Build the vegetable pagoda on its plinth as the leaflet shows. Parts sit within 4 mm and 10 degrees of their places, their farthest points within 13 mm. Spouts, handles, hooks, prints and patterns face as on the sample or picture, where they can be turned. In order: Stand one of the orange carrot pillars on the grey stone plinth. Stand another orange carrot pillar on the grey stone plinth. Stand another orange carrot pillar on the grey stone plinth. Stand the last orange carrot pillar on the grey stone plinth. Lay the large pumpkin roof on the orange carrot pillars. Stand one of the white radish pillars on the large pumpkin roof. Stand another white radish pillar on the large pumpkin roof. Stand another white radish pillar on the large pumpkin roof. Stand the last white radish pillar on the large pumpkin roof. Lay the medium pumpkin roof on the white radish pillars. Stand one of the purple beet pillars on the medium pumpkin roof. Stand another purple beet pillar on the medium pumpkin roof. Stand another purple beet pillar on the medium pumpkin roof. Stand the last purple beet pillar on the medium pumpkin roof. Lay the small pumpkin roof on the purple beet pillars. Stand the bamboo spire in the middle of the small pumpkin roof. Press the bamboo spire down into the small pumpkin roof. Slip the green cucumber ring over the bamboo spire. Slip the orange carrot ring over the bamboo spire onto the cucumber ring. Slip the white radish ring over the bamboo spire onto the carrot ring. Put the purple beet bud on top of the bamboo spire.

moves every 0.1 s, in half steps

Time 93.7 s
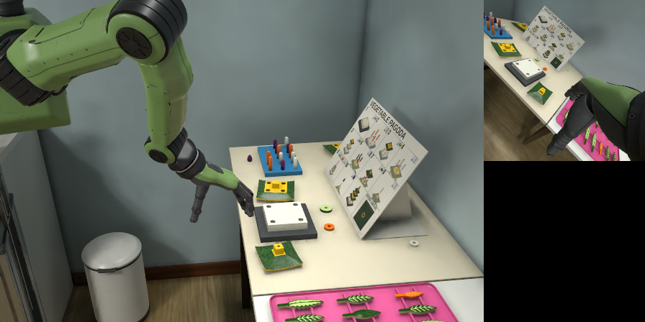C527 R484641471500600500594500533096t515488623i521606624m504606625r487607622e465530423

hold
Rm500498500
Ri498500500m500481499r500489501
Ri496500500m500456485r500458494
Ri495500500m502446462r502437467
Rm502461457r503452448
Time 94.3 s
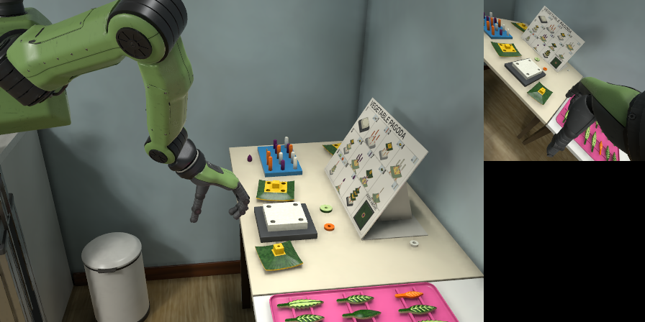C527 R484641471500600500594500533080t515488623i517606624m504559607r488560612e465530423

Ri498500500m502484471r502481459
Rr501497481
Rm500499494r500499493
Rt500501500i500499500m500500495r500500495
R499498498t500509501i500491501
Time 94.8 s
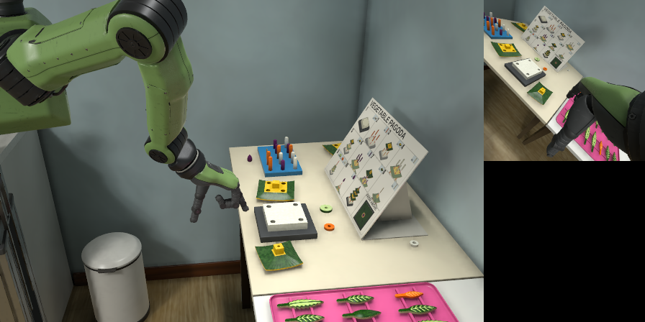C527 R484641471500600500594500533071t515488623i515605624m506543575r490540567e465530423

R500494496502498496500t500514501i500488501
R500492488504500495500t500515501i500485501
R499494478508504493500t500513500i500486500
R498498469511508491500t500513500i500487500
R499500466512510489500t500513500i500488500
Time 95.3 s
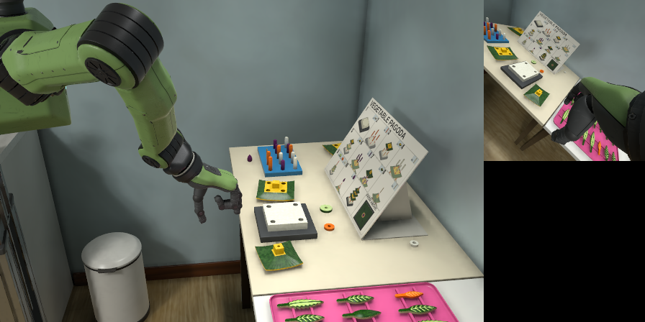C527 R484640467505600505595494531038t515509624i515582625m506543574r490540566e455538408

R500504468511510487500t500512500i500488500
R498506473510512485500t500510500i500488500
R500508479510512485500t500509500i500495500
R500510484507512484500t500502500i500496500
R500512488505514485500t500503500
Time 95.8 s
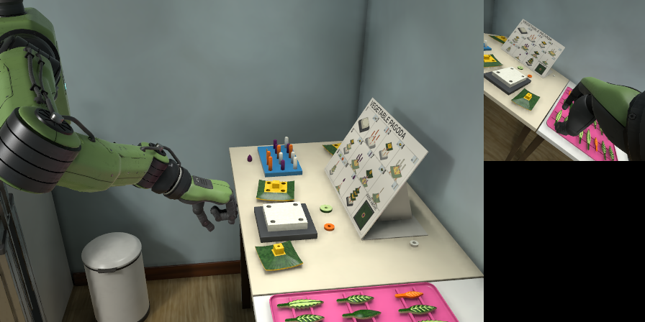C527 R485641460518598512596479520017t515524625i516569625m506543574r490540566e428566387

R501514495504514486500t500503499i500495499
R503514501502516487500t501513497i501487497m500500498r500500497
R504514507498516489500t500503499i500497499m500501500r500500499
R505514513496516493500t501508498i501493498m500500498r500500498
R507512521496516498500t499495502i499507502m500500502r500500502
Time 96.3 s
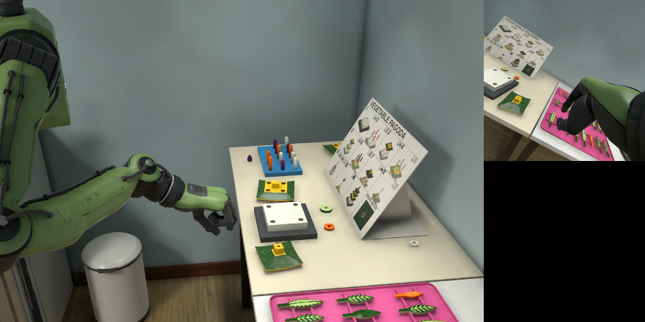C527 R486644460529595510595470508006t516532623i516561624m506544573r490540565e405602394

R508512530495518503500
R510510538494516510500
R513506546494514517500
R514504552493512525500t500499500
R514500552496508530500
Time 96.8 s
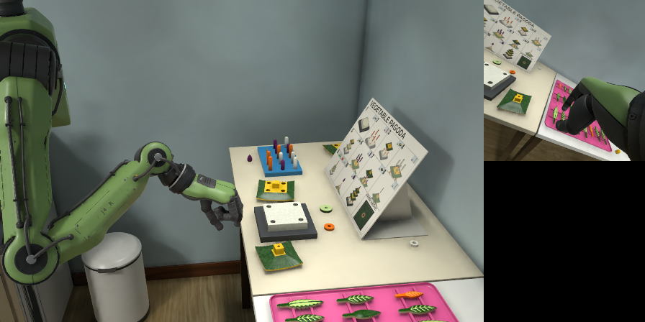C527 R488647470519598501598481494013t515527625i515566626m506543575r490540566e403634427

R514498548498504529500
R509498536498502524500
R505498525499500519500
R503498512
R500498504500500504500
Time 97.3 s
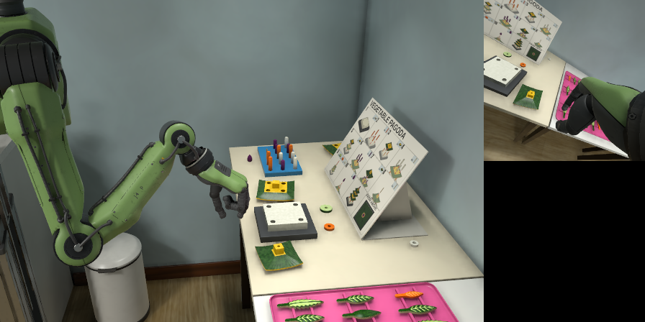C527 R490647479500600500600500493013t515527625i515566626m506543575r490540566e414640447

hold
hold
hold
B504500504
B515500515
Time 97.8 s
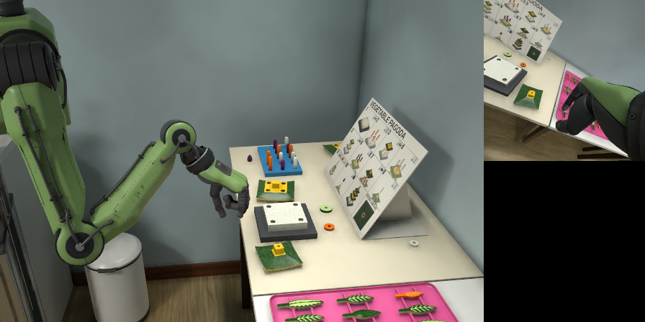C527 R490646479500600500600500493013t515527624i515566626m506543575r490540566e415640447

B531501530
B545502545
R511506507 B555503554
B561503559
R500500504 B562503560
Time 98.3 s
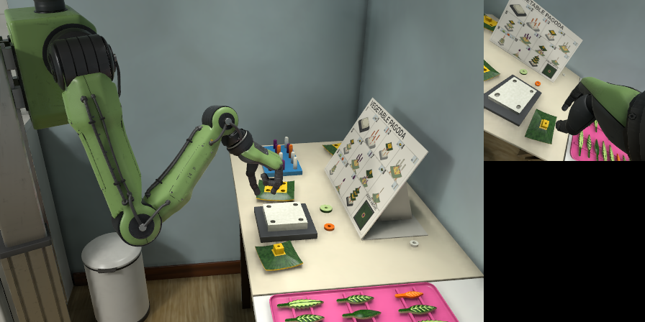C527 R514647508500600500600500509013t515527625i515566626m506543575r490540566e444640465

B559503558
B551503551
R497498499 B540502539
B526501524
B511501511
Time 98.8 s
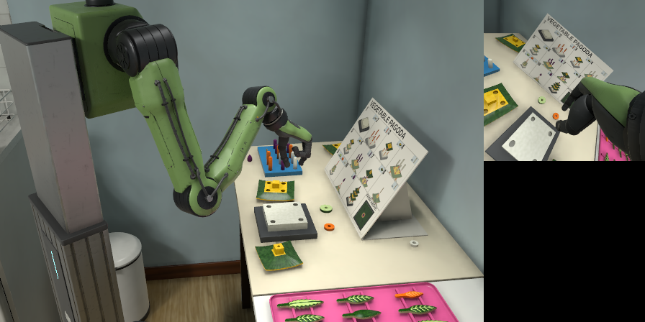C527 R533647543499600500597501525013t515527625i515566626m506543575r490540566e471640488

R493496492 B501500513
B498500529
B499500549
B500500560
R504502507 B501500562
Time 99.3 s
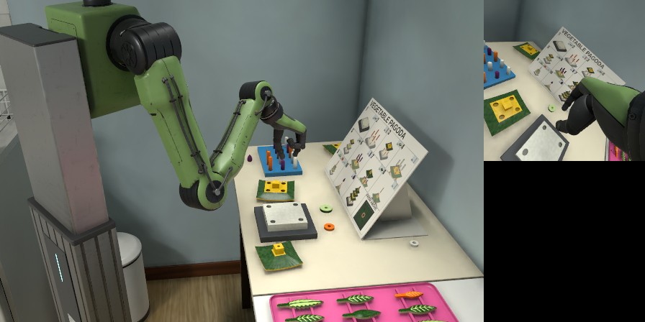C527 R529647556500600500593500536013t515527625i515566626m506543575r490540566e474640495

B501500555
B500500540
B499500519
hold
R501500497
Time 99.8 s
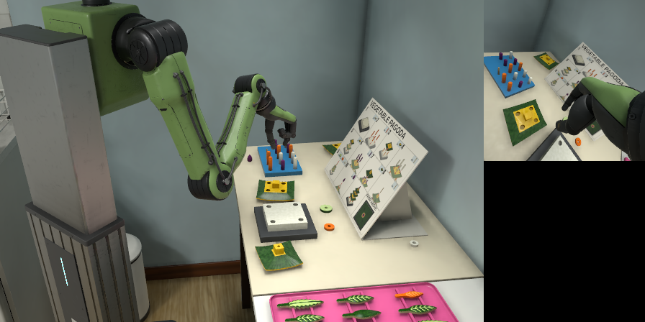C527 R524646571500600500588500547013t515527625i515566626m506543575r490540566e477640504

hold
hold
hold
R500494512500496500500
R499490526500490500500
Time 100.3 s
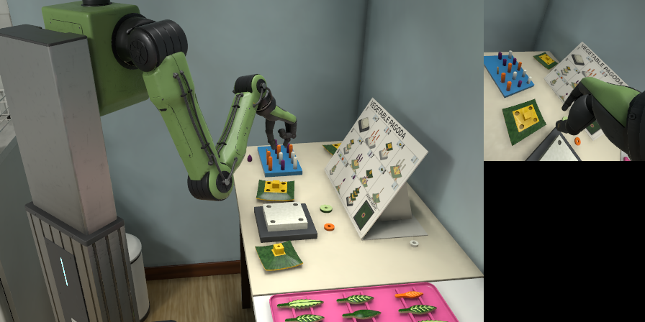C527 R525646570500600500588500547013t515527625i515566626m506543575r490540566e477640504

R495496551500482500500
R493510573501472502500
R491524593500466500500
R491534604500464500500
R490542607500466500500
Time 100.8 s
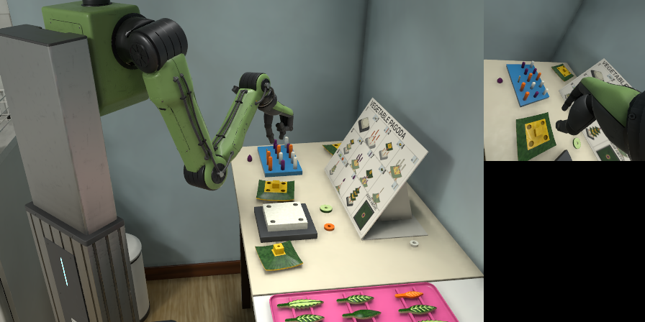C527 R523650590499600500574501567013t515527625i515566626m506543575r490540566e473641522

R491548604502468499500
R491556600502470499500
R490564596502474499500
R492572578502480499500
R494574559502488499500
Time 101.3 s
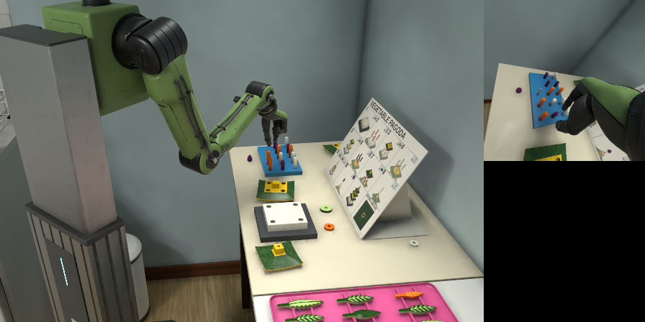C527 R522665615500600499555501583013t515527624i515566626m506543575r490540566e468638538

R496564533502494499500
R498544513
R498524501
R499508498500500500500
hold
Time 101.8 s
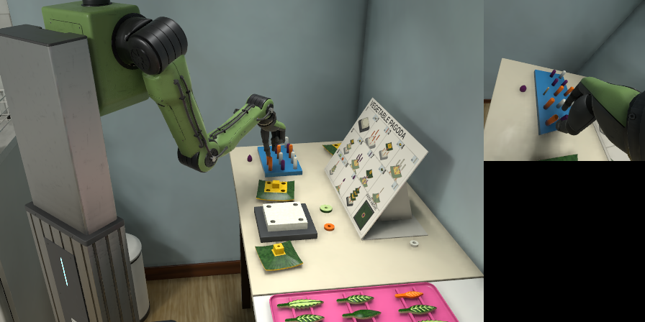C527 R521675619500600500553500585013t515527625i515566626m506543575r490540566e467637539

hold
R500512504
R500526507
R499536505
R499538503
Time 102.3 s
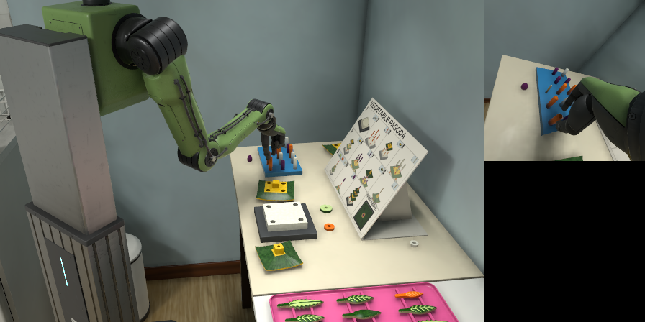C527 R521680620500600500553500585013t515527625i515566626m506543575r490540566e467637540

R500532500
R500522500
R500510500
hold
hold
Rt500506500i500495500
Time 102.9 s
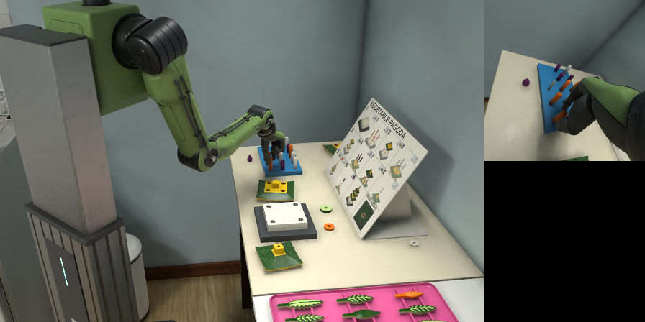C527 R521684620500600500553500585013t515527625i515566626m506543575r490540566e467637539

R500500500
Rt500505500i500494500
Rt500505500i500494500
Rt500505500i501494500
Rt500501499i500497499
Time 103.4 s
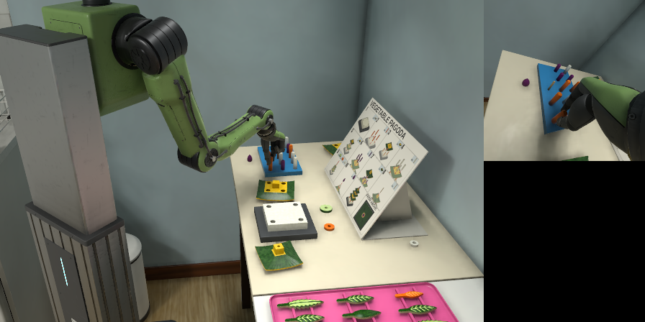C527 R521684620500600500553500585003t515534625i516559626m506543575r490540566e467637539

Rt501505498i501494498m500500498r500500499
Rt501510496i501490496m500500497r500500497
Rt501513496i502489496m500500497
Rm500500497r500500497
R500492500m500500497r500500497
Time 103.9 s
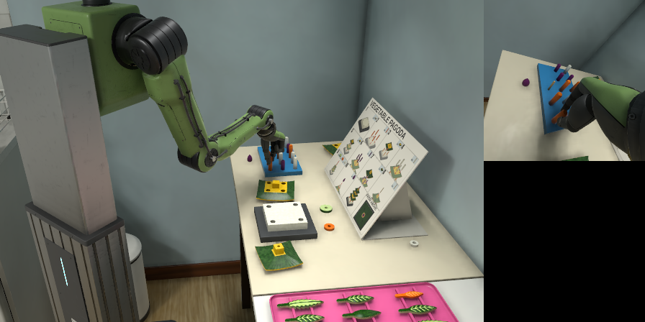C527 R521684620500600500553500585002t515534624i516558625m506544571r490540563e467637539

R500480500m500500497r500500497
R502462487500502500500m500500497r500500497
R507448464500508500500
R513448435500516500500m500500497r500501497
R517456409500522500500
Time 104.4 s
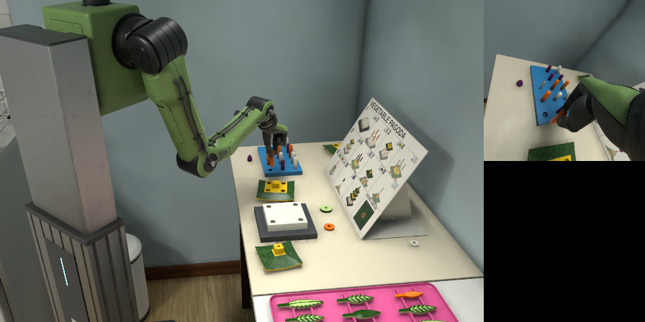C527 R523673611500600500559500581002t515534624i516558625m506544566r490541558e467639535

R521466396500528500500m500500497r500501498
R522474390500532500500
R523480388498536501500t502512496m500501498r500501499
R522484386498536501500
R523488388498538501500
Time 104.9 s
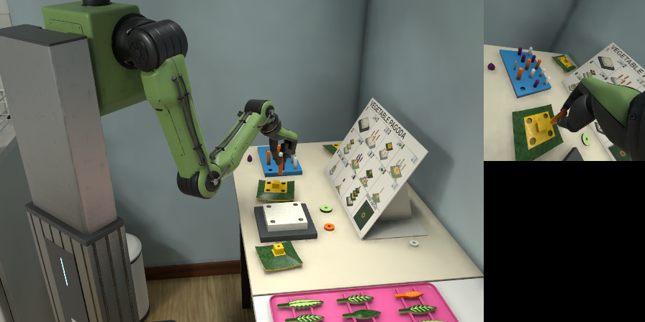C527 R528667582500600500580500560002t515535624i516558625m506545564r490542556e470642511

R523492392500538500500
R523494395500540500500
R521496400498540501500
R520498403498538501500
R519500408498538501500
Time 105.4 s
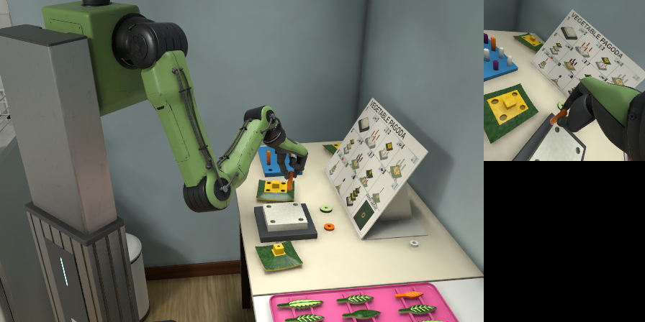C527 R533666556500600500596500529002t515535624i516558625m506545563r490542556e477636486

R518504411500538500500
R519506413499540498500
R518510416497538499500
R515516422497534499500
R511522438499524498500
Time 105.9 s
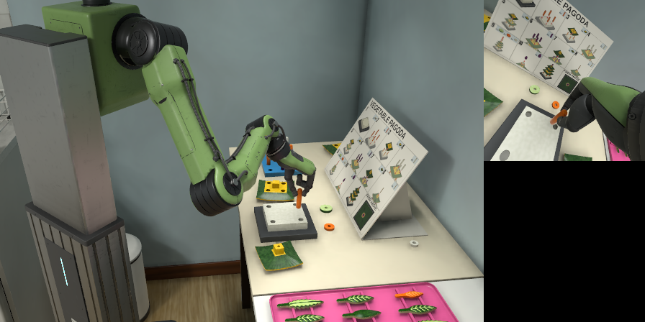C527 R536669535500600500600500497002t515535624i516558625m506545563r490542556e483626468

R508526461
R503522482
R501512495
hold
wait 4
R499500503500500500500
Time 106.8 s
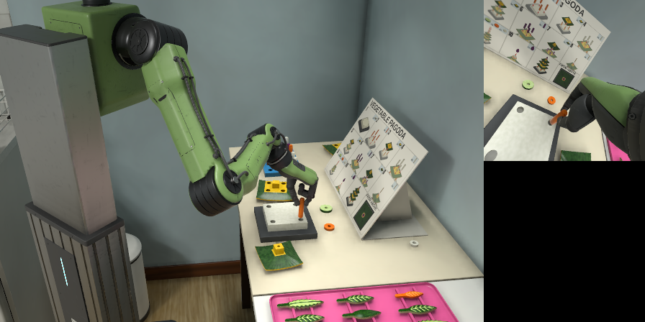C527 R537673531500600500600500495002t515535624i516558625m506545563r490542556e483623463

hold
hold
hold
R500500500501486497500
R500502500499474494500
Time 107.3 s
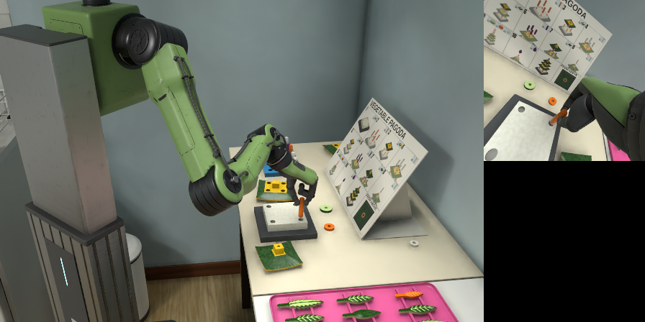C527 R537673532502600500600498501002t515535624i516558625m506545563r490542556e483622463

R496504498499466494500
R493504500499468494500
R496504500500478496500
R498504501501490497500
R500506500500494500500
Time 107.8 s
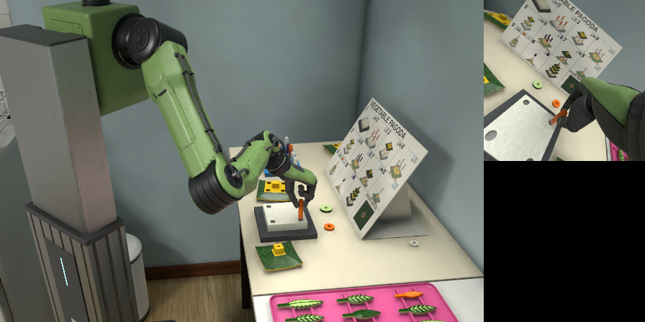C527 R537674531506600500598495520002t515535624i516558625m506545563r490542556e484617457

R500510500500494500500
R499516498500492500500
R499522498500490500500
R500516500
hold
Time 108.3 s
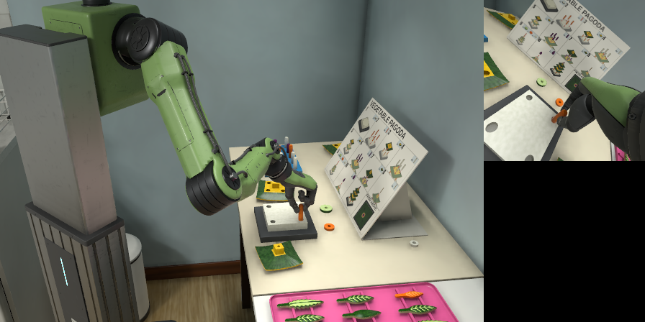C527 R537678531506600500596495526002t515535624i516558625m506545563r490542556e482617456

R498500501t502510497i502488496m500500499r500501499
hold
hold
hold
Rt501505499i501494498
Rt499500500i499500500
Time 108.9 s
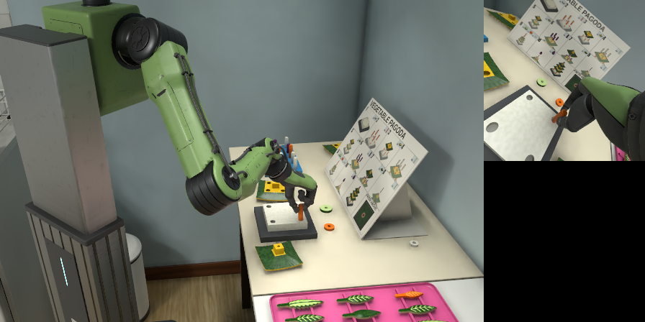C527 R537678531505600500596495526003t516534624i516558626m506545563r490543555e482617456

Rt500499500i500502500
Rt500498500i500503500
R500500500t500497500i500503500
Rt500494500i499506500m500500502r500499503
Rt500496500m500497504r500499505
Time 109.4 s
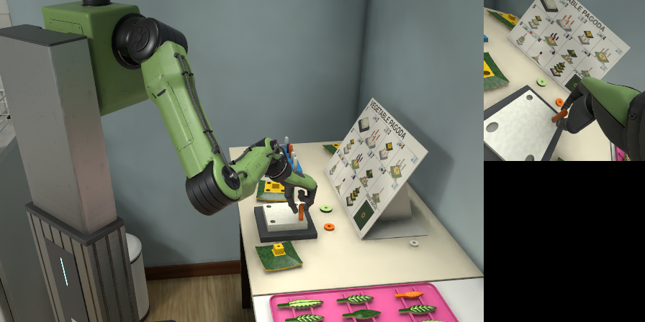C527 R537678531505600500596495526009t515530624i516563626m507545563r490543556e482617456

Rt500497500m500500505r500499505
Rm500498505r500499505
Rm500500507r500499505
R500492500500502500500r500499504
R499480503500506500500r500499503
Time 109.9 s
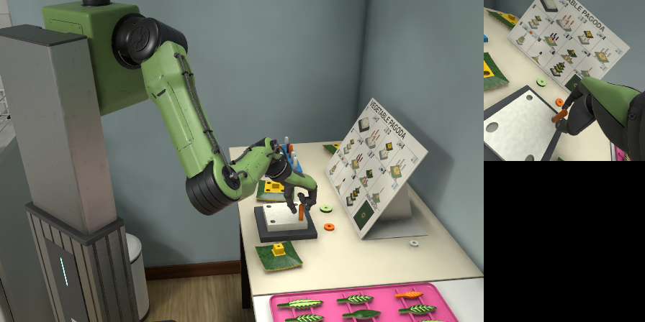C527 R537678531505600500596495526013t515527624i515567626m507543572r490541564e483617456

R498464508499508498500m500501502
R495450519499510498500
R493450543499504498500
R488462571500492500500
R484476592499482503500
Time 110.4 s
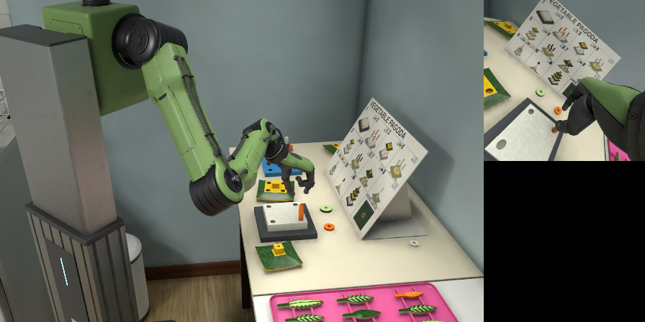C527 R535667539507600499597494523013t515527624i515567626m507544574r490540566e483623464

R482484601499474503500
R482490605499470503500
R480494606499468503500
R481496608499466503500
R481498608501466502500
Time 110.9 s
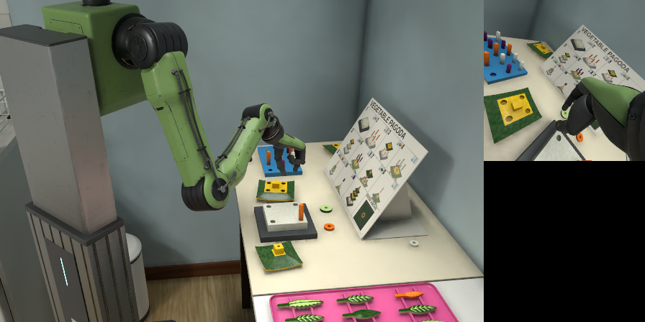C527 R531664566504600500588497547013t515527624i515567626m507544574r490540566e475639492

R479500609501466502500
R478500607499466503500
R478502607499468503500
R480506606501468502500
R481508608501470502500
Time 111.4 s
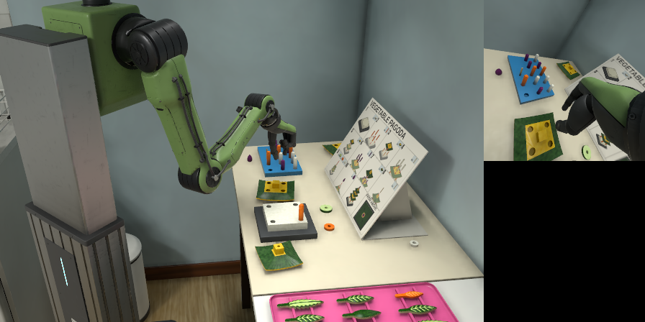C527 R526665594502600500571499571013t515527624i515567626m507544574r490540566e469642520

R481508608501472502500
R478512607501472502500
R477516605501474502500
R481520599501476502500
R484526588500480500500
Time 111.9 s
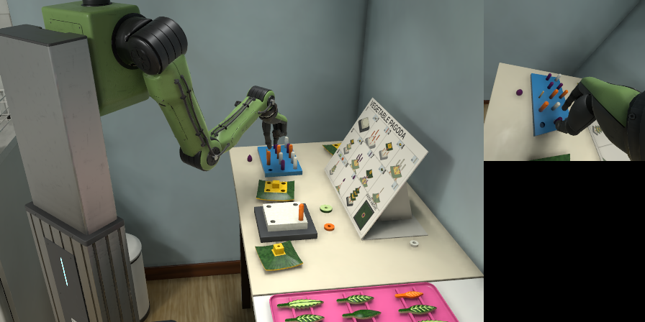C527 R522668621500600500552500586013t515527624i515567626m507544574r490540566e469636542

R487532565500486500500
R491532537
R496524514
hold
hold
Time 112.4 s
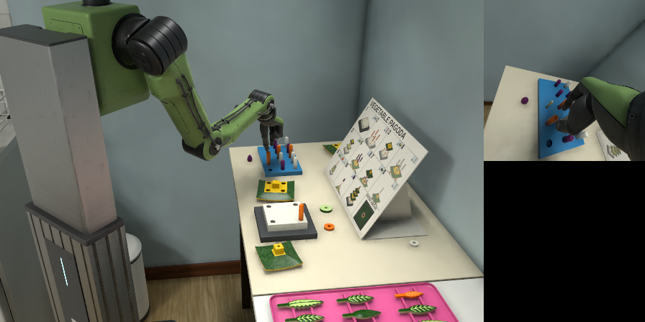C527 R520675630500600500546500589013t515527624i515567626m507544574r490540566e470633548

R499500498500500500500
hold
R499508503
R499518505
R497528506
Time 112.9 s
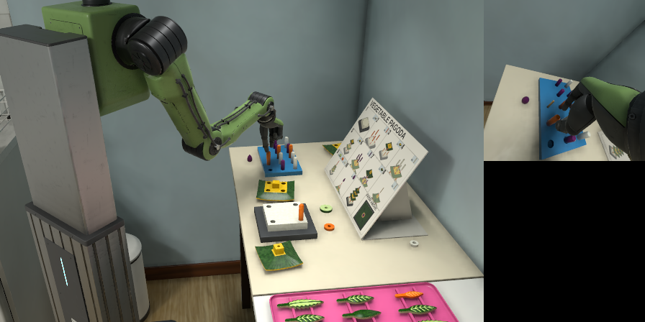C527 R520677631500600500546500589013t515527624i515567626m507544574r490540566e470633548

R498536504
R498536501
R500528500
R500516500
hold
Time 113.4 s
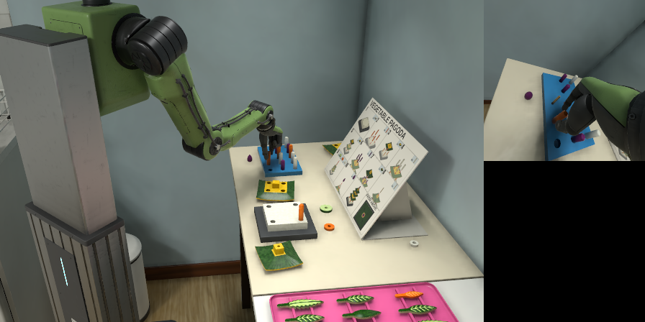C527 R520684631500600500546500589013t515527624i515567626m507544574r490540566e470633548

hold
R500500500
hold
Rt500505500i500494500
hold
Rt500505500i501493500
Rt500504500i501493500
Rt500504500i501494500
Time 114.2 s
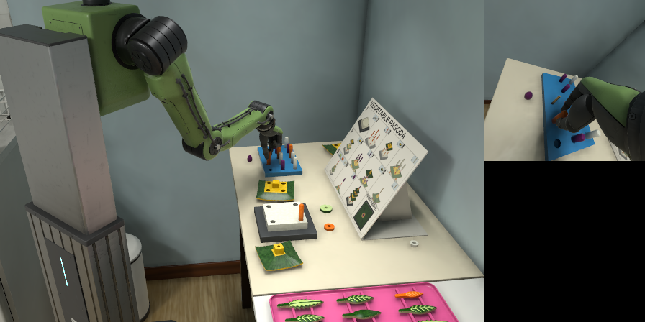C527 R520684631500600500546500589004t515532625i516559626m507544574r490540566e470633548

Rt500501500i500497499
Rt500506498i501493497m500500499r500500499
Rt501510496i502490496m500500497r500500497
R500494500t501512496i502489496
R500482500t501512496i502489496m500500497r500500497
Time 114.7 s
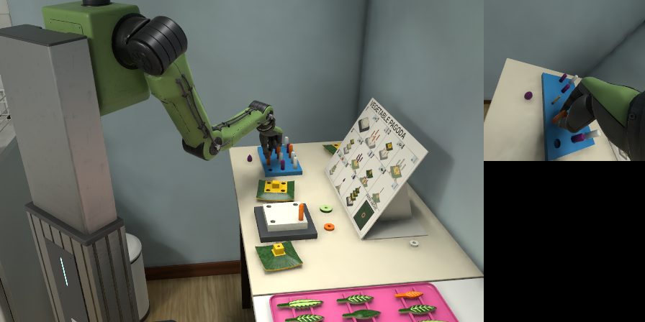C527 R520684631500600500546500589002t516533624i516557625m507544572r490540563e470633548

R503470489500502500500m500500497r500500497
R507462468500506500500m500500497
R512462440500512500500m500500497r500500497
R517468417500518500500
R519476401500524500500t501511497m500500497r500501497
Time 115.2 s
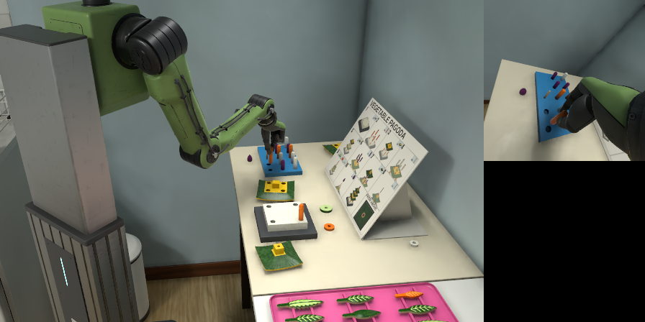C527 R522675620500600500553500585002t516534624i517557625m507544567r490540559e468637540

R522482397500526500500
R524486396500528500500m500500497r500501498
R524488396500530500500
R524490396500532500500
R523492395500532500500m500501498r500501499
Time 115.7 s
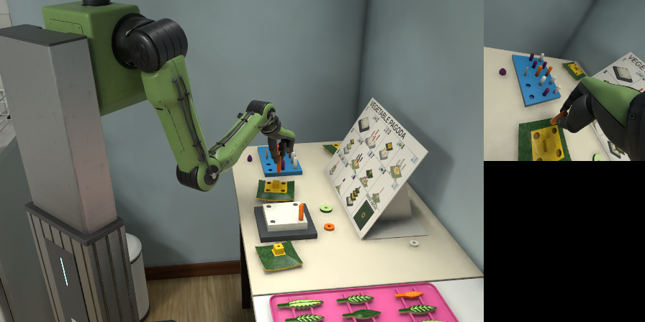C527 R527672594500600501573499569002t516533624i517557625m507544564r490542556e469642518

R523492395500534500500
R523494395498534501500
R524496396498534501500
R525498398498534501500
R523500404499534498500
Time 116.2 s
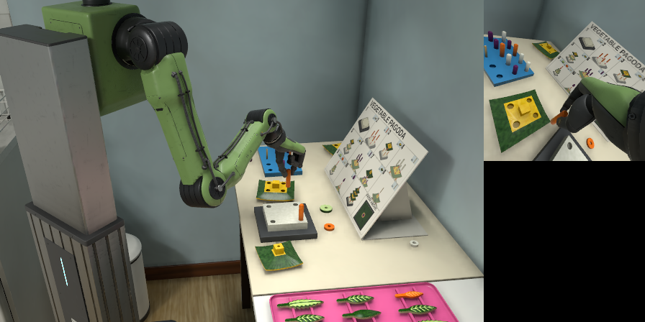C527 R532670567500600501590499544003t516533624i517557625m507545562r490543556e474639493

R519502413499530498500
R514508432500524500500
R509514456500514500500
R506514478
hold
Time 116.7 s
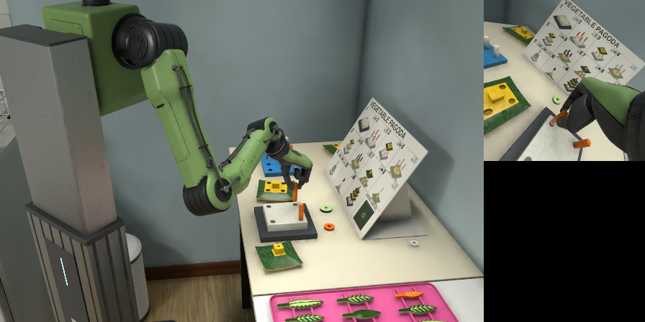C527 R535673552501600501596499527003t516533624i517557625m507545562r490543556e478633478

hold
R500500500498500501500
hold
hold
R500502500
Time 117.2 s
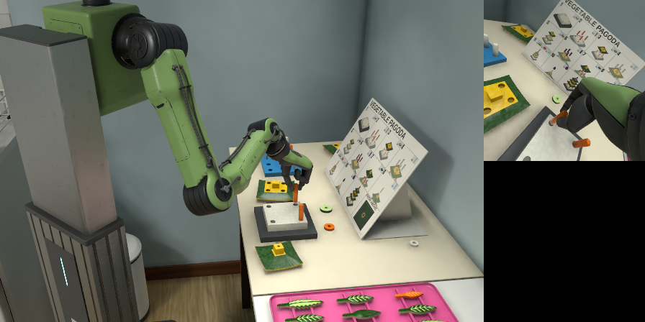C527 R535673552501600500596499527003t516533624i517557625m507545562r490543556e478633479

R502506499
R502510499500498500500
R500514500
R500520500500496500500
R500522500502494499500t502512496r500501500
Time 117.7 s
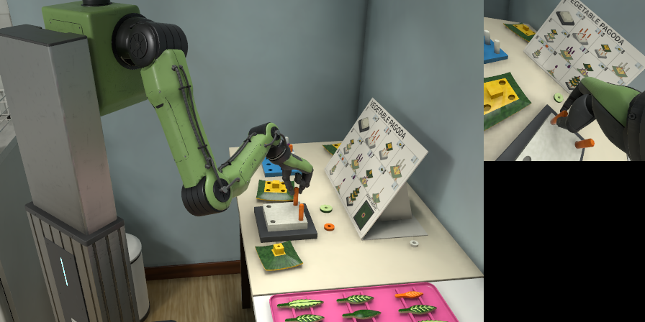C527 R536677551501600500596499530003t516533624i517557625m507545562r490543556e477634478

R499516498
hold
hold
hold
Rt501505498i501494498
Rt499500500i500499500
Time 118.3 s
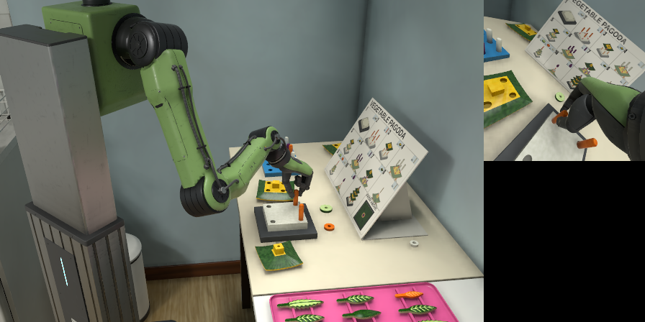C527 R536678551501600501595499531003t516534624i517558626m507545562r490543556e476634478

Rt500499500i500501500
Rt500498500i500503500
Rt500497500i499504500
Rt500494500i499507500m500500502r500499502
Rt500496500m500497504r500499505
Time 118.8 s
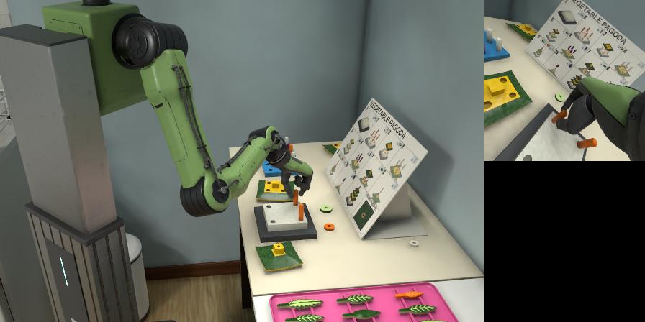C527 R536678551501600501595499531010t516529624i516563626m507545563r490543556e476634478

Rm500499505r500499505
Rt499500500m500499507r500499505
Rm500500503r500499505
R498492501500502500500m499499504r500498504
R498478501500504500500m499500502r500499503
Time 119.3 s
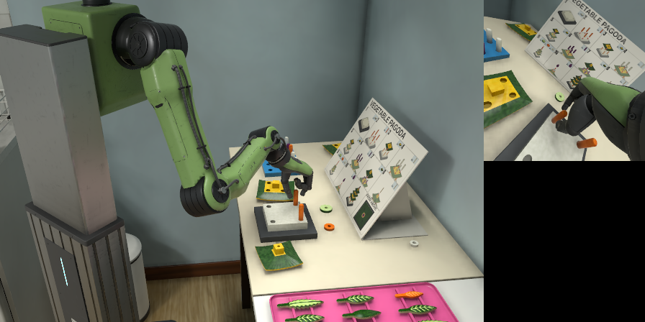C527 R536678551501600501595499530013t515527624i516567626m507543570r490541565e476634478

R501462509m500500502
R499448522499502498500m500500502
R497448548500494500500m500500502
R495462579500482500500m500501502
R492476602499472503500
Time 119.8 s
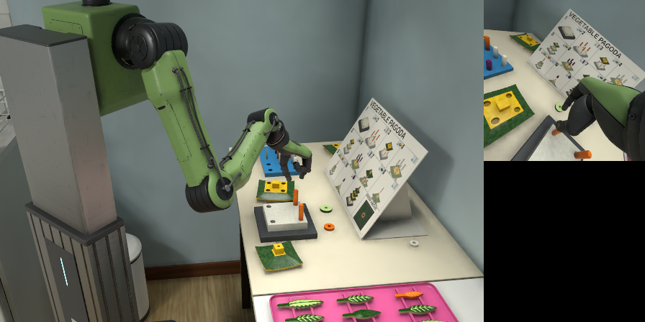C527 R535667560501600501594498534013t515527624i516567626m506543574r490540566e478637487

R492486611499468503500
R490490612500466500500
R492494611500466500500
R490496612500466500500
R490500612500468500500
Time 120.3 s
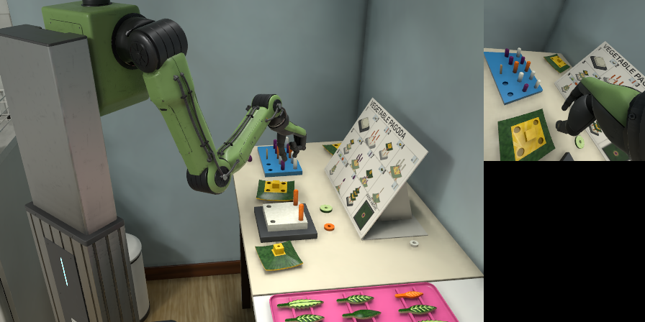C527 R534664589500600500580500560013t515527624i516567626m506543574r490540566e475640516

R490502612500470500500
R490504612502470499500
R490506612502472499500
R490510612500474500500
R489512610500476500500
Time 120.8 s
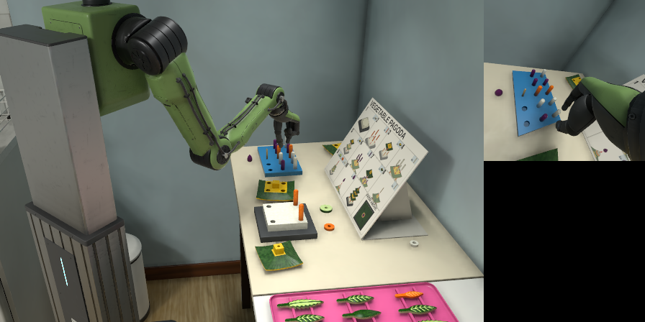C527 R532666618500600500562500579013t515527624i516567626m506543574r490540566e476635541

R489518610500478500500
R491522597502482499500
R494528582502486499500
R495532556500492500500
R496532530500496500500
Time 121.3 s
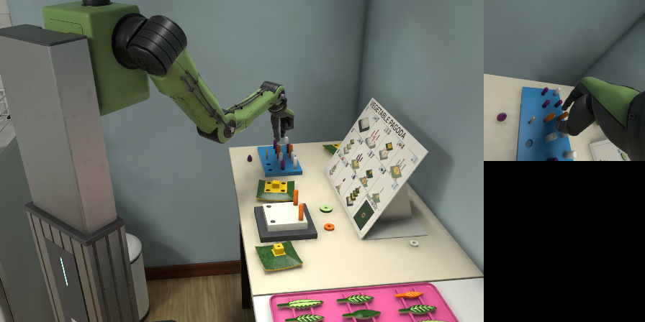C527 R530672641500600499549501587013t515527624i516567626m506543574r490540566e480624558

R497524511
hold
R500502500
hold
hold
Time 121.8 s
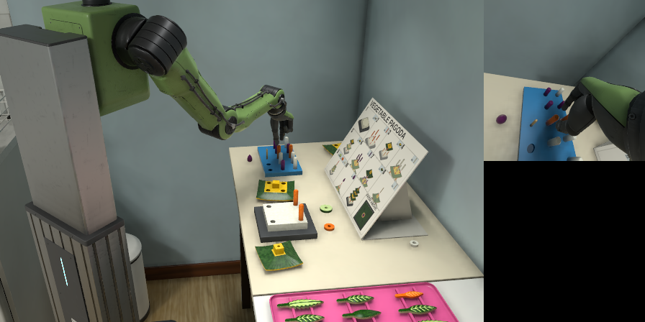C527 R530675642500600500548500588013t515527624i516567626m506543574r490540566e480623559

hold
hold
R501500497
hold
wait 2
R499512505
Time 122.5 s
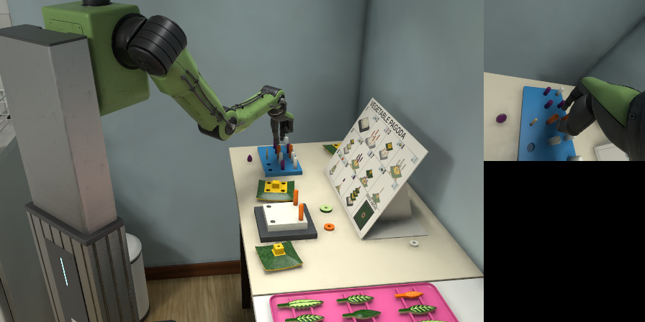C527 R530675642500600500549500587013t515527624i516567626m506543574r490540566e480623559

R498524508
R497534506
R498536504
R498532501
R500520500
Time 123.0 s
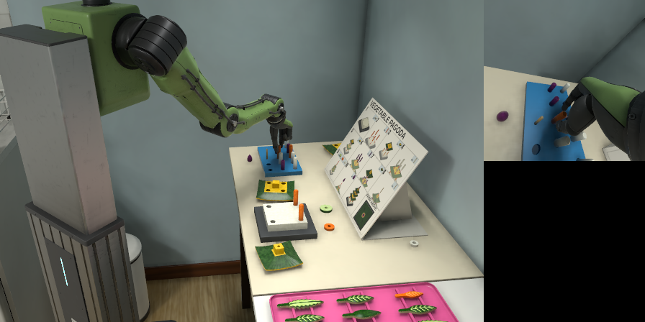C527 R530683643500600500548500587013t515527624i516567626m506543574r490540566e481621560

R500510500
hold
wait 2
Rt500504501i500494500
hold
Rt500505500i500493500
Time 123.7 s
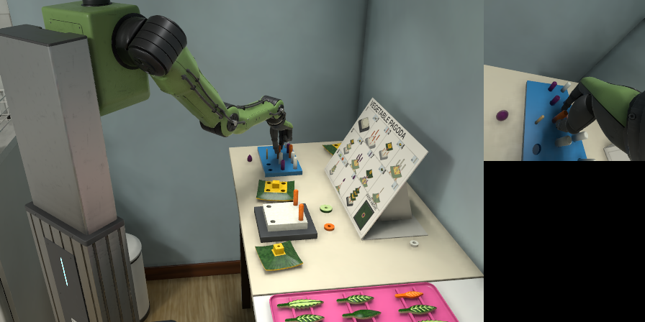C527 R530684643500600500549500587008t515530625i516562626m506543574r490540566e481621561

Rt500506500i500493500
Rt500506500i501493500
Rt500502499i500496499
Rt500506498i501493497m500500499r500500499
Rt501510496i502489495m500500497r500500497
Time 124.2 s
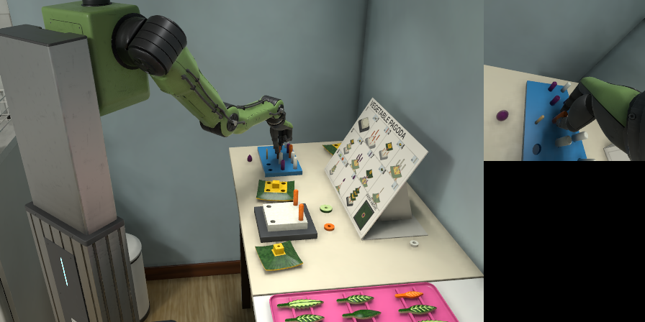C527 R530684643500600500549500587003t515532625i516558626m506544574r490540566e481621561

Rt501513496i502488496
Rm500500497r500500497
R500494500m500500497r500500497
R500482500i502488496m500500497
R499470494m500500497r500500497
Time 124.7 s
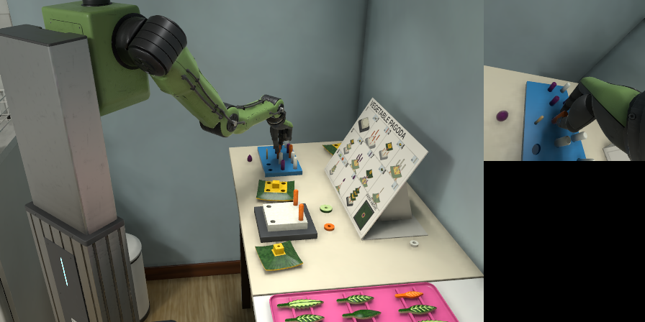C527 R530683643500600500549500587002t515533624i516557626m506544569r490540561e481621560

R494462485
R487462469t502512496m500500497r500501497
R477466451500502500500
R471472434m500500497r500501498
R469474421500504500500
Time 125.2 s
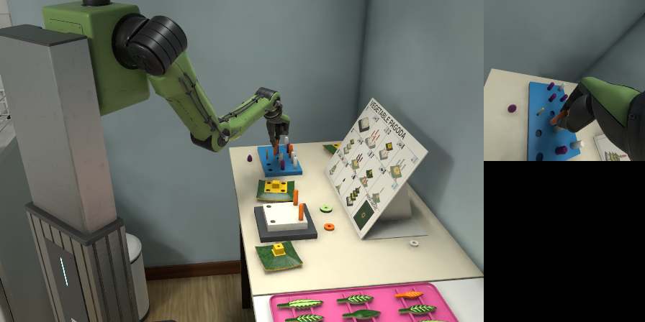C527 R526674633500600500549500587002t515533624i516557626m507544565r490542557e474630551

R470478411500508500500
R469480402499510503500t501511497m500501498r500501499
R471484397498512501500
R474486395500514500500
R478488393500516500500
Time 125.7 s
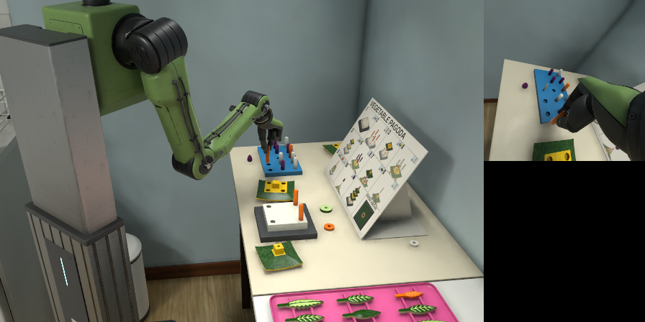C527 R517669609500600501557499582003t515533624i516557626m507545563r490543556e463641531

R480488394498518501500
R484492392498522501500
R488494391498524501500
R493496391498524501500
R497496391500526500500
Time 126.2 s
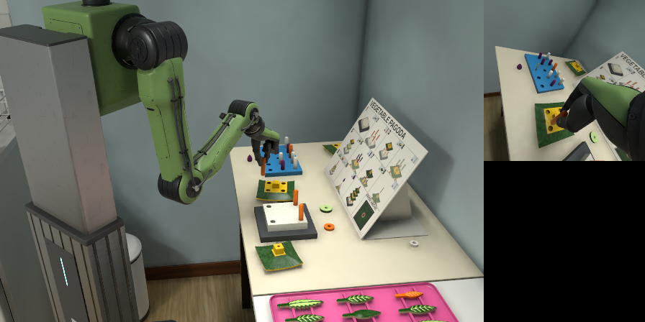C527 R513667581499600501571500570003t515533624i516557626m507545563r490543556e458643506

R501498389500528500500
R503500390498528501500
R507502392497528499500
R511504395499528498500
R514506400499524498500
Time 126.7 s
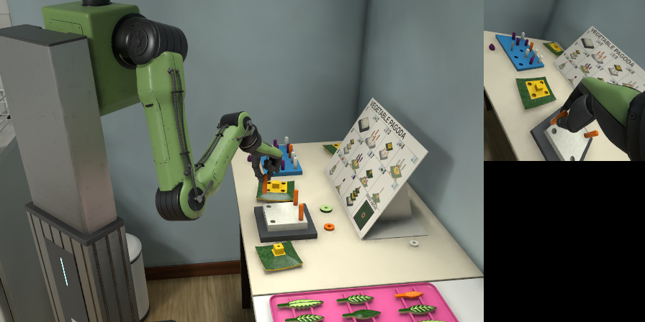C527 R514667553500600501587500550003t515533624i516557626m507545563r490543556e463634473

R514508404499522498500
R516512415500516500500
R515516427
R514520444
R508524465498498501500
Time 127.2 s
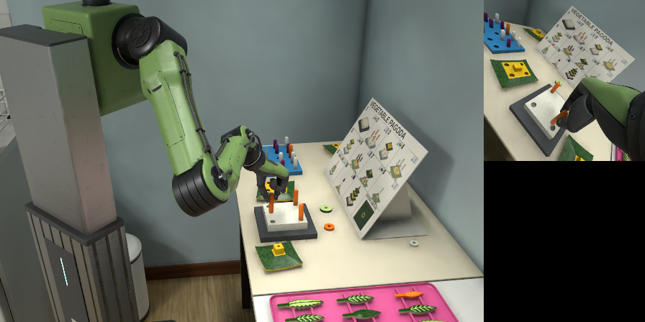C527 R517670532500600501592499540003t515533624i516557626m507545563r490543556e478612449

R503522485498496501500
hold
R500502500
hold
hold
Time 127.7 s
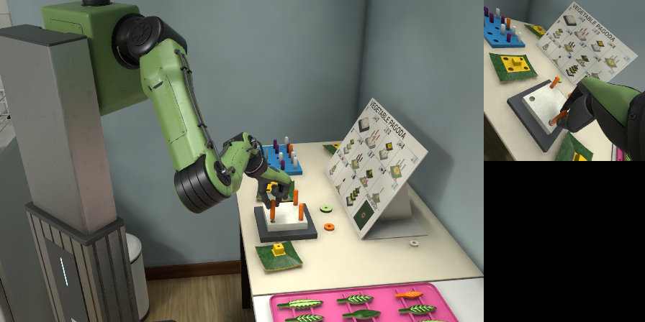C527 R517673530500600500591500542003t515533624i516557626m507545563r490543556e478610448

R500502500502492499500
R500504500502484496500
R498504501502478496500
R498504501502480496500
R497508499502486499500
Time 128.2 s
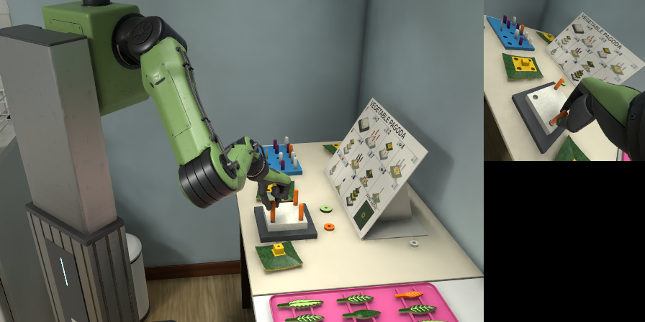C527 R517674530502600502584497554003t515533624i516557626m507545563r490543556e481606446

R500512500
R500518500500498500500
R500522500
R500516500
hold
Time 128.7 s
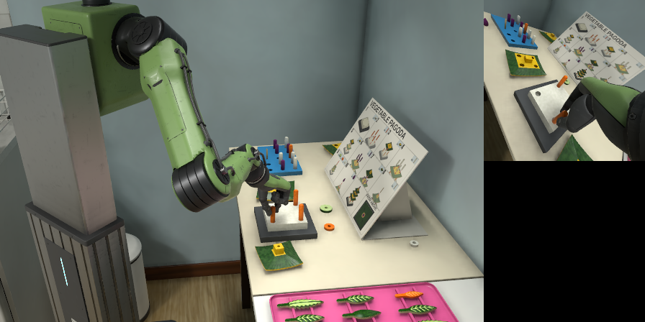C527 R517678530502600502583497556003t515533624i516557626m507545563r490543556e477608446

hold
Rt501509498i502491497
Rt500503499i500497499
Rt500499500i500501500
Rt500498500i499502500
Rt500497500i500503500
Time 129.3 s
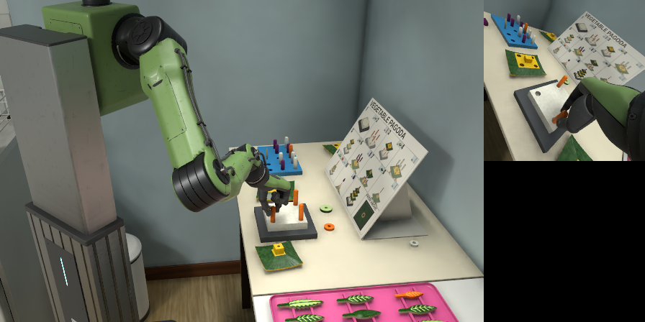C527 R517678530502600502583497556006t515531624i516559626m507545563r490543556e478608446

Rt500496500i499504500
Rt500494500i499508500m500499505r500498504
Rt500497500m500499504r500497506
Rm500499507r500498506
Rt500501500r500500506
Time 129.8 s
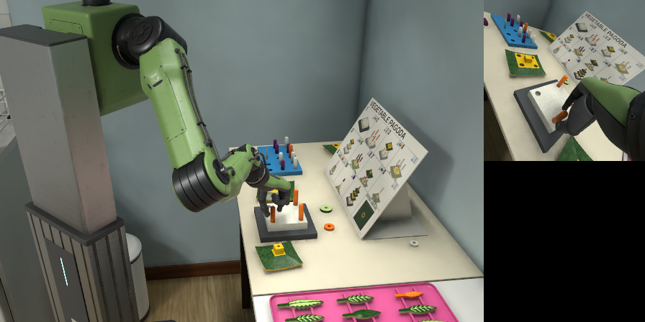C527 R517678530502600502583497556014t515526624i515567626m507543569r490540562e477608446

R498498501i500500499m499501504
R498486501m500500502
R499470503m500500503r500500501
R503456512501506497500m500500502
R506450527500510496500m500500502
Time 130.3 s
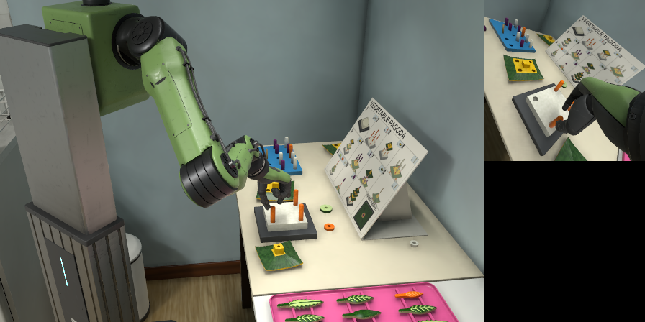C527 R517673531503600502584497555014t515527624i515567625m507544573r490540566e481605446

R510458550499516494500
R512472569497516495500
R514482589496506498500
R517486598495494499500
R520490604494484497500
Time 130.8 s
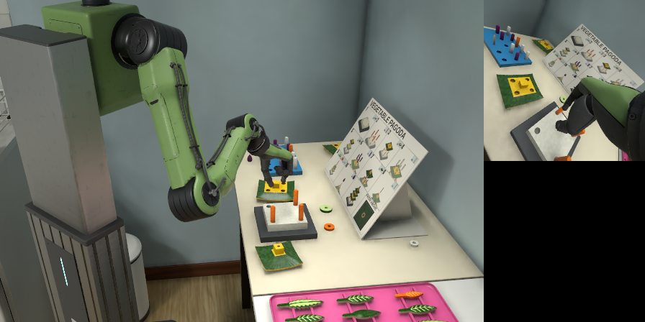C527 R522665551506600499587495550013t515527624i515567625m507543574r490540566e471630468

R523494604494476497500
R521496605494472497500
R519496609494470497500
R519496609494468494500
R520498611494466494500
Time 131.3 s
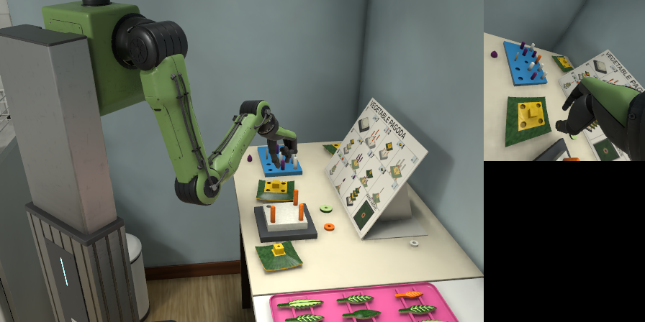C527 R527664576510599495573496569013t515527624i515567625m507543574r490540566e470642502

R521502608494468494500
R519502609494468494500
R519504609494470494500
R519504609496470493500
R519508609496472493500
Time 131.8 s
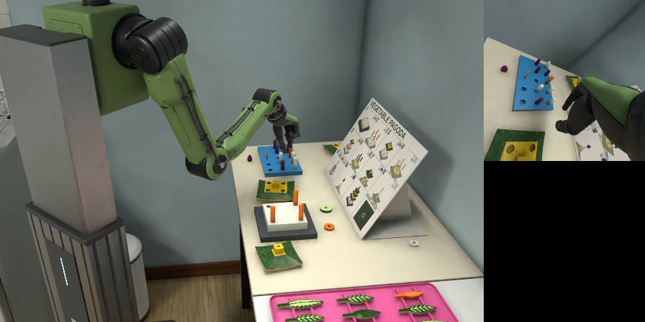C527 R534665607517598493548498588013t515527624i515567625m507543574r490540566e473639530

R518510607497474495500
R518510607497476495500
R519512605497478495500
R518516596497482495500
R516520583498486497500
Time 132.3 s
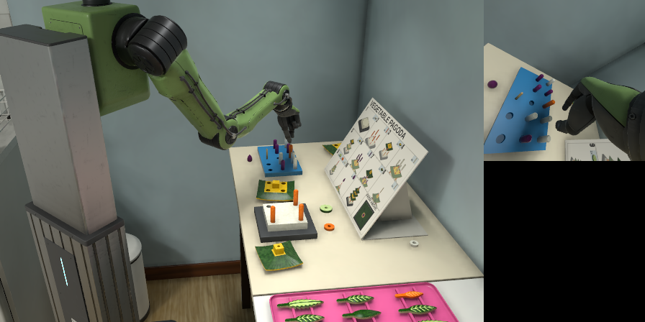C527 R539669633522597493530500595013t515527624i515567625m507543574r490540566e481627552

R512522569499490498500
R509524552499492498500
R505526529
R500526512
R499518503502500499500
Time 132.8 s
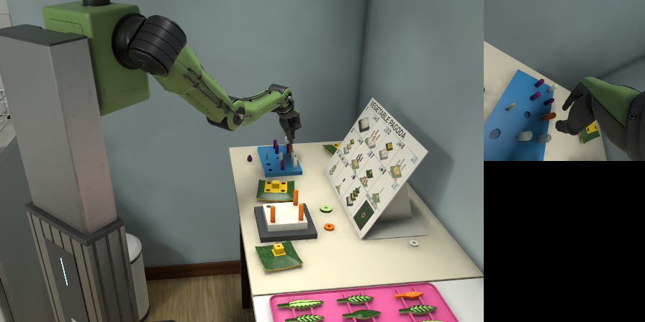C527 R541675643523597494525500597013t515527624i515567625m507543574r490540566e486617562

hold
hold
hold
R498512504
R497524506500498500500
R494534506
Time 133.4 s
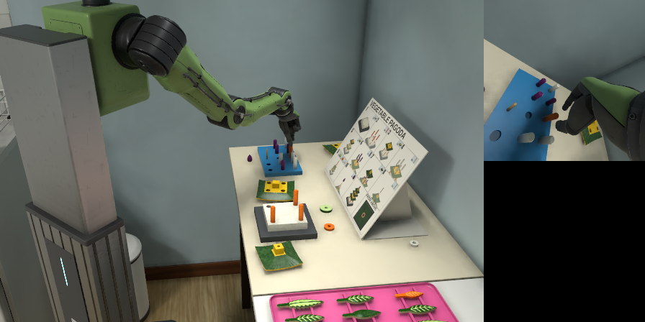C527 R541678644523597494524500597013t515527624i515567625m507543574r490540566e486616563

R498536504
R498530501
R500520500
R500512500
hold
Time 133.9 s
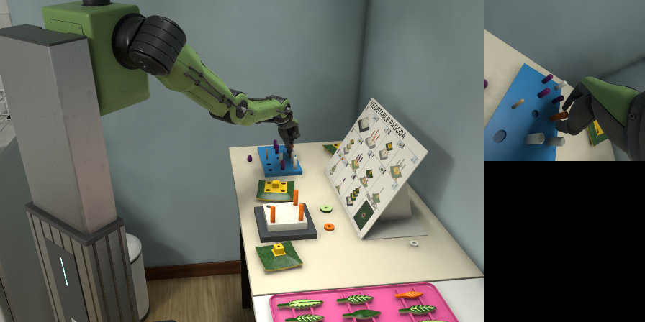C527 R540684644524597494524500597013t515527624i515567625m507543574r490540566e488613565

R500500500
hold
hold
Rt500505500i500497500
Ri500496500
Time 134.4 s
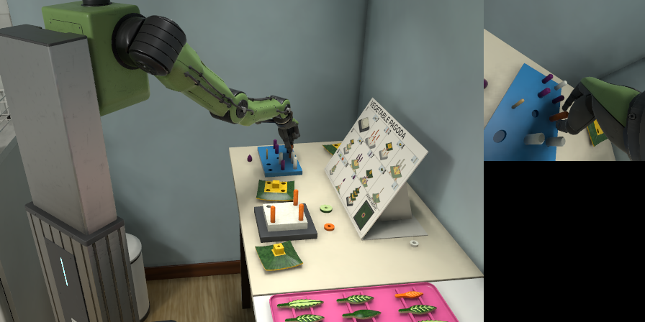C527 R540684644524597494524500597010t515529625i515566625m507543574r490540566e488613565

Rt500505500i500496500
Rt500505500i501496500
Rt500504500i501496500
Rt500505500i500496500
Rt500501500i500499500
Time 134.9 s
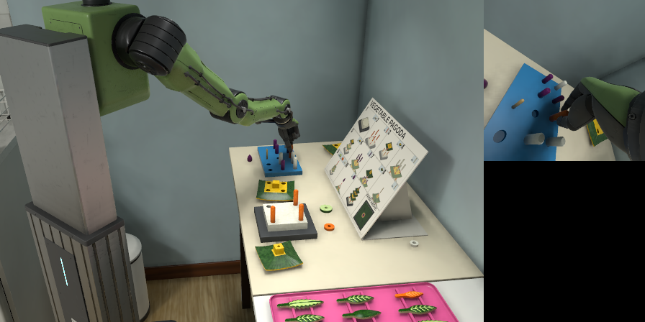C527 R540684644524597494524500597003t515535625i515561626m507543574r490540566e488613565

Rt500504498i500496498
Rt501509497i501492497m500500497r500500497
Rt501512496i502490497
R500498500m500500497r500500497
R500492500m500500497r500500497
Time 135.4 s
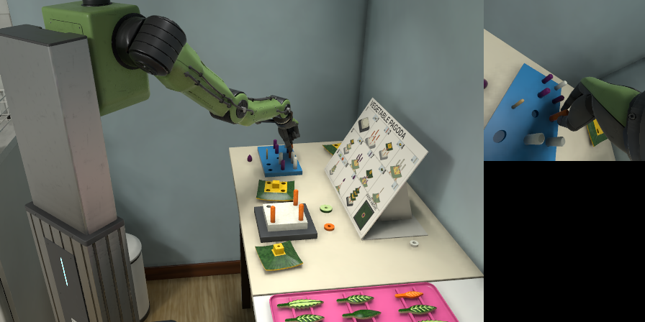C527 R540684644524597494524500597001t515536624i516561625m507544571r490540563e488614565

R500484500t501510497i501490497m500500497
R499472498m500500497r500500497
R499462494
R495454482m500500497r500501497
R492452470500502500500
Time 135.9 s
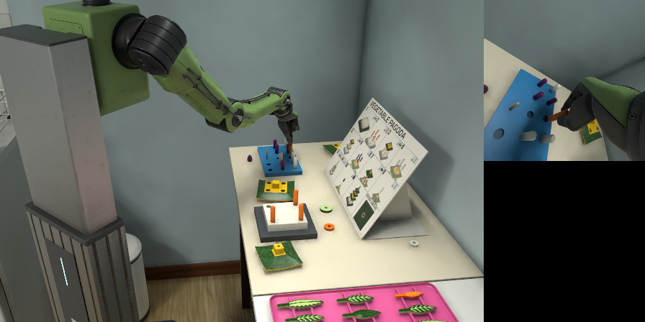C527 R540675642524597494524500597001t515536624i516560625m507544566r490541558e485618562

R489454453500504500500m500500497r500501498
R487458441500504500500
R483462427500506500500
R480466417500508500500m500501498r500501499
R477470407500510500500
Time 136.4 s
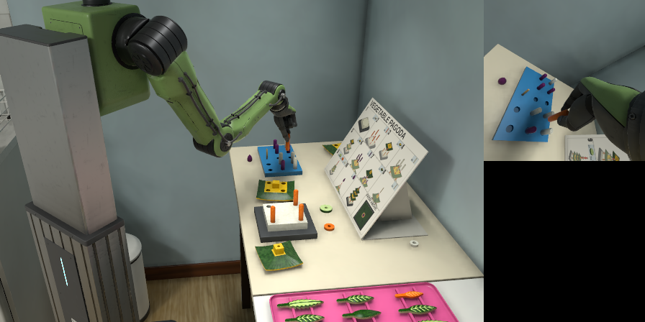C527 R535665624523597494529499596001t515536624i516560625m507545563r490542556e477631548

R476474398498512501500
R475478392498514501500
R475482392500516500500
R475488392500516500500
R475492392500518500500
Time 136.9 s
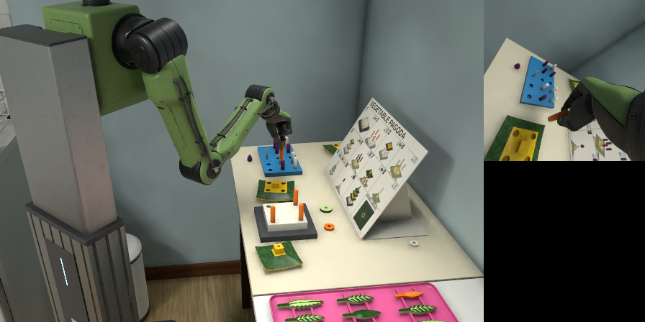C527 R527660597522597491542499591001t515536624i516560625m507545562r490543556e470640527

R474496390498518501500
R476500389498520501500
R476504389500520500500
R475510392499518498500
R473516393499516498500
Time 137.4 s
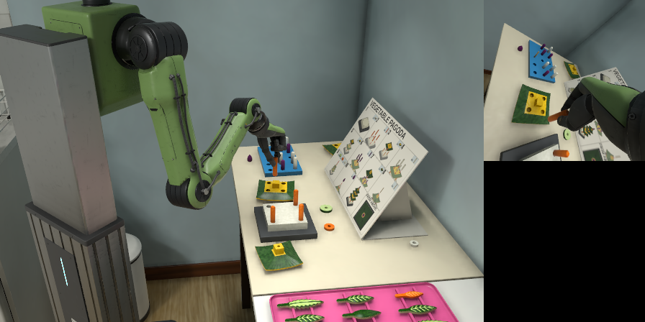C527 R520661569521597487556499583001t515536624i516560625m507545562r490543556e465642499

R475524397498514501500
R478536409498510501500
R483546427
R490546455500500500500
R495538480500498500500
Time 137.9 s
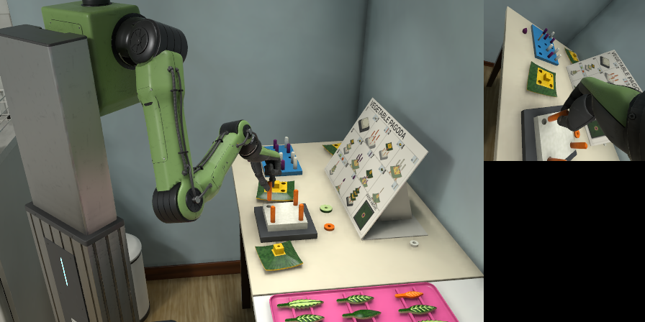C527 R515671550520597486561499580001t515536624i516560625m507545562r490543556e462634472

R498522497
hold
hold
R500500500
hold
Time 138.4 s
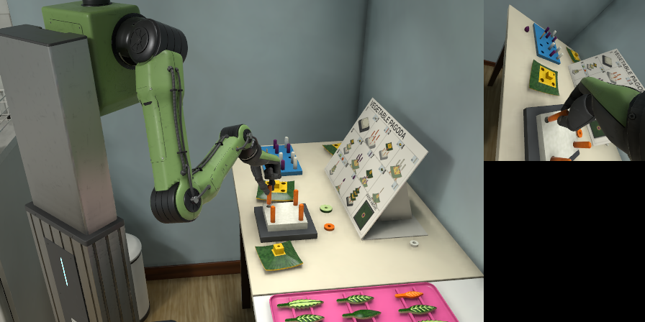C527 R515673550520597486560499580001t515536624i516560625m507545562r490543556e461634471

R498504497503498498500
R497508495508496498500
R497510495508496498500
R499512498
R500520500500498500500
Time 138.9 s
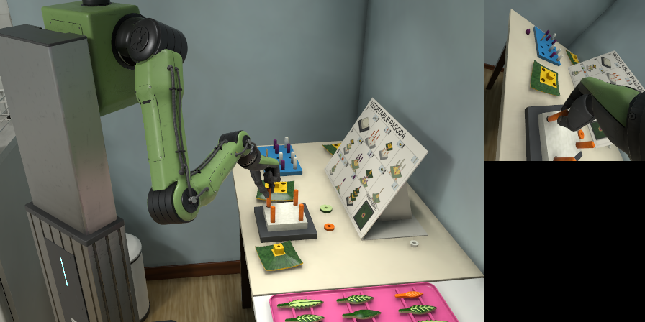C527 R515675549522597490558495581001t515536624i516560625m507545562r490543556e460632467

R500524500
R500516500500498500500
hold
hold
hold
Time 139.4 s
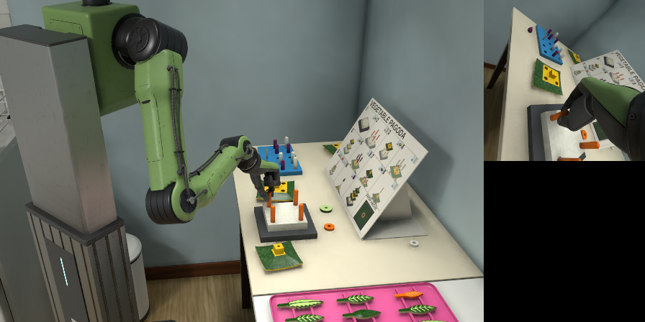C527 R515678549522597491557495582001t515536624i516560625m507545562r490543556e459632468

Rt501507498i501493498
Rt500503499i500497499
Rt500499500i500501500
Rt500498500i500502500
Rt500497500i500503500
Rt500496500i500504500
Rt500487500i499511500m500499505r500498504
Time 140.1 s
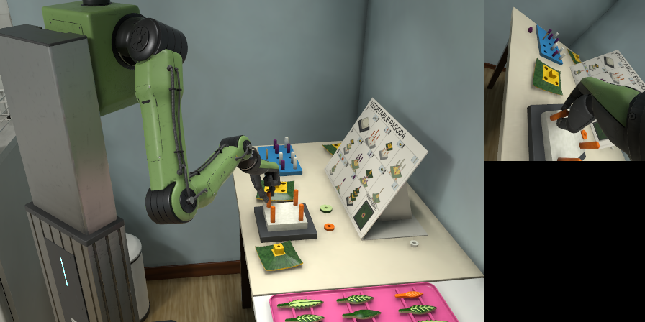C527 R515678549522597490557495582009t515531624i515565625m507545562r490543556e459632468

Ri499508500m500499506r500497506
Ri500505500m499500506r500498508
Rm499500506
Ri500501500m500500505r500501504
Rm500499504
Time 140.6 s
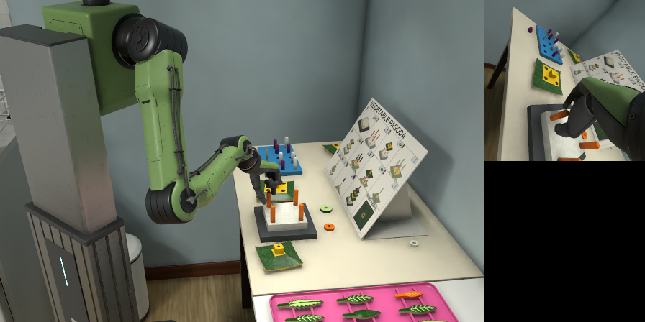C527 R515678549522597490557495582023t515521624i515573625m506544572r490540565e459632468

R500498500m500500502r500500501
R500486500500502500500
R502472499500504500500
R515462498500510500500
R529462495503518501500
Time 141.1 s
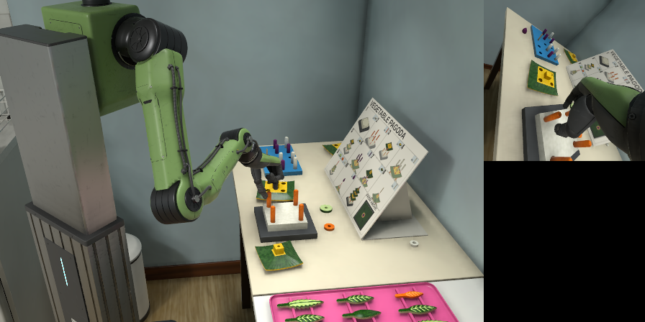C527 R517672549521597490561495579023t515521624i515573625m506543574r490540566e462631467

R549474493504528502500
R564492491505534504500
R568502491506538506500
R564504491507538505500
R559502489507536505500
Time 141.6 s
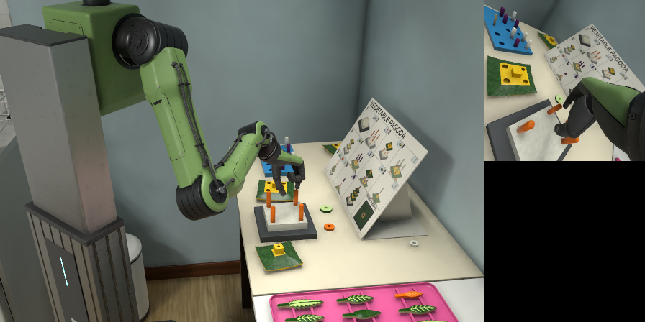C527 R532671547513599490583495556023t515521624i515573625m506543574r490540566e475629469

R554502490506536506500
R554504490506538506500
R553504492506538506500
R552506491505538504500
R551504489505536504500
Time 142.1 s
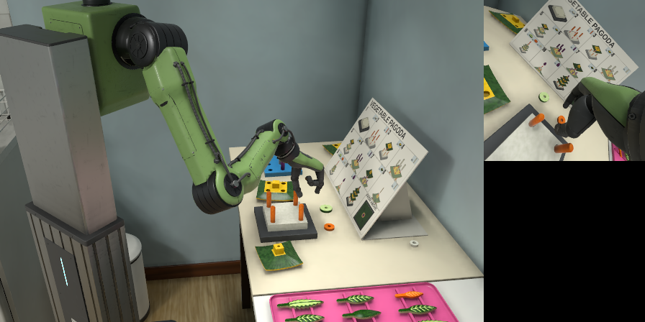C527 R545673544505600492597497525023t515521624i515573625m506543574r490540566e483630475

R551504489505536504500
R552506491505536504500
R552506491504536502500
R550506490502532503500
R542504492501524502500
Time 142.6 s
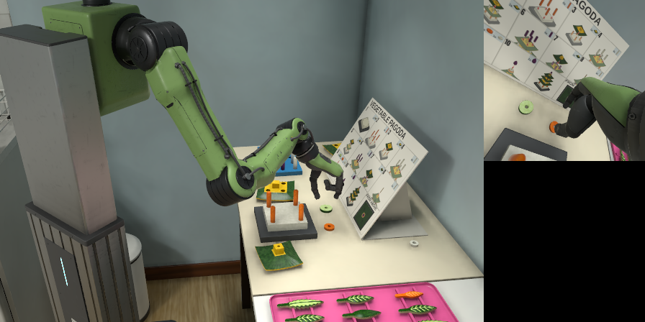C527 R557675542500600494600500495023t515521624i515573625m506543574r490540566e490630483

R528504493501516502500
R516500495
hold
hold
hold
R499500498500500500500 B500500501
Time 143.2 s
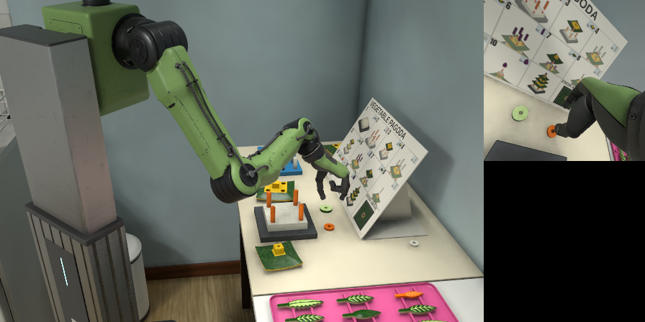C527 R560675541499600495599500490023t515521624i515573625m506543574r490540566e493629485

B500500507
B500500514
B500500516
B502500511
B509500514
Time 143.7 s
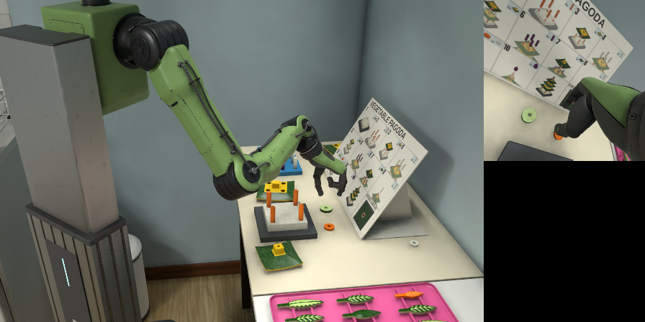C527 R559675547500600494600500493023t515521624i515573625m506543574r490540566e494629488

B520500526
R503502505 B532501544
R504502511 B541502558
B548503568
R499500505500500500500 B552503572
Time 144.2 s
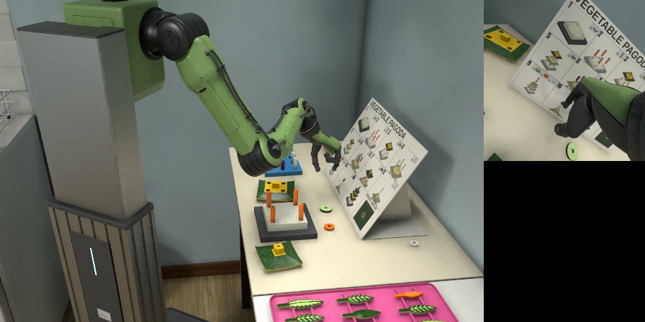C527 R563675592500600495599500512023t515521624i515573625m506543574r490540566e507629517

B553503572
B550503569
B545503562
B536502551
R498498497 B526501535
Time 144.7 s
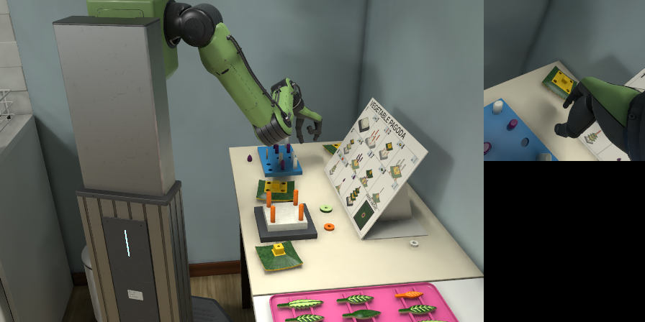C527 R555675645501600495594500534023t515521624i515573625m506543574r490540566e518629561

B513501518
R499498491
R502498492
hold
hold
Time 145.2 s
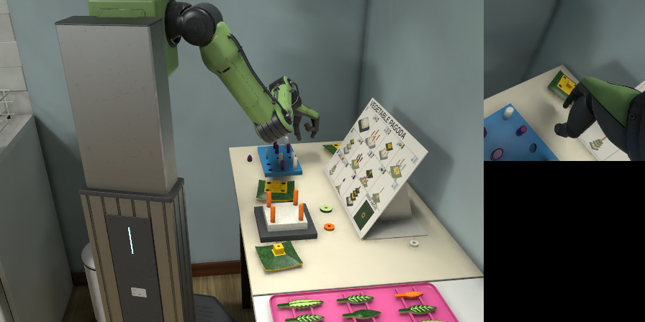C527 R555675647502600495594500535023t515521624i515573625m506543574r490540566e519629567

hold
R498500501
hold
hold
hold
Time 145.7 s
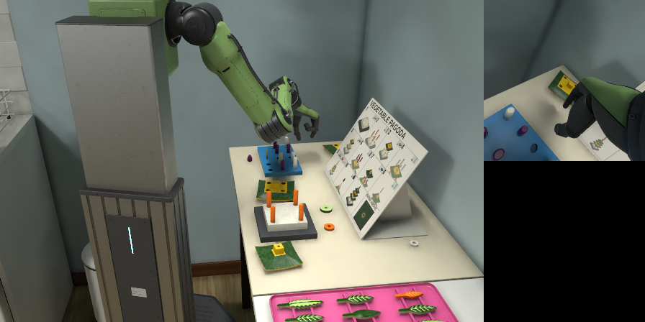C527 R554675647502600495594500535023t515521624i515573625m506543574r490540566e519629567

hold
R505492501500504500500 B500500500
R515484503499510498500
R540482509499516498500
R563488517496522498500
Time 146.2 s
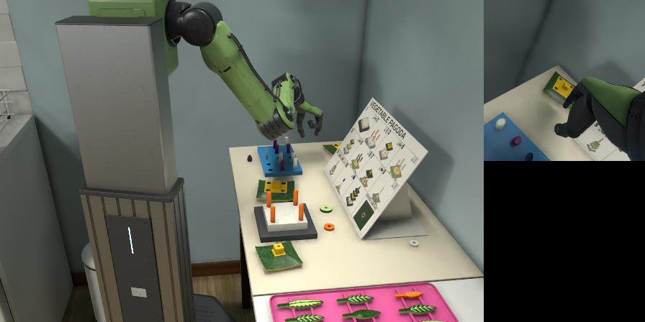C527 R560672649502600494596499528023t515521624i515573625m506543574r490540566e521628570

R584494526496524500500
R594498527496524500500
R597500525496520500500
R594504522497514502500
R585508520497506502500
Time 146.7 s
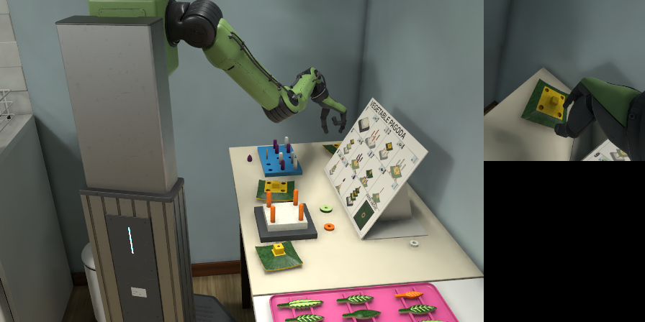C527 R583673655499600490599502511023t515521624i515573625m506543574r490540566e526622588

R577510518497500502500
R565512513498496501500
R550516511499494503500
R531522505500492500500
R514522504502492499500
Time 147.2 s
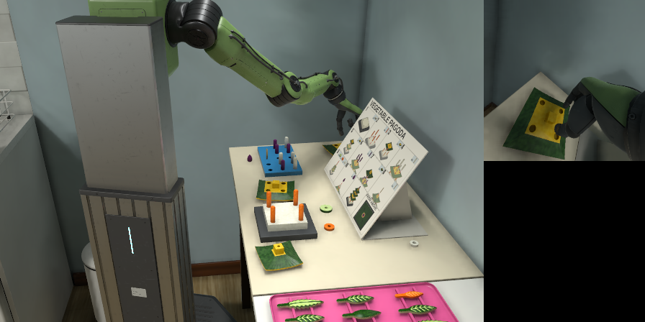C527 R596678658497599489599505515023t515521624i515573625m506543574r490540566e529615601

R503514498
hold
R499500498500500500500
hold
hold
R502506503500496500500
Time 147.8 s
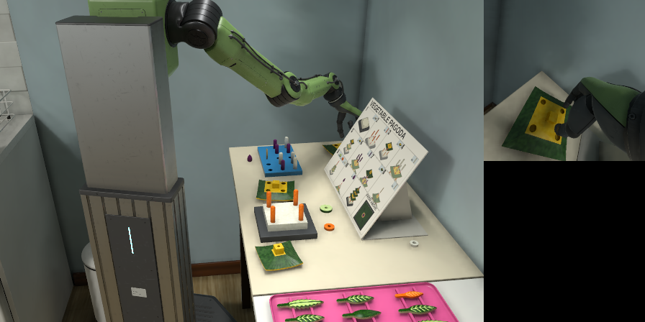C527 R596679658498599489599504516023t515521624i515573625m506543574r490540566e529615601

R504514507500492500500
R502522508500490500500
R500530504500490500500
R500534500500488500500
R500532500500488500500
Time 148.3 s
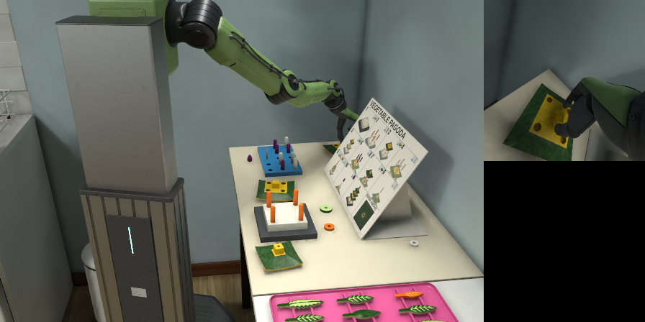C527 R597686659498599488597504525023t515521624i515573625m506543574r490540566e528614604

R500524500500492500500
R498516501500494500500
hold
hold
R500500500
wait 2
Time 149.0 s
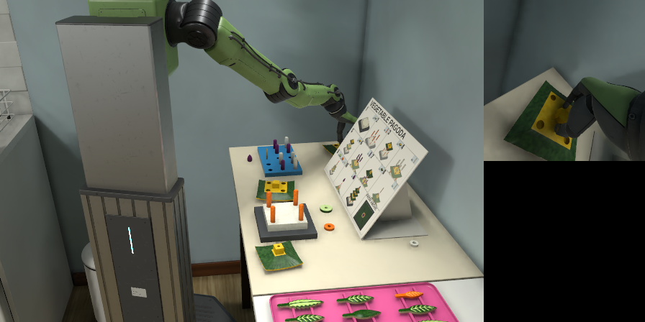C527 R597689659499599488596505529023t515521624i515573625m506543574r490540566e527613606

Rt500504500i500497500
Rt500505500i500496500
Ri500496500
Rt500504500i500496500
Rt500504500i500496500
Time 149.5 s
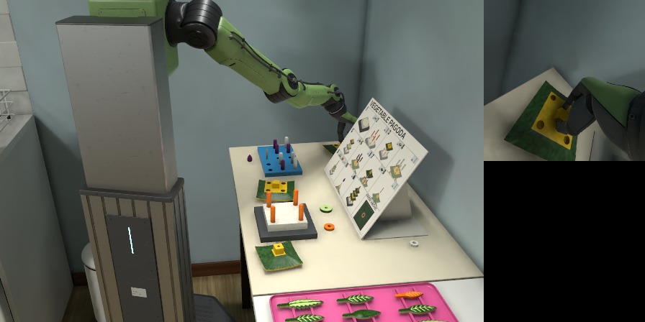C527 R597689659499599488596505529015t515527624i515569625m506543574r490540566e527613606

Ri500496500
Rt500504500i500495500
Rt500499500i500495500
Ri500495500
Ri500495500
Rt501505499i501496499
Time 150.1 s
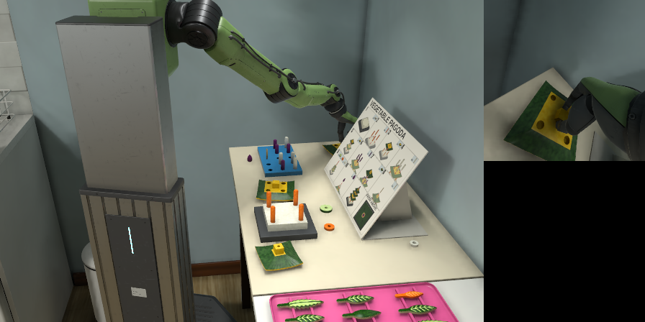C527 R597689659499599488596505529011t515527624i515562626m506544574r490540566e527613606

Rt501513497i502490496m500500498r500500498
Rt502519495i503484494m500500497r500500497
Rt502518495i503483494m500500497r500500497
R500498500t502518495m500500497r500500497
R500488500500502500500m500500497r500500497
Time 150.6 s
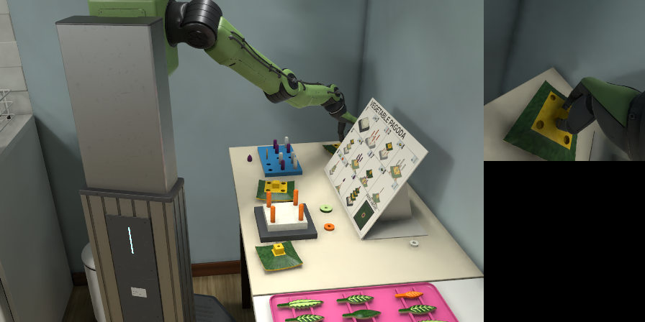C527 R597689659499599488596505529008t515530624i517561625m506544570r490540562e527614605

R498478501500506500500m500500497r500500497
R492462498499512498500i502482493m500500497r500501497
R482452492499514498500
R466444485499516498500m500500497r500501498
R453446479499518498500
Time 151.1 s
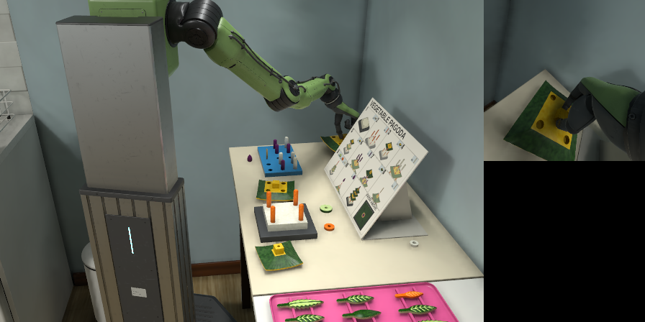C527 R592678657499599488598503517008t515530624i516561625m506544565r490541558e528617598

R438452473499516498500m500500497r500501498
R427456470499514498500
R418460466499510498500
R410460464499508498500
R404464461
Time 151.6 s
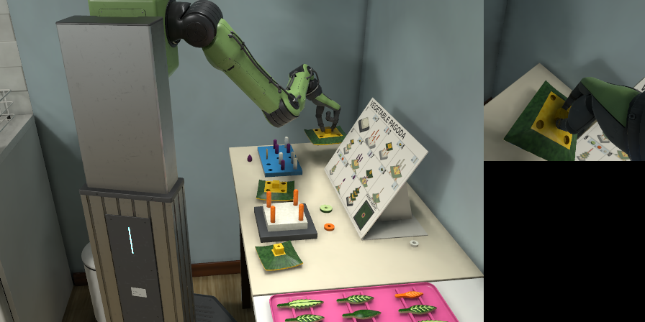C527 R574669650500599488600501508008t515530624i516561625m506544563r490542556e526623582

R400466458498500501500
R398470459499494503500
R398474459500490504500
R404478461500488504500
R413482465501486506500
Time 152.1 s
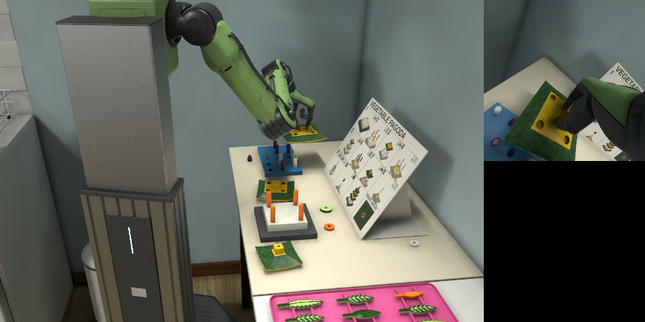C527 R547661638499599488599503514008t515530624i516561625m506544563r490542556e522627568

R434488473500486504500
R456492484500490504500
R476496495
hold
hold
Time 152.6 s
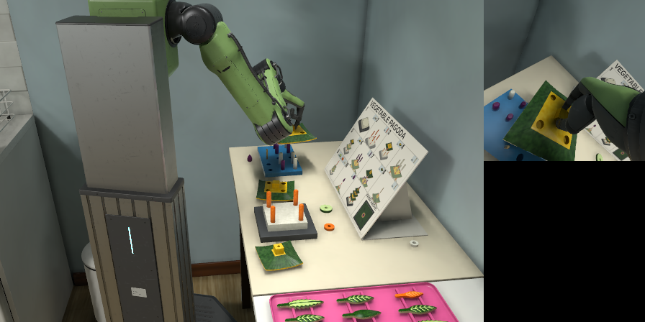C527 R539659635498599489598505520008t515530624i516561625m506544563r490542556e519629563

hold
hold
hold
B500500497
Rt502518494i502483494m500501500r500501500 B500500487
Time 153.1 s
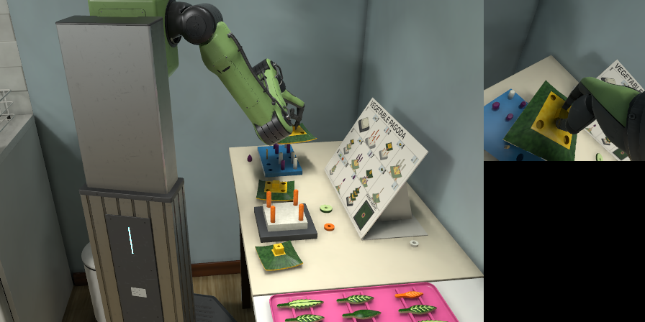C527 R540659635497599488598505519008t515530624i516561625m506544563r490542556e519629563

B500500472
R501498497 B500500457
B500500444
B500500435
R499498498 B500500427
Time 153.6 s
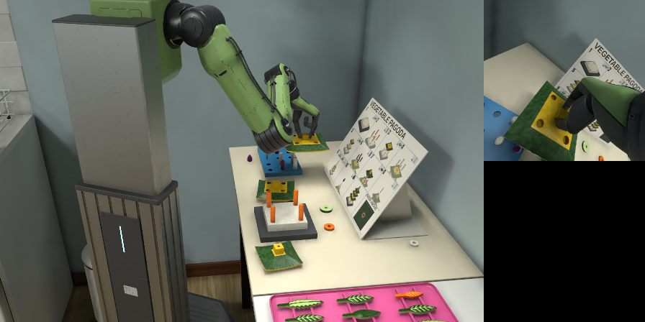C527 R551660613496599489600505501008t516530624i515562625m507545563r490543556e518629548

B500500423
B500500422
B500500424
B500500429
B500500437
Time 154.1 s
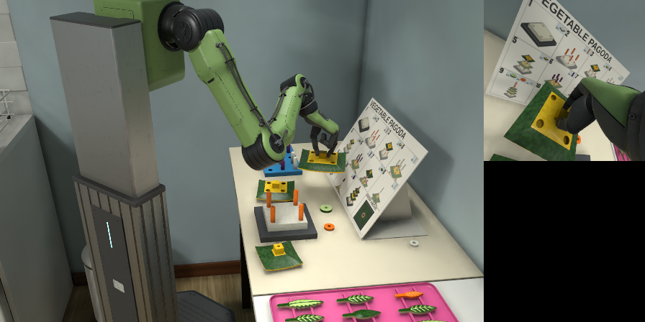C527 R559660578493599491597505475008t516530624i515562625m507545563r490543556e510629524

B500500448
B500500460
B500500474
R499498503
R499498503500498500500 B491500497
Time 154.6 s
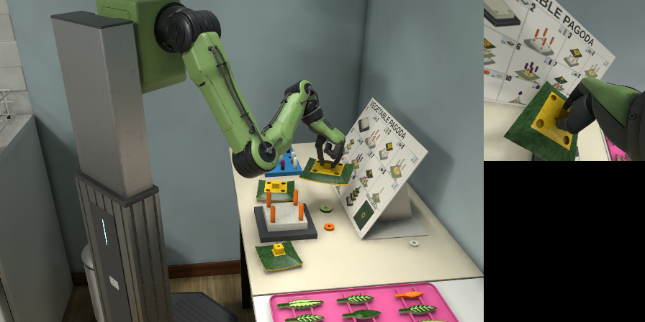C527 R560660564492599492594505465008t516530624i515562625m507545563r490543556e504629514

B476500499
B459500496
R491492492t500517494 B449500495
B445500493
B449500494
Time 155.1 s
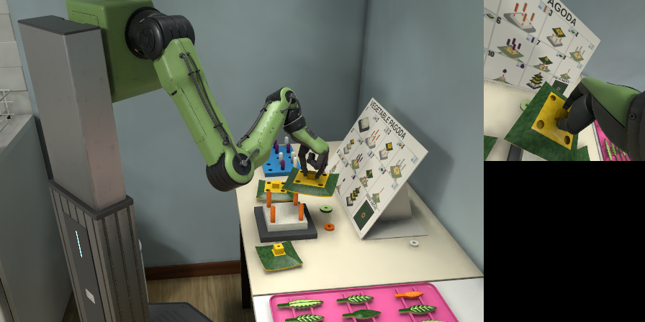C527 R544659545492599492593504464008t515530624i515562625m507545563r490543556e490629499

B460500495
B476500497
hold
hold
hold
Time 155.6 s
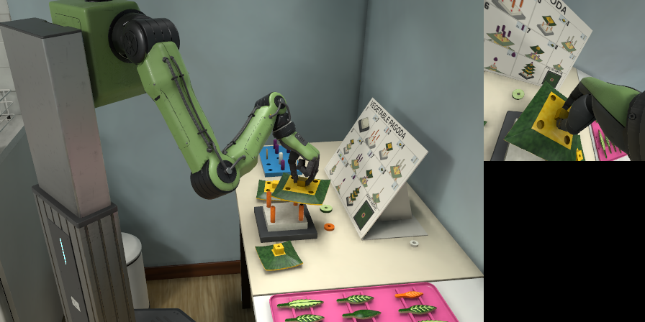C527 R538660539492599492593505463008t515530624i515562625m507545563r490543556e481629490

hold
hold
hold
hold
hold
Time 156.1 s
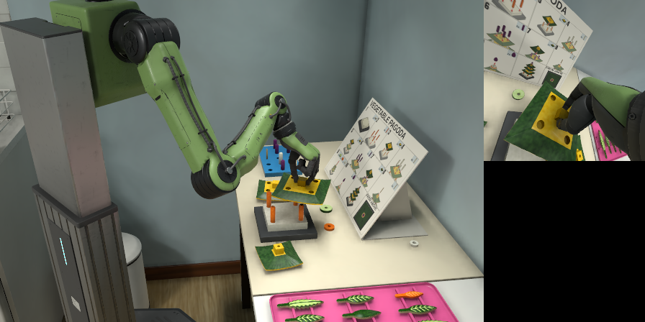C527 R538660538492599492593505463008t515530624i515562625m507545563r490543556e481629490

hold
hold
R493490500500496500500
R485484502499492498500
R475486505499482498500
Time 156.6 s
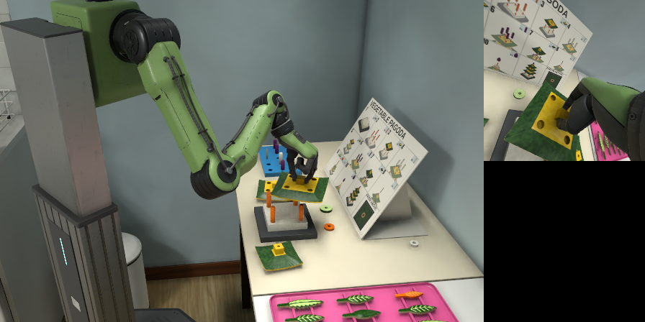C527 R536658539493599491594504467008t515530624i515562625m507545563r490543556e481629489

R467494507499474498500
R463502508499468498500
R463506508497466499500
R466510508498466501500
R472516507500470500500
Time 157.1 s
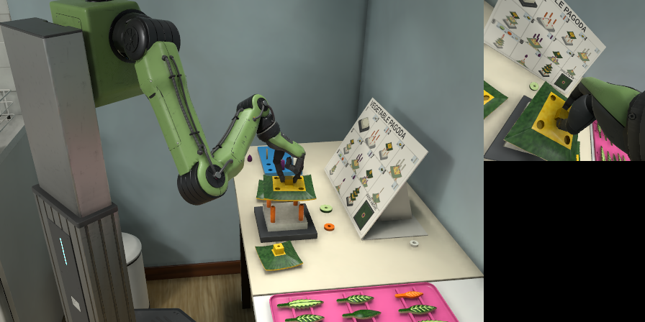C527 R528659540496599488600503495008t515530624i515562625m507545563r490543556e474628482

R481520506500478500500
R490520503501486502500
R495512503
hold
hold
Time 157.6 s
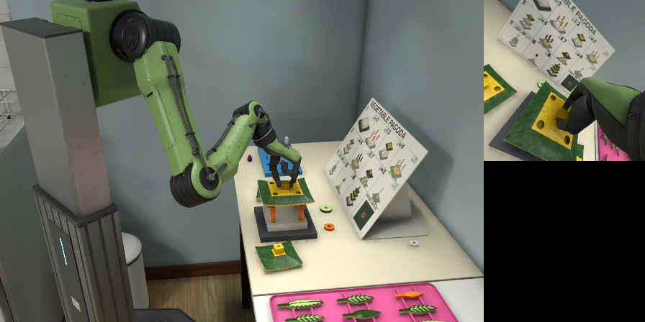C527 R526663541497599488600503504008t515530624i515562625m507545563r490543556e471628479

hold
R500502500503500498500
R500508500
R500512500504500500500
R500514500
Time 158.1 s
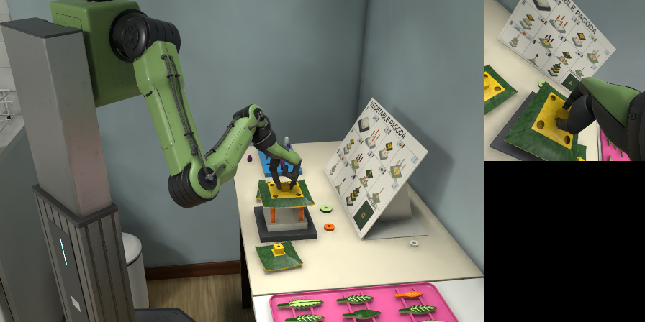C527 R526665541498600490600503504008t515530624i515562625m507545563r490543556e470627478

R500514500
R500514500501498502500
hold
R498502501
hold
hold
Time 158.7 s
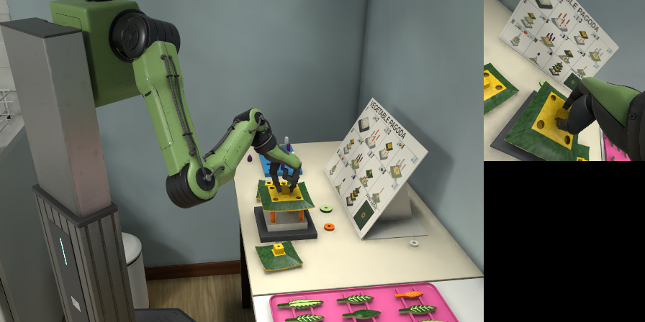C527 R526667541497600491600503505008t514530624i515562625m507545563r490543556e469627478

R500502500t501509498i501491498
Rt501500500i500499500
Rt500498500i500501500
Rt500497500i500502500
Rt500497500i500504500
Rt500493500i500509500m500500502r500499502
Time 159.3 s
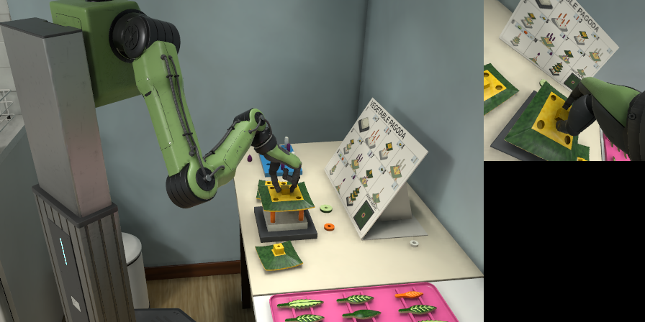C527 R526667541497600491600503505013t514526624i515565625m507545563r490543556e469627478

Ri500512500m500500504r500498506
Ri500511500m500500506r500497507
Rt501498500i500508500m500500506r500499506
Ri500505500m500500505r500500504
R500494500500502500500m500499505
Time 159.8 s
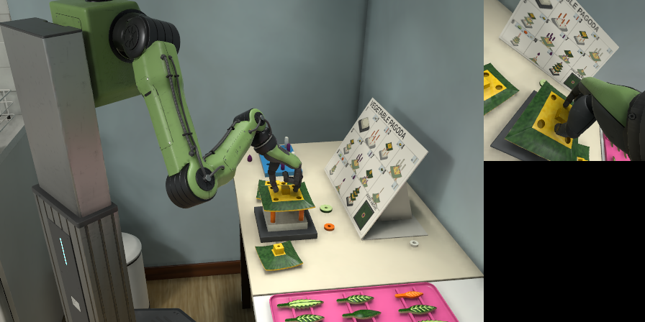C527 R526667541497600491600503504025t515521624i515576625m507544572r490541565e469627478

R500478500499506498500i499502500
R500468512499502498500i500498500
R501468534499490498500i500496500r500499501
R500478553500476500500
R503490565500468500500i500498500
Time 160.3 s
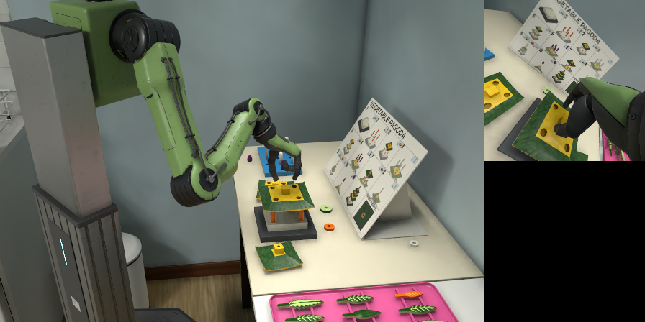C527 R527661548499600491599502513023t515520624i515574625m507544574r490540566e470630483

R503498570500464500500
R502502572499462498500
R502504575499460498500
R501504578498460497500
R500504581498460497500
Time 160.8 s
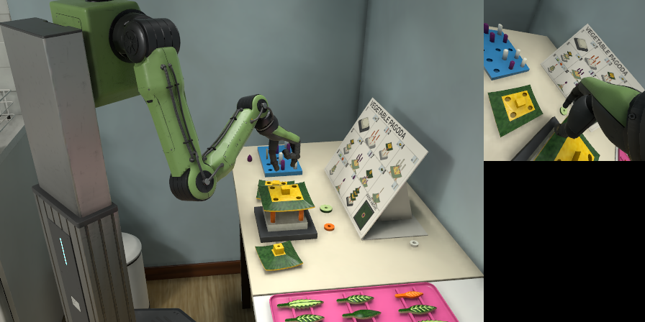C527 R528661567504599489589501546023t515520624i515574625m507544574r490540566e467638501

R499506583500462496500
R500508585499462494500
R500510588497462495500
R500510592497462495500
R501512598497462495500
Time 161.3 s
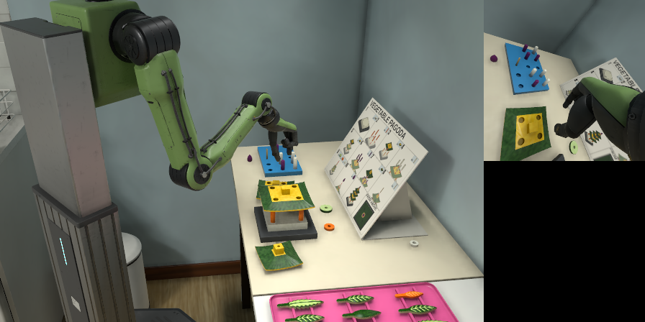C527 R529664590512599490568500573023t515520624i515574625m507544574r490540566e463642523

R501514603496462493500
R502516607496462493500
R501520610496462493500
R500524613497464495500
R500528608497468495500
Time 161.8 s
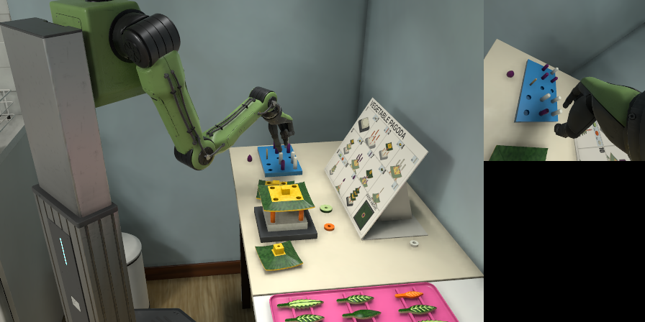C527 R531669618520598491541500591023t515520624i515574625m507544574r490540566e464639546

R501534598500474496500
R500538576500482496500
R499536542
R497526515500496500500
R498514504
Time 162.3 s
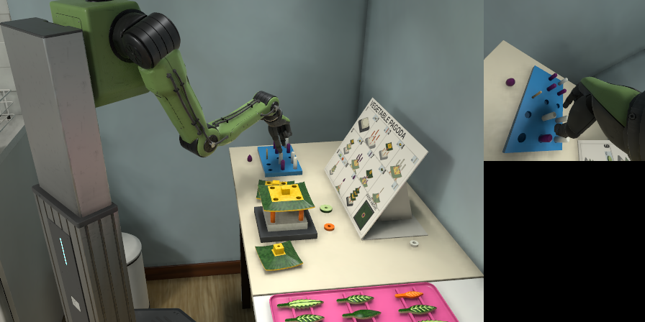C527 R531677631523597492529500596023t515520624i515574625m507544574r490540566e467634557

hold
hold
hold
R499504503t500504500i500496500
R496512505
R497520506t500504500i500496500
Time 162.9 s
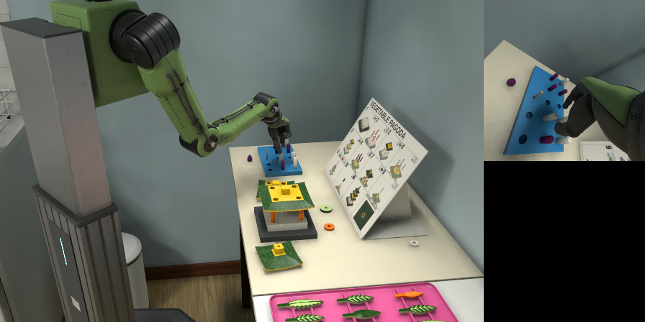C527 R531678632523597493530500596019t515523624i515571625m507544574r490540566e467634557

R496528505t500503500i500496500
R499530503t500501500i500499500
R498530501t500507499i501493499m500500498r500501498
R500522500t500501500i500498500m499500500r500501500
R500516500t500507498i500492498m500500499r500500499
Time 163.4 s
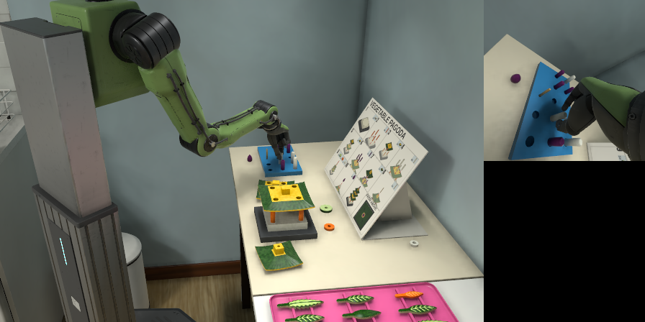C527 R530685632523597493530500596011t515529624i516565625m506543573r490541565e467634557

Rt500501500i499500500m500500501r500500501
Rt500506499i500495499m500500499r500500499
Rt500496501i500504501m500500501r500500501
hold
Rt500500501i500500501
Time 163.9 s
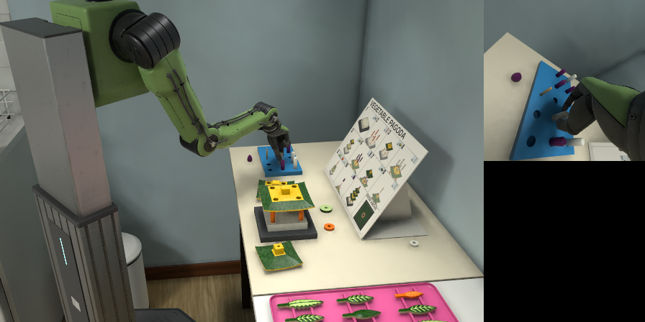C527 R530686632523597493530500596010t515529624i516565625m506543574r490540566e467634557

hold
Rt500504500i500496500
Rt499504500i500496500
Rt499504500i500496500
Ri500496500
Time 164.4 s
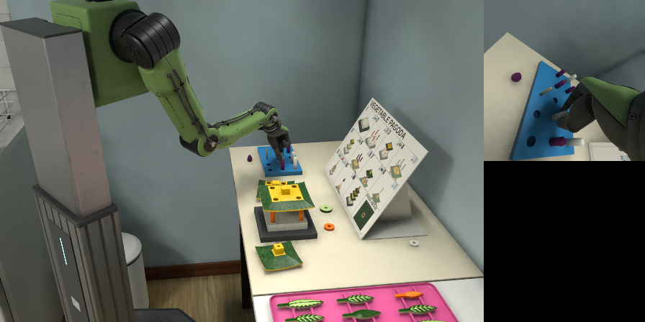C527 R530686632523597493530500596004t515533624i516561626m506543574r490540566e467634557

Rt500501500i500498500
Rt501505498i501495498m500500499r500500499
Rt502509497i502491497m500500497r500500497
Rt502511496i502490496
R500498500t501511497i501490497m500500497r500500497
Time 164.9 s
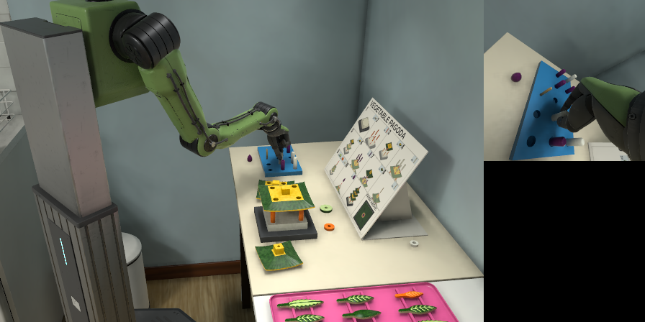C527 R530686632523597493530500596002t515535624i516559625m506544572r490540564e467634557

R500488500m500500497r500500497
R499474498m500500497r500500497
R500454488m500500497r500500497
R501438474500504500500
R504432447500510500500m500500497r500501497
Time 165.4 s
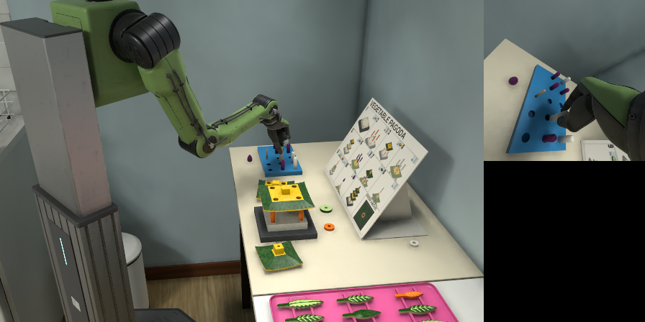C527 R530678630523597493530500595001t515535624i516559625m507544567r490541559e466635556

R506434425501516502500
R505444409501520502500m500500497r500501498
R507452404500524500500
R508462398498526501500m500501498r500501499
R509466396498530501500
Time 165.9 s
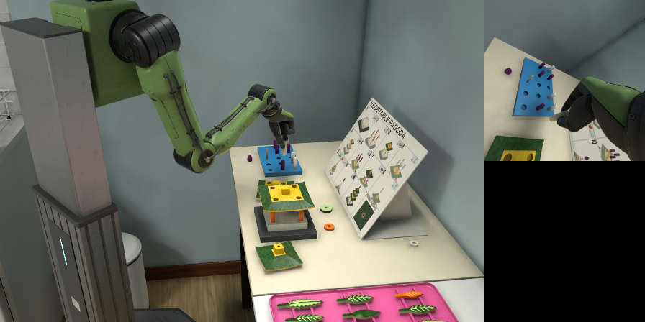C527 R531664607521597490547499588002t515535624i516559625m507544564r490542556e464640541

R509470396501532502500
R509472396500534500500
R509476396498534501500
R508480398498536501500
R509484403499536503500
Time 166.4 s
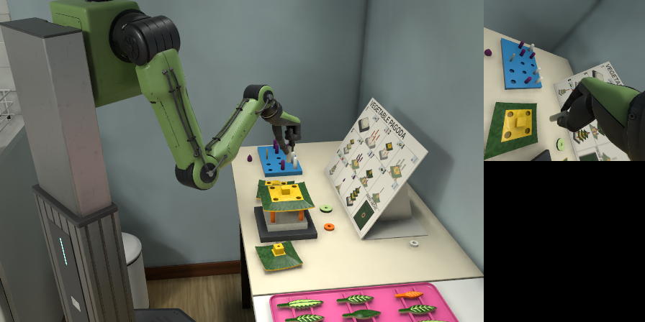C527 R533657581516597485571499570002t515535624i516559625m507545563r490543556e468641519

R508486410498536501500
R508488414498536501500
R508490417498538501500
R506492423498538501500
R507492427498536501500
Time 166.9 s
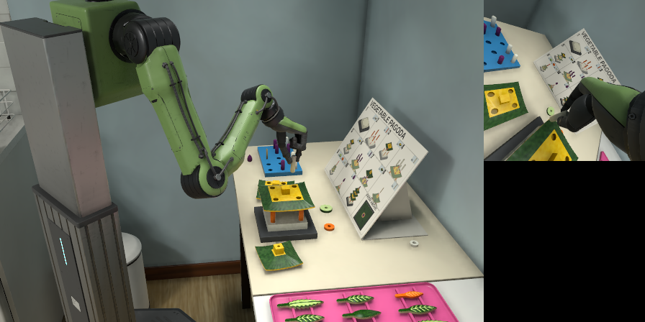C527 R534654559509598480590501543002t515535624i516559625m507545563r490543556e474635498

R507494432499536498500
R506498434499536498500
R505500437497536499500
R505502437497536499500
R506506441496532498500
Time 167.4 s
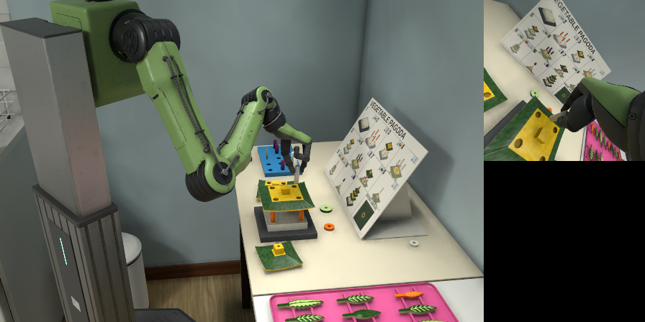C527 R535654542503597477599500513002t515535624i516559625m507545563r490543556e479628485

R505512449497528499500
R503520466499516498500
R501522481500506500500
R499516491
hold
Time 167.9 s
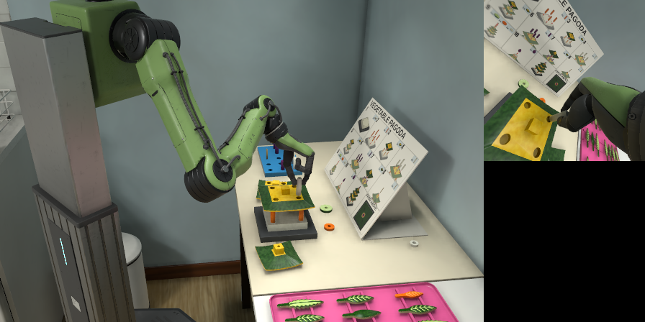C527 R535658534500597476600499500002t515535624i516559625m507545563r490543556e479624479

hold
hold
R498502501501492497500
R498506501501486495500
R497510499502484496500
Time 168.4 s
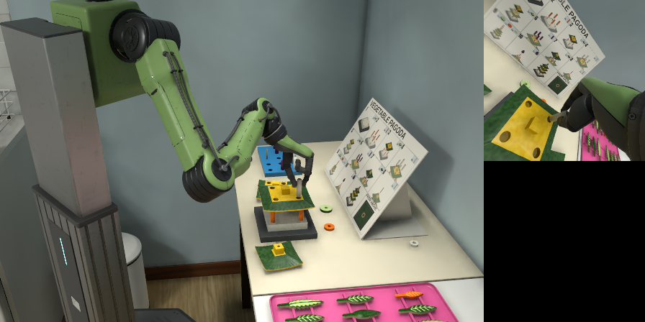C527 R535659534504597476600497506002t515535624i516559625m507545563r490543556e478622476

R497514499501488497500
R498516501502490499500
R500518500500490500500
R500518500500490500500
R499520498500492500500
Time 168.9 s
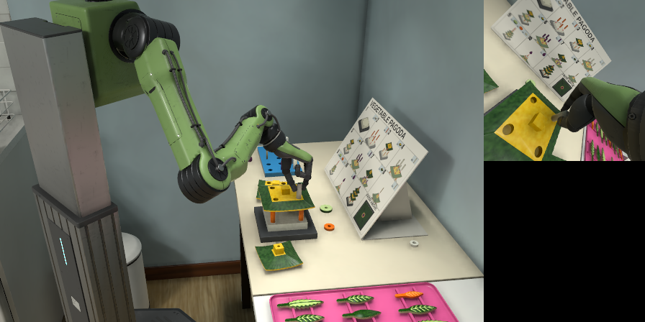C527 R535662534507597477599497515002t514535624i516559625m507545563r490543556e477621473

R500516496500494500500
hold
R501506497
hold
Rt502507498i501492497
Rt501502499i501497499
Rt500499500i500501500
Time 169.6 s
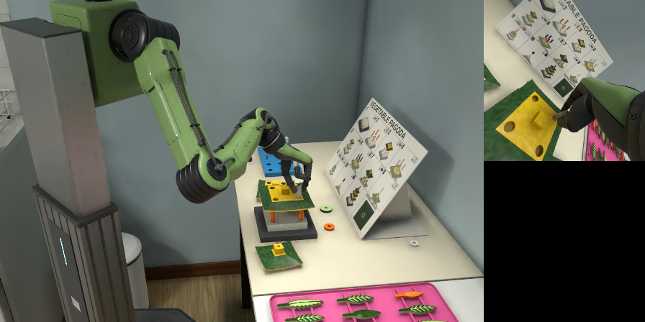C527 R535663534508597478598496518003t514535624i516560625m507545563r490543556e476620472

Rt500498500i500502500
Rt500497500i499503500
Rt500496500i499504500
Rt500495500i499505500m500498503r500499504
Rm500499507r500499505
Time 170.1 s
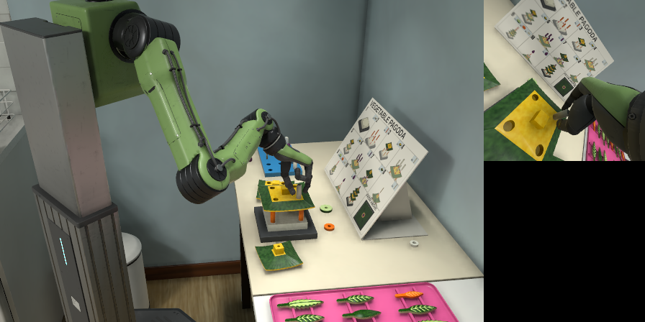C527 R535664533507597478598497517011t514529624i515565625m507543565r490542558e476620472

Ri500502500m500499507r500499505
Rt501499500m500500503r500499505
R500498500m499500502r500499505
R499484503499504498500m499500502
R499470505501506497500t500499501
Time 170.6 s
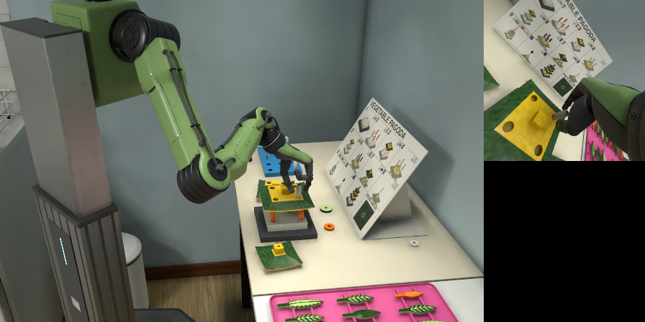C527 R535662533507597477599496516012t515528624i515567625m506543571r490540566e476620472

R500460516501508497500m500500502
R501458530500504500500m500500502
R505472557502490503500m500500502
R507492584505474504500m500501502
R507504600506468506500
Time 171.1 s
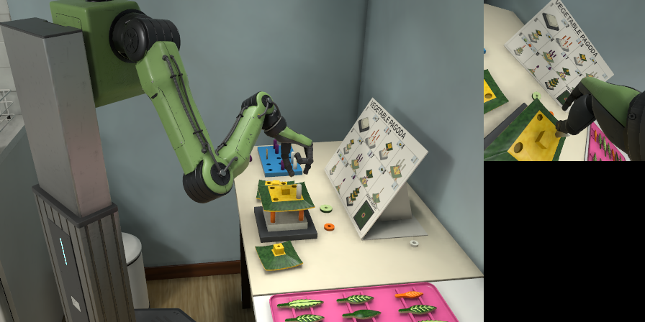C527 R536656547507598480597497524013t515527625i515567625m506543574r490540566e477628484

R508508606507468505500
R509510608507470505500
R509514608507472505500
R506516607508474507500
R506516607508476507500
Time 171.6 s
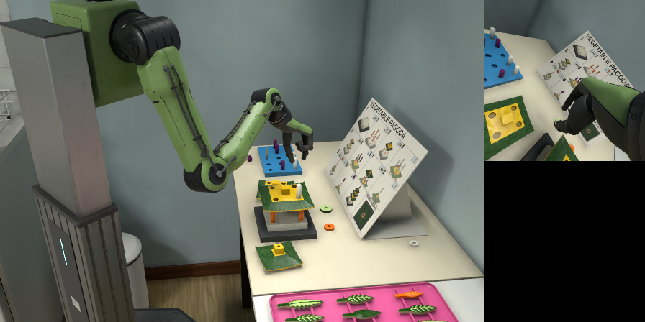C527 R538659572506599488589500546014t515527625i515567625m506543574r490540566e474638511

R508518606509478504500
R508520606509480504500
R508524606508482507500
R508526606507482505500
R509530603507484505500
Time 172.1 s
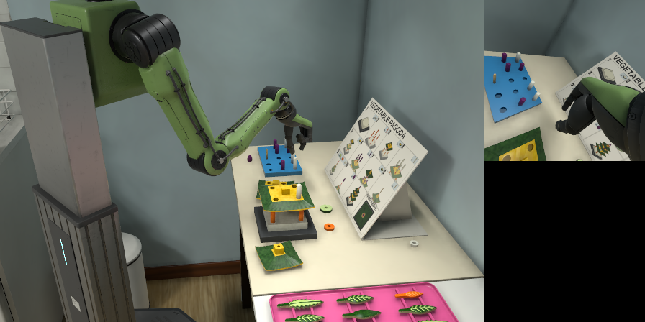C527 R541665602502600496578501562014t515527625i515567625m506544574r490540566e474638535

R507534600507486505500
R505540589506488503500
R504546571505490501500
R503544542
R501536518503498501500
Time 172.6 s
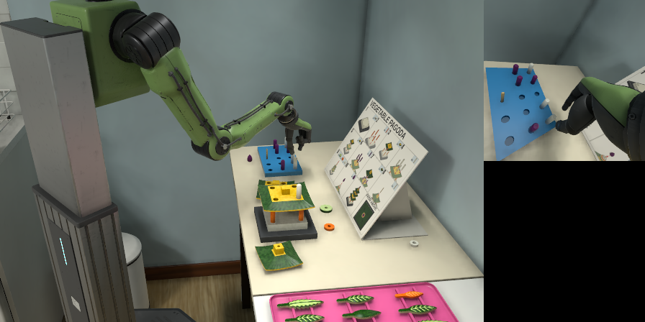C527 R543676620500600500573500569014t515527625i515567625m506544574r490540566e476634550

R500520504
hold
hold
hold
R500512504500498500500
R500524507
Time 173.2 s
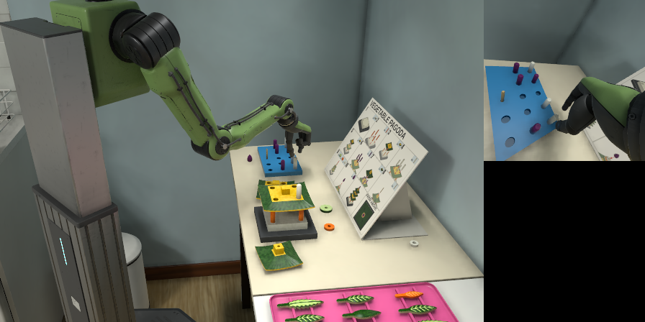C527 R543678621500600500572500569014t515527625i515567625m506544574r490540566e476634550

R500534507500498500500
R500536504
R501530502
R500522500
hold
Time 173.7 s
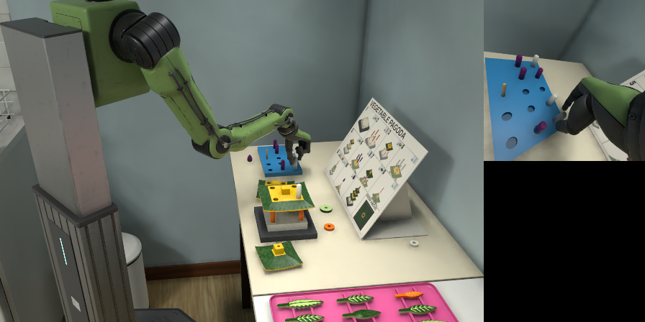C527 R543686622500600500572500570014t515527625i515567625m506544574r490540566e476634551

R499504498
hold
hold
Rt500505500i500496500
Rt500506500i500495500
Rt500506500i500495500
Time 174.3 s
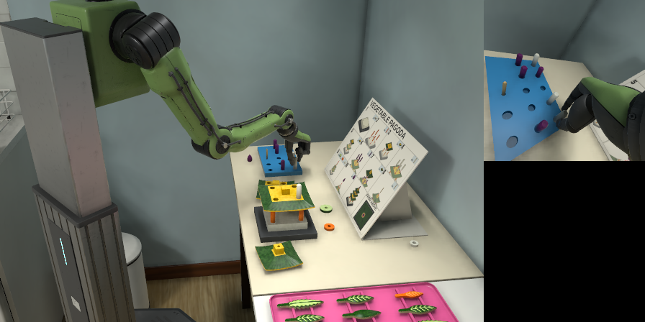C527 R543686622500600500572500570007t515531625i515563626m506544574r490540566e476634551

Rt500506500i500495500
Rt500506500i501495500
Rt500506500i501494500
Rt501504498i501495498
Rt501508497i501491497m500500497r500500498
R500498500t502513495i502488495r500500497
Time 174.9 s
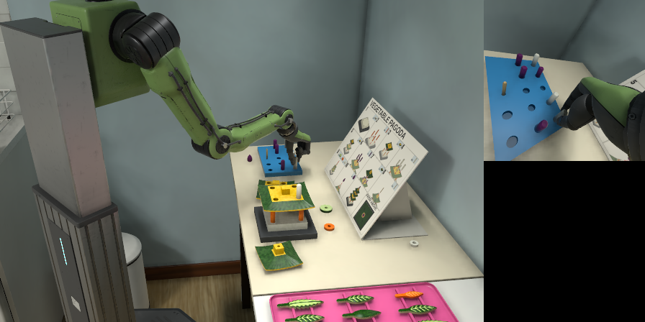C527 R543686622500600500572500570002t515535625i516559626m506544574r490540565e476634551

R500488500i502489496m500500497r500500497
R499472498t501513496i502488496m500500497r500500497
R498452485500502500500m500500497r500500497
R496440470500506500500m500500497r500500497
R495436443500514500500
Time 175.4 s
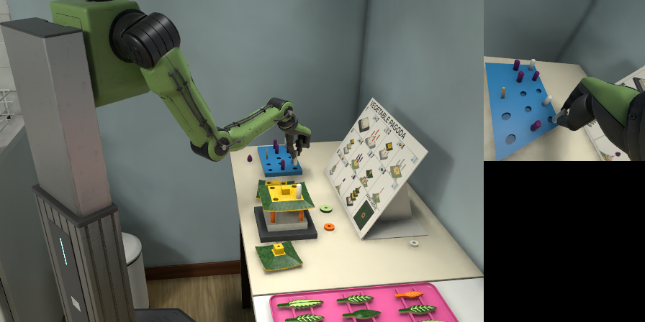C527 R542677619500600500573500568001t515536625i516559625m506544569r490540560e475635549

R491442420501520502500m500500497r500501497
R489448405500524500500
R488456399500526500500m500500497r500501498
R489462396498528501500
R490466395498532501500m500501497r500501499
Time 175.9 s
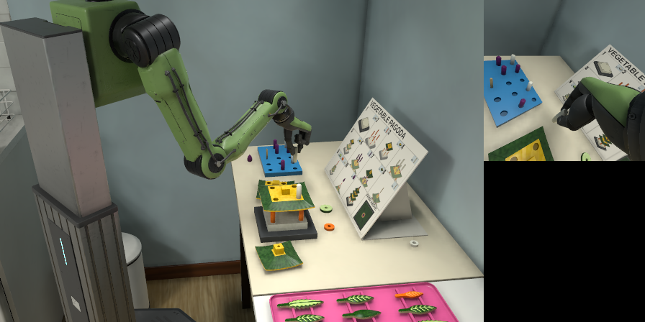C527 R539665595500600501586500552001t515536625i516559625m506544565r490542557e472640530

R490470395498534501500
R490474395500536500500
R490478398500536500500
R490482402498536501500
R491484408498538501500
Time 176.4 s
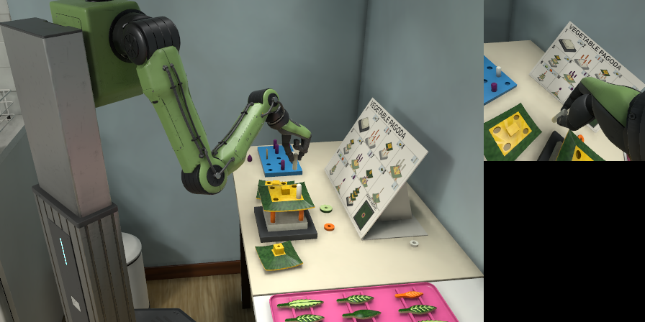C527 R536658569500600501597500523002t515536624i516559625m506545563r490543556e473638506

R492486414498538501500
R492492422497534499500
R493496432497528499500
R495504452497520499500
R497512471500510500500
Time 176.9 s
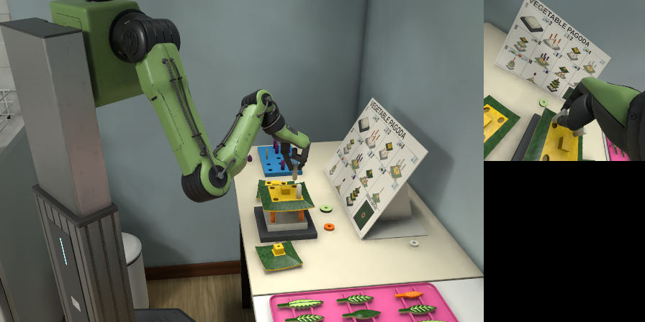C527 R534656551501600500600499496002t515536624i516559625m506545563r490543556e476631489

R499512487500504500500
hold
hold
hold
R497500499499492498500
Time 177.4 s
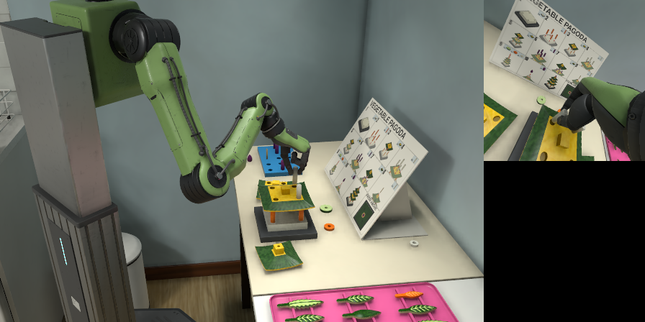C527 R534658549501600500600499494002t515536624i516559625m506545563r490543556e475630487

R496502498499486494500
R496504498499482491500
R495504499500482493500
R496504500501488495500
R498506501501494497500
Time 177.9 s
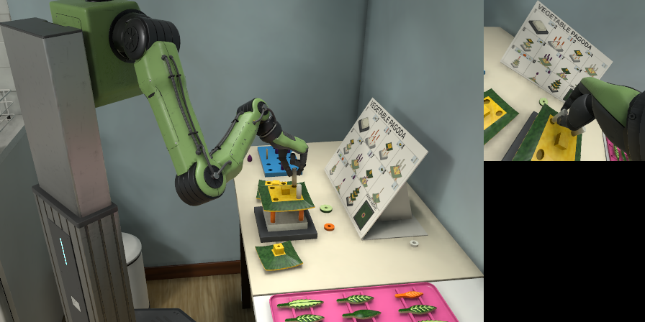C527 R533659549506600500600494507002t515536624i516559625m506545563r490543556e473628481

R500508500500496500500
R500510500
R500514500500496500500
R500516500500494500500
R499518498500494500500
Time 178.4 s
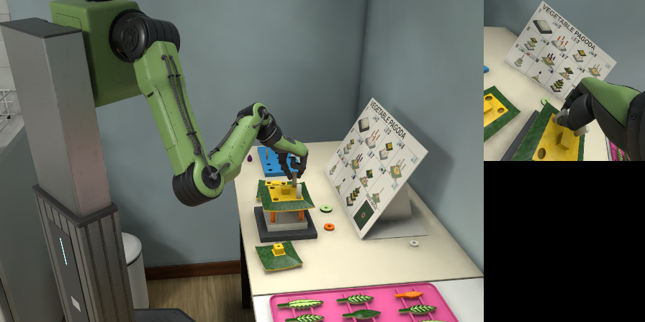C527 R533662549507600500599493511001t515536624i516559625m506545563r490543556e472627480

R500520496500496500500
R501516497
hold
hold
Rt503512496r500501499
R501506497t502509497i501491497
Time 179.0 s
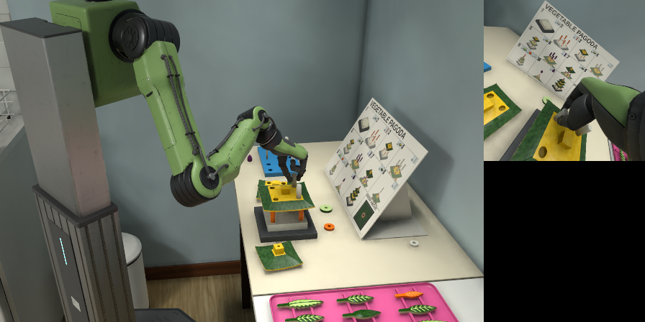C527 R533663549507600501599493513001t515536624i516560625m506545563r490543556e471627479

Rt500503499i500497499r500499500
Rt500499500i500501500r500499501
Rt500498500i500502500
Rt500496500i500503500
Rt500496500i500504500
Rt500493500i500504500m500499505r500499504
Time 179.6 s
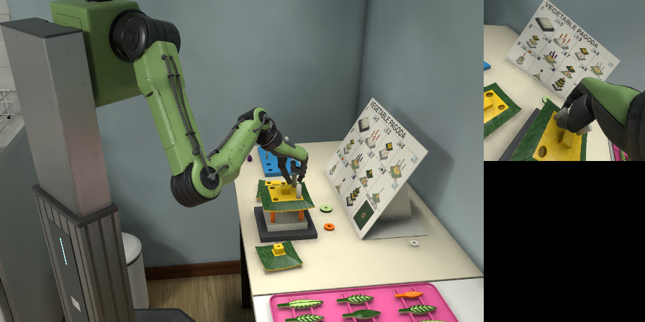C527 R533664548506600501599493513007t515532624i516564626m506545563r490542556e471627479

Rm500499504r500499505
Rm500499507r500499505
Rr500499505
R500496500m500501504r500499504
R499482503500504500500i499500500m500500502
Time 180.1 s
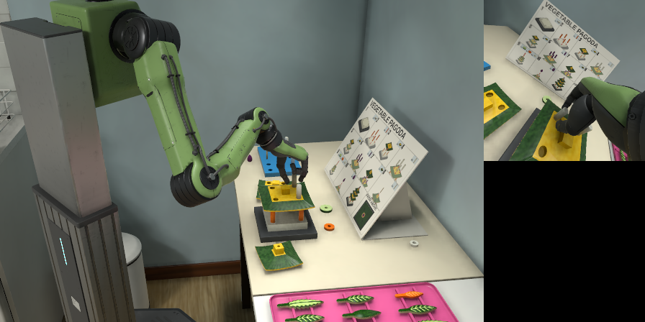C527 R533664548507600501599493512013t515527624i516567626m507544571r490540564e471627479

R500466507499506498500m500500502r500500502
R501458522499502498500m500500502r500500501
R503462542500496500500m500500502
R507478572501482502500
R510496598499470503500
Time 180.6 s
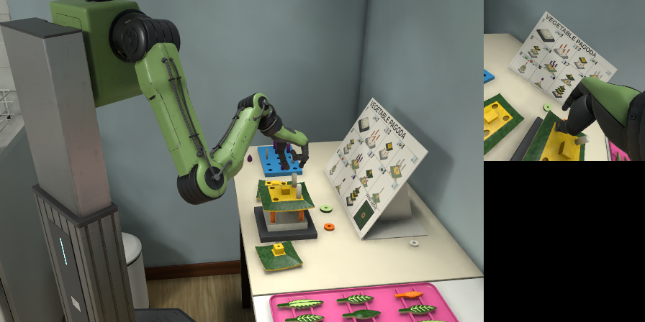C527 R534656557507600501599493515013t515527624i515567626m507544573r490540566e473632489

R511506611499464503500
R511510616499464503500
R510514614499464503500
R510518614499464503500
R510520614499466503500
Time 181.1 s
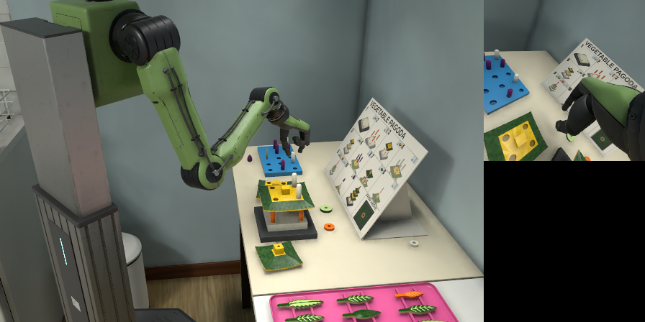C527 R537659585503600501589497545013t515527624i515567626m507544574r490540566e472640521

R509520617499468503500
R508522615499470503500
R509526612501472502500
R510532610501474502500
R511538607500478500500
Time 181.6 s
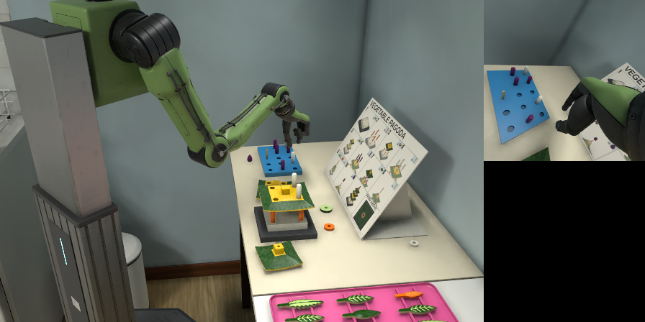C527 R540665615501600500574499567013t515527624i515567626m507544574r490540566e474636546

R508544594500482500500
R507548577500486500500
R504546546500492500500
R500538521
R499524503500500500500
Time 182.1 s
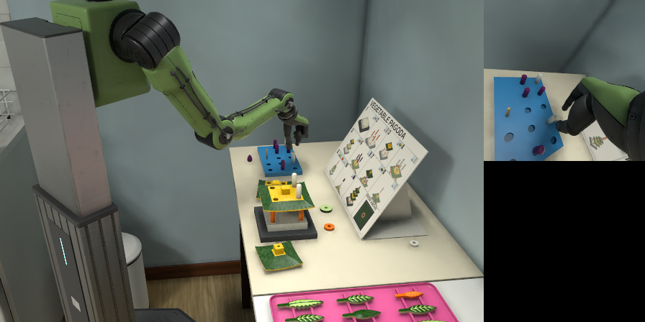C527 R542676632500600500566500575013t515527624i515567626m507544574r490540566e478630559

hold
R502500499
hold
R500502500
R500512504
R500524507500498500500
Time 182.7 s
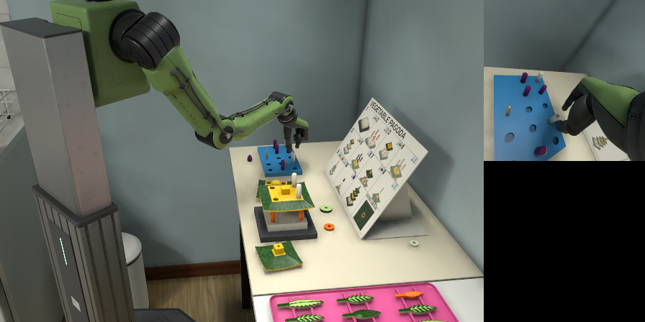C527 R542679632500600500566500575013t515527624i515567626m507544574r490540566e478630559

R500532507
R500536504
R498532501
R500522500
hold
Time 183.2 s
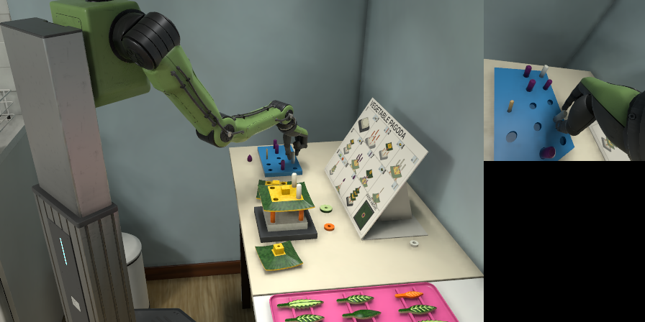C527 R542686633500600500566500575013t515527624i515567626m507544574r490540566e479629560

R500502500
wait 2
Rt500505500i501494500
hold
Rt500505500i501494500
Rt500504500i500494500
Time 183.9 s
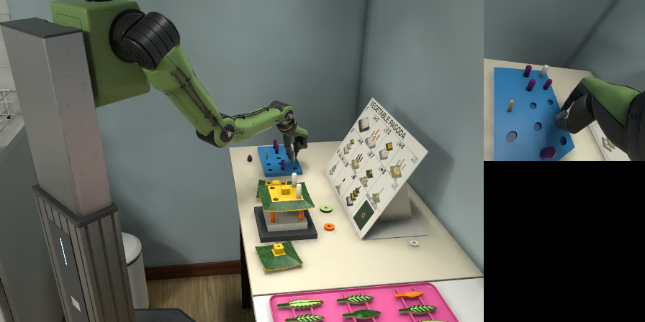C527 R542686633500600500566500575006t515532624i516561626m507544574r490540566e479629560

Rt500504500i500494500
Rt500500499i500496500
Rt500504499i501495498r500500499
Rt501509497i502491496m500500497r500500497
Rt501513496i502489495
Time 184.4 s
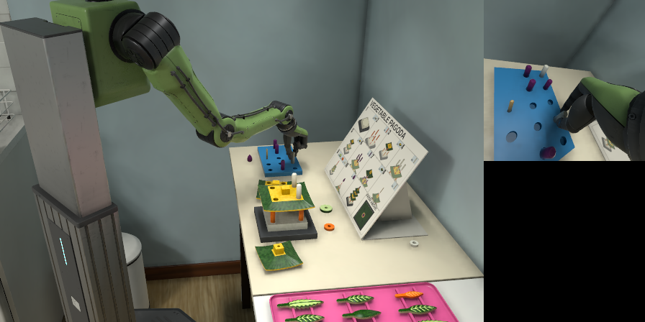C527 R542686633500600500566500575003t515532624i516557625m507544573r490540565e478629560

Rm500500497r500500497
R500492500m500500497r500500497
R500480500m500500497r500500497
R499462494m500500497r500500497
R497446483500502500500
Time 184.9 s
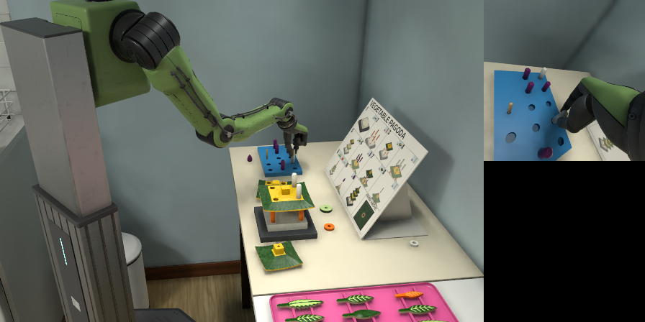C527 R542682633500600500566500575002t515534624i516557625m507544568r490540560e478629559

R492436463500506500500m500500497r500501497
R488436440500510500500
R483442418500514500500m500500497
R480450405500518500500r500501499
R479456399501522502500
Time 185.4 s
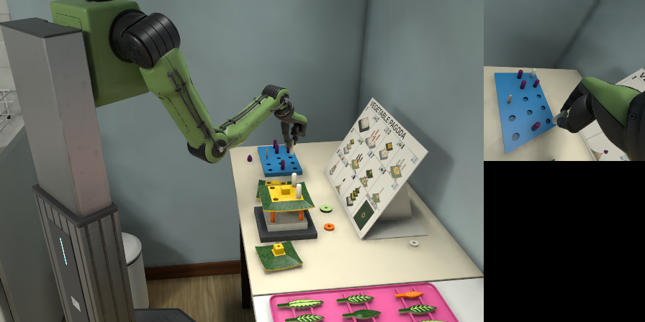C527 R539668619501600501571499570002t515534624i516557625m507544564r490541557e472636547

R478462397501524502500t502511497m500501499r500501499
R479468395498526501500
R479472392498526501500
R479474392498530501500
R478478390498532501500
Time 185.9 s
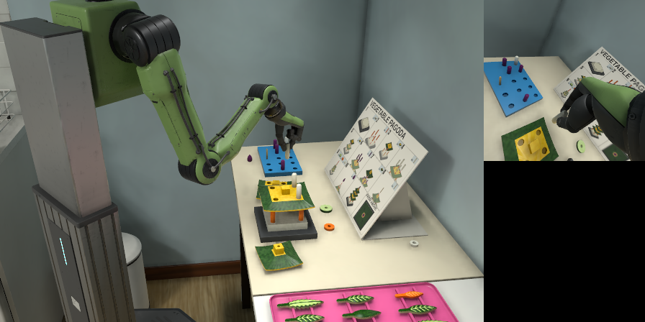C527 R532658589500600501586499550003t515534624i516557625m507545563r490543556e469641525

R478482390498534501500
R479484392498536501500
R479486395498538501500
R481488398498538501500
R481490403500538500500
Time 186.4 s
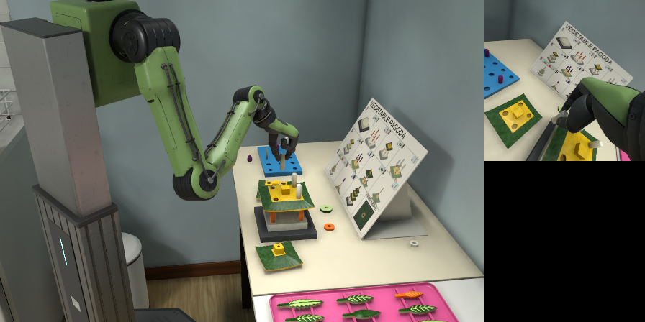C527 R526654562500600501598500521003t515534624i516557625m507545563r490543556e469637497

R482492409500538500500
R481496411497538499500
R483500415497538499500
R484506419497534499500
R486510427499530498500
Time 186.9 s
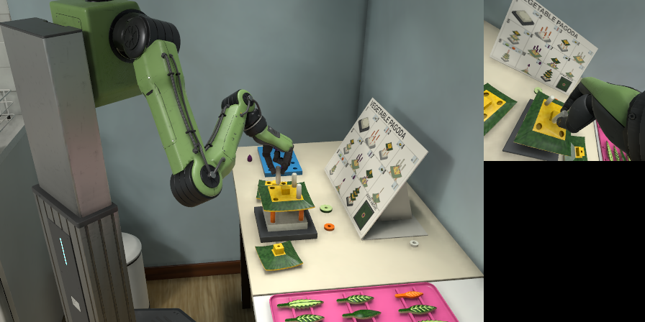C527 R521654540501600500599499488003t515534624i516557625m507545563r490543556e472624474

R489516444499520498500
R494522469
R496520486498500501500
R498510497498498501500
hold
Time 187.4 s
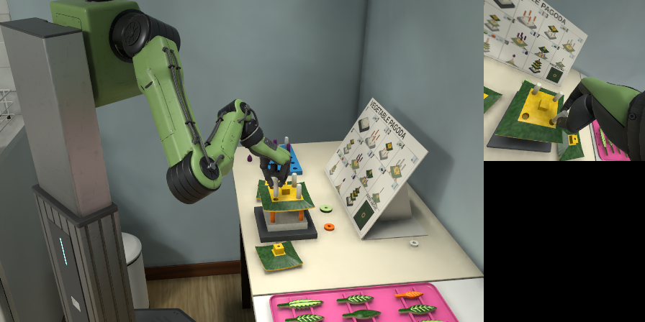C527 R519658531501600499598499480003t515534624i516557625m507545563r490543556e472616465

hold
R501504502500496500500
R501508502500492500500
R499512503500490500500
R499514503500488500500
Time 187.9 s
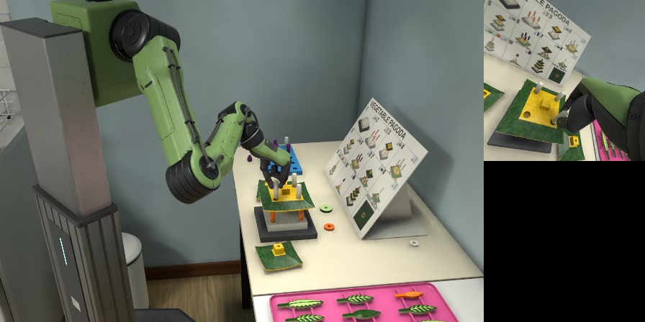C527 R519659532501600499599499484003t515534624i516557625m507545563r490543556e472615465

R498516501500486500500
R500518500500484500500
R499520498500484500500
R501520497500486500500
R501514497500492500500
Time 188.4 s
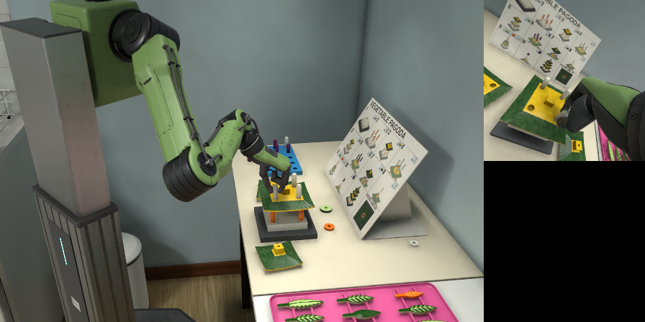C527 R519663532501600499600499498003t515534624i516557625m507545563r490543556e471612461

hold
hold
R503506498500500500500
hold
hold
Rt500508498i501492498
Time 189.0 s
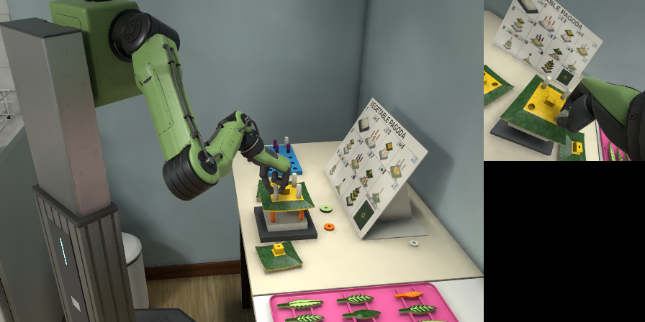C527 R519663532502600500600498499002t515534624i516557625m507545563r490543556e471611461

Rt500503499i500497499
Rt500499500i500501500
Rt500498500i500502500
Rt501497500i500503500
Rt500496500i499504500
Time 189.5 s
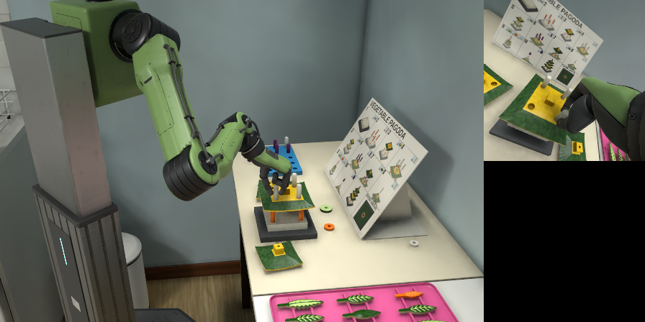C527 R520664532501600500600499499007t515531624i516560625m507545563r490543556e471611461

Rt500495500i499506500m500498503r500499504
R498498501t500497500m500499504r500499505
Ri500503500m499499507r500499506
Rm499500506r500499506
R500498500i500501500m500500503
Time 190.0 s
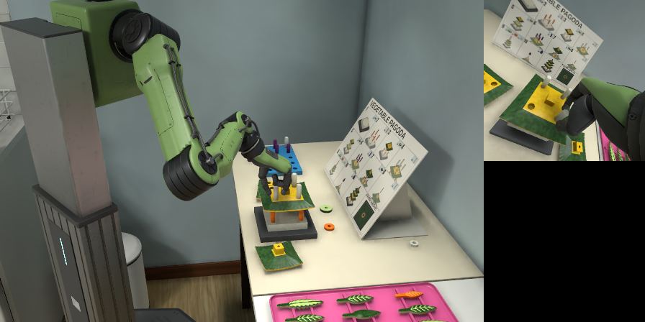C527 R519664532501600500600499499013t515527624i515566625m506543570r490541563e471611461

R498484501499504498500m500500502r500499503
R498470504501508497500m500500502
R500460516501508497500m500500502
R503460529499506498500m500500502
R505472553498492501500
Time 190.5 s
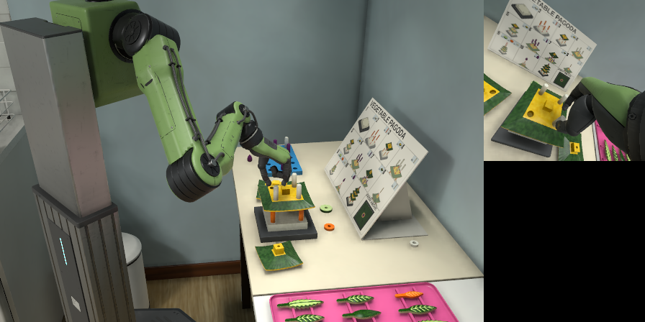C527 R519658534503600500600497495013t515527624i515567625m506543573r490540566e472615464

R507488572499478503500
R509500585501468502500m500501501
R508504590501464502500
R508504594501462502500
R508504599501462502500
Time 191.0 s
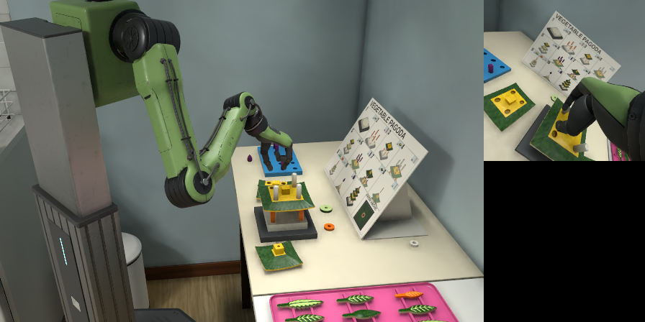C527 R522656555501600500598499520014t515527624i515567625m506544574r490540566e466633488

R509506603500462500500
R509508608500462500500
R508508611500462500500
R507508613500464500500
R507508613500464500500
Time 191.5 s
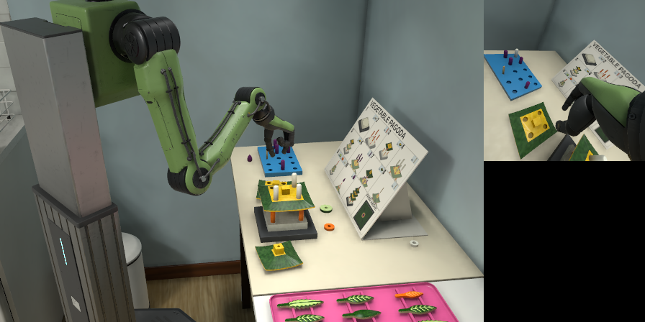C527 R525658583500600500586500551014t515527624i515567625m506544574r490540566e463642518

R507508613502466499500
R509510612502468499500
R509510612500470500500
R507510613500472500500
R507510613500474500500
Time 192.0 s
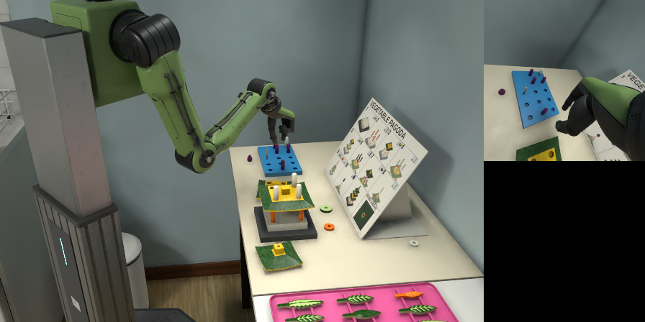C527 R528660612500600500568500573014t515527624i515567625m506544574r490540566e465639545

R508508606500478500500
R508508594502482499500
R504506571502486499500
R501504546500492500500
R500502521
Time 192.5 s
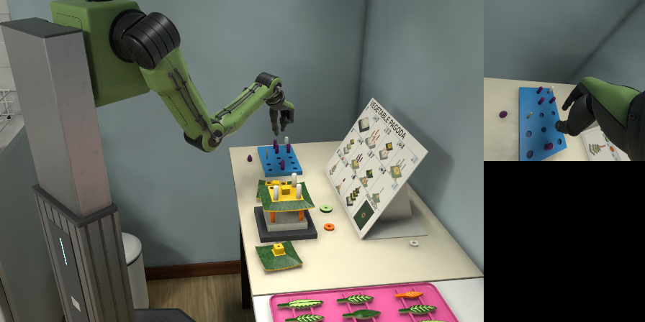C527 R529662634500600500556500583014t515527624i515567625m506544574r490540566e470632560

hold
R498500501502500499500
hold
B501500499
B510500494
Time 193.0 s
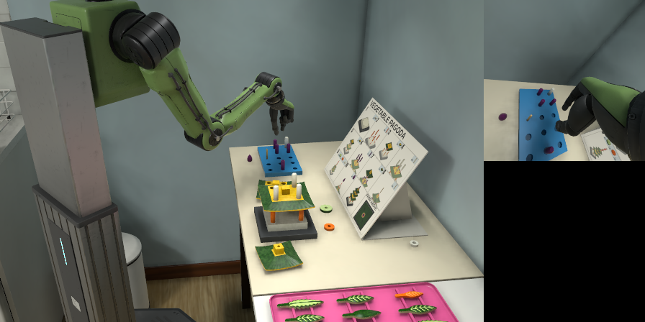C527 R529662635500600500556500583014t515527624i515567625m506544574r490540566e470631561

B523500485
B533499478
B532499479
B519500489
B506500506
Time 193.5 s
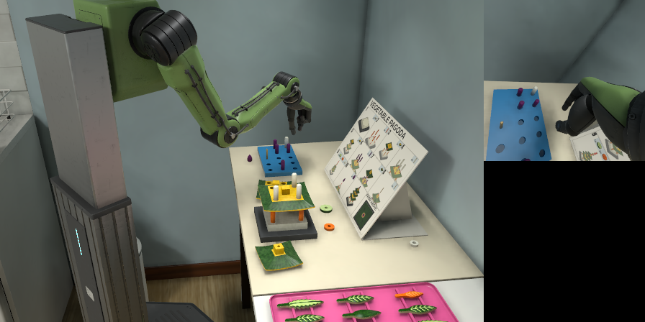C527 R545663637500600500560500580014t515527624i515567625m506544574r490540566e481631566

B499500522
B498500532
B499500529
B500500515
R504502500
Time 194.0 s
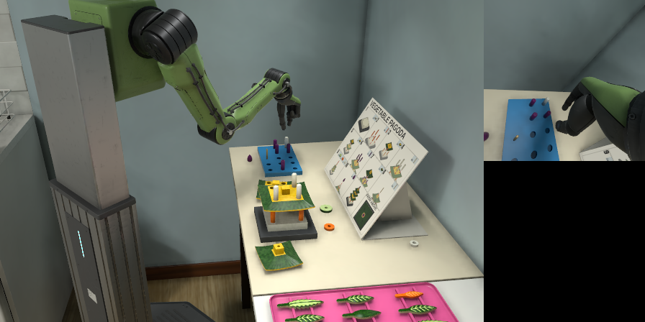C527 R537663646500600500554500584014t515527624i515567625m506544574r490540566e479631571

hold
hold
hold
hold
R502494508500498500500
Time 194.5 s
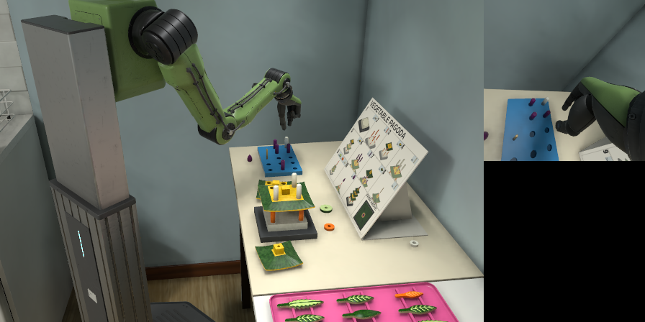C527 R537662645500600500554500584014t515527624i515567625m506544574r490540566e479631571

R502486520500496500500
R505496541500494500500
R507514561500492500500
R508534569500492500500
R508546567500494500500
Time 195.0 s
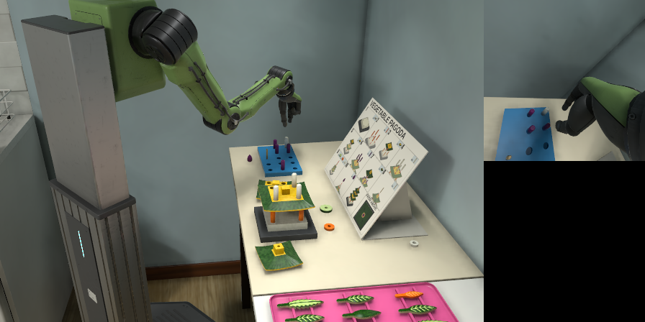C527 R538664656500600500549500587014t515527624i515567625m506544574r490540566e483625578

R507554552500496500500
R504554535
R501548518
R500536507
R499520503
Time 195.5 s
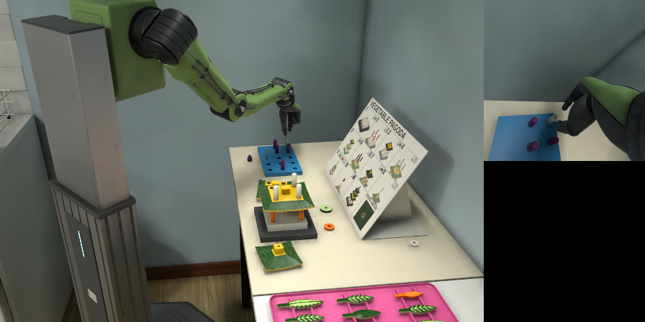C527 R540677665500600500548500588014t515527624i515567625m506544574r490540566e487619584

hold
hold
hold
R498512504
R495524507
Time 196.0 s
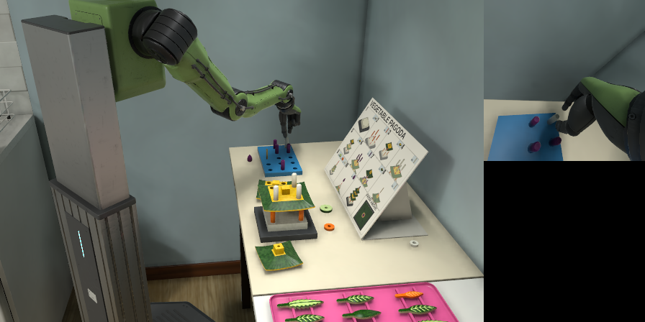C527 R539679665500600500548500588014t515527624i515567625m506544574r490540566e488619584

R496534505
R497536502
R500530500500502500500
R501520502
R500510500
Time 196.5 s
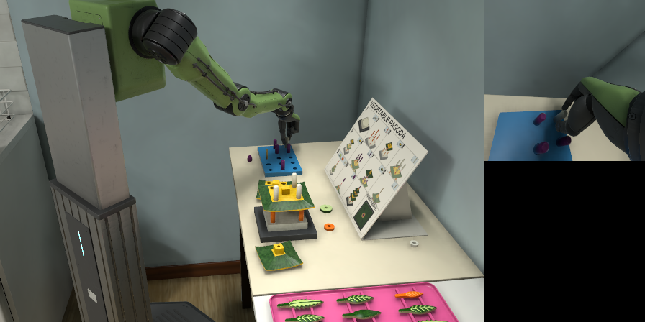C527 R539686666500600500548500587014t515527624i515567625m506544574r490540566e490616586

hold
R500500500
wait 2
Rt500503500i500496500
Ri500495500
Rt500503500i500495500
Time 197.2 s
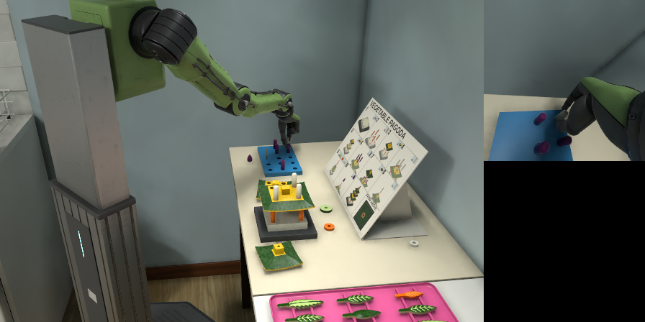C527 R539686666500600500549500587010t515529624i515564625m506544574r490540566e490615586

Rt500503500i501495500
Rt500503500i501495500
Rt500503500i501495500
Rt499503500i500495500
Rt500501500i500497499
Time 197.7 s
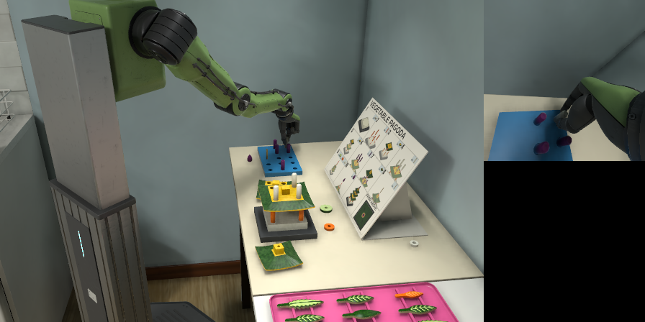C527 R539686666500600500549500587004t515532624i516558626m506544574r490540566e490615586

Rt501505498i501494497m500500498r500501499
Rt501510497i501490496m500500497r500500497
Rt501511497m500500497
R500492500i502491497m500500497r500500497
R499482498i502490497m500500497r500500497
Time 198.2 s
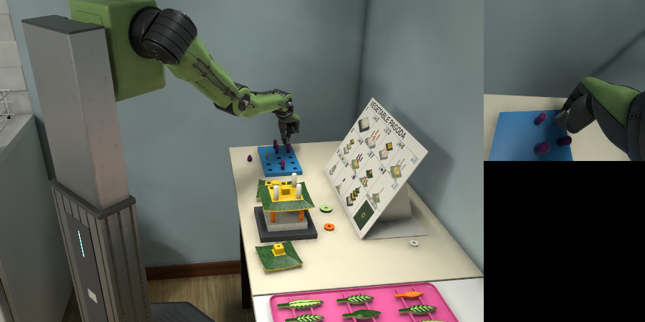C527 R539686666500600500549500587003t515533624i516557625m506544571r490540563e490616586

R499470498500498500500m500500497r500500497
R498462492m500500497r500500497
R497454479500500500500
R492452463500502500500m500500497r500501497
R491456448500504500500
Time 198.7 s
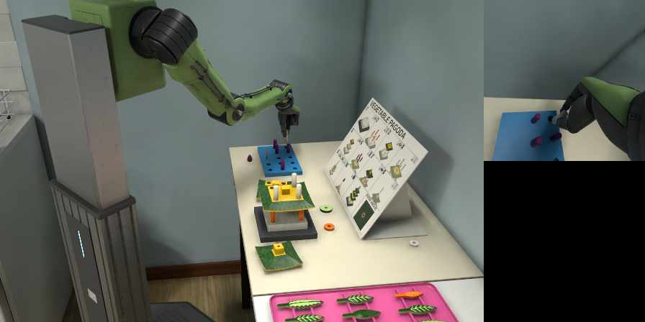C527 R538676662500600500548500588003t515533624i517557625m507544566r490541558e485623581

R489460433500506500500m500500497
R488466419500510500500r500501499
R487468408500512500500
R486472400498514501500
R483476394498516501500m500501499r499501499
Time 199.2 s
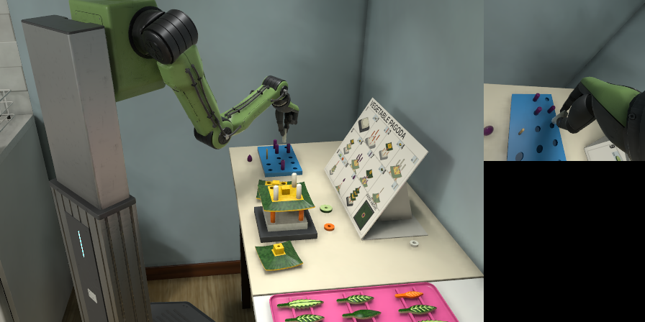C527 R534667641500600501556500583003t515533624i517557625m507544564r490542556e475635566

R483482390498520501500
R485488389500522500500
R485492389500524500500
R485494389498524501500
R485498389498526501500
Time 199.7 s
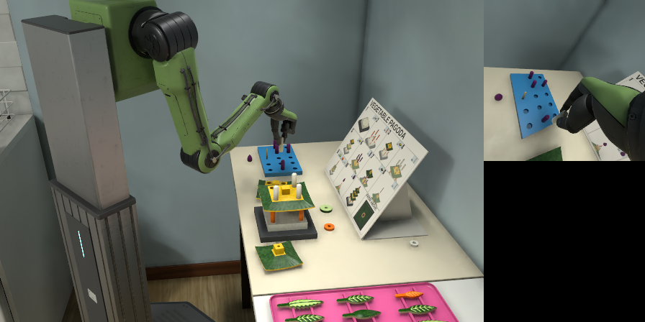C527 R530664615500600501569499572003t515533624i517557625m507545563r489543555e468642544

R485502389498526501500
R483506390498526501500
R483510390497526499500
R484516392499526498500
R485524393500524500500
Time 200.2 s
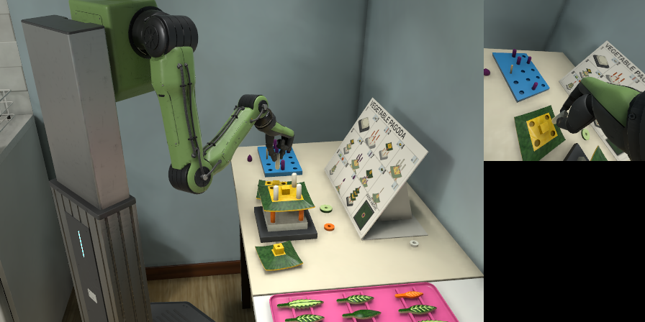C527 R524666584500600500585500552003t515533624i517557625m507545563r489543555e463642514

R485534405500518500500
R487540422498512501500
R493540448
R497534474
R499520491
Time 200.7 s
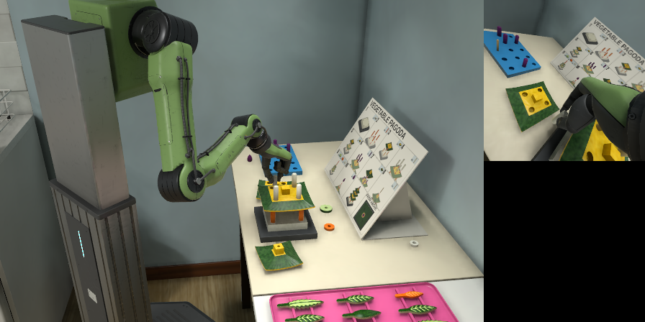C527 R521674567500600500590500544003t515533624i517557625m507545563r489543555e461634493

hold
hold
hold
R501496502
R501484502e500484500
R500468500e499464498
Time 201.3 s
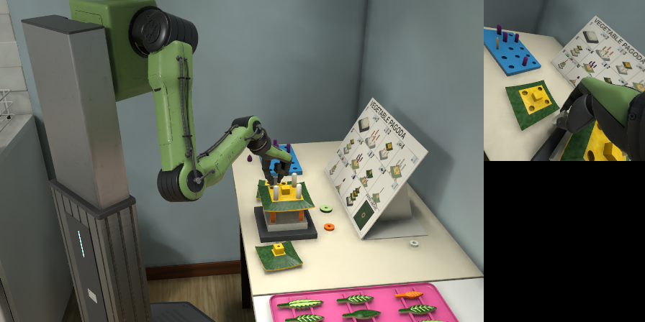C527 R522674567500600500590501544003t515533624i517557625m507545563r489543555e461633493

R500452500e499452498
R500444500t502511497e503452498
R500444500e503452498
R500450500e501452497
R500452500e499452498
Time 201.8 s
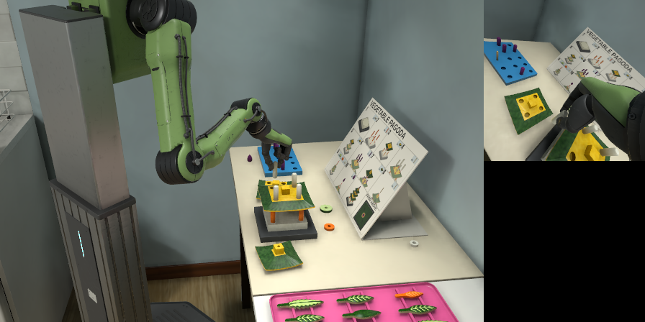C527 R521661567500600500590500544003t516533624i517557625m507545563r489543555e461620493

R500458500e497454499
R500470500e496460500
hold
hold
hold
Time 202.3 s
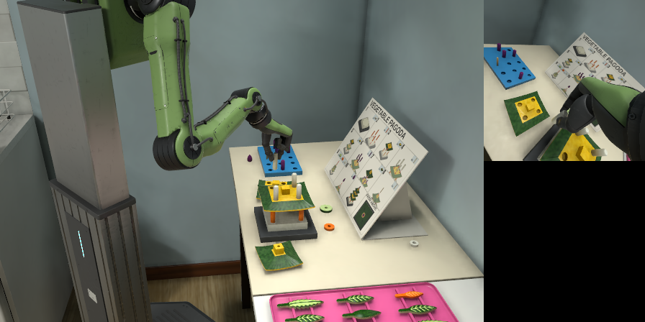C527 R521655567499600500590501544003t516533624i517557626m507545563r489543555e461613493

hold
hold
R499490494500502500500
R496482481500504500500
R490484455499506498500
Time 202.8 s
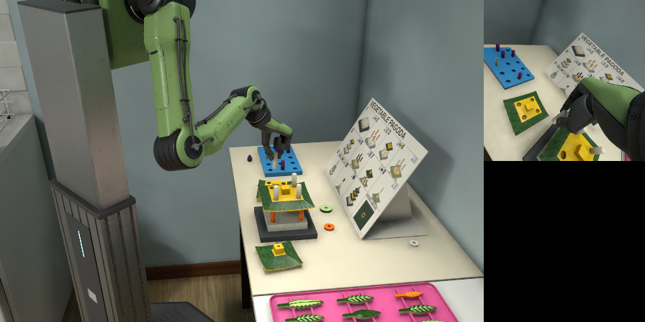C527 R521653565500600500590500543003t516533624i517557626m507545563r489543555e462612490

R488494431
R486508423502500499500
R487520429502494499500
R492528454501492502500
R494526478498494501500
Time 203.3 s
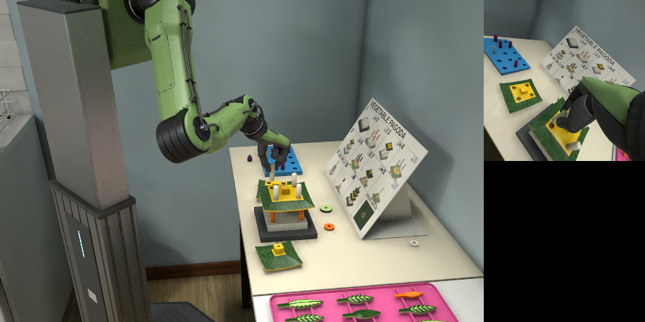C527 R518656549500600500590500544003t516533624i517557626m507545563r489543555e468594470

R497516495
hold
hold
hold
R503504501
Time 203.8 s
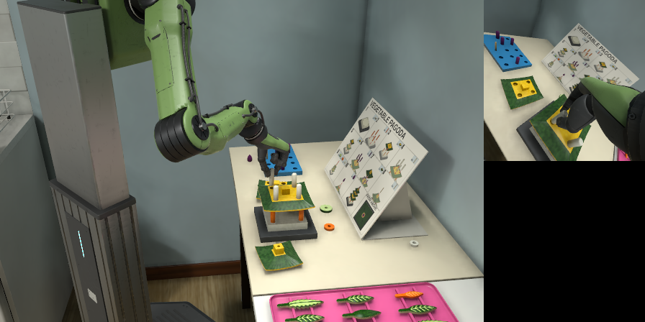C527 R518658548500600499589500545003t516533624i517557626m507545563r489543555e467594470

R504508502
R501510502
R500512500
R500516500500498500500
R500518500
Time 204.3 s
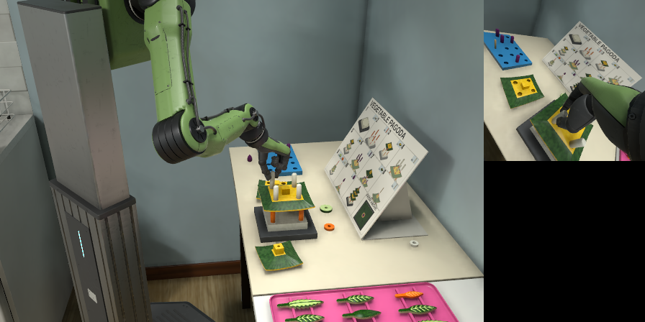C527 R518661548500600499589501546003t516533624i517557626m507545563r489543555e466596471

R500518500500498500500
R501518497
R501514497t500510497
hold
hold
Rt501507498i501492497
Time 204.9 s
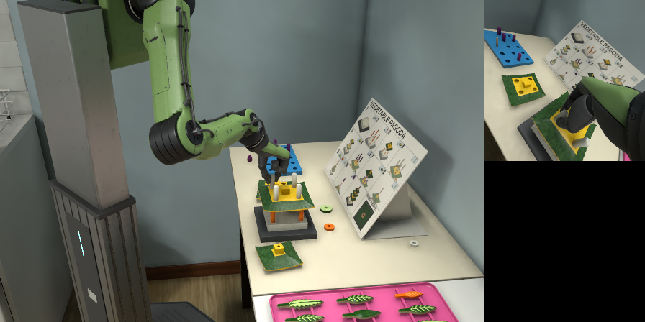C527 R518663548500600500589500547003t516533624i517557625m507545563r489543555e464597472

Rt500502499i500497499
Rt500499500i500501500
Rt500498500i500502500
Rt500497500i500503500
Rt500496500i500504500
Rt500488500i499514500m500498503r500498505
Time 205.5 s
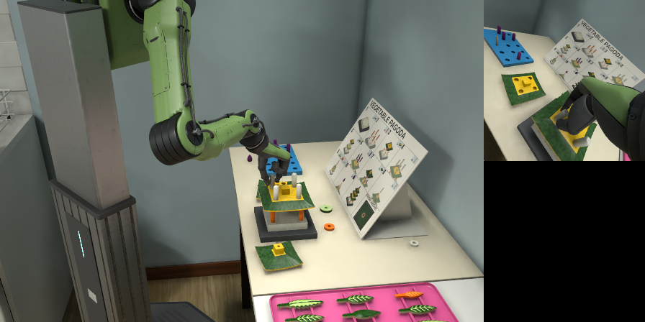C527 R518664548500600499589501546009t516529624i516561625m507545563r489543555e464597472

Rt500491500m500499503r500499505
Rm500499509r501499505
Rm500499507r501499506
R500498500m500500506
R498486501r500499504
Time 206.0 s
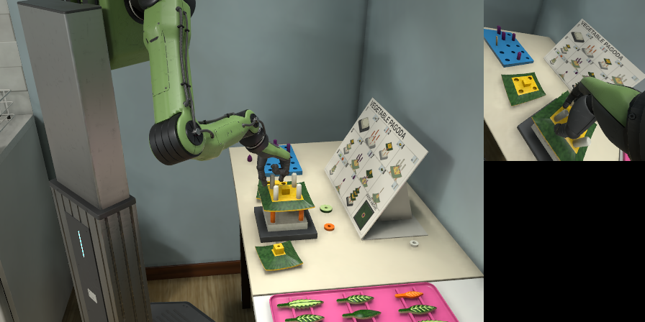C527 R518664548500600499589501546023t515520624i515573625m507543572r490540564e464597472

R499474503500502500500m500500502
R499458503502504499500r500500501
R500452500502504499500
R498458497500504500500
R499472494500504500500
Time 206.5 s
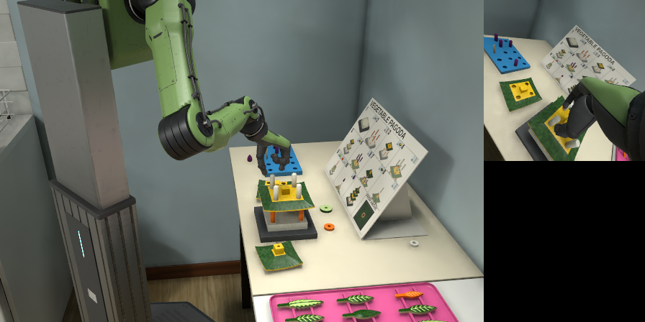C527 R518655548500600500590500544023t516520624i515573625m507543574r490540566e470592468

R498486497
hold
hold
R500500500
B500500502
B500500512
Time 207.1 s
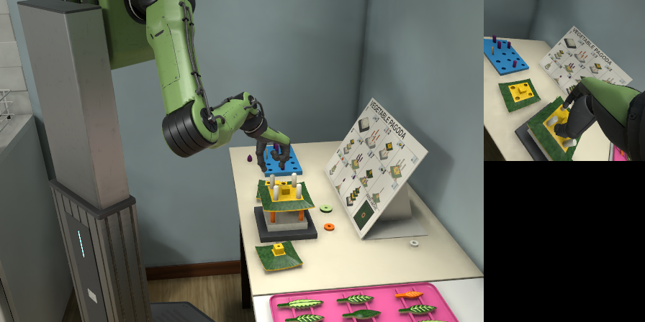C527 R518653547500600500590500543023t516520624i515573625m507543574r490540566e472590467

B500500529
R499500503 B500500545
B500500551
B500500545
B500500528
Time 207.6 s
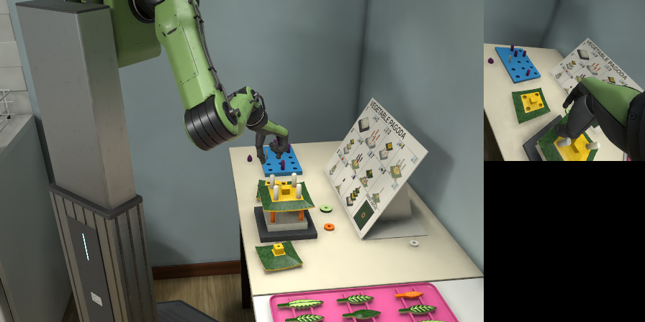C527 R517653562500600500583500555023t516520624i515573625m507543574r490540566e482590476

R499500498 B499500512
R500500496 B497500510
B494500521
R500500500 B490500535
B487499547
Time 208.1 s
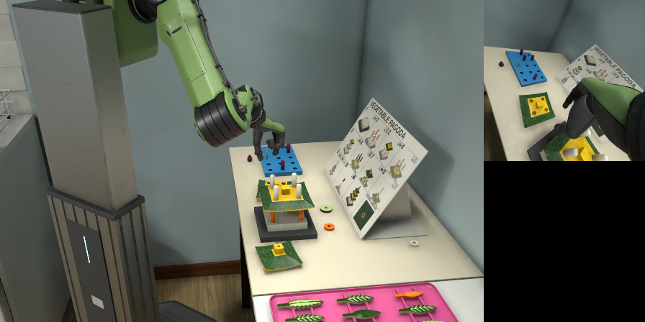C527 R515653567500600500579500561023t516520624i515573625m507543574r490540566e487590479

B485499557
R498498501 B483499566
B480499572
R498500501 B478499578
B478498581
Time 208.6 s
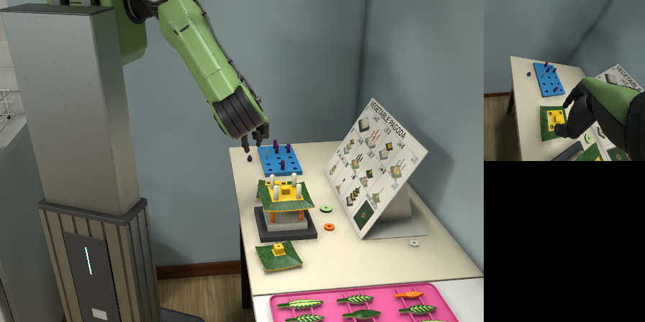C527 R503653583500600500562500578023t516520624i515573625m507543574r490540566e496591491

B478498582
B478498581
B479498576
B481499572
B482499565
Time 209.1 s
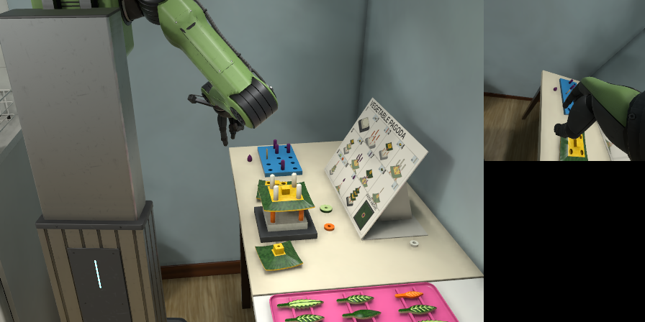C527 R485653597500600500538500593023t516520624i515573625m507543574r490540566e504591506

B484499558
B487499549
B490499537
B493499525
R503500501 B497500512
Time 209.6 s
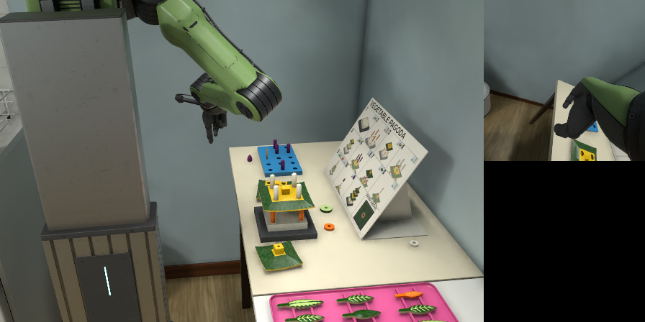C527 R473653602500600500523500597023t516520624i515573625m507543574r490540566e507591516

hold
R502500499
hold
hold
R507494505502498499500
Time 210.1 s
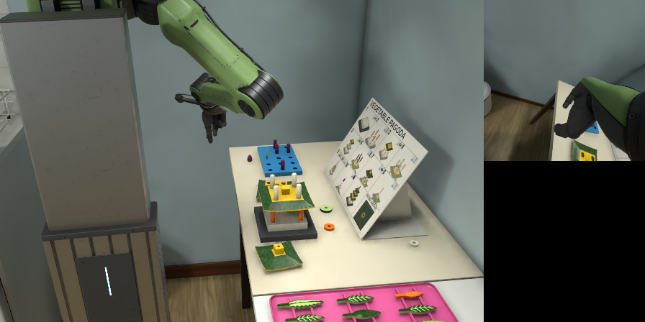C527 R473653603500600500522500598023t516520624i515573625m507543574r490540566e507590517

R520488514503496498500
R546492531508490498500
R569502548509486499500
R590512552506482499500
R600518549502482499500
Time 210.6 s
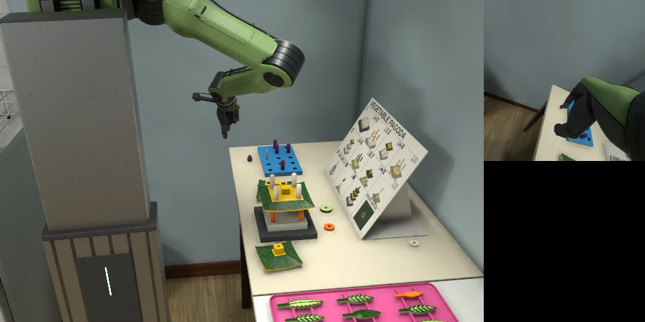C527 R487652611501600505513494599023t516520624i515573625m507543574r490540566e523572530

R605524530495482499500
R603530507487482498500
R597536476482482497500
R586540453480482498500
R567538441482480505500
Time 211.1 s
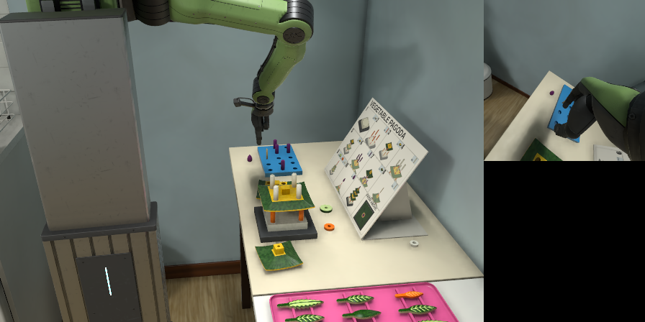C527 R512661609502600494496506600023t516520624i515573625m507543574r490540566e530553546

R551534436489478513500
R540536429499478514500
R535542420509480511500
R527548422516486504500
R519552436519492496500
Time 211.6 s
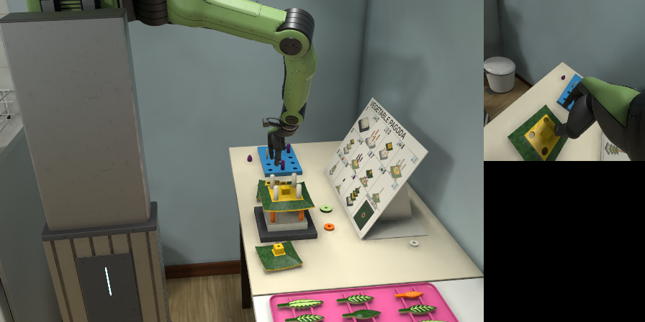C527 R523671591494600495478503598023t516520624i515573625m507543574r490540566e528560534

R506544462517498493500
R498534485512500493500
R497518499506502494500
hold
hold
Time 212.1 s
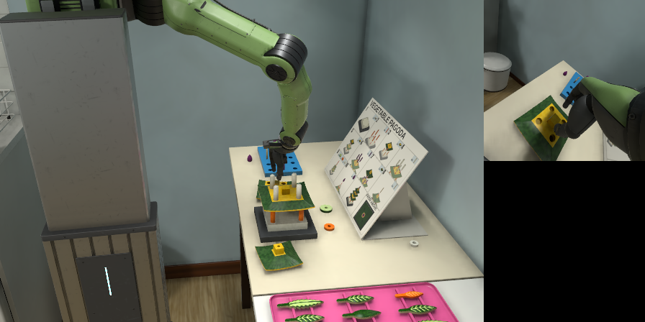C527 R524679586499600504478496597023t516520624i515573625m507543574r490540566e522571524

hold
R498502501497508499500
R497506502496516500500
R498508504495520499500
R499508503495520499500
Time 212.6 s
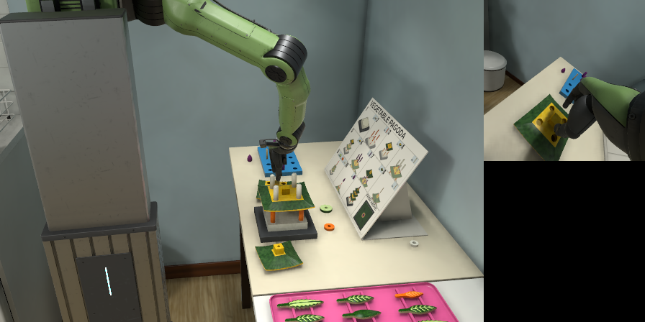C527 R523680586500600501486498599023t516520624i515573625m507543574r490540566e522571523

R499510503497518499500
R498514501500518500500
R500518500500518500500
R500518500500518500500
R500524500500520500500
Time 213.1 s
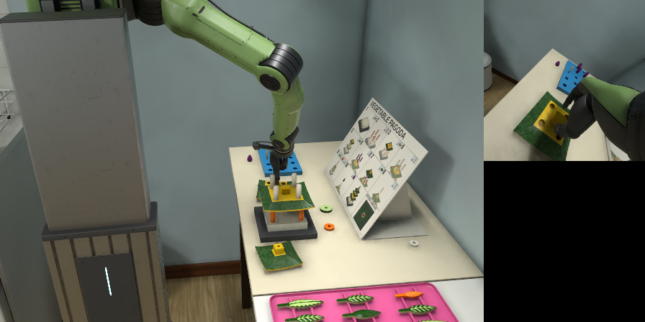C527 R523683587500600500503500600023t516520624i515573625m507543574r490540566e519576521

R498528501500522500500
R498524501500520500500
R498516501500512500500
R500510500500506500500
hold
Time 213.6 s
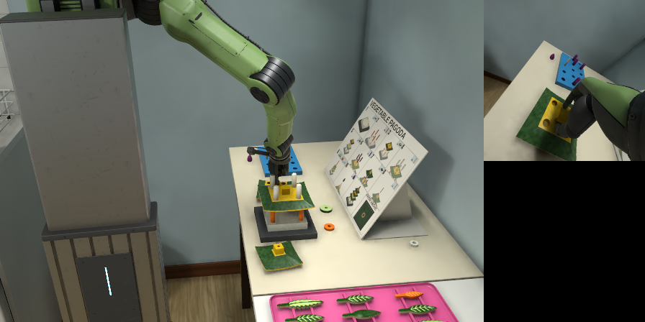C527 R523689587500600500517500599023t516520624i515573625m507543574r490540566e514583519

hold
hold
Rt500504501i500495500
hold
Rt500504500i500495500
Rt499505500i499495500
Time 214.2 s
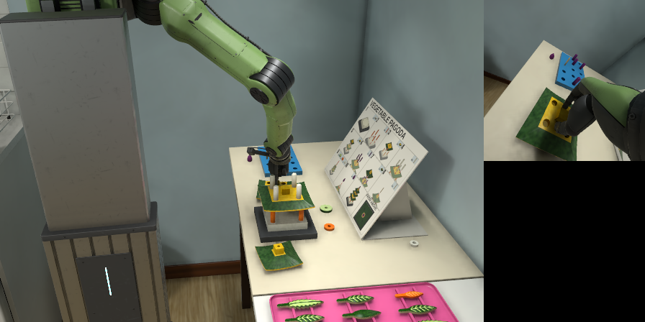C527 R523689587500600500517500599018t516523625i515569625m507543574r490540566e514583519

Rt499505500i499495500
Ri500494500
Rt500505500i501494500
Rt500505500
Rt501503499i501495499
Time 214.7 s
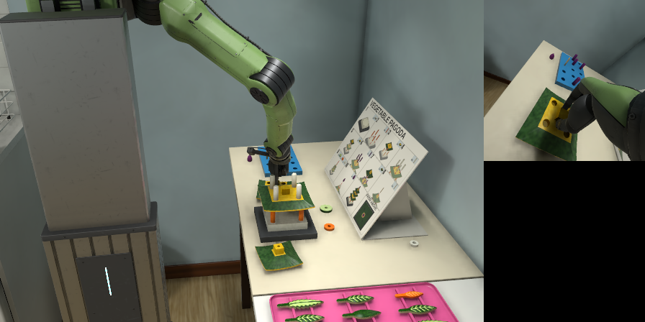C527 R523689587500600500517500599009t515529625i516562626m507543574r490540566e514583519

Rt501509497i502489496m500500498r500500498
Rt502516495i503483494m500500497r500500497
Rt501518494i502483493m500500497r500500497
R500492500498502501500t501518494i502483494m500500497r500500497
R501482502497504502500m500500497r500500497
R499466505492508502500m500500497r500500497
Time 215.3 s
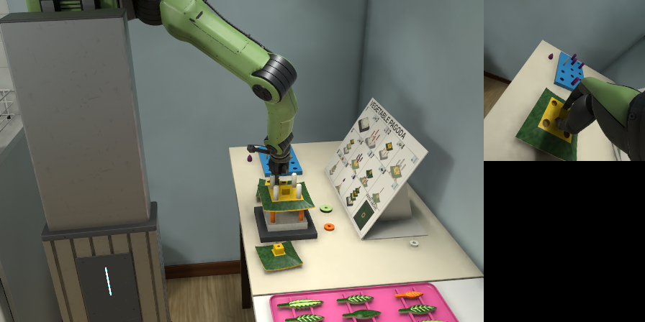C527 R524687587499600499519502598007t515530624i515561625m507543569r490540561e515581519

R495450507488512503500t502517495m500500497r500500497
R486438512484520500500
R478432517485526497500m500500497r500501497
R469432522490528494500
R463432524495530491500m500500497
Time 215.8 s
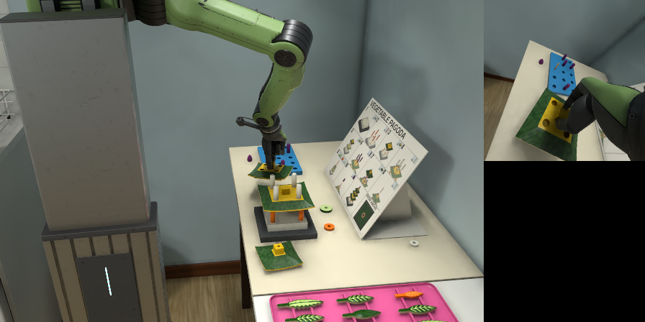C527 R519671591499599488538512592007t515530624i515561625m507543565r490541557e526564530

R454432529502532492500m500501498r500501499
R444428535509532495500
R437428539516532495500
R432432542520532498500r499501499
R431442540519530496500
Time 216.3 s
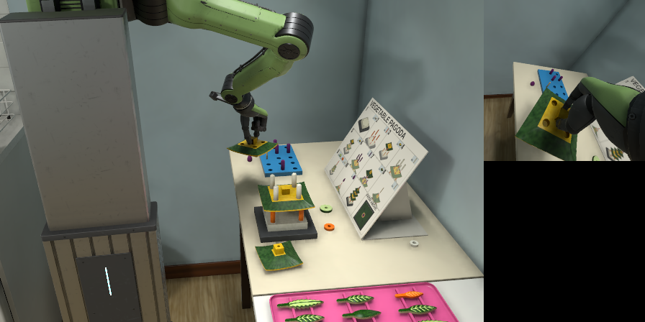C527 R505655600501600497561502579008t515530624i515561625m507544563r490542556e528561536

R435450540513528495500
R440458539505528497500
R445464541501526502500
R454470536498520504500
R467478526498514504500
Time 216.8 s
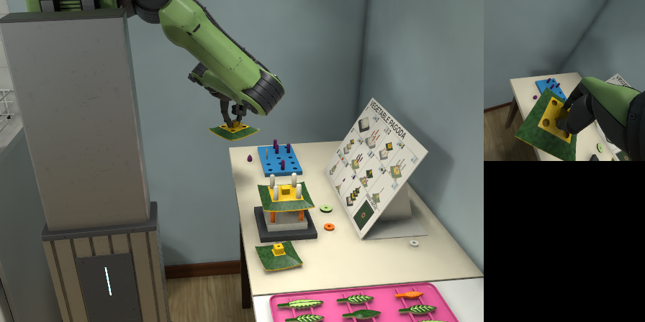C527 R490644611502600501578498562008t515530624i515561625m507544563r489543555e509593530

R480488514498508504500
R490494503499504503500
R497498499
hold
hold
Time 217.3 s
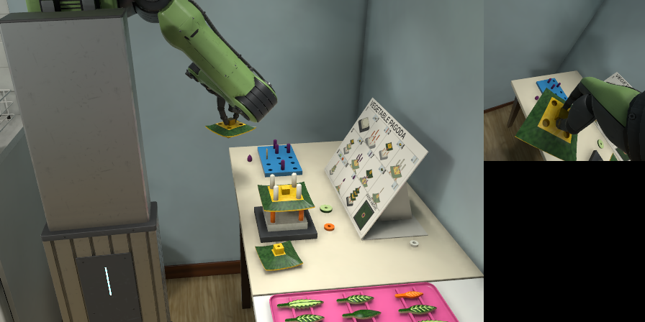C527 R488643612500600501580500560008t515530624i515561625m507544563r489543555e505598532

B504500495
B517500481
B533499461
R500502504 B546498446
B550497442
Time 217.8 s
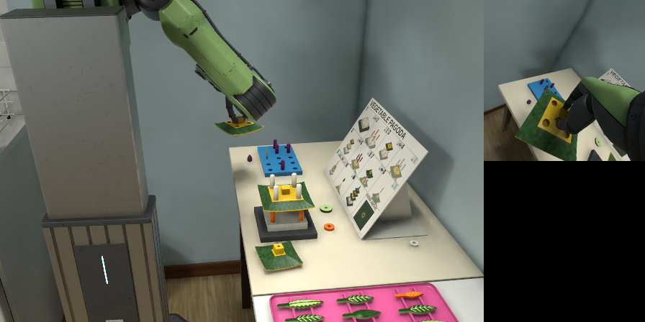C527 R496643616500600501586499550008t515530624i515561625m507544563r489543555e505598534

B545498449
B532499463
B515500483
R497494490 B503500490
B498500486
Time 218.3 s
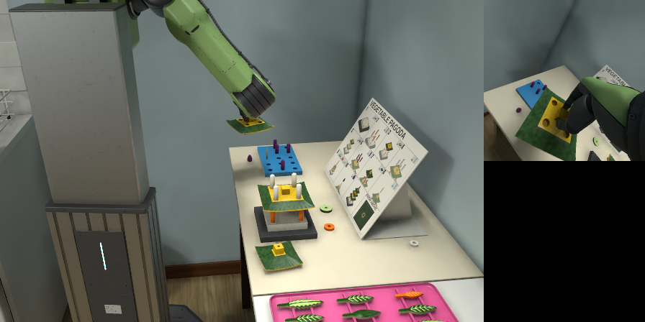C527 R504643618500600500591500542008t515530624i515561625m507544563r489543555e504598536

B499500472
B500500459
B500500447
R502500499 B500500438
B500500431
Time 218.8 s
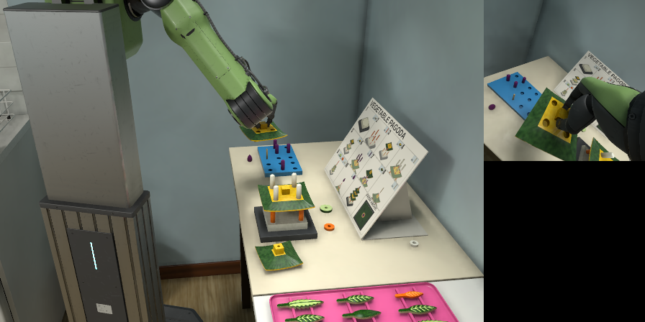C527 R515643600500600500597500525008t515530624i515561625m507544563r489543555e502598521

B500500425
B500500420
B500500418
R500498500 B500500418
R499498498500502500500 B500500419
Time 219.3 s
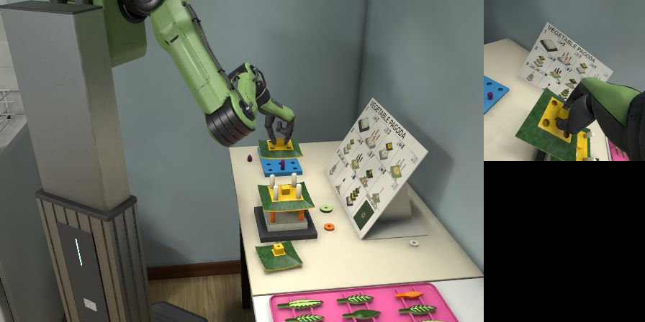C527 R525643566500600500600500497008t515530624i515561625m507544563r489543555e491598495

B500500423
R498498501500500500500 B500500428
B500500435
R499498503 B500500444
B500500455
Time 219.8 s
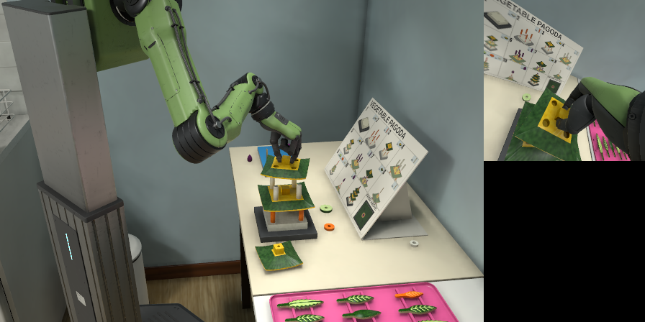C527 R527643538500600500596500473008t515530624i515561625m507544563r489543555e475598476

B500500466
R499498503 B500500478
B500500490
R500498504
hold
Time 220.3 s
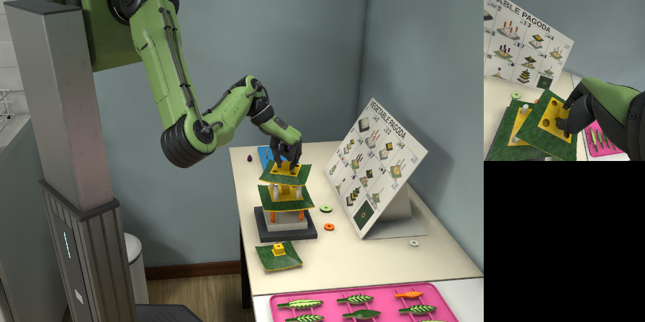C527 R526643532500600500595500468008t515530624i515561625m507544563r489543555e470598472

hold
hold
hold
R499488503
R501480509499498498500
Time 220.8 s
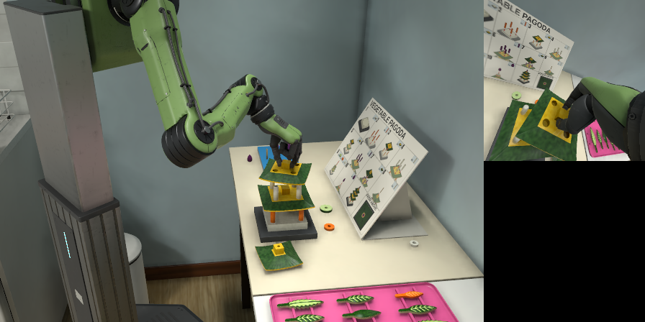C527 R526642532501600500595499468008t515530624i515561625m507544563r489543555e470598472

R502480520499488498500
R500492528500478500500
R499504531500472500500
R498514529500468500500
R500522523500468500500
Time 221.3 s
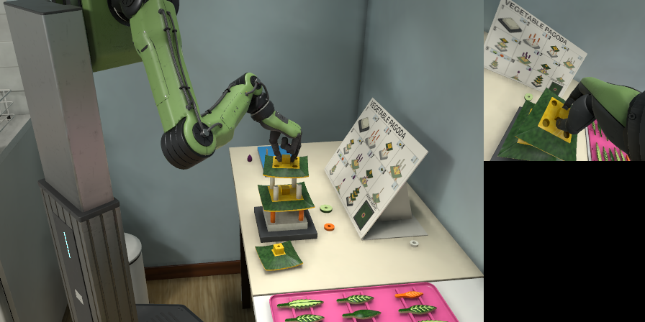C527 R526642539501600500599499489008t515530624i515561625m507544563r489543555e469600474

R499526519500472500500
R500526512500480500500
R499522505502486499500
R498514501
hold
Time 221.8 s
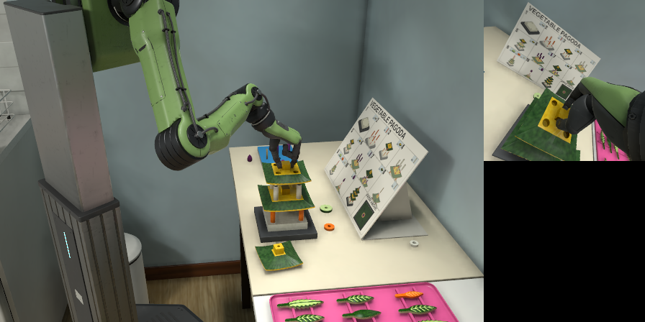C527 R527648541502600500600498503008t515530624i515561625m507544563r489543555e466601473

R498500501500500500500
R498498501
hold
R498502501500498500500
R498508501502496499500
R500514500502496499500
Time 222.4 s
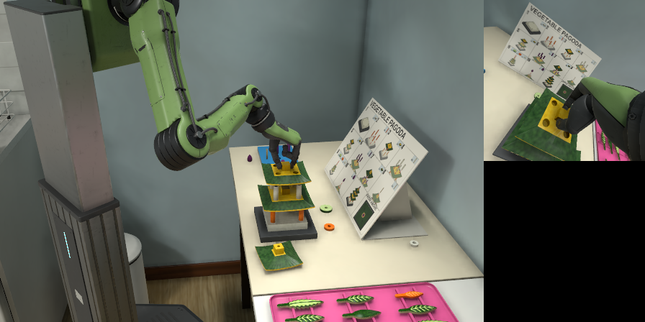C527 R526649541502600500600498504008t515530624i515561625m507544563r489543555e466601473

R500514500501498502500
R498514501
R498512501
R498508501
hold
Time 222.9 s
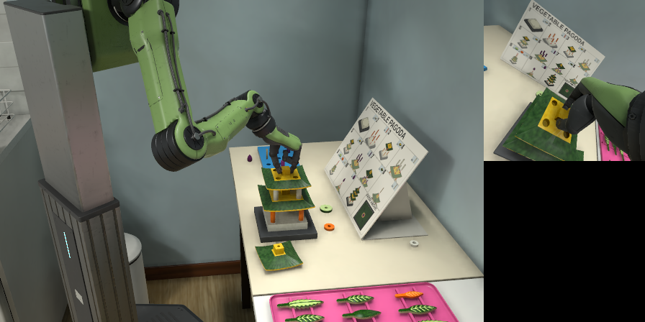C527 R526652541501600501600499505008t515530624i515561625m507544563r489543555e464601473

R500500500500500500500
hold
R500500500t500513497i502487496
Rt500504499i501495499
Rt500499500i500501500
Rt500498500i500502500
Rt500497500i499503500
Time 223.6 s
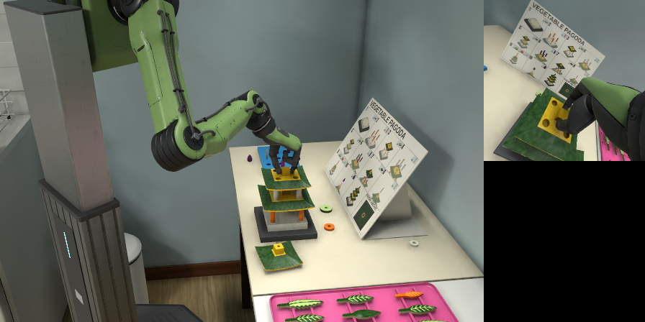C527 R527652541501600501600499505011t515528624i515563626m507544563r489543555e464602473

Rt500496500i500504500
Rt500492500i500509500m500501503r500498505
Rt500494500i500509500m500499504r500499505
Rt500497500i500505500m499500506r501499505
Rm499500506r501499506
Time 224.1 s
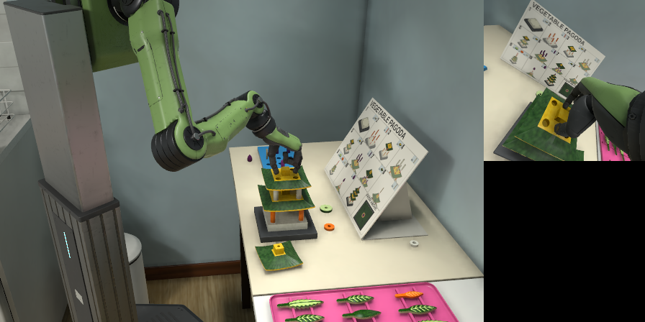C527 R527652540501600501600499505023t515520624i515573626m507544568r490541560e464602473

Rm500500506
Rm500499504
R498498501m500500502r500500502
R498484501500504500500m500500501
R501472506499506498500
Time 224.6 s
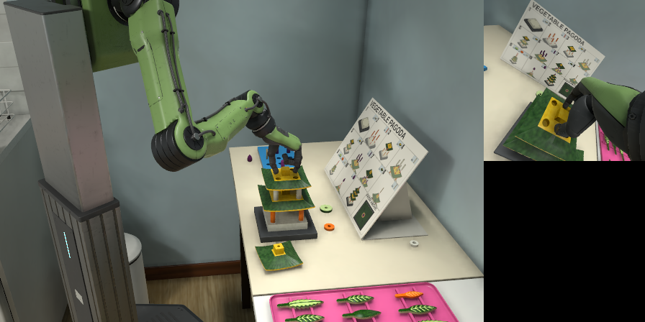C527 R526651541501600501600499504023t515520624i515573626m506544574r490540566e465601473

R503470529499500498500
R503480554500490500500
R504496579501478502500
R505510594501468502500
R505518605500462500500
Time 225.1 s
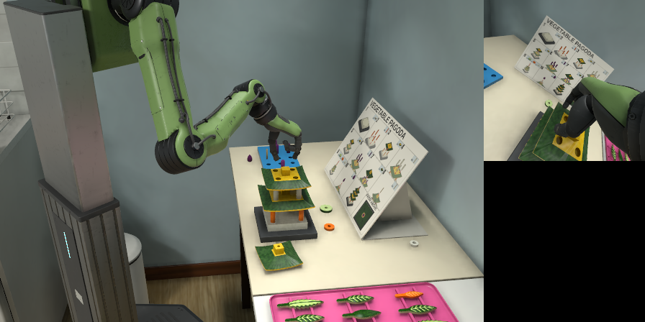C527 R528648555500600501599500517023t515520624i515573626m506544574r490540566e463612489

R507520609500462500500
R505524610500464500500
R505528613500464500500
R505532613500464500500
R505534613500466500500
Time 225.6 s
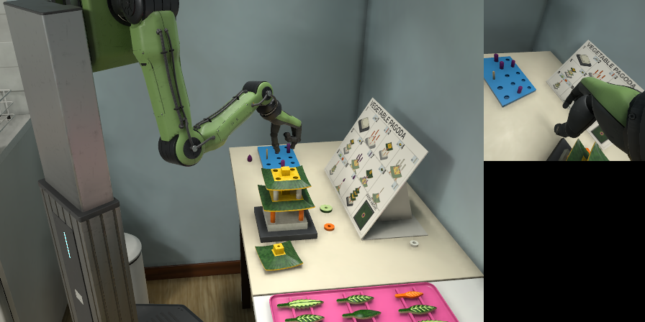C527 R530655583500600501588500548023t515520624i515573626m506544574r490540566e460622518

R504538608500468500500
R503542606500472500500
R504550604502474499500
R504556599502476499500
R502564584500480500500
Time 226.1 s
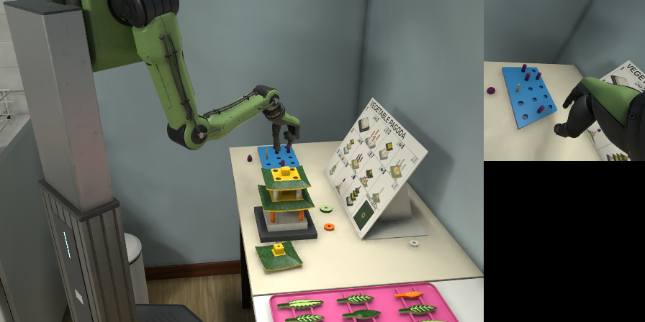C527 R531667611500600500573500568023t515520624i515573626m506544574r490540566e462620542

R502566564500486500500
R500558537
R501542513502498499500
R501522502
R499508498
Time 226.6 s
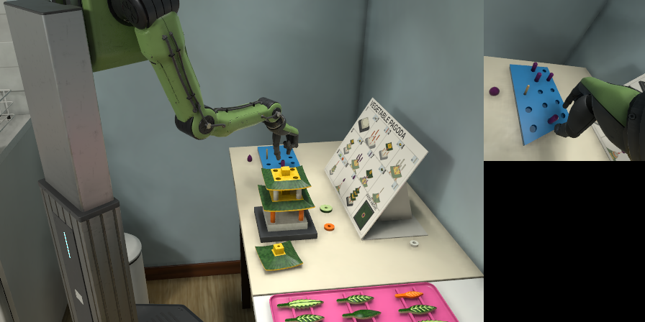C527 R532679620500600500569500573023t515520624i515573626m506544574r490540566e466618550

hold
hold
R500504504t500505500i500494500
R500512507500498500500
R500520507t500505500
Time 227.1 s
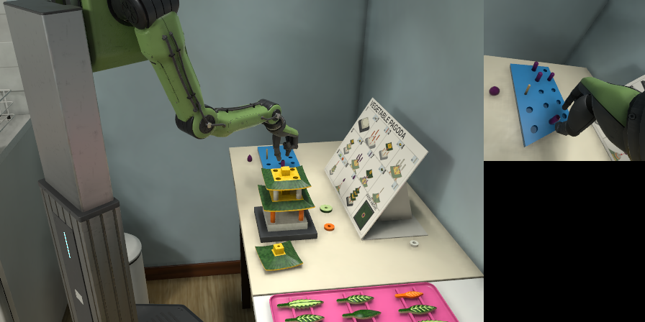C527 R532681621500600500568500573016t515525624i515568626m506544574r490540566e466618551

R499526505t500505499i500495499r500500499
R499528503t500502500i500499500r499500500
R500528500
R499522498
R500514500r501500500
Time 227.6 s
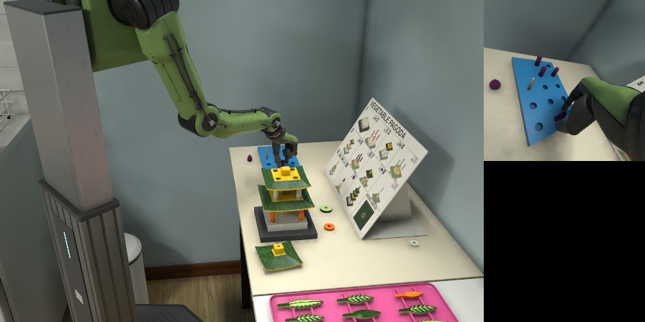C527 R532687621500600500568500573013t515527624i515567626m507544574r489540566e468617552

hold
R500502500
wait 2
Rt500505500i500494500
hold
Rt500505500i500493500
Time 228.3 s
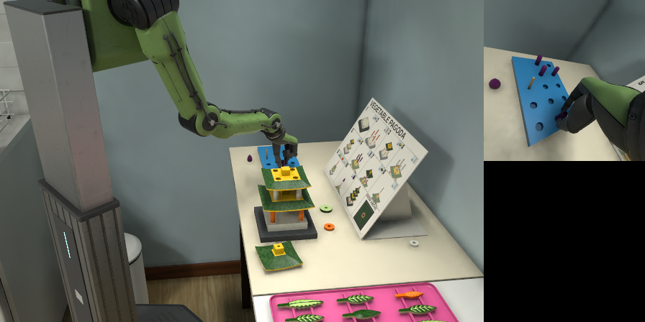C527 R532688621500600500568500573006t515531625i515562626m506544574r490540566e468617552

Rt500505500i501493500
Rt500505500i501493500
Rt500502499i501496499
Rt500506498i501493497m500500499r500500499
Rt501511496i502489495m500500497r500500497
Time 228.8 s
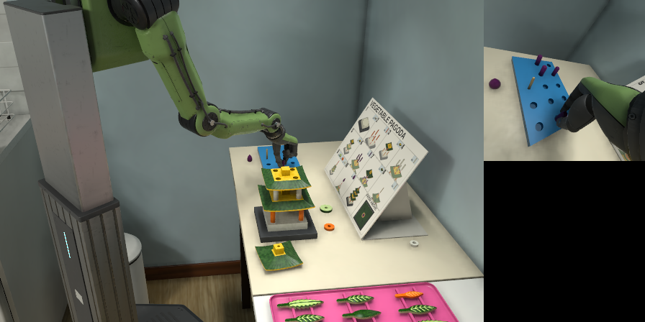C527 R532688621500600500568500573003t515533625i516558626m506544574r490540566e468617552

R500494500t501513496i501488496
R500482500m500500497r500500497
R499464498i502489496m500500497r500500497
R500444493t501511497i502488496m500500497
R501428478500504500500m500500497r500500497
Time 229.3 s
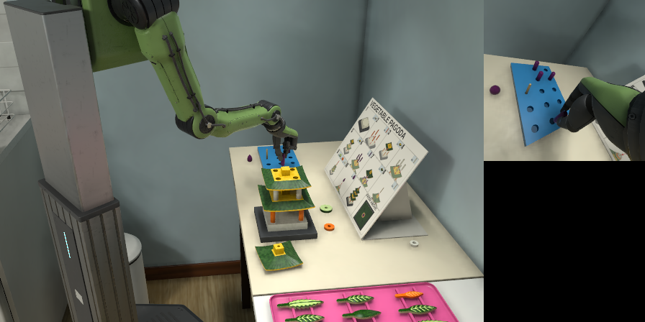C527 R532679620500600500568500573002t515534624i516557626m507544568r491540561e466618551

R501418458501510502500
R501418437501516502500i502489496m500500497r500501497
R502424423500518500500
R503432413500522500500t502512496m500500497r499501498
R503440406500526500500
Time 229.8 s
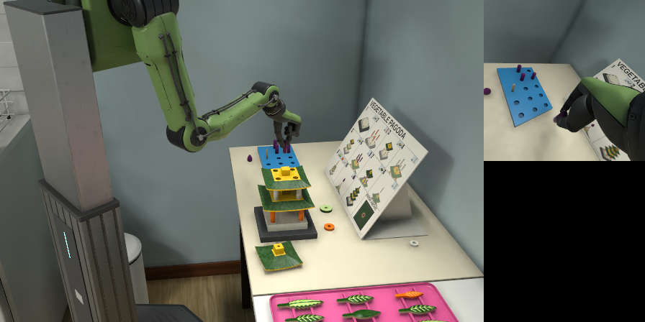C527 R532660602500600501579499561002t515534624i516557626m507544564r490542557e462621537

R504446403501530502500
R503452401499532503500m500501499r500501499
R504456399498534501500
R504460399498536501500
R506466402500536500500
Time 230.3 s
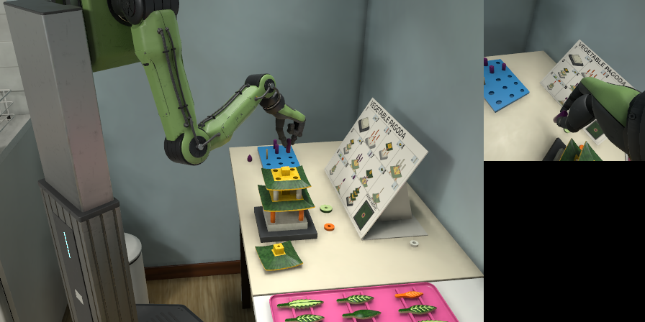C527 R532649579499600501592500539002t515534624i516558626m507545563r490543556e463621515

R504470407500536500500
R505476412498536501500
R503478417498538501500
R504482422498538501500
R503486425497538499500
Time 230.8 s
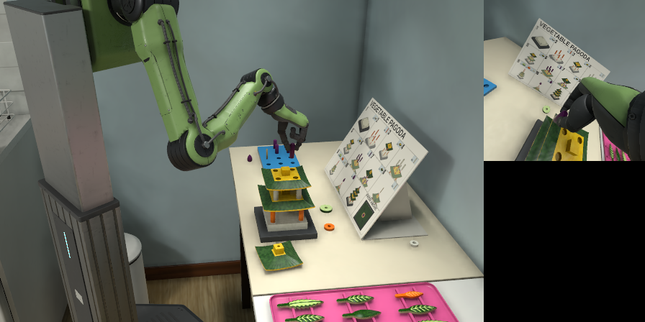C527 R533642557500600502600500506002t515534624i516558626m507545563r490543556e469613494

R503488429497536499500
R502492432497536499500
R502498435499536498500
R502504439498532497500
R502510451499524498500
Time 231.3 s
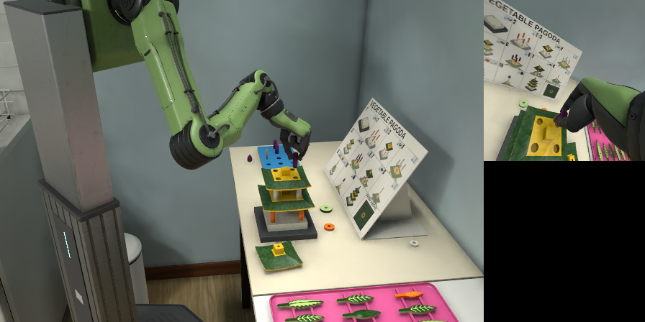C527 R533642538502600500596499473002t515534624i516558626m507545563r490543556e473604480

R501518469
R501518486498502501500
R500510496
hold
hold
R500500500
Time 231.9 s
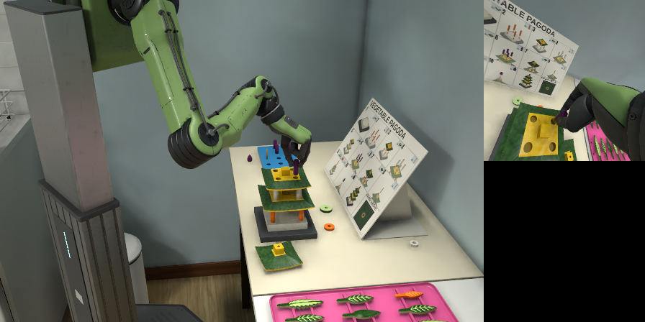C527 R533644535501600499596499471002t515534624i516558626m507545563r490543556e472602477

R500502500501494497500
R500506500501482495500
R498508501503478494500
R498512501502482496500
R498514501502486499500
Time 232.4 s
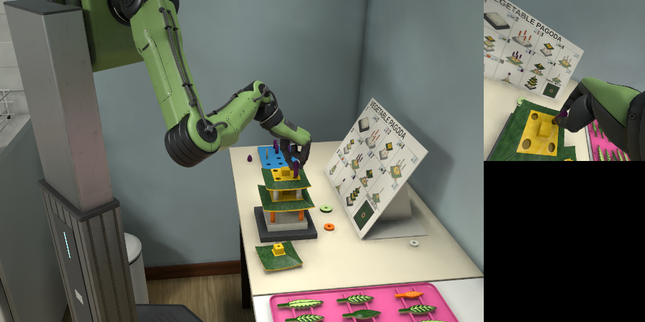C527 R533646535504600501598496482002t515534624i516558626m507545563r490543556e472598472

R498516501500488500500
R500518500500490500500
R499520498500490500500
R501518497500492500500
hold
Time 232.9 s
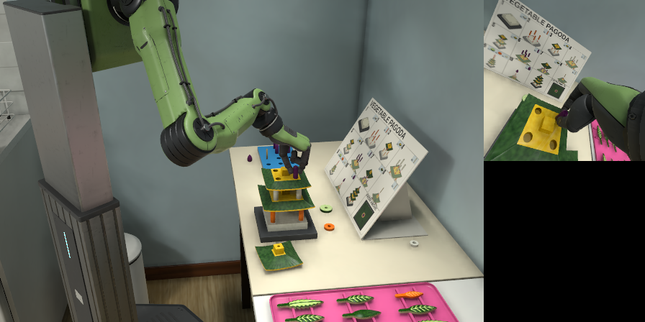C527 R533650535504600502600496492002t516534624i516558626m507545563r490543556e470597470

Rt502510497i502488496
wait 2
Rt501505499i501494498
Rt499500500i499500500
Rt500499500i500501500
Rt500497500i500503500
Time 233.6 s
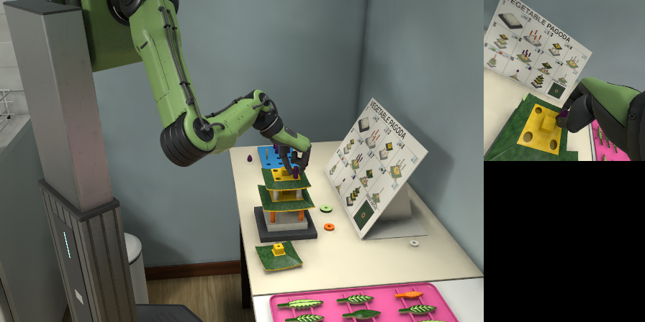C527 R533650535504600502600496492004t515533624i516559626m507545563r490543556e470597470

Rt500497500i500504500
Rt500494500i499508500m500500502r500499502
Ri499506500m500501504r500499505
Rt500498500m500500505r500499505
Rm499498507r500499506
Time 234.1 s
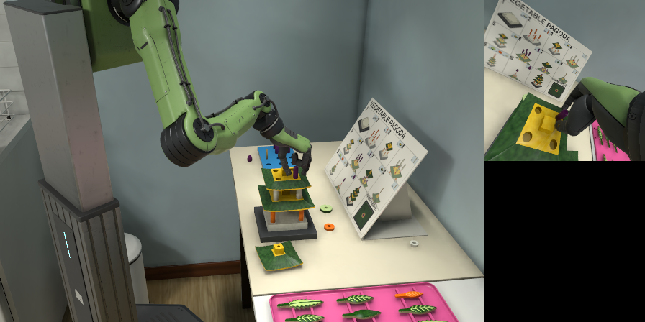C527 R533651535504600502600496492015t515527624i515567626m507545567r490541560e470597470

Rr500499505
R500492500500502500500m500499504r500499504
R498476501499506498500
R499464510499506498500m500500502
R501458522499506498500
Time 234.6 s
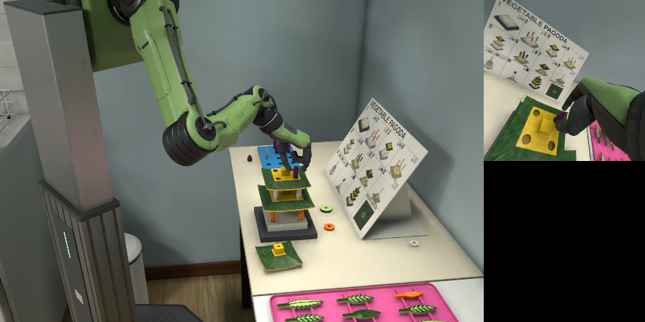C527 R533647535505600501599495489013t515527624i515567626m506543573r490540566e471597471

R504468544500496500500
R506486566499482503500m500501501
R506502582498472504500
R506510591498466504500
R508514594499464503500
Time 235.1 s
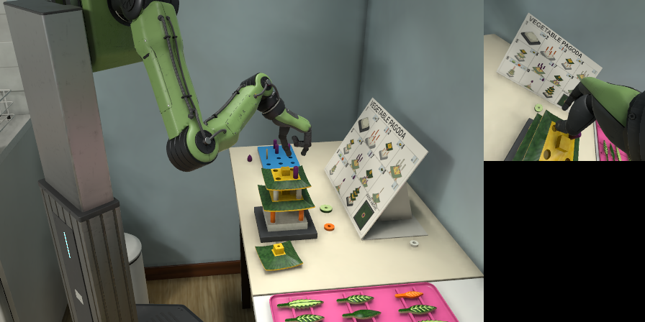C527 R534644552503600501600497505013t515527624i515567626m506544574r490540566e470610488

R508516599499464503500
R507518597499466503500
R505518594499468503500
R504514579499474503500
R502510556500482500500
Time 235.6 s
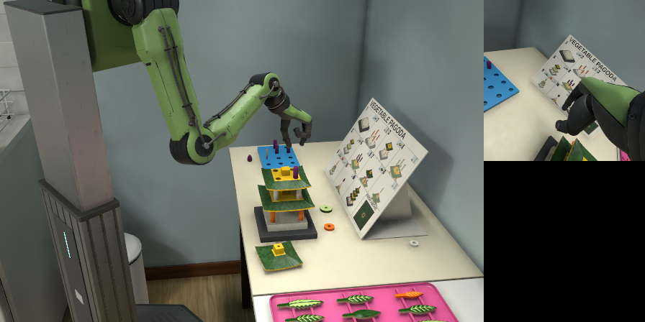C527 R537648576500600500594500533014t515527624i515567626m506544574r490540566e467619513

R502506531500490500500
hold
hold
hold
hold
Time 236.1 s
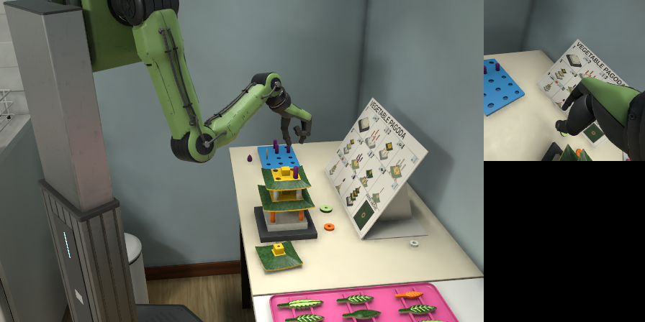C527 R537649579500600500593500538014t515527624i515567626m506544574r490540566e467620517

B501500499
B508500497
B518500494
R502502503500500500500 B524500492
B518500494
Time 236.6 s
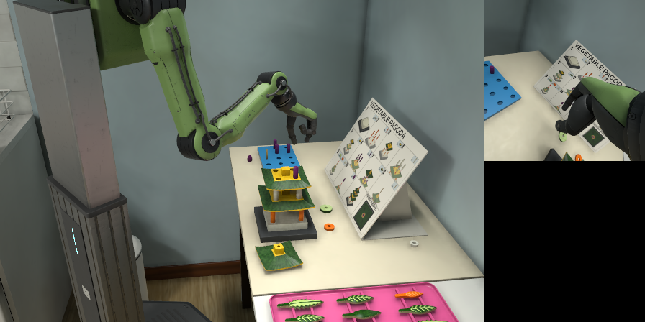C527 R543649582500600500593500536014t515527624i515567626m506544574r490540566e471620520

B507500503
B500500521
B498500539
B499500548
R504502507 B500500543
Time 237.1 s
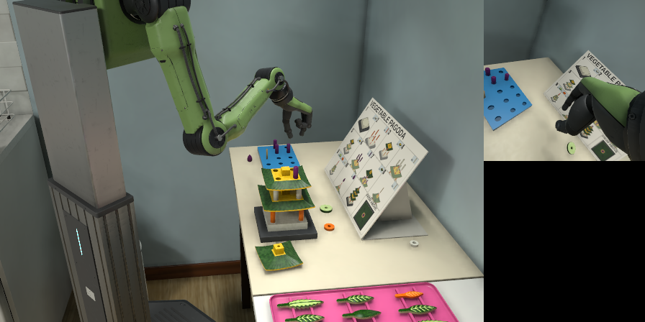C527 R538648595500600500589500546013t515527624i515567626m506544574r490540566e474620526

B501500526
hold
R497498495
R497498495
hold
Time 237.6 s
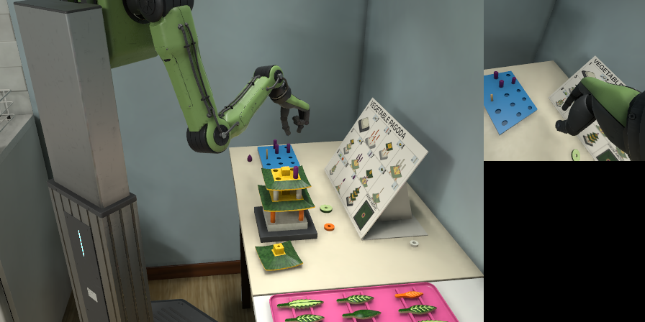C527 R538648599500600500588500548013t515527624i515567626m506544574r490540566e476620529

hold
hold
hold
hold
R497494511500498500500
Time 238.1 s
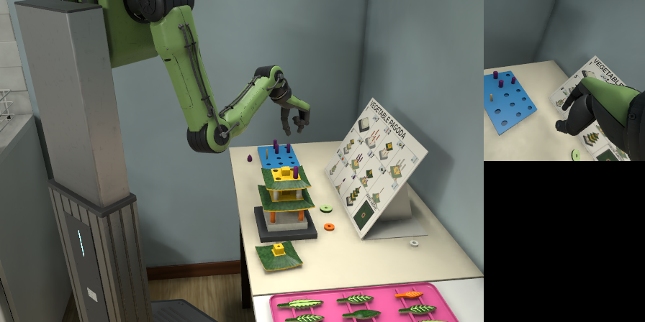C527 R538649599500600500588500548013t515527624i515567626m506544574r490540566e476620529

R496490525500492500500
R492496551500484500500
R488508571500478500500
R483522591501472502500
R481530599500470500500
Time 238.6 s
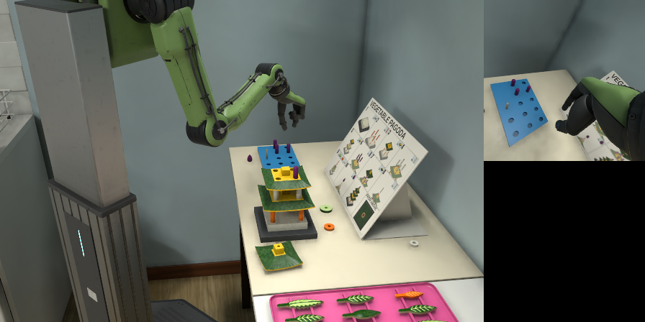C527 R535651616499600500578501563013t515527624i515567626m506544574r490540566e474621542

R480536602502470499500
R481540599502472499500
R481546596502474499500
R482550593500476500500
R482558589500478500500
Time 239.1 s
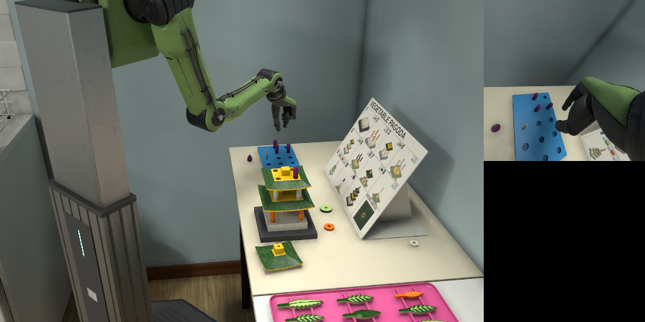C527 R531662641499600500560501580013t515527624i515567626m506544574r490540566e472618562

R483564579502482499500
R487568558502488499500
R492564539502492499500
R497552518
R497536506
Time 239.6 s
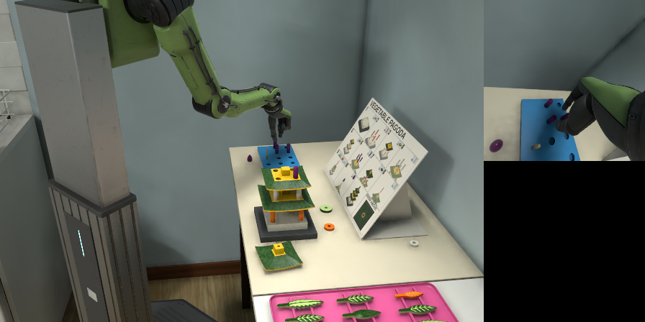C527 R529678652500600500553500585013t515527624i515567626m506544574r490540566e476612573

R500518500500500500500
R500506500
hold
hold
R499510503
R498524508
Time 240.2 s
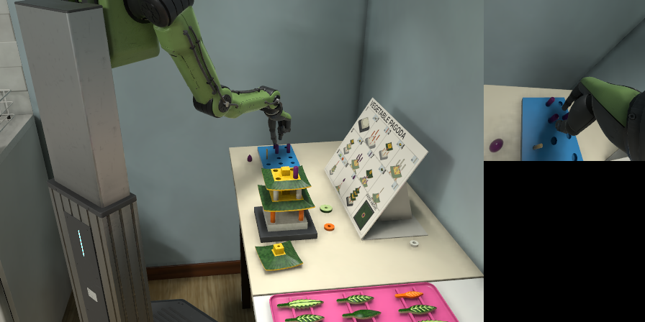C527 R529680653500600500553500585013t515527624i515567626m506544574r490540566e477612574

R498534508
R500536504
R500530500
R500520500
hold
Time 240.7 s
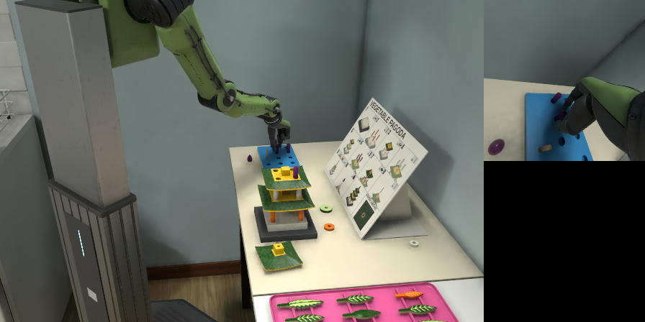C527 R529688654500600500553500585013t515527624i515567626m506544574r490540566e480609578

hold
R500500500
hold
Rt499503500i500494499
Rt499504500i500493499
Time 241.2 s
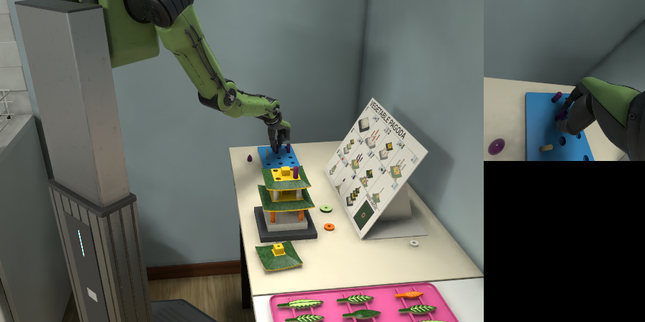C527 R529688654500600500553500585010t515529624i515564625m506544574r490540566e480609578

Rt500504500
Rt500504500i500496500
Rt500504500i500496500
Rt500504500i500496500
Rt500501500i500499500
Rt501505498i501495498m500500499r500500499
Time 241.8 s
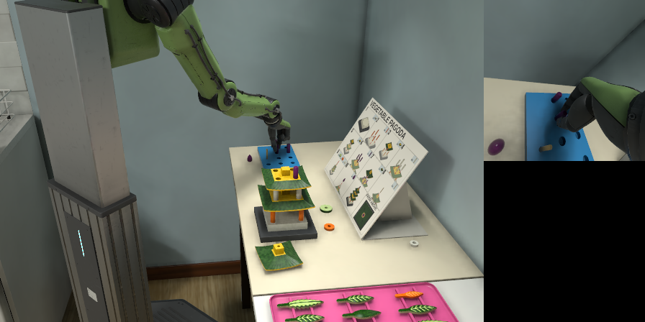C527 R529688654500600500553500585004t515533625i516559626m506544575r490540566e480609578

Rt501509497i502491497m500500497r500500497
Rt501511496i502490496
R500498500t501511497i501490497m500500497r500500497
R500492500m500500497r500500497
R500482500m500500497
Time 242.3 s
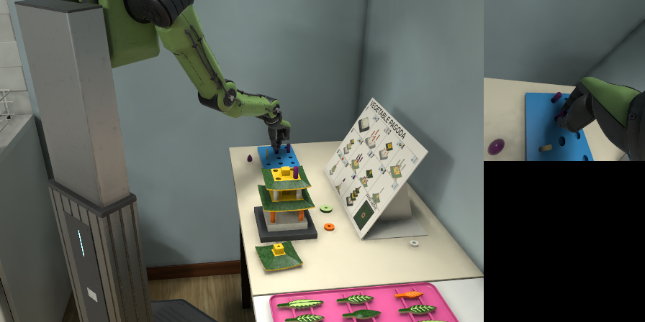C527 R529687654500600500553500585002t515534624i516558625m506544570r490540561e480609577

R499470498t501510497i502489496m500500497r500501497
R500458493
R500448479500502500500m500500497r500501497
R501442462500506500500
R501442442501510502500m500500497r500501498
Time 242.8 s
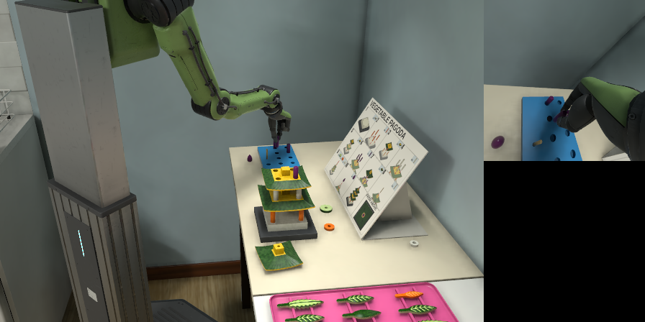C527 R529678651500600500554500584002t515534624i516558625m507544567r490541557e474614571

R504442426501514502500
R506446414500518500500m500501497r500501499
R506448406500520500500
R505454400500522500500
R506456398500524500500
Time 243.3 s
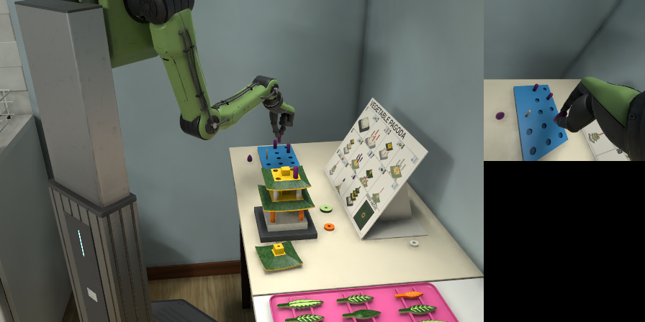C527 R529664630500600501566499575002t515534624i516558625m507545563r490543556e468621552

R506460395499528503500
R505462393499530503500
R505466393499530503500
R505470393498532501500
R507470392498534501500
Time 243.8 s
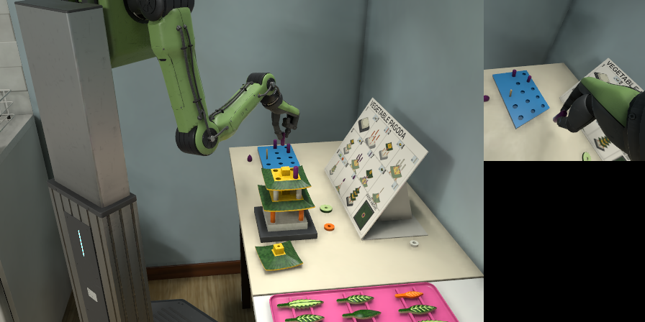C527 R530653600498600501584501554002t515534624i516558625m507545563r490543556e469621527

R506472395498536501500
R507474399498538501500
R506478406498538501500
R505480412498538501500
R504484419498538501500
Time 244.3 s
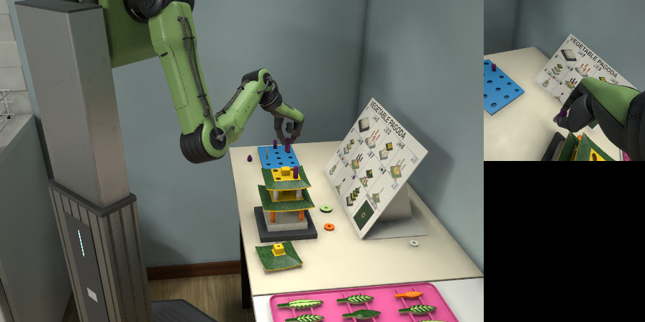C527 R531647577498600502596502527002t515534624i516558625m507545563r490543556e475613503

R505486424498538501500
R505486428497538499500
R502488432497536499500
R503490436499536498500
R503492441498534497500
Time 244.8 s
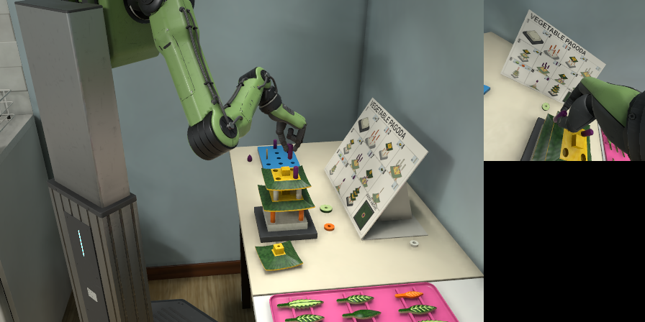C527 R531644558498600501600502494002t515534624i516558625m507545563r490543556e482602488

R503496445498530497500
R502504460499520498500
R500510472497512499500
R499508487
R500504496
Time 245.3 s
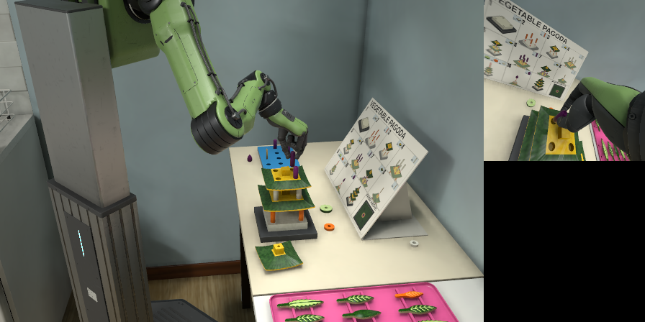C527 R532644547500600500597500474002t515534624i516558625m507545563r490543556e484596482

hold
hold
R500502500500496500500
R500506500500494500500
R500510500500490500500
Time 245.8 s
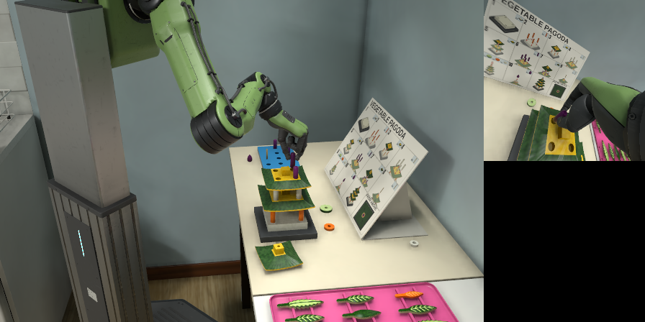C527 R532645547500600500597499476002t515534624i516558625m507545563r490543556e484595482

R500512500500486500500
R500516500500482500500
R500518500500480500500
R500518500500480500500
R499518498500482500500
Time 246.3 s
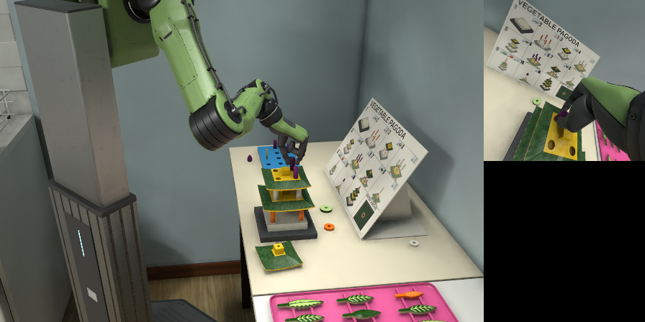C527 R532649547501600499600499493002t515534624i516558625m507545563r490543556e484592478

R501514497500488500500
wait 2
Rt502508498i501493498
Rt500503499i500497499
Rt500499500i500501500
Rt500498500i500502500
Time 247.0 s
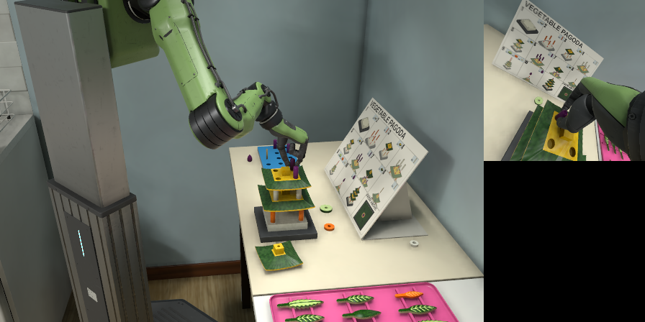C527 R532650547501600500600499497005t515533624i516559625m507545563r490543556e484590477

Rt500497500i500503500
Rt500496500i500504500
R498500501t500495500i499505500m500499505r500498504
Rt500497500i499505500m500499504r500497506
Rm500499507r500498506
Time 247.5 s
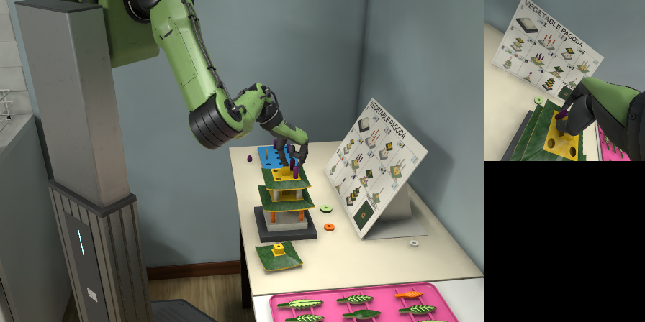C527 R532651546500600499600500497013t515527624i515566625m507544567r490540561e484590477

Rm500500504r500500506
R500496500m500501504
R500482500501504497500m500500502
R500466504500508496500m499500502r500500501
R500460521m499500502
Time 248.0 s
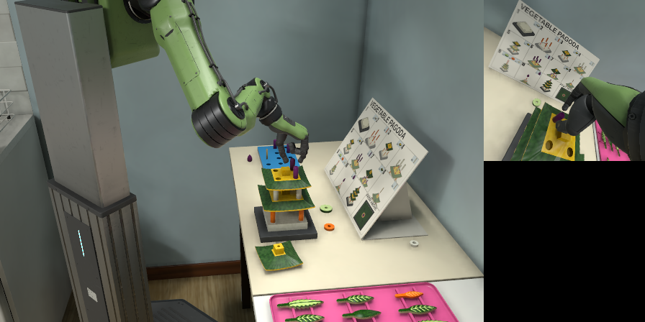C527 R532646547502600500600498493013t515527624i515567625m506544572r490540565e485589477

R502464540m500500502
R505478564498488501500m500500502
R506494582499474503500
R507504593501466502500m500500501
R507508597501462502500
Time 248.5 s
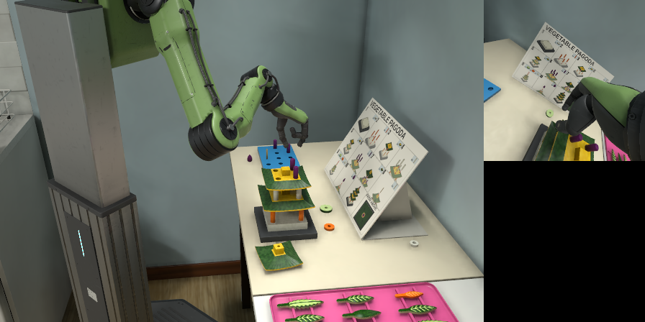C527 R534643566501600500599499511013t515527624i515567625m506544574r490540566e481605492

R508508602501462502500
R506510607500462500500
R506512612500462500500
R507512613500462500500
R507514613502464499500
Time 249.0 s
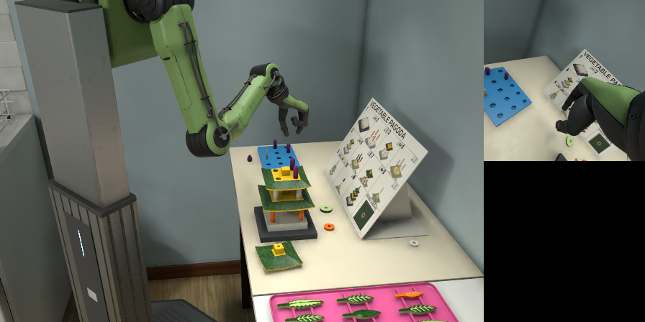C527 R536646594500600500590500544013t515527624i515567625m506544574r490540566e476619520

R507514613502466499500
R506514607500470500500
R505510596500474500500
R502508572500482500500
R502506547502488499500
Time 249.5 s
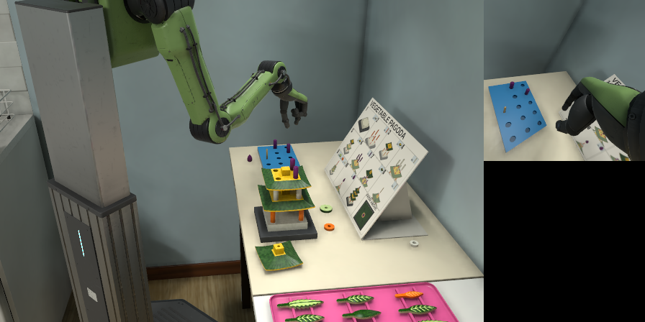C527 R538649617500600499578501563013t515527624i515567625m506544574r490540566e476620545

R500504523
hold
hold
R499500498500500500500
hold
R500510500e500510500
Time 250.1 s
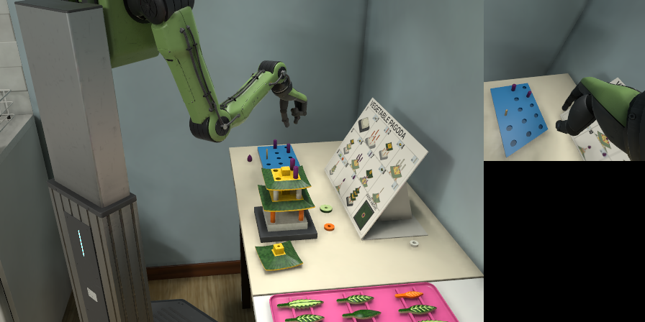C527 R538649619500600500577500564013t515527624i515567625m506544574r490540566e476620547

R500526500e500526500
R500542500e500540500
R500544500e500544500
R500538500e500540500
R500522500e500526500
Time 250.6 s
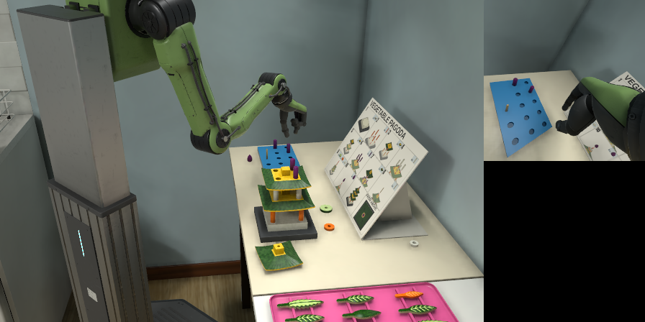C527 R538659619500600500577500564013t515527624i515567625m506544574r490540566e476629547

hold
hold
hold
hold
R501494509500498500500
R500488523500494500500
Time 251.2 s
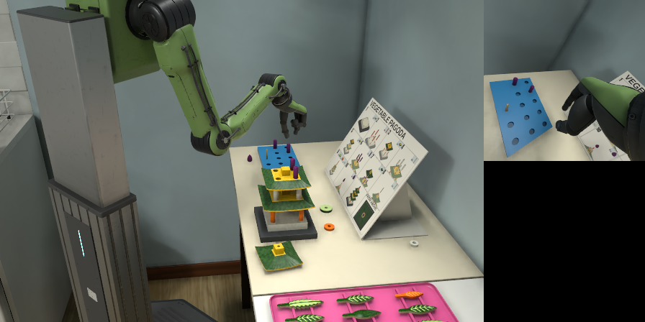C527 R538659620500600500577500564013t515527624i515567625m506544574r490540566e476630548

R501494550500488500500
R503510574500484500500
R504526592500480500500
R503538597500480500500
R503548593500482500500
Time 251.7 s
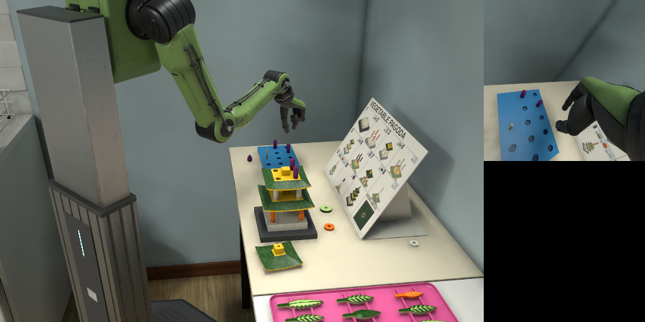C527 R539663638500600500567500575013t515527624i515567625m506544574r490540566e478626563

R502554584502484499500
R503558565502488499500
R501558546
R500550523500496500500
R499538510
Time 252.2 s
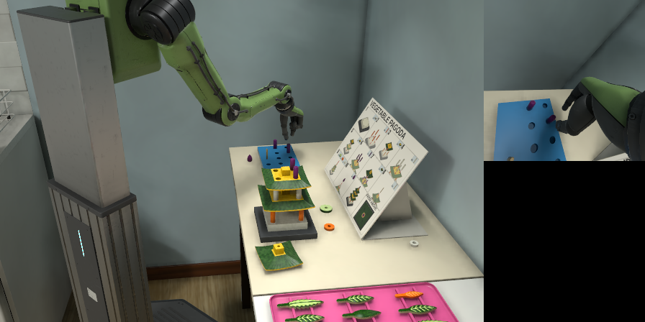C527 R540677653499600500559501580013t515527624i515567625m506544574r490540566e483619575

R501520502
hold
hold
hold
R499512505
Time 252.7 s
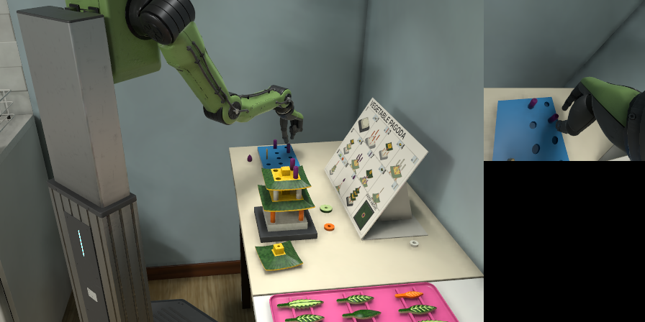C527 R540679653500600500559500581013t515527624i515567625m506544574r490540566e483618576

R498524508
R498532508
R500534504
R499530503
R500522500
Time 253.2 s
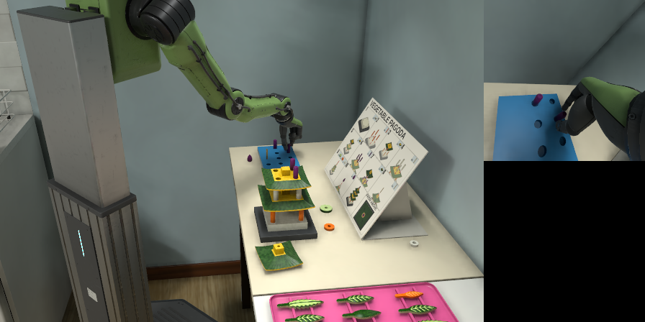C527 R540687655499600500559501581013t515527624i515567625m506544574r490540566e485616579

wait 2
R500500500
hold
Rt500503500i500497500
Rt500504500i500496500
Rt500504500i500496500
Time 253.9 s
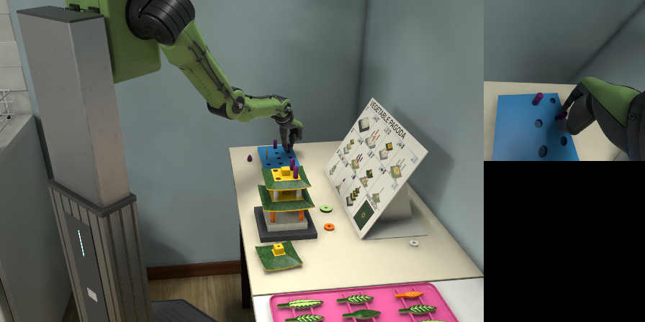C527 R540688655500600500559500581010t515529624i515565625m506544574r490540566e486616579

Rt500504500i500496500
Ri500496500
Rt500503500i501496500
Rt500503500i501495500
Rt500501500i500499500
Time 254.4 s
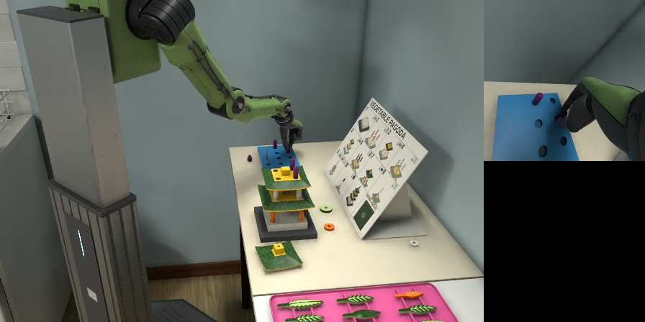C527 R540688655500600500559500581004t515533624i516560626m506544574r490540566e486616579

Rt500504498i500495498m500500499r500500499
Rt501509497i501492497m500500497r500500497
Rt501511496i502490496
R500490500m500500497r500500497
R500478500m500500497r500500497
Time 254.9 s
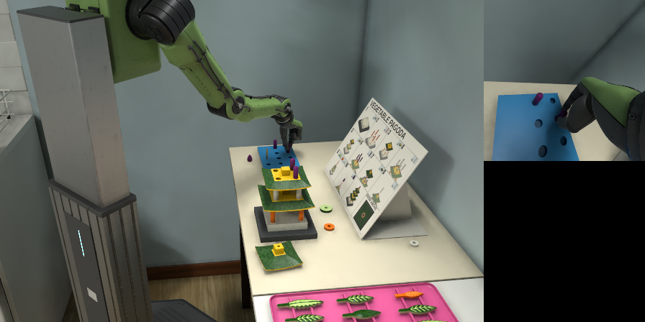C527 R540687655500600500559500581002t515534623i516558625m506544571r490540562e485616579

R499462498t501510497m500500497
R499450494m500500497r500501497
R497438479500502500500
R498432464500506500500m500500497r500501497
R494432446500508500500
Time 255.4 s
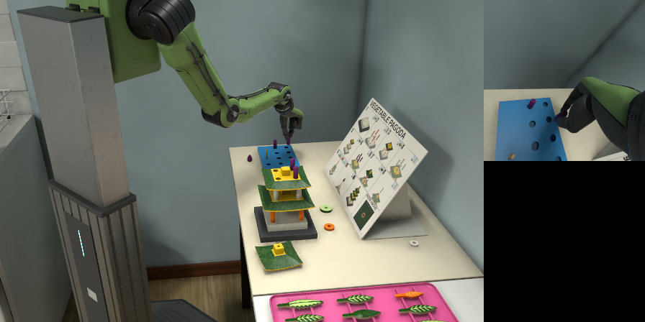C527 R540674651500600500561500580002t515534623i516558625m507544567r490541558e481621573

R494434434500512500500m500500497r500501498
R494438421500514500500
R493442412500518500500
R494446405500520500500m500501498r500501499
R492450401500522500500
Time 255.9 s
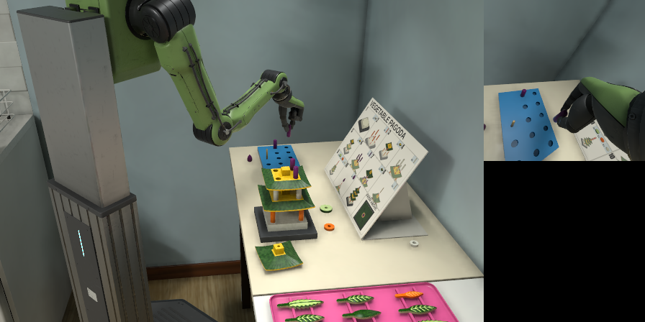C527 R538660633500600501569499572002t515534623i516558625m507544564r490542556e476628557

R492456398498524501500
R492460398498526501500
R494466405498526501500
R495472415500524500500
R498480436499520498500
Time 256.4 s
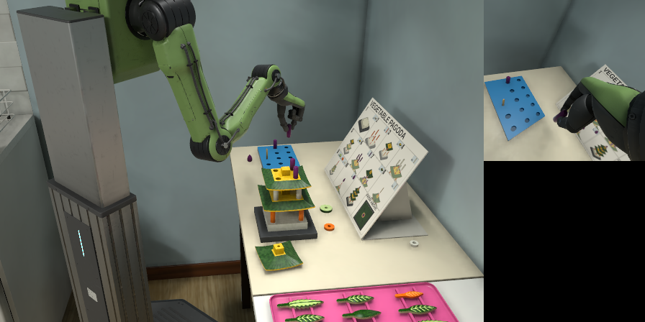C527 R535648606500600501584499554002t515534623i516558625m507545562r490543555e476630536

R498486457499512498500
R500494479498506501500
hold
hold
hold
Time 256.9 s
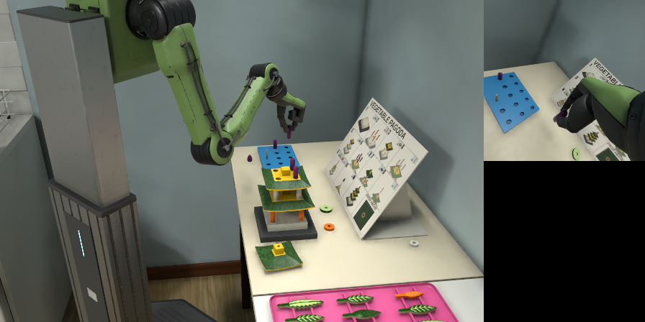C527 R535647600501600500587499549002t515534623i516558625m507545562r490543555e477630531

R500500500500500500500 B500500499
Rt502510497 B500500493
B500500485
B500500483
B499500488
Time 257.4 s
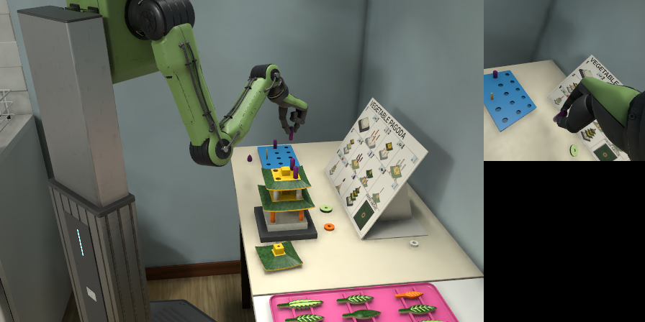C527 R536647596501600500589499546002t516534623i516558625m507545562r490543555e477630529

B493500484
B484500469
R498498497 B475501451
B471501442
B472501445
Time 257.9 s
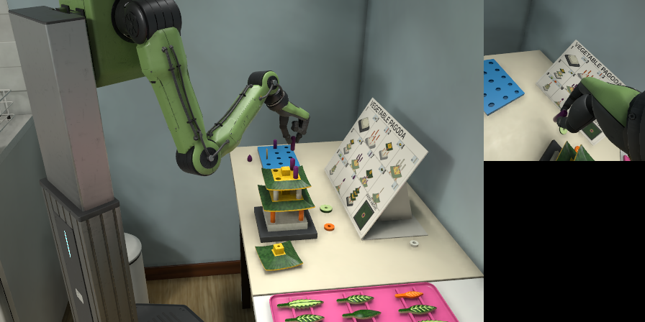C527 R535647574501600500594500534002t516534624i516558625m507545562r490543555e467630515

B478501458
B488500476
hold
R506502506
hold
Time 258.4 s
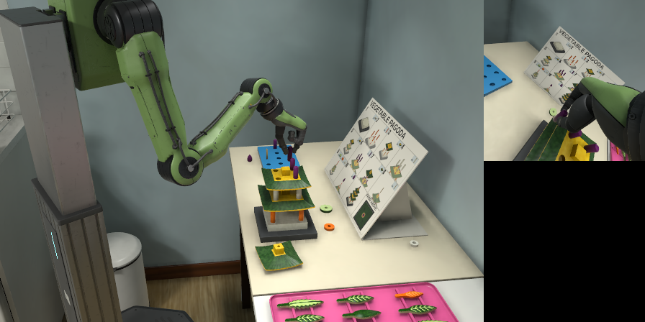C527 R532647560501600500596499527002t516534624i516558625m507545562r490543555e460630507

hold
hold
hold
hold
hold
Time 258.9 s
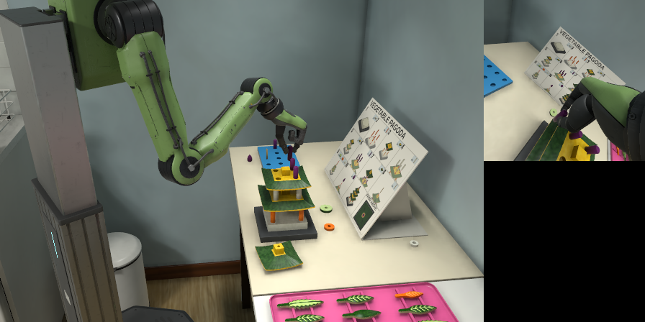C527 R532647560501600500596499527002t516534624i516558625m507545562r490543555e460630507

hold
hold
R498484497500502500500
R497470490500506500500
R488456468500516500500
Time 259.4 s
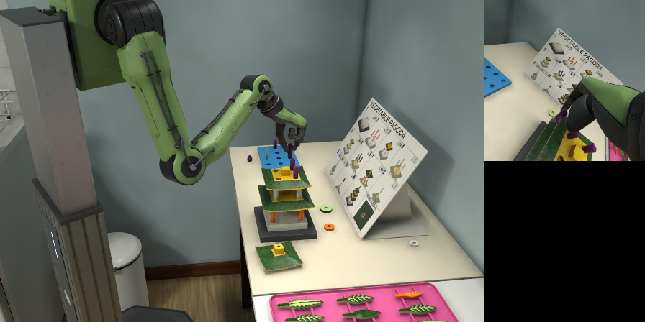C527 R531645560501600500597499526002t516534624i516558625m507545562r490543555e461629507

R478454441500526500500
R468466419500532500500
R465484412500536500500
R466510413498534501500
R471530425498526501500
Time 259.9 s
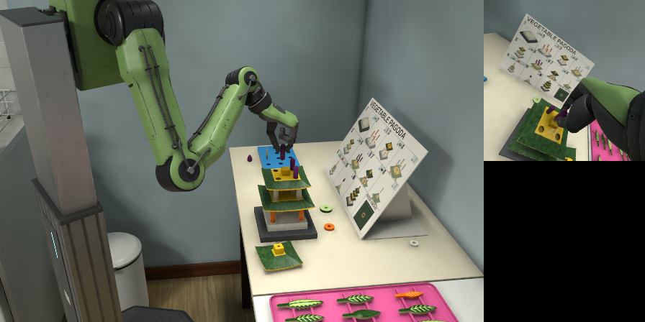C527 R524638541501600500600499498002t516534624i516558625m507545562r490543555e461624487

R481538451500514500500
R491534475500504500500
R498522492
hold
hold
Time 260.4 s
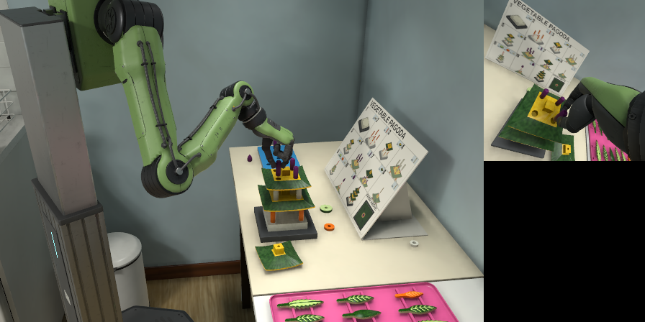C527 R521645534501600500600499492002t516534624i516558625m507545562r490543555e456621477

hold
R498502501500490496500
R497506502500484493500
R496510500501486495500
R498514501501492497500
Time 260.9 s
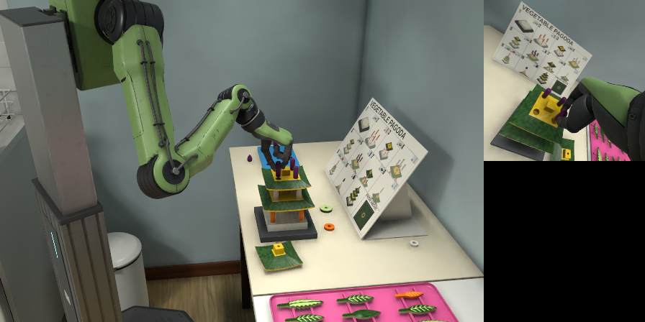C527 R521646534504600500600496500002t516534624i516558625m507545562r490543555e454619474

R500516500500494500500
R501518502500494500500
R500520500
R500520496500496500500
hold
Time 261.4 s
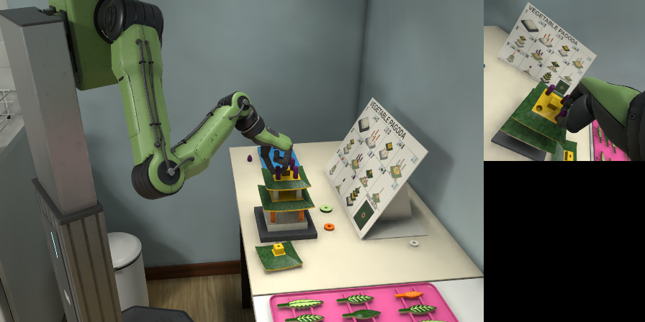C527 R520650534505600501600495505002t516535623i516558625m507545562r490543555e452619472

hold
R502506499
hold
Rt502507498i501493498
Rt501502499i500498499
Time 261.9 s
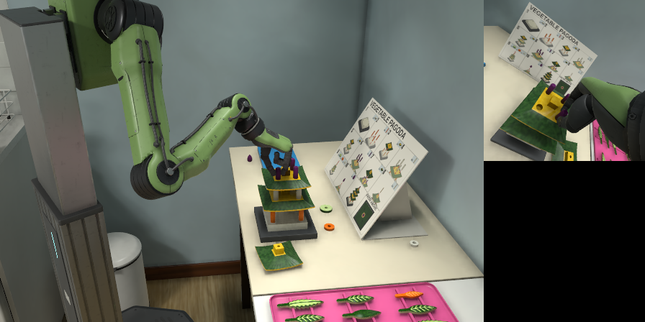C527 R521650534505600501600495505003t516535623i516559625m507545562r490543555e452618472

Rt500499500i500501500
Rt500498500i500502500
Rt500497500i500503500
Rt500497500i500503500
Ri500503500m500500501r500500501
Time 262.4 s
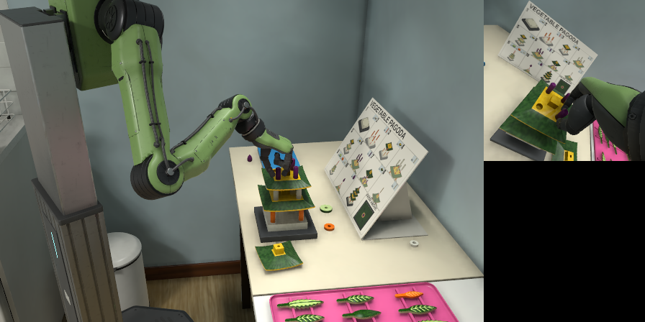C527 R521651534505600500600495505008t516531623i516563625m507545562r490543555e452618472

Rt499497500i499503500m500499505r500498505
R500496500t499497501m500499506r500499505
R500482500500504500500i499502501m500499504r500499505
R502466503499506498500m500498505r500499505
R517458509499510498500r500499505
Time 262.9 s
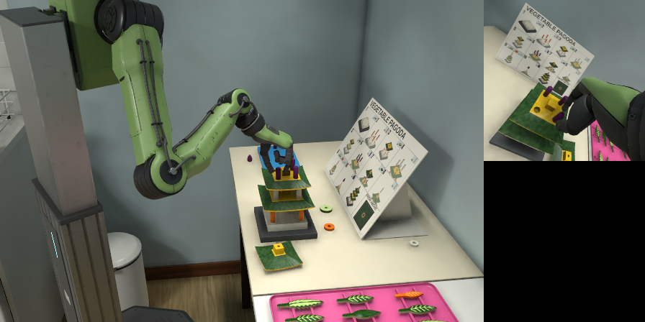C527 R521647534505600500600495503013t515527624i515567626m507543569r490541562e453618472

R535462517500514500500m500499503r500499503
R566482531499514503500m500500502r500499502
R590502540499512505500
R598514543500508507500m500501502
R591516538500504504500
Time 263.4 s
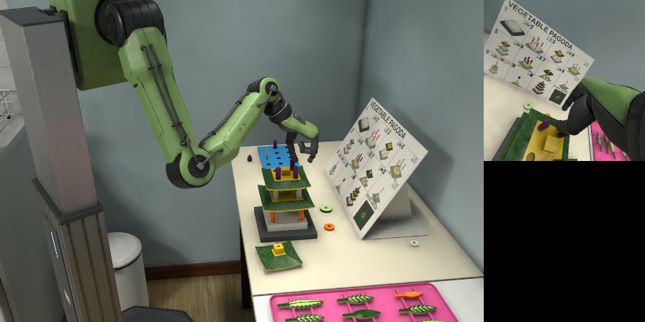C527 R540645542501600500600499492012t515527624i515567626m507542573r490540566e467624491

R566512527501502502500
R543508515501500502500m499501501
R520504507
hold
hold
hold
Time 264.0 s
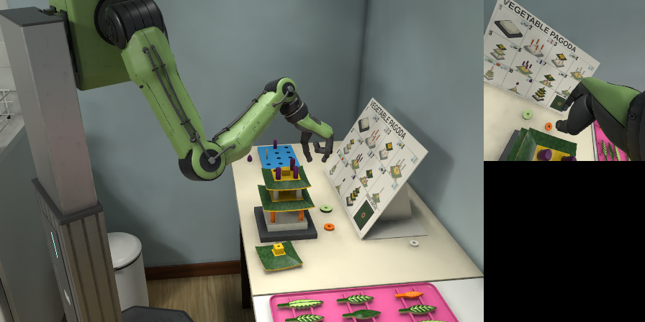C527 R548646545500600500600500492013t515527624i515566626m506543574r490540566e473624499

hold
B500500501
B500500507
B500500518
B500500532
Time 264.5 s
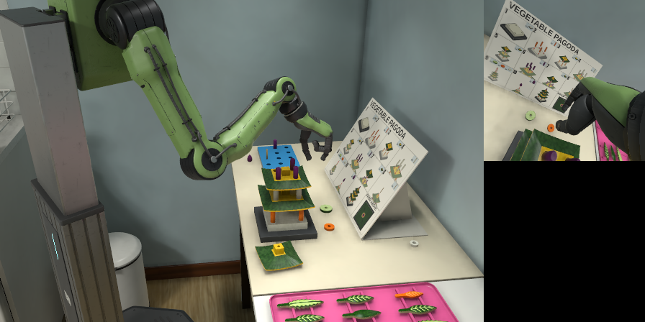C527 R548646550500600500600500495013t515527624i515566626m506543574r490540566e474624500

R502500503 B500500544
B500500555
B500500565
R498498501 B500500572
B500500577
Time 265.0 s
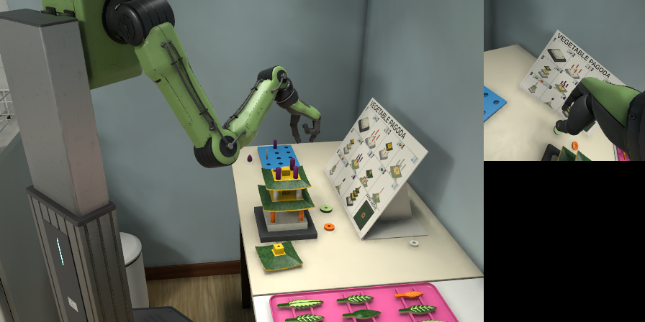C527 R543646582500600500599500517013t515527624i515566626m506543574r490540566e481624516

B500500580
R499500503 B501500581
B501500579
B500500575
R499500498 B500500569
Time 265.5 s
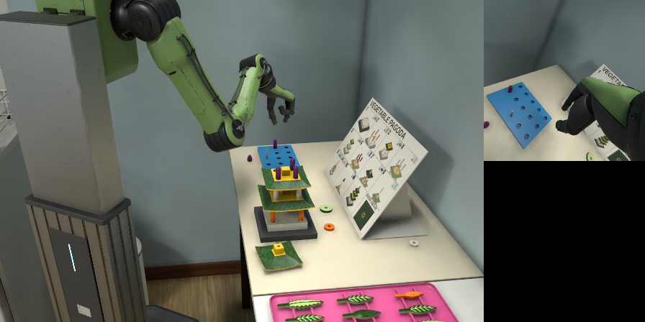C527 R526646620500600500590501544013t515527624i515566626m506543574r490540566e485624540

B500500560
B501500550
B500500538
R502500499 B500500525
B500500512
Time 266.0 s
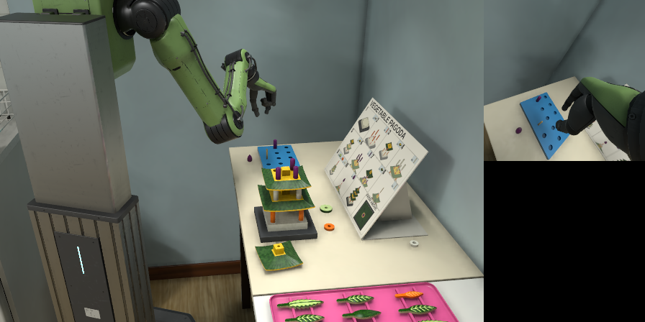C527 R514646637500600500583500556013t515527624i515566626m506543574r490540566e484624554

R501500497
hold
hold
R500500500
hold
hold
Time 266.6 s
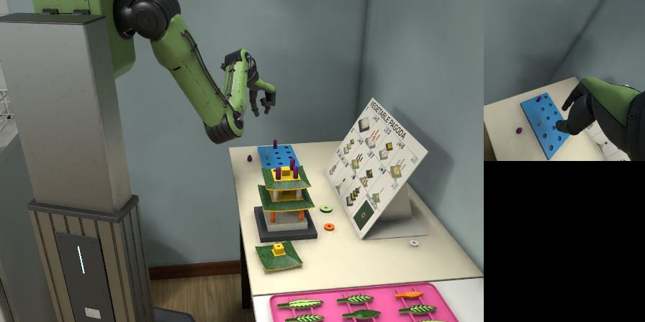C527 R514646637500600500583500556013t515527624i515566626m506543574r490540566e485624554

R505496509
R511496524
R524512546500496500500
R534534563500492500500
R537554573500488500500
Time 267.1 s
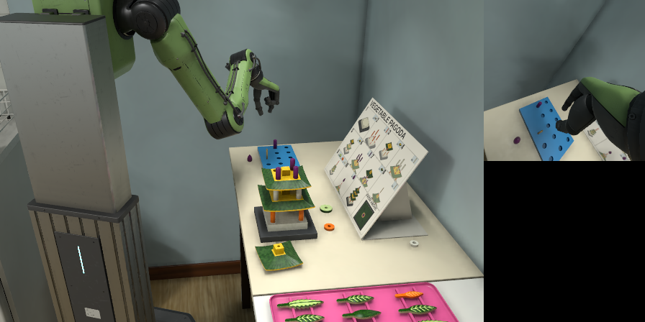C527 R519649645500600500581500558013t515527624i515566626m506543574r490540566e485623561

R537568573500486500500
R536578567500486500500
R531584558502486499500
R525588543502488499500
R516584528502490499500
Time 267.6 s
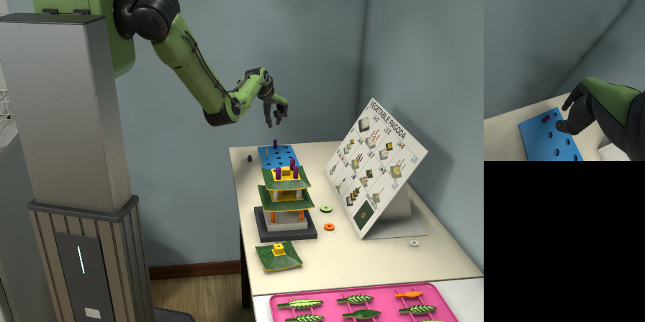C527 R527669661500600499574501567013t515527624i515566626m506543574r490540566e482620576

R508566514502492499500
R503546505
R502524499
hold
hold
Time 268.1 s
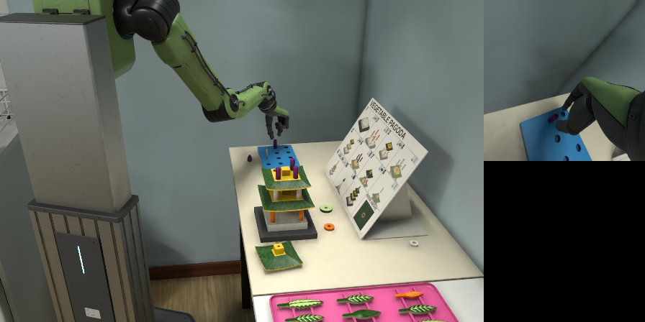C527 R528679663500600500571500570013t515527624i515566626m506543574r490540566e482619579

R500510504500498500500
R499524510500496500500
R499534510500496500500
R500534504502496499500
R500530500
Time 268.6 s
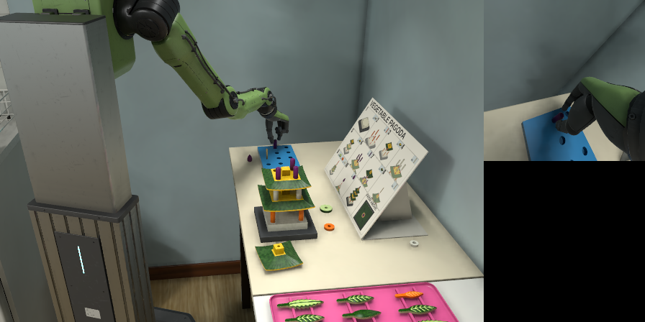C527 R528685665500600500569500572013t515527624i515566626m506543574r490540566e481617582

R500520500500498500500
hold
hold
hold
R499502498t500505500i500494500
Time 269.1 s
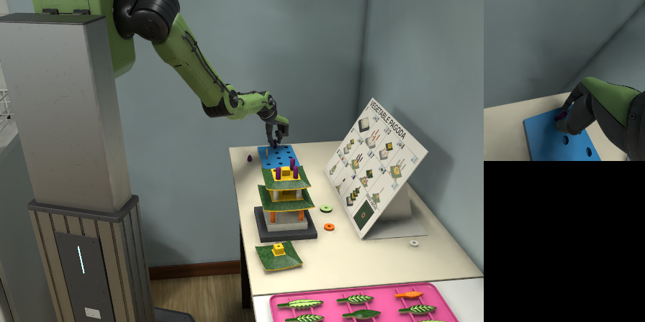C527 R528688665500600500569500573013t515527624i515566626m506543574r490540566e481617584

hold
Rt500505500i500493500
Rt500505500i501493500
Rt500504500i501493500
Rt501502499i501496498
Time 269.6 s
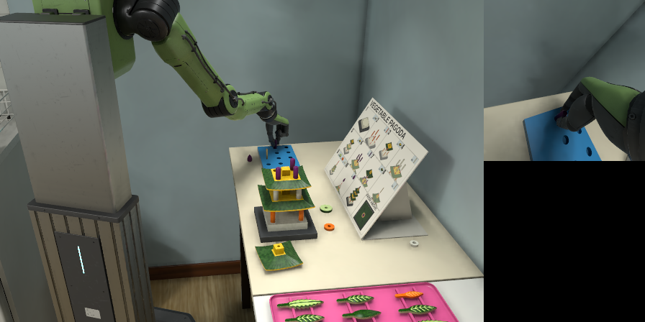C527 R528688665500600500569500573003t515533625i516558627m506544574r490540566e481617584

Rt501506498i501492497m500500499r500501499
R500500500t501511496i502489495m500500497r500500497
R500494500t501513496i502489496
R500484500i502489496m500500497r500500497
R500472500500502500500m500500497r500500497
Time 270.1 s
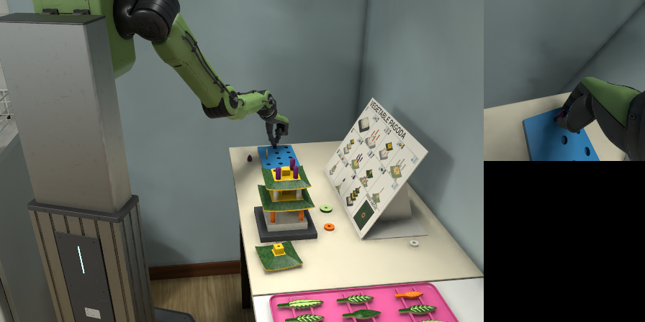C527 R528686665500600500569500573002t515533624i516557625m506544571r490540562e481617583

R500456500500504500500m500500497r500500497
R498438497500506500500m500500497r500500497
R496420489500508500500
R491410480500510500500m500500497r500501497
R487406473500510500500
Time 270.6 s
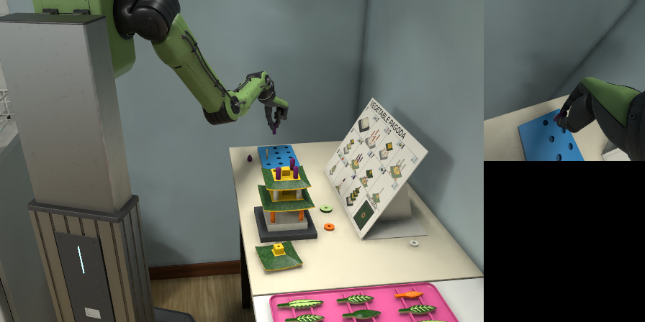C527 R527668662500600500574500568002t515533624i516557625m506544566r490541558e482619576

R483408466500512500500t502512496m500500497r500501498
R482410460500512500500
R480418456500512500500m500501498r500501499
R480430456500512500500
R481446463500510500500
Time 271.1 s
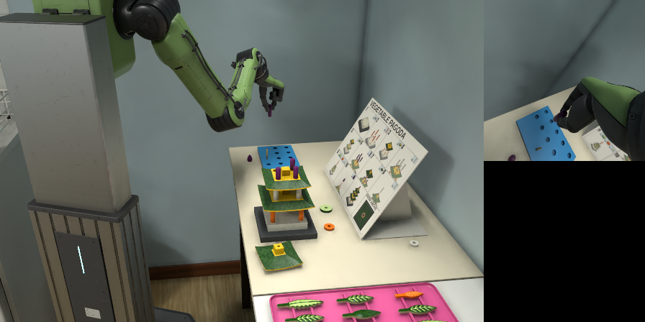C527 R522647651501600501580499560003t515534624i516557625m506545564r490542556e485621568

R487464473498506501500
R491480484498504501500
hold
R499498498500500500500
R500500500
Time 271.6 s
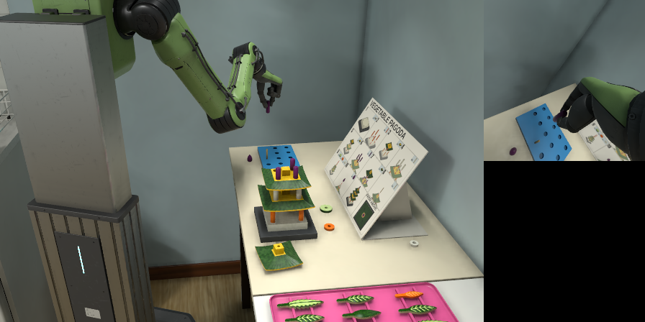C527 R521643648501600500582499557003t515534624i516557625m506545564r490542556e486621565

hold
B497500501
B488500503
B476500506
B462500509
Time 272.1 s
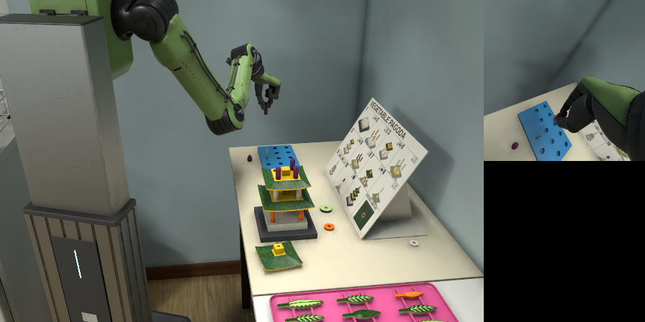C527 R519644646501600500581499558003t515534624i516557625m506545564r490542556e485621562

B451500511
B442499513
B436499515
B433499515
B433499515
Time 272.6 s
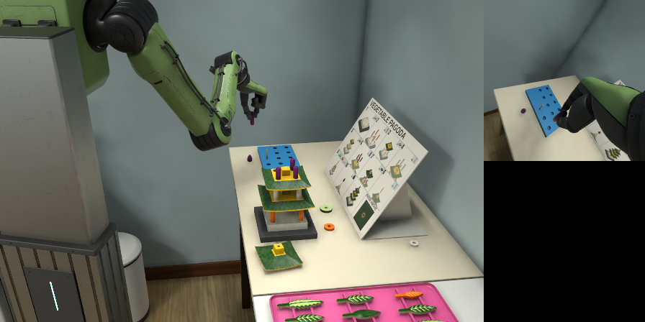C527 R505643619501600500578499563003t515534624i516557625m506545564r490542556e476621537

B436499515
B441499514
B448499511
B458500510
Rt503512497m500500499r500501500 B470500506
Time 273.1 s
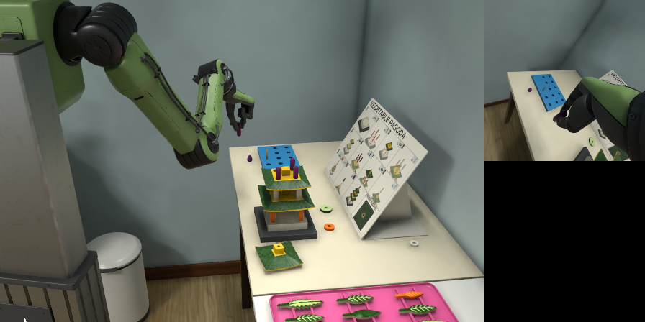C527 R494643596501600501575499566003t515534624i516557625m506545563r490542556e469621512

B484500504
B495500498
B501500484
B501500465
R503500498 B500500448
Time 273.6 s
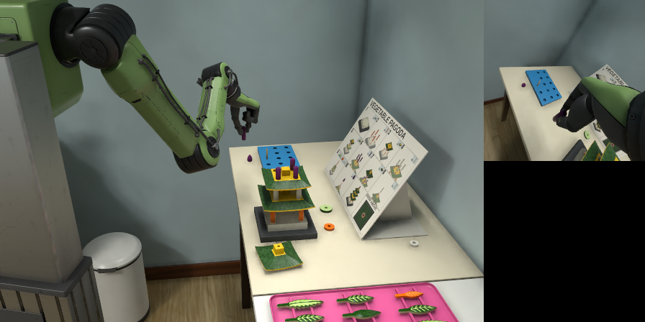C527 R501643589501600500579499561003t516534624i516557625m506545563r490543556e470621505

B500500437
R500498493 B500500432
B500500434
B500500442
B500500455
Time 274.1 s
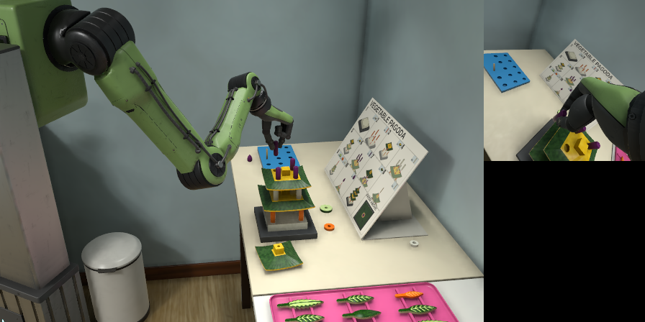C527 R523643560501600500591499542003t516534624i516557625m506545563r490543556e474621485

R500498500 B500500473
R498498501
R498498504
hold
R501500502
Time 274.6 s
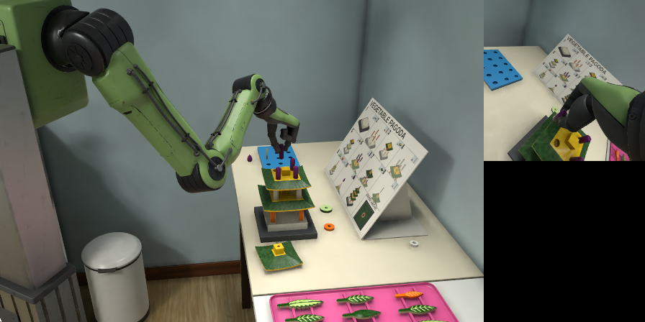C527 R525643556501600500592499539003t516534624i516557625m506545563r490543556e474621482

hold
hold
hold
hold
R499490498500502500500
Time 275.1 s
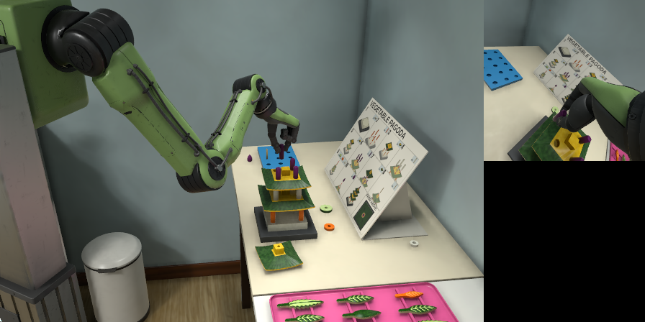C527 R525643556501600500592499539003t516534624i516557625m506545563r490543556e474621482

R496480493
R488478479500506500500
R481484463500510500500
R477502456
R479520459498504501500
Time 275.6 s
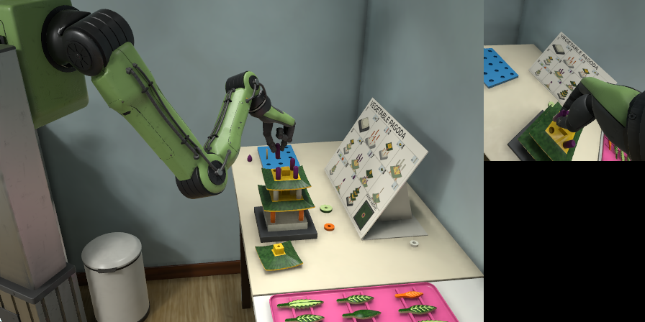C527 R521640548501600500594499534003t516534624i516557625m506545563r490543556e475621476

R485530474
R494526490
R499516498
hold
hold
hold
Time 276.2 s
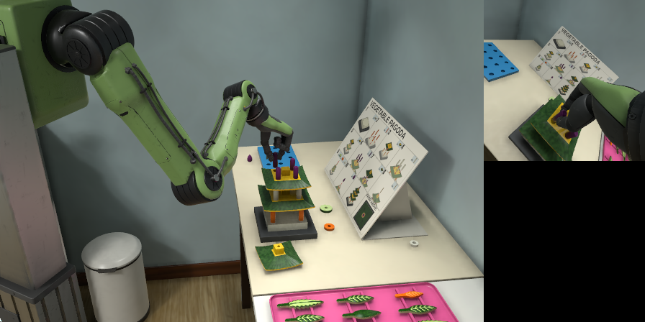C527 R520645546501600500594499534003t516534624i516557625m506545563r490543556e473622472

R500504500
R502508499
R502512499
R500512500500498500500
R498516501
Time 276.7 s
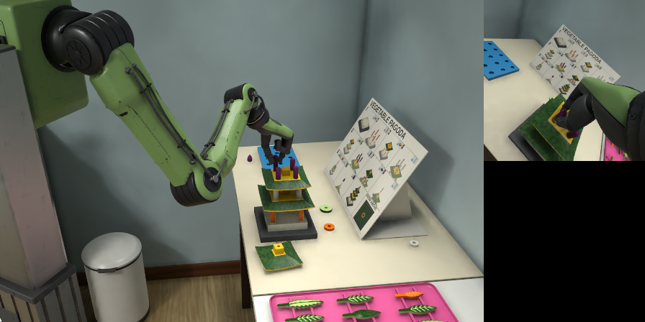C527 R520647546501600500594500535003t516534624i516557625m506545563r490543556e472623471

R500518500500496500500t501512496
R499518498
R499518498500498500500
R501516497
hold
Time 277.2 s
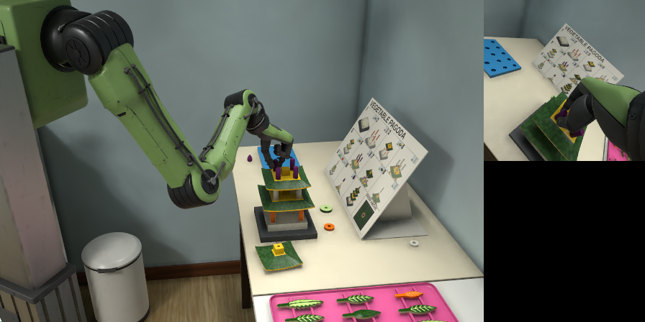C527 R520650545501600500593499536002t516534624i516557626m506545563r490543556e471623470

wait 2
Rt501506498i501494498
Rt500499500i500499500
Rt500499500i500501500
Rt500498500i500503500
Rt500497500i499504500
Rt500493500i499508500m500500502r500499502
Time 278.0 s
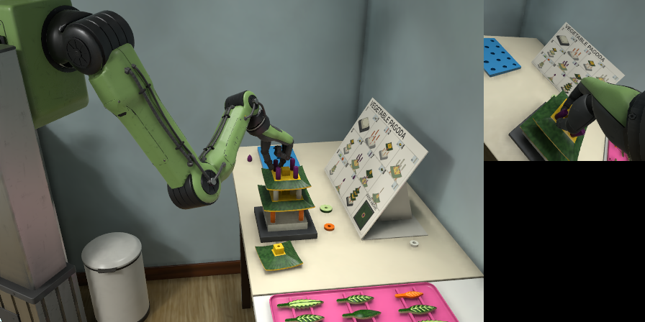C527 R520651545501600500593500536007t515531624i516561626m506545563r490543556e471623469

Rt500496500m500498506r500498506
Rm500499504r500497507
Rm500499506r500499506
Rm500501504r500500504
R498490501m500501504
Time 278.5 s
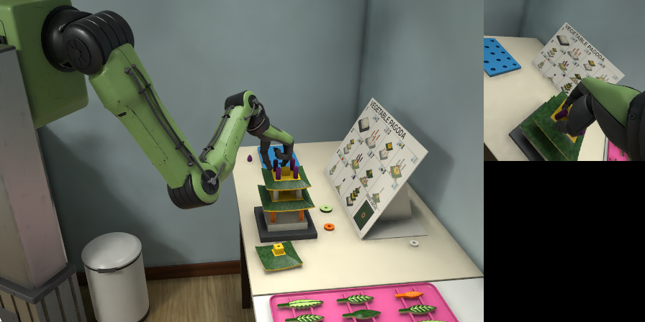C527 R520651545501600500593500536014t515527624i515567626m506544570r490541564e471623469

R498478501500502500500m500500502
R496462500500504500500m500500502
R489452497500504500500m500500502r500500501
R481456495m500500502
R474476492500498500500
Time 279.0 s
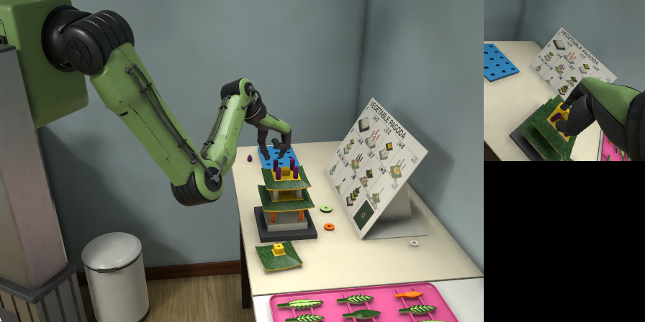C527 R518642545501600500594499534014t515527624i515567626m506544574r490541566e473622471

R478492494500496500500
R486500496
hold
hold
hold
hold
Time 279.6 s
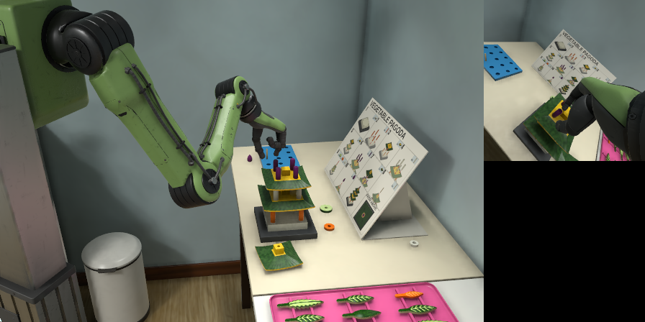C527 R515641544501600500593499536014t515527624i515567626m506544574r490541566e472623470

R500508500500498500500
R500518500
R500522500500498500500
R501518497500498500500
R501514497
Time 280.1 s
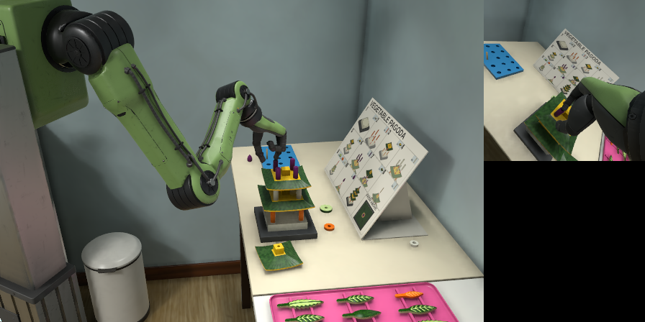C527 R515644544501600501593499537013t515527624i515567626m506544574r490541566e471623469

R500516496
hold
hold
R501496497498502501500t500495500i499505500
R499476494500506500500t500493500i499508500
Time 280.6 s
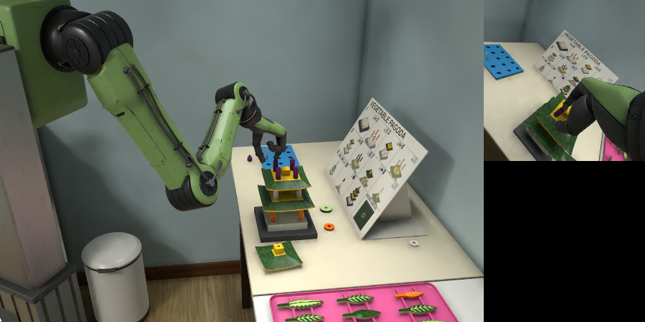C527 R515644544502600501593498537015t515526624i515568625m506544574r490541566e471623468

R502466480502514499500
R502472460500522500500i500502500
R504492438500530500500
R505510428500534500500
R506526423503534501500
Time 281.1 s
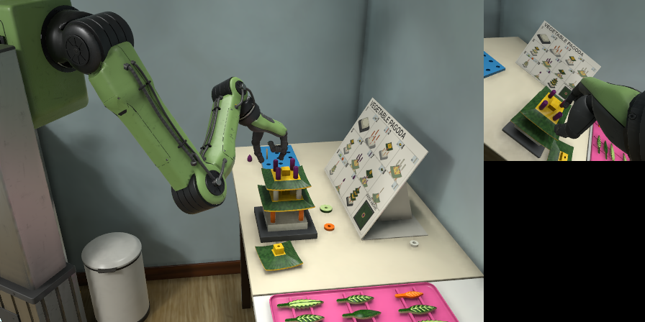C527 R516640532502600502598497517024t515520624i515574625m506544574r490541566e475620459

R507536424503534501500
R506544423503536501500
R506552423503534501500
R506562423503530501500
R507570427504526502500
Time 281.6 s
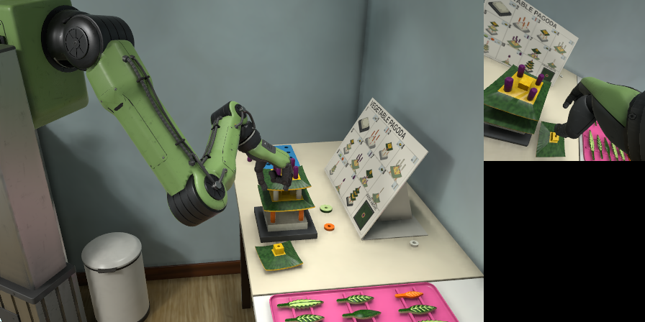C527 R517652513503600504599497488024t515520624i515574625m506544574r490541566e475614441

R506580434504518502500
R506586446505510504500
R503584461506504506500
R502578476504500507500
R500560488503496505500
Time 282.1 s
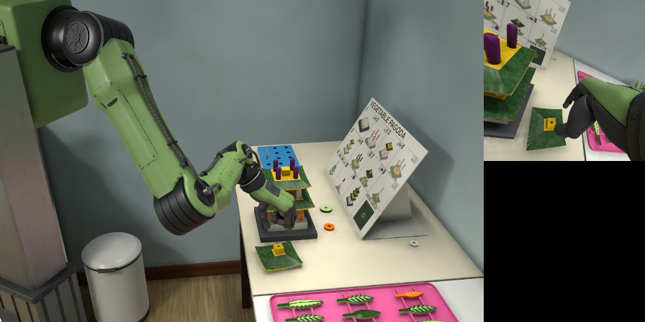C527 R518673500499600508598503479024t515520624i515574625m506544574r490541566e471612432

R501540497502494503500
R500518500
hold
hold
R502506503500494500500
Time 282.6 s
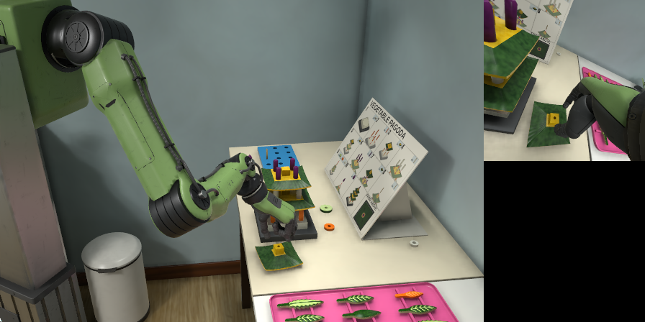C527 R518679500497600509598505482024t515520624i515574625m506544574r490541566e469613432

R506514506500486500500
R506524506500480500500
R503530505500476500500
R501532502500476500500
R501530502500478500500
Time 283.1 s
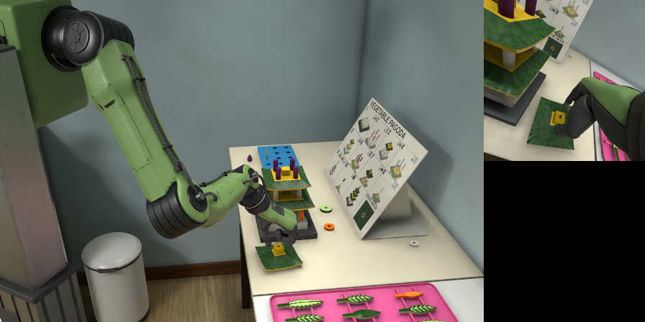C527 R519686501496600508600504500024t515520624i515574625m506544574r490541566e467613432

R500524500500484500500
R500516500500490500500
R500508500
hold
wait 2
Rt500505500i500495500
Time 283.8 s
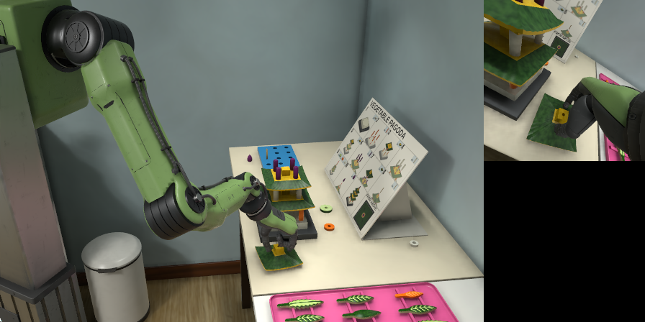C527 R519689501495600507600504507024t515520624i515574625m506544574r490541566e466614432

hold
Ri500495500
Rt500503500i500495500
Rt500503500i500495500
Rt500503500i500494500
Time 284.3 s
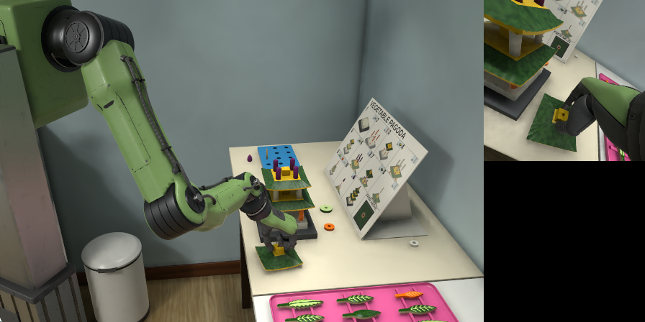C527 R519689501495600507600504506014t515526624i515566626m506544574r490541566e466614432

Rt500503500i501494500
Rt500503500i501494500
Rt500502500i500496499
Rt500508498i501491497m500500498r500500498
Rt501514496i502486495m500500497r500500497
Rt501516495i502485494m500500497r500500497
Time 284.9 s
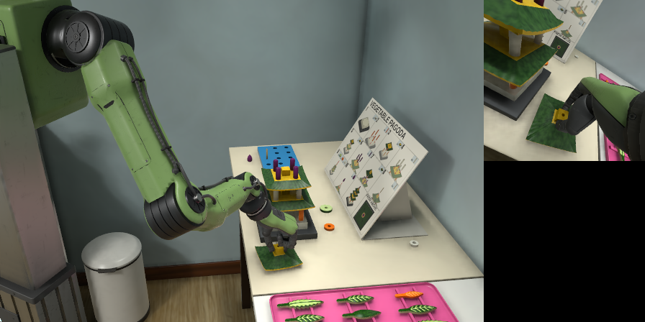C527 R519689501495600507600504506010t515528624i516561626m506544573r490541565e466614432

R498492501500502500500t502517495i503484494m500500497r500500497
R498480501499504498500m500500497r500500497
R500456500501510497500t501516496m500500497r500500497
R499430498500518496500i502484495m500500497r500501497
R498410501499524494500
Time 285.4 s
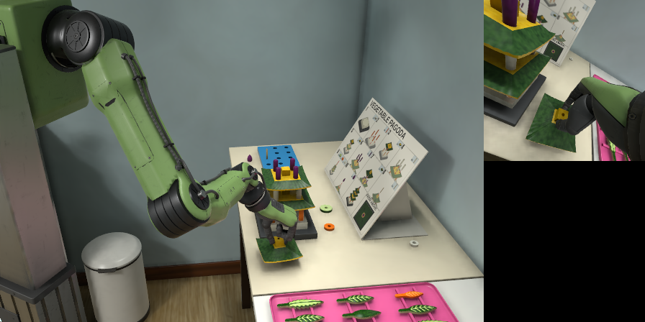C527 R520683501497600508600503501009t515529624i516561625m506544568r490541560e469611430

R497400506499530491500m500500497r500501497
R498400513498532492500
R499404519496534493500m500500497r500501498
R503408529497532495500
R506408538499532498500
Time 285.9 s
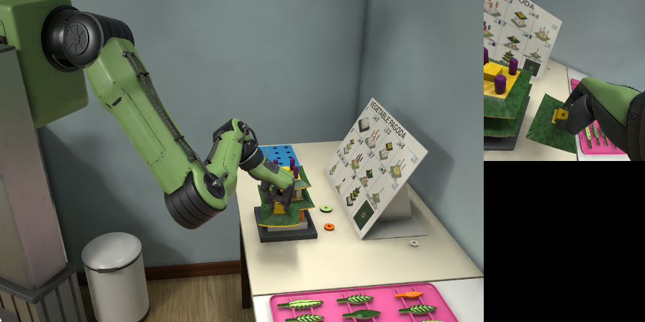C527 R520656504506600505596496472009t515529624i515561626m507544564r490543556e476610436

R509408548497520499500
R510410557498502501500
R511416563499484498500
R511424572502474499500
R515438582503470501500
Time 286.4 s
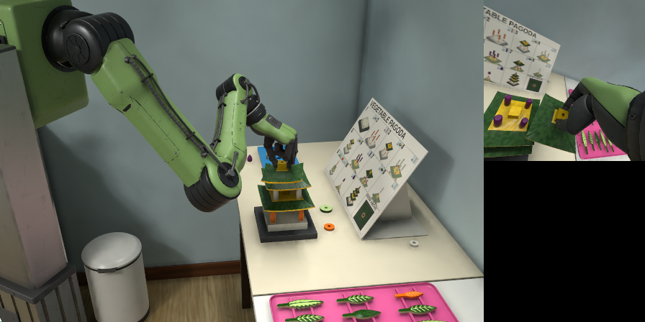C527 R522635517507600505595495470009t515529624i515561626m507544563r490543556e483614455

R517452594504474507500
R518480591503480512500
R514514577503486512500
R510536550503490510500
R504538523503494505500
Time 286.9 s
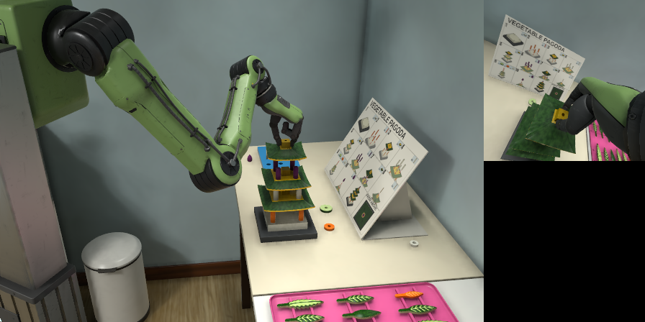C527 R526630539498600507599503488009t515529624i515561626m507544563r490543556e482616475

R500526504501496502500
R497514499
hold
hold
R500498500
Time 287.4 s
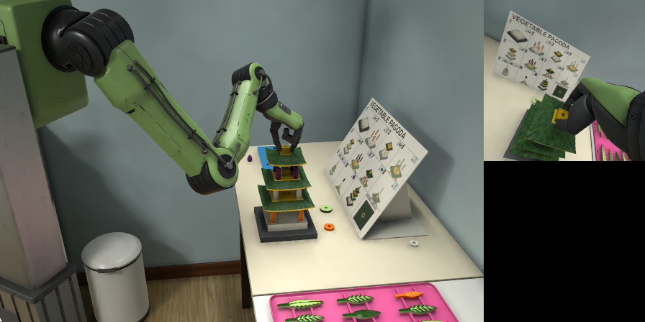C527 R526635540496600508599505491009t515529624i515561626m507544563r490543556e481618475

R501500502502498499500
R500502507502494499500
R499506510502494499500
R500506507
R500508504500498500500
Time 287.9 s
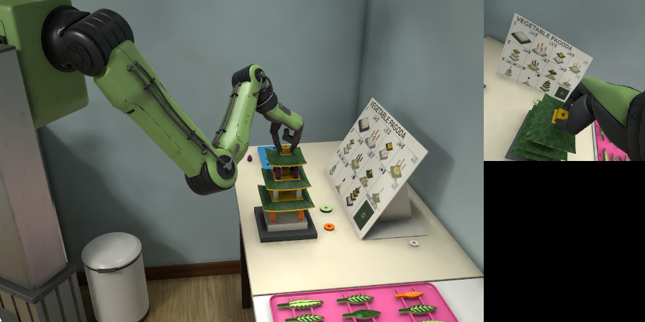C527 R527636542496600509600504494009t515529624i515561626m507544563r490543556e480618475

R499508503
R499510498
R500512496
R500512496
hold
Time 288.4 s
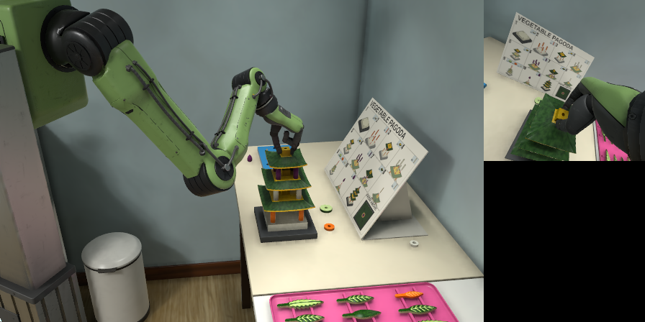C527 R527638542497600509600504495009t515529624i515561626m507544563r490543556e479618474

hold
R502502499500500500500
R500494500
R499490498499500498500
R500488496
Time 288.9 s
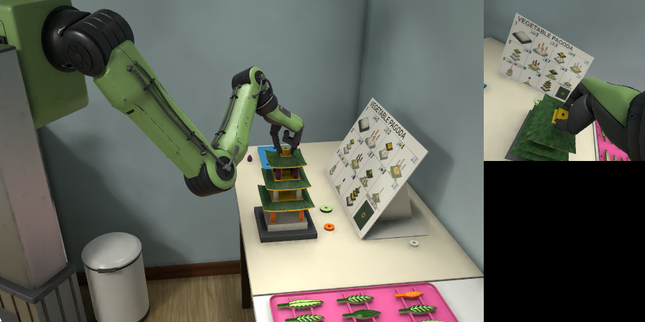C527 R527637542497600509600503495009t515529624i515561626m507544563r490543556e480618474

R498492492
R497496490499500498500
hold
hold
R500498500
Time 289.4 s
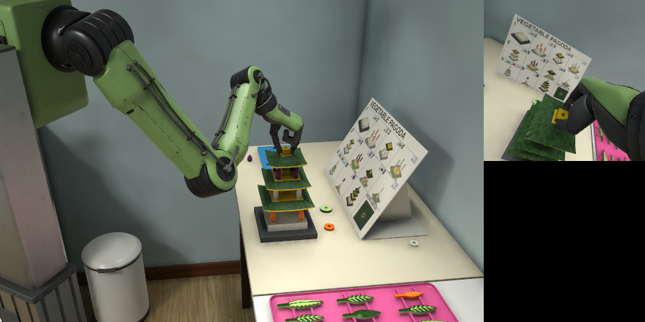C527 R527636540498600509600502495009t515529624i515561626m507544563r490543556e480618473

hold
hold
hold
R498502501
R498504501498498501500
R498508501
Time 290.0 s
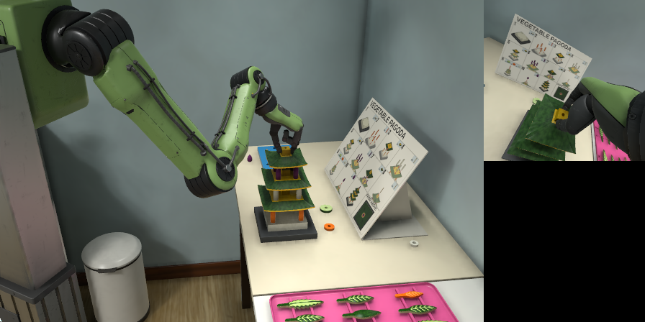C527 R526637540498600508600502495009t515529624i515561626m507544563r490543556e480618473

R500510500
R500512500
R501512502501500502500
R501508502
R500504500
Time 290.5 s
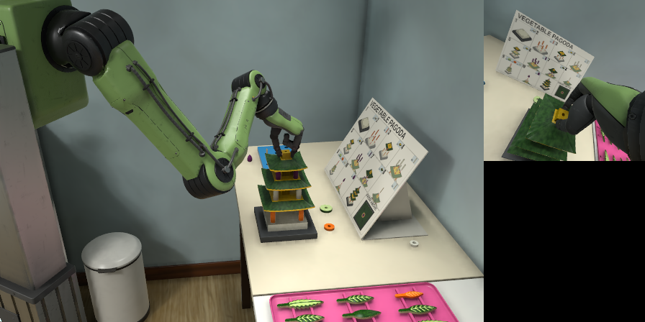C527 R527639540497600508600503496009t515529624i515561626m507544563r490543556e479618472

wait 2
Rt501508498i501492498
Rt499500500i500499500
R500502500t500498500i500501500
Rt500497500i500502500
Rt500497500i499503500
Rt500493500i499510499m500500502r500499502
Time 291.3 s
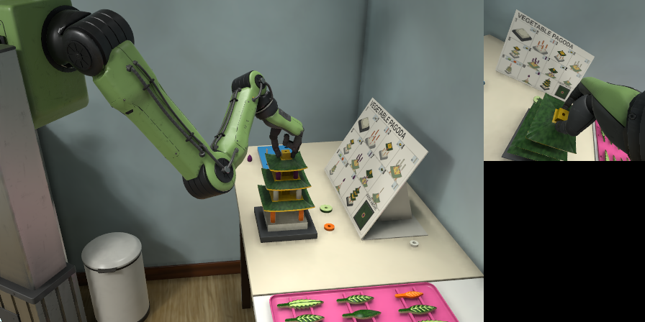C527 R527640540497600508600503496015t515525624i515565626m507544563r490543556e479619472

Ri500510499m500499505r500499505
Rt500496500m500499504r500499505
Rt500499500m500499507r500499506
Rm500500506r500499505
R500492500500502500500
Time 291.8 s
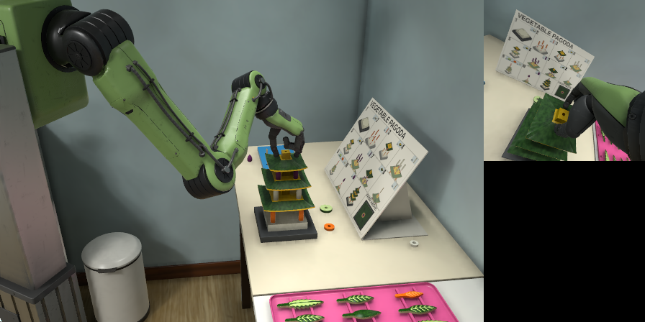C527 R527640540497600508600503495023t515520624i515574625m507543573r490541565e479619472

R500480500
R504472507499500498500m500500501
R510472517497492499500r500500501
R518482527495484499500
R523496535494476497500
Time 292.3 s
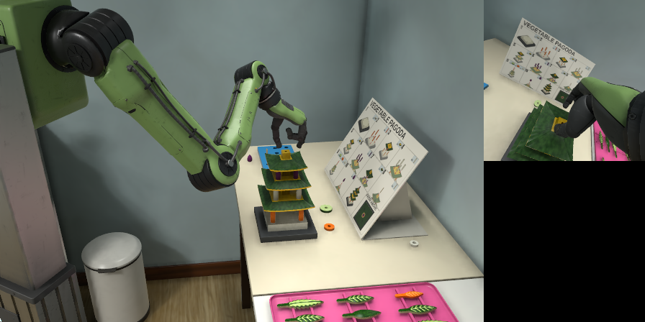C527 R529634544498600505600502502023t515520624i515574625m507543574r490541566e481617477

R525508539493472495500
R524514537494472497500
R519512533495478496500
R514510524496484498500
R509506516499490498500
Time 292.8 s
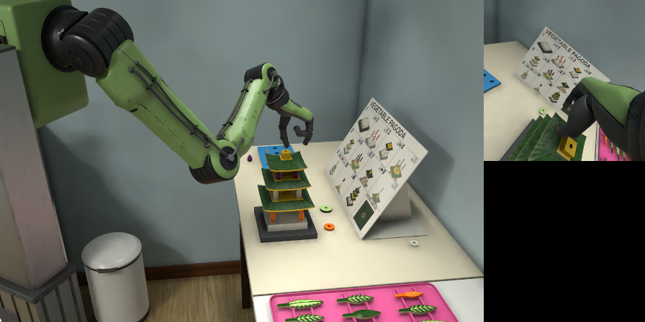C527 R535637552500600500598500522023t515520624i515574625m507543574r490541566e481616483

hold
hold
R499500498500500500500
hold
B504500505
B516500517
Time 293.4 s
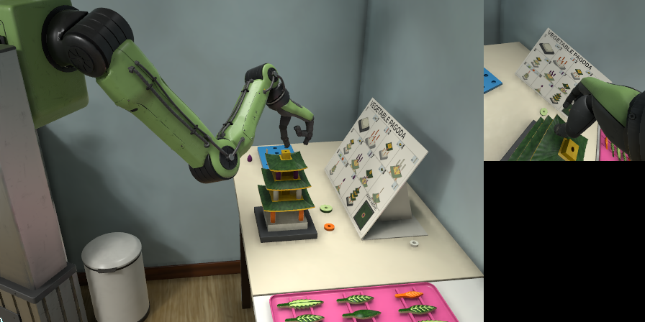C527 R535637554500600500597500523023t515520624i515574625m507543574r490541566e481616484

R500500504 B532501536
B546502552
B554503562
B556503562
B551503556
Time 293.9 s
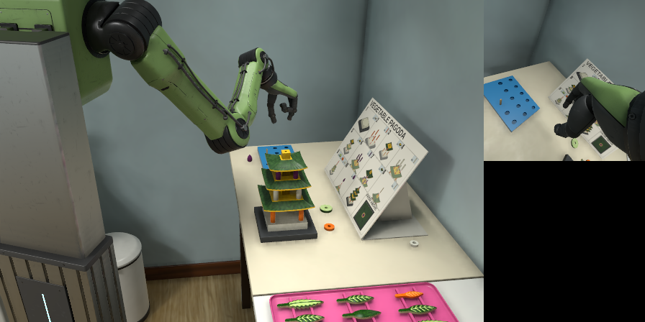C527 R527638605500600500591500542023t515520624i515574625m507543574r490541566e487616522

B540502543
B524501525
B508500511
R500496488 B499500513
R498496489 B498500524
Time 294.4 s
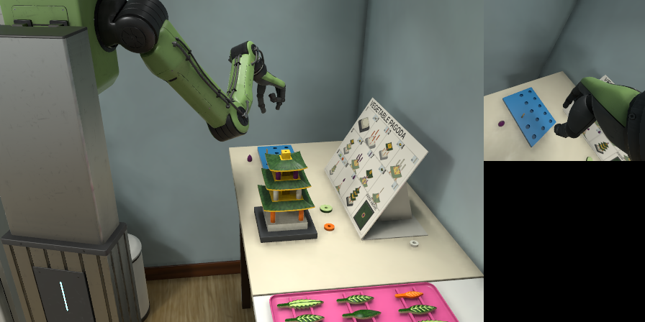C527 R520637622500600500587500549023t515520624i515574625m507543574r490541566e488616542

R497498499 B499500528
B500500518
hold
hold
hold
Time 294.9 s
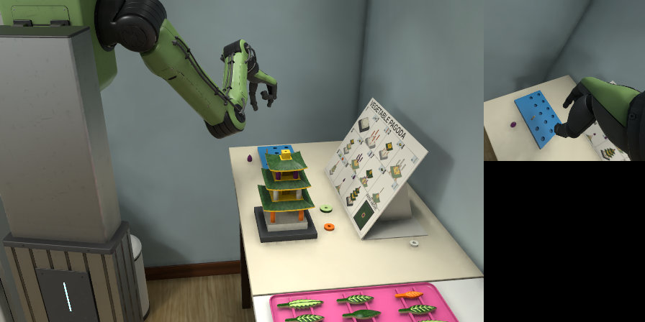C527 R514637629500600500585500553023t515520624i515574625m507543574r490541566e486616546

hold
hold
hold
hold
R501500497
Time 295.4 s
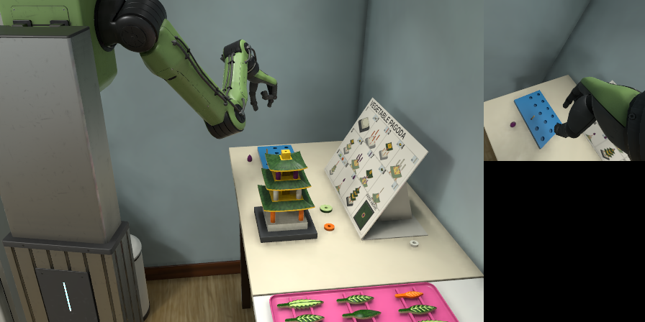C527 R515637628500600500585500553023t515520624i515574625m507543574r490541566e486616546

hold
hold
R500494507t500505500i500493500
R504492514500498500500i500490500
R509518527500492500500t500505500i500496500
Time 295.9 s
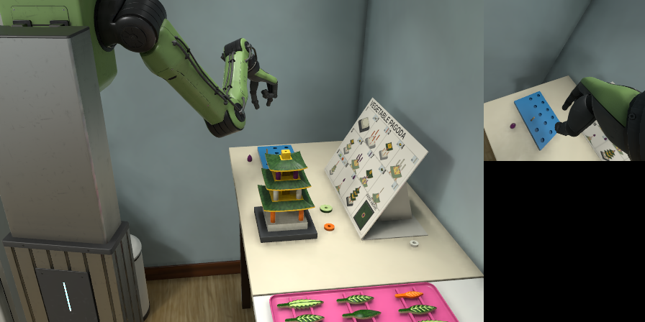C527 R515636630500600500584500554016t515524624i515566625m507543574r490541566e486616547

R513554539500488500500t500504500i500496500
R513584543500484500500t500504500
R513596539500482500500t500501500i500499500
R509606532502482499500t500505499i500495499m500500499r500500499
R508606523502484499500t500502500i500499500m500501500r500499500
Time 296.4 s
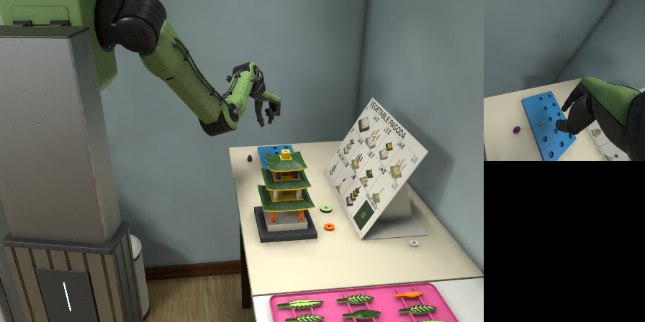C527 R518659639500600500576500565008t515530624i515563625m507543573r490541566e481617551

R505602516502486499500t500505499i500495499r500500499
R503590510502488499500t500500501i500501500r500500501
R502570503502490499500t500499500
R501546502
R500520500500498500500
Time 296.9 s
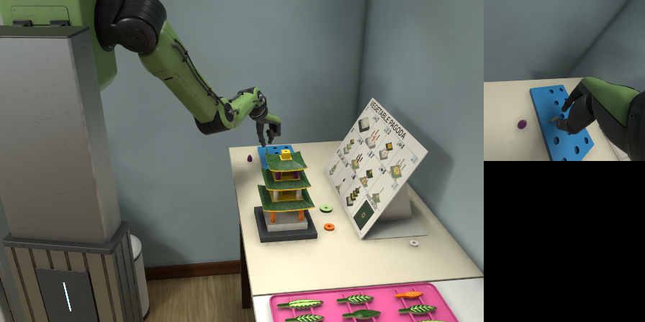C527 R519678641500600500570500572009t515530624i515563625m507544574r490540567e478617554

Rr500500499
hold
R502500499
hold
R500502500
R499510503500498500500
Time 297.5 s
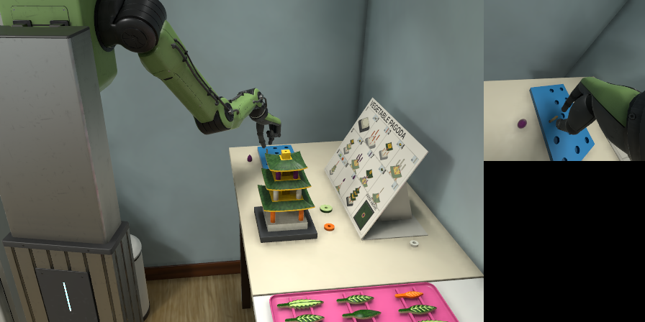C527 R519678641500600500570500571009t515530624i515563625m507544574r490540566e478617554

R499522505500496500500
R500532504500496500500
R499534503500496500500
R500528500502496499500
R500520500
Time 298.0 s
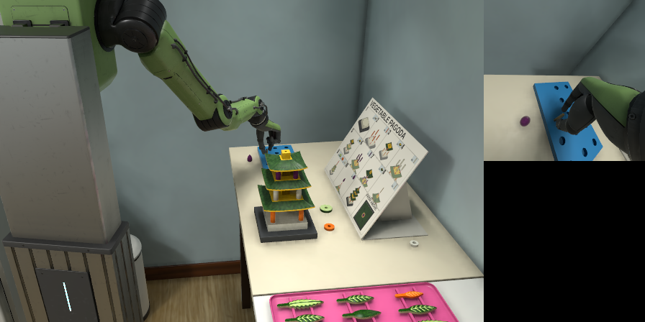C527 R519684642500600500568500574009t515530624i515563625m507544574r490540566e477616557

hold
hold
hold
R500500500t500504500i500497500
hold
Rt500504500i500497500
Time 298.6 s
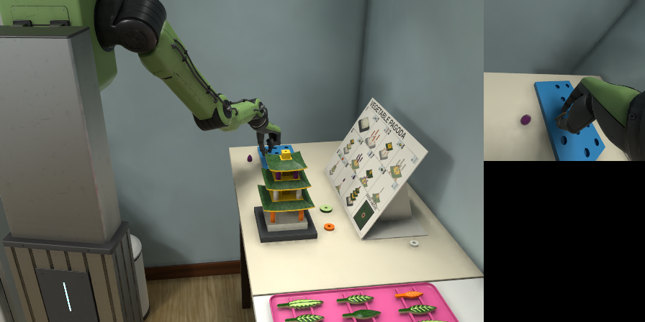C527 R519686642500600500567500574005t515533624i515561625m507544574r490540566e477616558

Rt500504500i501497500
Ri501497500
Rt499503500i500497500
Rt500503500i500497500
Rt500504500i500497500
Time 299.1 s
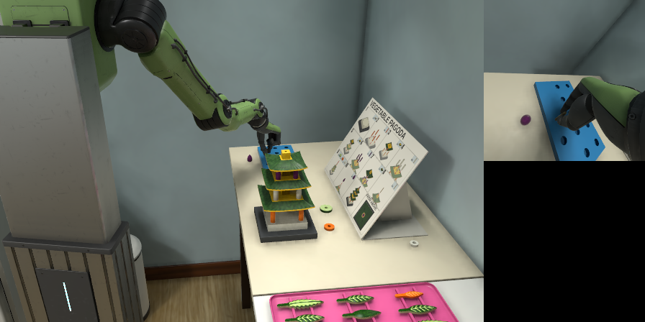C527 R519686642500600500567500574000t515537624i516557625m507544574r490540566e477616558

Rt500504500i500496500
Rt500502499i500497499
R500496500t501503498m500500497r500500498
R499486498t501506498i501494498r500500497
R497466499500504500500i501495499m500500497r500500497
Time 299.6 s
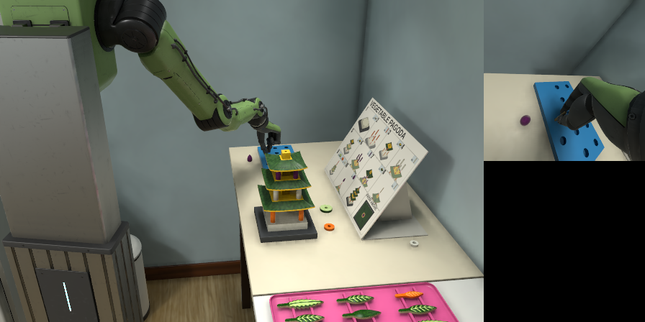C527 R519685642500600500567499574000t515538624i516556625m507544572r490540564e477616557

R497444499500506500500t500505499m500500497r500500497
R493422500500508500500
R487406494500508500500
R479394491500506500500
R471392489500506500500
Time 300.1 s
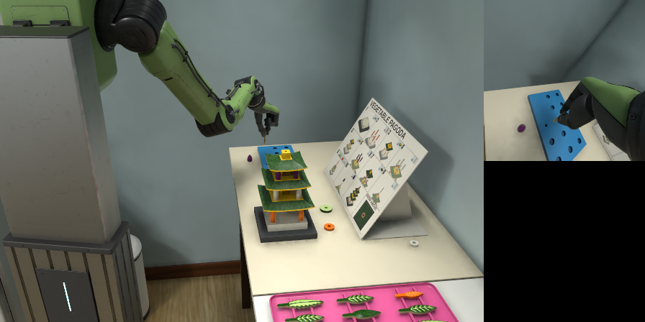C527 R517665641501600501572499570000t515539624i516556626m507544569r490540561e479618551

R463394487
R457398485
R451402482498498501500
R445404481498496501500
R442412480498494501500
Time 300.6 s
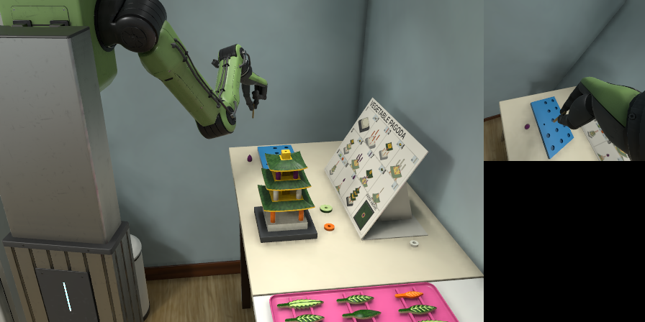C527 R505638636501600501572499569000t515539624i516556626m507544569r490540561e479618550

R442420480498492501500
R450436485499492503500
R464456489499494503500
R478476494498496501500
R490490499
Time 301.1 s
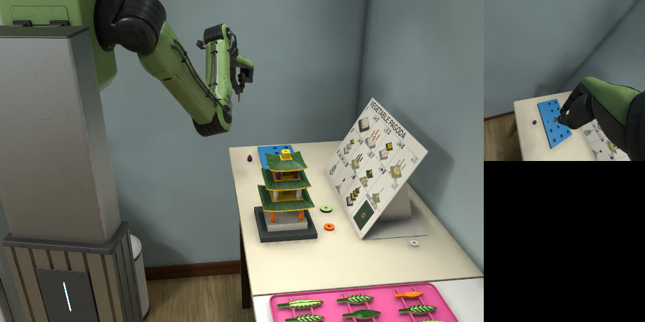C527 R495624632500600501568500573000t515539624i516556626m507544569r490540561e477618553

hold
hold
hold
B496500499
B485500497
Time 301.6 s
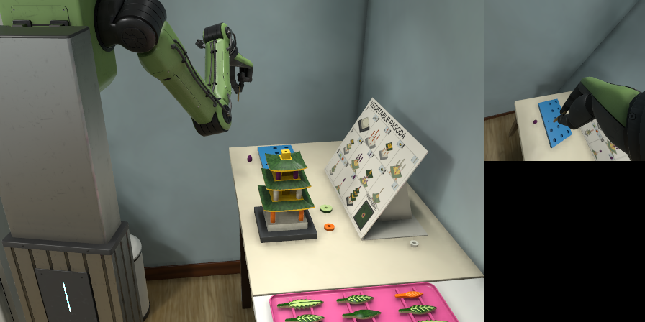C527 R495624632499600500568500573000t515539624i516556626m507544569r490540561e476618553

B470500493
B455500490
B445501487
B441501486
R498498497502500499500 B444501488
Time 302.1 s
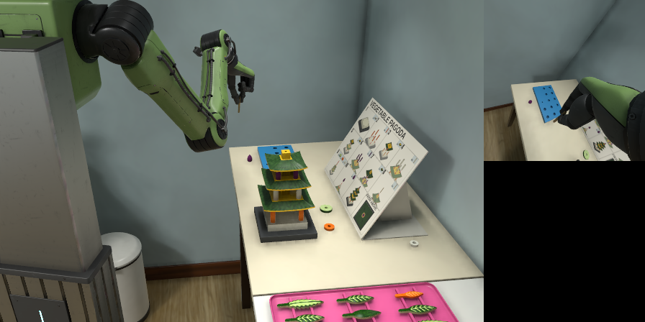C527 R495623602500600501571500570000t515539624i516556626m507544569r490540561e474618528

R499502503 B452500491
B464500493
B479500495
B493500494
B500500485
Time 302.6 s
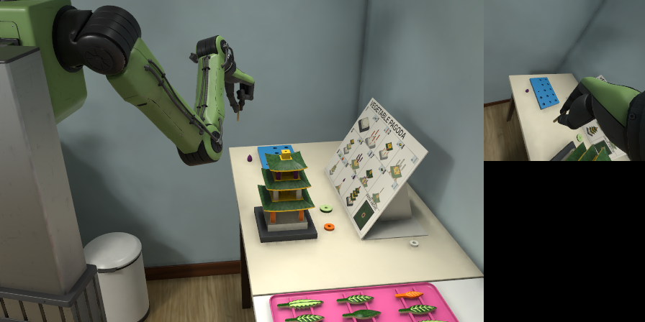C527 R495623587500600501573499569000t515539624i516556626m507544569r490540561e472618510

B501500468
B501500451
R502496492 B500500439
Rt502505499i501494498m500500499r500501499 B500500431
B499500428
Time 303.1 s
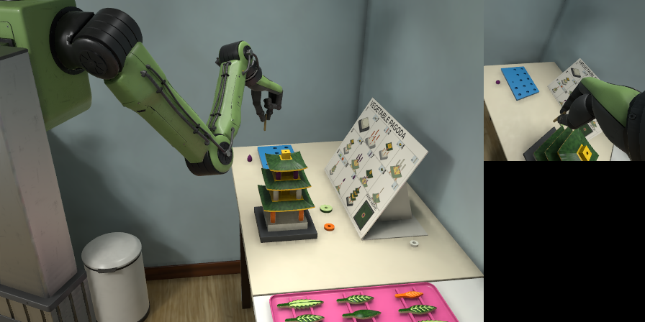C527 R516624564500600501585499553000t515538624i516555626m507544568r490541560e478618496

B500500429
B500500436
B500500446
B500500460
R498500501 B500500477
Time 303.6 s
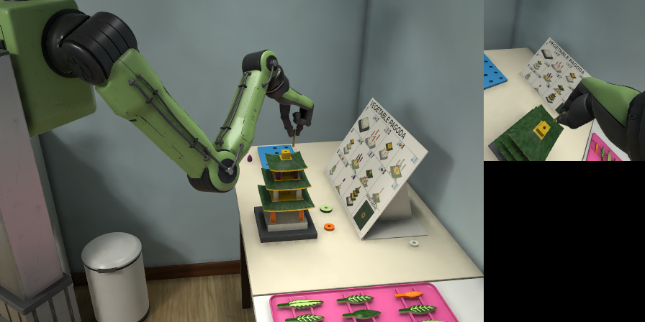C527 R532624538500600501593499536000t516538625i517555626m507544568r490541560e481618476

hold
R499500505
R499500503
hold
hold
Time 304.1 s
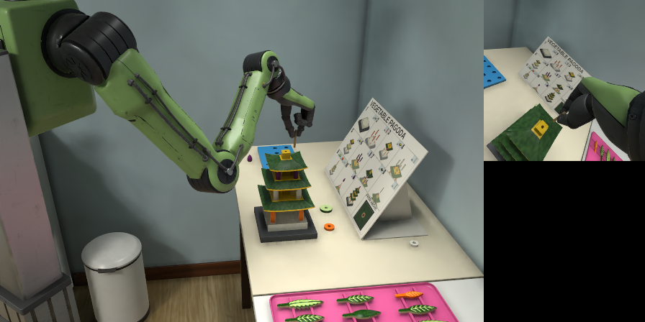C527 R532624538500600501594500535000t516538625i517555626m507544568r490541560e481618476

hold
hold
R498490501t500505499
R495480503
R483476507500494500500
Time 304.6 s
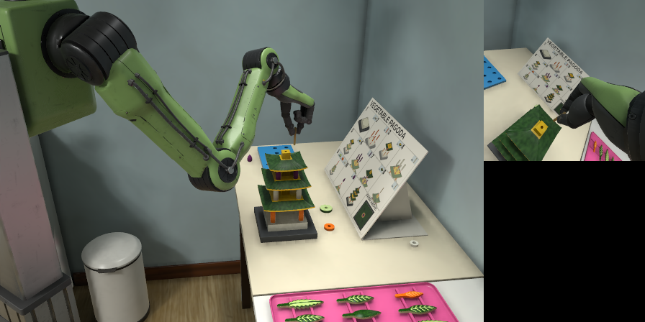C527 R532621539500600501593500536000t516538625i517555626m507544568r490541560e481618476

R472478511500488500500
R471486510500488500500
R477494508500492500500
R487500505
R495500503500498500500
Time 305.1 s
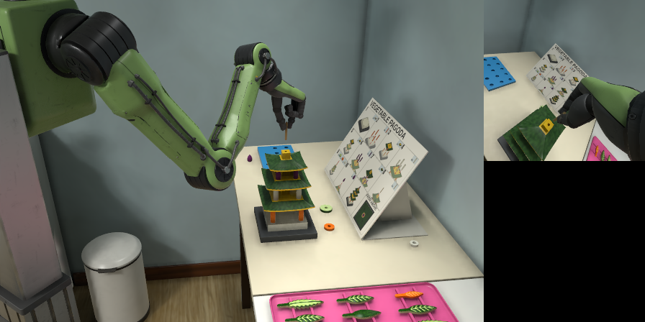C527 R526619541500600501591500542000t515538625i517555626m507544568r490541560e479618479

hold
R500500500
R500502500
R500508500
R500516500
R502520499
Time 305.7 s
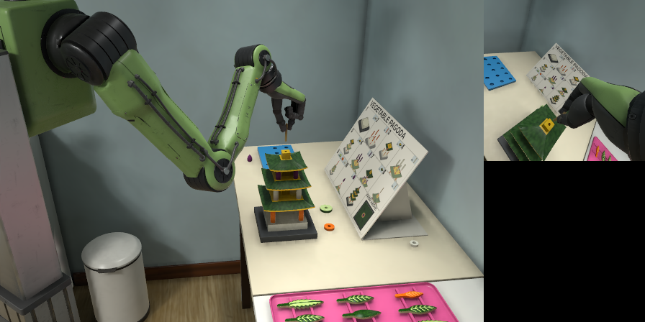C527 R526620541500600501590500543000t515538625i517555626m507544568r490541560e479619478

R502522499
R501518497
R499512498
hold
hold
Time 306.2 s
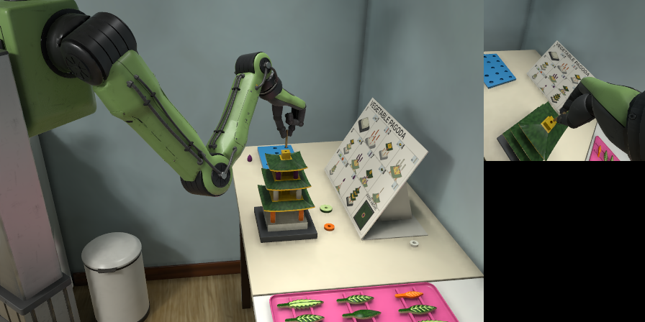C527 R527624540500600501590500543000t515538625i517555626m507544568r490541560e477620476

hold
hold
R498500501
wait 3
R500504500500500500500
R500514500e500514500
R500524500e500524500
R500524500e501526502
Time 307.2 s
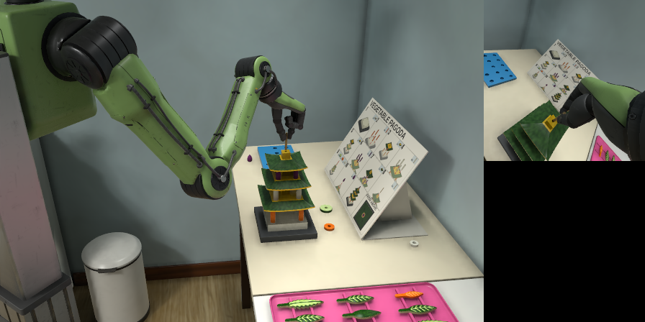C527 R526627540500600501590500543000t515538625i517555626m507544568r490541560e477623476

hold
hold
Ri500496499
hold
hold
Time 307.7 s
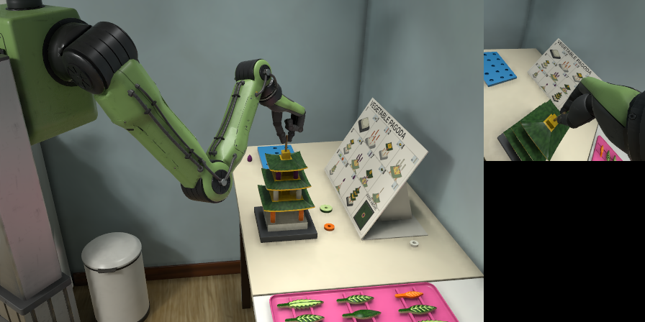C527 R526628540500600501590499543000t515538625i516556626m507544568r490541560e477624476

Rt500504499i500497499
Rt500501500i500499500
Rt500499500i500501500
Rt500498500i500502500
Rt501496500i500503500
Rt500495500i499504500
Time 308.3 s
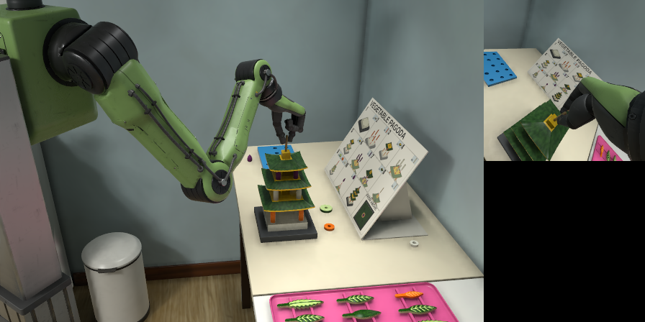C527 R526629540500600501590500543000t515536625i516558626m507544568r490541560e477624476

Rt500493500i499506500m500500502r500499503
Rt500495499m500499504r500499504
Rr500499504
Rm499499503r500500503
R500498500m499500502
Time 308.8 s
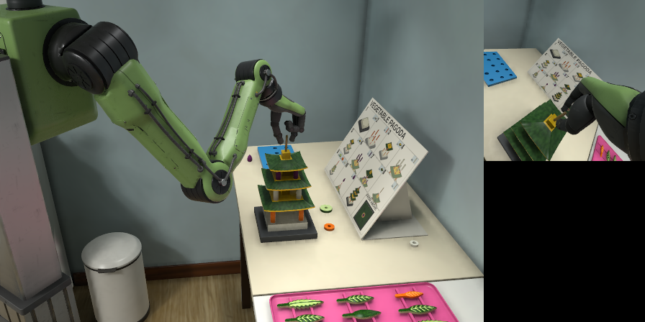C527 R526629540500600501590500543009t515529624i515563626m507543572r490540565e477624476

R500486500m500500502
R500474500
R495460499500502500500
R488456495
R482468492500498500500
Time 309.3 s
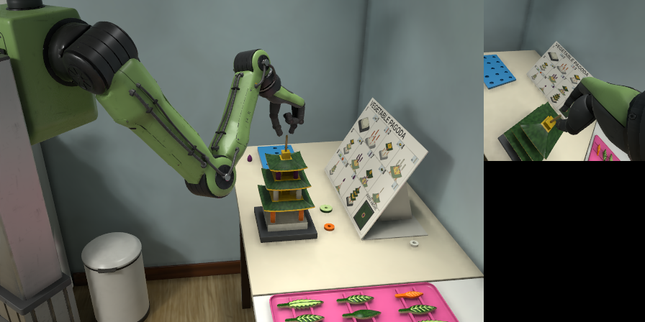C527 R525622540500600501591500542009t515529624i515564626m507543574r490540566e479622479

R479486491
R484498493
hold
hold
hold
hold
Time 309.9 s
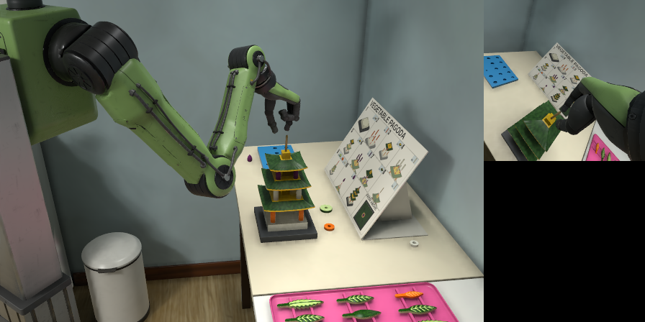C527 R523620538500600501590500543009t515529624i515564626m507543574r490540566e479623479

R500508500
R500516500
R500522500
R500524500500498500500
R500522500
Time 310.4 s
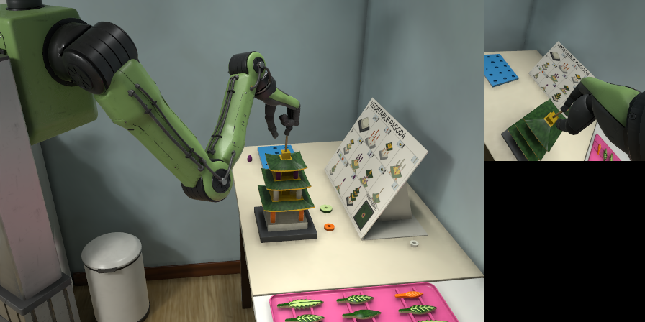C527 R523624539500600501590499544009t515529624i515563626m507543574r490540566e477624477

R500522500
R500522500
R502524499i500501499
hold
R500512500i500502500
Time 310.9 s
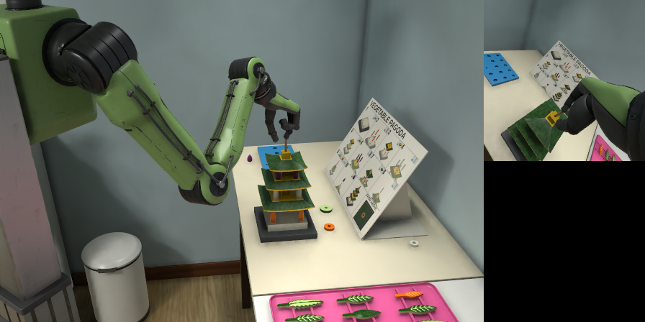C527 R523626539501600502590498544008t515529624i516562624m507543574r490540566e476625475

hold
Ri499503501
Rt500501500i499504501
R500500500498500501500i499504502
R500490500500500500500
R503484501
R500482500500502500500i500499500
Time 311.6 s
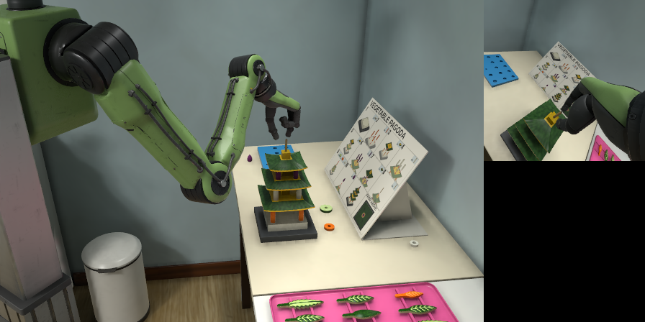C527 R523624539501600502590498544009t515530624i515566626m507543574r490540566e477625476

Ri500498499
hold
hold
R501500502
hold
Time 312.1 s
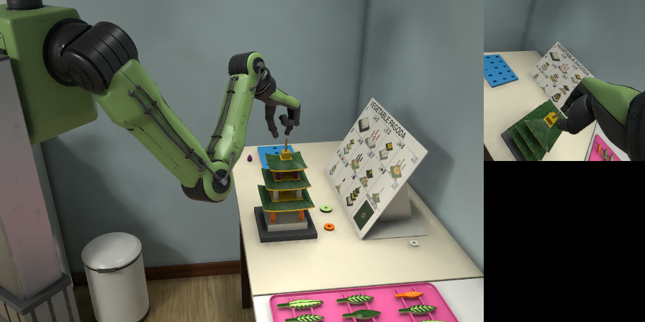C527 R523623539501600502590499543008t515530624i515564625m507543574r490540566e477624477

Rt499495501i499506501
Rt499483503i499520503
Rt500469501i499532500
R500500500t500466498i500533497
Rt500475496i501521496
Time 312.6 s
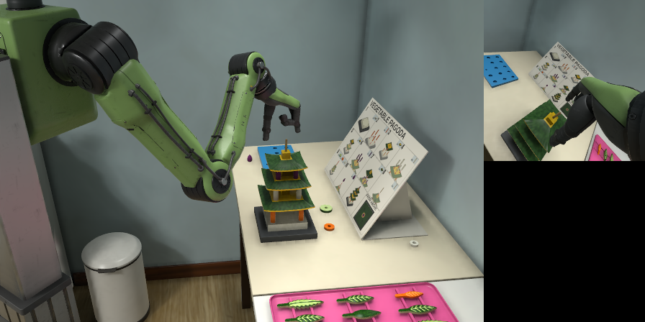C527 R523623539501600502590499543061t515496625i514600625m507543574r490540566e477624477

Rt500487497
hold
hold
R493492504500498500500t500508501i500496501
R485484506500492500500t500512502i500489502
R468484516500484500500t500513500i500488501
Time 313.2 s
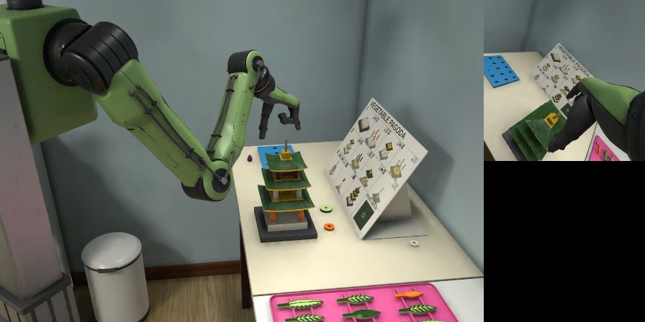C527 R522622539501600502589498545061t515495624i515600625m507543574r490540566e477624478

R453490522498476501500t500511496i500487495
R443496528498470501500t500511490i500489490
R437500531498466501500t501512483i501488483
R436506532498466501500t501506489i501493489
R436506532498466501500t500505492i500497493
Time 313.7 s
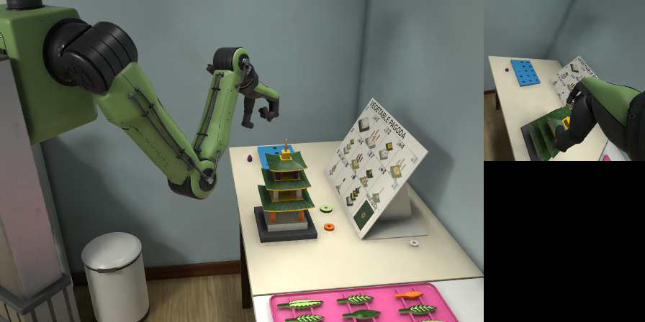C527 R508621546500600500575500567031t516514610i516578609m507543574r490540566e468627486

R441506529500468500500t499502499i499500501
R447506528500472500500t500503499i500499500m500500498r500500498
R461506520500478500500t500500501i500499499m499500500r500500501
R473504513500486500500t500501500i500498498m500500498r500500499
R486502508i500499499m500500497r500500498
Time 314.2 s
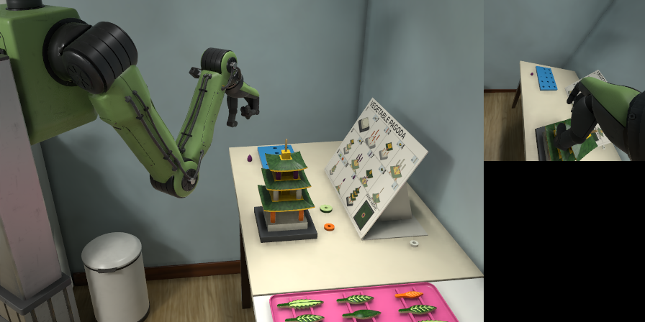C527 R497622552501600500559500581029t516517608i516577608m506543573r490540565e457628491

R495500503t500500499m500500501r500500501
R498500501500500500500i500498499m500500502r500500501
Rt500501500m500500499r500500499
Rt501500499i500501500m500500501r500500501
B506500502
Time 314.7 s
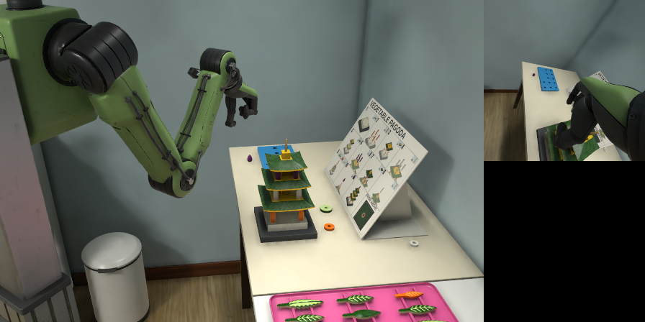C527 R496622553500600500557500582027t516517607i516576607m506543573r490540565e457628491

B516500505
R502500503 B529500508
R505504509498500501500 B541500511
Rt499500500 B551501514
B559501517
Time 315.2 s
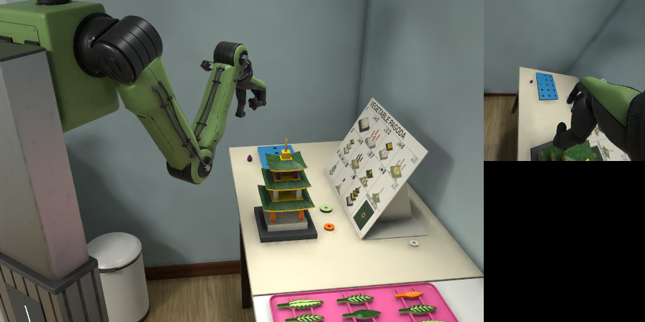C527 R503622572500600500554500584028t516517607i516577607m506543574r490540566e465628507

B564501518
B568501518
B569501519
R501500502 B568501518
B564501518
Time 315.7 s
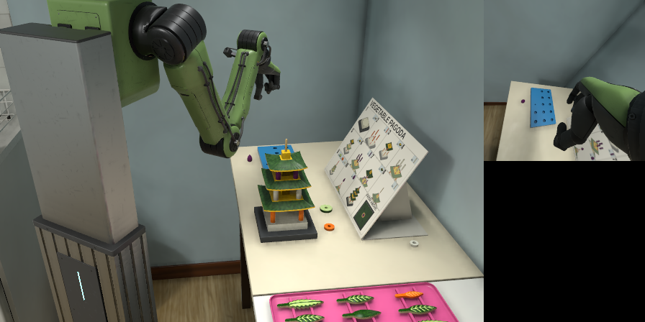C527 R516622608500600500549500587028t516517607i516577607m506543574r490540566e482628540

B558501517
B551501514
B542501511
B531500508
B518500504
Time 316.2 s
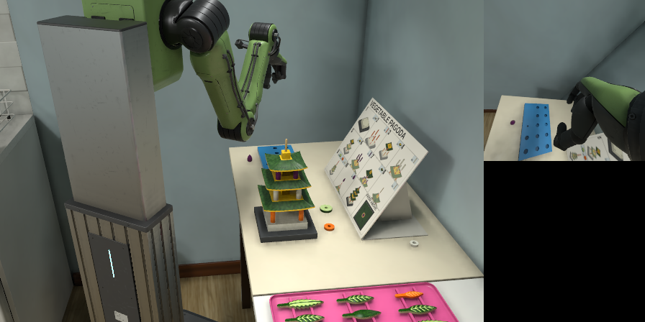C527 R523623633500600500545500589028t516517607i516577607m506543574r490540566e492628565

B507500502
B500500508
B499500518
B500500532
R499502505 B500500543
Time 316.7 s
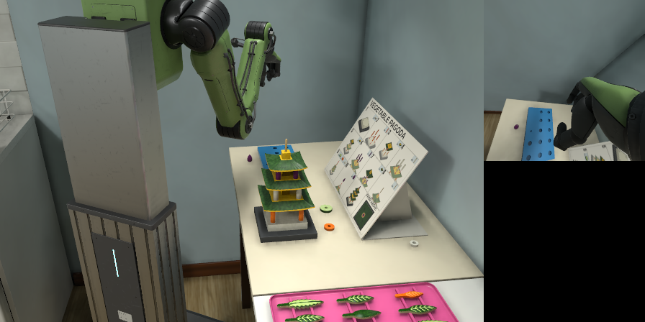C527 R516622638500600500539500592028t516517607i516577607m506543574r490540566e492628569

B500500553
R498500501 B500500561
B500500569
B500500575
R499500503 B500500580
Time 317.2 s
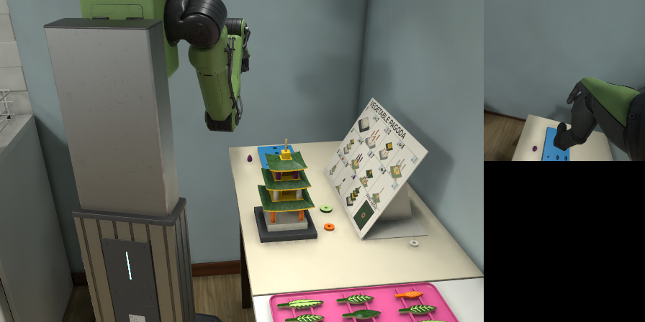C527 R490622655500600500516500599028t516517607i516577607m506543574r490540566e482628582

B500500582
B500500583
B500500581
B500500578
B500500573
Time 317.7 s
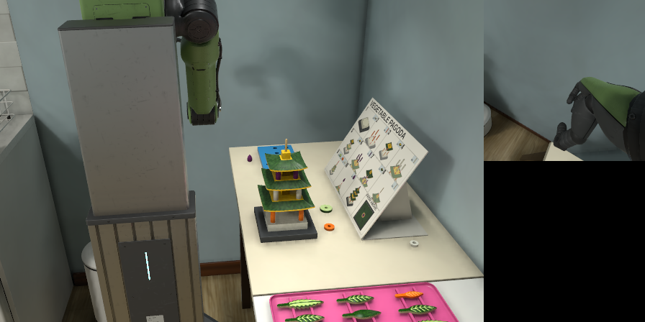C527 R453622668500600500487500599028t516517607i516577607m506543574r490540566e467628596

B500500567
B500500559
B500500550
B500500539
R502500499 B500500527
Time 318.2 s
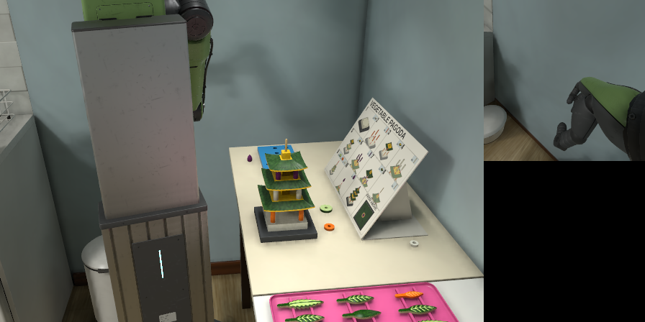C527 R428622670500600500469500595028t516517607i516577607m506543574r490540566e454628602

B500500515
R502500499
hold
hold
hold
hold
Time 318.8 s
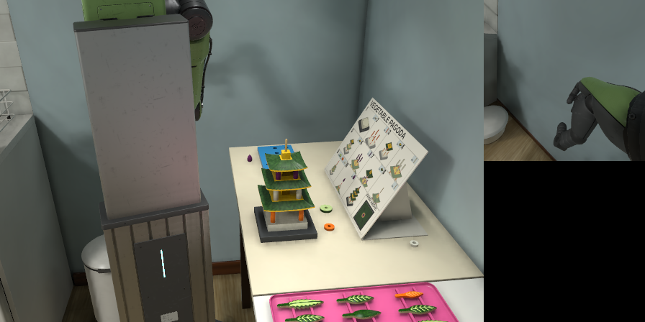C527 R427622669500600500468500595028t516517607i516577607m506543574r490540566e453628602

R508504498502502499500t500499500i500501500
R519510496505504497500
R540528493510506497500
R560548488515510494500
R576564484518512492500
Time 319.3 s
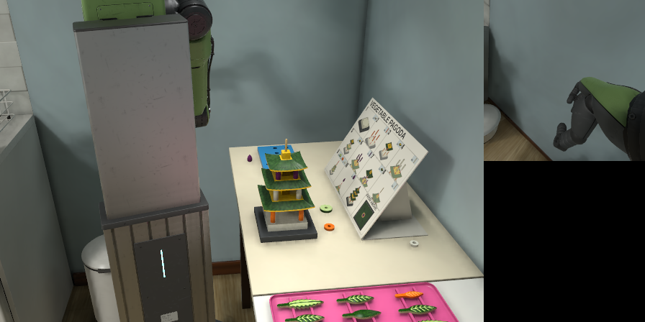C527 R434628668503600506472495596029t516516607i516578607m506543574r490540566e461632595

R584568482517512490500
R588570480517510490500
R588568477516508491500
R589566474515506494500
R589566474513504495500
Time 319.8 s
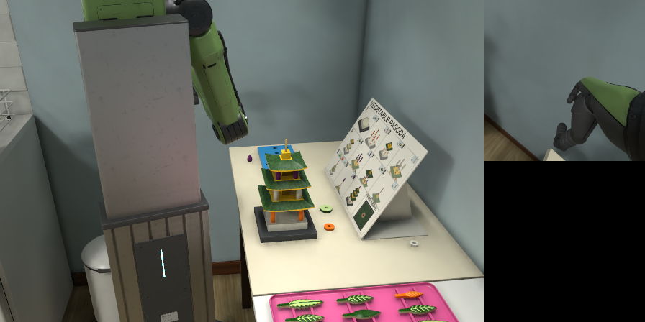C527 R456645663512597520479483596029t516516607i516578607m506543574r490540566e492633573

R589568470510502497500
R587568466505498501500
R581568460502496503500
R577570458497494506500
R573570454494492510500
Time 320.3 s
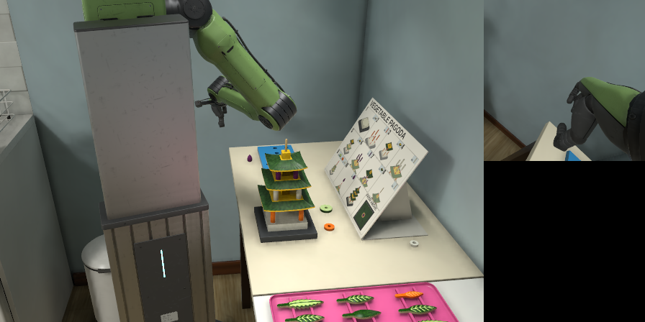C527 R478663653510597524477479595029t516516607i516578607m506543574r490540566e523614560

R572570449492490514500
R572566445488490516500
R575562441486490515500
R575556438486492515500
R577552437484492516500
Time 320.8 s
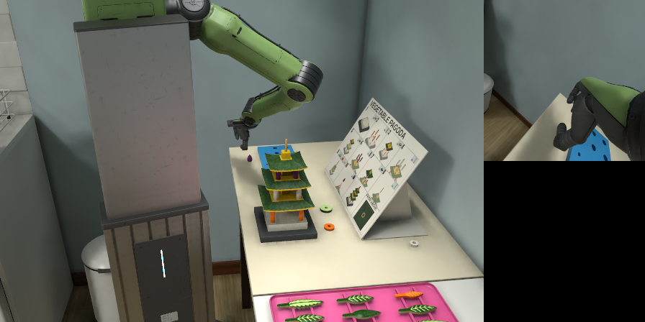C527 R496680638495599514472485595029t516516607i516578607m506543574r490540566e539594558

R580544435485492518500
R584536433485492518500
R585528431487494517500
R584520426486494515500
R583514424487496514500
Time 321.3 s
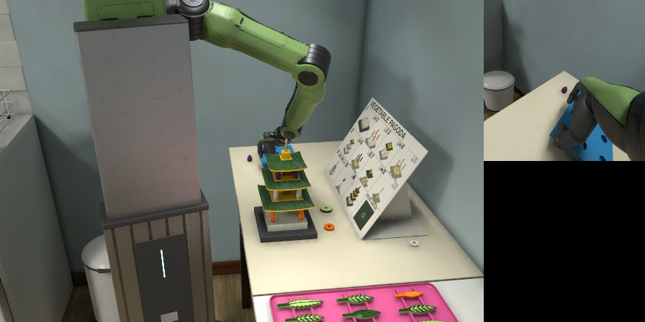C527 R517689620479598500468493594029t516516607i516578607m506543574r490540566e544584558

R582508423489498513500
R581504421493500511500
R579502420493502508500
R577500417495504507500
R573498414497504506500
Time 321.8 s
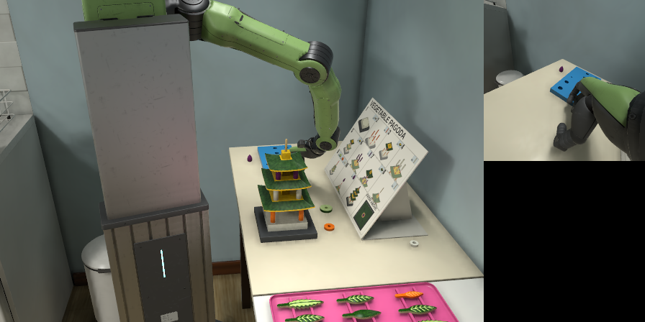C527 R538690599470595494469496595029t516516607i516578607m506543574r490540566e544582553

R568498410499506503500
R564502406500506500500
R556504401501508497500
R552504401502508496500
R545506405503510494500
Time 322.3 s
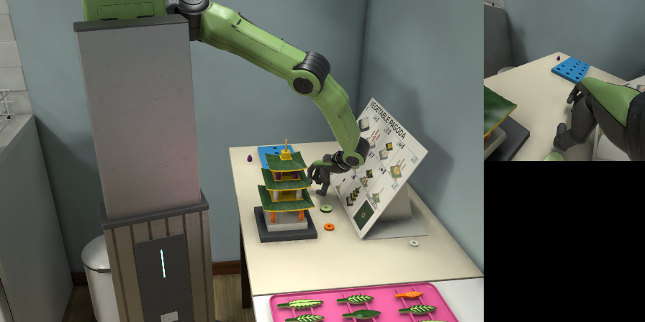C527 R554691574470595497475495597029t516516607i516578607m506543574r490540566e539587544

R536506415502510492500
R526506437500508493500
R517504458500504493500
R509502479
hold
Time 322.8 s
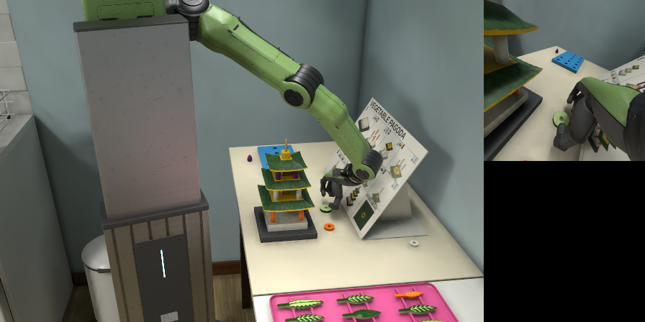C527 R560692559475597500480495598029t516516607i516578607m506543574r490540566e535593539

hold
hold
R498504504
R496510505501502497500
R498518504500504496500
R499524503498504492500
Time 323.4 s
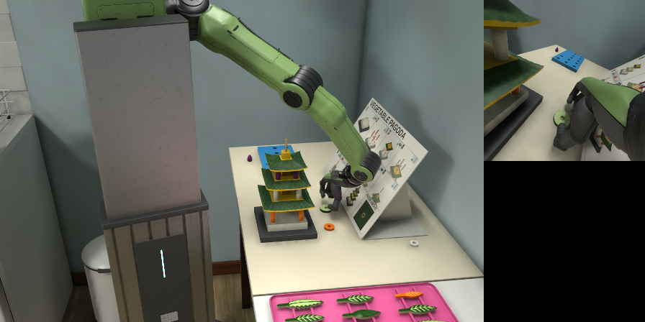C527 R560694560476597500481495598029t516516607i516578607m506543574r490540566e534594539

R499526503497504490500
R498526501497504490500
R500522500499504494500
R500514500500502496500
R500508500
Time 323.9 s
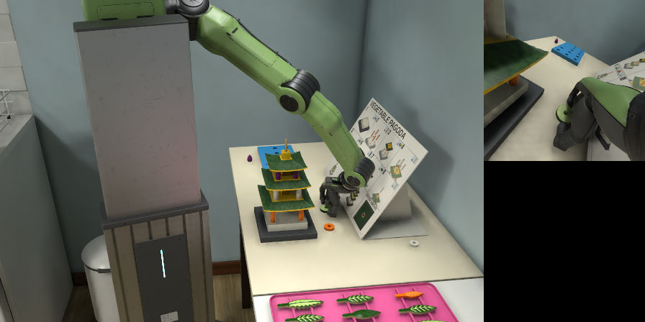C527 R560699560483599499484498599029t516517607i516578607m506543574r490540566e533596538

hold
R498504501500500500500
hold
Rt500498501
R498504501t500504500i500496500
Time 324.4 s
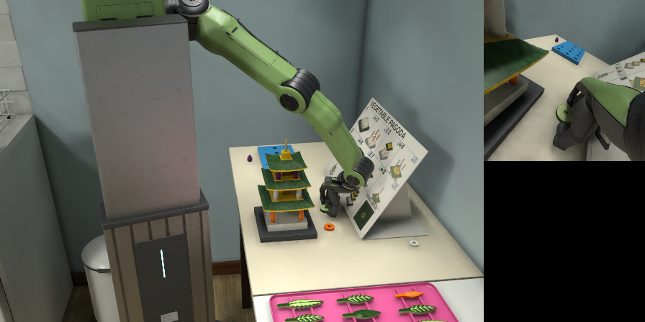C527 R560699560484599498484499599028t517517607i516577607m506543574r490540566e533596538

Rt500505500i500495500
Ri501495500
Rt500504500i501495500
Ri501495500
Ri500495500
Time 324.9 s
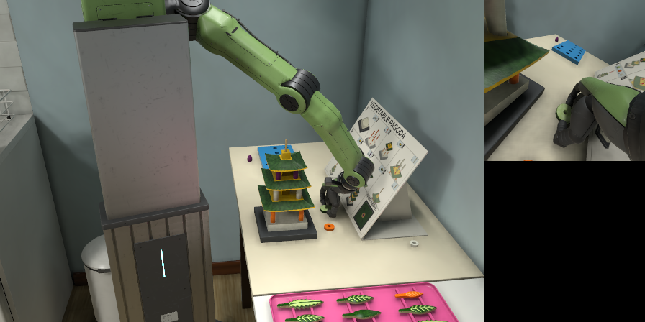C527 R560700560484599498484500599021t517521606i517569607m506543574r490540566e533596538

Rt499499500i499500500
Rt499501500i500499499m500500499r500500499
Rt500504500i501497499m500500497r500500497
Ri501496499
R499500503t500505500i501495499m500500497r500500497
R499494505501496502500i501494498m500500497r500500497
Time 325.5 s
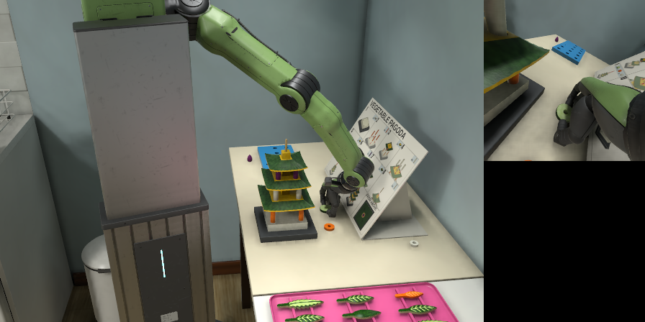C527 R560700560484599498484499599018t517522606i518568607m506543571r490540563e533596538

R495486512499492503500t500505499m500500497
R487482537498494508500i500494499m500500497r500500497
R474480568495496512500t500503499i500496499m500500497
R464482590494498513500t500501499i500497499r500501498
R456482599494500513500m500501499
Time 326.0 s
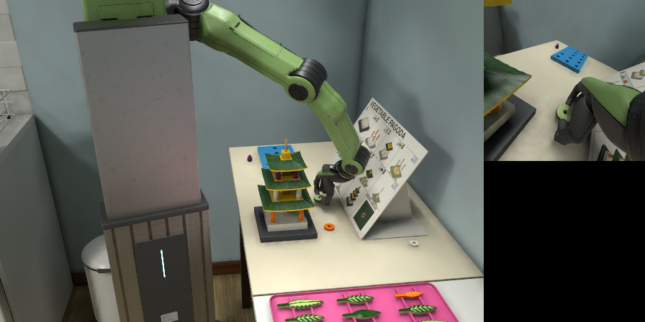C527 R555696572477597494480501598017t517524607i517568608m506543566r490541559e538589542

R448486599494500510500m500501500r500501500
R441490594495500507500m500501501r500500501
R433494589496502505500
R427494586
R422494582498502501500
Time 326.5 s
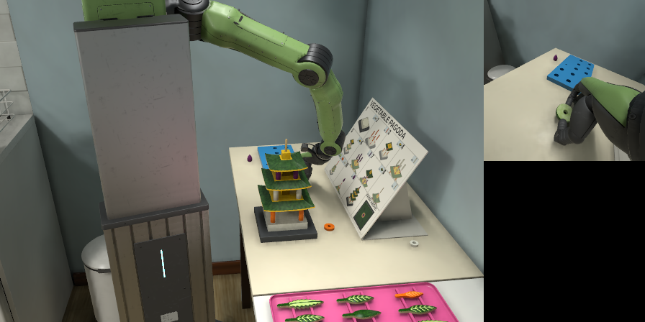C527 R540693596471595490480504598018t517523606i517568608m506544567r490541559e543583552

R420492578500504500500
R418492575501506497500
R417488573504508495500
R415486572506510494500
R416482571509510492500
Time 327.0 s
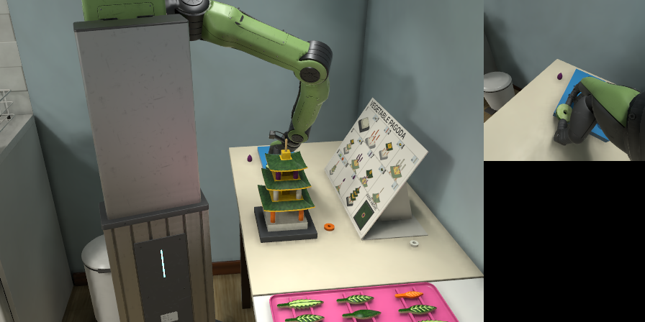C527 R519691616473596494486503599018t517523606i517568608m506544567r490541559e544583557

R417478568510512490500
R416472567510514490500
R415464565511516491500
R419458563511516491500m500499501r500500501
R422452561511518491500
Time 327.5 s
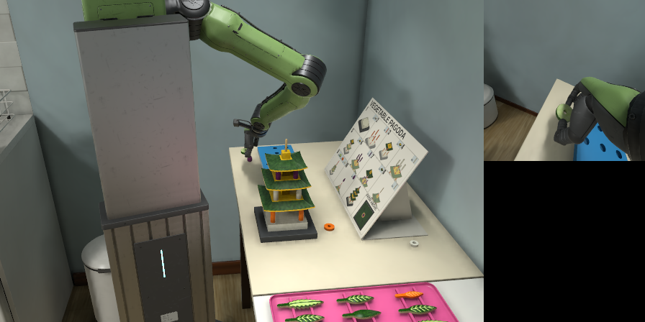C527 R498682634482598506499494600018t517523606i517568608m506544567r490541560e539593557

R424448560511518491500
R425442559509516492500
R426436556508516493500
R430430554506516494500
R432428555504516495500
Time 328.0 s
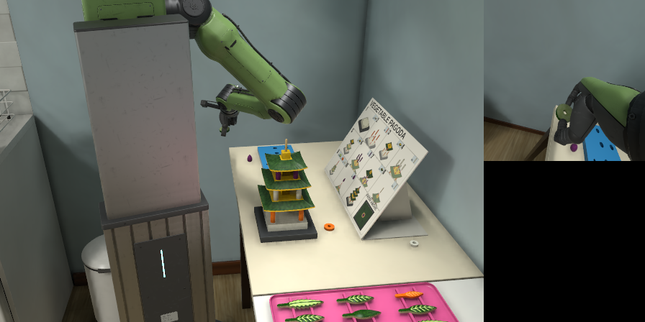C527 R479667649490598515513486598018t517523606i517568608m506543568r490541560e525612558

R436426553502514499500
R438424552498514501500
R439422551497512502500
R441420550493510504500
R442418547491508505500
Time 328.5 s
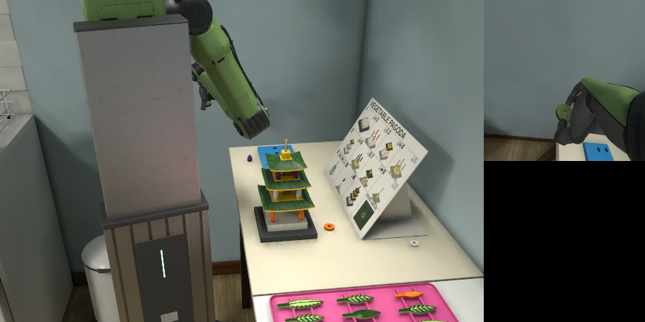C527 R465649661491598516524487596018t517523606i517568608m506543568r490541560e501629574

R445418545490508506500
R448420542488506507500
R455428535488504507500
R467446526491502505500
R479464516496502505500
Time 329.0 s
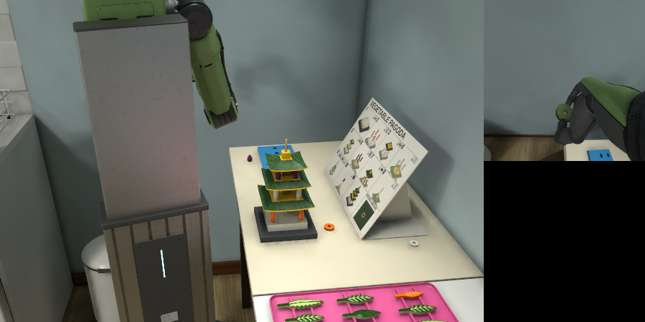C527 R451628673486599507530498595018t517523606i517568608m506543568r490541560e480630598

R491482508
hold
hold
hold
hold
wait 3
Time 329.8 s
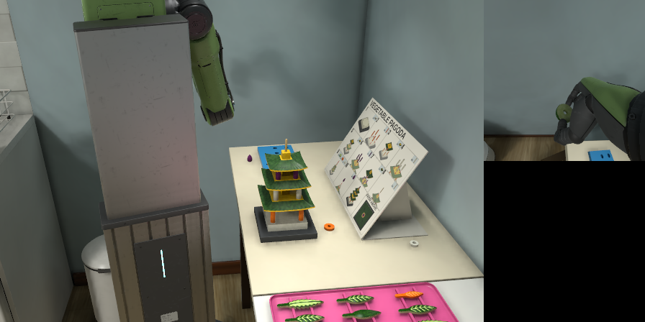C527 R450626673485599506530499595018t517523606i517568608m506543568r490541560e478629600

B500500497
B500500487
R499500498498500501500 B500500471
R502500499 B500500455
R502500499500500500500 B500500443
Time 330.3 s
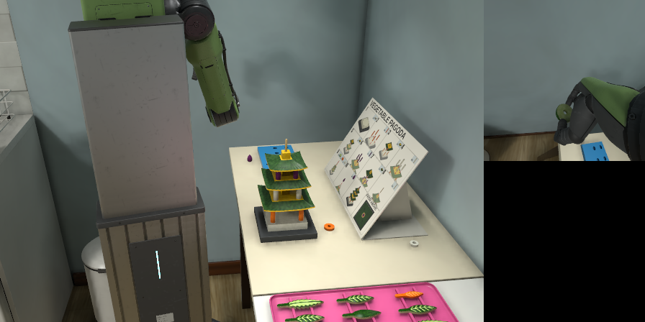C527 R462626671485599507539499592018t517523606i517568608m506543568r490541560e482629597

B500500433
R502500499 B500500427
B500500423
B500500424
B500500428
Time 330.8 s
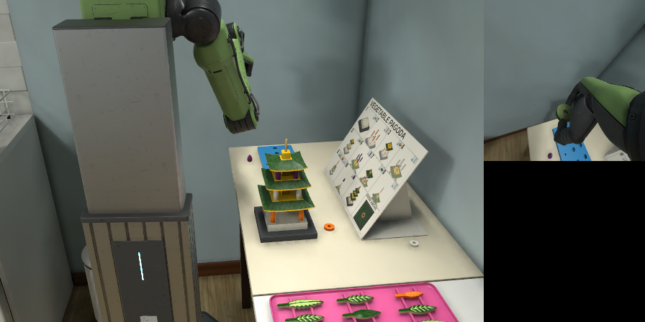C527 R497626658488599511562499579018t517523606i517568608m506543568r490541560e496629582

B500500436
B500500446
B500500458
R498500501 B500500473
B499500488
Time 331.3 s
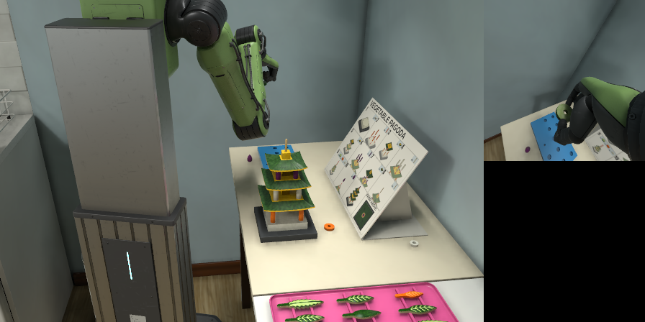C527 R515626646489599513573499568018t517523606i517568608m506543568r490541560e503629569

R497500502 B494500498
B484500501
B472500501
B460500500
R499494491 B450500499
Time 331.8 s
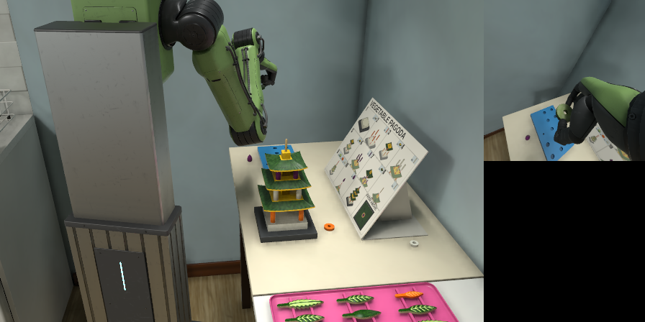C527 R512626634489599512573500568018t517523606i517568608m506543568r490541560e501629559

B442500499
B436500499
B433500499
B431500499
B431500499
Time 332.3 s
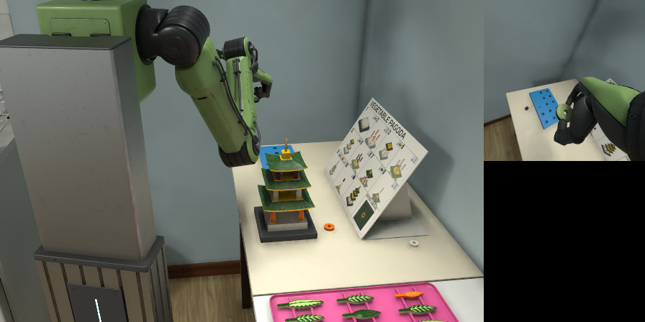C527 R506626601489599513573499568018t517523606i517568608m506543568r490541560e495629527

B433500499
B438500499
B446500499
B455500499
B465500499
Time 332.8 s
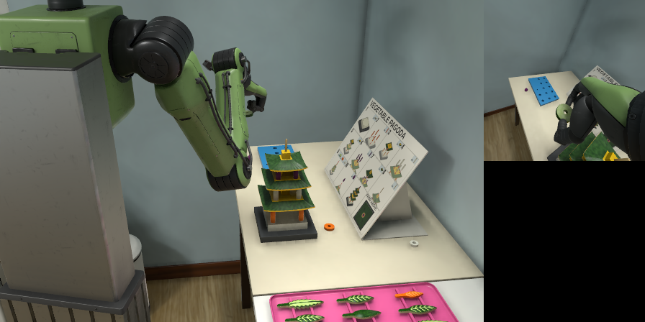C527 R500626572489599513574499568018t517523606i517568608m506543568r490541560e489629497

B476500499
B488500500
B496500494
B500500479
R502502503 B501500460
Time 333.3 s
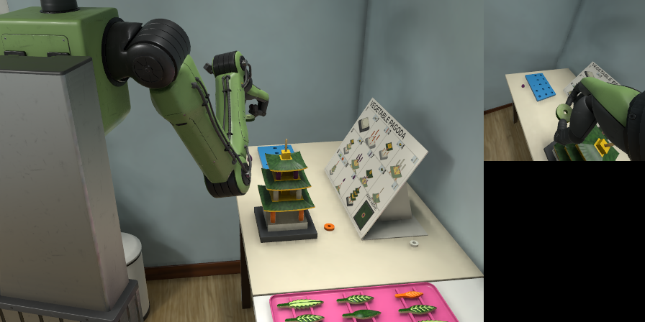C527 R504626565490599513576499565018t517523606i517568608m506543568r490541560e488629489

R502500496 B500500444
B500500435
R500498496 B500500433
B500500440
B500500452
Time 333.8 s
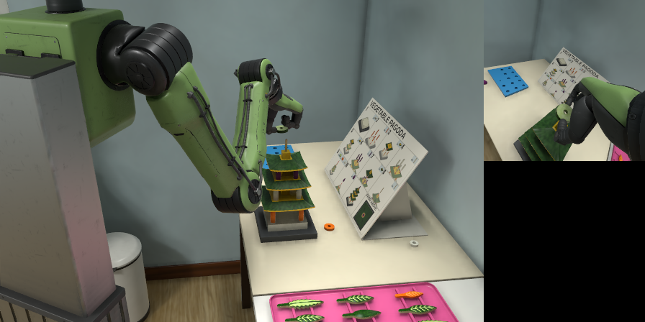C527 R525626542493599515588499547018t517523606i517568608m506543568r490541560e493629472

B500500470
R498500501
hold
R499500503
R499500503
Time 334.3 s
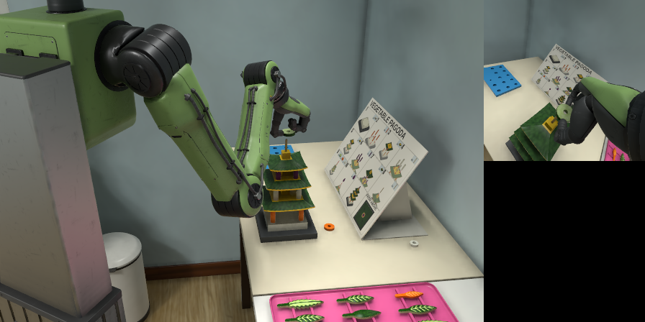C527 R528626539494599515590499544018t517523606i517568608m506543568r490541560e494629468

hold
hold
R503494498500502500500
R507490496500504500500
R510494494500506500500
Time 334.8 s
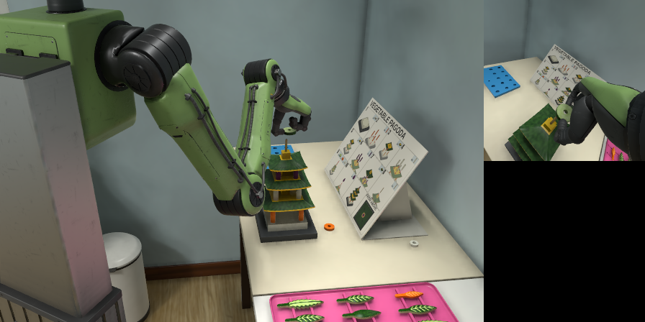C527 R529625538494599515591499542018t517523606i517568608m506543568r490541560e495628469

R510502494500506500500
R507504496
hold
hold
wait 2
R501500497
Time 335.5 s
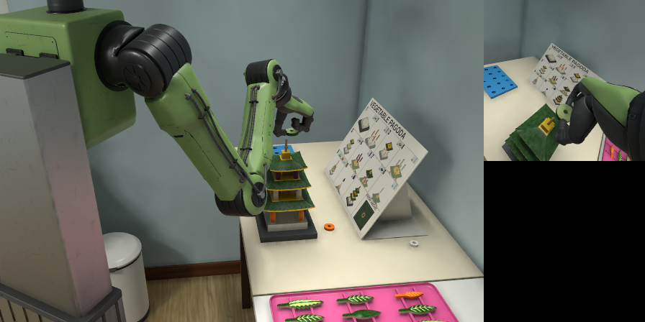C527 R530625538494599515592499540018t517523606i517568608m506543568r490541560e496628468

hold
hold
hold
R495500503498492497500
R491502508499486494500
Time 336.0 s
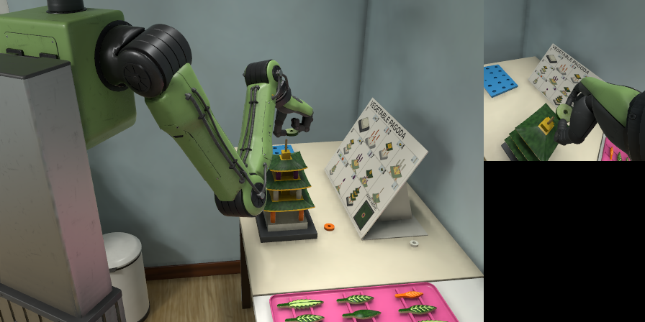C527 R529625538495599514590498543018t517523606i517568608m506543568r490541560e496628467

R485506511500484496500
R484510512499488498500
R487514510500492500500
R492516507500494500500
R495518503
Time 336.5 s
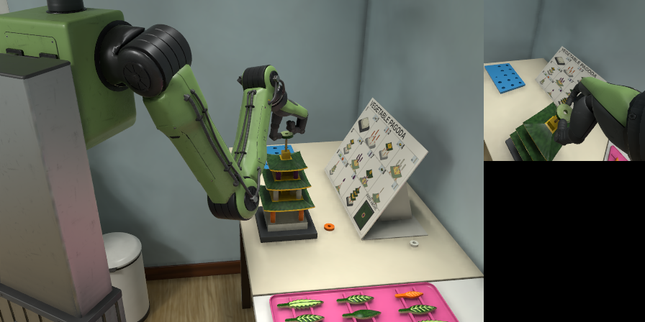C527 R527629540495599514586497551018t517523606i517568608m506543568r490541560e492630467

R498518501
R498520501500498500500
R498522501
R498522501
R500522500
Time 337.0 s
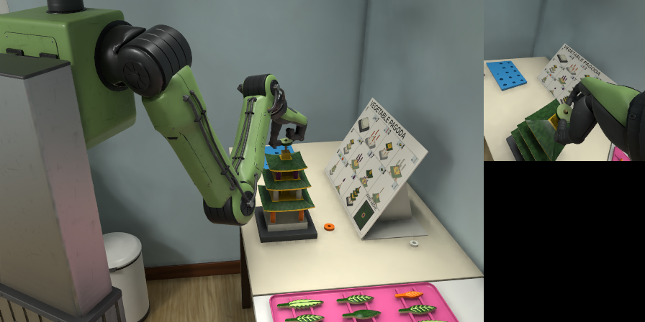C527 R526634540495599514585497552018t517523606i517568608m506543568r490541560e490631464

R500522500500498500500
R500522500
R501520502
R501520502500498500500
hold
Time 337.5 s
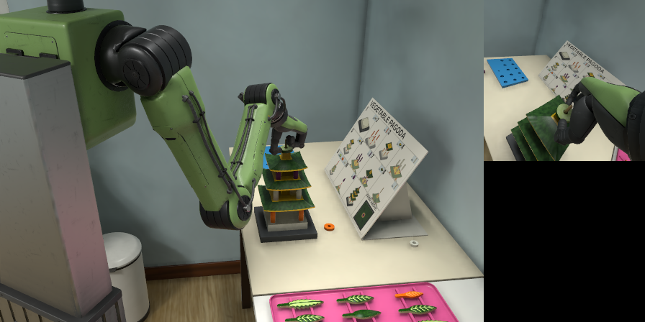C527 R527639540495599513585497553018t517523606i517568608m506543568r490541560e488632462

R499506498
hold
R500500500
Ri500497500
Rt500501500i500499500
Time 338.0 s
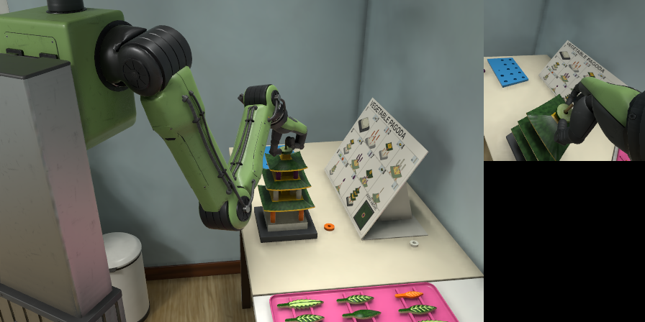C527 R527640540495599513585497553018t517523606i517569608m506543568r490541560e488632461

Rt500499500i500501500
Rt500497500i500502499
Rt500496500i500503499
Rt499496500i499504500
Rt499497500i499505500m500500503r500499503
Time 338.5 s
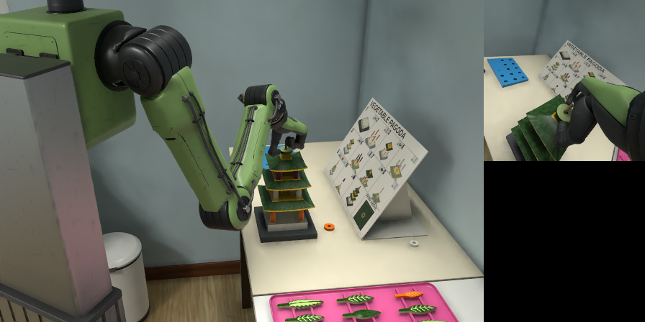C527 R527640540495599513585497553025t517519606i516573608m506543568r490541561e488632461

Rm500500505r500499504
R500498500m500500505r500499504
R499486498
R499470498500502500500r500500502
R501448497500506500500m500500501
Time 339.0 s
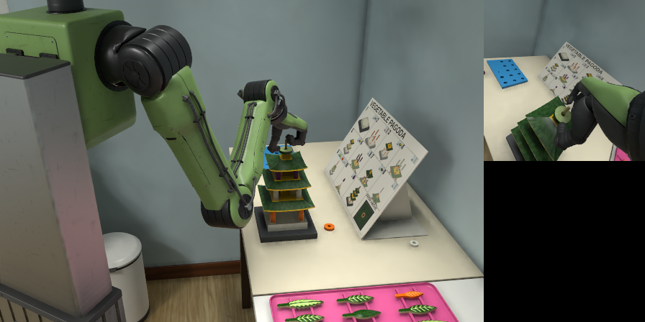C527 R526636540495599513585497552027t516518606i516576607m506543573r490540566e489632463

R501434495503510501500
R505442485508518502500
R511460475512526505500
R513478467515532505500
R514488464517534506500
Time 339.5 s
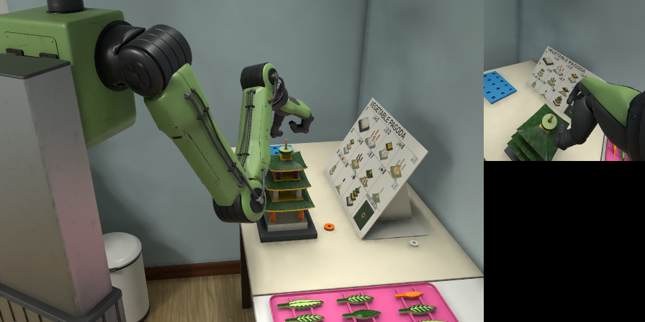C527 R529624535496597524594496533027t516518606i516576607m506543574r490540566e495629463

R514494464517532506500
R513494467516532504500
R512496465516532507500
R512498465516532507500
R514500464515530505500
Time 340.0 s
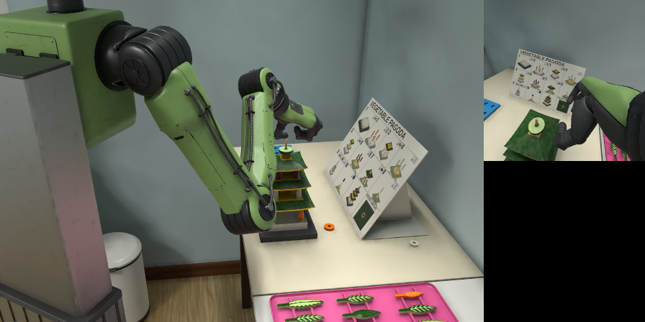C527 R532623526500592539600498505027t516518606i516576607m506543574r490540566e499628451

R513500467512528505500
R510500473508520502500
R508500482505514501500
hold
hold
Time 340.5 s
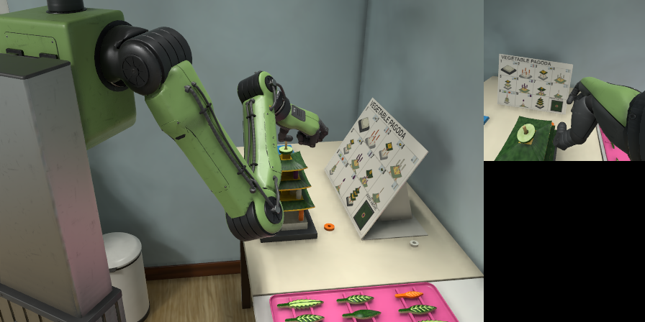C527 R534623522504590544600500491027t516518606i516576607m506543574r490540566e502625444

hold
B500500503
B500500511
B500500524
B500500538
R499500503 B500500550
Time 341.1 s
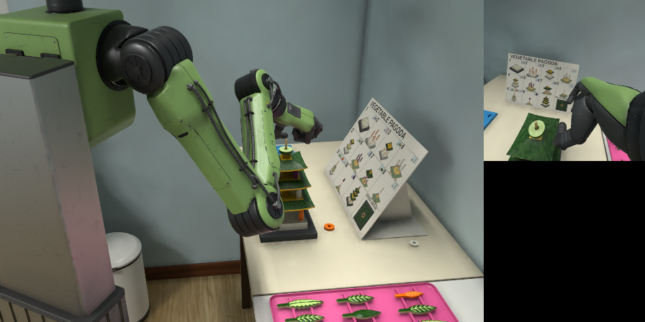C527 R530623528501590544600500497027t516518606i516576607m506543574r490540566e503625449

B500500560
R499500503 B500500568
B500500574
B500500579
B500500581
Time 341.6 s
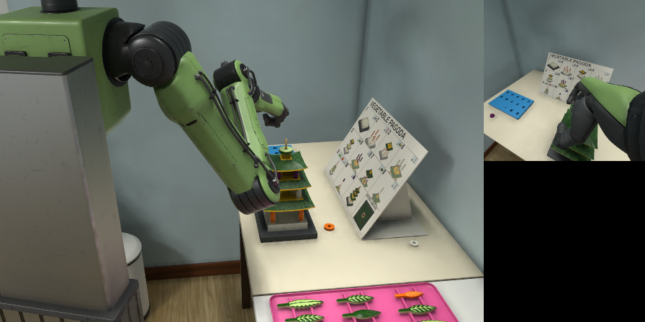C527 R510623555491590543598500521027t516518606i516576607m506543574r490540566e502626471

B500500581
R497500499 B500500578
B500500574
B500500567
B500500559
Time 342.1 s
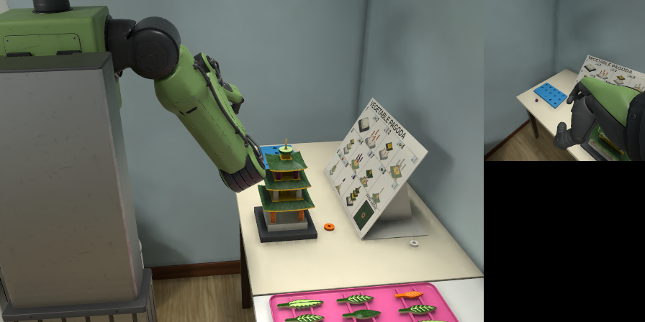C527 R480623577479590538588500547027t516518606i516576607m506543574r490540566e496626494

B500500548
B500500536
R502498499 B500500523
B500500511
R502500499
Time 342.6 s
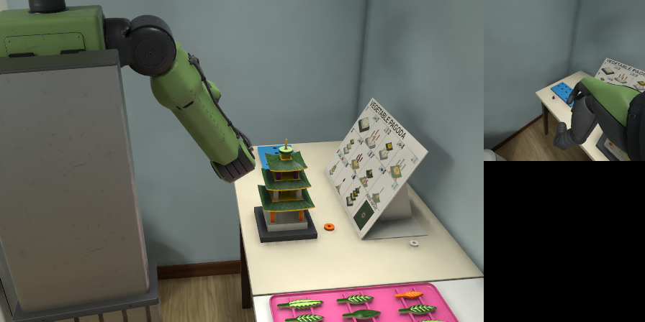C527 R465623584475590536582500557027t516518606i516576607m506543574r490540566e491625504

hold
hold
hold
hold
R500508500e500508500
R500522500e500522500
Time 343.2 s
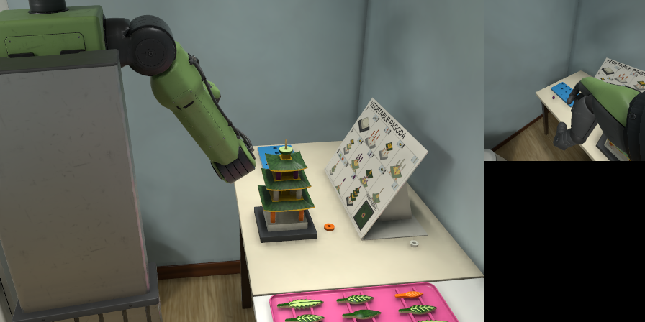C527 R466624583475590536582500557027t516518606i516576607m506543574r490540566e491626503

R500532500e500534500
R500528500e499532503
R498516501e499518503
hold
hold
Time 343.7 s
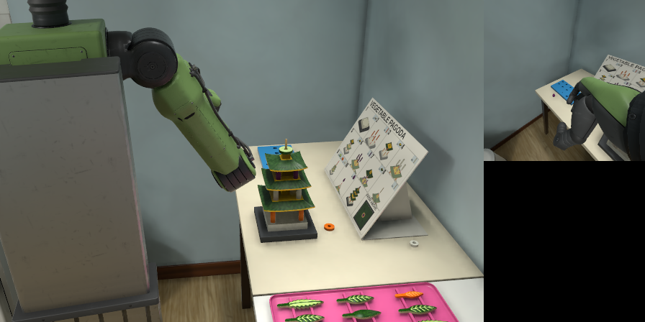C527 R466629584475590536582500557027t516518606i516576607m506543574r490540566e491632503

hold
hold
R507498505501500497500t500501500i500499500
R519498512503502494500t500502500i500498500m500500499r500500499
R538506526506502490500t500501500i500499500m500500501r501500500
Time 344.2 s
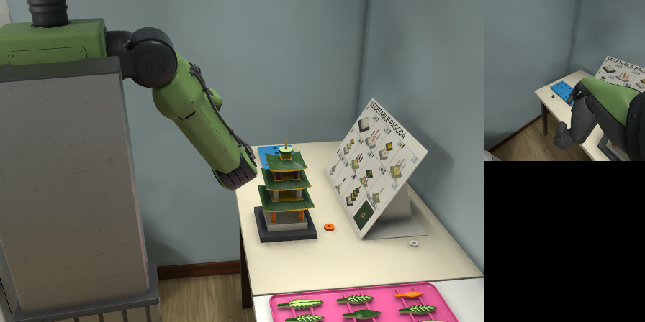C527 R467629585477590537582498557026t516518606i516575607m506543574r490540566e493631504

R559516538510500485500m500500501r500500501
R577526546513498483500r500500501
R588530549515496482500
R590532545516494484500
R590530540515490487500
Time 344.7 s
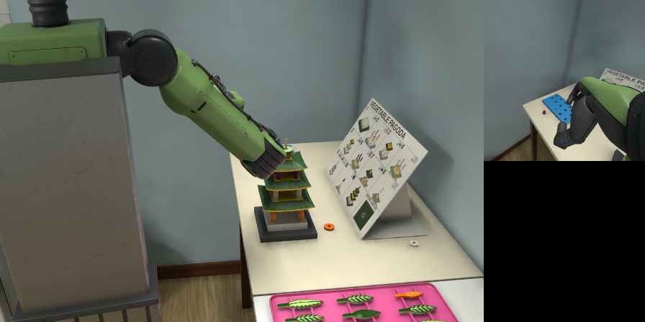C527 R485635595488589545580482557025t516519606i516575607m506543575r490540567e510619498

R585530532515486489500
R581528525512484493500
R576526516510482497500
R575526510504480500500
R576530505501480502500
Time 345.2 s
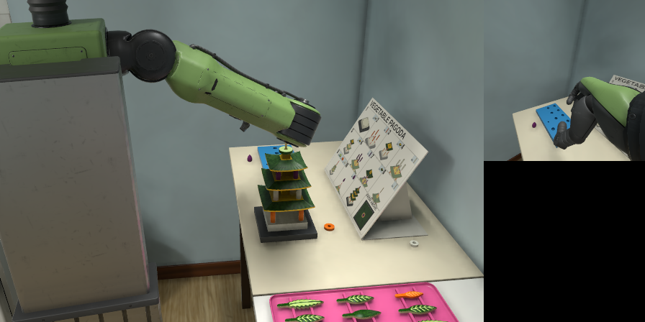C527 R508643602486584552569471566025t516519606i516575607m506543575r490540567e528596494

R578532499495480503500
R583536487488480503500
R587540475482480501500
R583540464477482500500
R571536459473482502500
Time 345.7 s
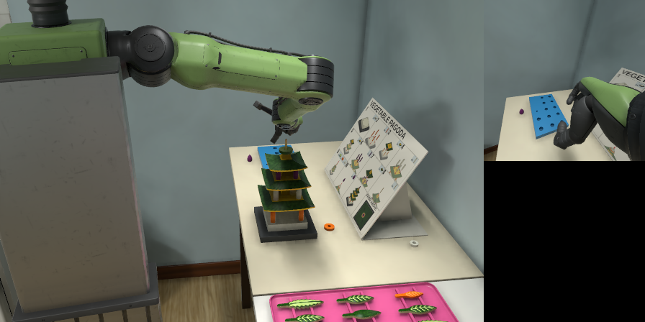C527 R529653597476589538557481580025t516519606i516575607m506543575r490540567e535574498

R553530463479478507500
R541524463488476511500
R541524455495476512500
R545526442497476511500
R549532428498476508500
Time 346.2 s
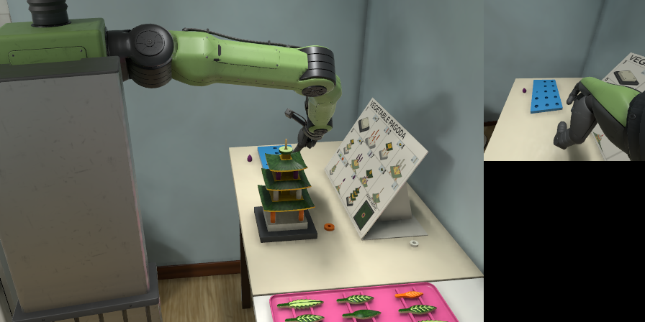C527 R541660584463590523540494591025t516519606i516575607m506543575r490540567e536572498

R549534417499476505500
R544534408498478504500
R541532403497480502500
R537532400496482500500
R533530400493486500500
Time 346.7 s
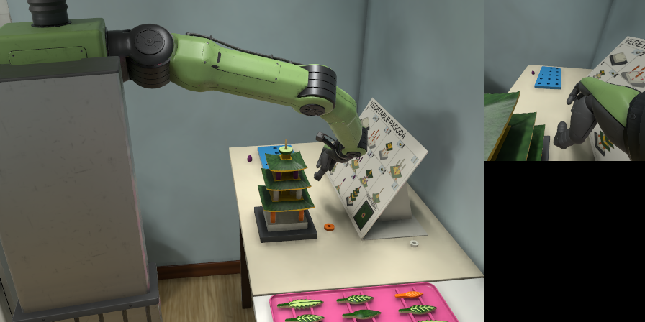C527 R552669560457589513522496597025t516519606i516575607m506543575r490540567e535580489

R527536402493494500500
R522546406495504499500
R517560417497516499500
R512568433498528501500
R507566457500532500500
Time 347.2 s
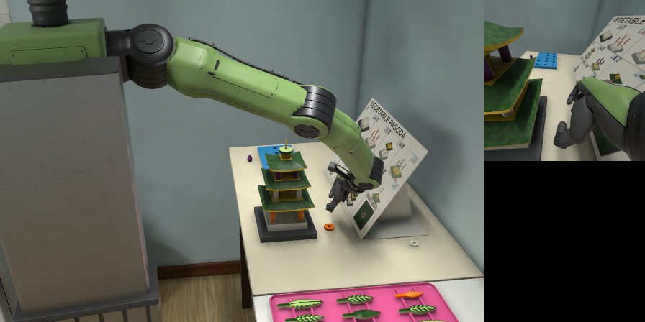C527 R558682538458590513530500595025t516519606i516575607m506543575r490540567e532589478

R505556476500530500500
R502540492499524498500
R500526500499516498500
R498514501
R500504500500502500500
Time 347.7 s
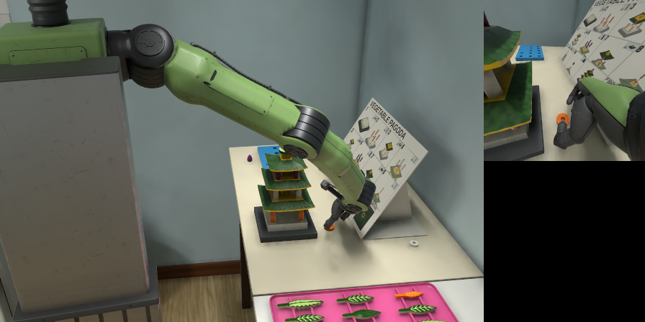C527 R558692535461590520547500588025t516519606i516575607m506543575r490540567e528596474

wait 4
R498500501
R499500503
hold
hold
hold
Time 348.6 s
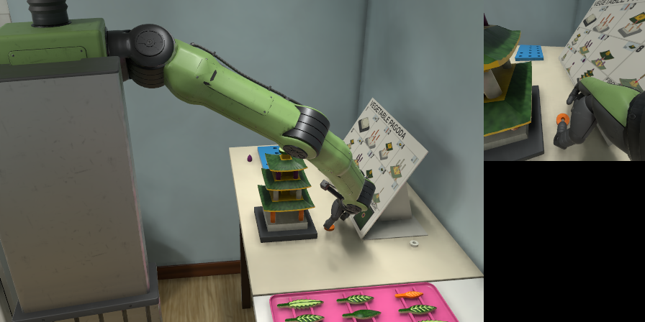C527 R558692535462590521547500588025t516519606i516575607m506543575r490540567e528596474

R499504503500504500500
R498510504500508500500
R498518504500512500500
R498524501500516500500
R500528500500516500500
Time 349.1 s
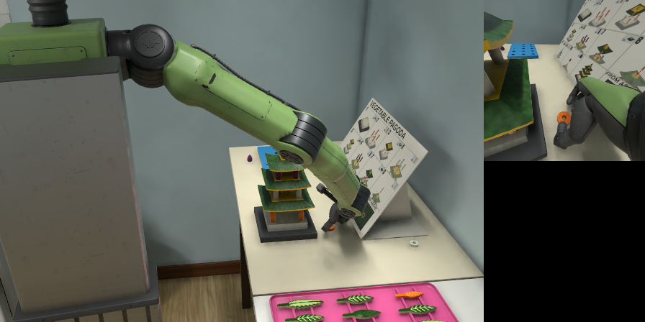C527 R558696536463590524555500583025t516519606i516575607m506543575r490540567e527599474

R500526500500516500500
R500520500500512500500
R498514501500508500500
R499508498500504500500
R500502500
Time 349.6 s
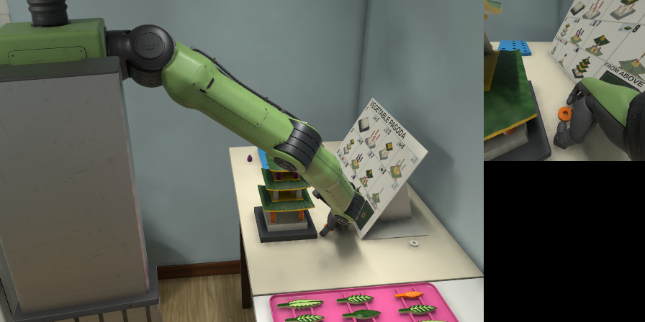C527 R558699536465590527562500579025t516519606i516575607m506543575r490540567e524603473

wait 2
Rt500505500i500495500
hold
Ri500495500
Ri500495500
Ri501495500
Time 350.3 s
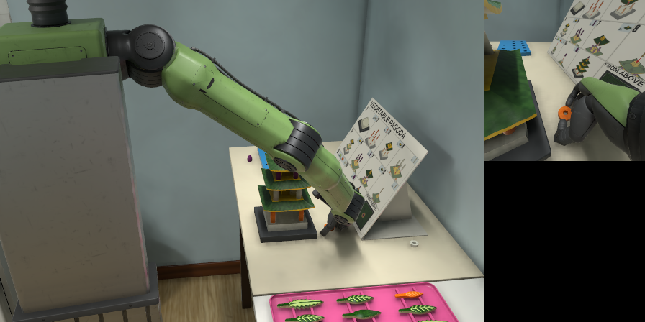C527 R558699536465590527562500579017t517523606i517568607m506543575r490540567e524603473

Rt500503500i500495500
Rt500504500i500495500
Rt500501500i500499500m500500499r500500499
Rt500502499i501497498m500500497r500500497
Rt500504498i501496497
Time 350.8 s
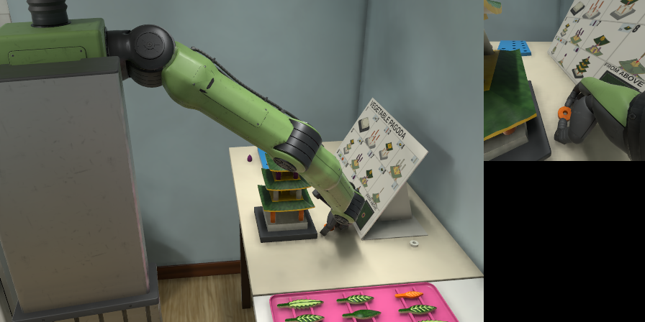C527 R558699536466590527562500579015t517525606i518565608m506543573r490540565e524603473

R501496502500498500500t500502499i501497498m500500497r500500497
R500484504498494501500t499500499i500498499m500500497r500500497
R503466517499492503500t499499500m500500497r500500497
R507448535501490506500t499500500m500500497r500501498
R507434556504488507500t500502500
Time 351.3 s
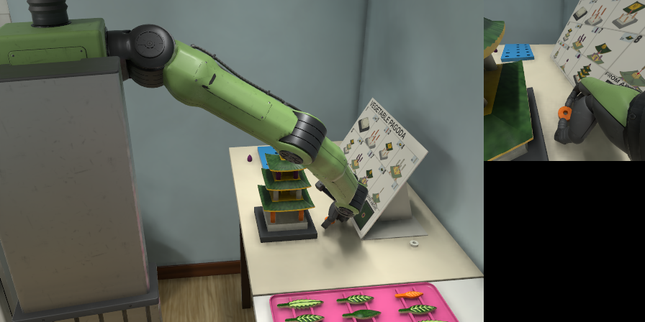C527 R559693540463589526558501582015t517525606i518565607m506543569r490541561e527598475

R501426571501488506500
R491428581502488503500
R481436587500490500500
R471442590502492496500
R462446591503492494500
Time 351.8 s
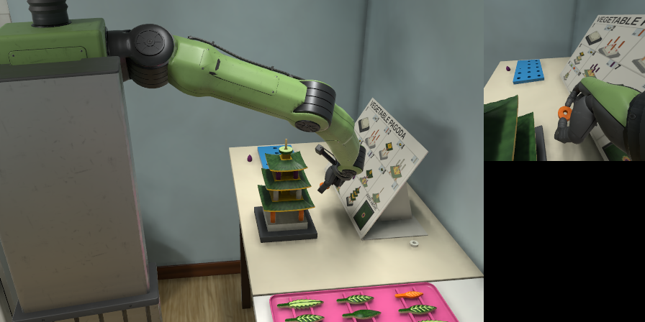C527 R557677558459588523550501586014t517526607i517566607m506543568r490541560e534585485

R456450588505494493500
R450452586505496493500
R446454582507496492500
R437454580508496491500
R429456573510498490500
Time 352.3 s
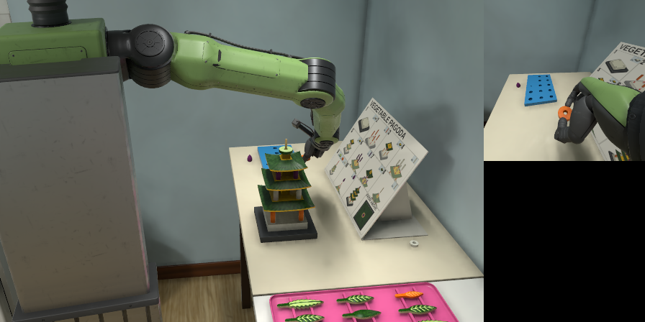C527 R543664582465590526546493589014t517526607i517566607m506543568r490541560e535576495

R421458564511500491500
R415460553513502490500
R407464542516504491500
R400468530517506493500
R394474517516506495500
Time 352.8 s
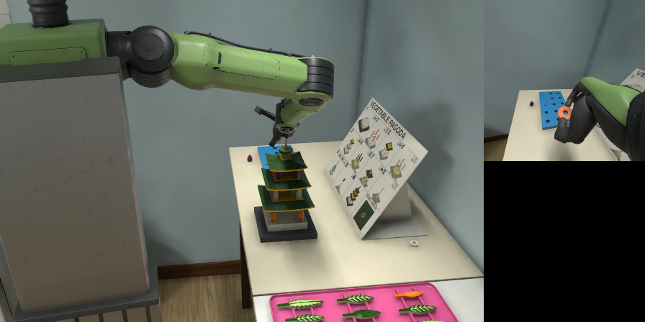C527 R521654596473589536546479586014t517526607i517566607m506543568r490541560e535578496

R394478508514508496500
R391480503512508497500
R392478500511508498500
R392476500507508500500t499501499i501497500
R393474499503506501500i501496499
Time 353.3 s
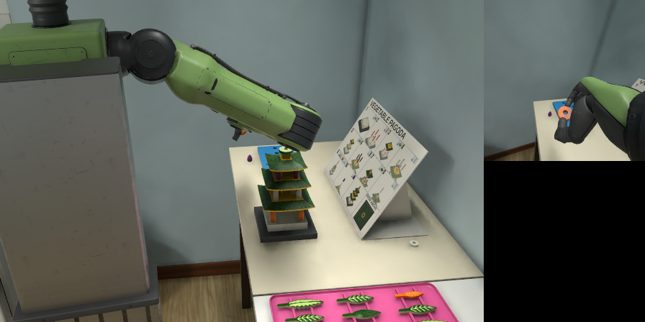C527 R494648598478586547552470580014t517526607i518566608m506543568r490541560e525603490

R392472497501504502500t499502499m500501499r500501499
R394470496497504502500t499503498i500495498m500501498r500501498
R396466495493502504500m500501498r500501498
R396464495490500506500t500504498i501494498m500500497r500501498
R397464497486496508500t500503498m500500498r500501498
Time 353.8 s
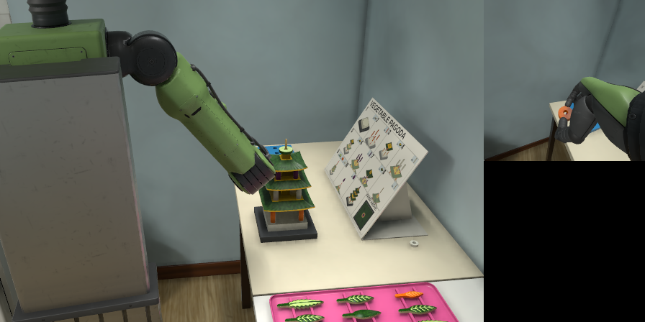C527 R466640597477587544555474580014t517526606i517566608m506545565r490543558e498629494

R397462497484494509500t500502498i501495498
R399458496481492511500
R403458496479490512500t499500499i500496499m500500501r500499501
R412462495479488512500m500500502r500499502
R428468495483488510500m500500503r500499502
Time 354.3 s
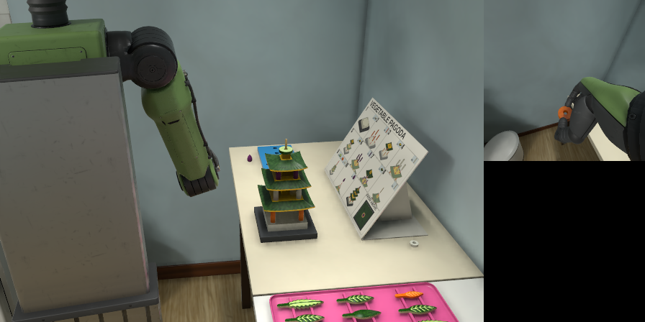C527 R441629596466590528551493586014t517526606i517566608m506544565r490542558e467638510

R450476497488492507500r500499502
R471486498493494504500
R488496500497498502500
R497500499
hold
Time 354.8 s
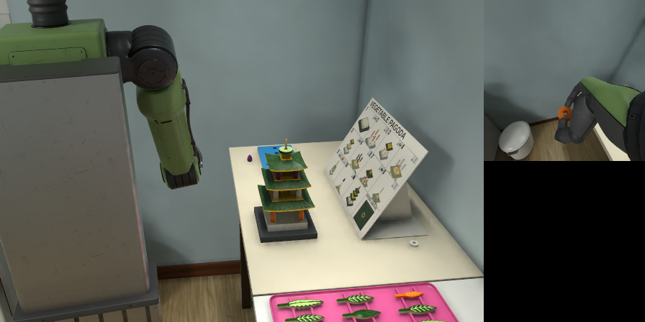C527 R434626595462590521547500588015t517525606i517565608m506544567r490541560e458637516

hold
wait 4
B500500498
B500500490
B500500478
B500500464
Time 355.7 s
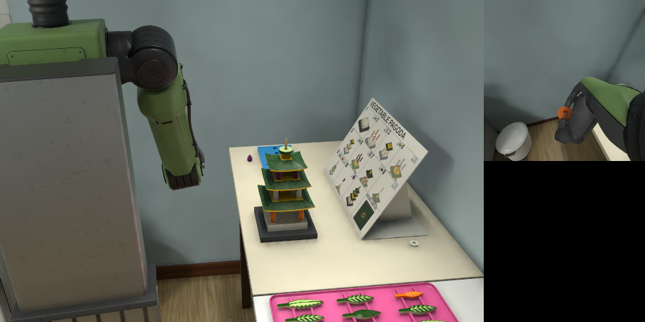C527 R439626595462590522550500586015t517525606i517565608m506544567r490541560e459637514

R502500499 B500500453
B500500443
R502500499 B500500435
B500500428
B500500423
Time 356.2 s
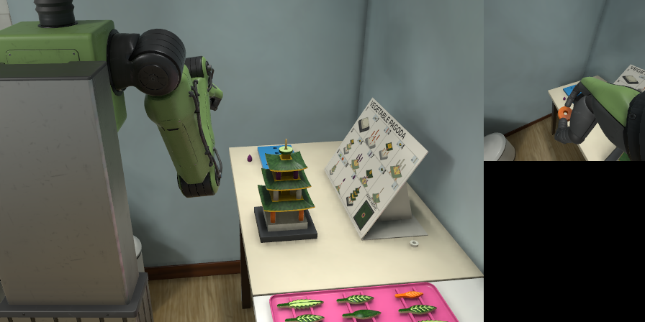C527 R469626586468590530568500573015t517525606i517565608m506544567r490541560e470637504

B500500420
B500500418
B500500418
B500500420
B500500424
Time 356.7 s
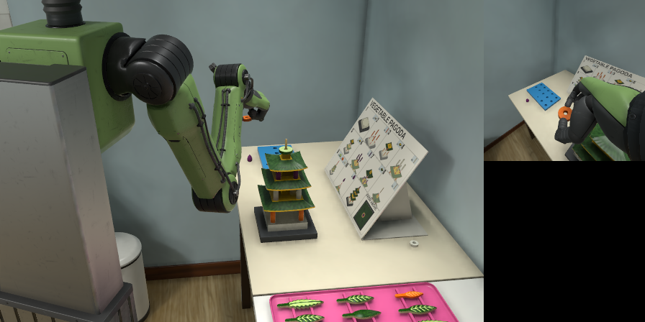C527 R503626565478590538586500550015t517525606i517565608m506544567r490541560e481637486

B500500430
B500500438
B500500447
B500500457
B500500468
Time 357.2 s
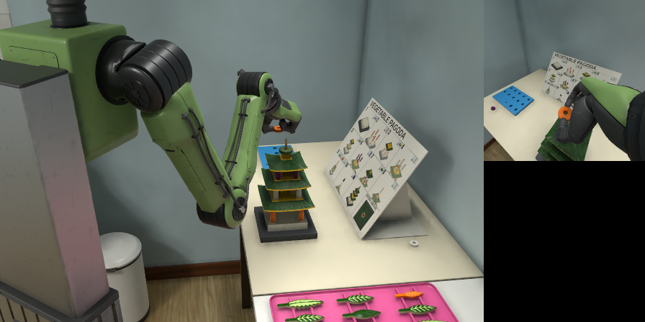C527 R523626545486590541595500532015t517525606i517565608m506544567r490541560e485637471

R498500501 B500500481
B500500493
R499500503
hold
hold
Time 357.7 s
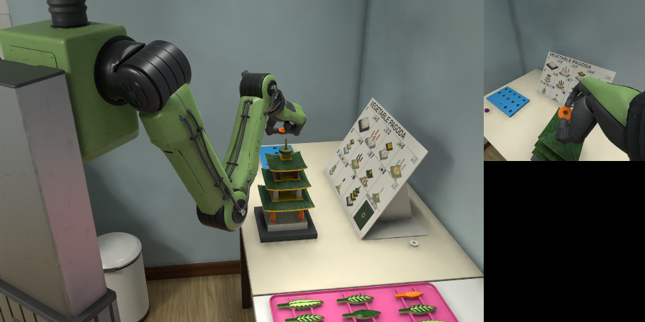C527 R524626543487590542595500530015t517525606i517565608m506544567r490541560e486637469

hold
R500498500
R502490496500502500500
R505484493500504500500
R515490482500510500500
R522502474500514500500
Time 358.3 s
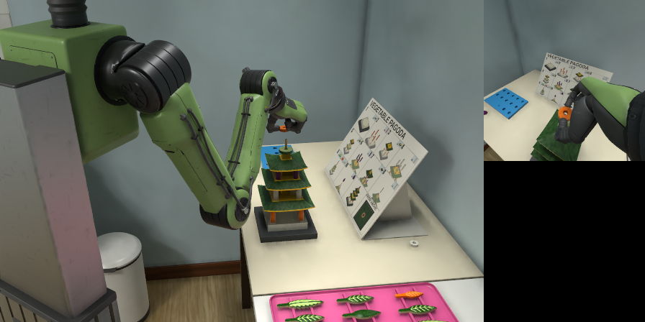C527 R526624541488590542596500527015t517525606i517565608m506544567r490541560e488636469

R521508472500514500500
R515508478500510500500
R507506489
hold
hold
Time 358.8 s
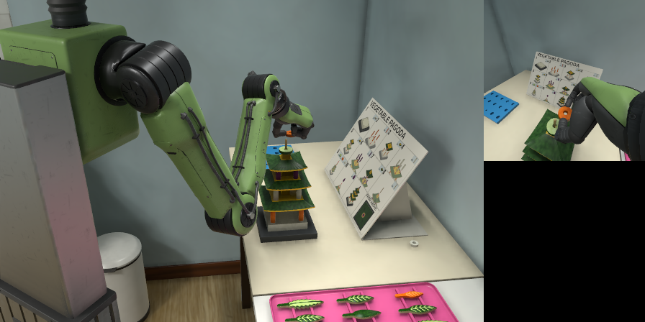C527 R529626537492590543598500520015t517525606i517565608m506544567r490541560e490637463

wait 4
R500500500
hold
hold
R496500505500498500500
R492502509500494500500
R488506516500492500500
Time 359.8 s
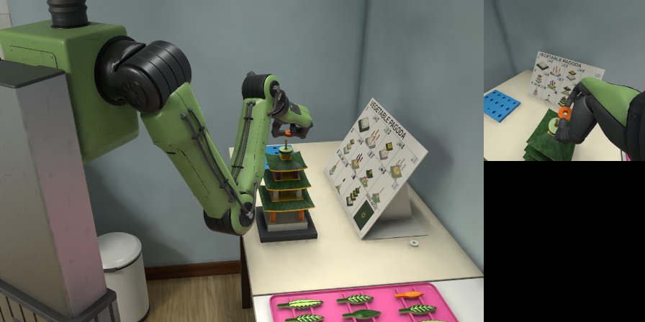C527 R528626538491590543597500522015t517525606i517565608m506544567r490541560e490637464

R488510519500492500500
R490512515500492500500
R493514508
R497516502500498500500
R498516501
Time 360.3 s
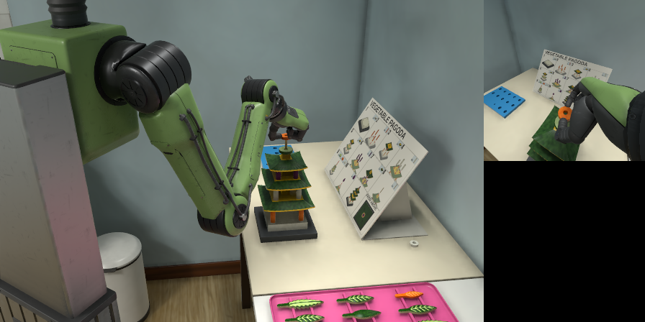C527 R526630541489590542596500527015t517525606i517565608m506544567r490541560e486638465

R498518501
R498522501500498500500
R501522502
R501522502
R500524500
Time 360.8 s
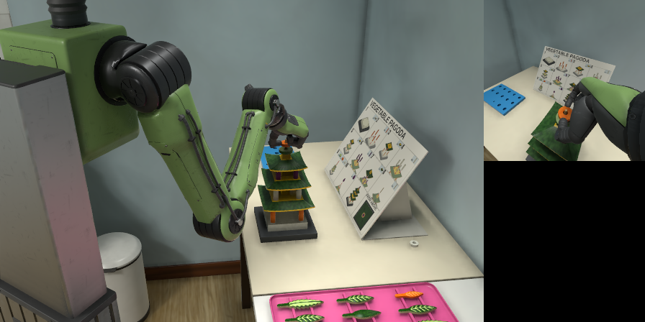C527 R526635541488590542596500528015t517525606i517565608m506544567r490541560e484639462

R500522500
R500512500
hold
hold
hold
Rt500501500i500498499
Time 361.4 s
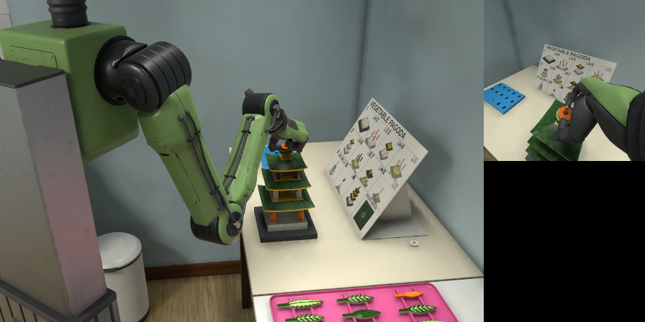C527 R526637541488590542596500528015t517525606i517565608m506544567r490541560e483640460

Rt500500501i500499500
Rt500498500i500502500
Rt500497500i500503500
Rt499495501i499504500
Rt499496500i499507500m500500502r500500502
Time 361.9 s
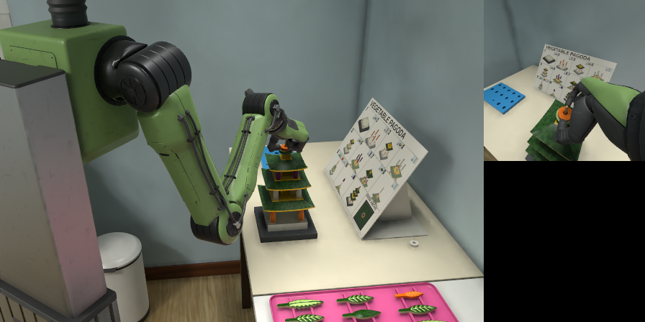C527 R526637541488590542596500528020t517522607i517569608m506544567r490541560e483639460

Rt499498499i499505499m500499504r500499504
Rt500500499m500499505r500499504
Rm500500504r500499504
Rm500500503
R500494500
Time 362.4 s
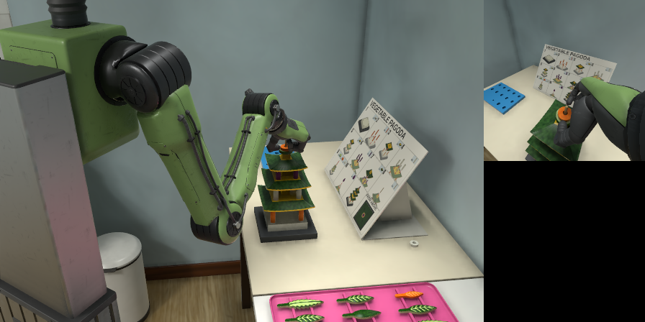C527 R526637541488590542596500528023t516520606i516574607m506544573r490540565e483639460

R500480500
R503462498500504500500
R511448496500506500500
R532454491500514500500
R560476484500524500500
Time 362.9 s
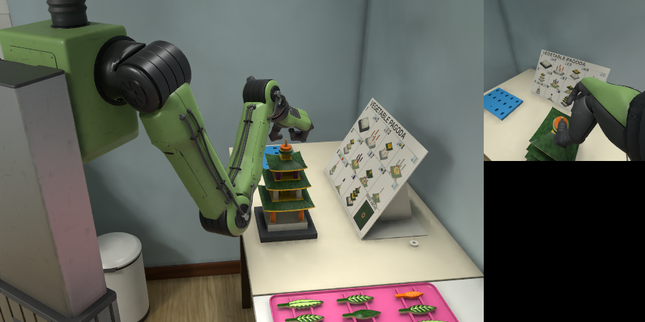C527 R529628540490590543597500523023t516520606i516574607m506543574r490540566e489637464

R583496475500532500500
R593506470500536500500
R599508468500536500500
R601510467500536500500
R598512469500534500500
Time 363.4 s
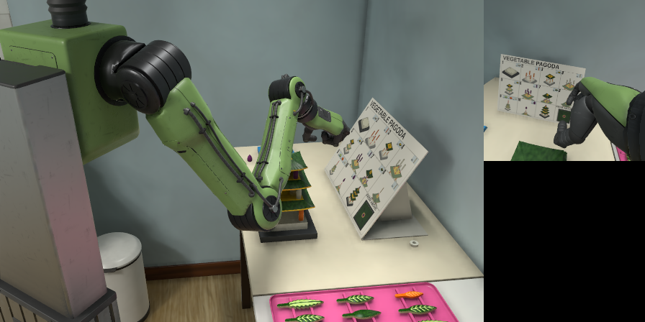C527 R553629533503590544600500492023t516520606i516574607m506543574r490540566e504631458

R591512471500530500500
R576510475500524500500
R554506481499516498500
R530502488499508498500
hold
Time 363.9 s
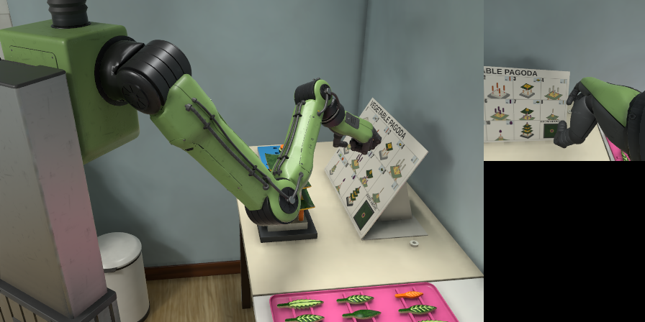C527 R570632527511590542597500474023t516520606i516574607m506543574r490540566e512626455

hold
hold
R500500500
R500504500
R500516500e500516500
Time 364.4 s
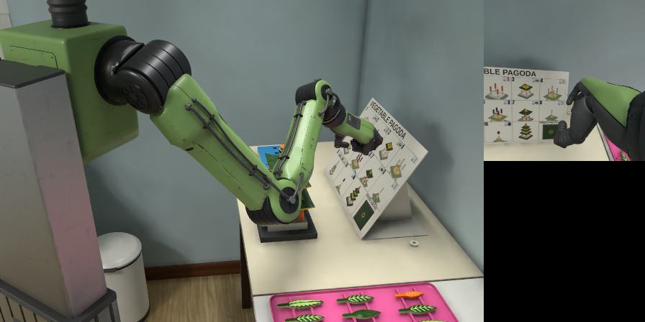C527 R570632527511590542597500474023t516520606i516574607m506543574r490540566e512625455

R500534500e500534500
R498548501e499546498
R499556503e495548496
R498552501e496546498
R500544500e500544500
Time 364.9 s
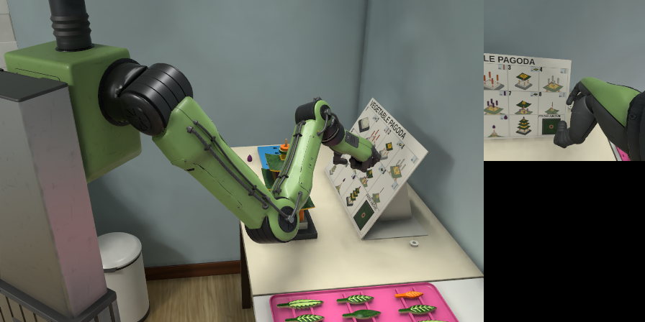C527 R570645527511590542597500474023t516520606i516574607m506543574r490540566e511636454

R500540500e500544500
R500538500e501542502
R500526500e505536504
hold
R498500501
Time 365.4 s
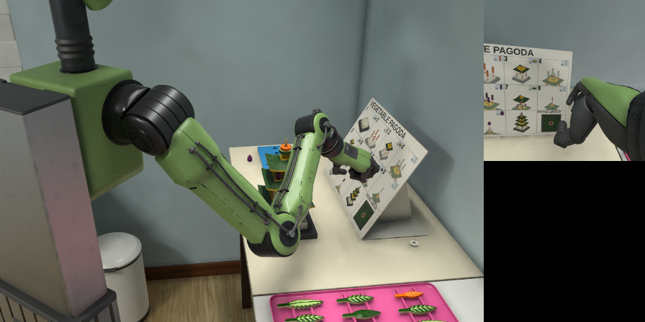C527 R570651527511590542597500474023t516520606i516574607m506543574r490540566e512645455

hold
hold
hold
R506496490500504500500t500501500i500499500
R513492479500510500500t500504499i500497499m500500498r500501498
R524500458499518498500t500501500i500499500m500500501r500500501
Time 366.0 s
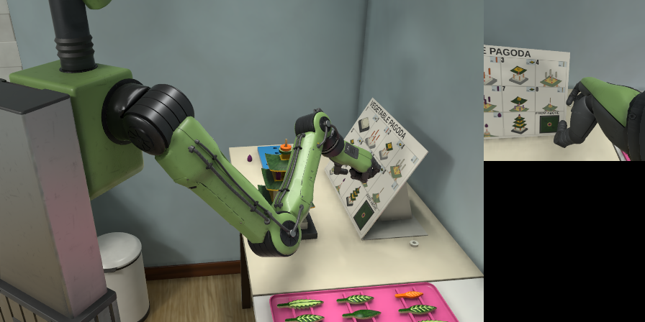C527 R571651525513590541596500471021t516522606i517572607m506544573r490540565e513644454

R539518443499524498500t500503499i500497499m500500499r500500499
R556536438499528498500t500499501i500500501m500500501r500500501
R568546442499526498500
R575556454499520498500
R579564469500512500500
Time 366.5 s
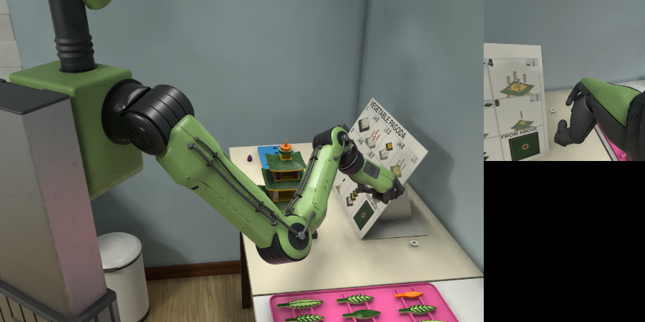C527 R586660511522590537588499452021t516522607i517571608m506543574r490540566e517641445

R582568485
R580570498502498499500
R571574508502492499500
R561578513500488500500
R545576514500486500500
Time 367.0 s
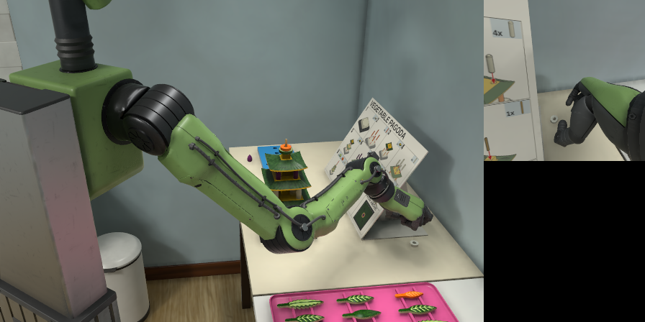C527 R605679511520590538589500454021t516522607i517572608m506543574r490540566e519639452

R532572512502488499500
R517558506502490499500
R506538503
R500518500500496500500
hold
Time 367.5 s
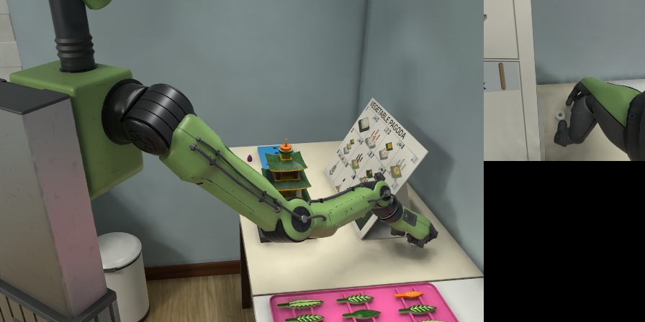C527 R609692512517590540592500461021t516522607i517572608m506543574r490540566e519639458

hold
hold
R506500503
R513502506500498500500
R515504510
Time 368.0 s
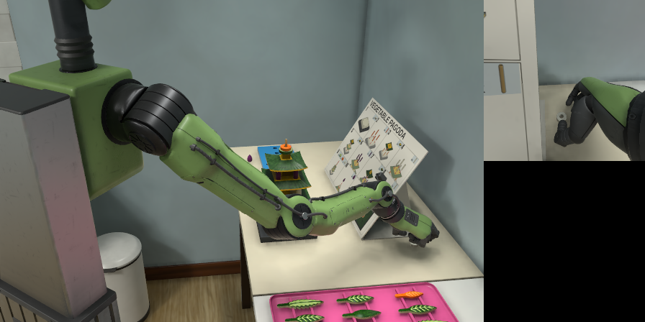C527 R611692513517590540592500462021t516522607i517572608m506543574r490540566e520638459

R512510509500496500500
R508514507
R504518502500496500500
R502522499500496500500
R502526499500496500500
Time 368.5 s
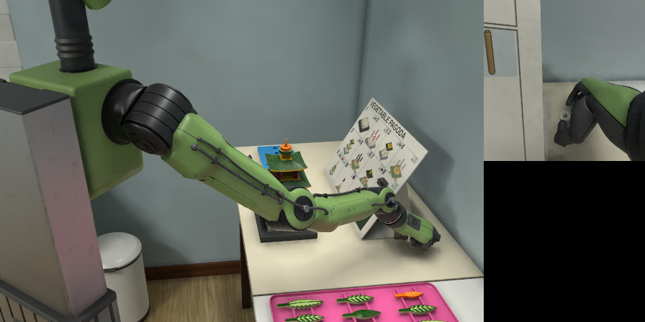C527 R613697514515590541594500465021t516522607i517572608m506543574r490540566e521636464

R502522499500496500500
R500514500
R497506499
hold
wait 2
Rt501505500i501495500
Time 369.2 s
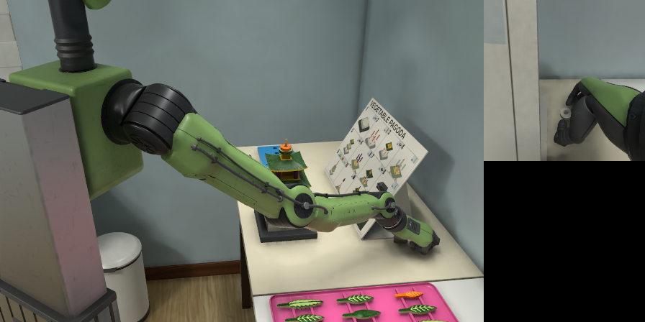C527 R612699514515590541594500466021t517522607i517572608m506543574r490540566e521635466

hold
R502502499i500495500
R502502499i500495500
Ri500495500
Rt500502500i501495500
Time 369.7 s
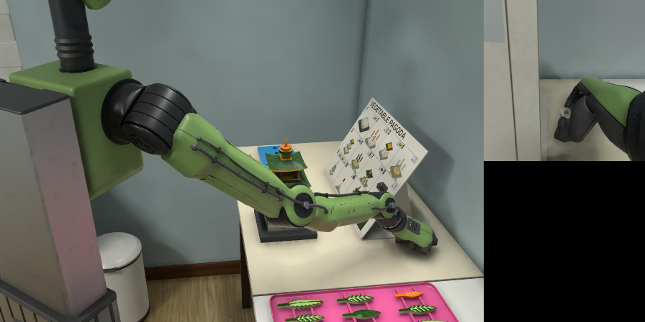C527 R613700514515590541594500466012t518527606i518564608m506543574r490540566e521635466

Rt500504500i501495500
Rt499503500i500497500
Rt499501499i500498499
Rt500503498i501496497m500500497r500500497
Rt500505498i501495497
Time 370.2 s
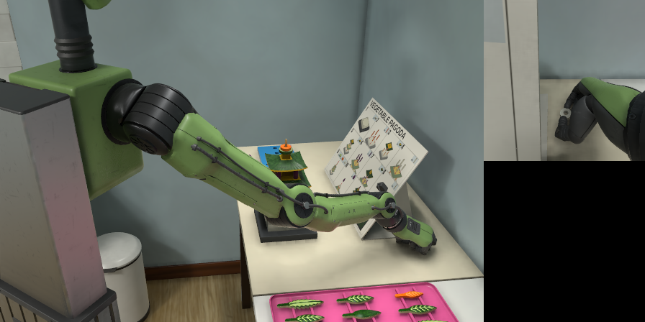C527 R613700514515590541594500466009t518529606i518561608m506543573r490540565e521635466

Rt500505498i501494497m500500497r500500497
R500496500m500500497r500500497
R500486500500502500500m500500497
R500468500500504500500i501494498m500500497r500500497
R494450497500508500500t499501499i500496499m500500497r500501497
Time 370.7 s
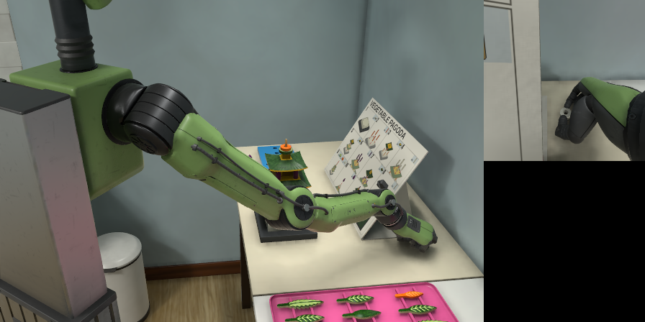C527 R613697514515590541594500465008t518530607i518562608m506544568r490540560e521636464

R484436496499508498500r500501498
R472428495499510498500r500501500
R460428495499510498500i501495498
R449428495500510500500t500502499i501494497
R437428495499508498500m500501500r500500499
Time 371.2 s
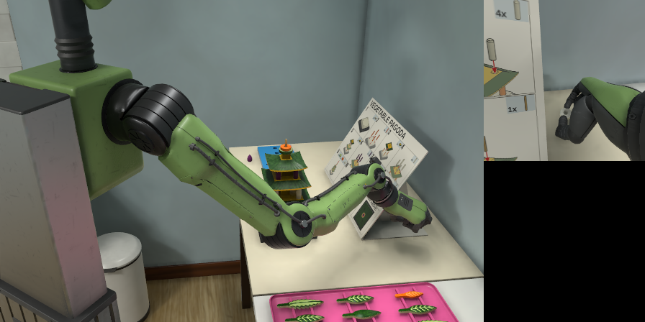C527 R605679512520590539590499457008t518530607i518562608m506544566r490542559e519639452

R427428498t500503498i501494497m500501499r500501498
R420430502t500504498i501493497m500501498
R414432508
R411436514498494501500m500500498r500500499
R411440521498488501500
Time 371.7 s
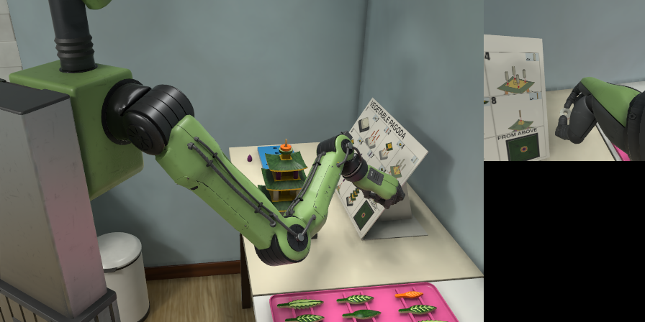C527 R587662512521590538589498455008t518530607i518562609m506545564r490543557e516642444

R410444531501484502500
R412448539501478502500
R415450549499474503500
R417452557499470503500
R422458561501468502500
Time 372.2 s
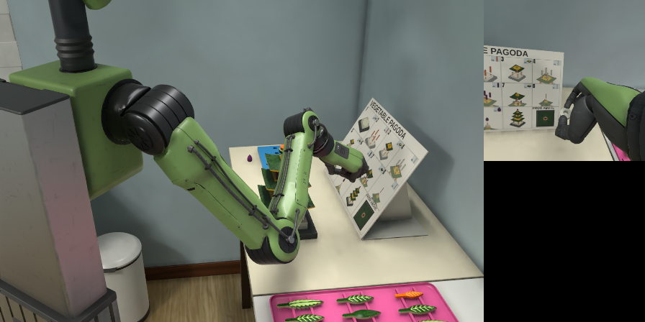C527 R562647523512590542597499475008t518530607i518562609m506545563r490543556e511646451

R431464560501468502500i501494497
R447472551501474502500t499502498i501495497
R464482537501482502500t499501499i501496498m500500502r500500501
R479492524501488502500m500500503r500499502
Rm500499503r500499503
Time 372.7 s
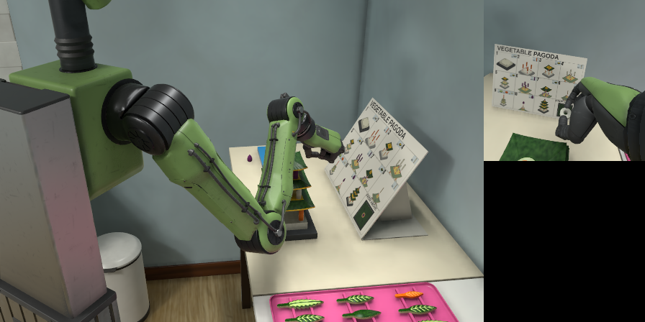C527 R550641534503590544600500494008t518530607i518562608m506545564r490542557e505649463

R498498504m500499502
hold
hold
R500496500
R500482500500500500500e500482500
R500466500e499464498
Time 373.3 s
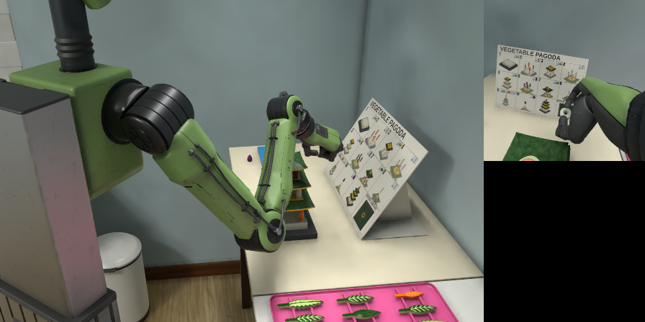C527 R550639534502590544600500495008t518530607i518562608m506544567r490542559e505648464

R500456500e499454498
R499460498e499458498
R500470500e499470498
hold
hold
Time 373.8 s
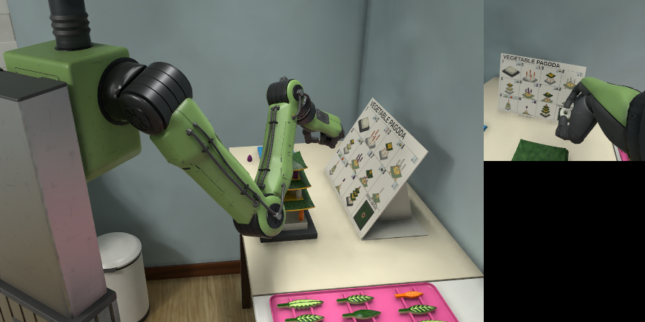C527 R550631534502590544600500495008t518530607i518562608m506544567r490542559e505639463

hold
hold
hold
R495486499
R484472500500496500500
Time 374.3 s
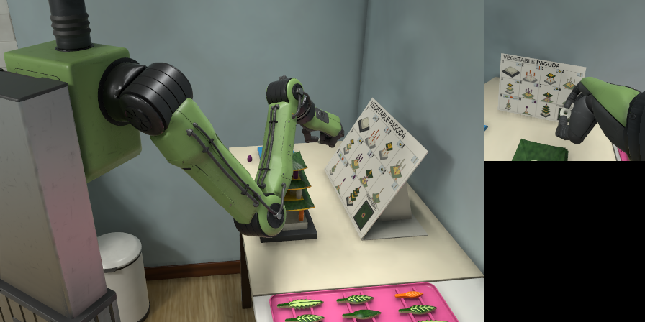C527 R549629534502590544600500495008t518530607i518562608m506544567r490542559e505639464

R456462504500488500500
R428464507500478500500
R412476507500472500500
R412492507500470500500
R437510506498478501500t501501499i501495497m500500501
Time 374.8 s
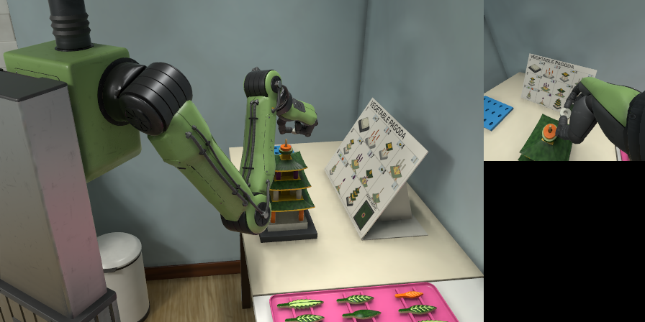C527 R530623536494590543599499516008t518530607i518562608m506544567r490542559e498641471

R464518505499486503500
R486516504t500501499i500496498
Rr500500501
hold
hold
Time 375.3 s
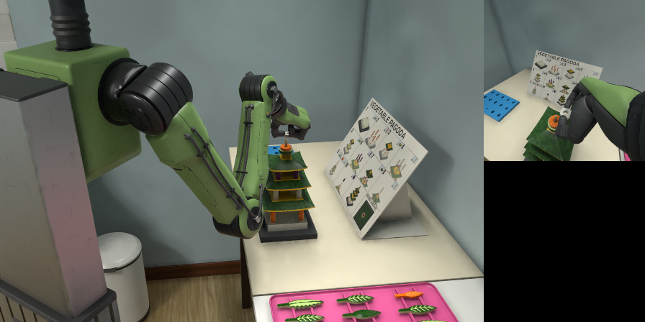C527 R527626536491590543598501519008t519530607i518562608m506544567r490542560e494643471

R499500505503500501500
R497502511505500501500
R496506516505498501500
R495510519503494501500
R497510518
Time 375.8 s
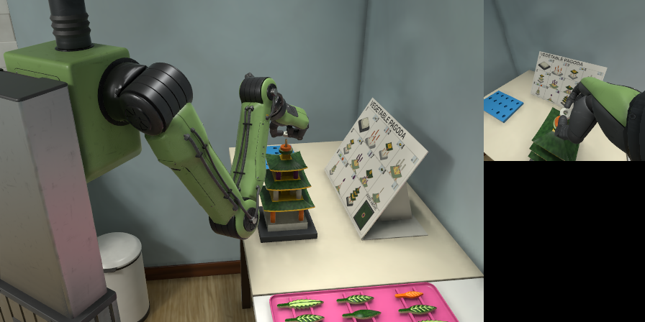C527 R526627540489589545598501522008t519530607i518562608m506544567r490542560e492644471

R497512511500496500500
R499514505
R498516501
R500518500
R500522500500498500500
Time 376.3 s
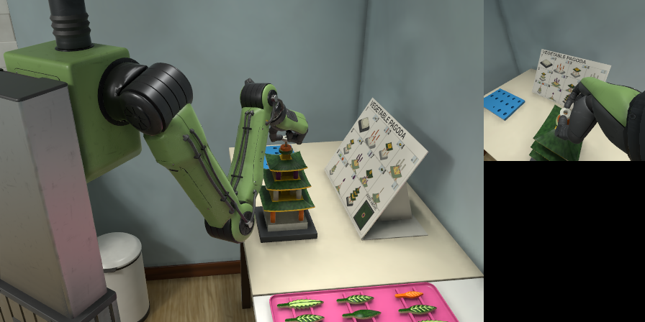C527 R526631541489589545597501523008t519530607i518562608m506544567r490542560e489645470

R500524500
R498524501
R500516500
hold
hold
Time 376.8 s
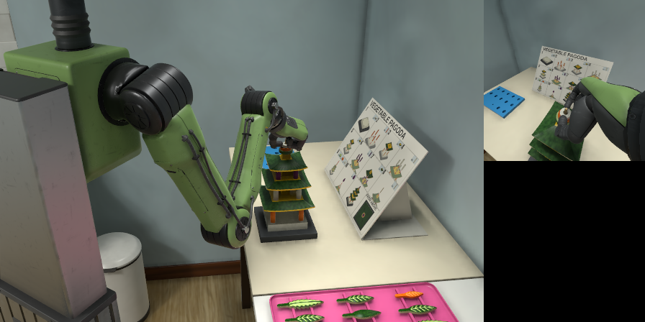C527 R526635541488589545597501524008t519530607i518562608m506544567r490542560e487647467

hold
Rt499500500i500498499
Rt500500501i500499500
Rt500499500i500502500
Rt500497501i500503500
Rt500496499i500504499
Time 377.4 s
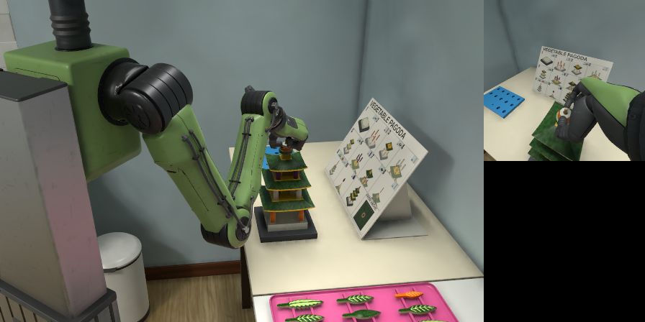C527 R526635541489589545597501524010t518528607i518563608m506544567r490542560e487647467

Rt499494499i499507499m500500502r500500501
Rt499497499m500500504r500499503
Rm500500505r500499504
R500492500t499500500m500500504r500499504
R500480500
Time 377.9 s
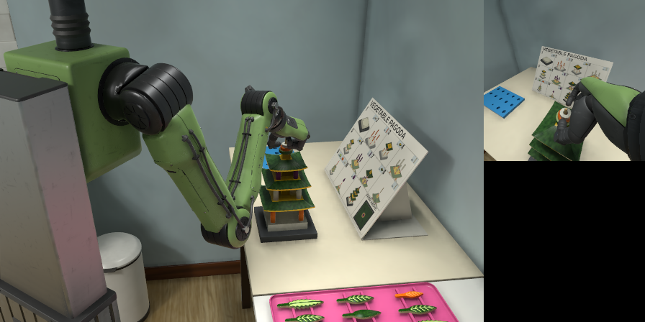C527 R526635541489589545597501524019t517523606i517571607m506543573r490540564e488647467

R500470500500502500500
R500468500m500500501r500500501
R499474498
hold
R500496500
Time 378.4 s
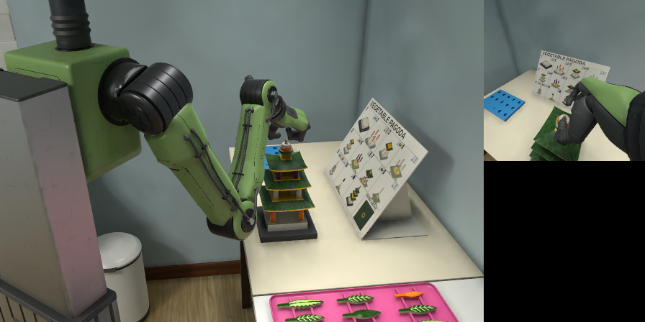C527 R526629541489589545597501523019t517523606i517571607m506543574r490540566e490645471

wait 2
Rt500500501i500501503m500500501
Rt501495509i500508511m499501512
Rt502482516i501521516m498514534
Rt499471514i505529512m499537545
Rt500473507i506520506m501557535
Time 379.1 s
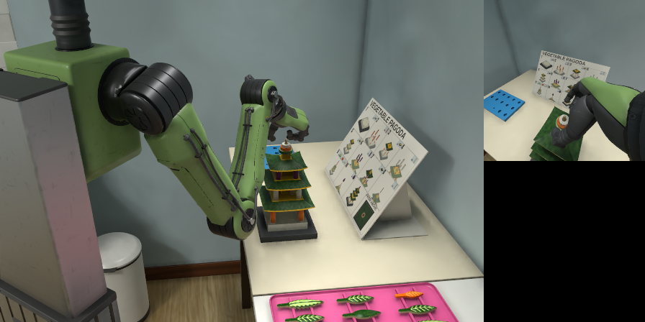C527 R526629541489589545597501523056t518505623i518594624m505558611r490540566e490645471

Rt498484501i505508501m502545515
Rt498494499i503504499m501527501
Rt498498499
hold
Rm500501500
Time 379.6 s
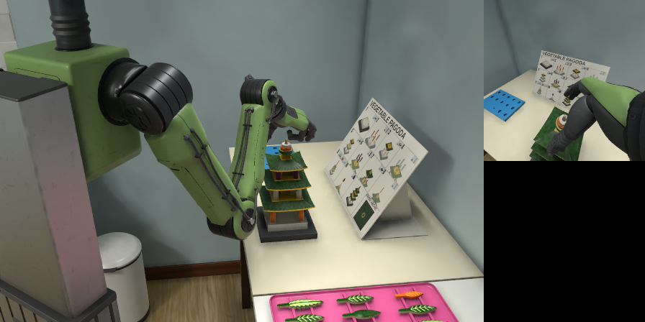C527 R526629541489589545597501523096t515488623i524605624m506606625r490540566e490645471

Rt500499500
hold
hold
R500488500497498499500t500502501i500497501m500498500
R505476501496498498500t500510501i500486501m500489500
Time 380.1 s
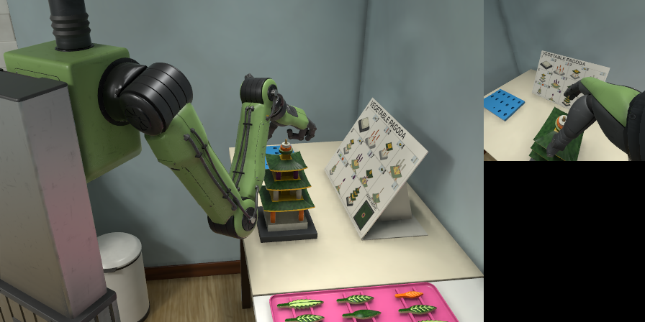C527 R526627541489589544597500524096t515489623i524603625m506605625r490540566e491644472

R520466507490494494500t500511501i500484501m500487500
R536466511482490492500t500514500i500488500m500487500
R548472516475486489500t500513500i500488500m500488500
R554484517475484489500t500514500i500488500m500488500
R553496516475482489500t500514500i500488500m500488500
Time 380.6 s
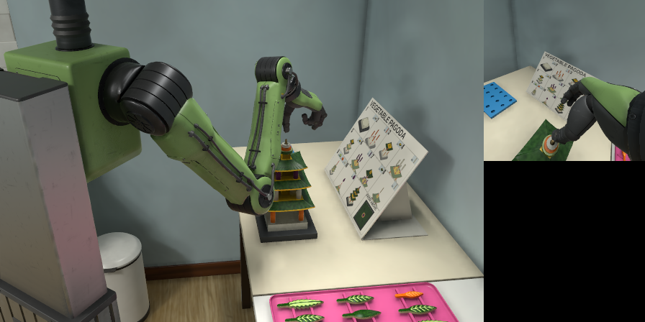C527 R537621544493596526594498534055t515511624i524579625m506583625r490540566e501636482

R550504515475480489500t500512500i500488500m500488500
R547512514475478489500t500510500i500495500m500488500
R545520514476478491500t500507500i500495500m500495500
R539530512479480491500t500502500m500496500
R531534510484482493500t500498500i500499500m501500500
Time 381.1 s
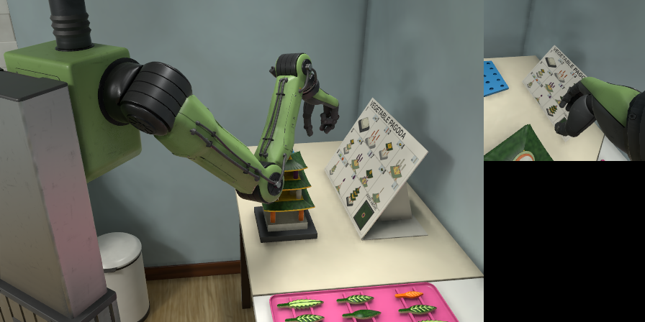C527 R549626546498600504586500551032t515523624i524569625m506571625r490540566e506630485

R517532506490486494500t500503499i500498499m500497499r500500499
R508526502493490495500t500502500i500499500m500499500r499500500
Rt500503500i500498500m500499500r500500499
R500504500t500506499i500497499m500497499r500500498
Rt499500500i500501500m500500501r500500501
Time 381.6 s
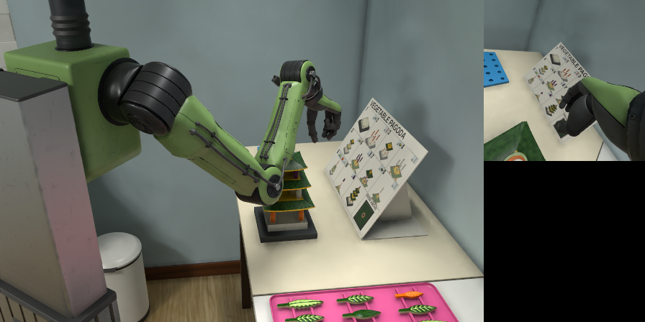C527 R550631546500600500583500556025t515527624i524566625m506568624r490540564e506631484

Rt500498501m500501501r500500501
R500500500500500500500t500497501
B500500507
B500500519
R498500501 B500500535
R498500504 B500500548
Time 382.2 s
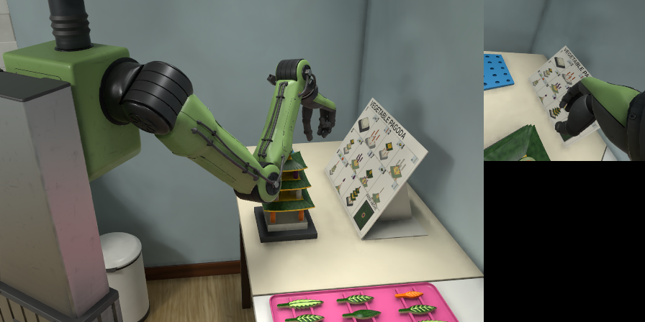C527 R546631553500600500580500560030t515524625i524569625m506569626r490540566e504631488

B500500560
R497498502 B500500569
B500500575
R498500501 B500500578
B500500578
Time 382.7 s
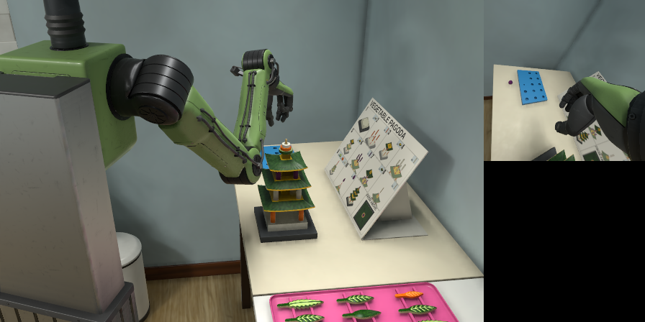C527 R519631582500600500563500578030t515524625i524569625m506569626r490540566e494631510

B500500576
B500500571
B500500563
B500500552
B500500540
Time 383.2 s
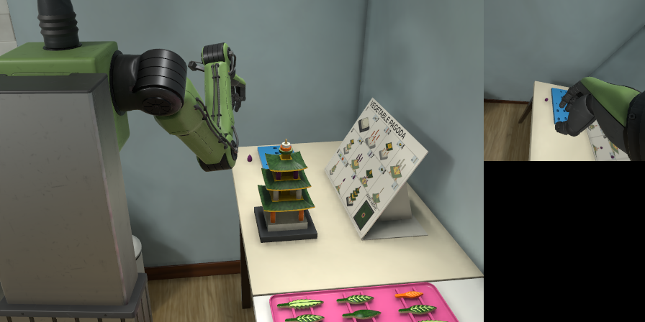C527 R486631604500600500542500591030t515524625i524569625m506569626r490540566e479631527

R502498499 B500500526
B501500512
R503500498 B508500500
R502500499 B523500493
B539500489
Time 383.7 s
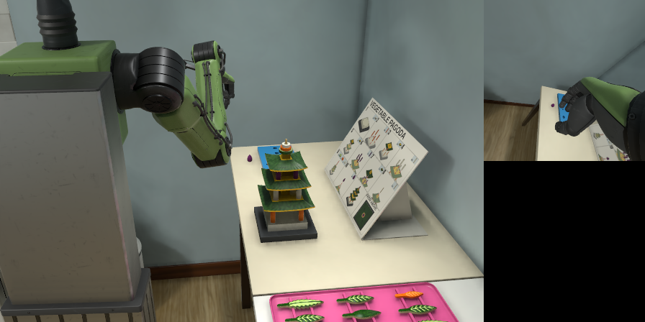C527 R480630609500600500538500592030t515524625i524569625m506569626r490540566e477631533

B549499487
B550499486
B543499488
B528500494
hold
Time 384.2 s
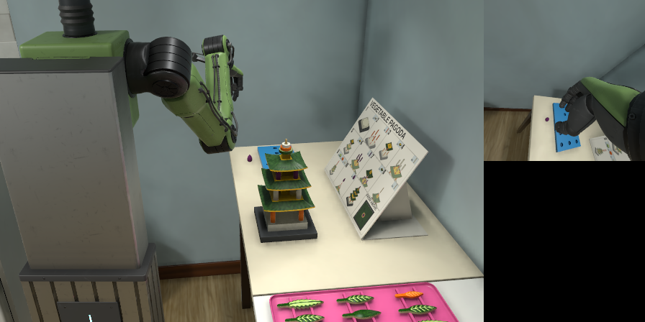C527 R487631630500600499542501591030t515524625i524569625m506569626r490540566e480631553

hold
hold
hold
hold
hold
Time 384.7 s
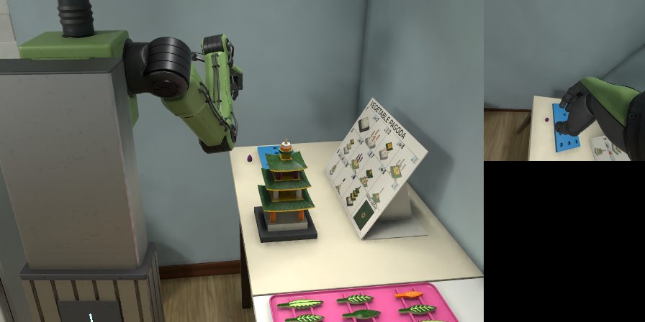C527 R486631629500600500542500591030t515524625i524569625m506569626r490540566e480631553

hold
hold
R507502505500502500500
R519510517500504500500
R530534529500506500500
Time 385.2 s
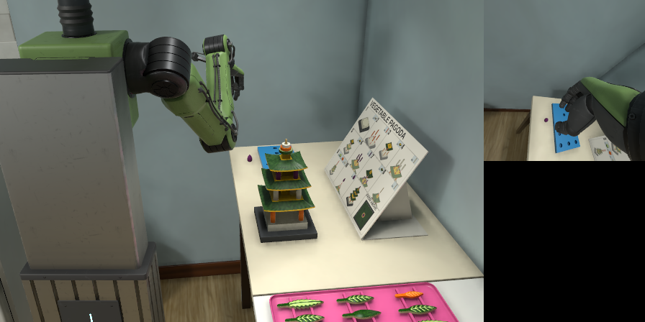C527 R488631631500600500543500590030t515524625i524569625m506569626r490540566e481631553

R536560535500508500500
R541584534500508500500
R541594534
R540602533502504499500
R533604529
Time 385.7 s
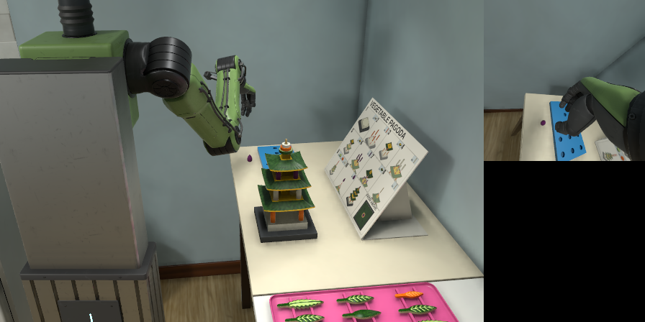C527 R498652639500600499548501588030t515524625i524569625m506569626r490540566e483632550

R527608524
R523610519
R516606512502498499500
R509594508502496499500
R504572502502496499500
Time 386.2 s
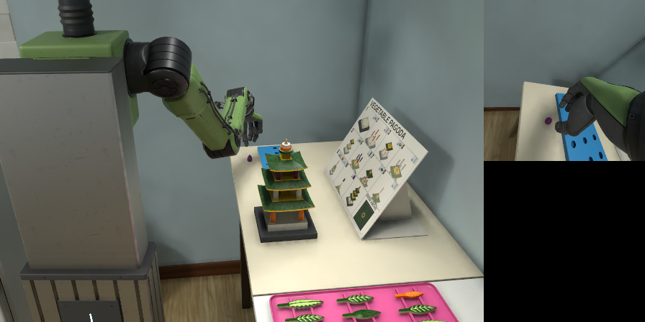C527 R503679644500600500547500588030t515524625i524569625m506569626r490540566e482633549

R503546501
R500522500
R500506500500500500500
hold
hold
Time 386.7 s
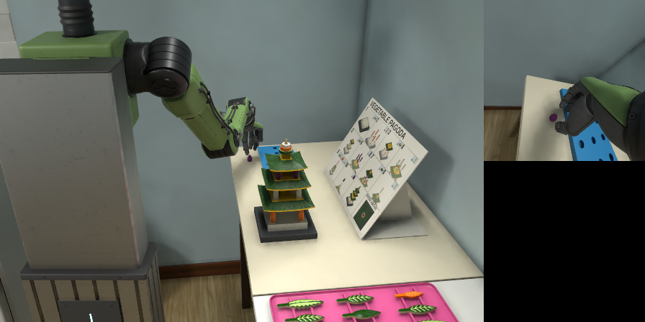C527 R503685644500600500546500589030t515524625i524569625m506569626r490540566e482633549

R499512505500498500500
R496526509500496500500
R495534507500496500500
R498536504500496500500
R498530501
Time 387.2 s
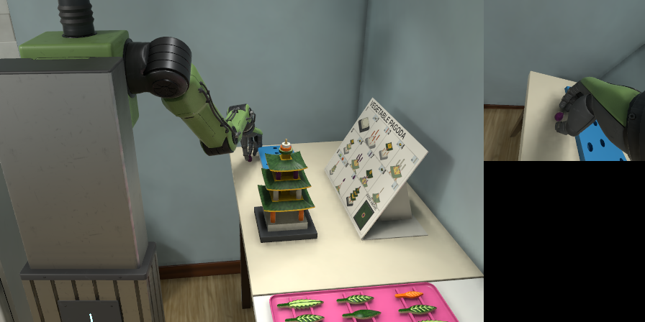C527 R503692645500600500544500590030t515524625i524569625m506569626r490540566e481632551

R498522501
hold
hold
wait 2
Rt500505500i500496500m500495500
Rt500506500
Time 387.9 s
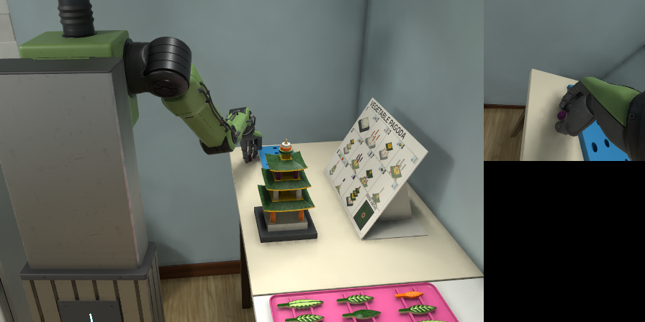C527 R503694646500600500543500590029t515525625i524569625m506569626r490540566e480632552

Rt500506500i500495500m500494500
Rt500505500i500495500m500494500
Rt500505500i500495500m500494500
Rt500505500i500495500m500494500
Rt500500499i500495500m500499500
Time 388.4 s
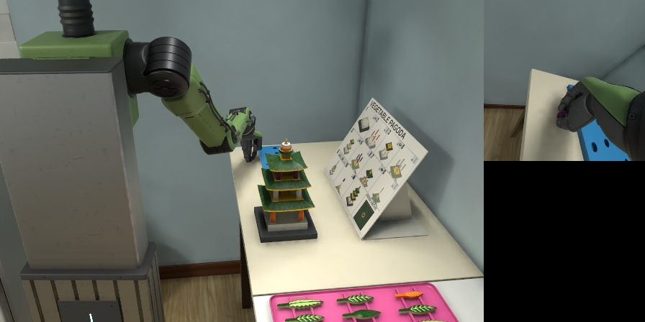C527 R503694646500600500543500590013t515532625i524561626m506560626r490540566e480632552

Rt500505498i499499499m500498498
Rt501510497i499498499m500496498r500500498
Rt501513496i499497498m500494497r500500497
R500498500t501509498m500495498r500500497
R500484500t500508498r500500497
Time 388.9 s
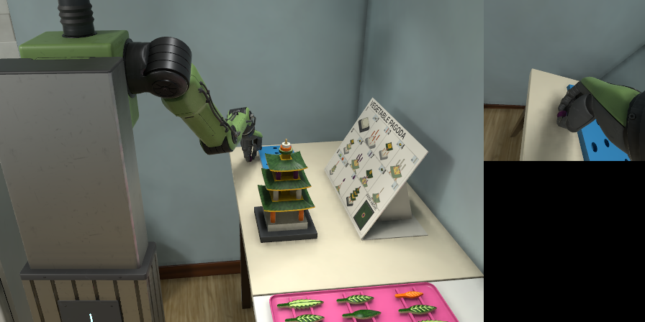C527 R503694646500600500543500590010t516535624i524560625m507559625r490540563e480632552

R500466500500502500500r500500497
R498438501500504500500r500500497
R495414499500504500500t500509497r500501497
R489396497i499496499m499495498r500501497
R485388495500502500500t500510497i499495499m499494498
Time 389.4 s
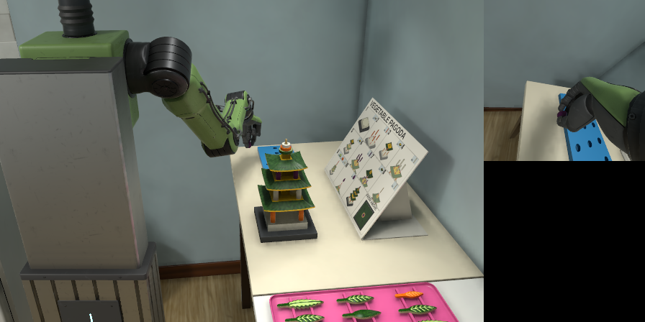C527 R502677645500600500546500589009t516535624i523560625m506559625r490541558e482633550

R481386495t500511496i499494498m500493497r500501498
R478386494t500510497m500494497
R473388493500498500500m500494497r500501499
R467388491500496500500t500511497r500501499
R461390488498492501500
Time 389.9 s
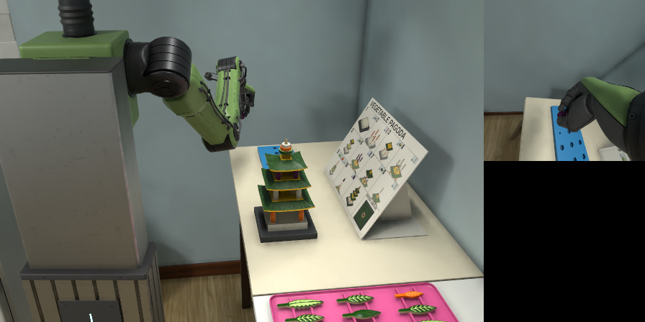C527 R496648643500600501545499589008t516535624i523559625m506558625r490543556e482630554

R460392486498490501500
R458398487498490501500
R461412488498490501500
R469434490500492500500
R478458494500494500500
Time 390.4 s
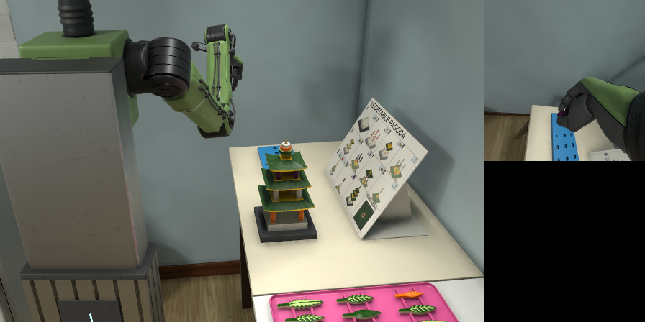C527 R486624640500600500538500593008t516536624i523559625m506558625r490543555e478623562

R487478498
hold
hold
R500500500500500500500
R500500500t499511497 B499500499
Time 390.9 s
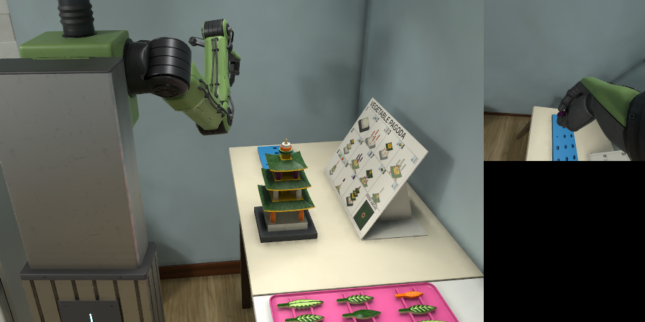C527 R485621640500600500536500593008t516536624i523559625m506558625r490543555e477622563

B493500492
B481500479
B466501463
R503494489 B453502449
B443503438
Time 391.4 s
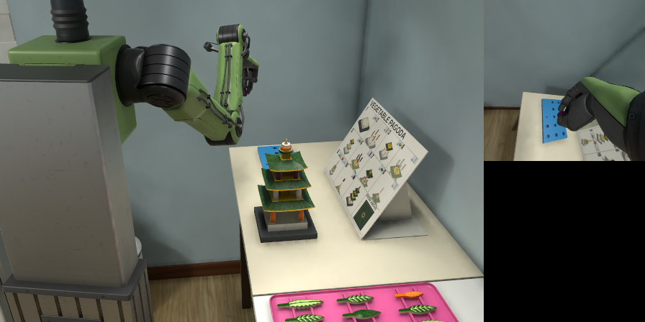C527 R502621615500600500547500588008t515536624i523559625m506558625r490543555e484622544

R500496493 B437504432
B435504429
R499498498 B437504431
B442503436
R498500501 B450503444
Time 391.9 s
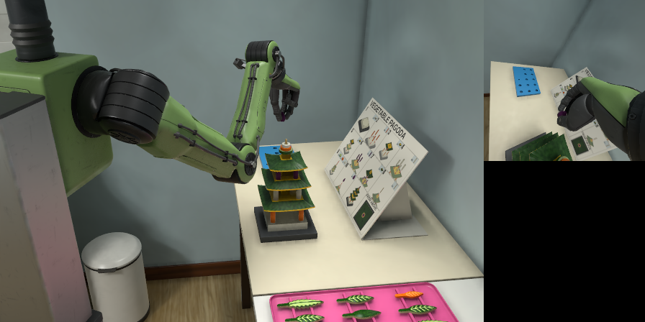C527 R526621558500600500567500574008t515536624i523559625m506558625r490543555e492622494

R498502504500500500500 B461502456
B473501471
R501504509 B488500488
R502504511 B498500496
B501500496
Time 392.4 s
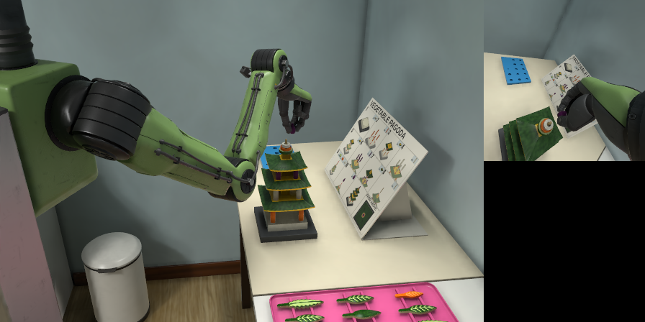C527 R530621541500600500572500569008t515536624i523559625m506558625r490543555e491622475

Rt499511496i500496499
hold
hold
hold
hold
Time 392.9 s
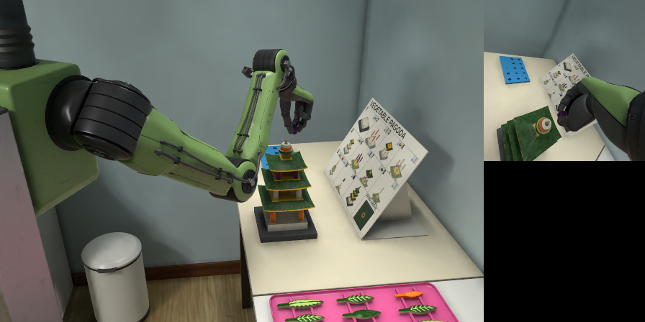C527 R531621540500600500573500568008t515536624i524559625m506559625r490543555e491622474

hold
hold
hold
hold
R498500501
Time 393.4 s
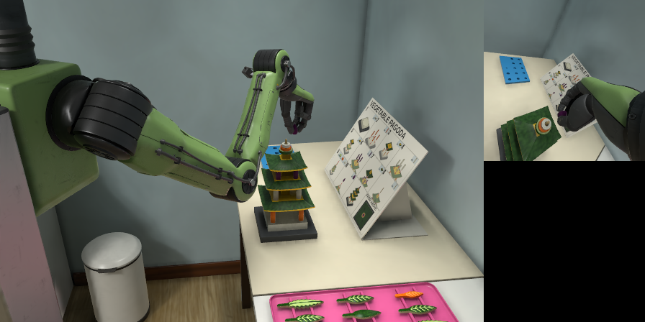C527 R531621540500600500573500568008t515536624i524559625m506559625r490543555e491622474

hold
R497498499
R495492499500498500500
R490490499
R483496498500496500500
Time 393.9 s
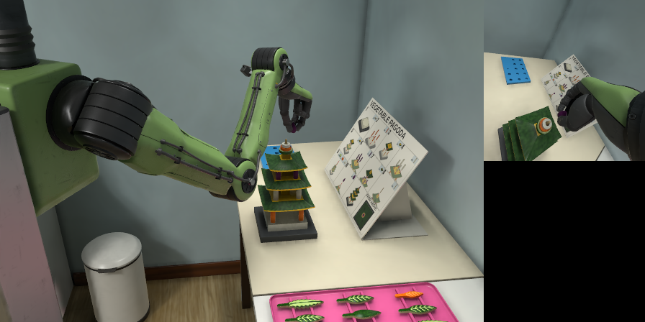C527 R530620540500600500572500569008t515536624i524559625m506559625r490543555e491622475

R480504498500496500500
hold
hold
R498500501
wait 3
Rt500510497
hold
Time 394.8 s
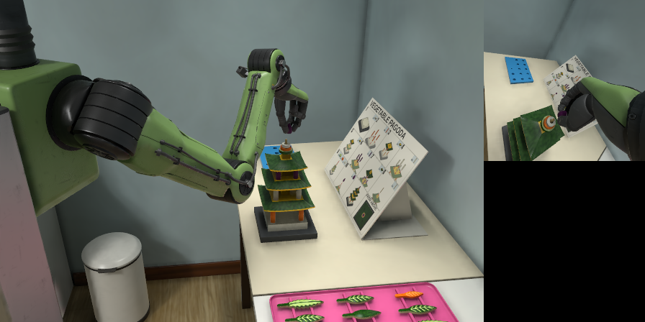C527 R528620540500600501571500570008t515536624i524559625m506559625r490543555e490623474

hold
R496506500500498500500
R492512502
R492516502500498500500
R494512501500498500500
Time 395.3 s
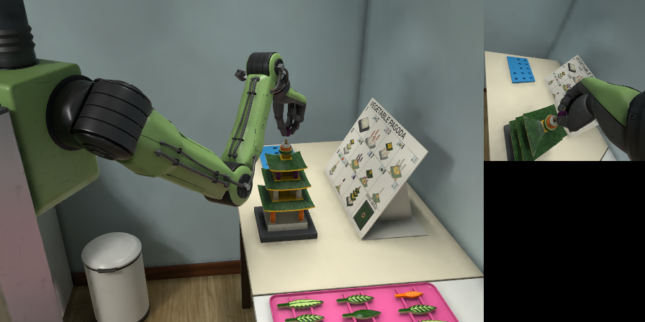C527 R526623540500600501570500571008t515536624i524559625m506558625r490543555e488625474

R496508500
hold
hold
hold
R500504500t502516494i498493497m499491496
R500506500t502518493i498491497m499490496
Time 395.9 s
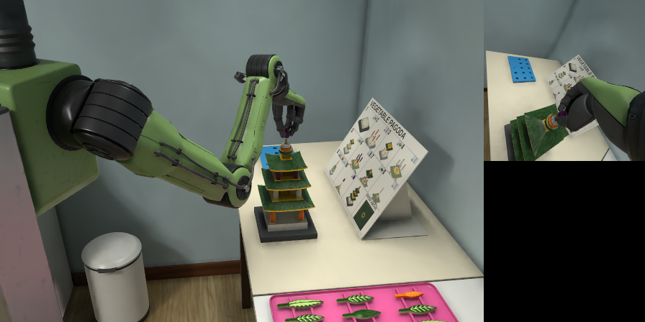C527 R526624540500600501570500572007t515537624i524559625m506558625r490543555e488625473

R499508498t502519493m499489496
R500506500
R500508500
R500508500i498491497
R498510501
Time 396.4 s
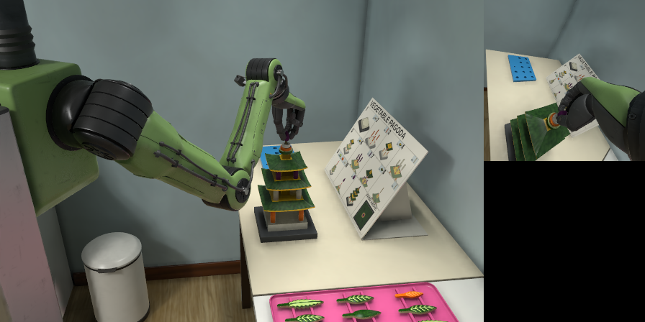C527 R526626540500600501570500572006t516537624i523559625m505557625r490543555e487626472

R499510503
R499516503
R499518505500498500500t500517493
R500520504
R499520503
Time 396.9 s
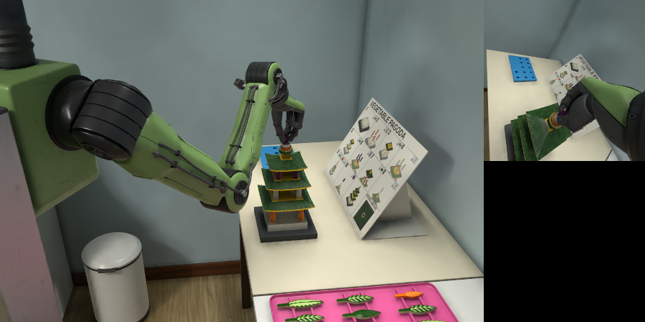C527 R526628541500600501569499572006t516537624i523559625m505557625r490543555e487627472

hold
hold
hold
Rt499509497i500495498m500495498
Rt500499500i500500501m500500501
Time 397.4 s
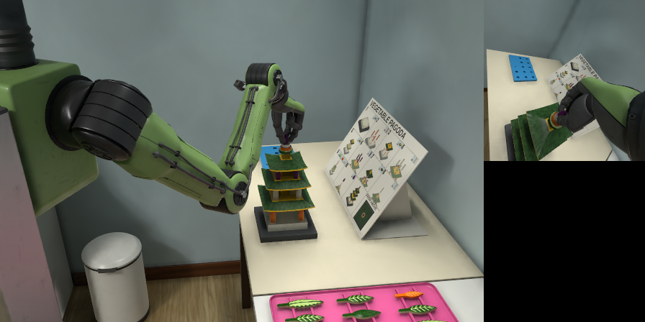C527 R526628541500600501569499572006t516536624i523558625m505557625r490543555e486628471

Rt500499500i500502500m500502500
R500510500t500498500i499503500m500503500
R500506500498500501500t500497500i500504500m500504500
R500504500t500492500i500508500m500510500r500499503
Rt500485500i500514500m500519500r500498506
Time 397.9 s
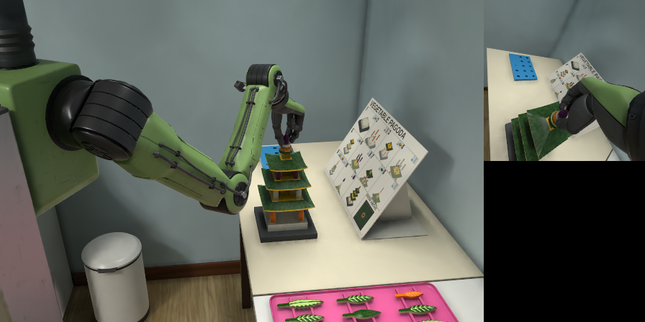C527 R526630541500600501569500572022t516529624i523566625m505565625r490542557e486628471

Rt499488500i500510500m501517500r500497506
Rm501507500r500499506
Rm501499500r500500504
R500490500r500500503
R500474500502500499500r500500502
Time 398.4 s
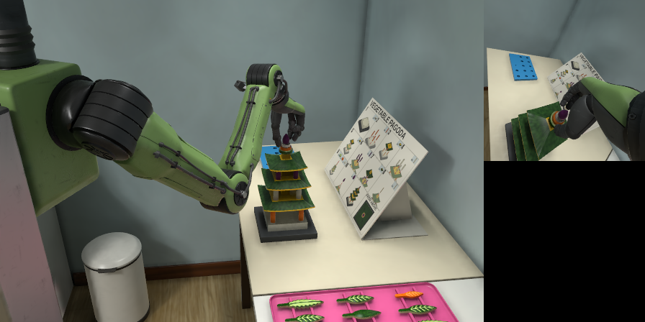C527 R526629541500600501569500572041t515519624i523574625m506575625r490540565e486628472

R497456502502498499500
R490442506502496499500
R473444518500488500500
R448458534498478501500
R434476545498470501500
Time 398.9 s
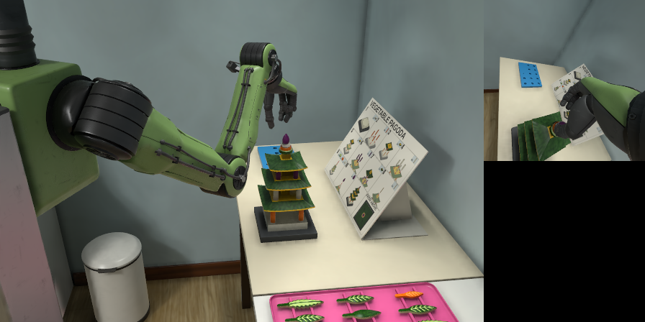C527 R519616546500600501561499580041t515519624i523574625m506575625r490540566e486622479

R432488546498470501500
R443496537498476501500
R458500527500482500500
R475502517500490500500
R488502507500496500500
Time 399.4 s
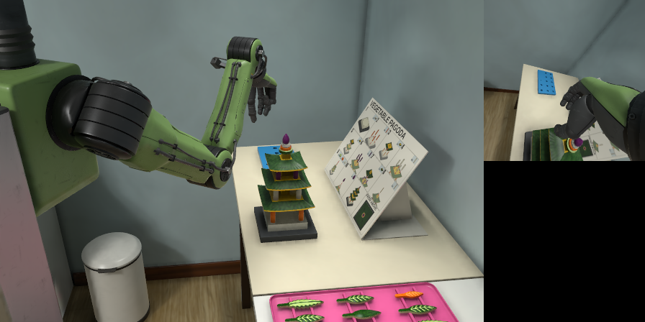C527 R508616553499600500546500589040t515519624i523574625m506575625r490540566e478620486

hold
hold
hold
hold
hold
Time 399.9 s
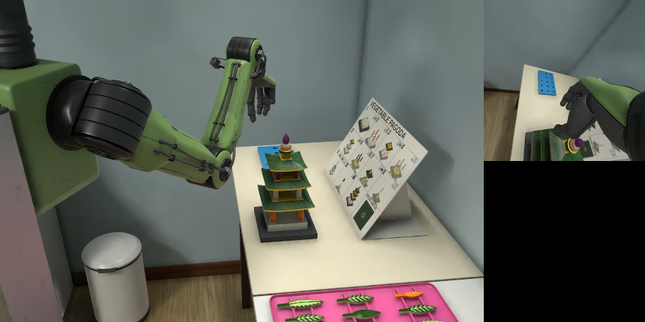C527 R508616553499600500546500589040t515519624i523574625m506575625r490540566e477620486

hold
hold
hold
hold
hold
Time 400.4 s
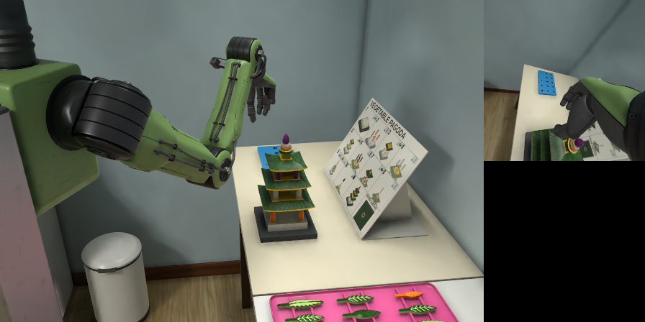C527 R508616553499600500546500589040t515519624i523574625m506575625r490540566e477620486

done
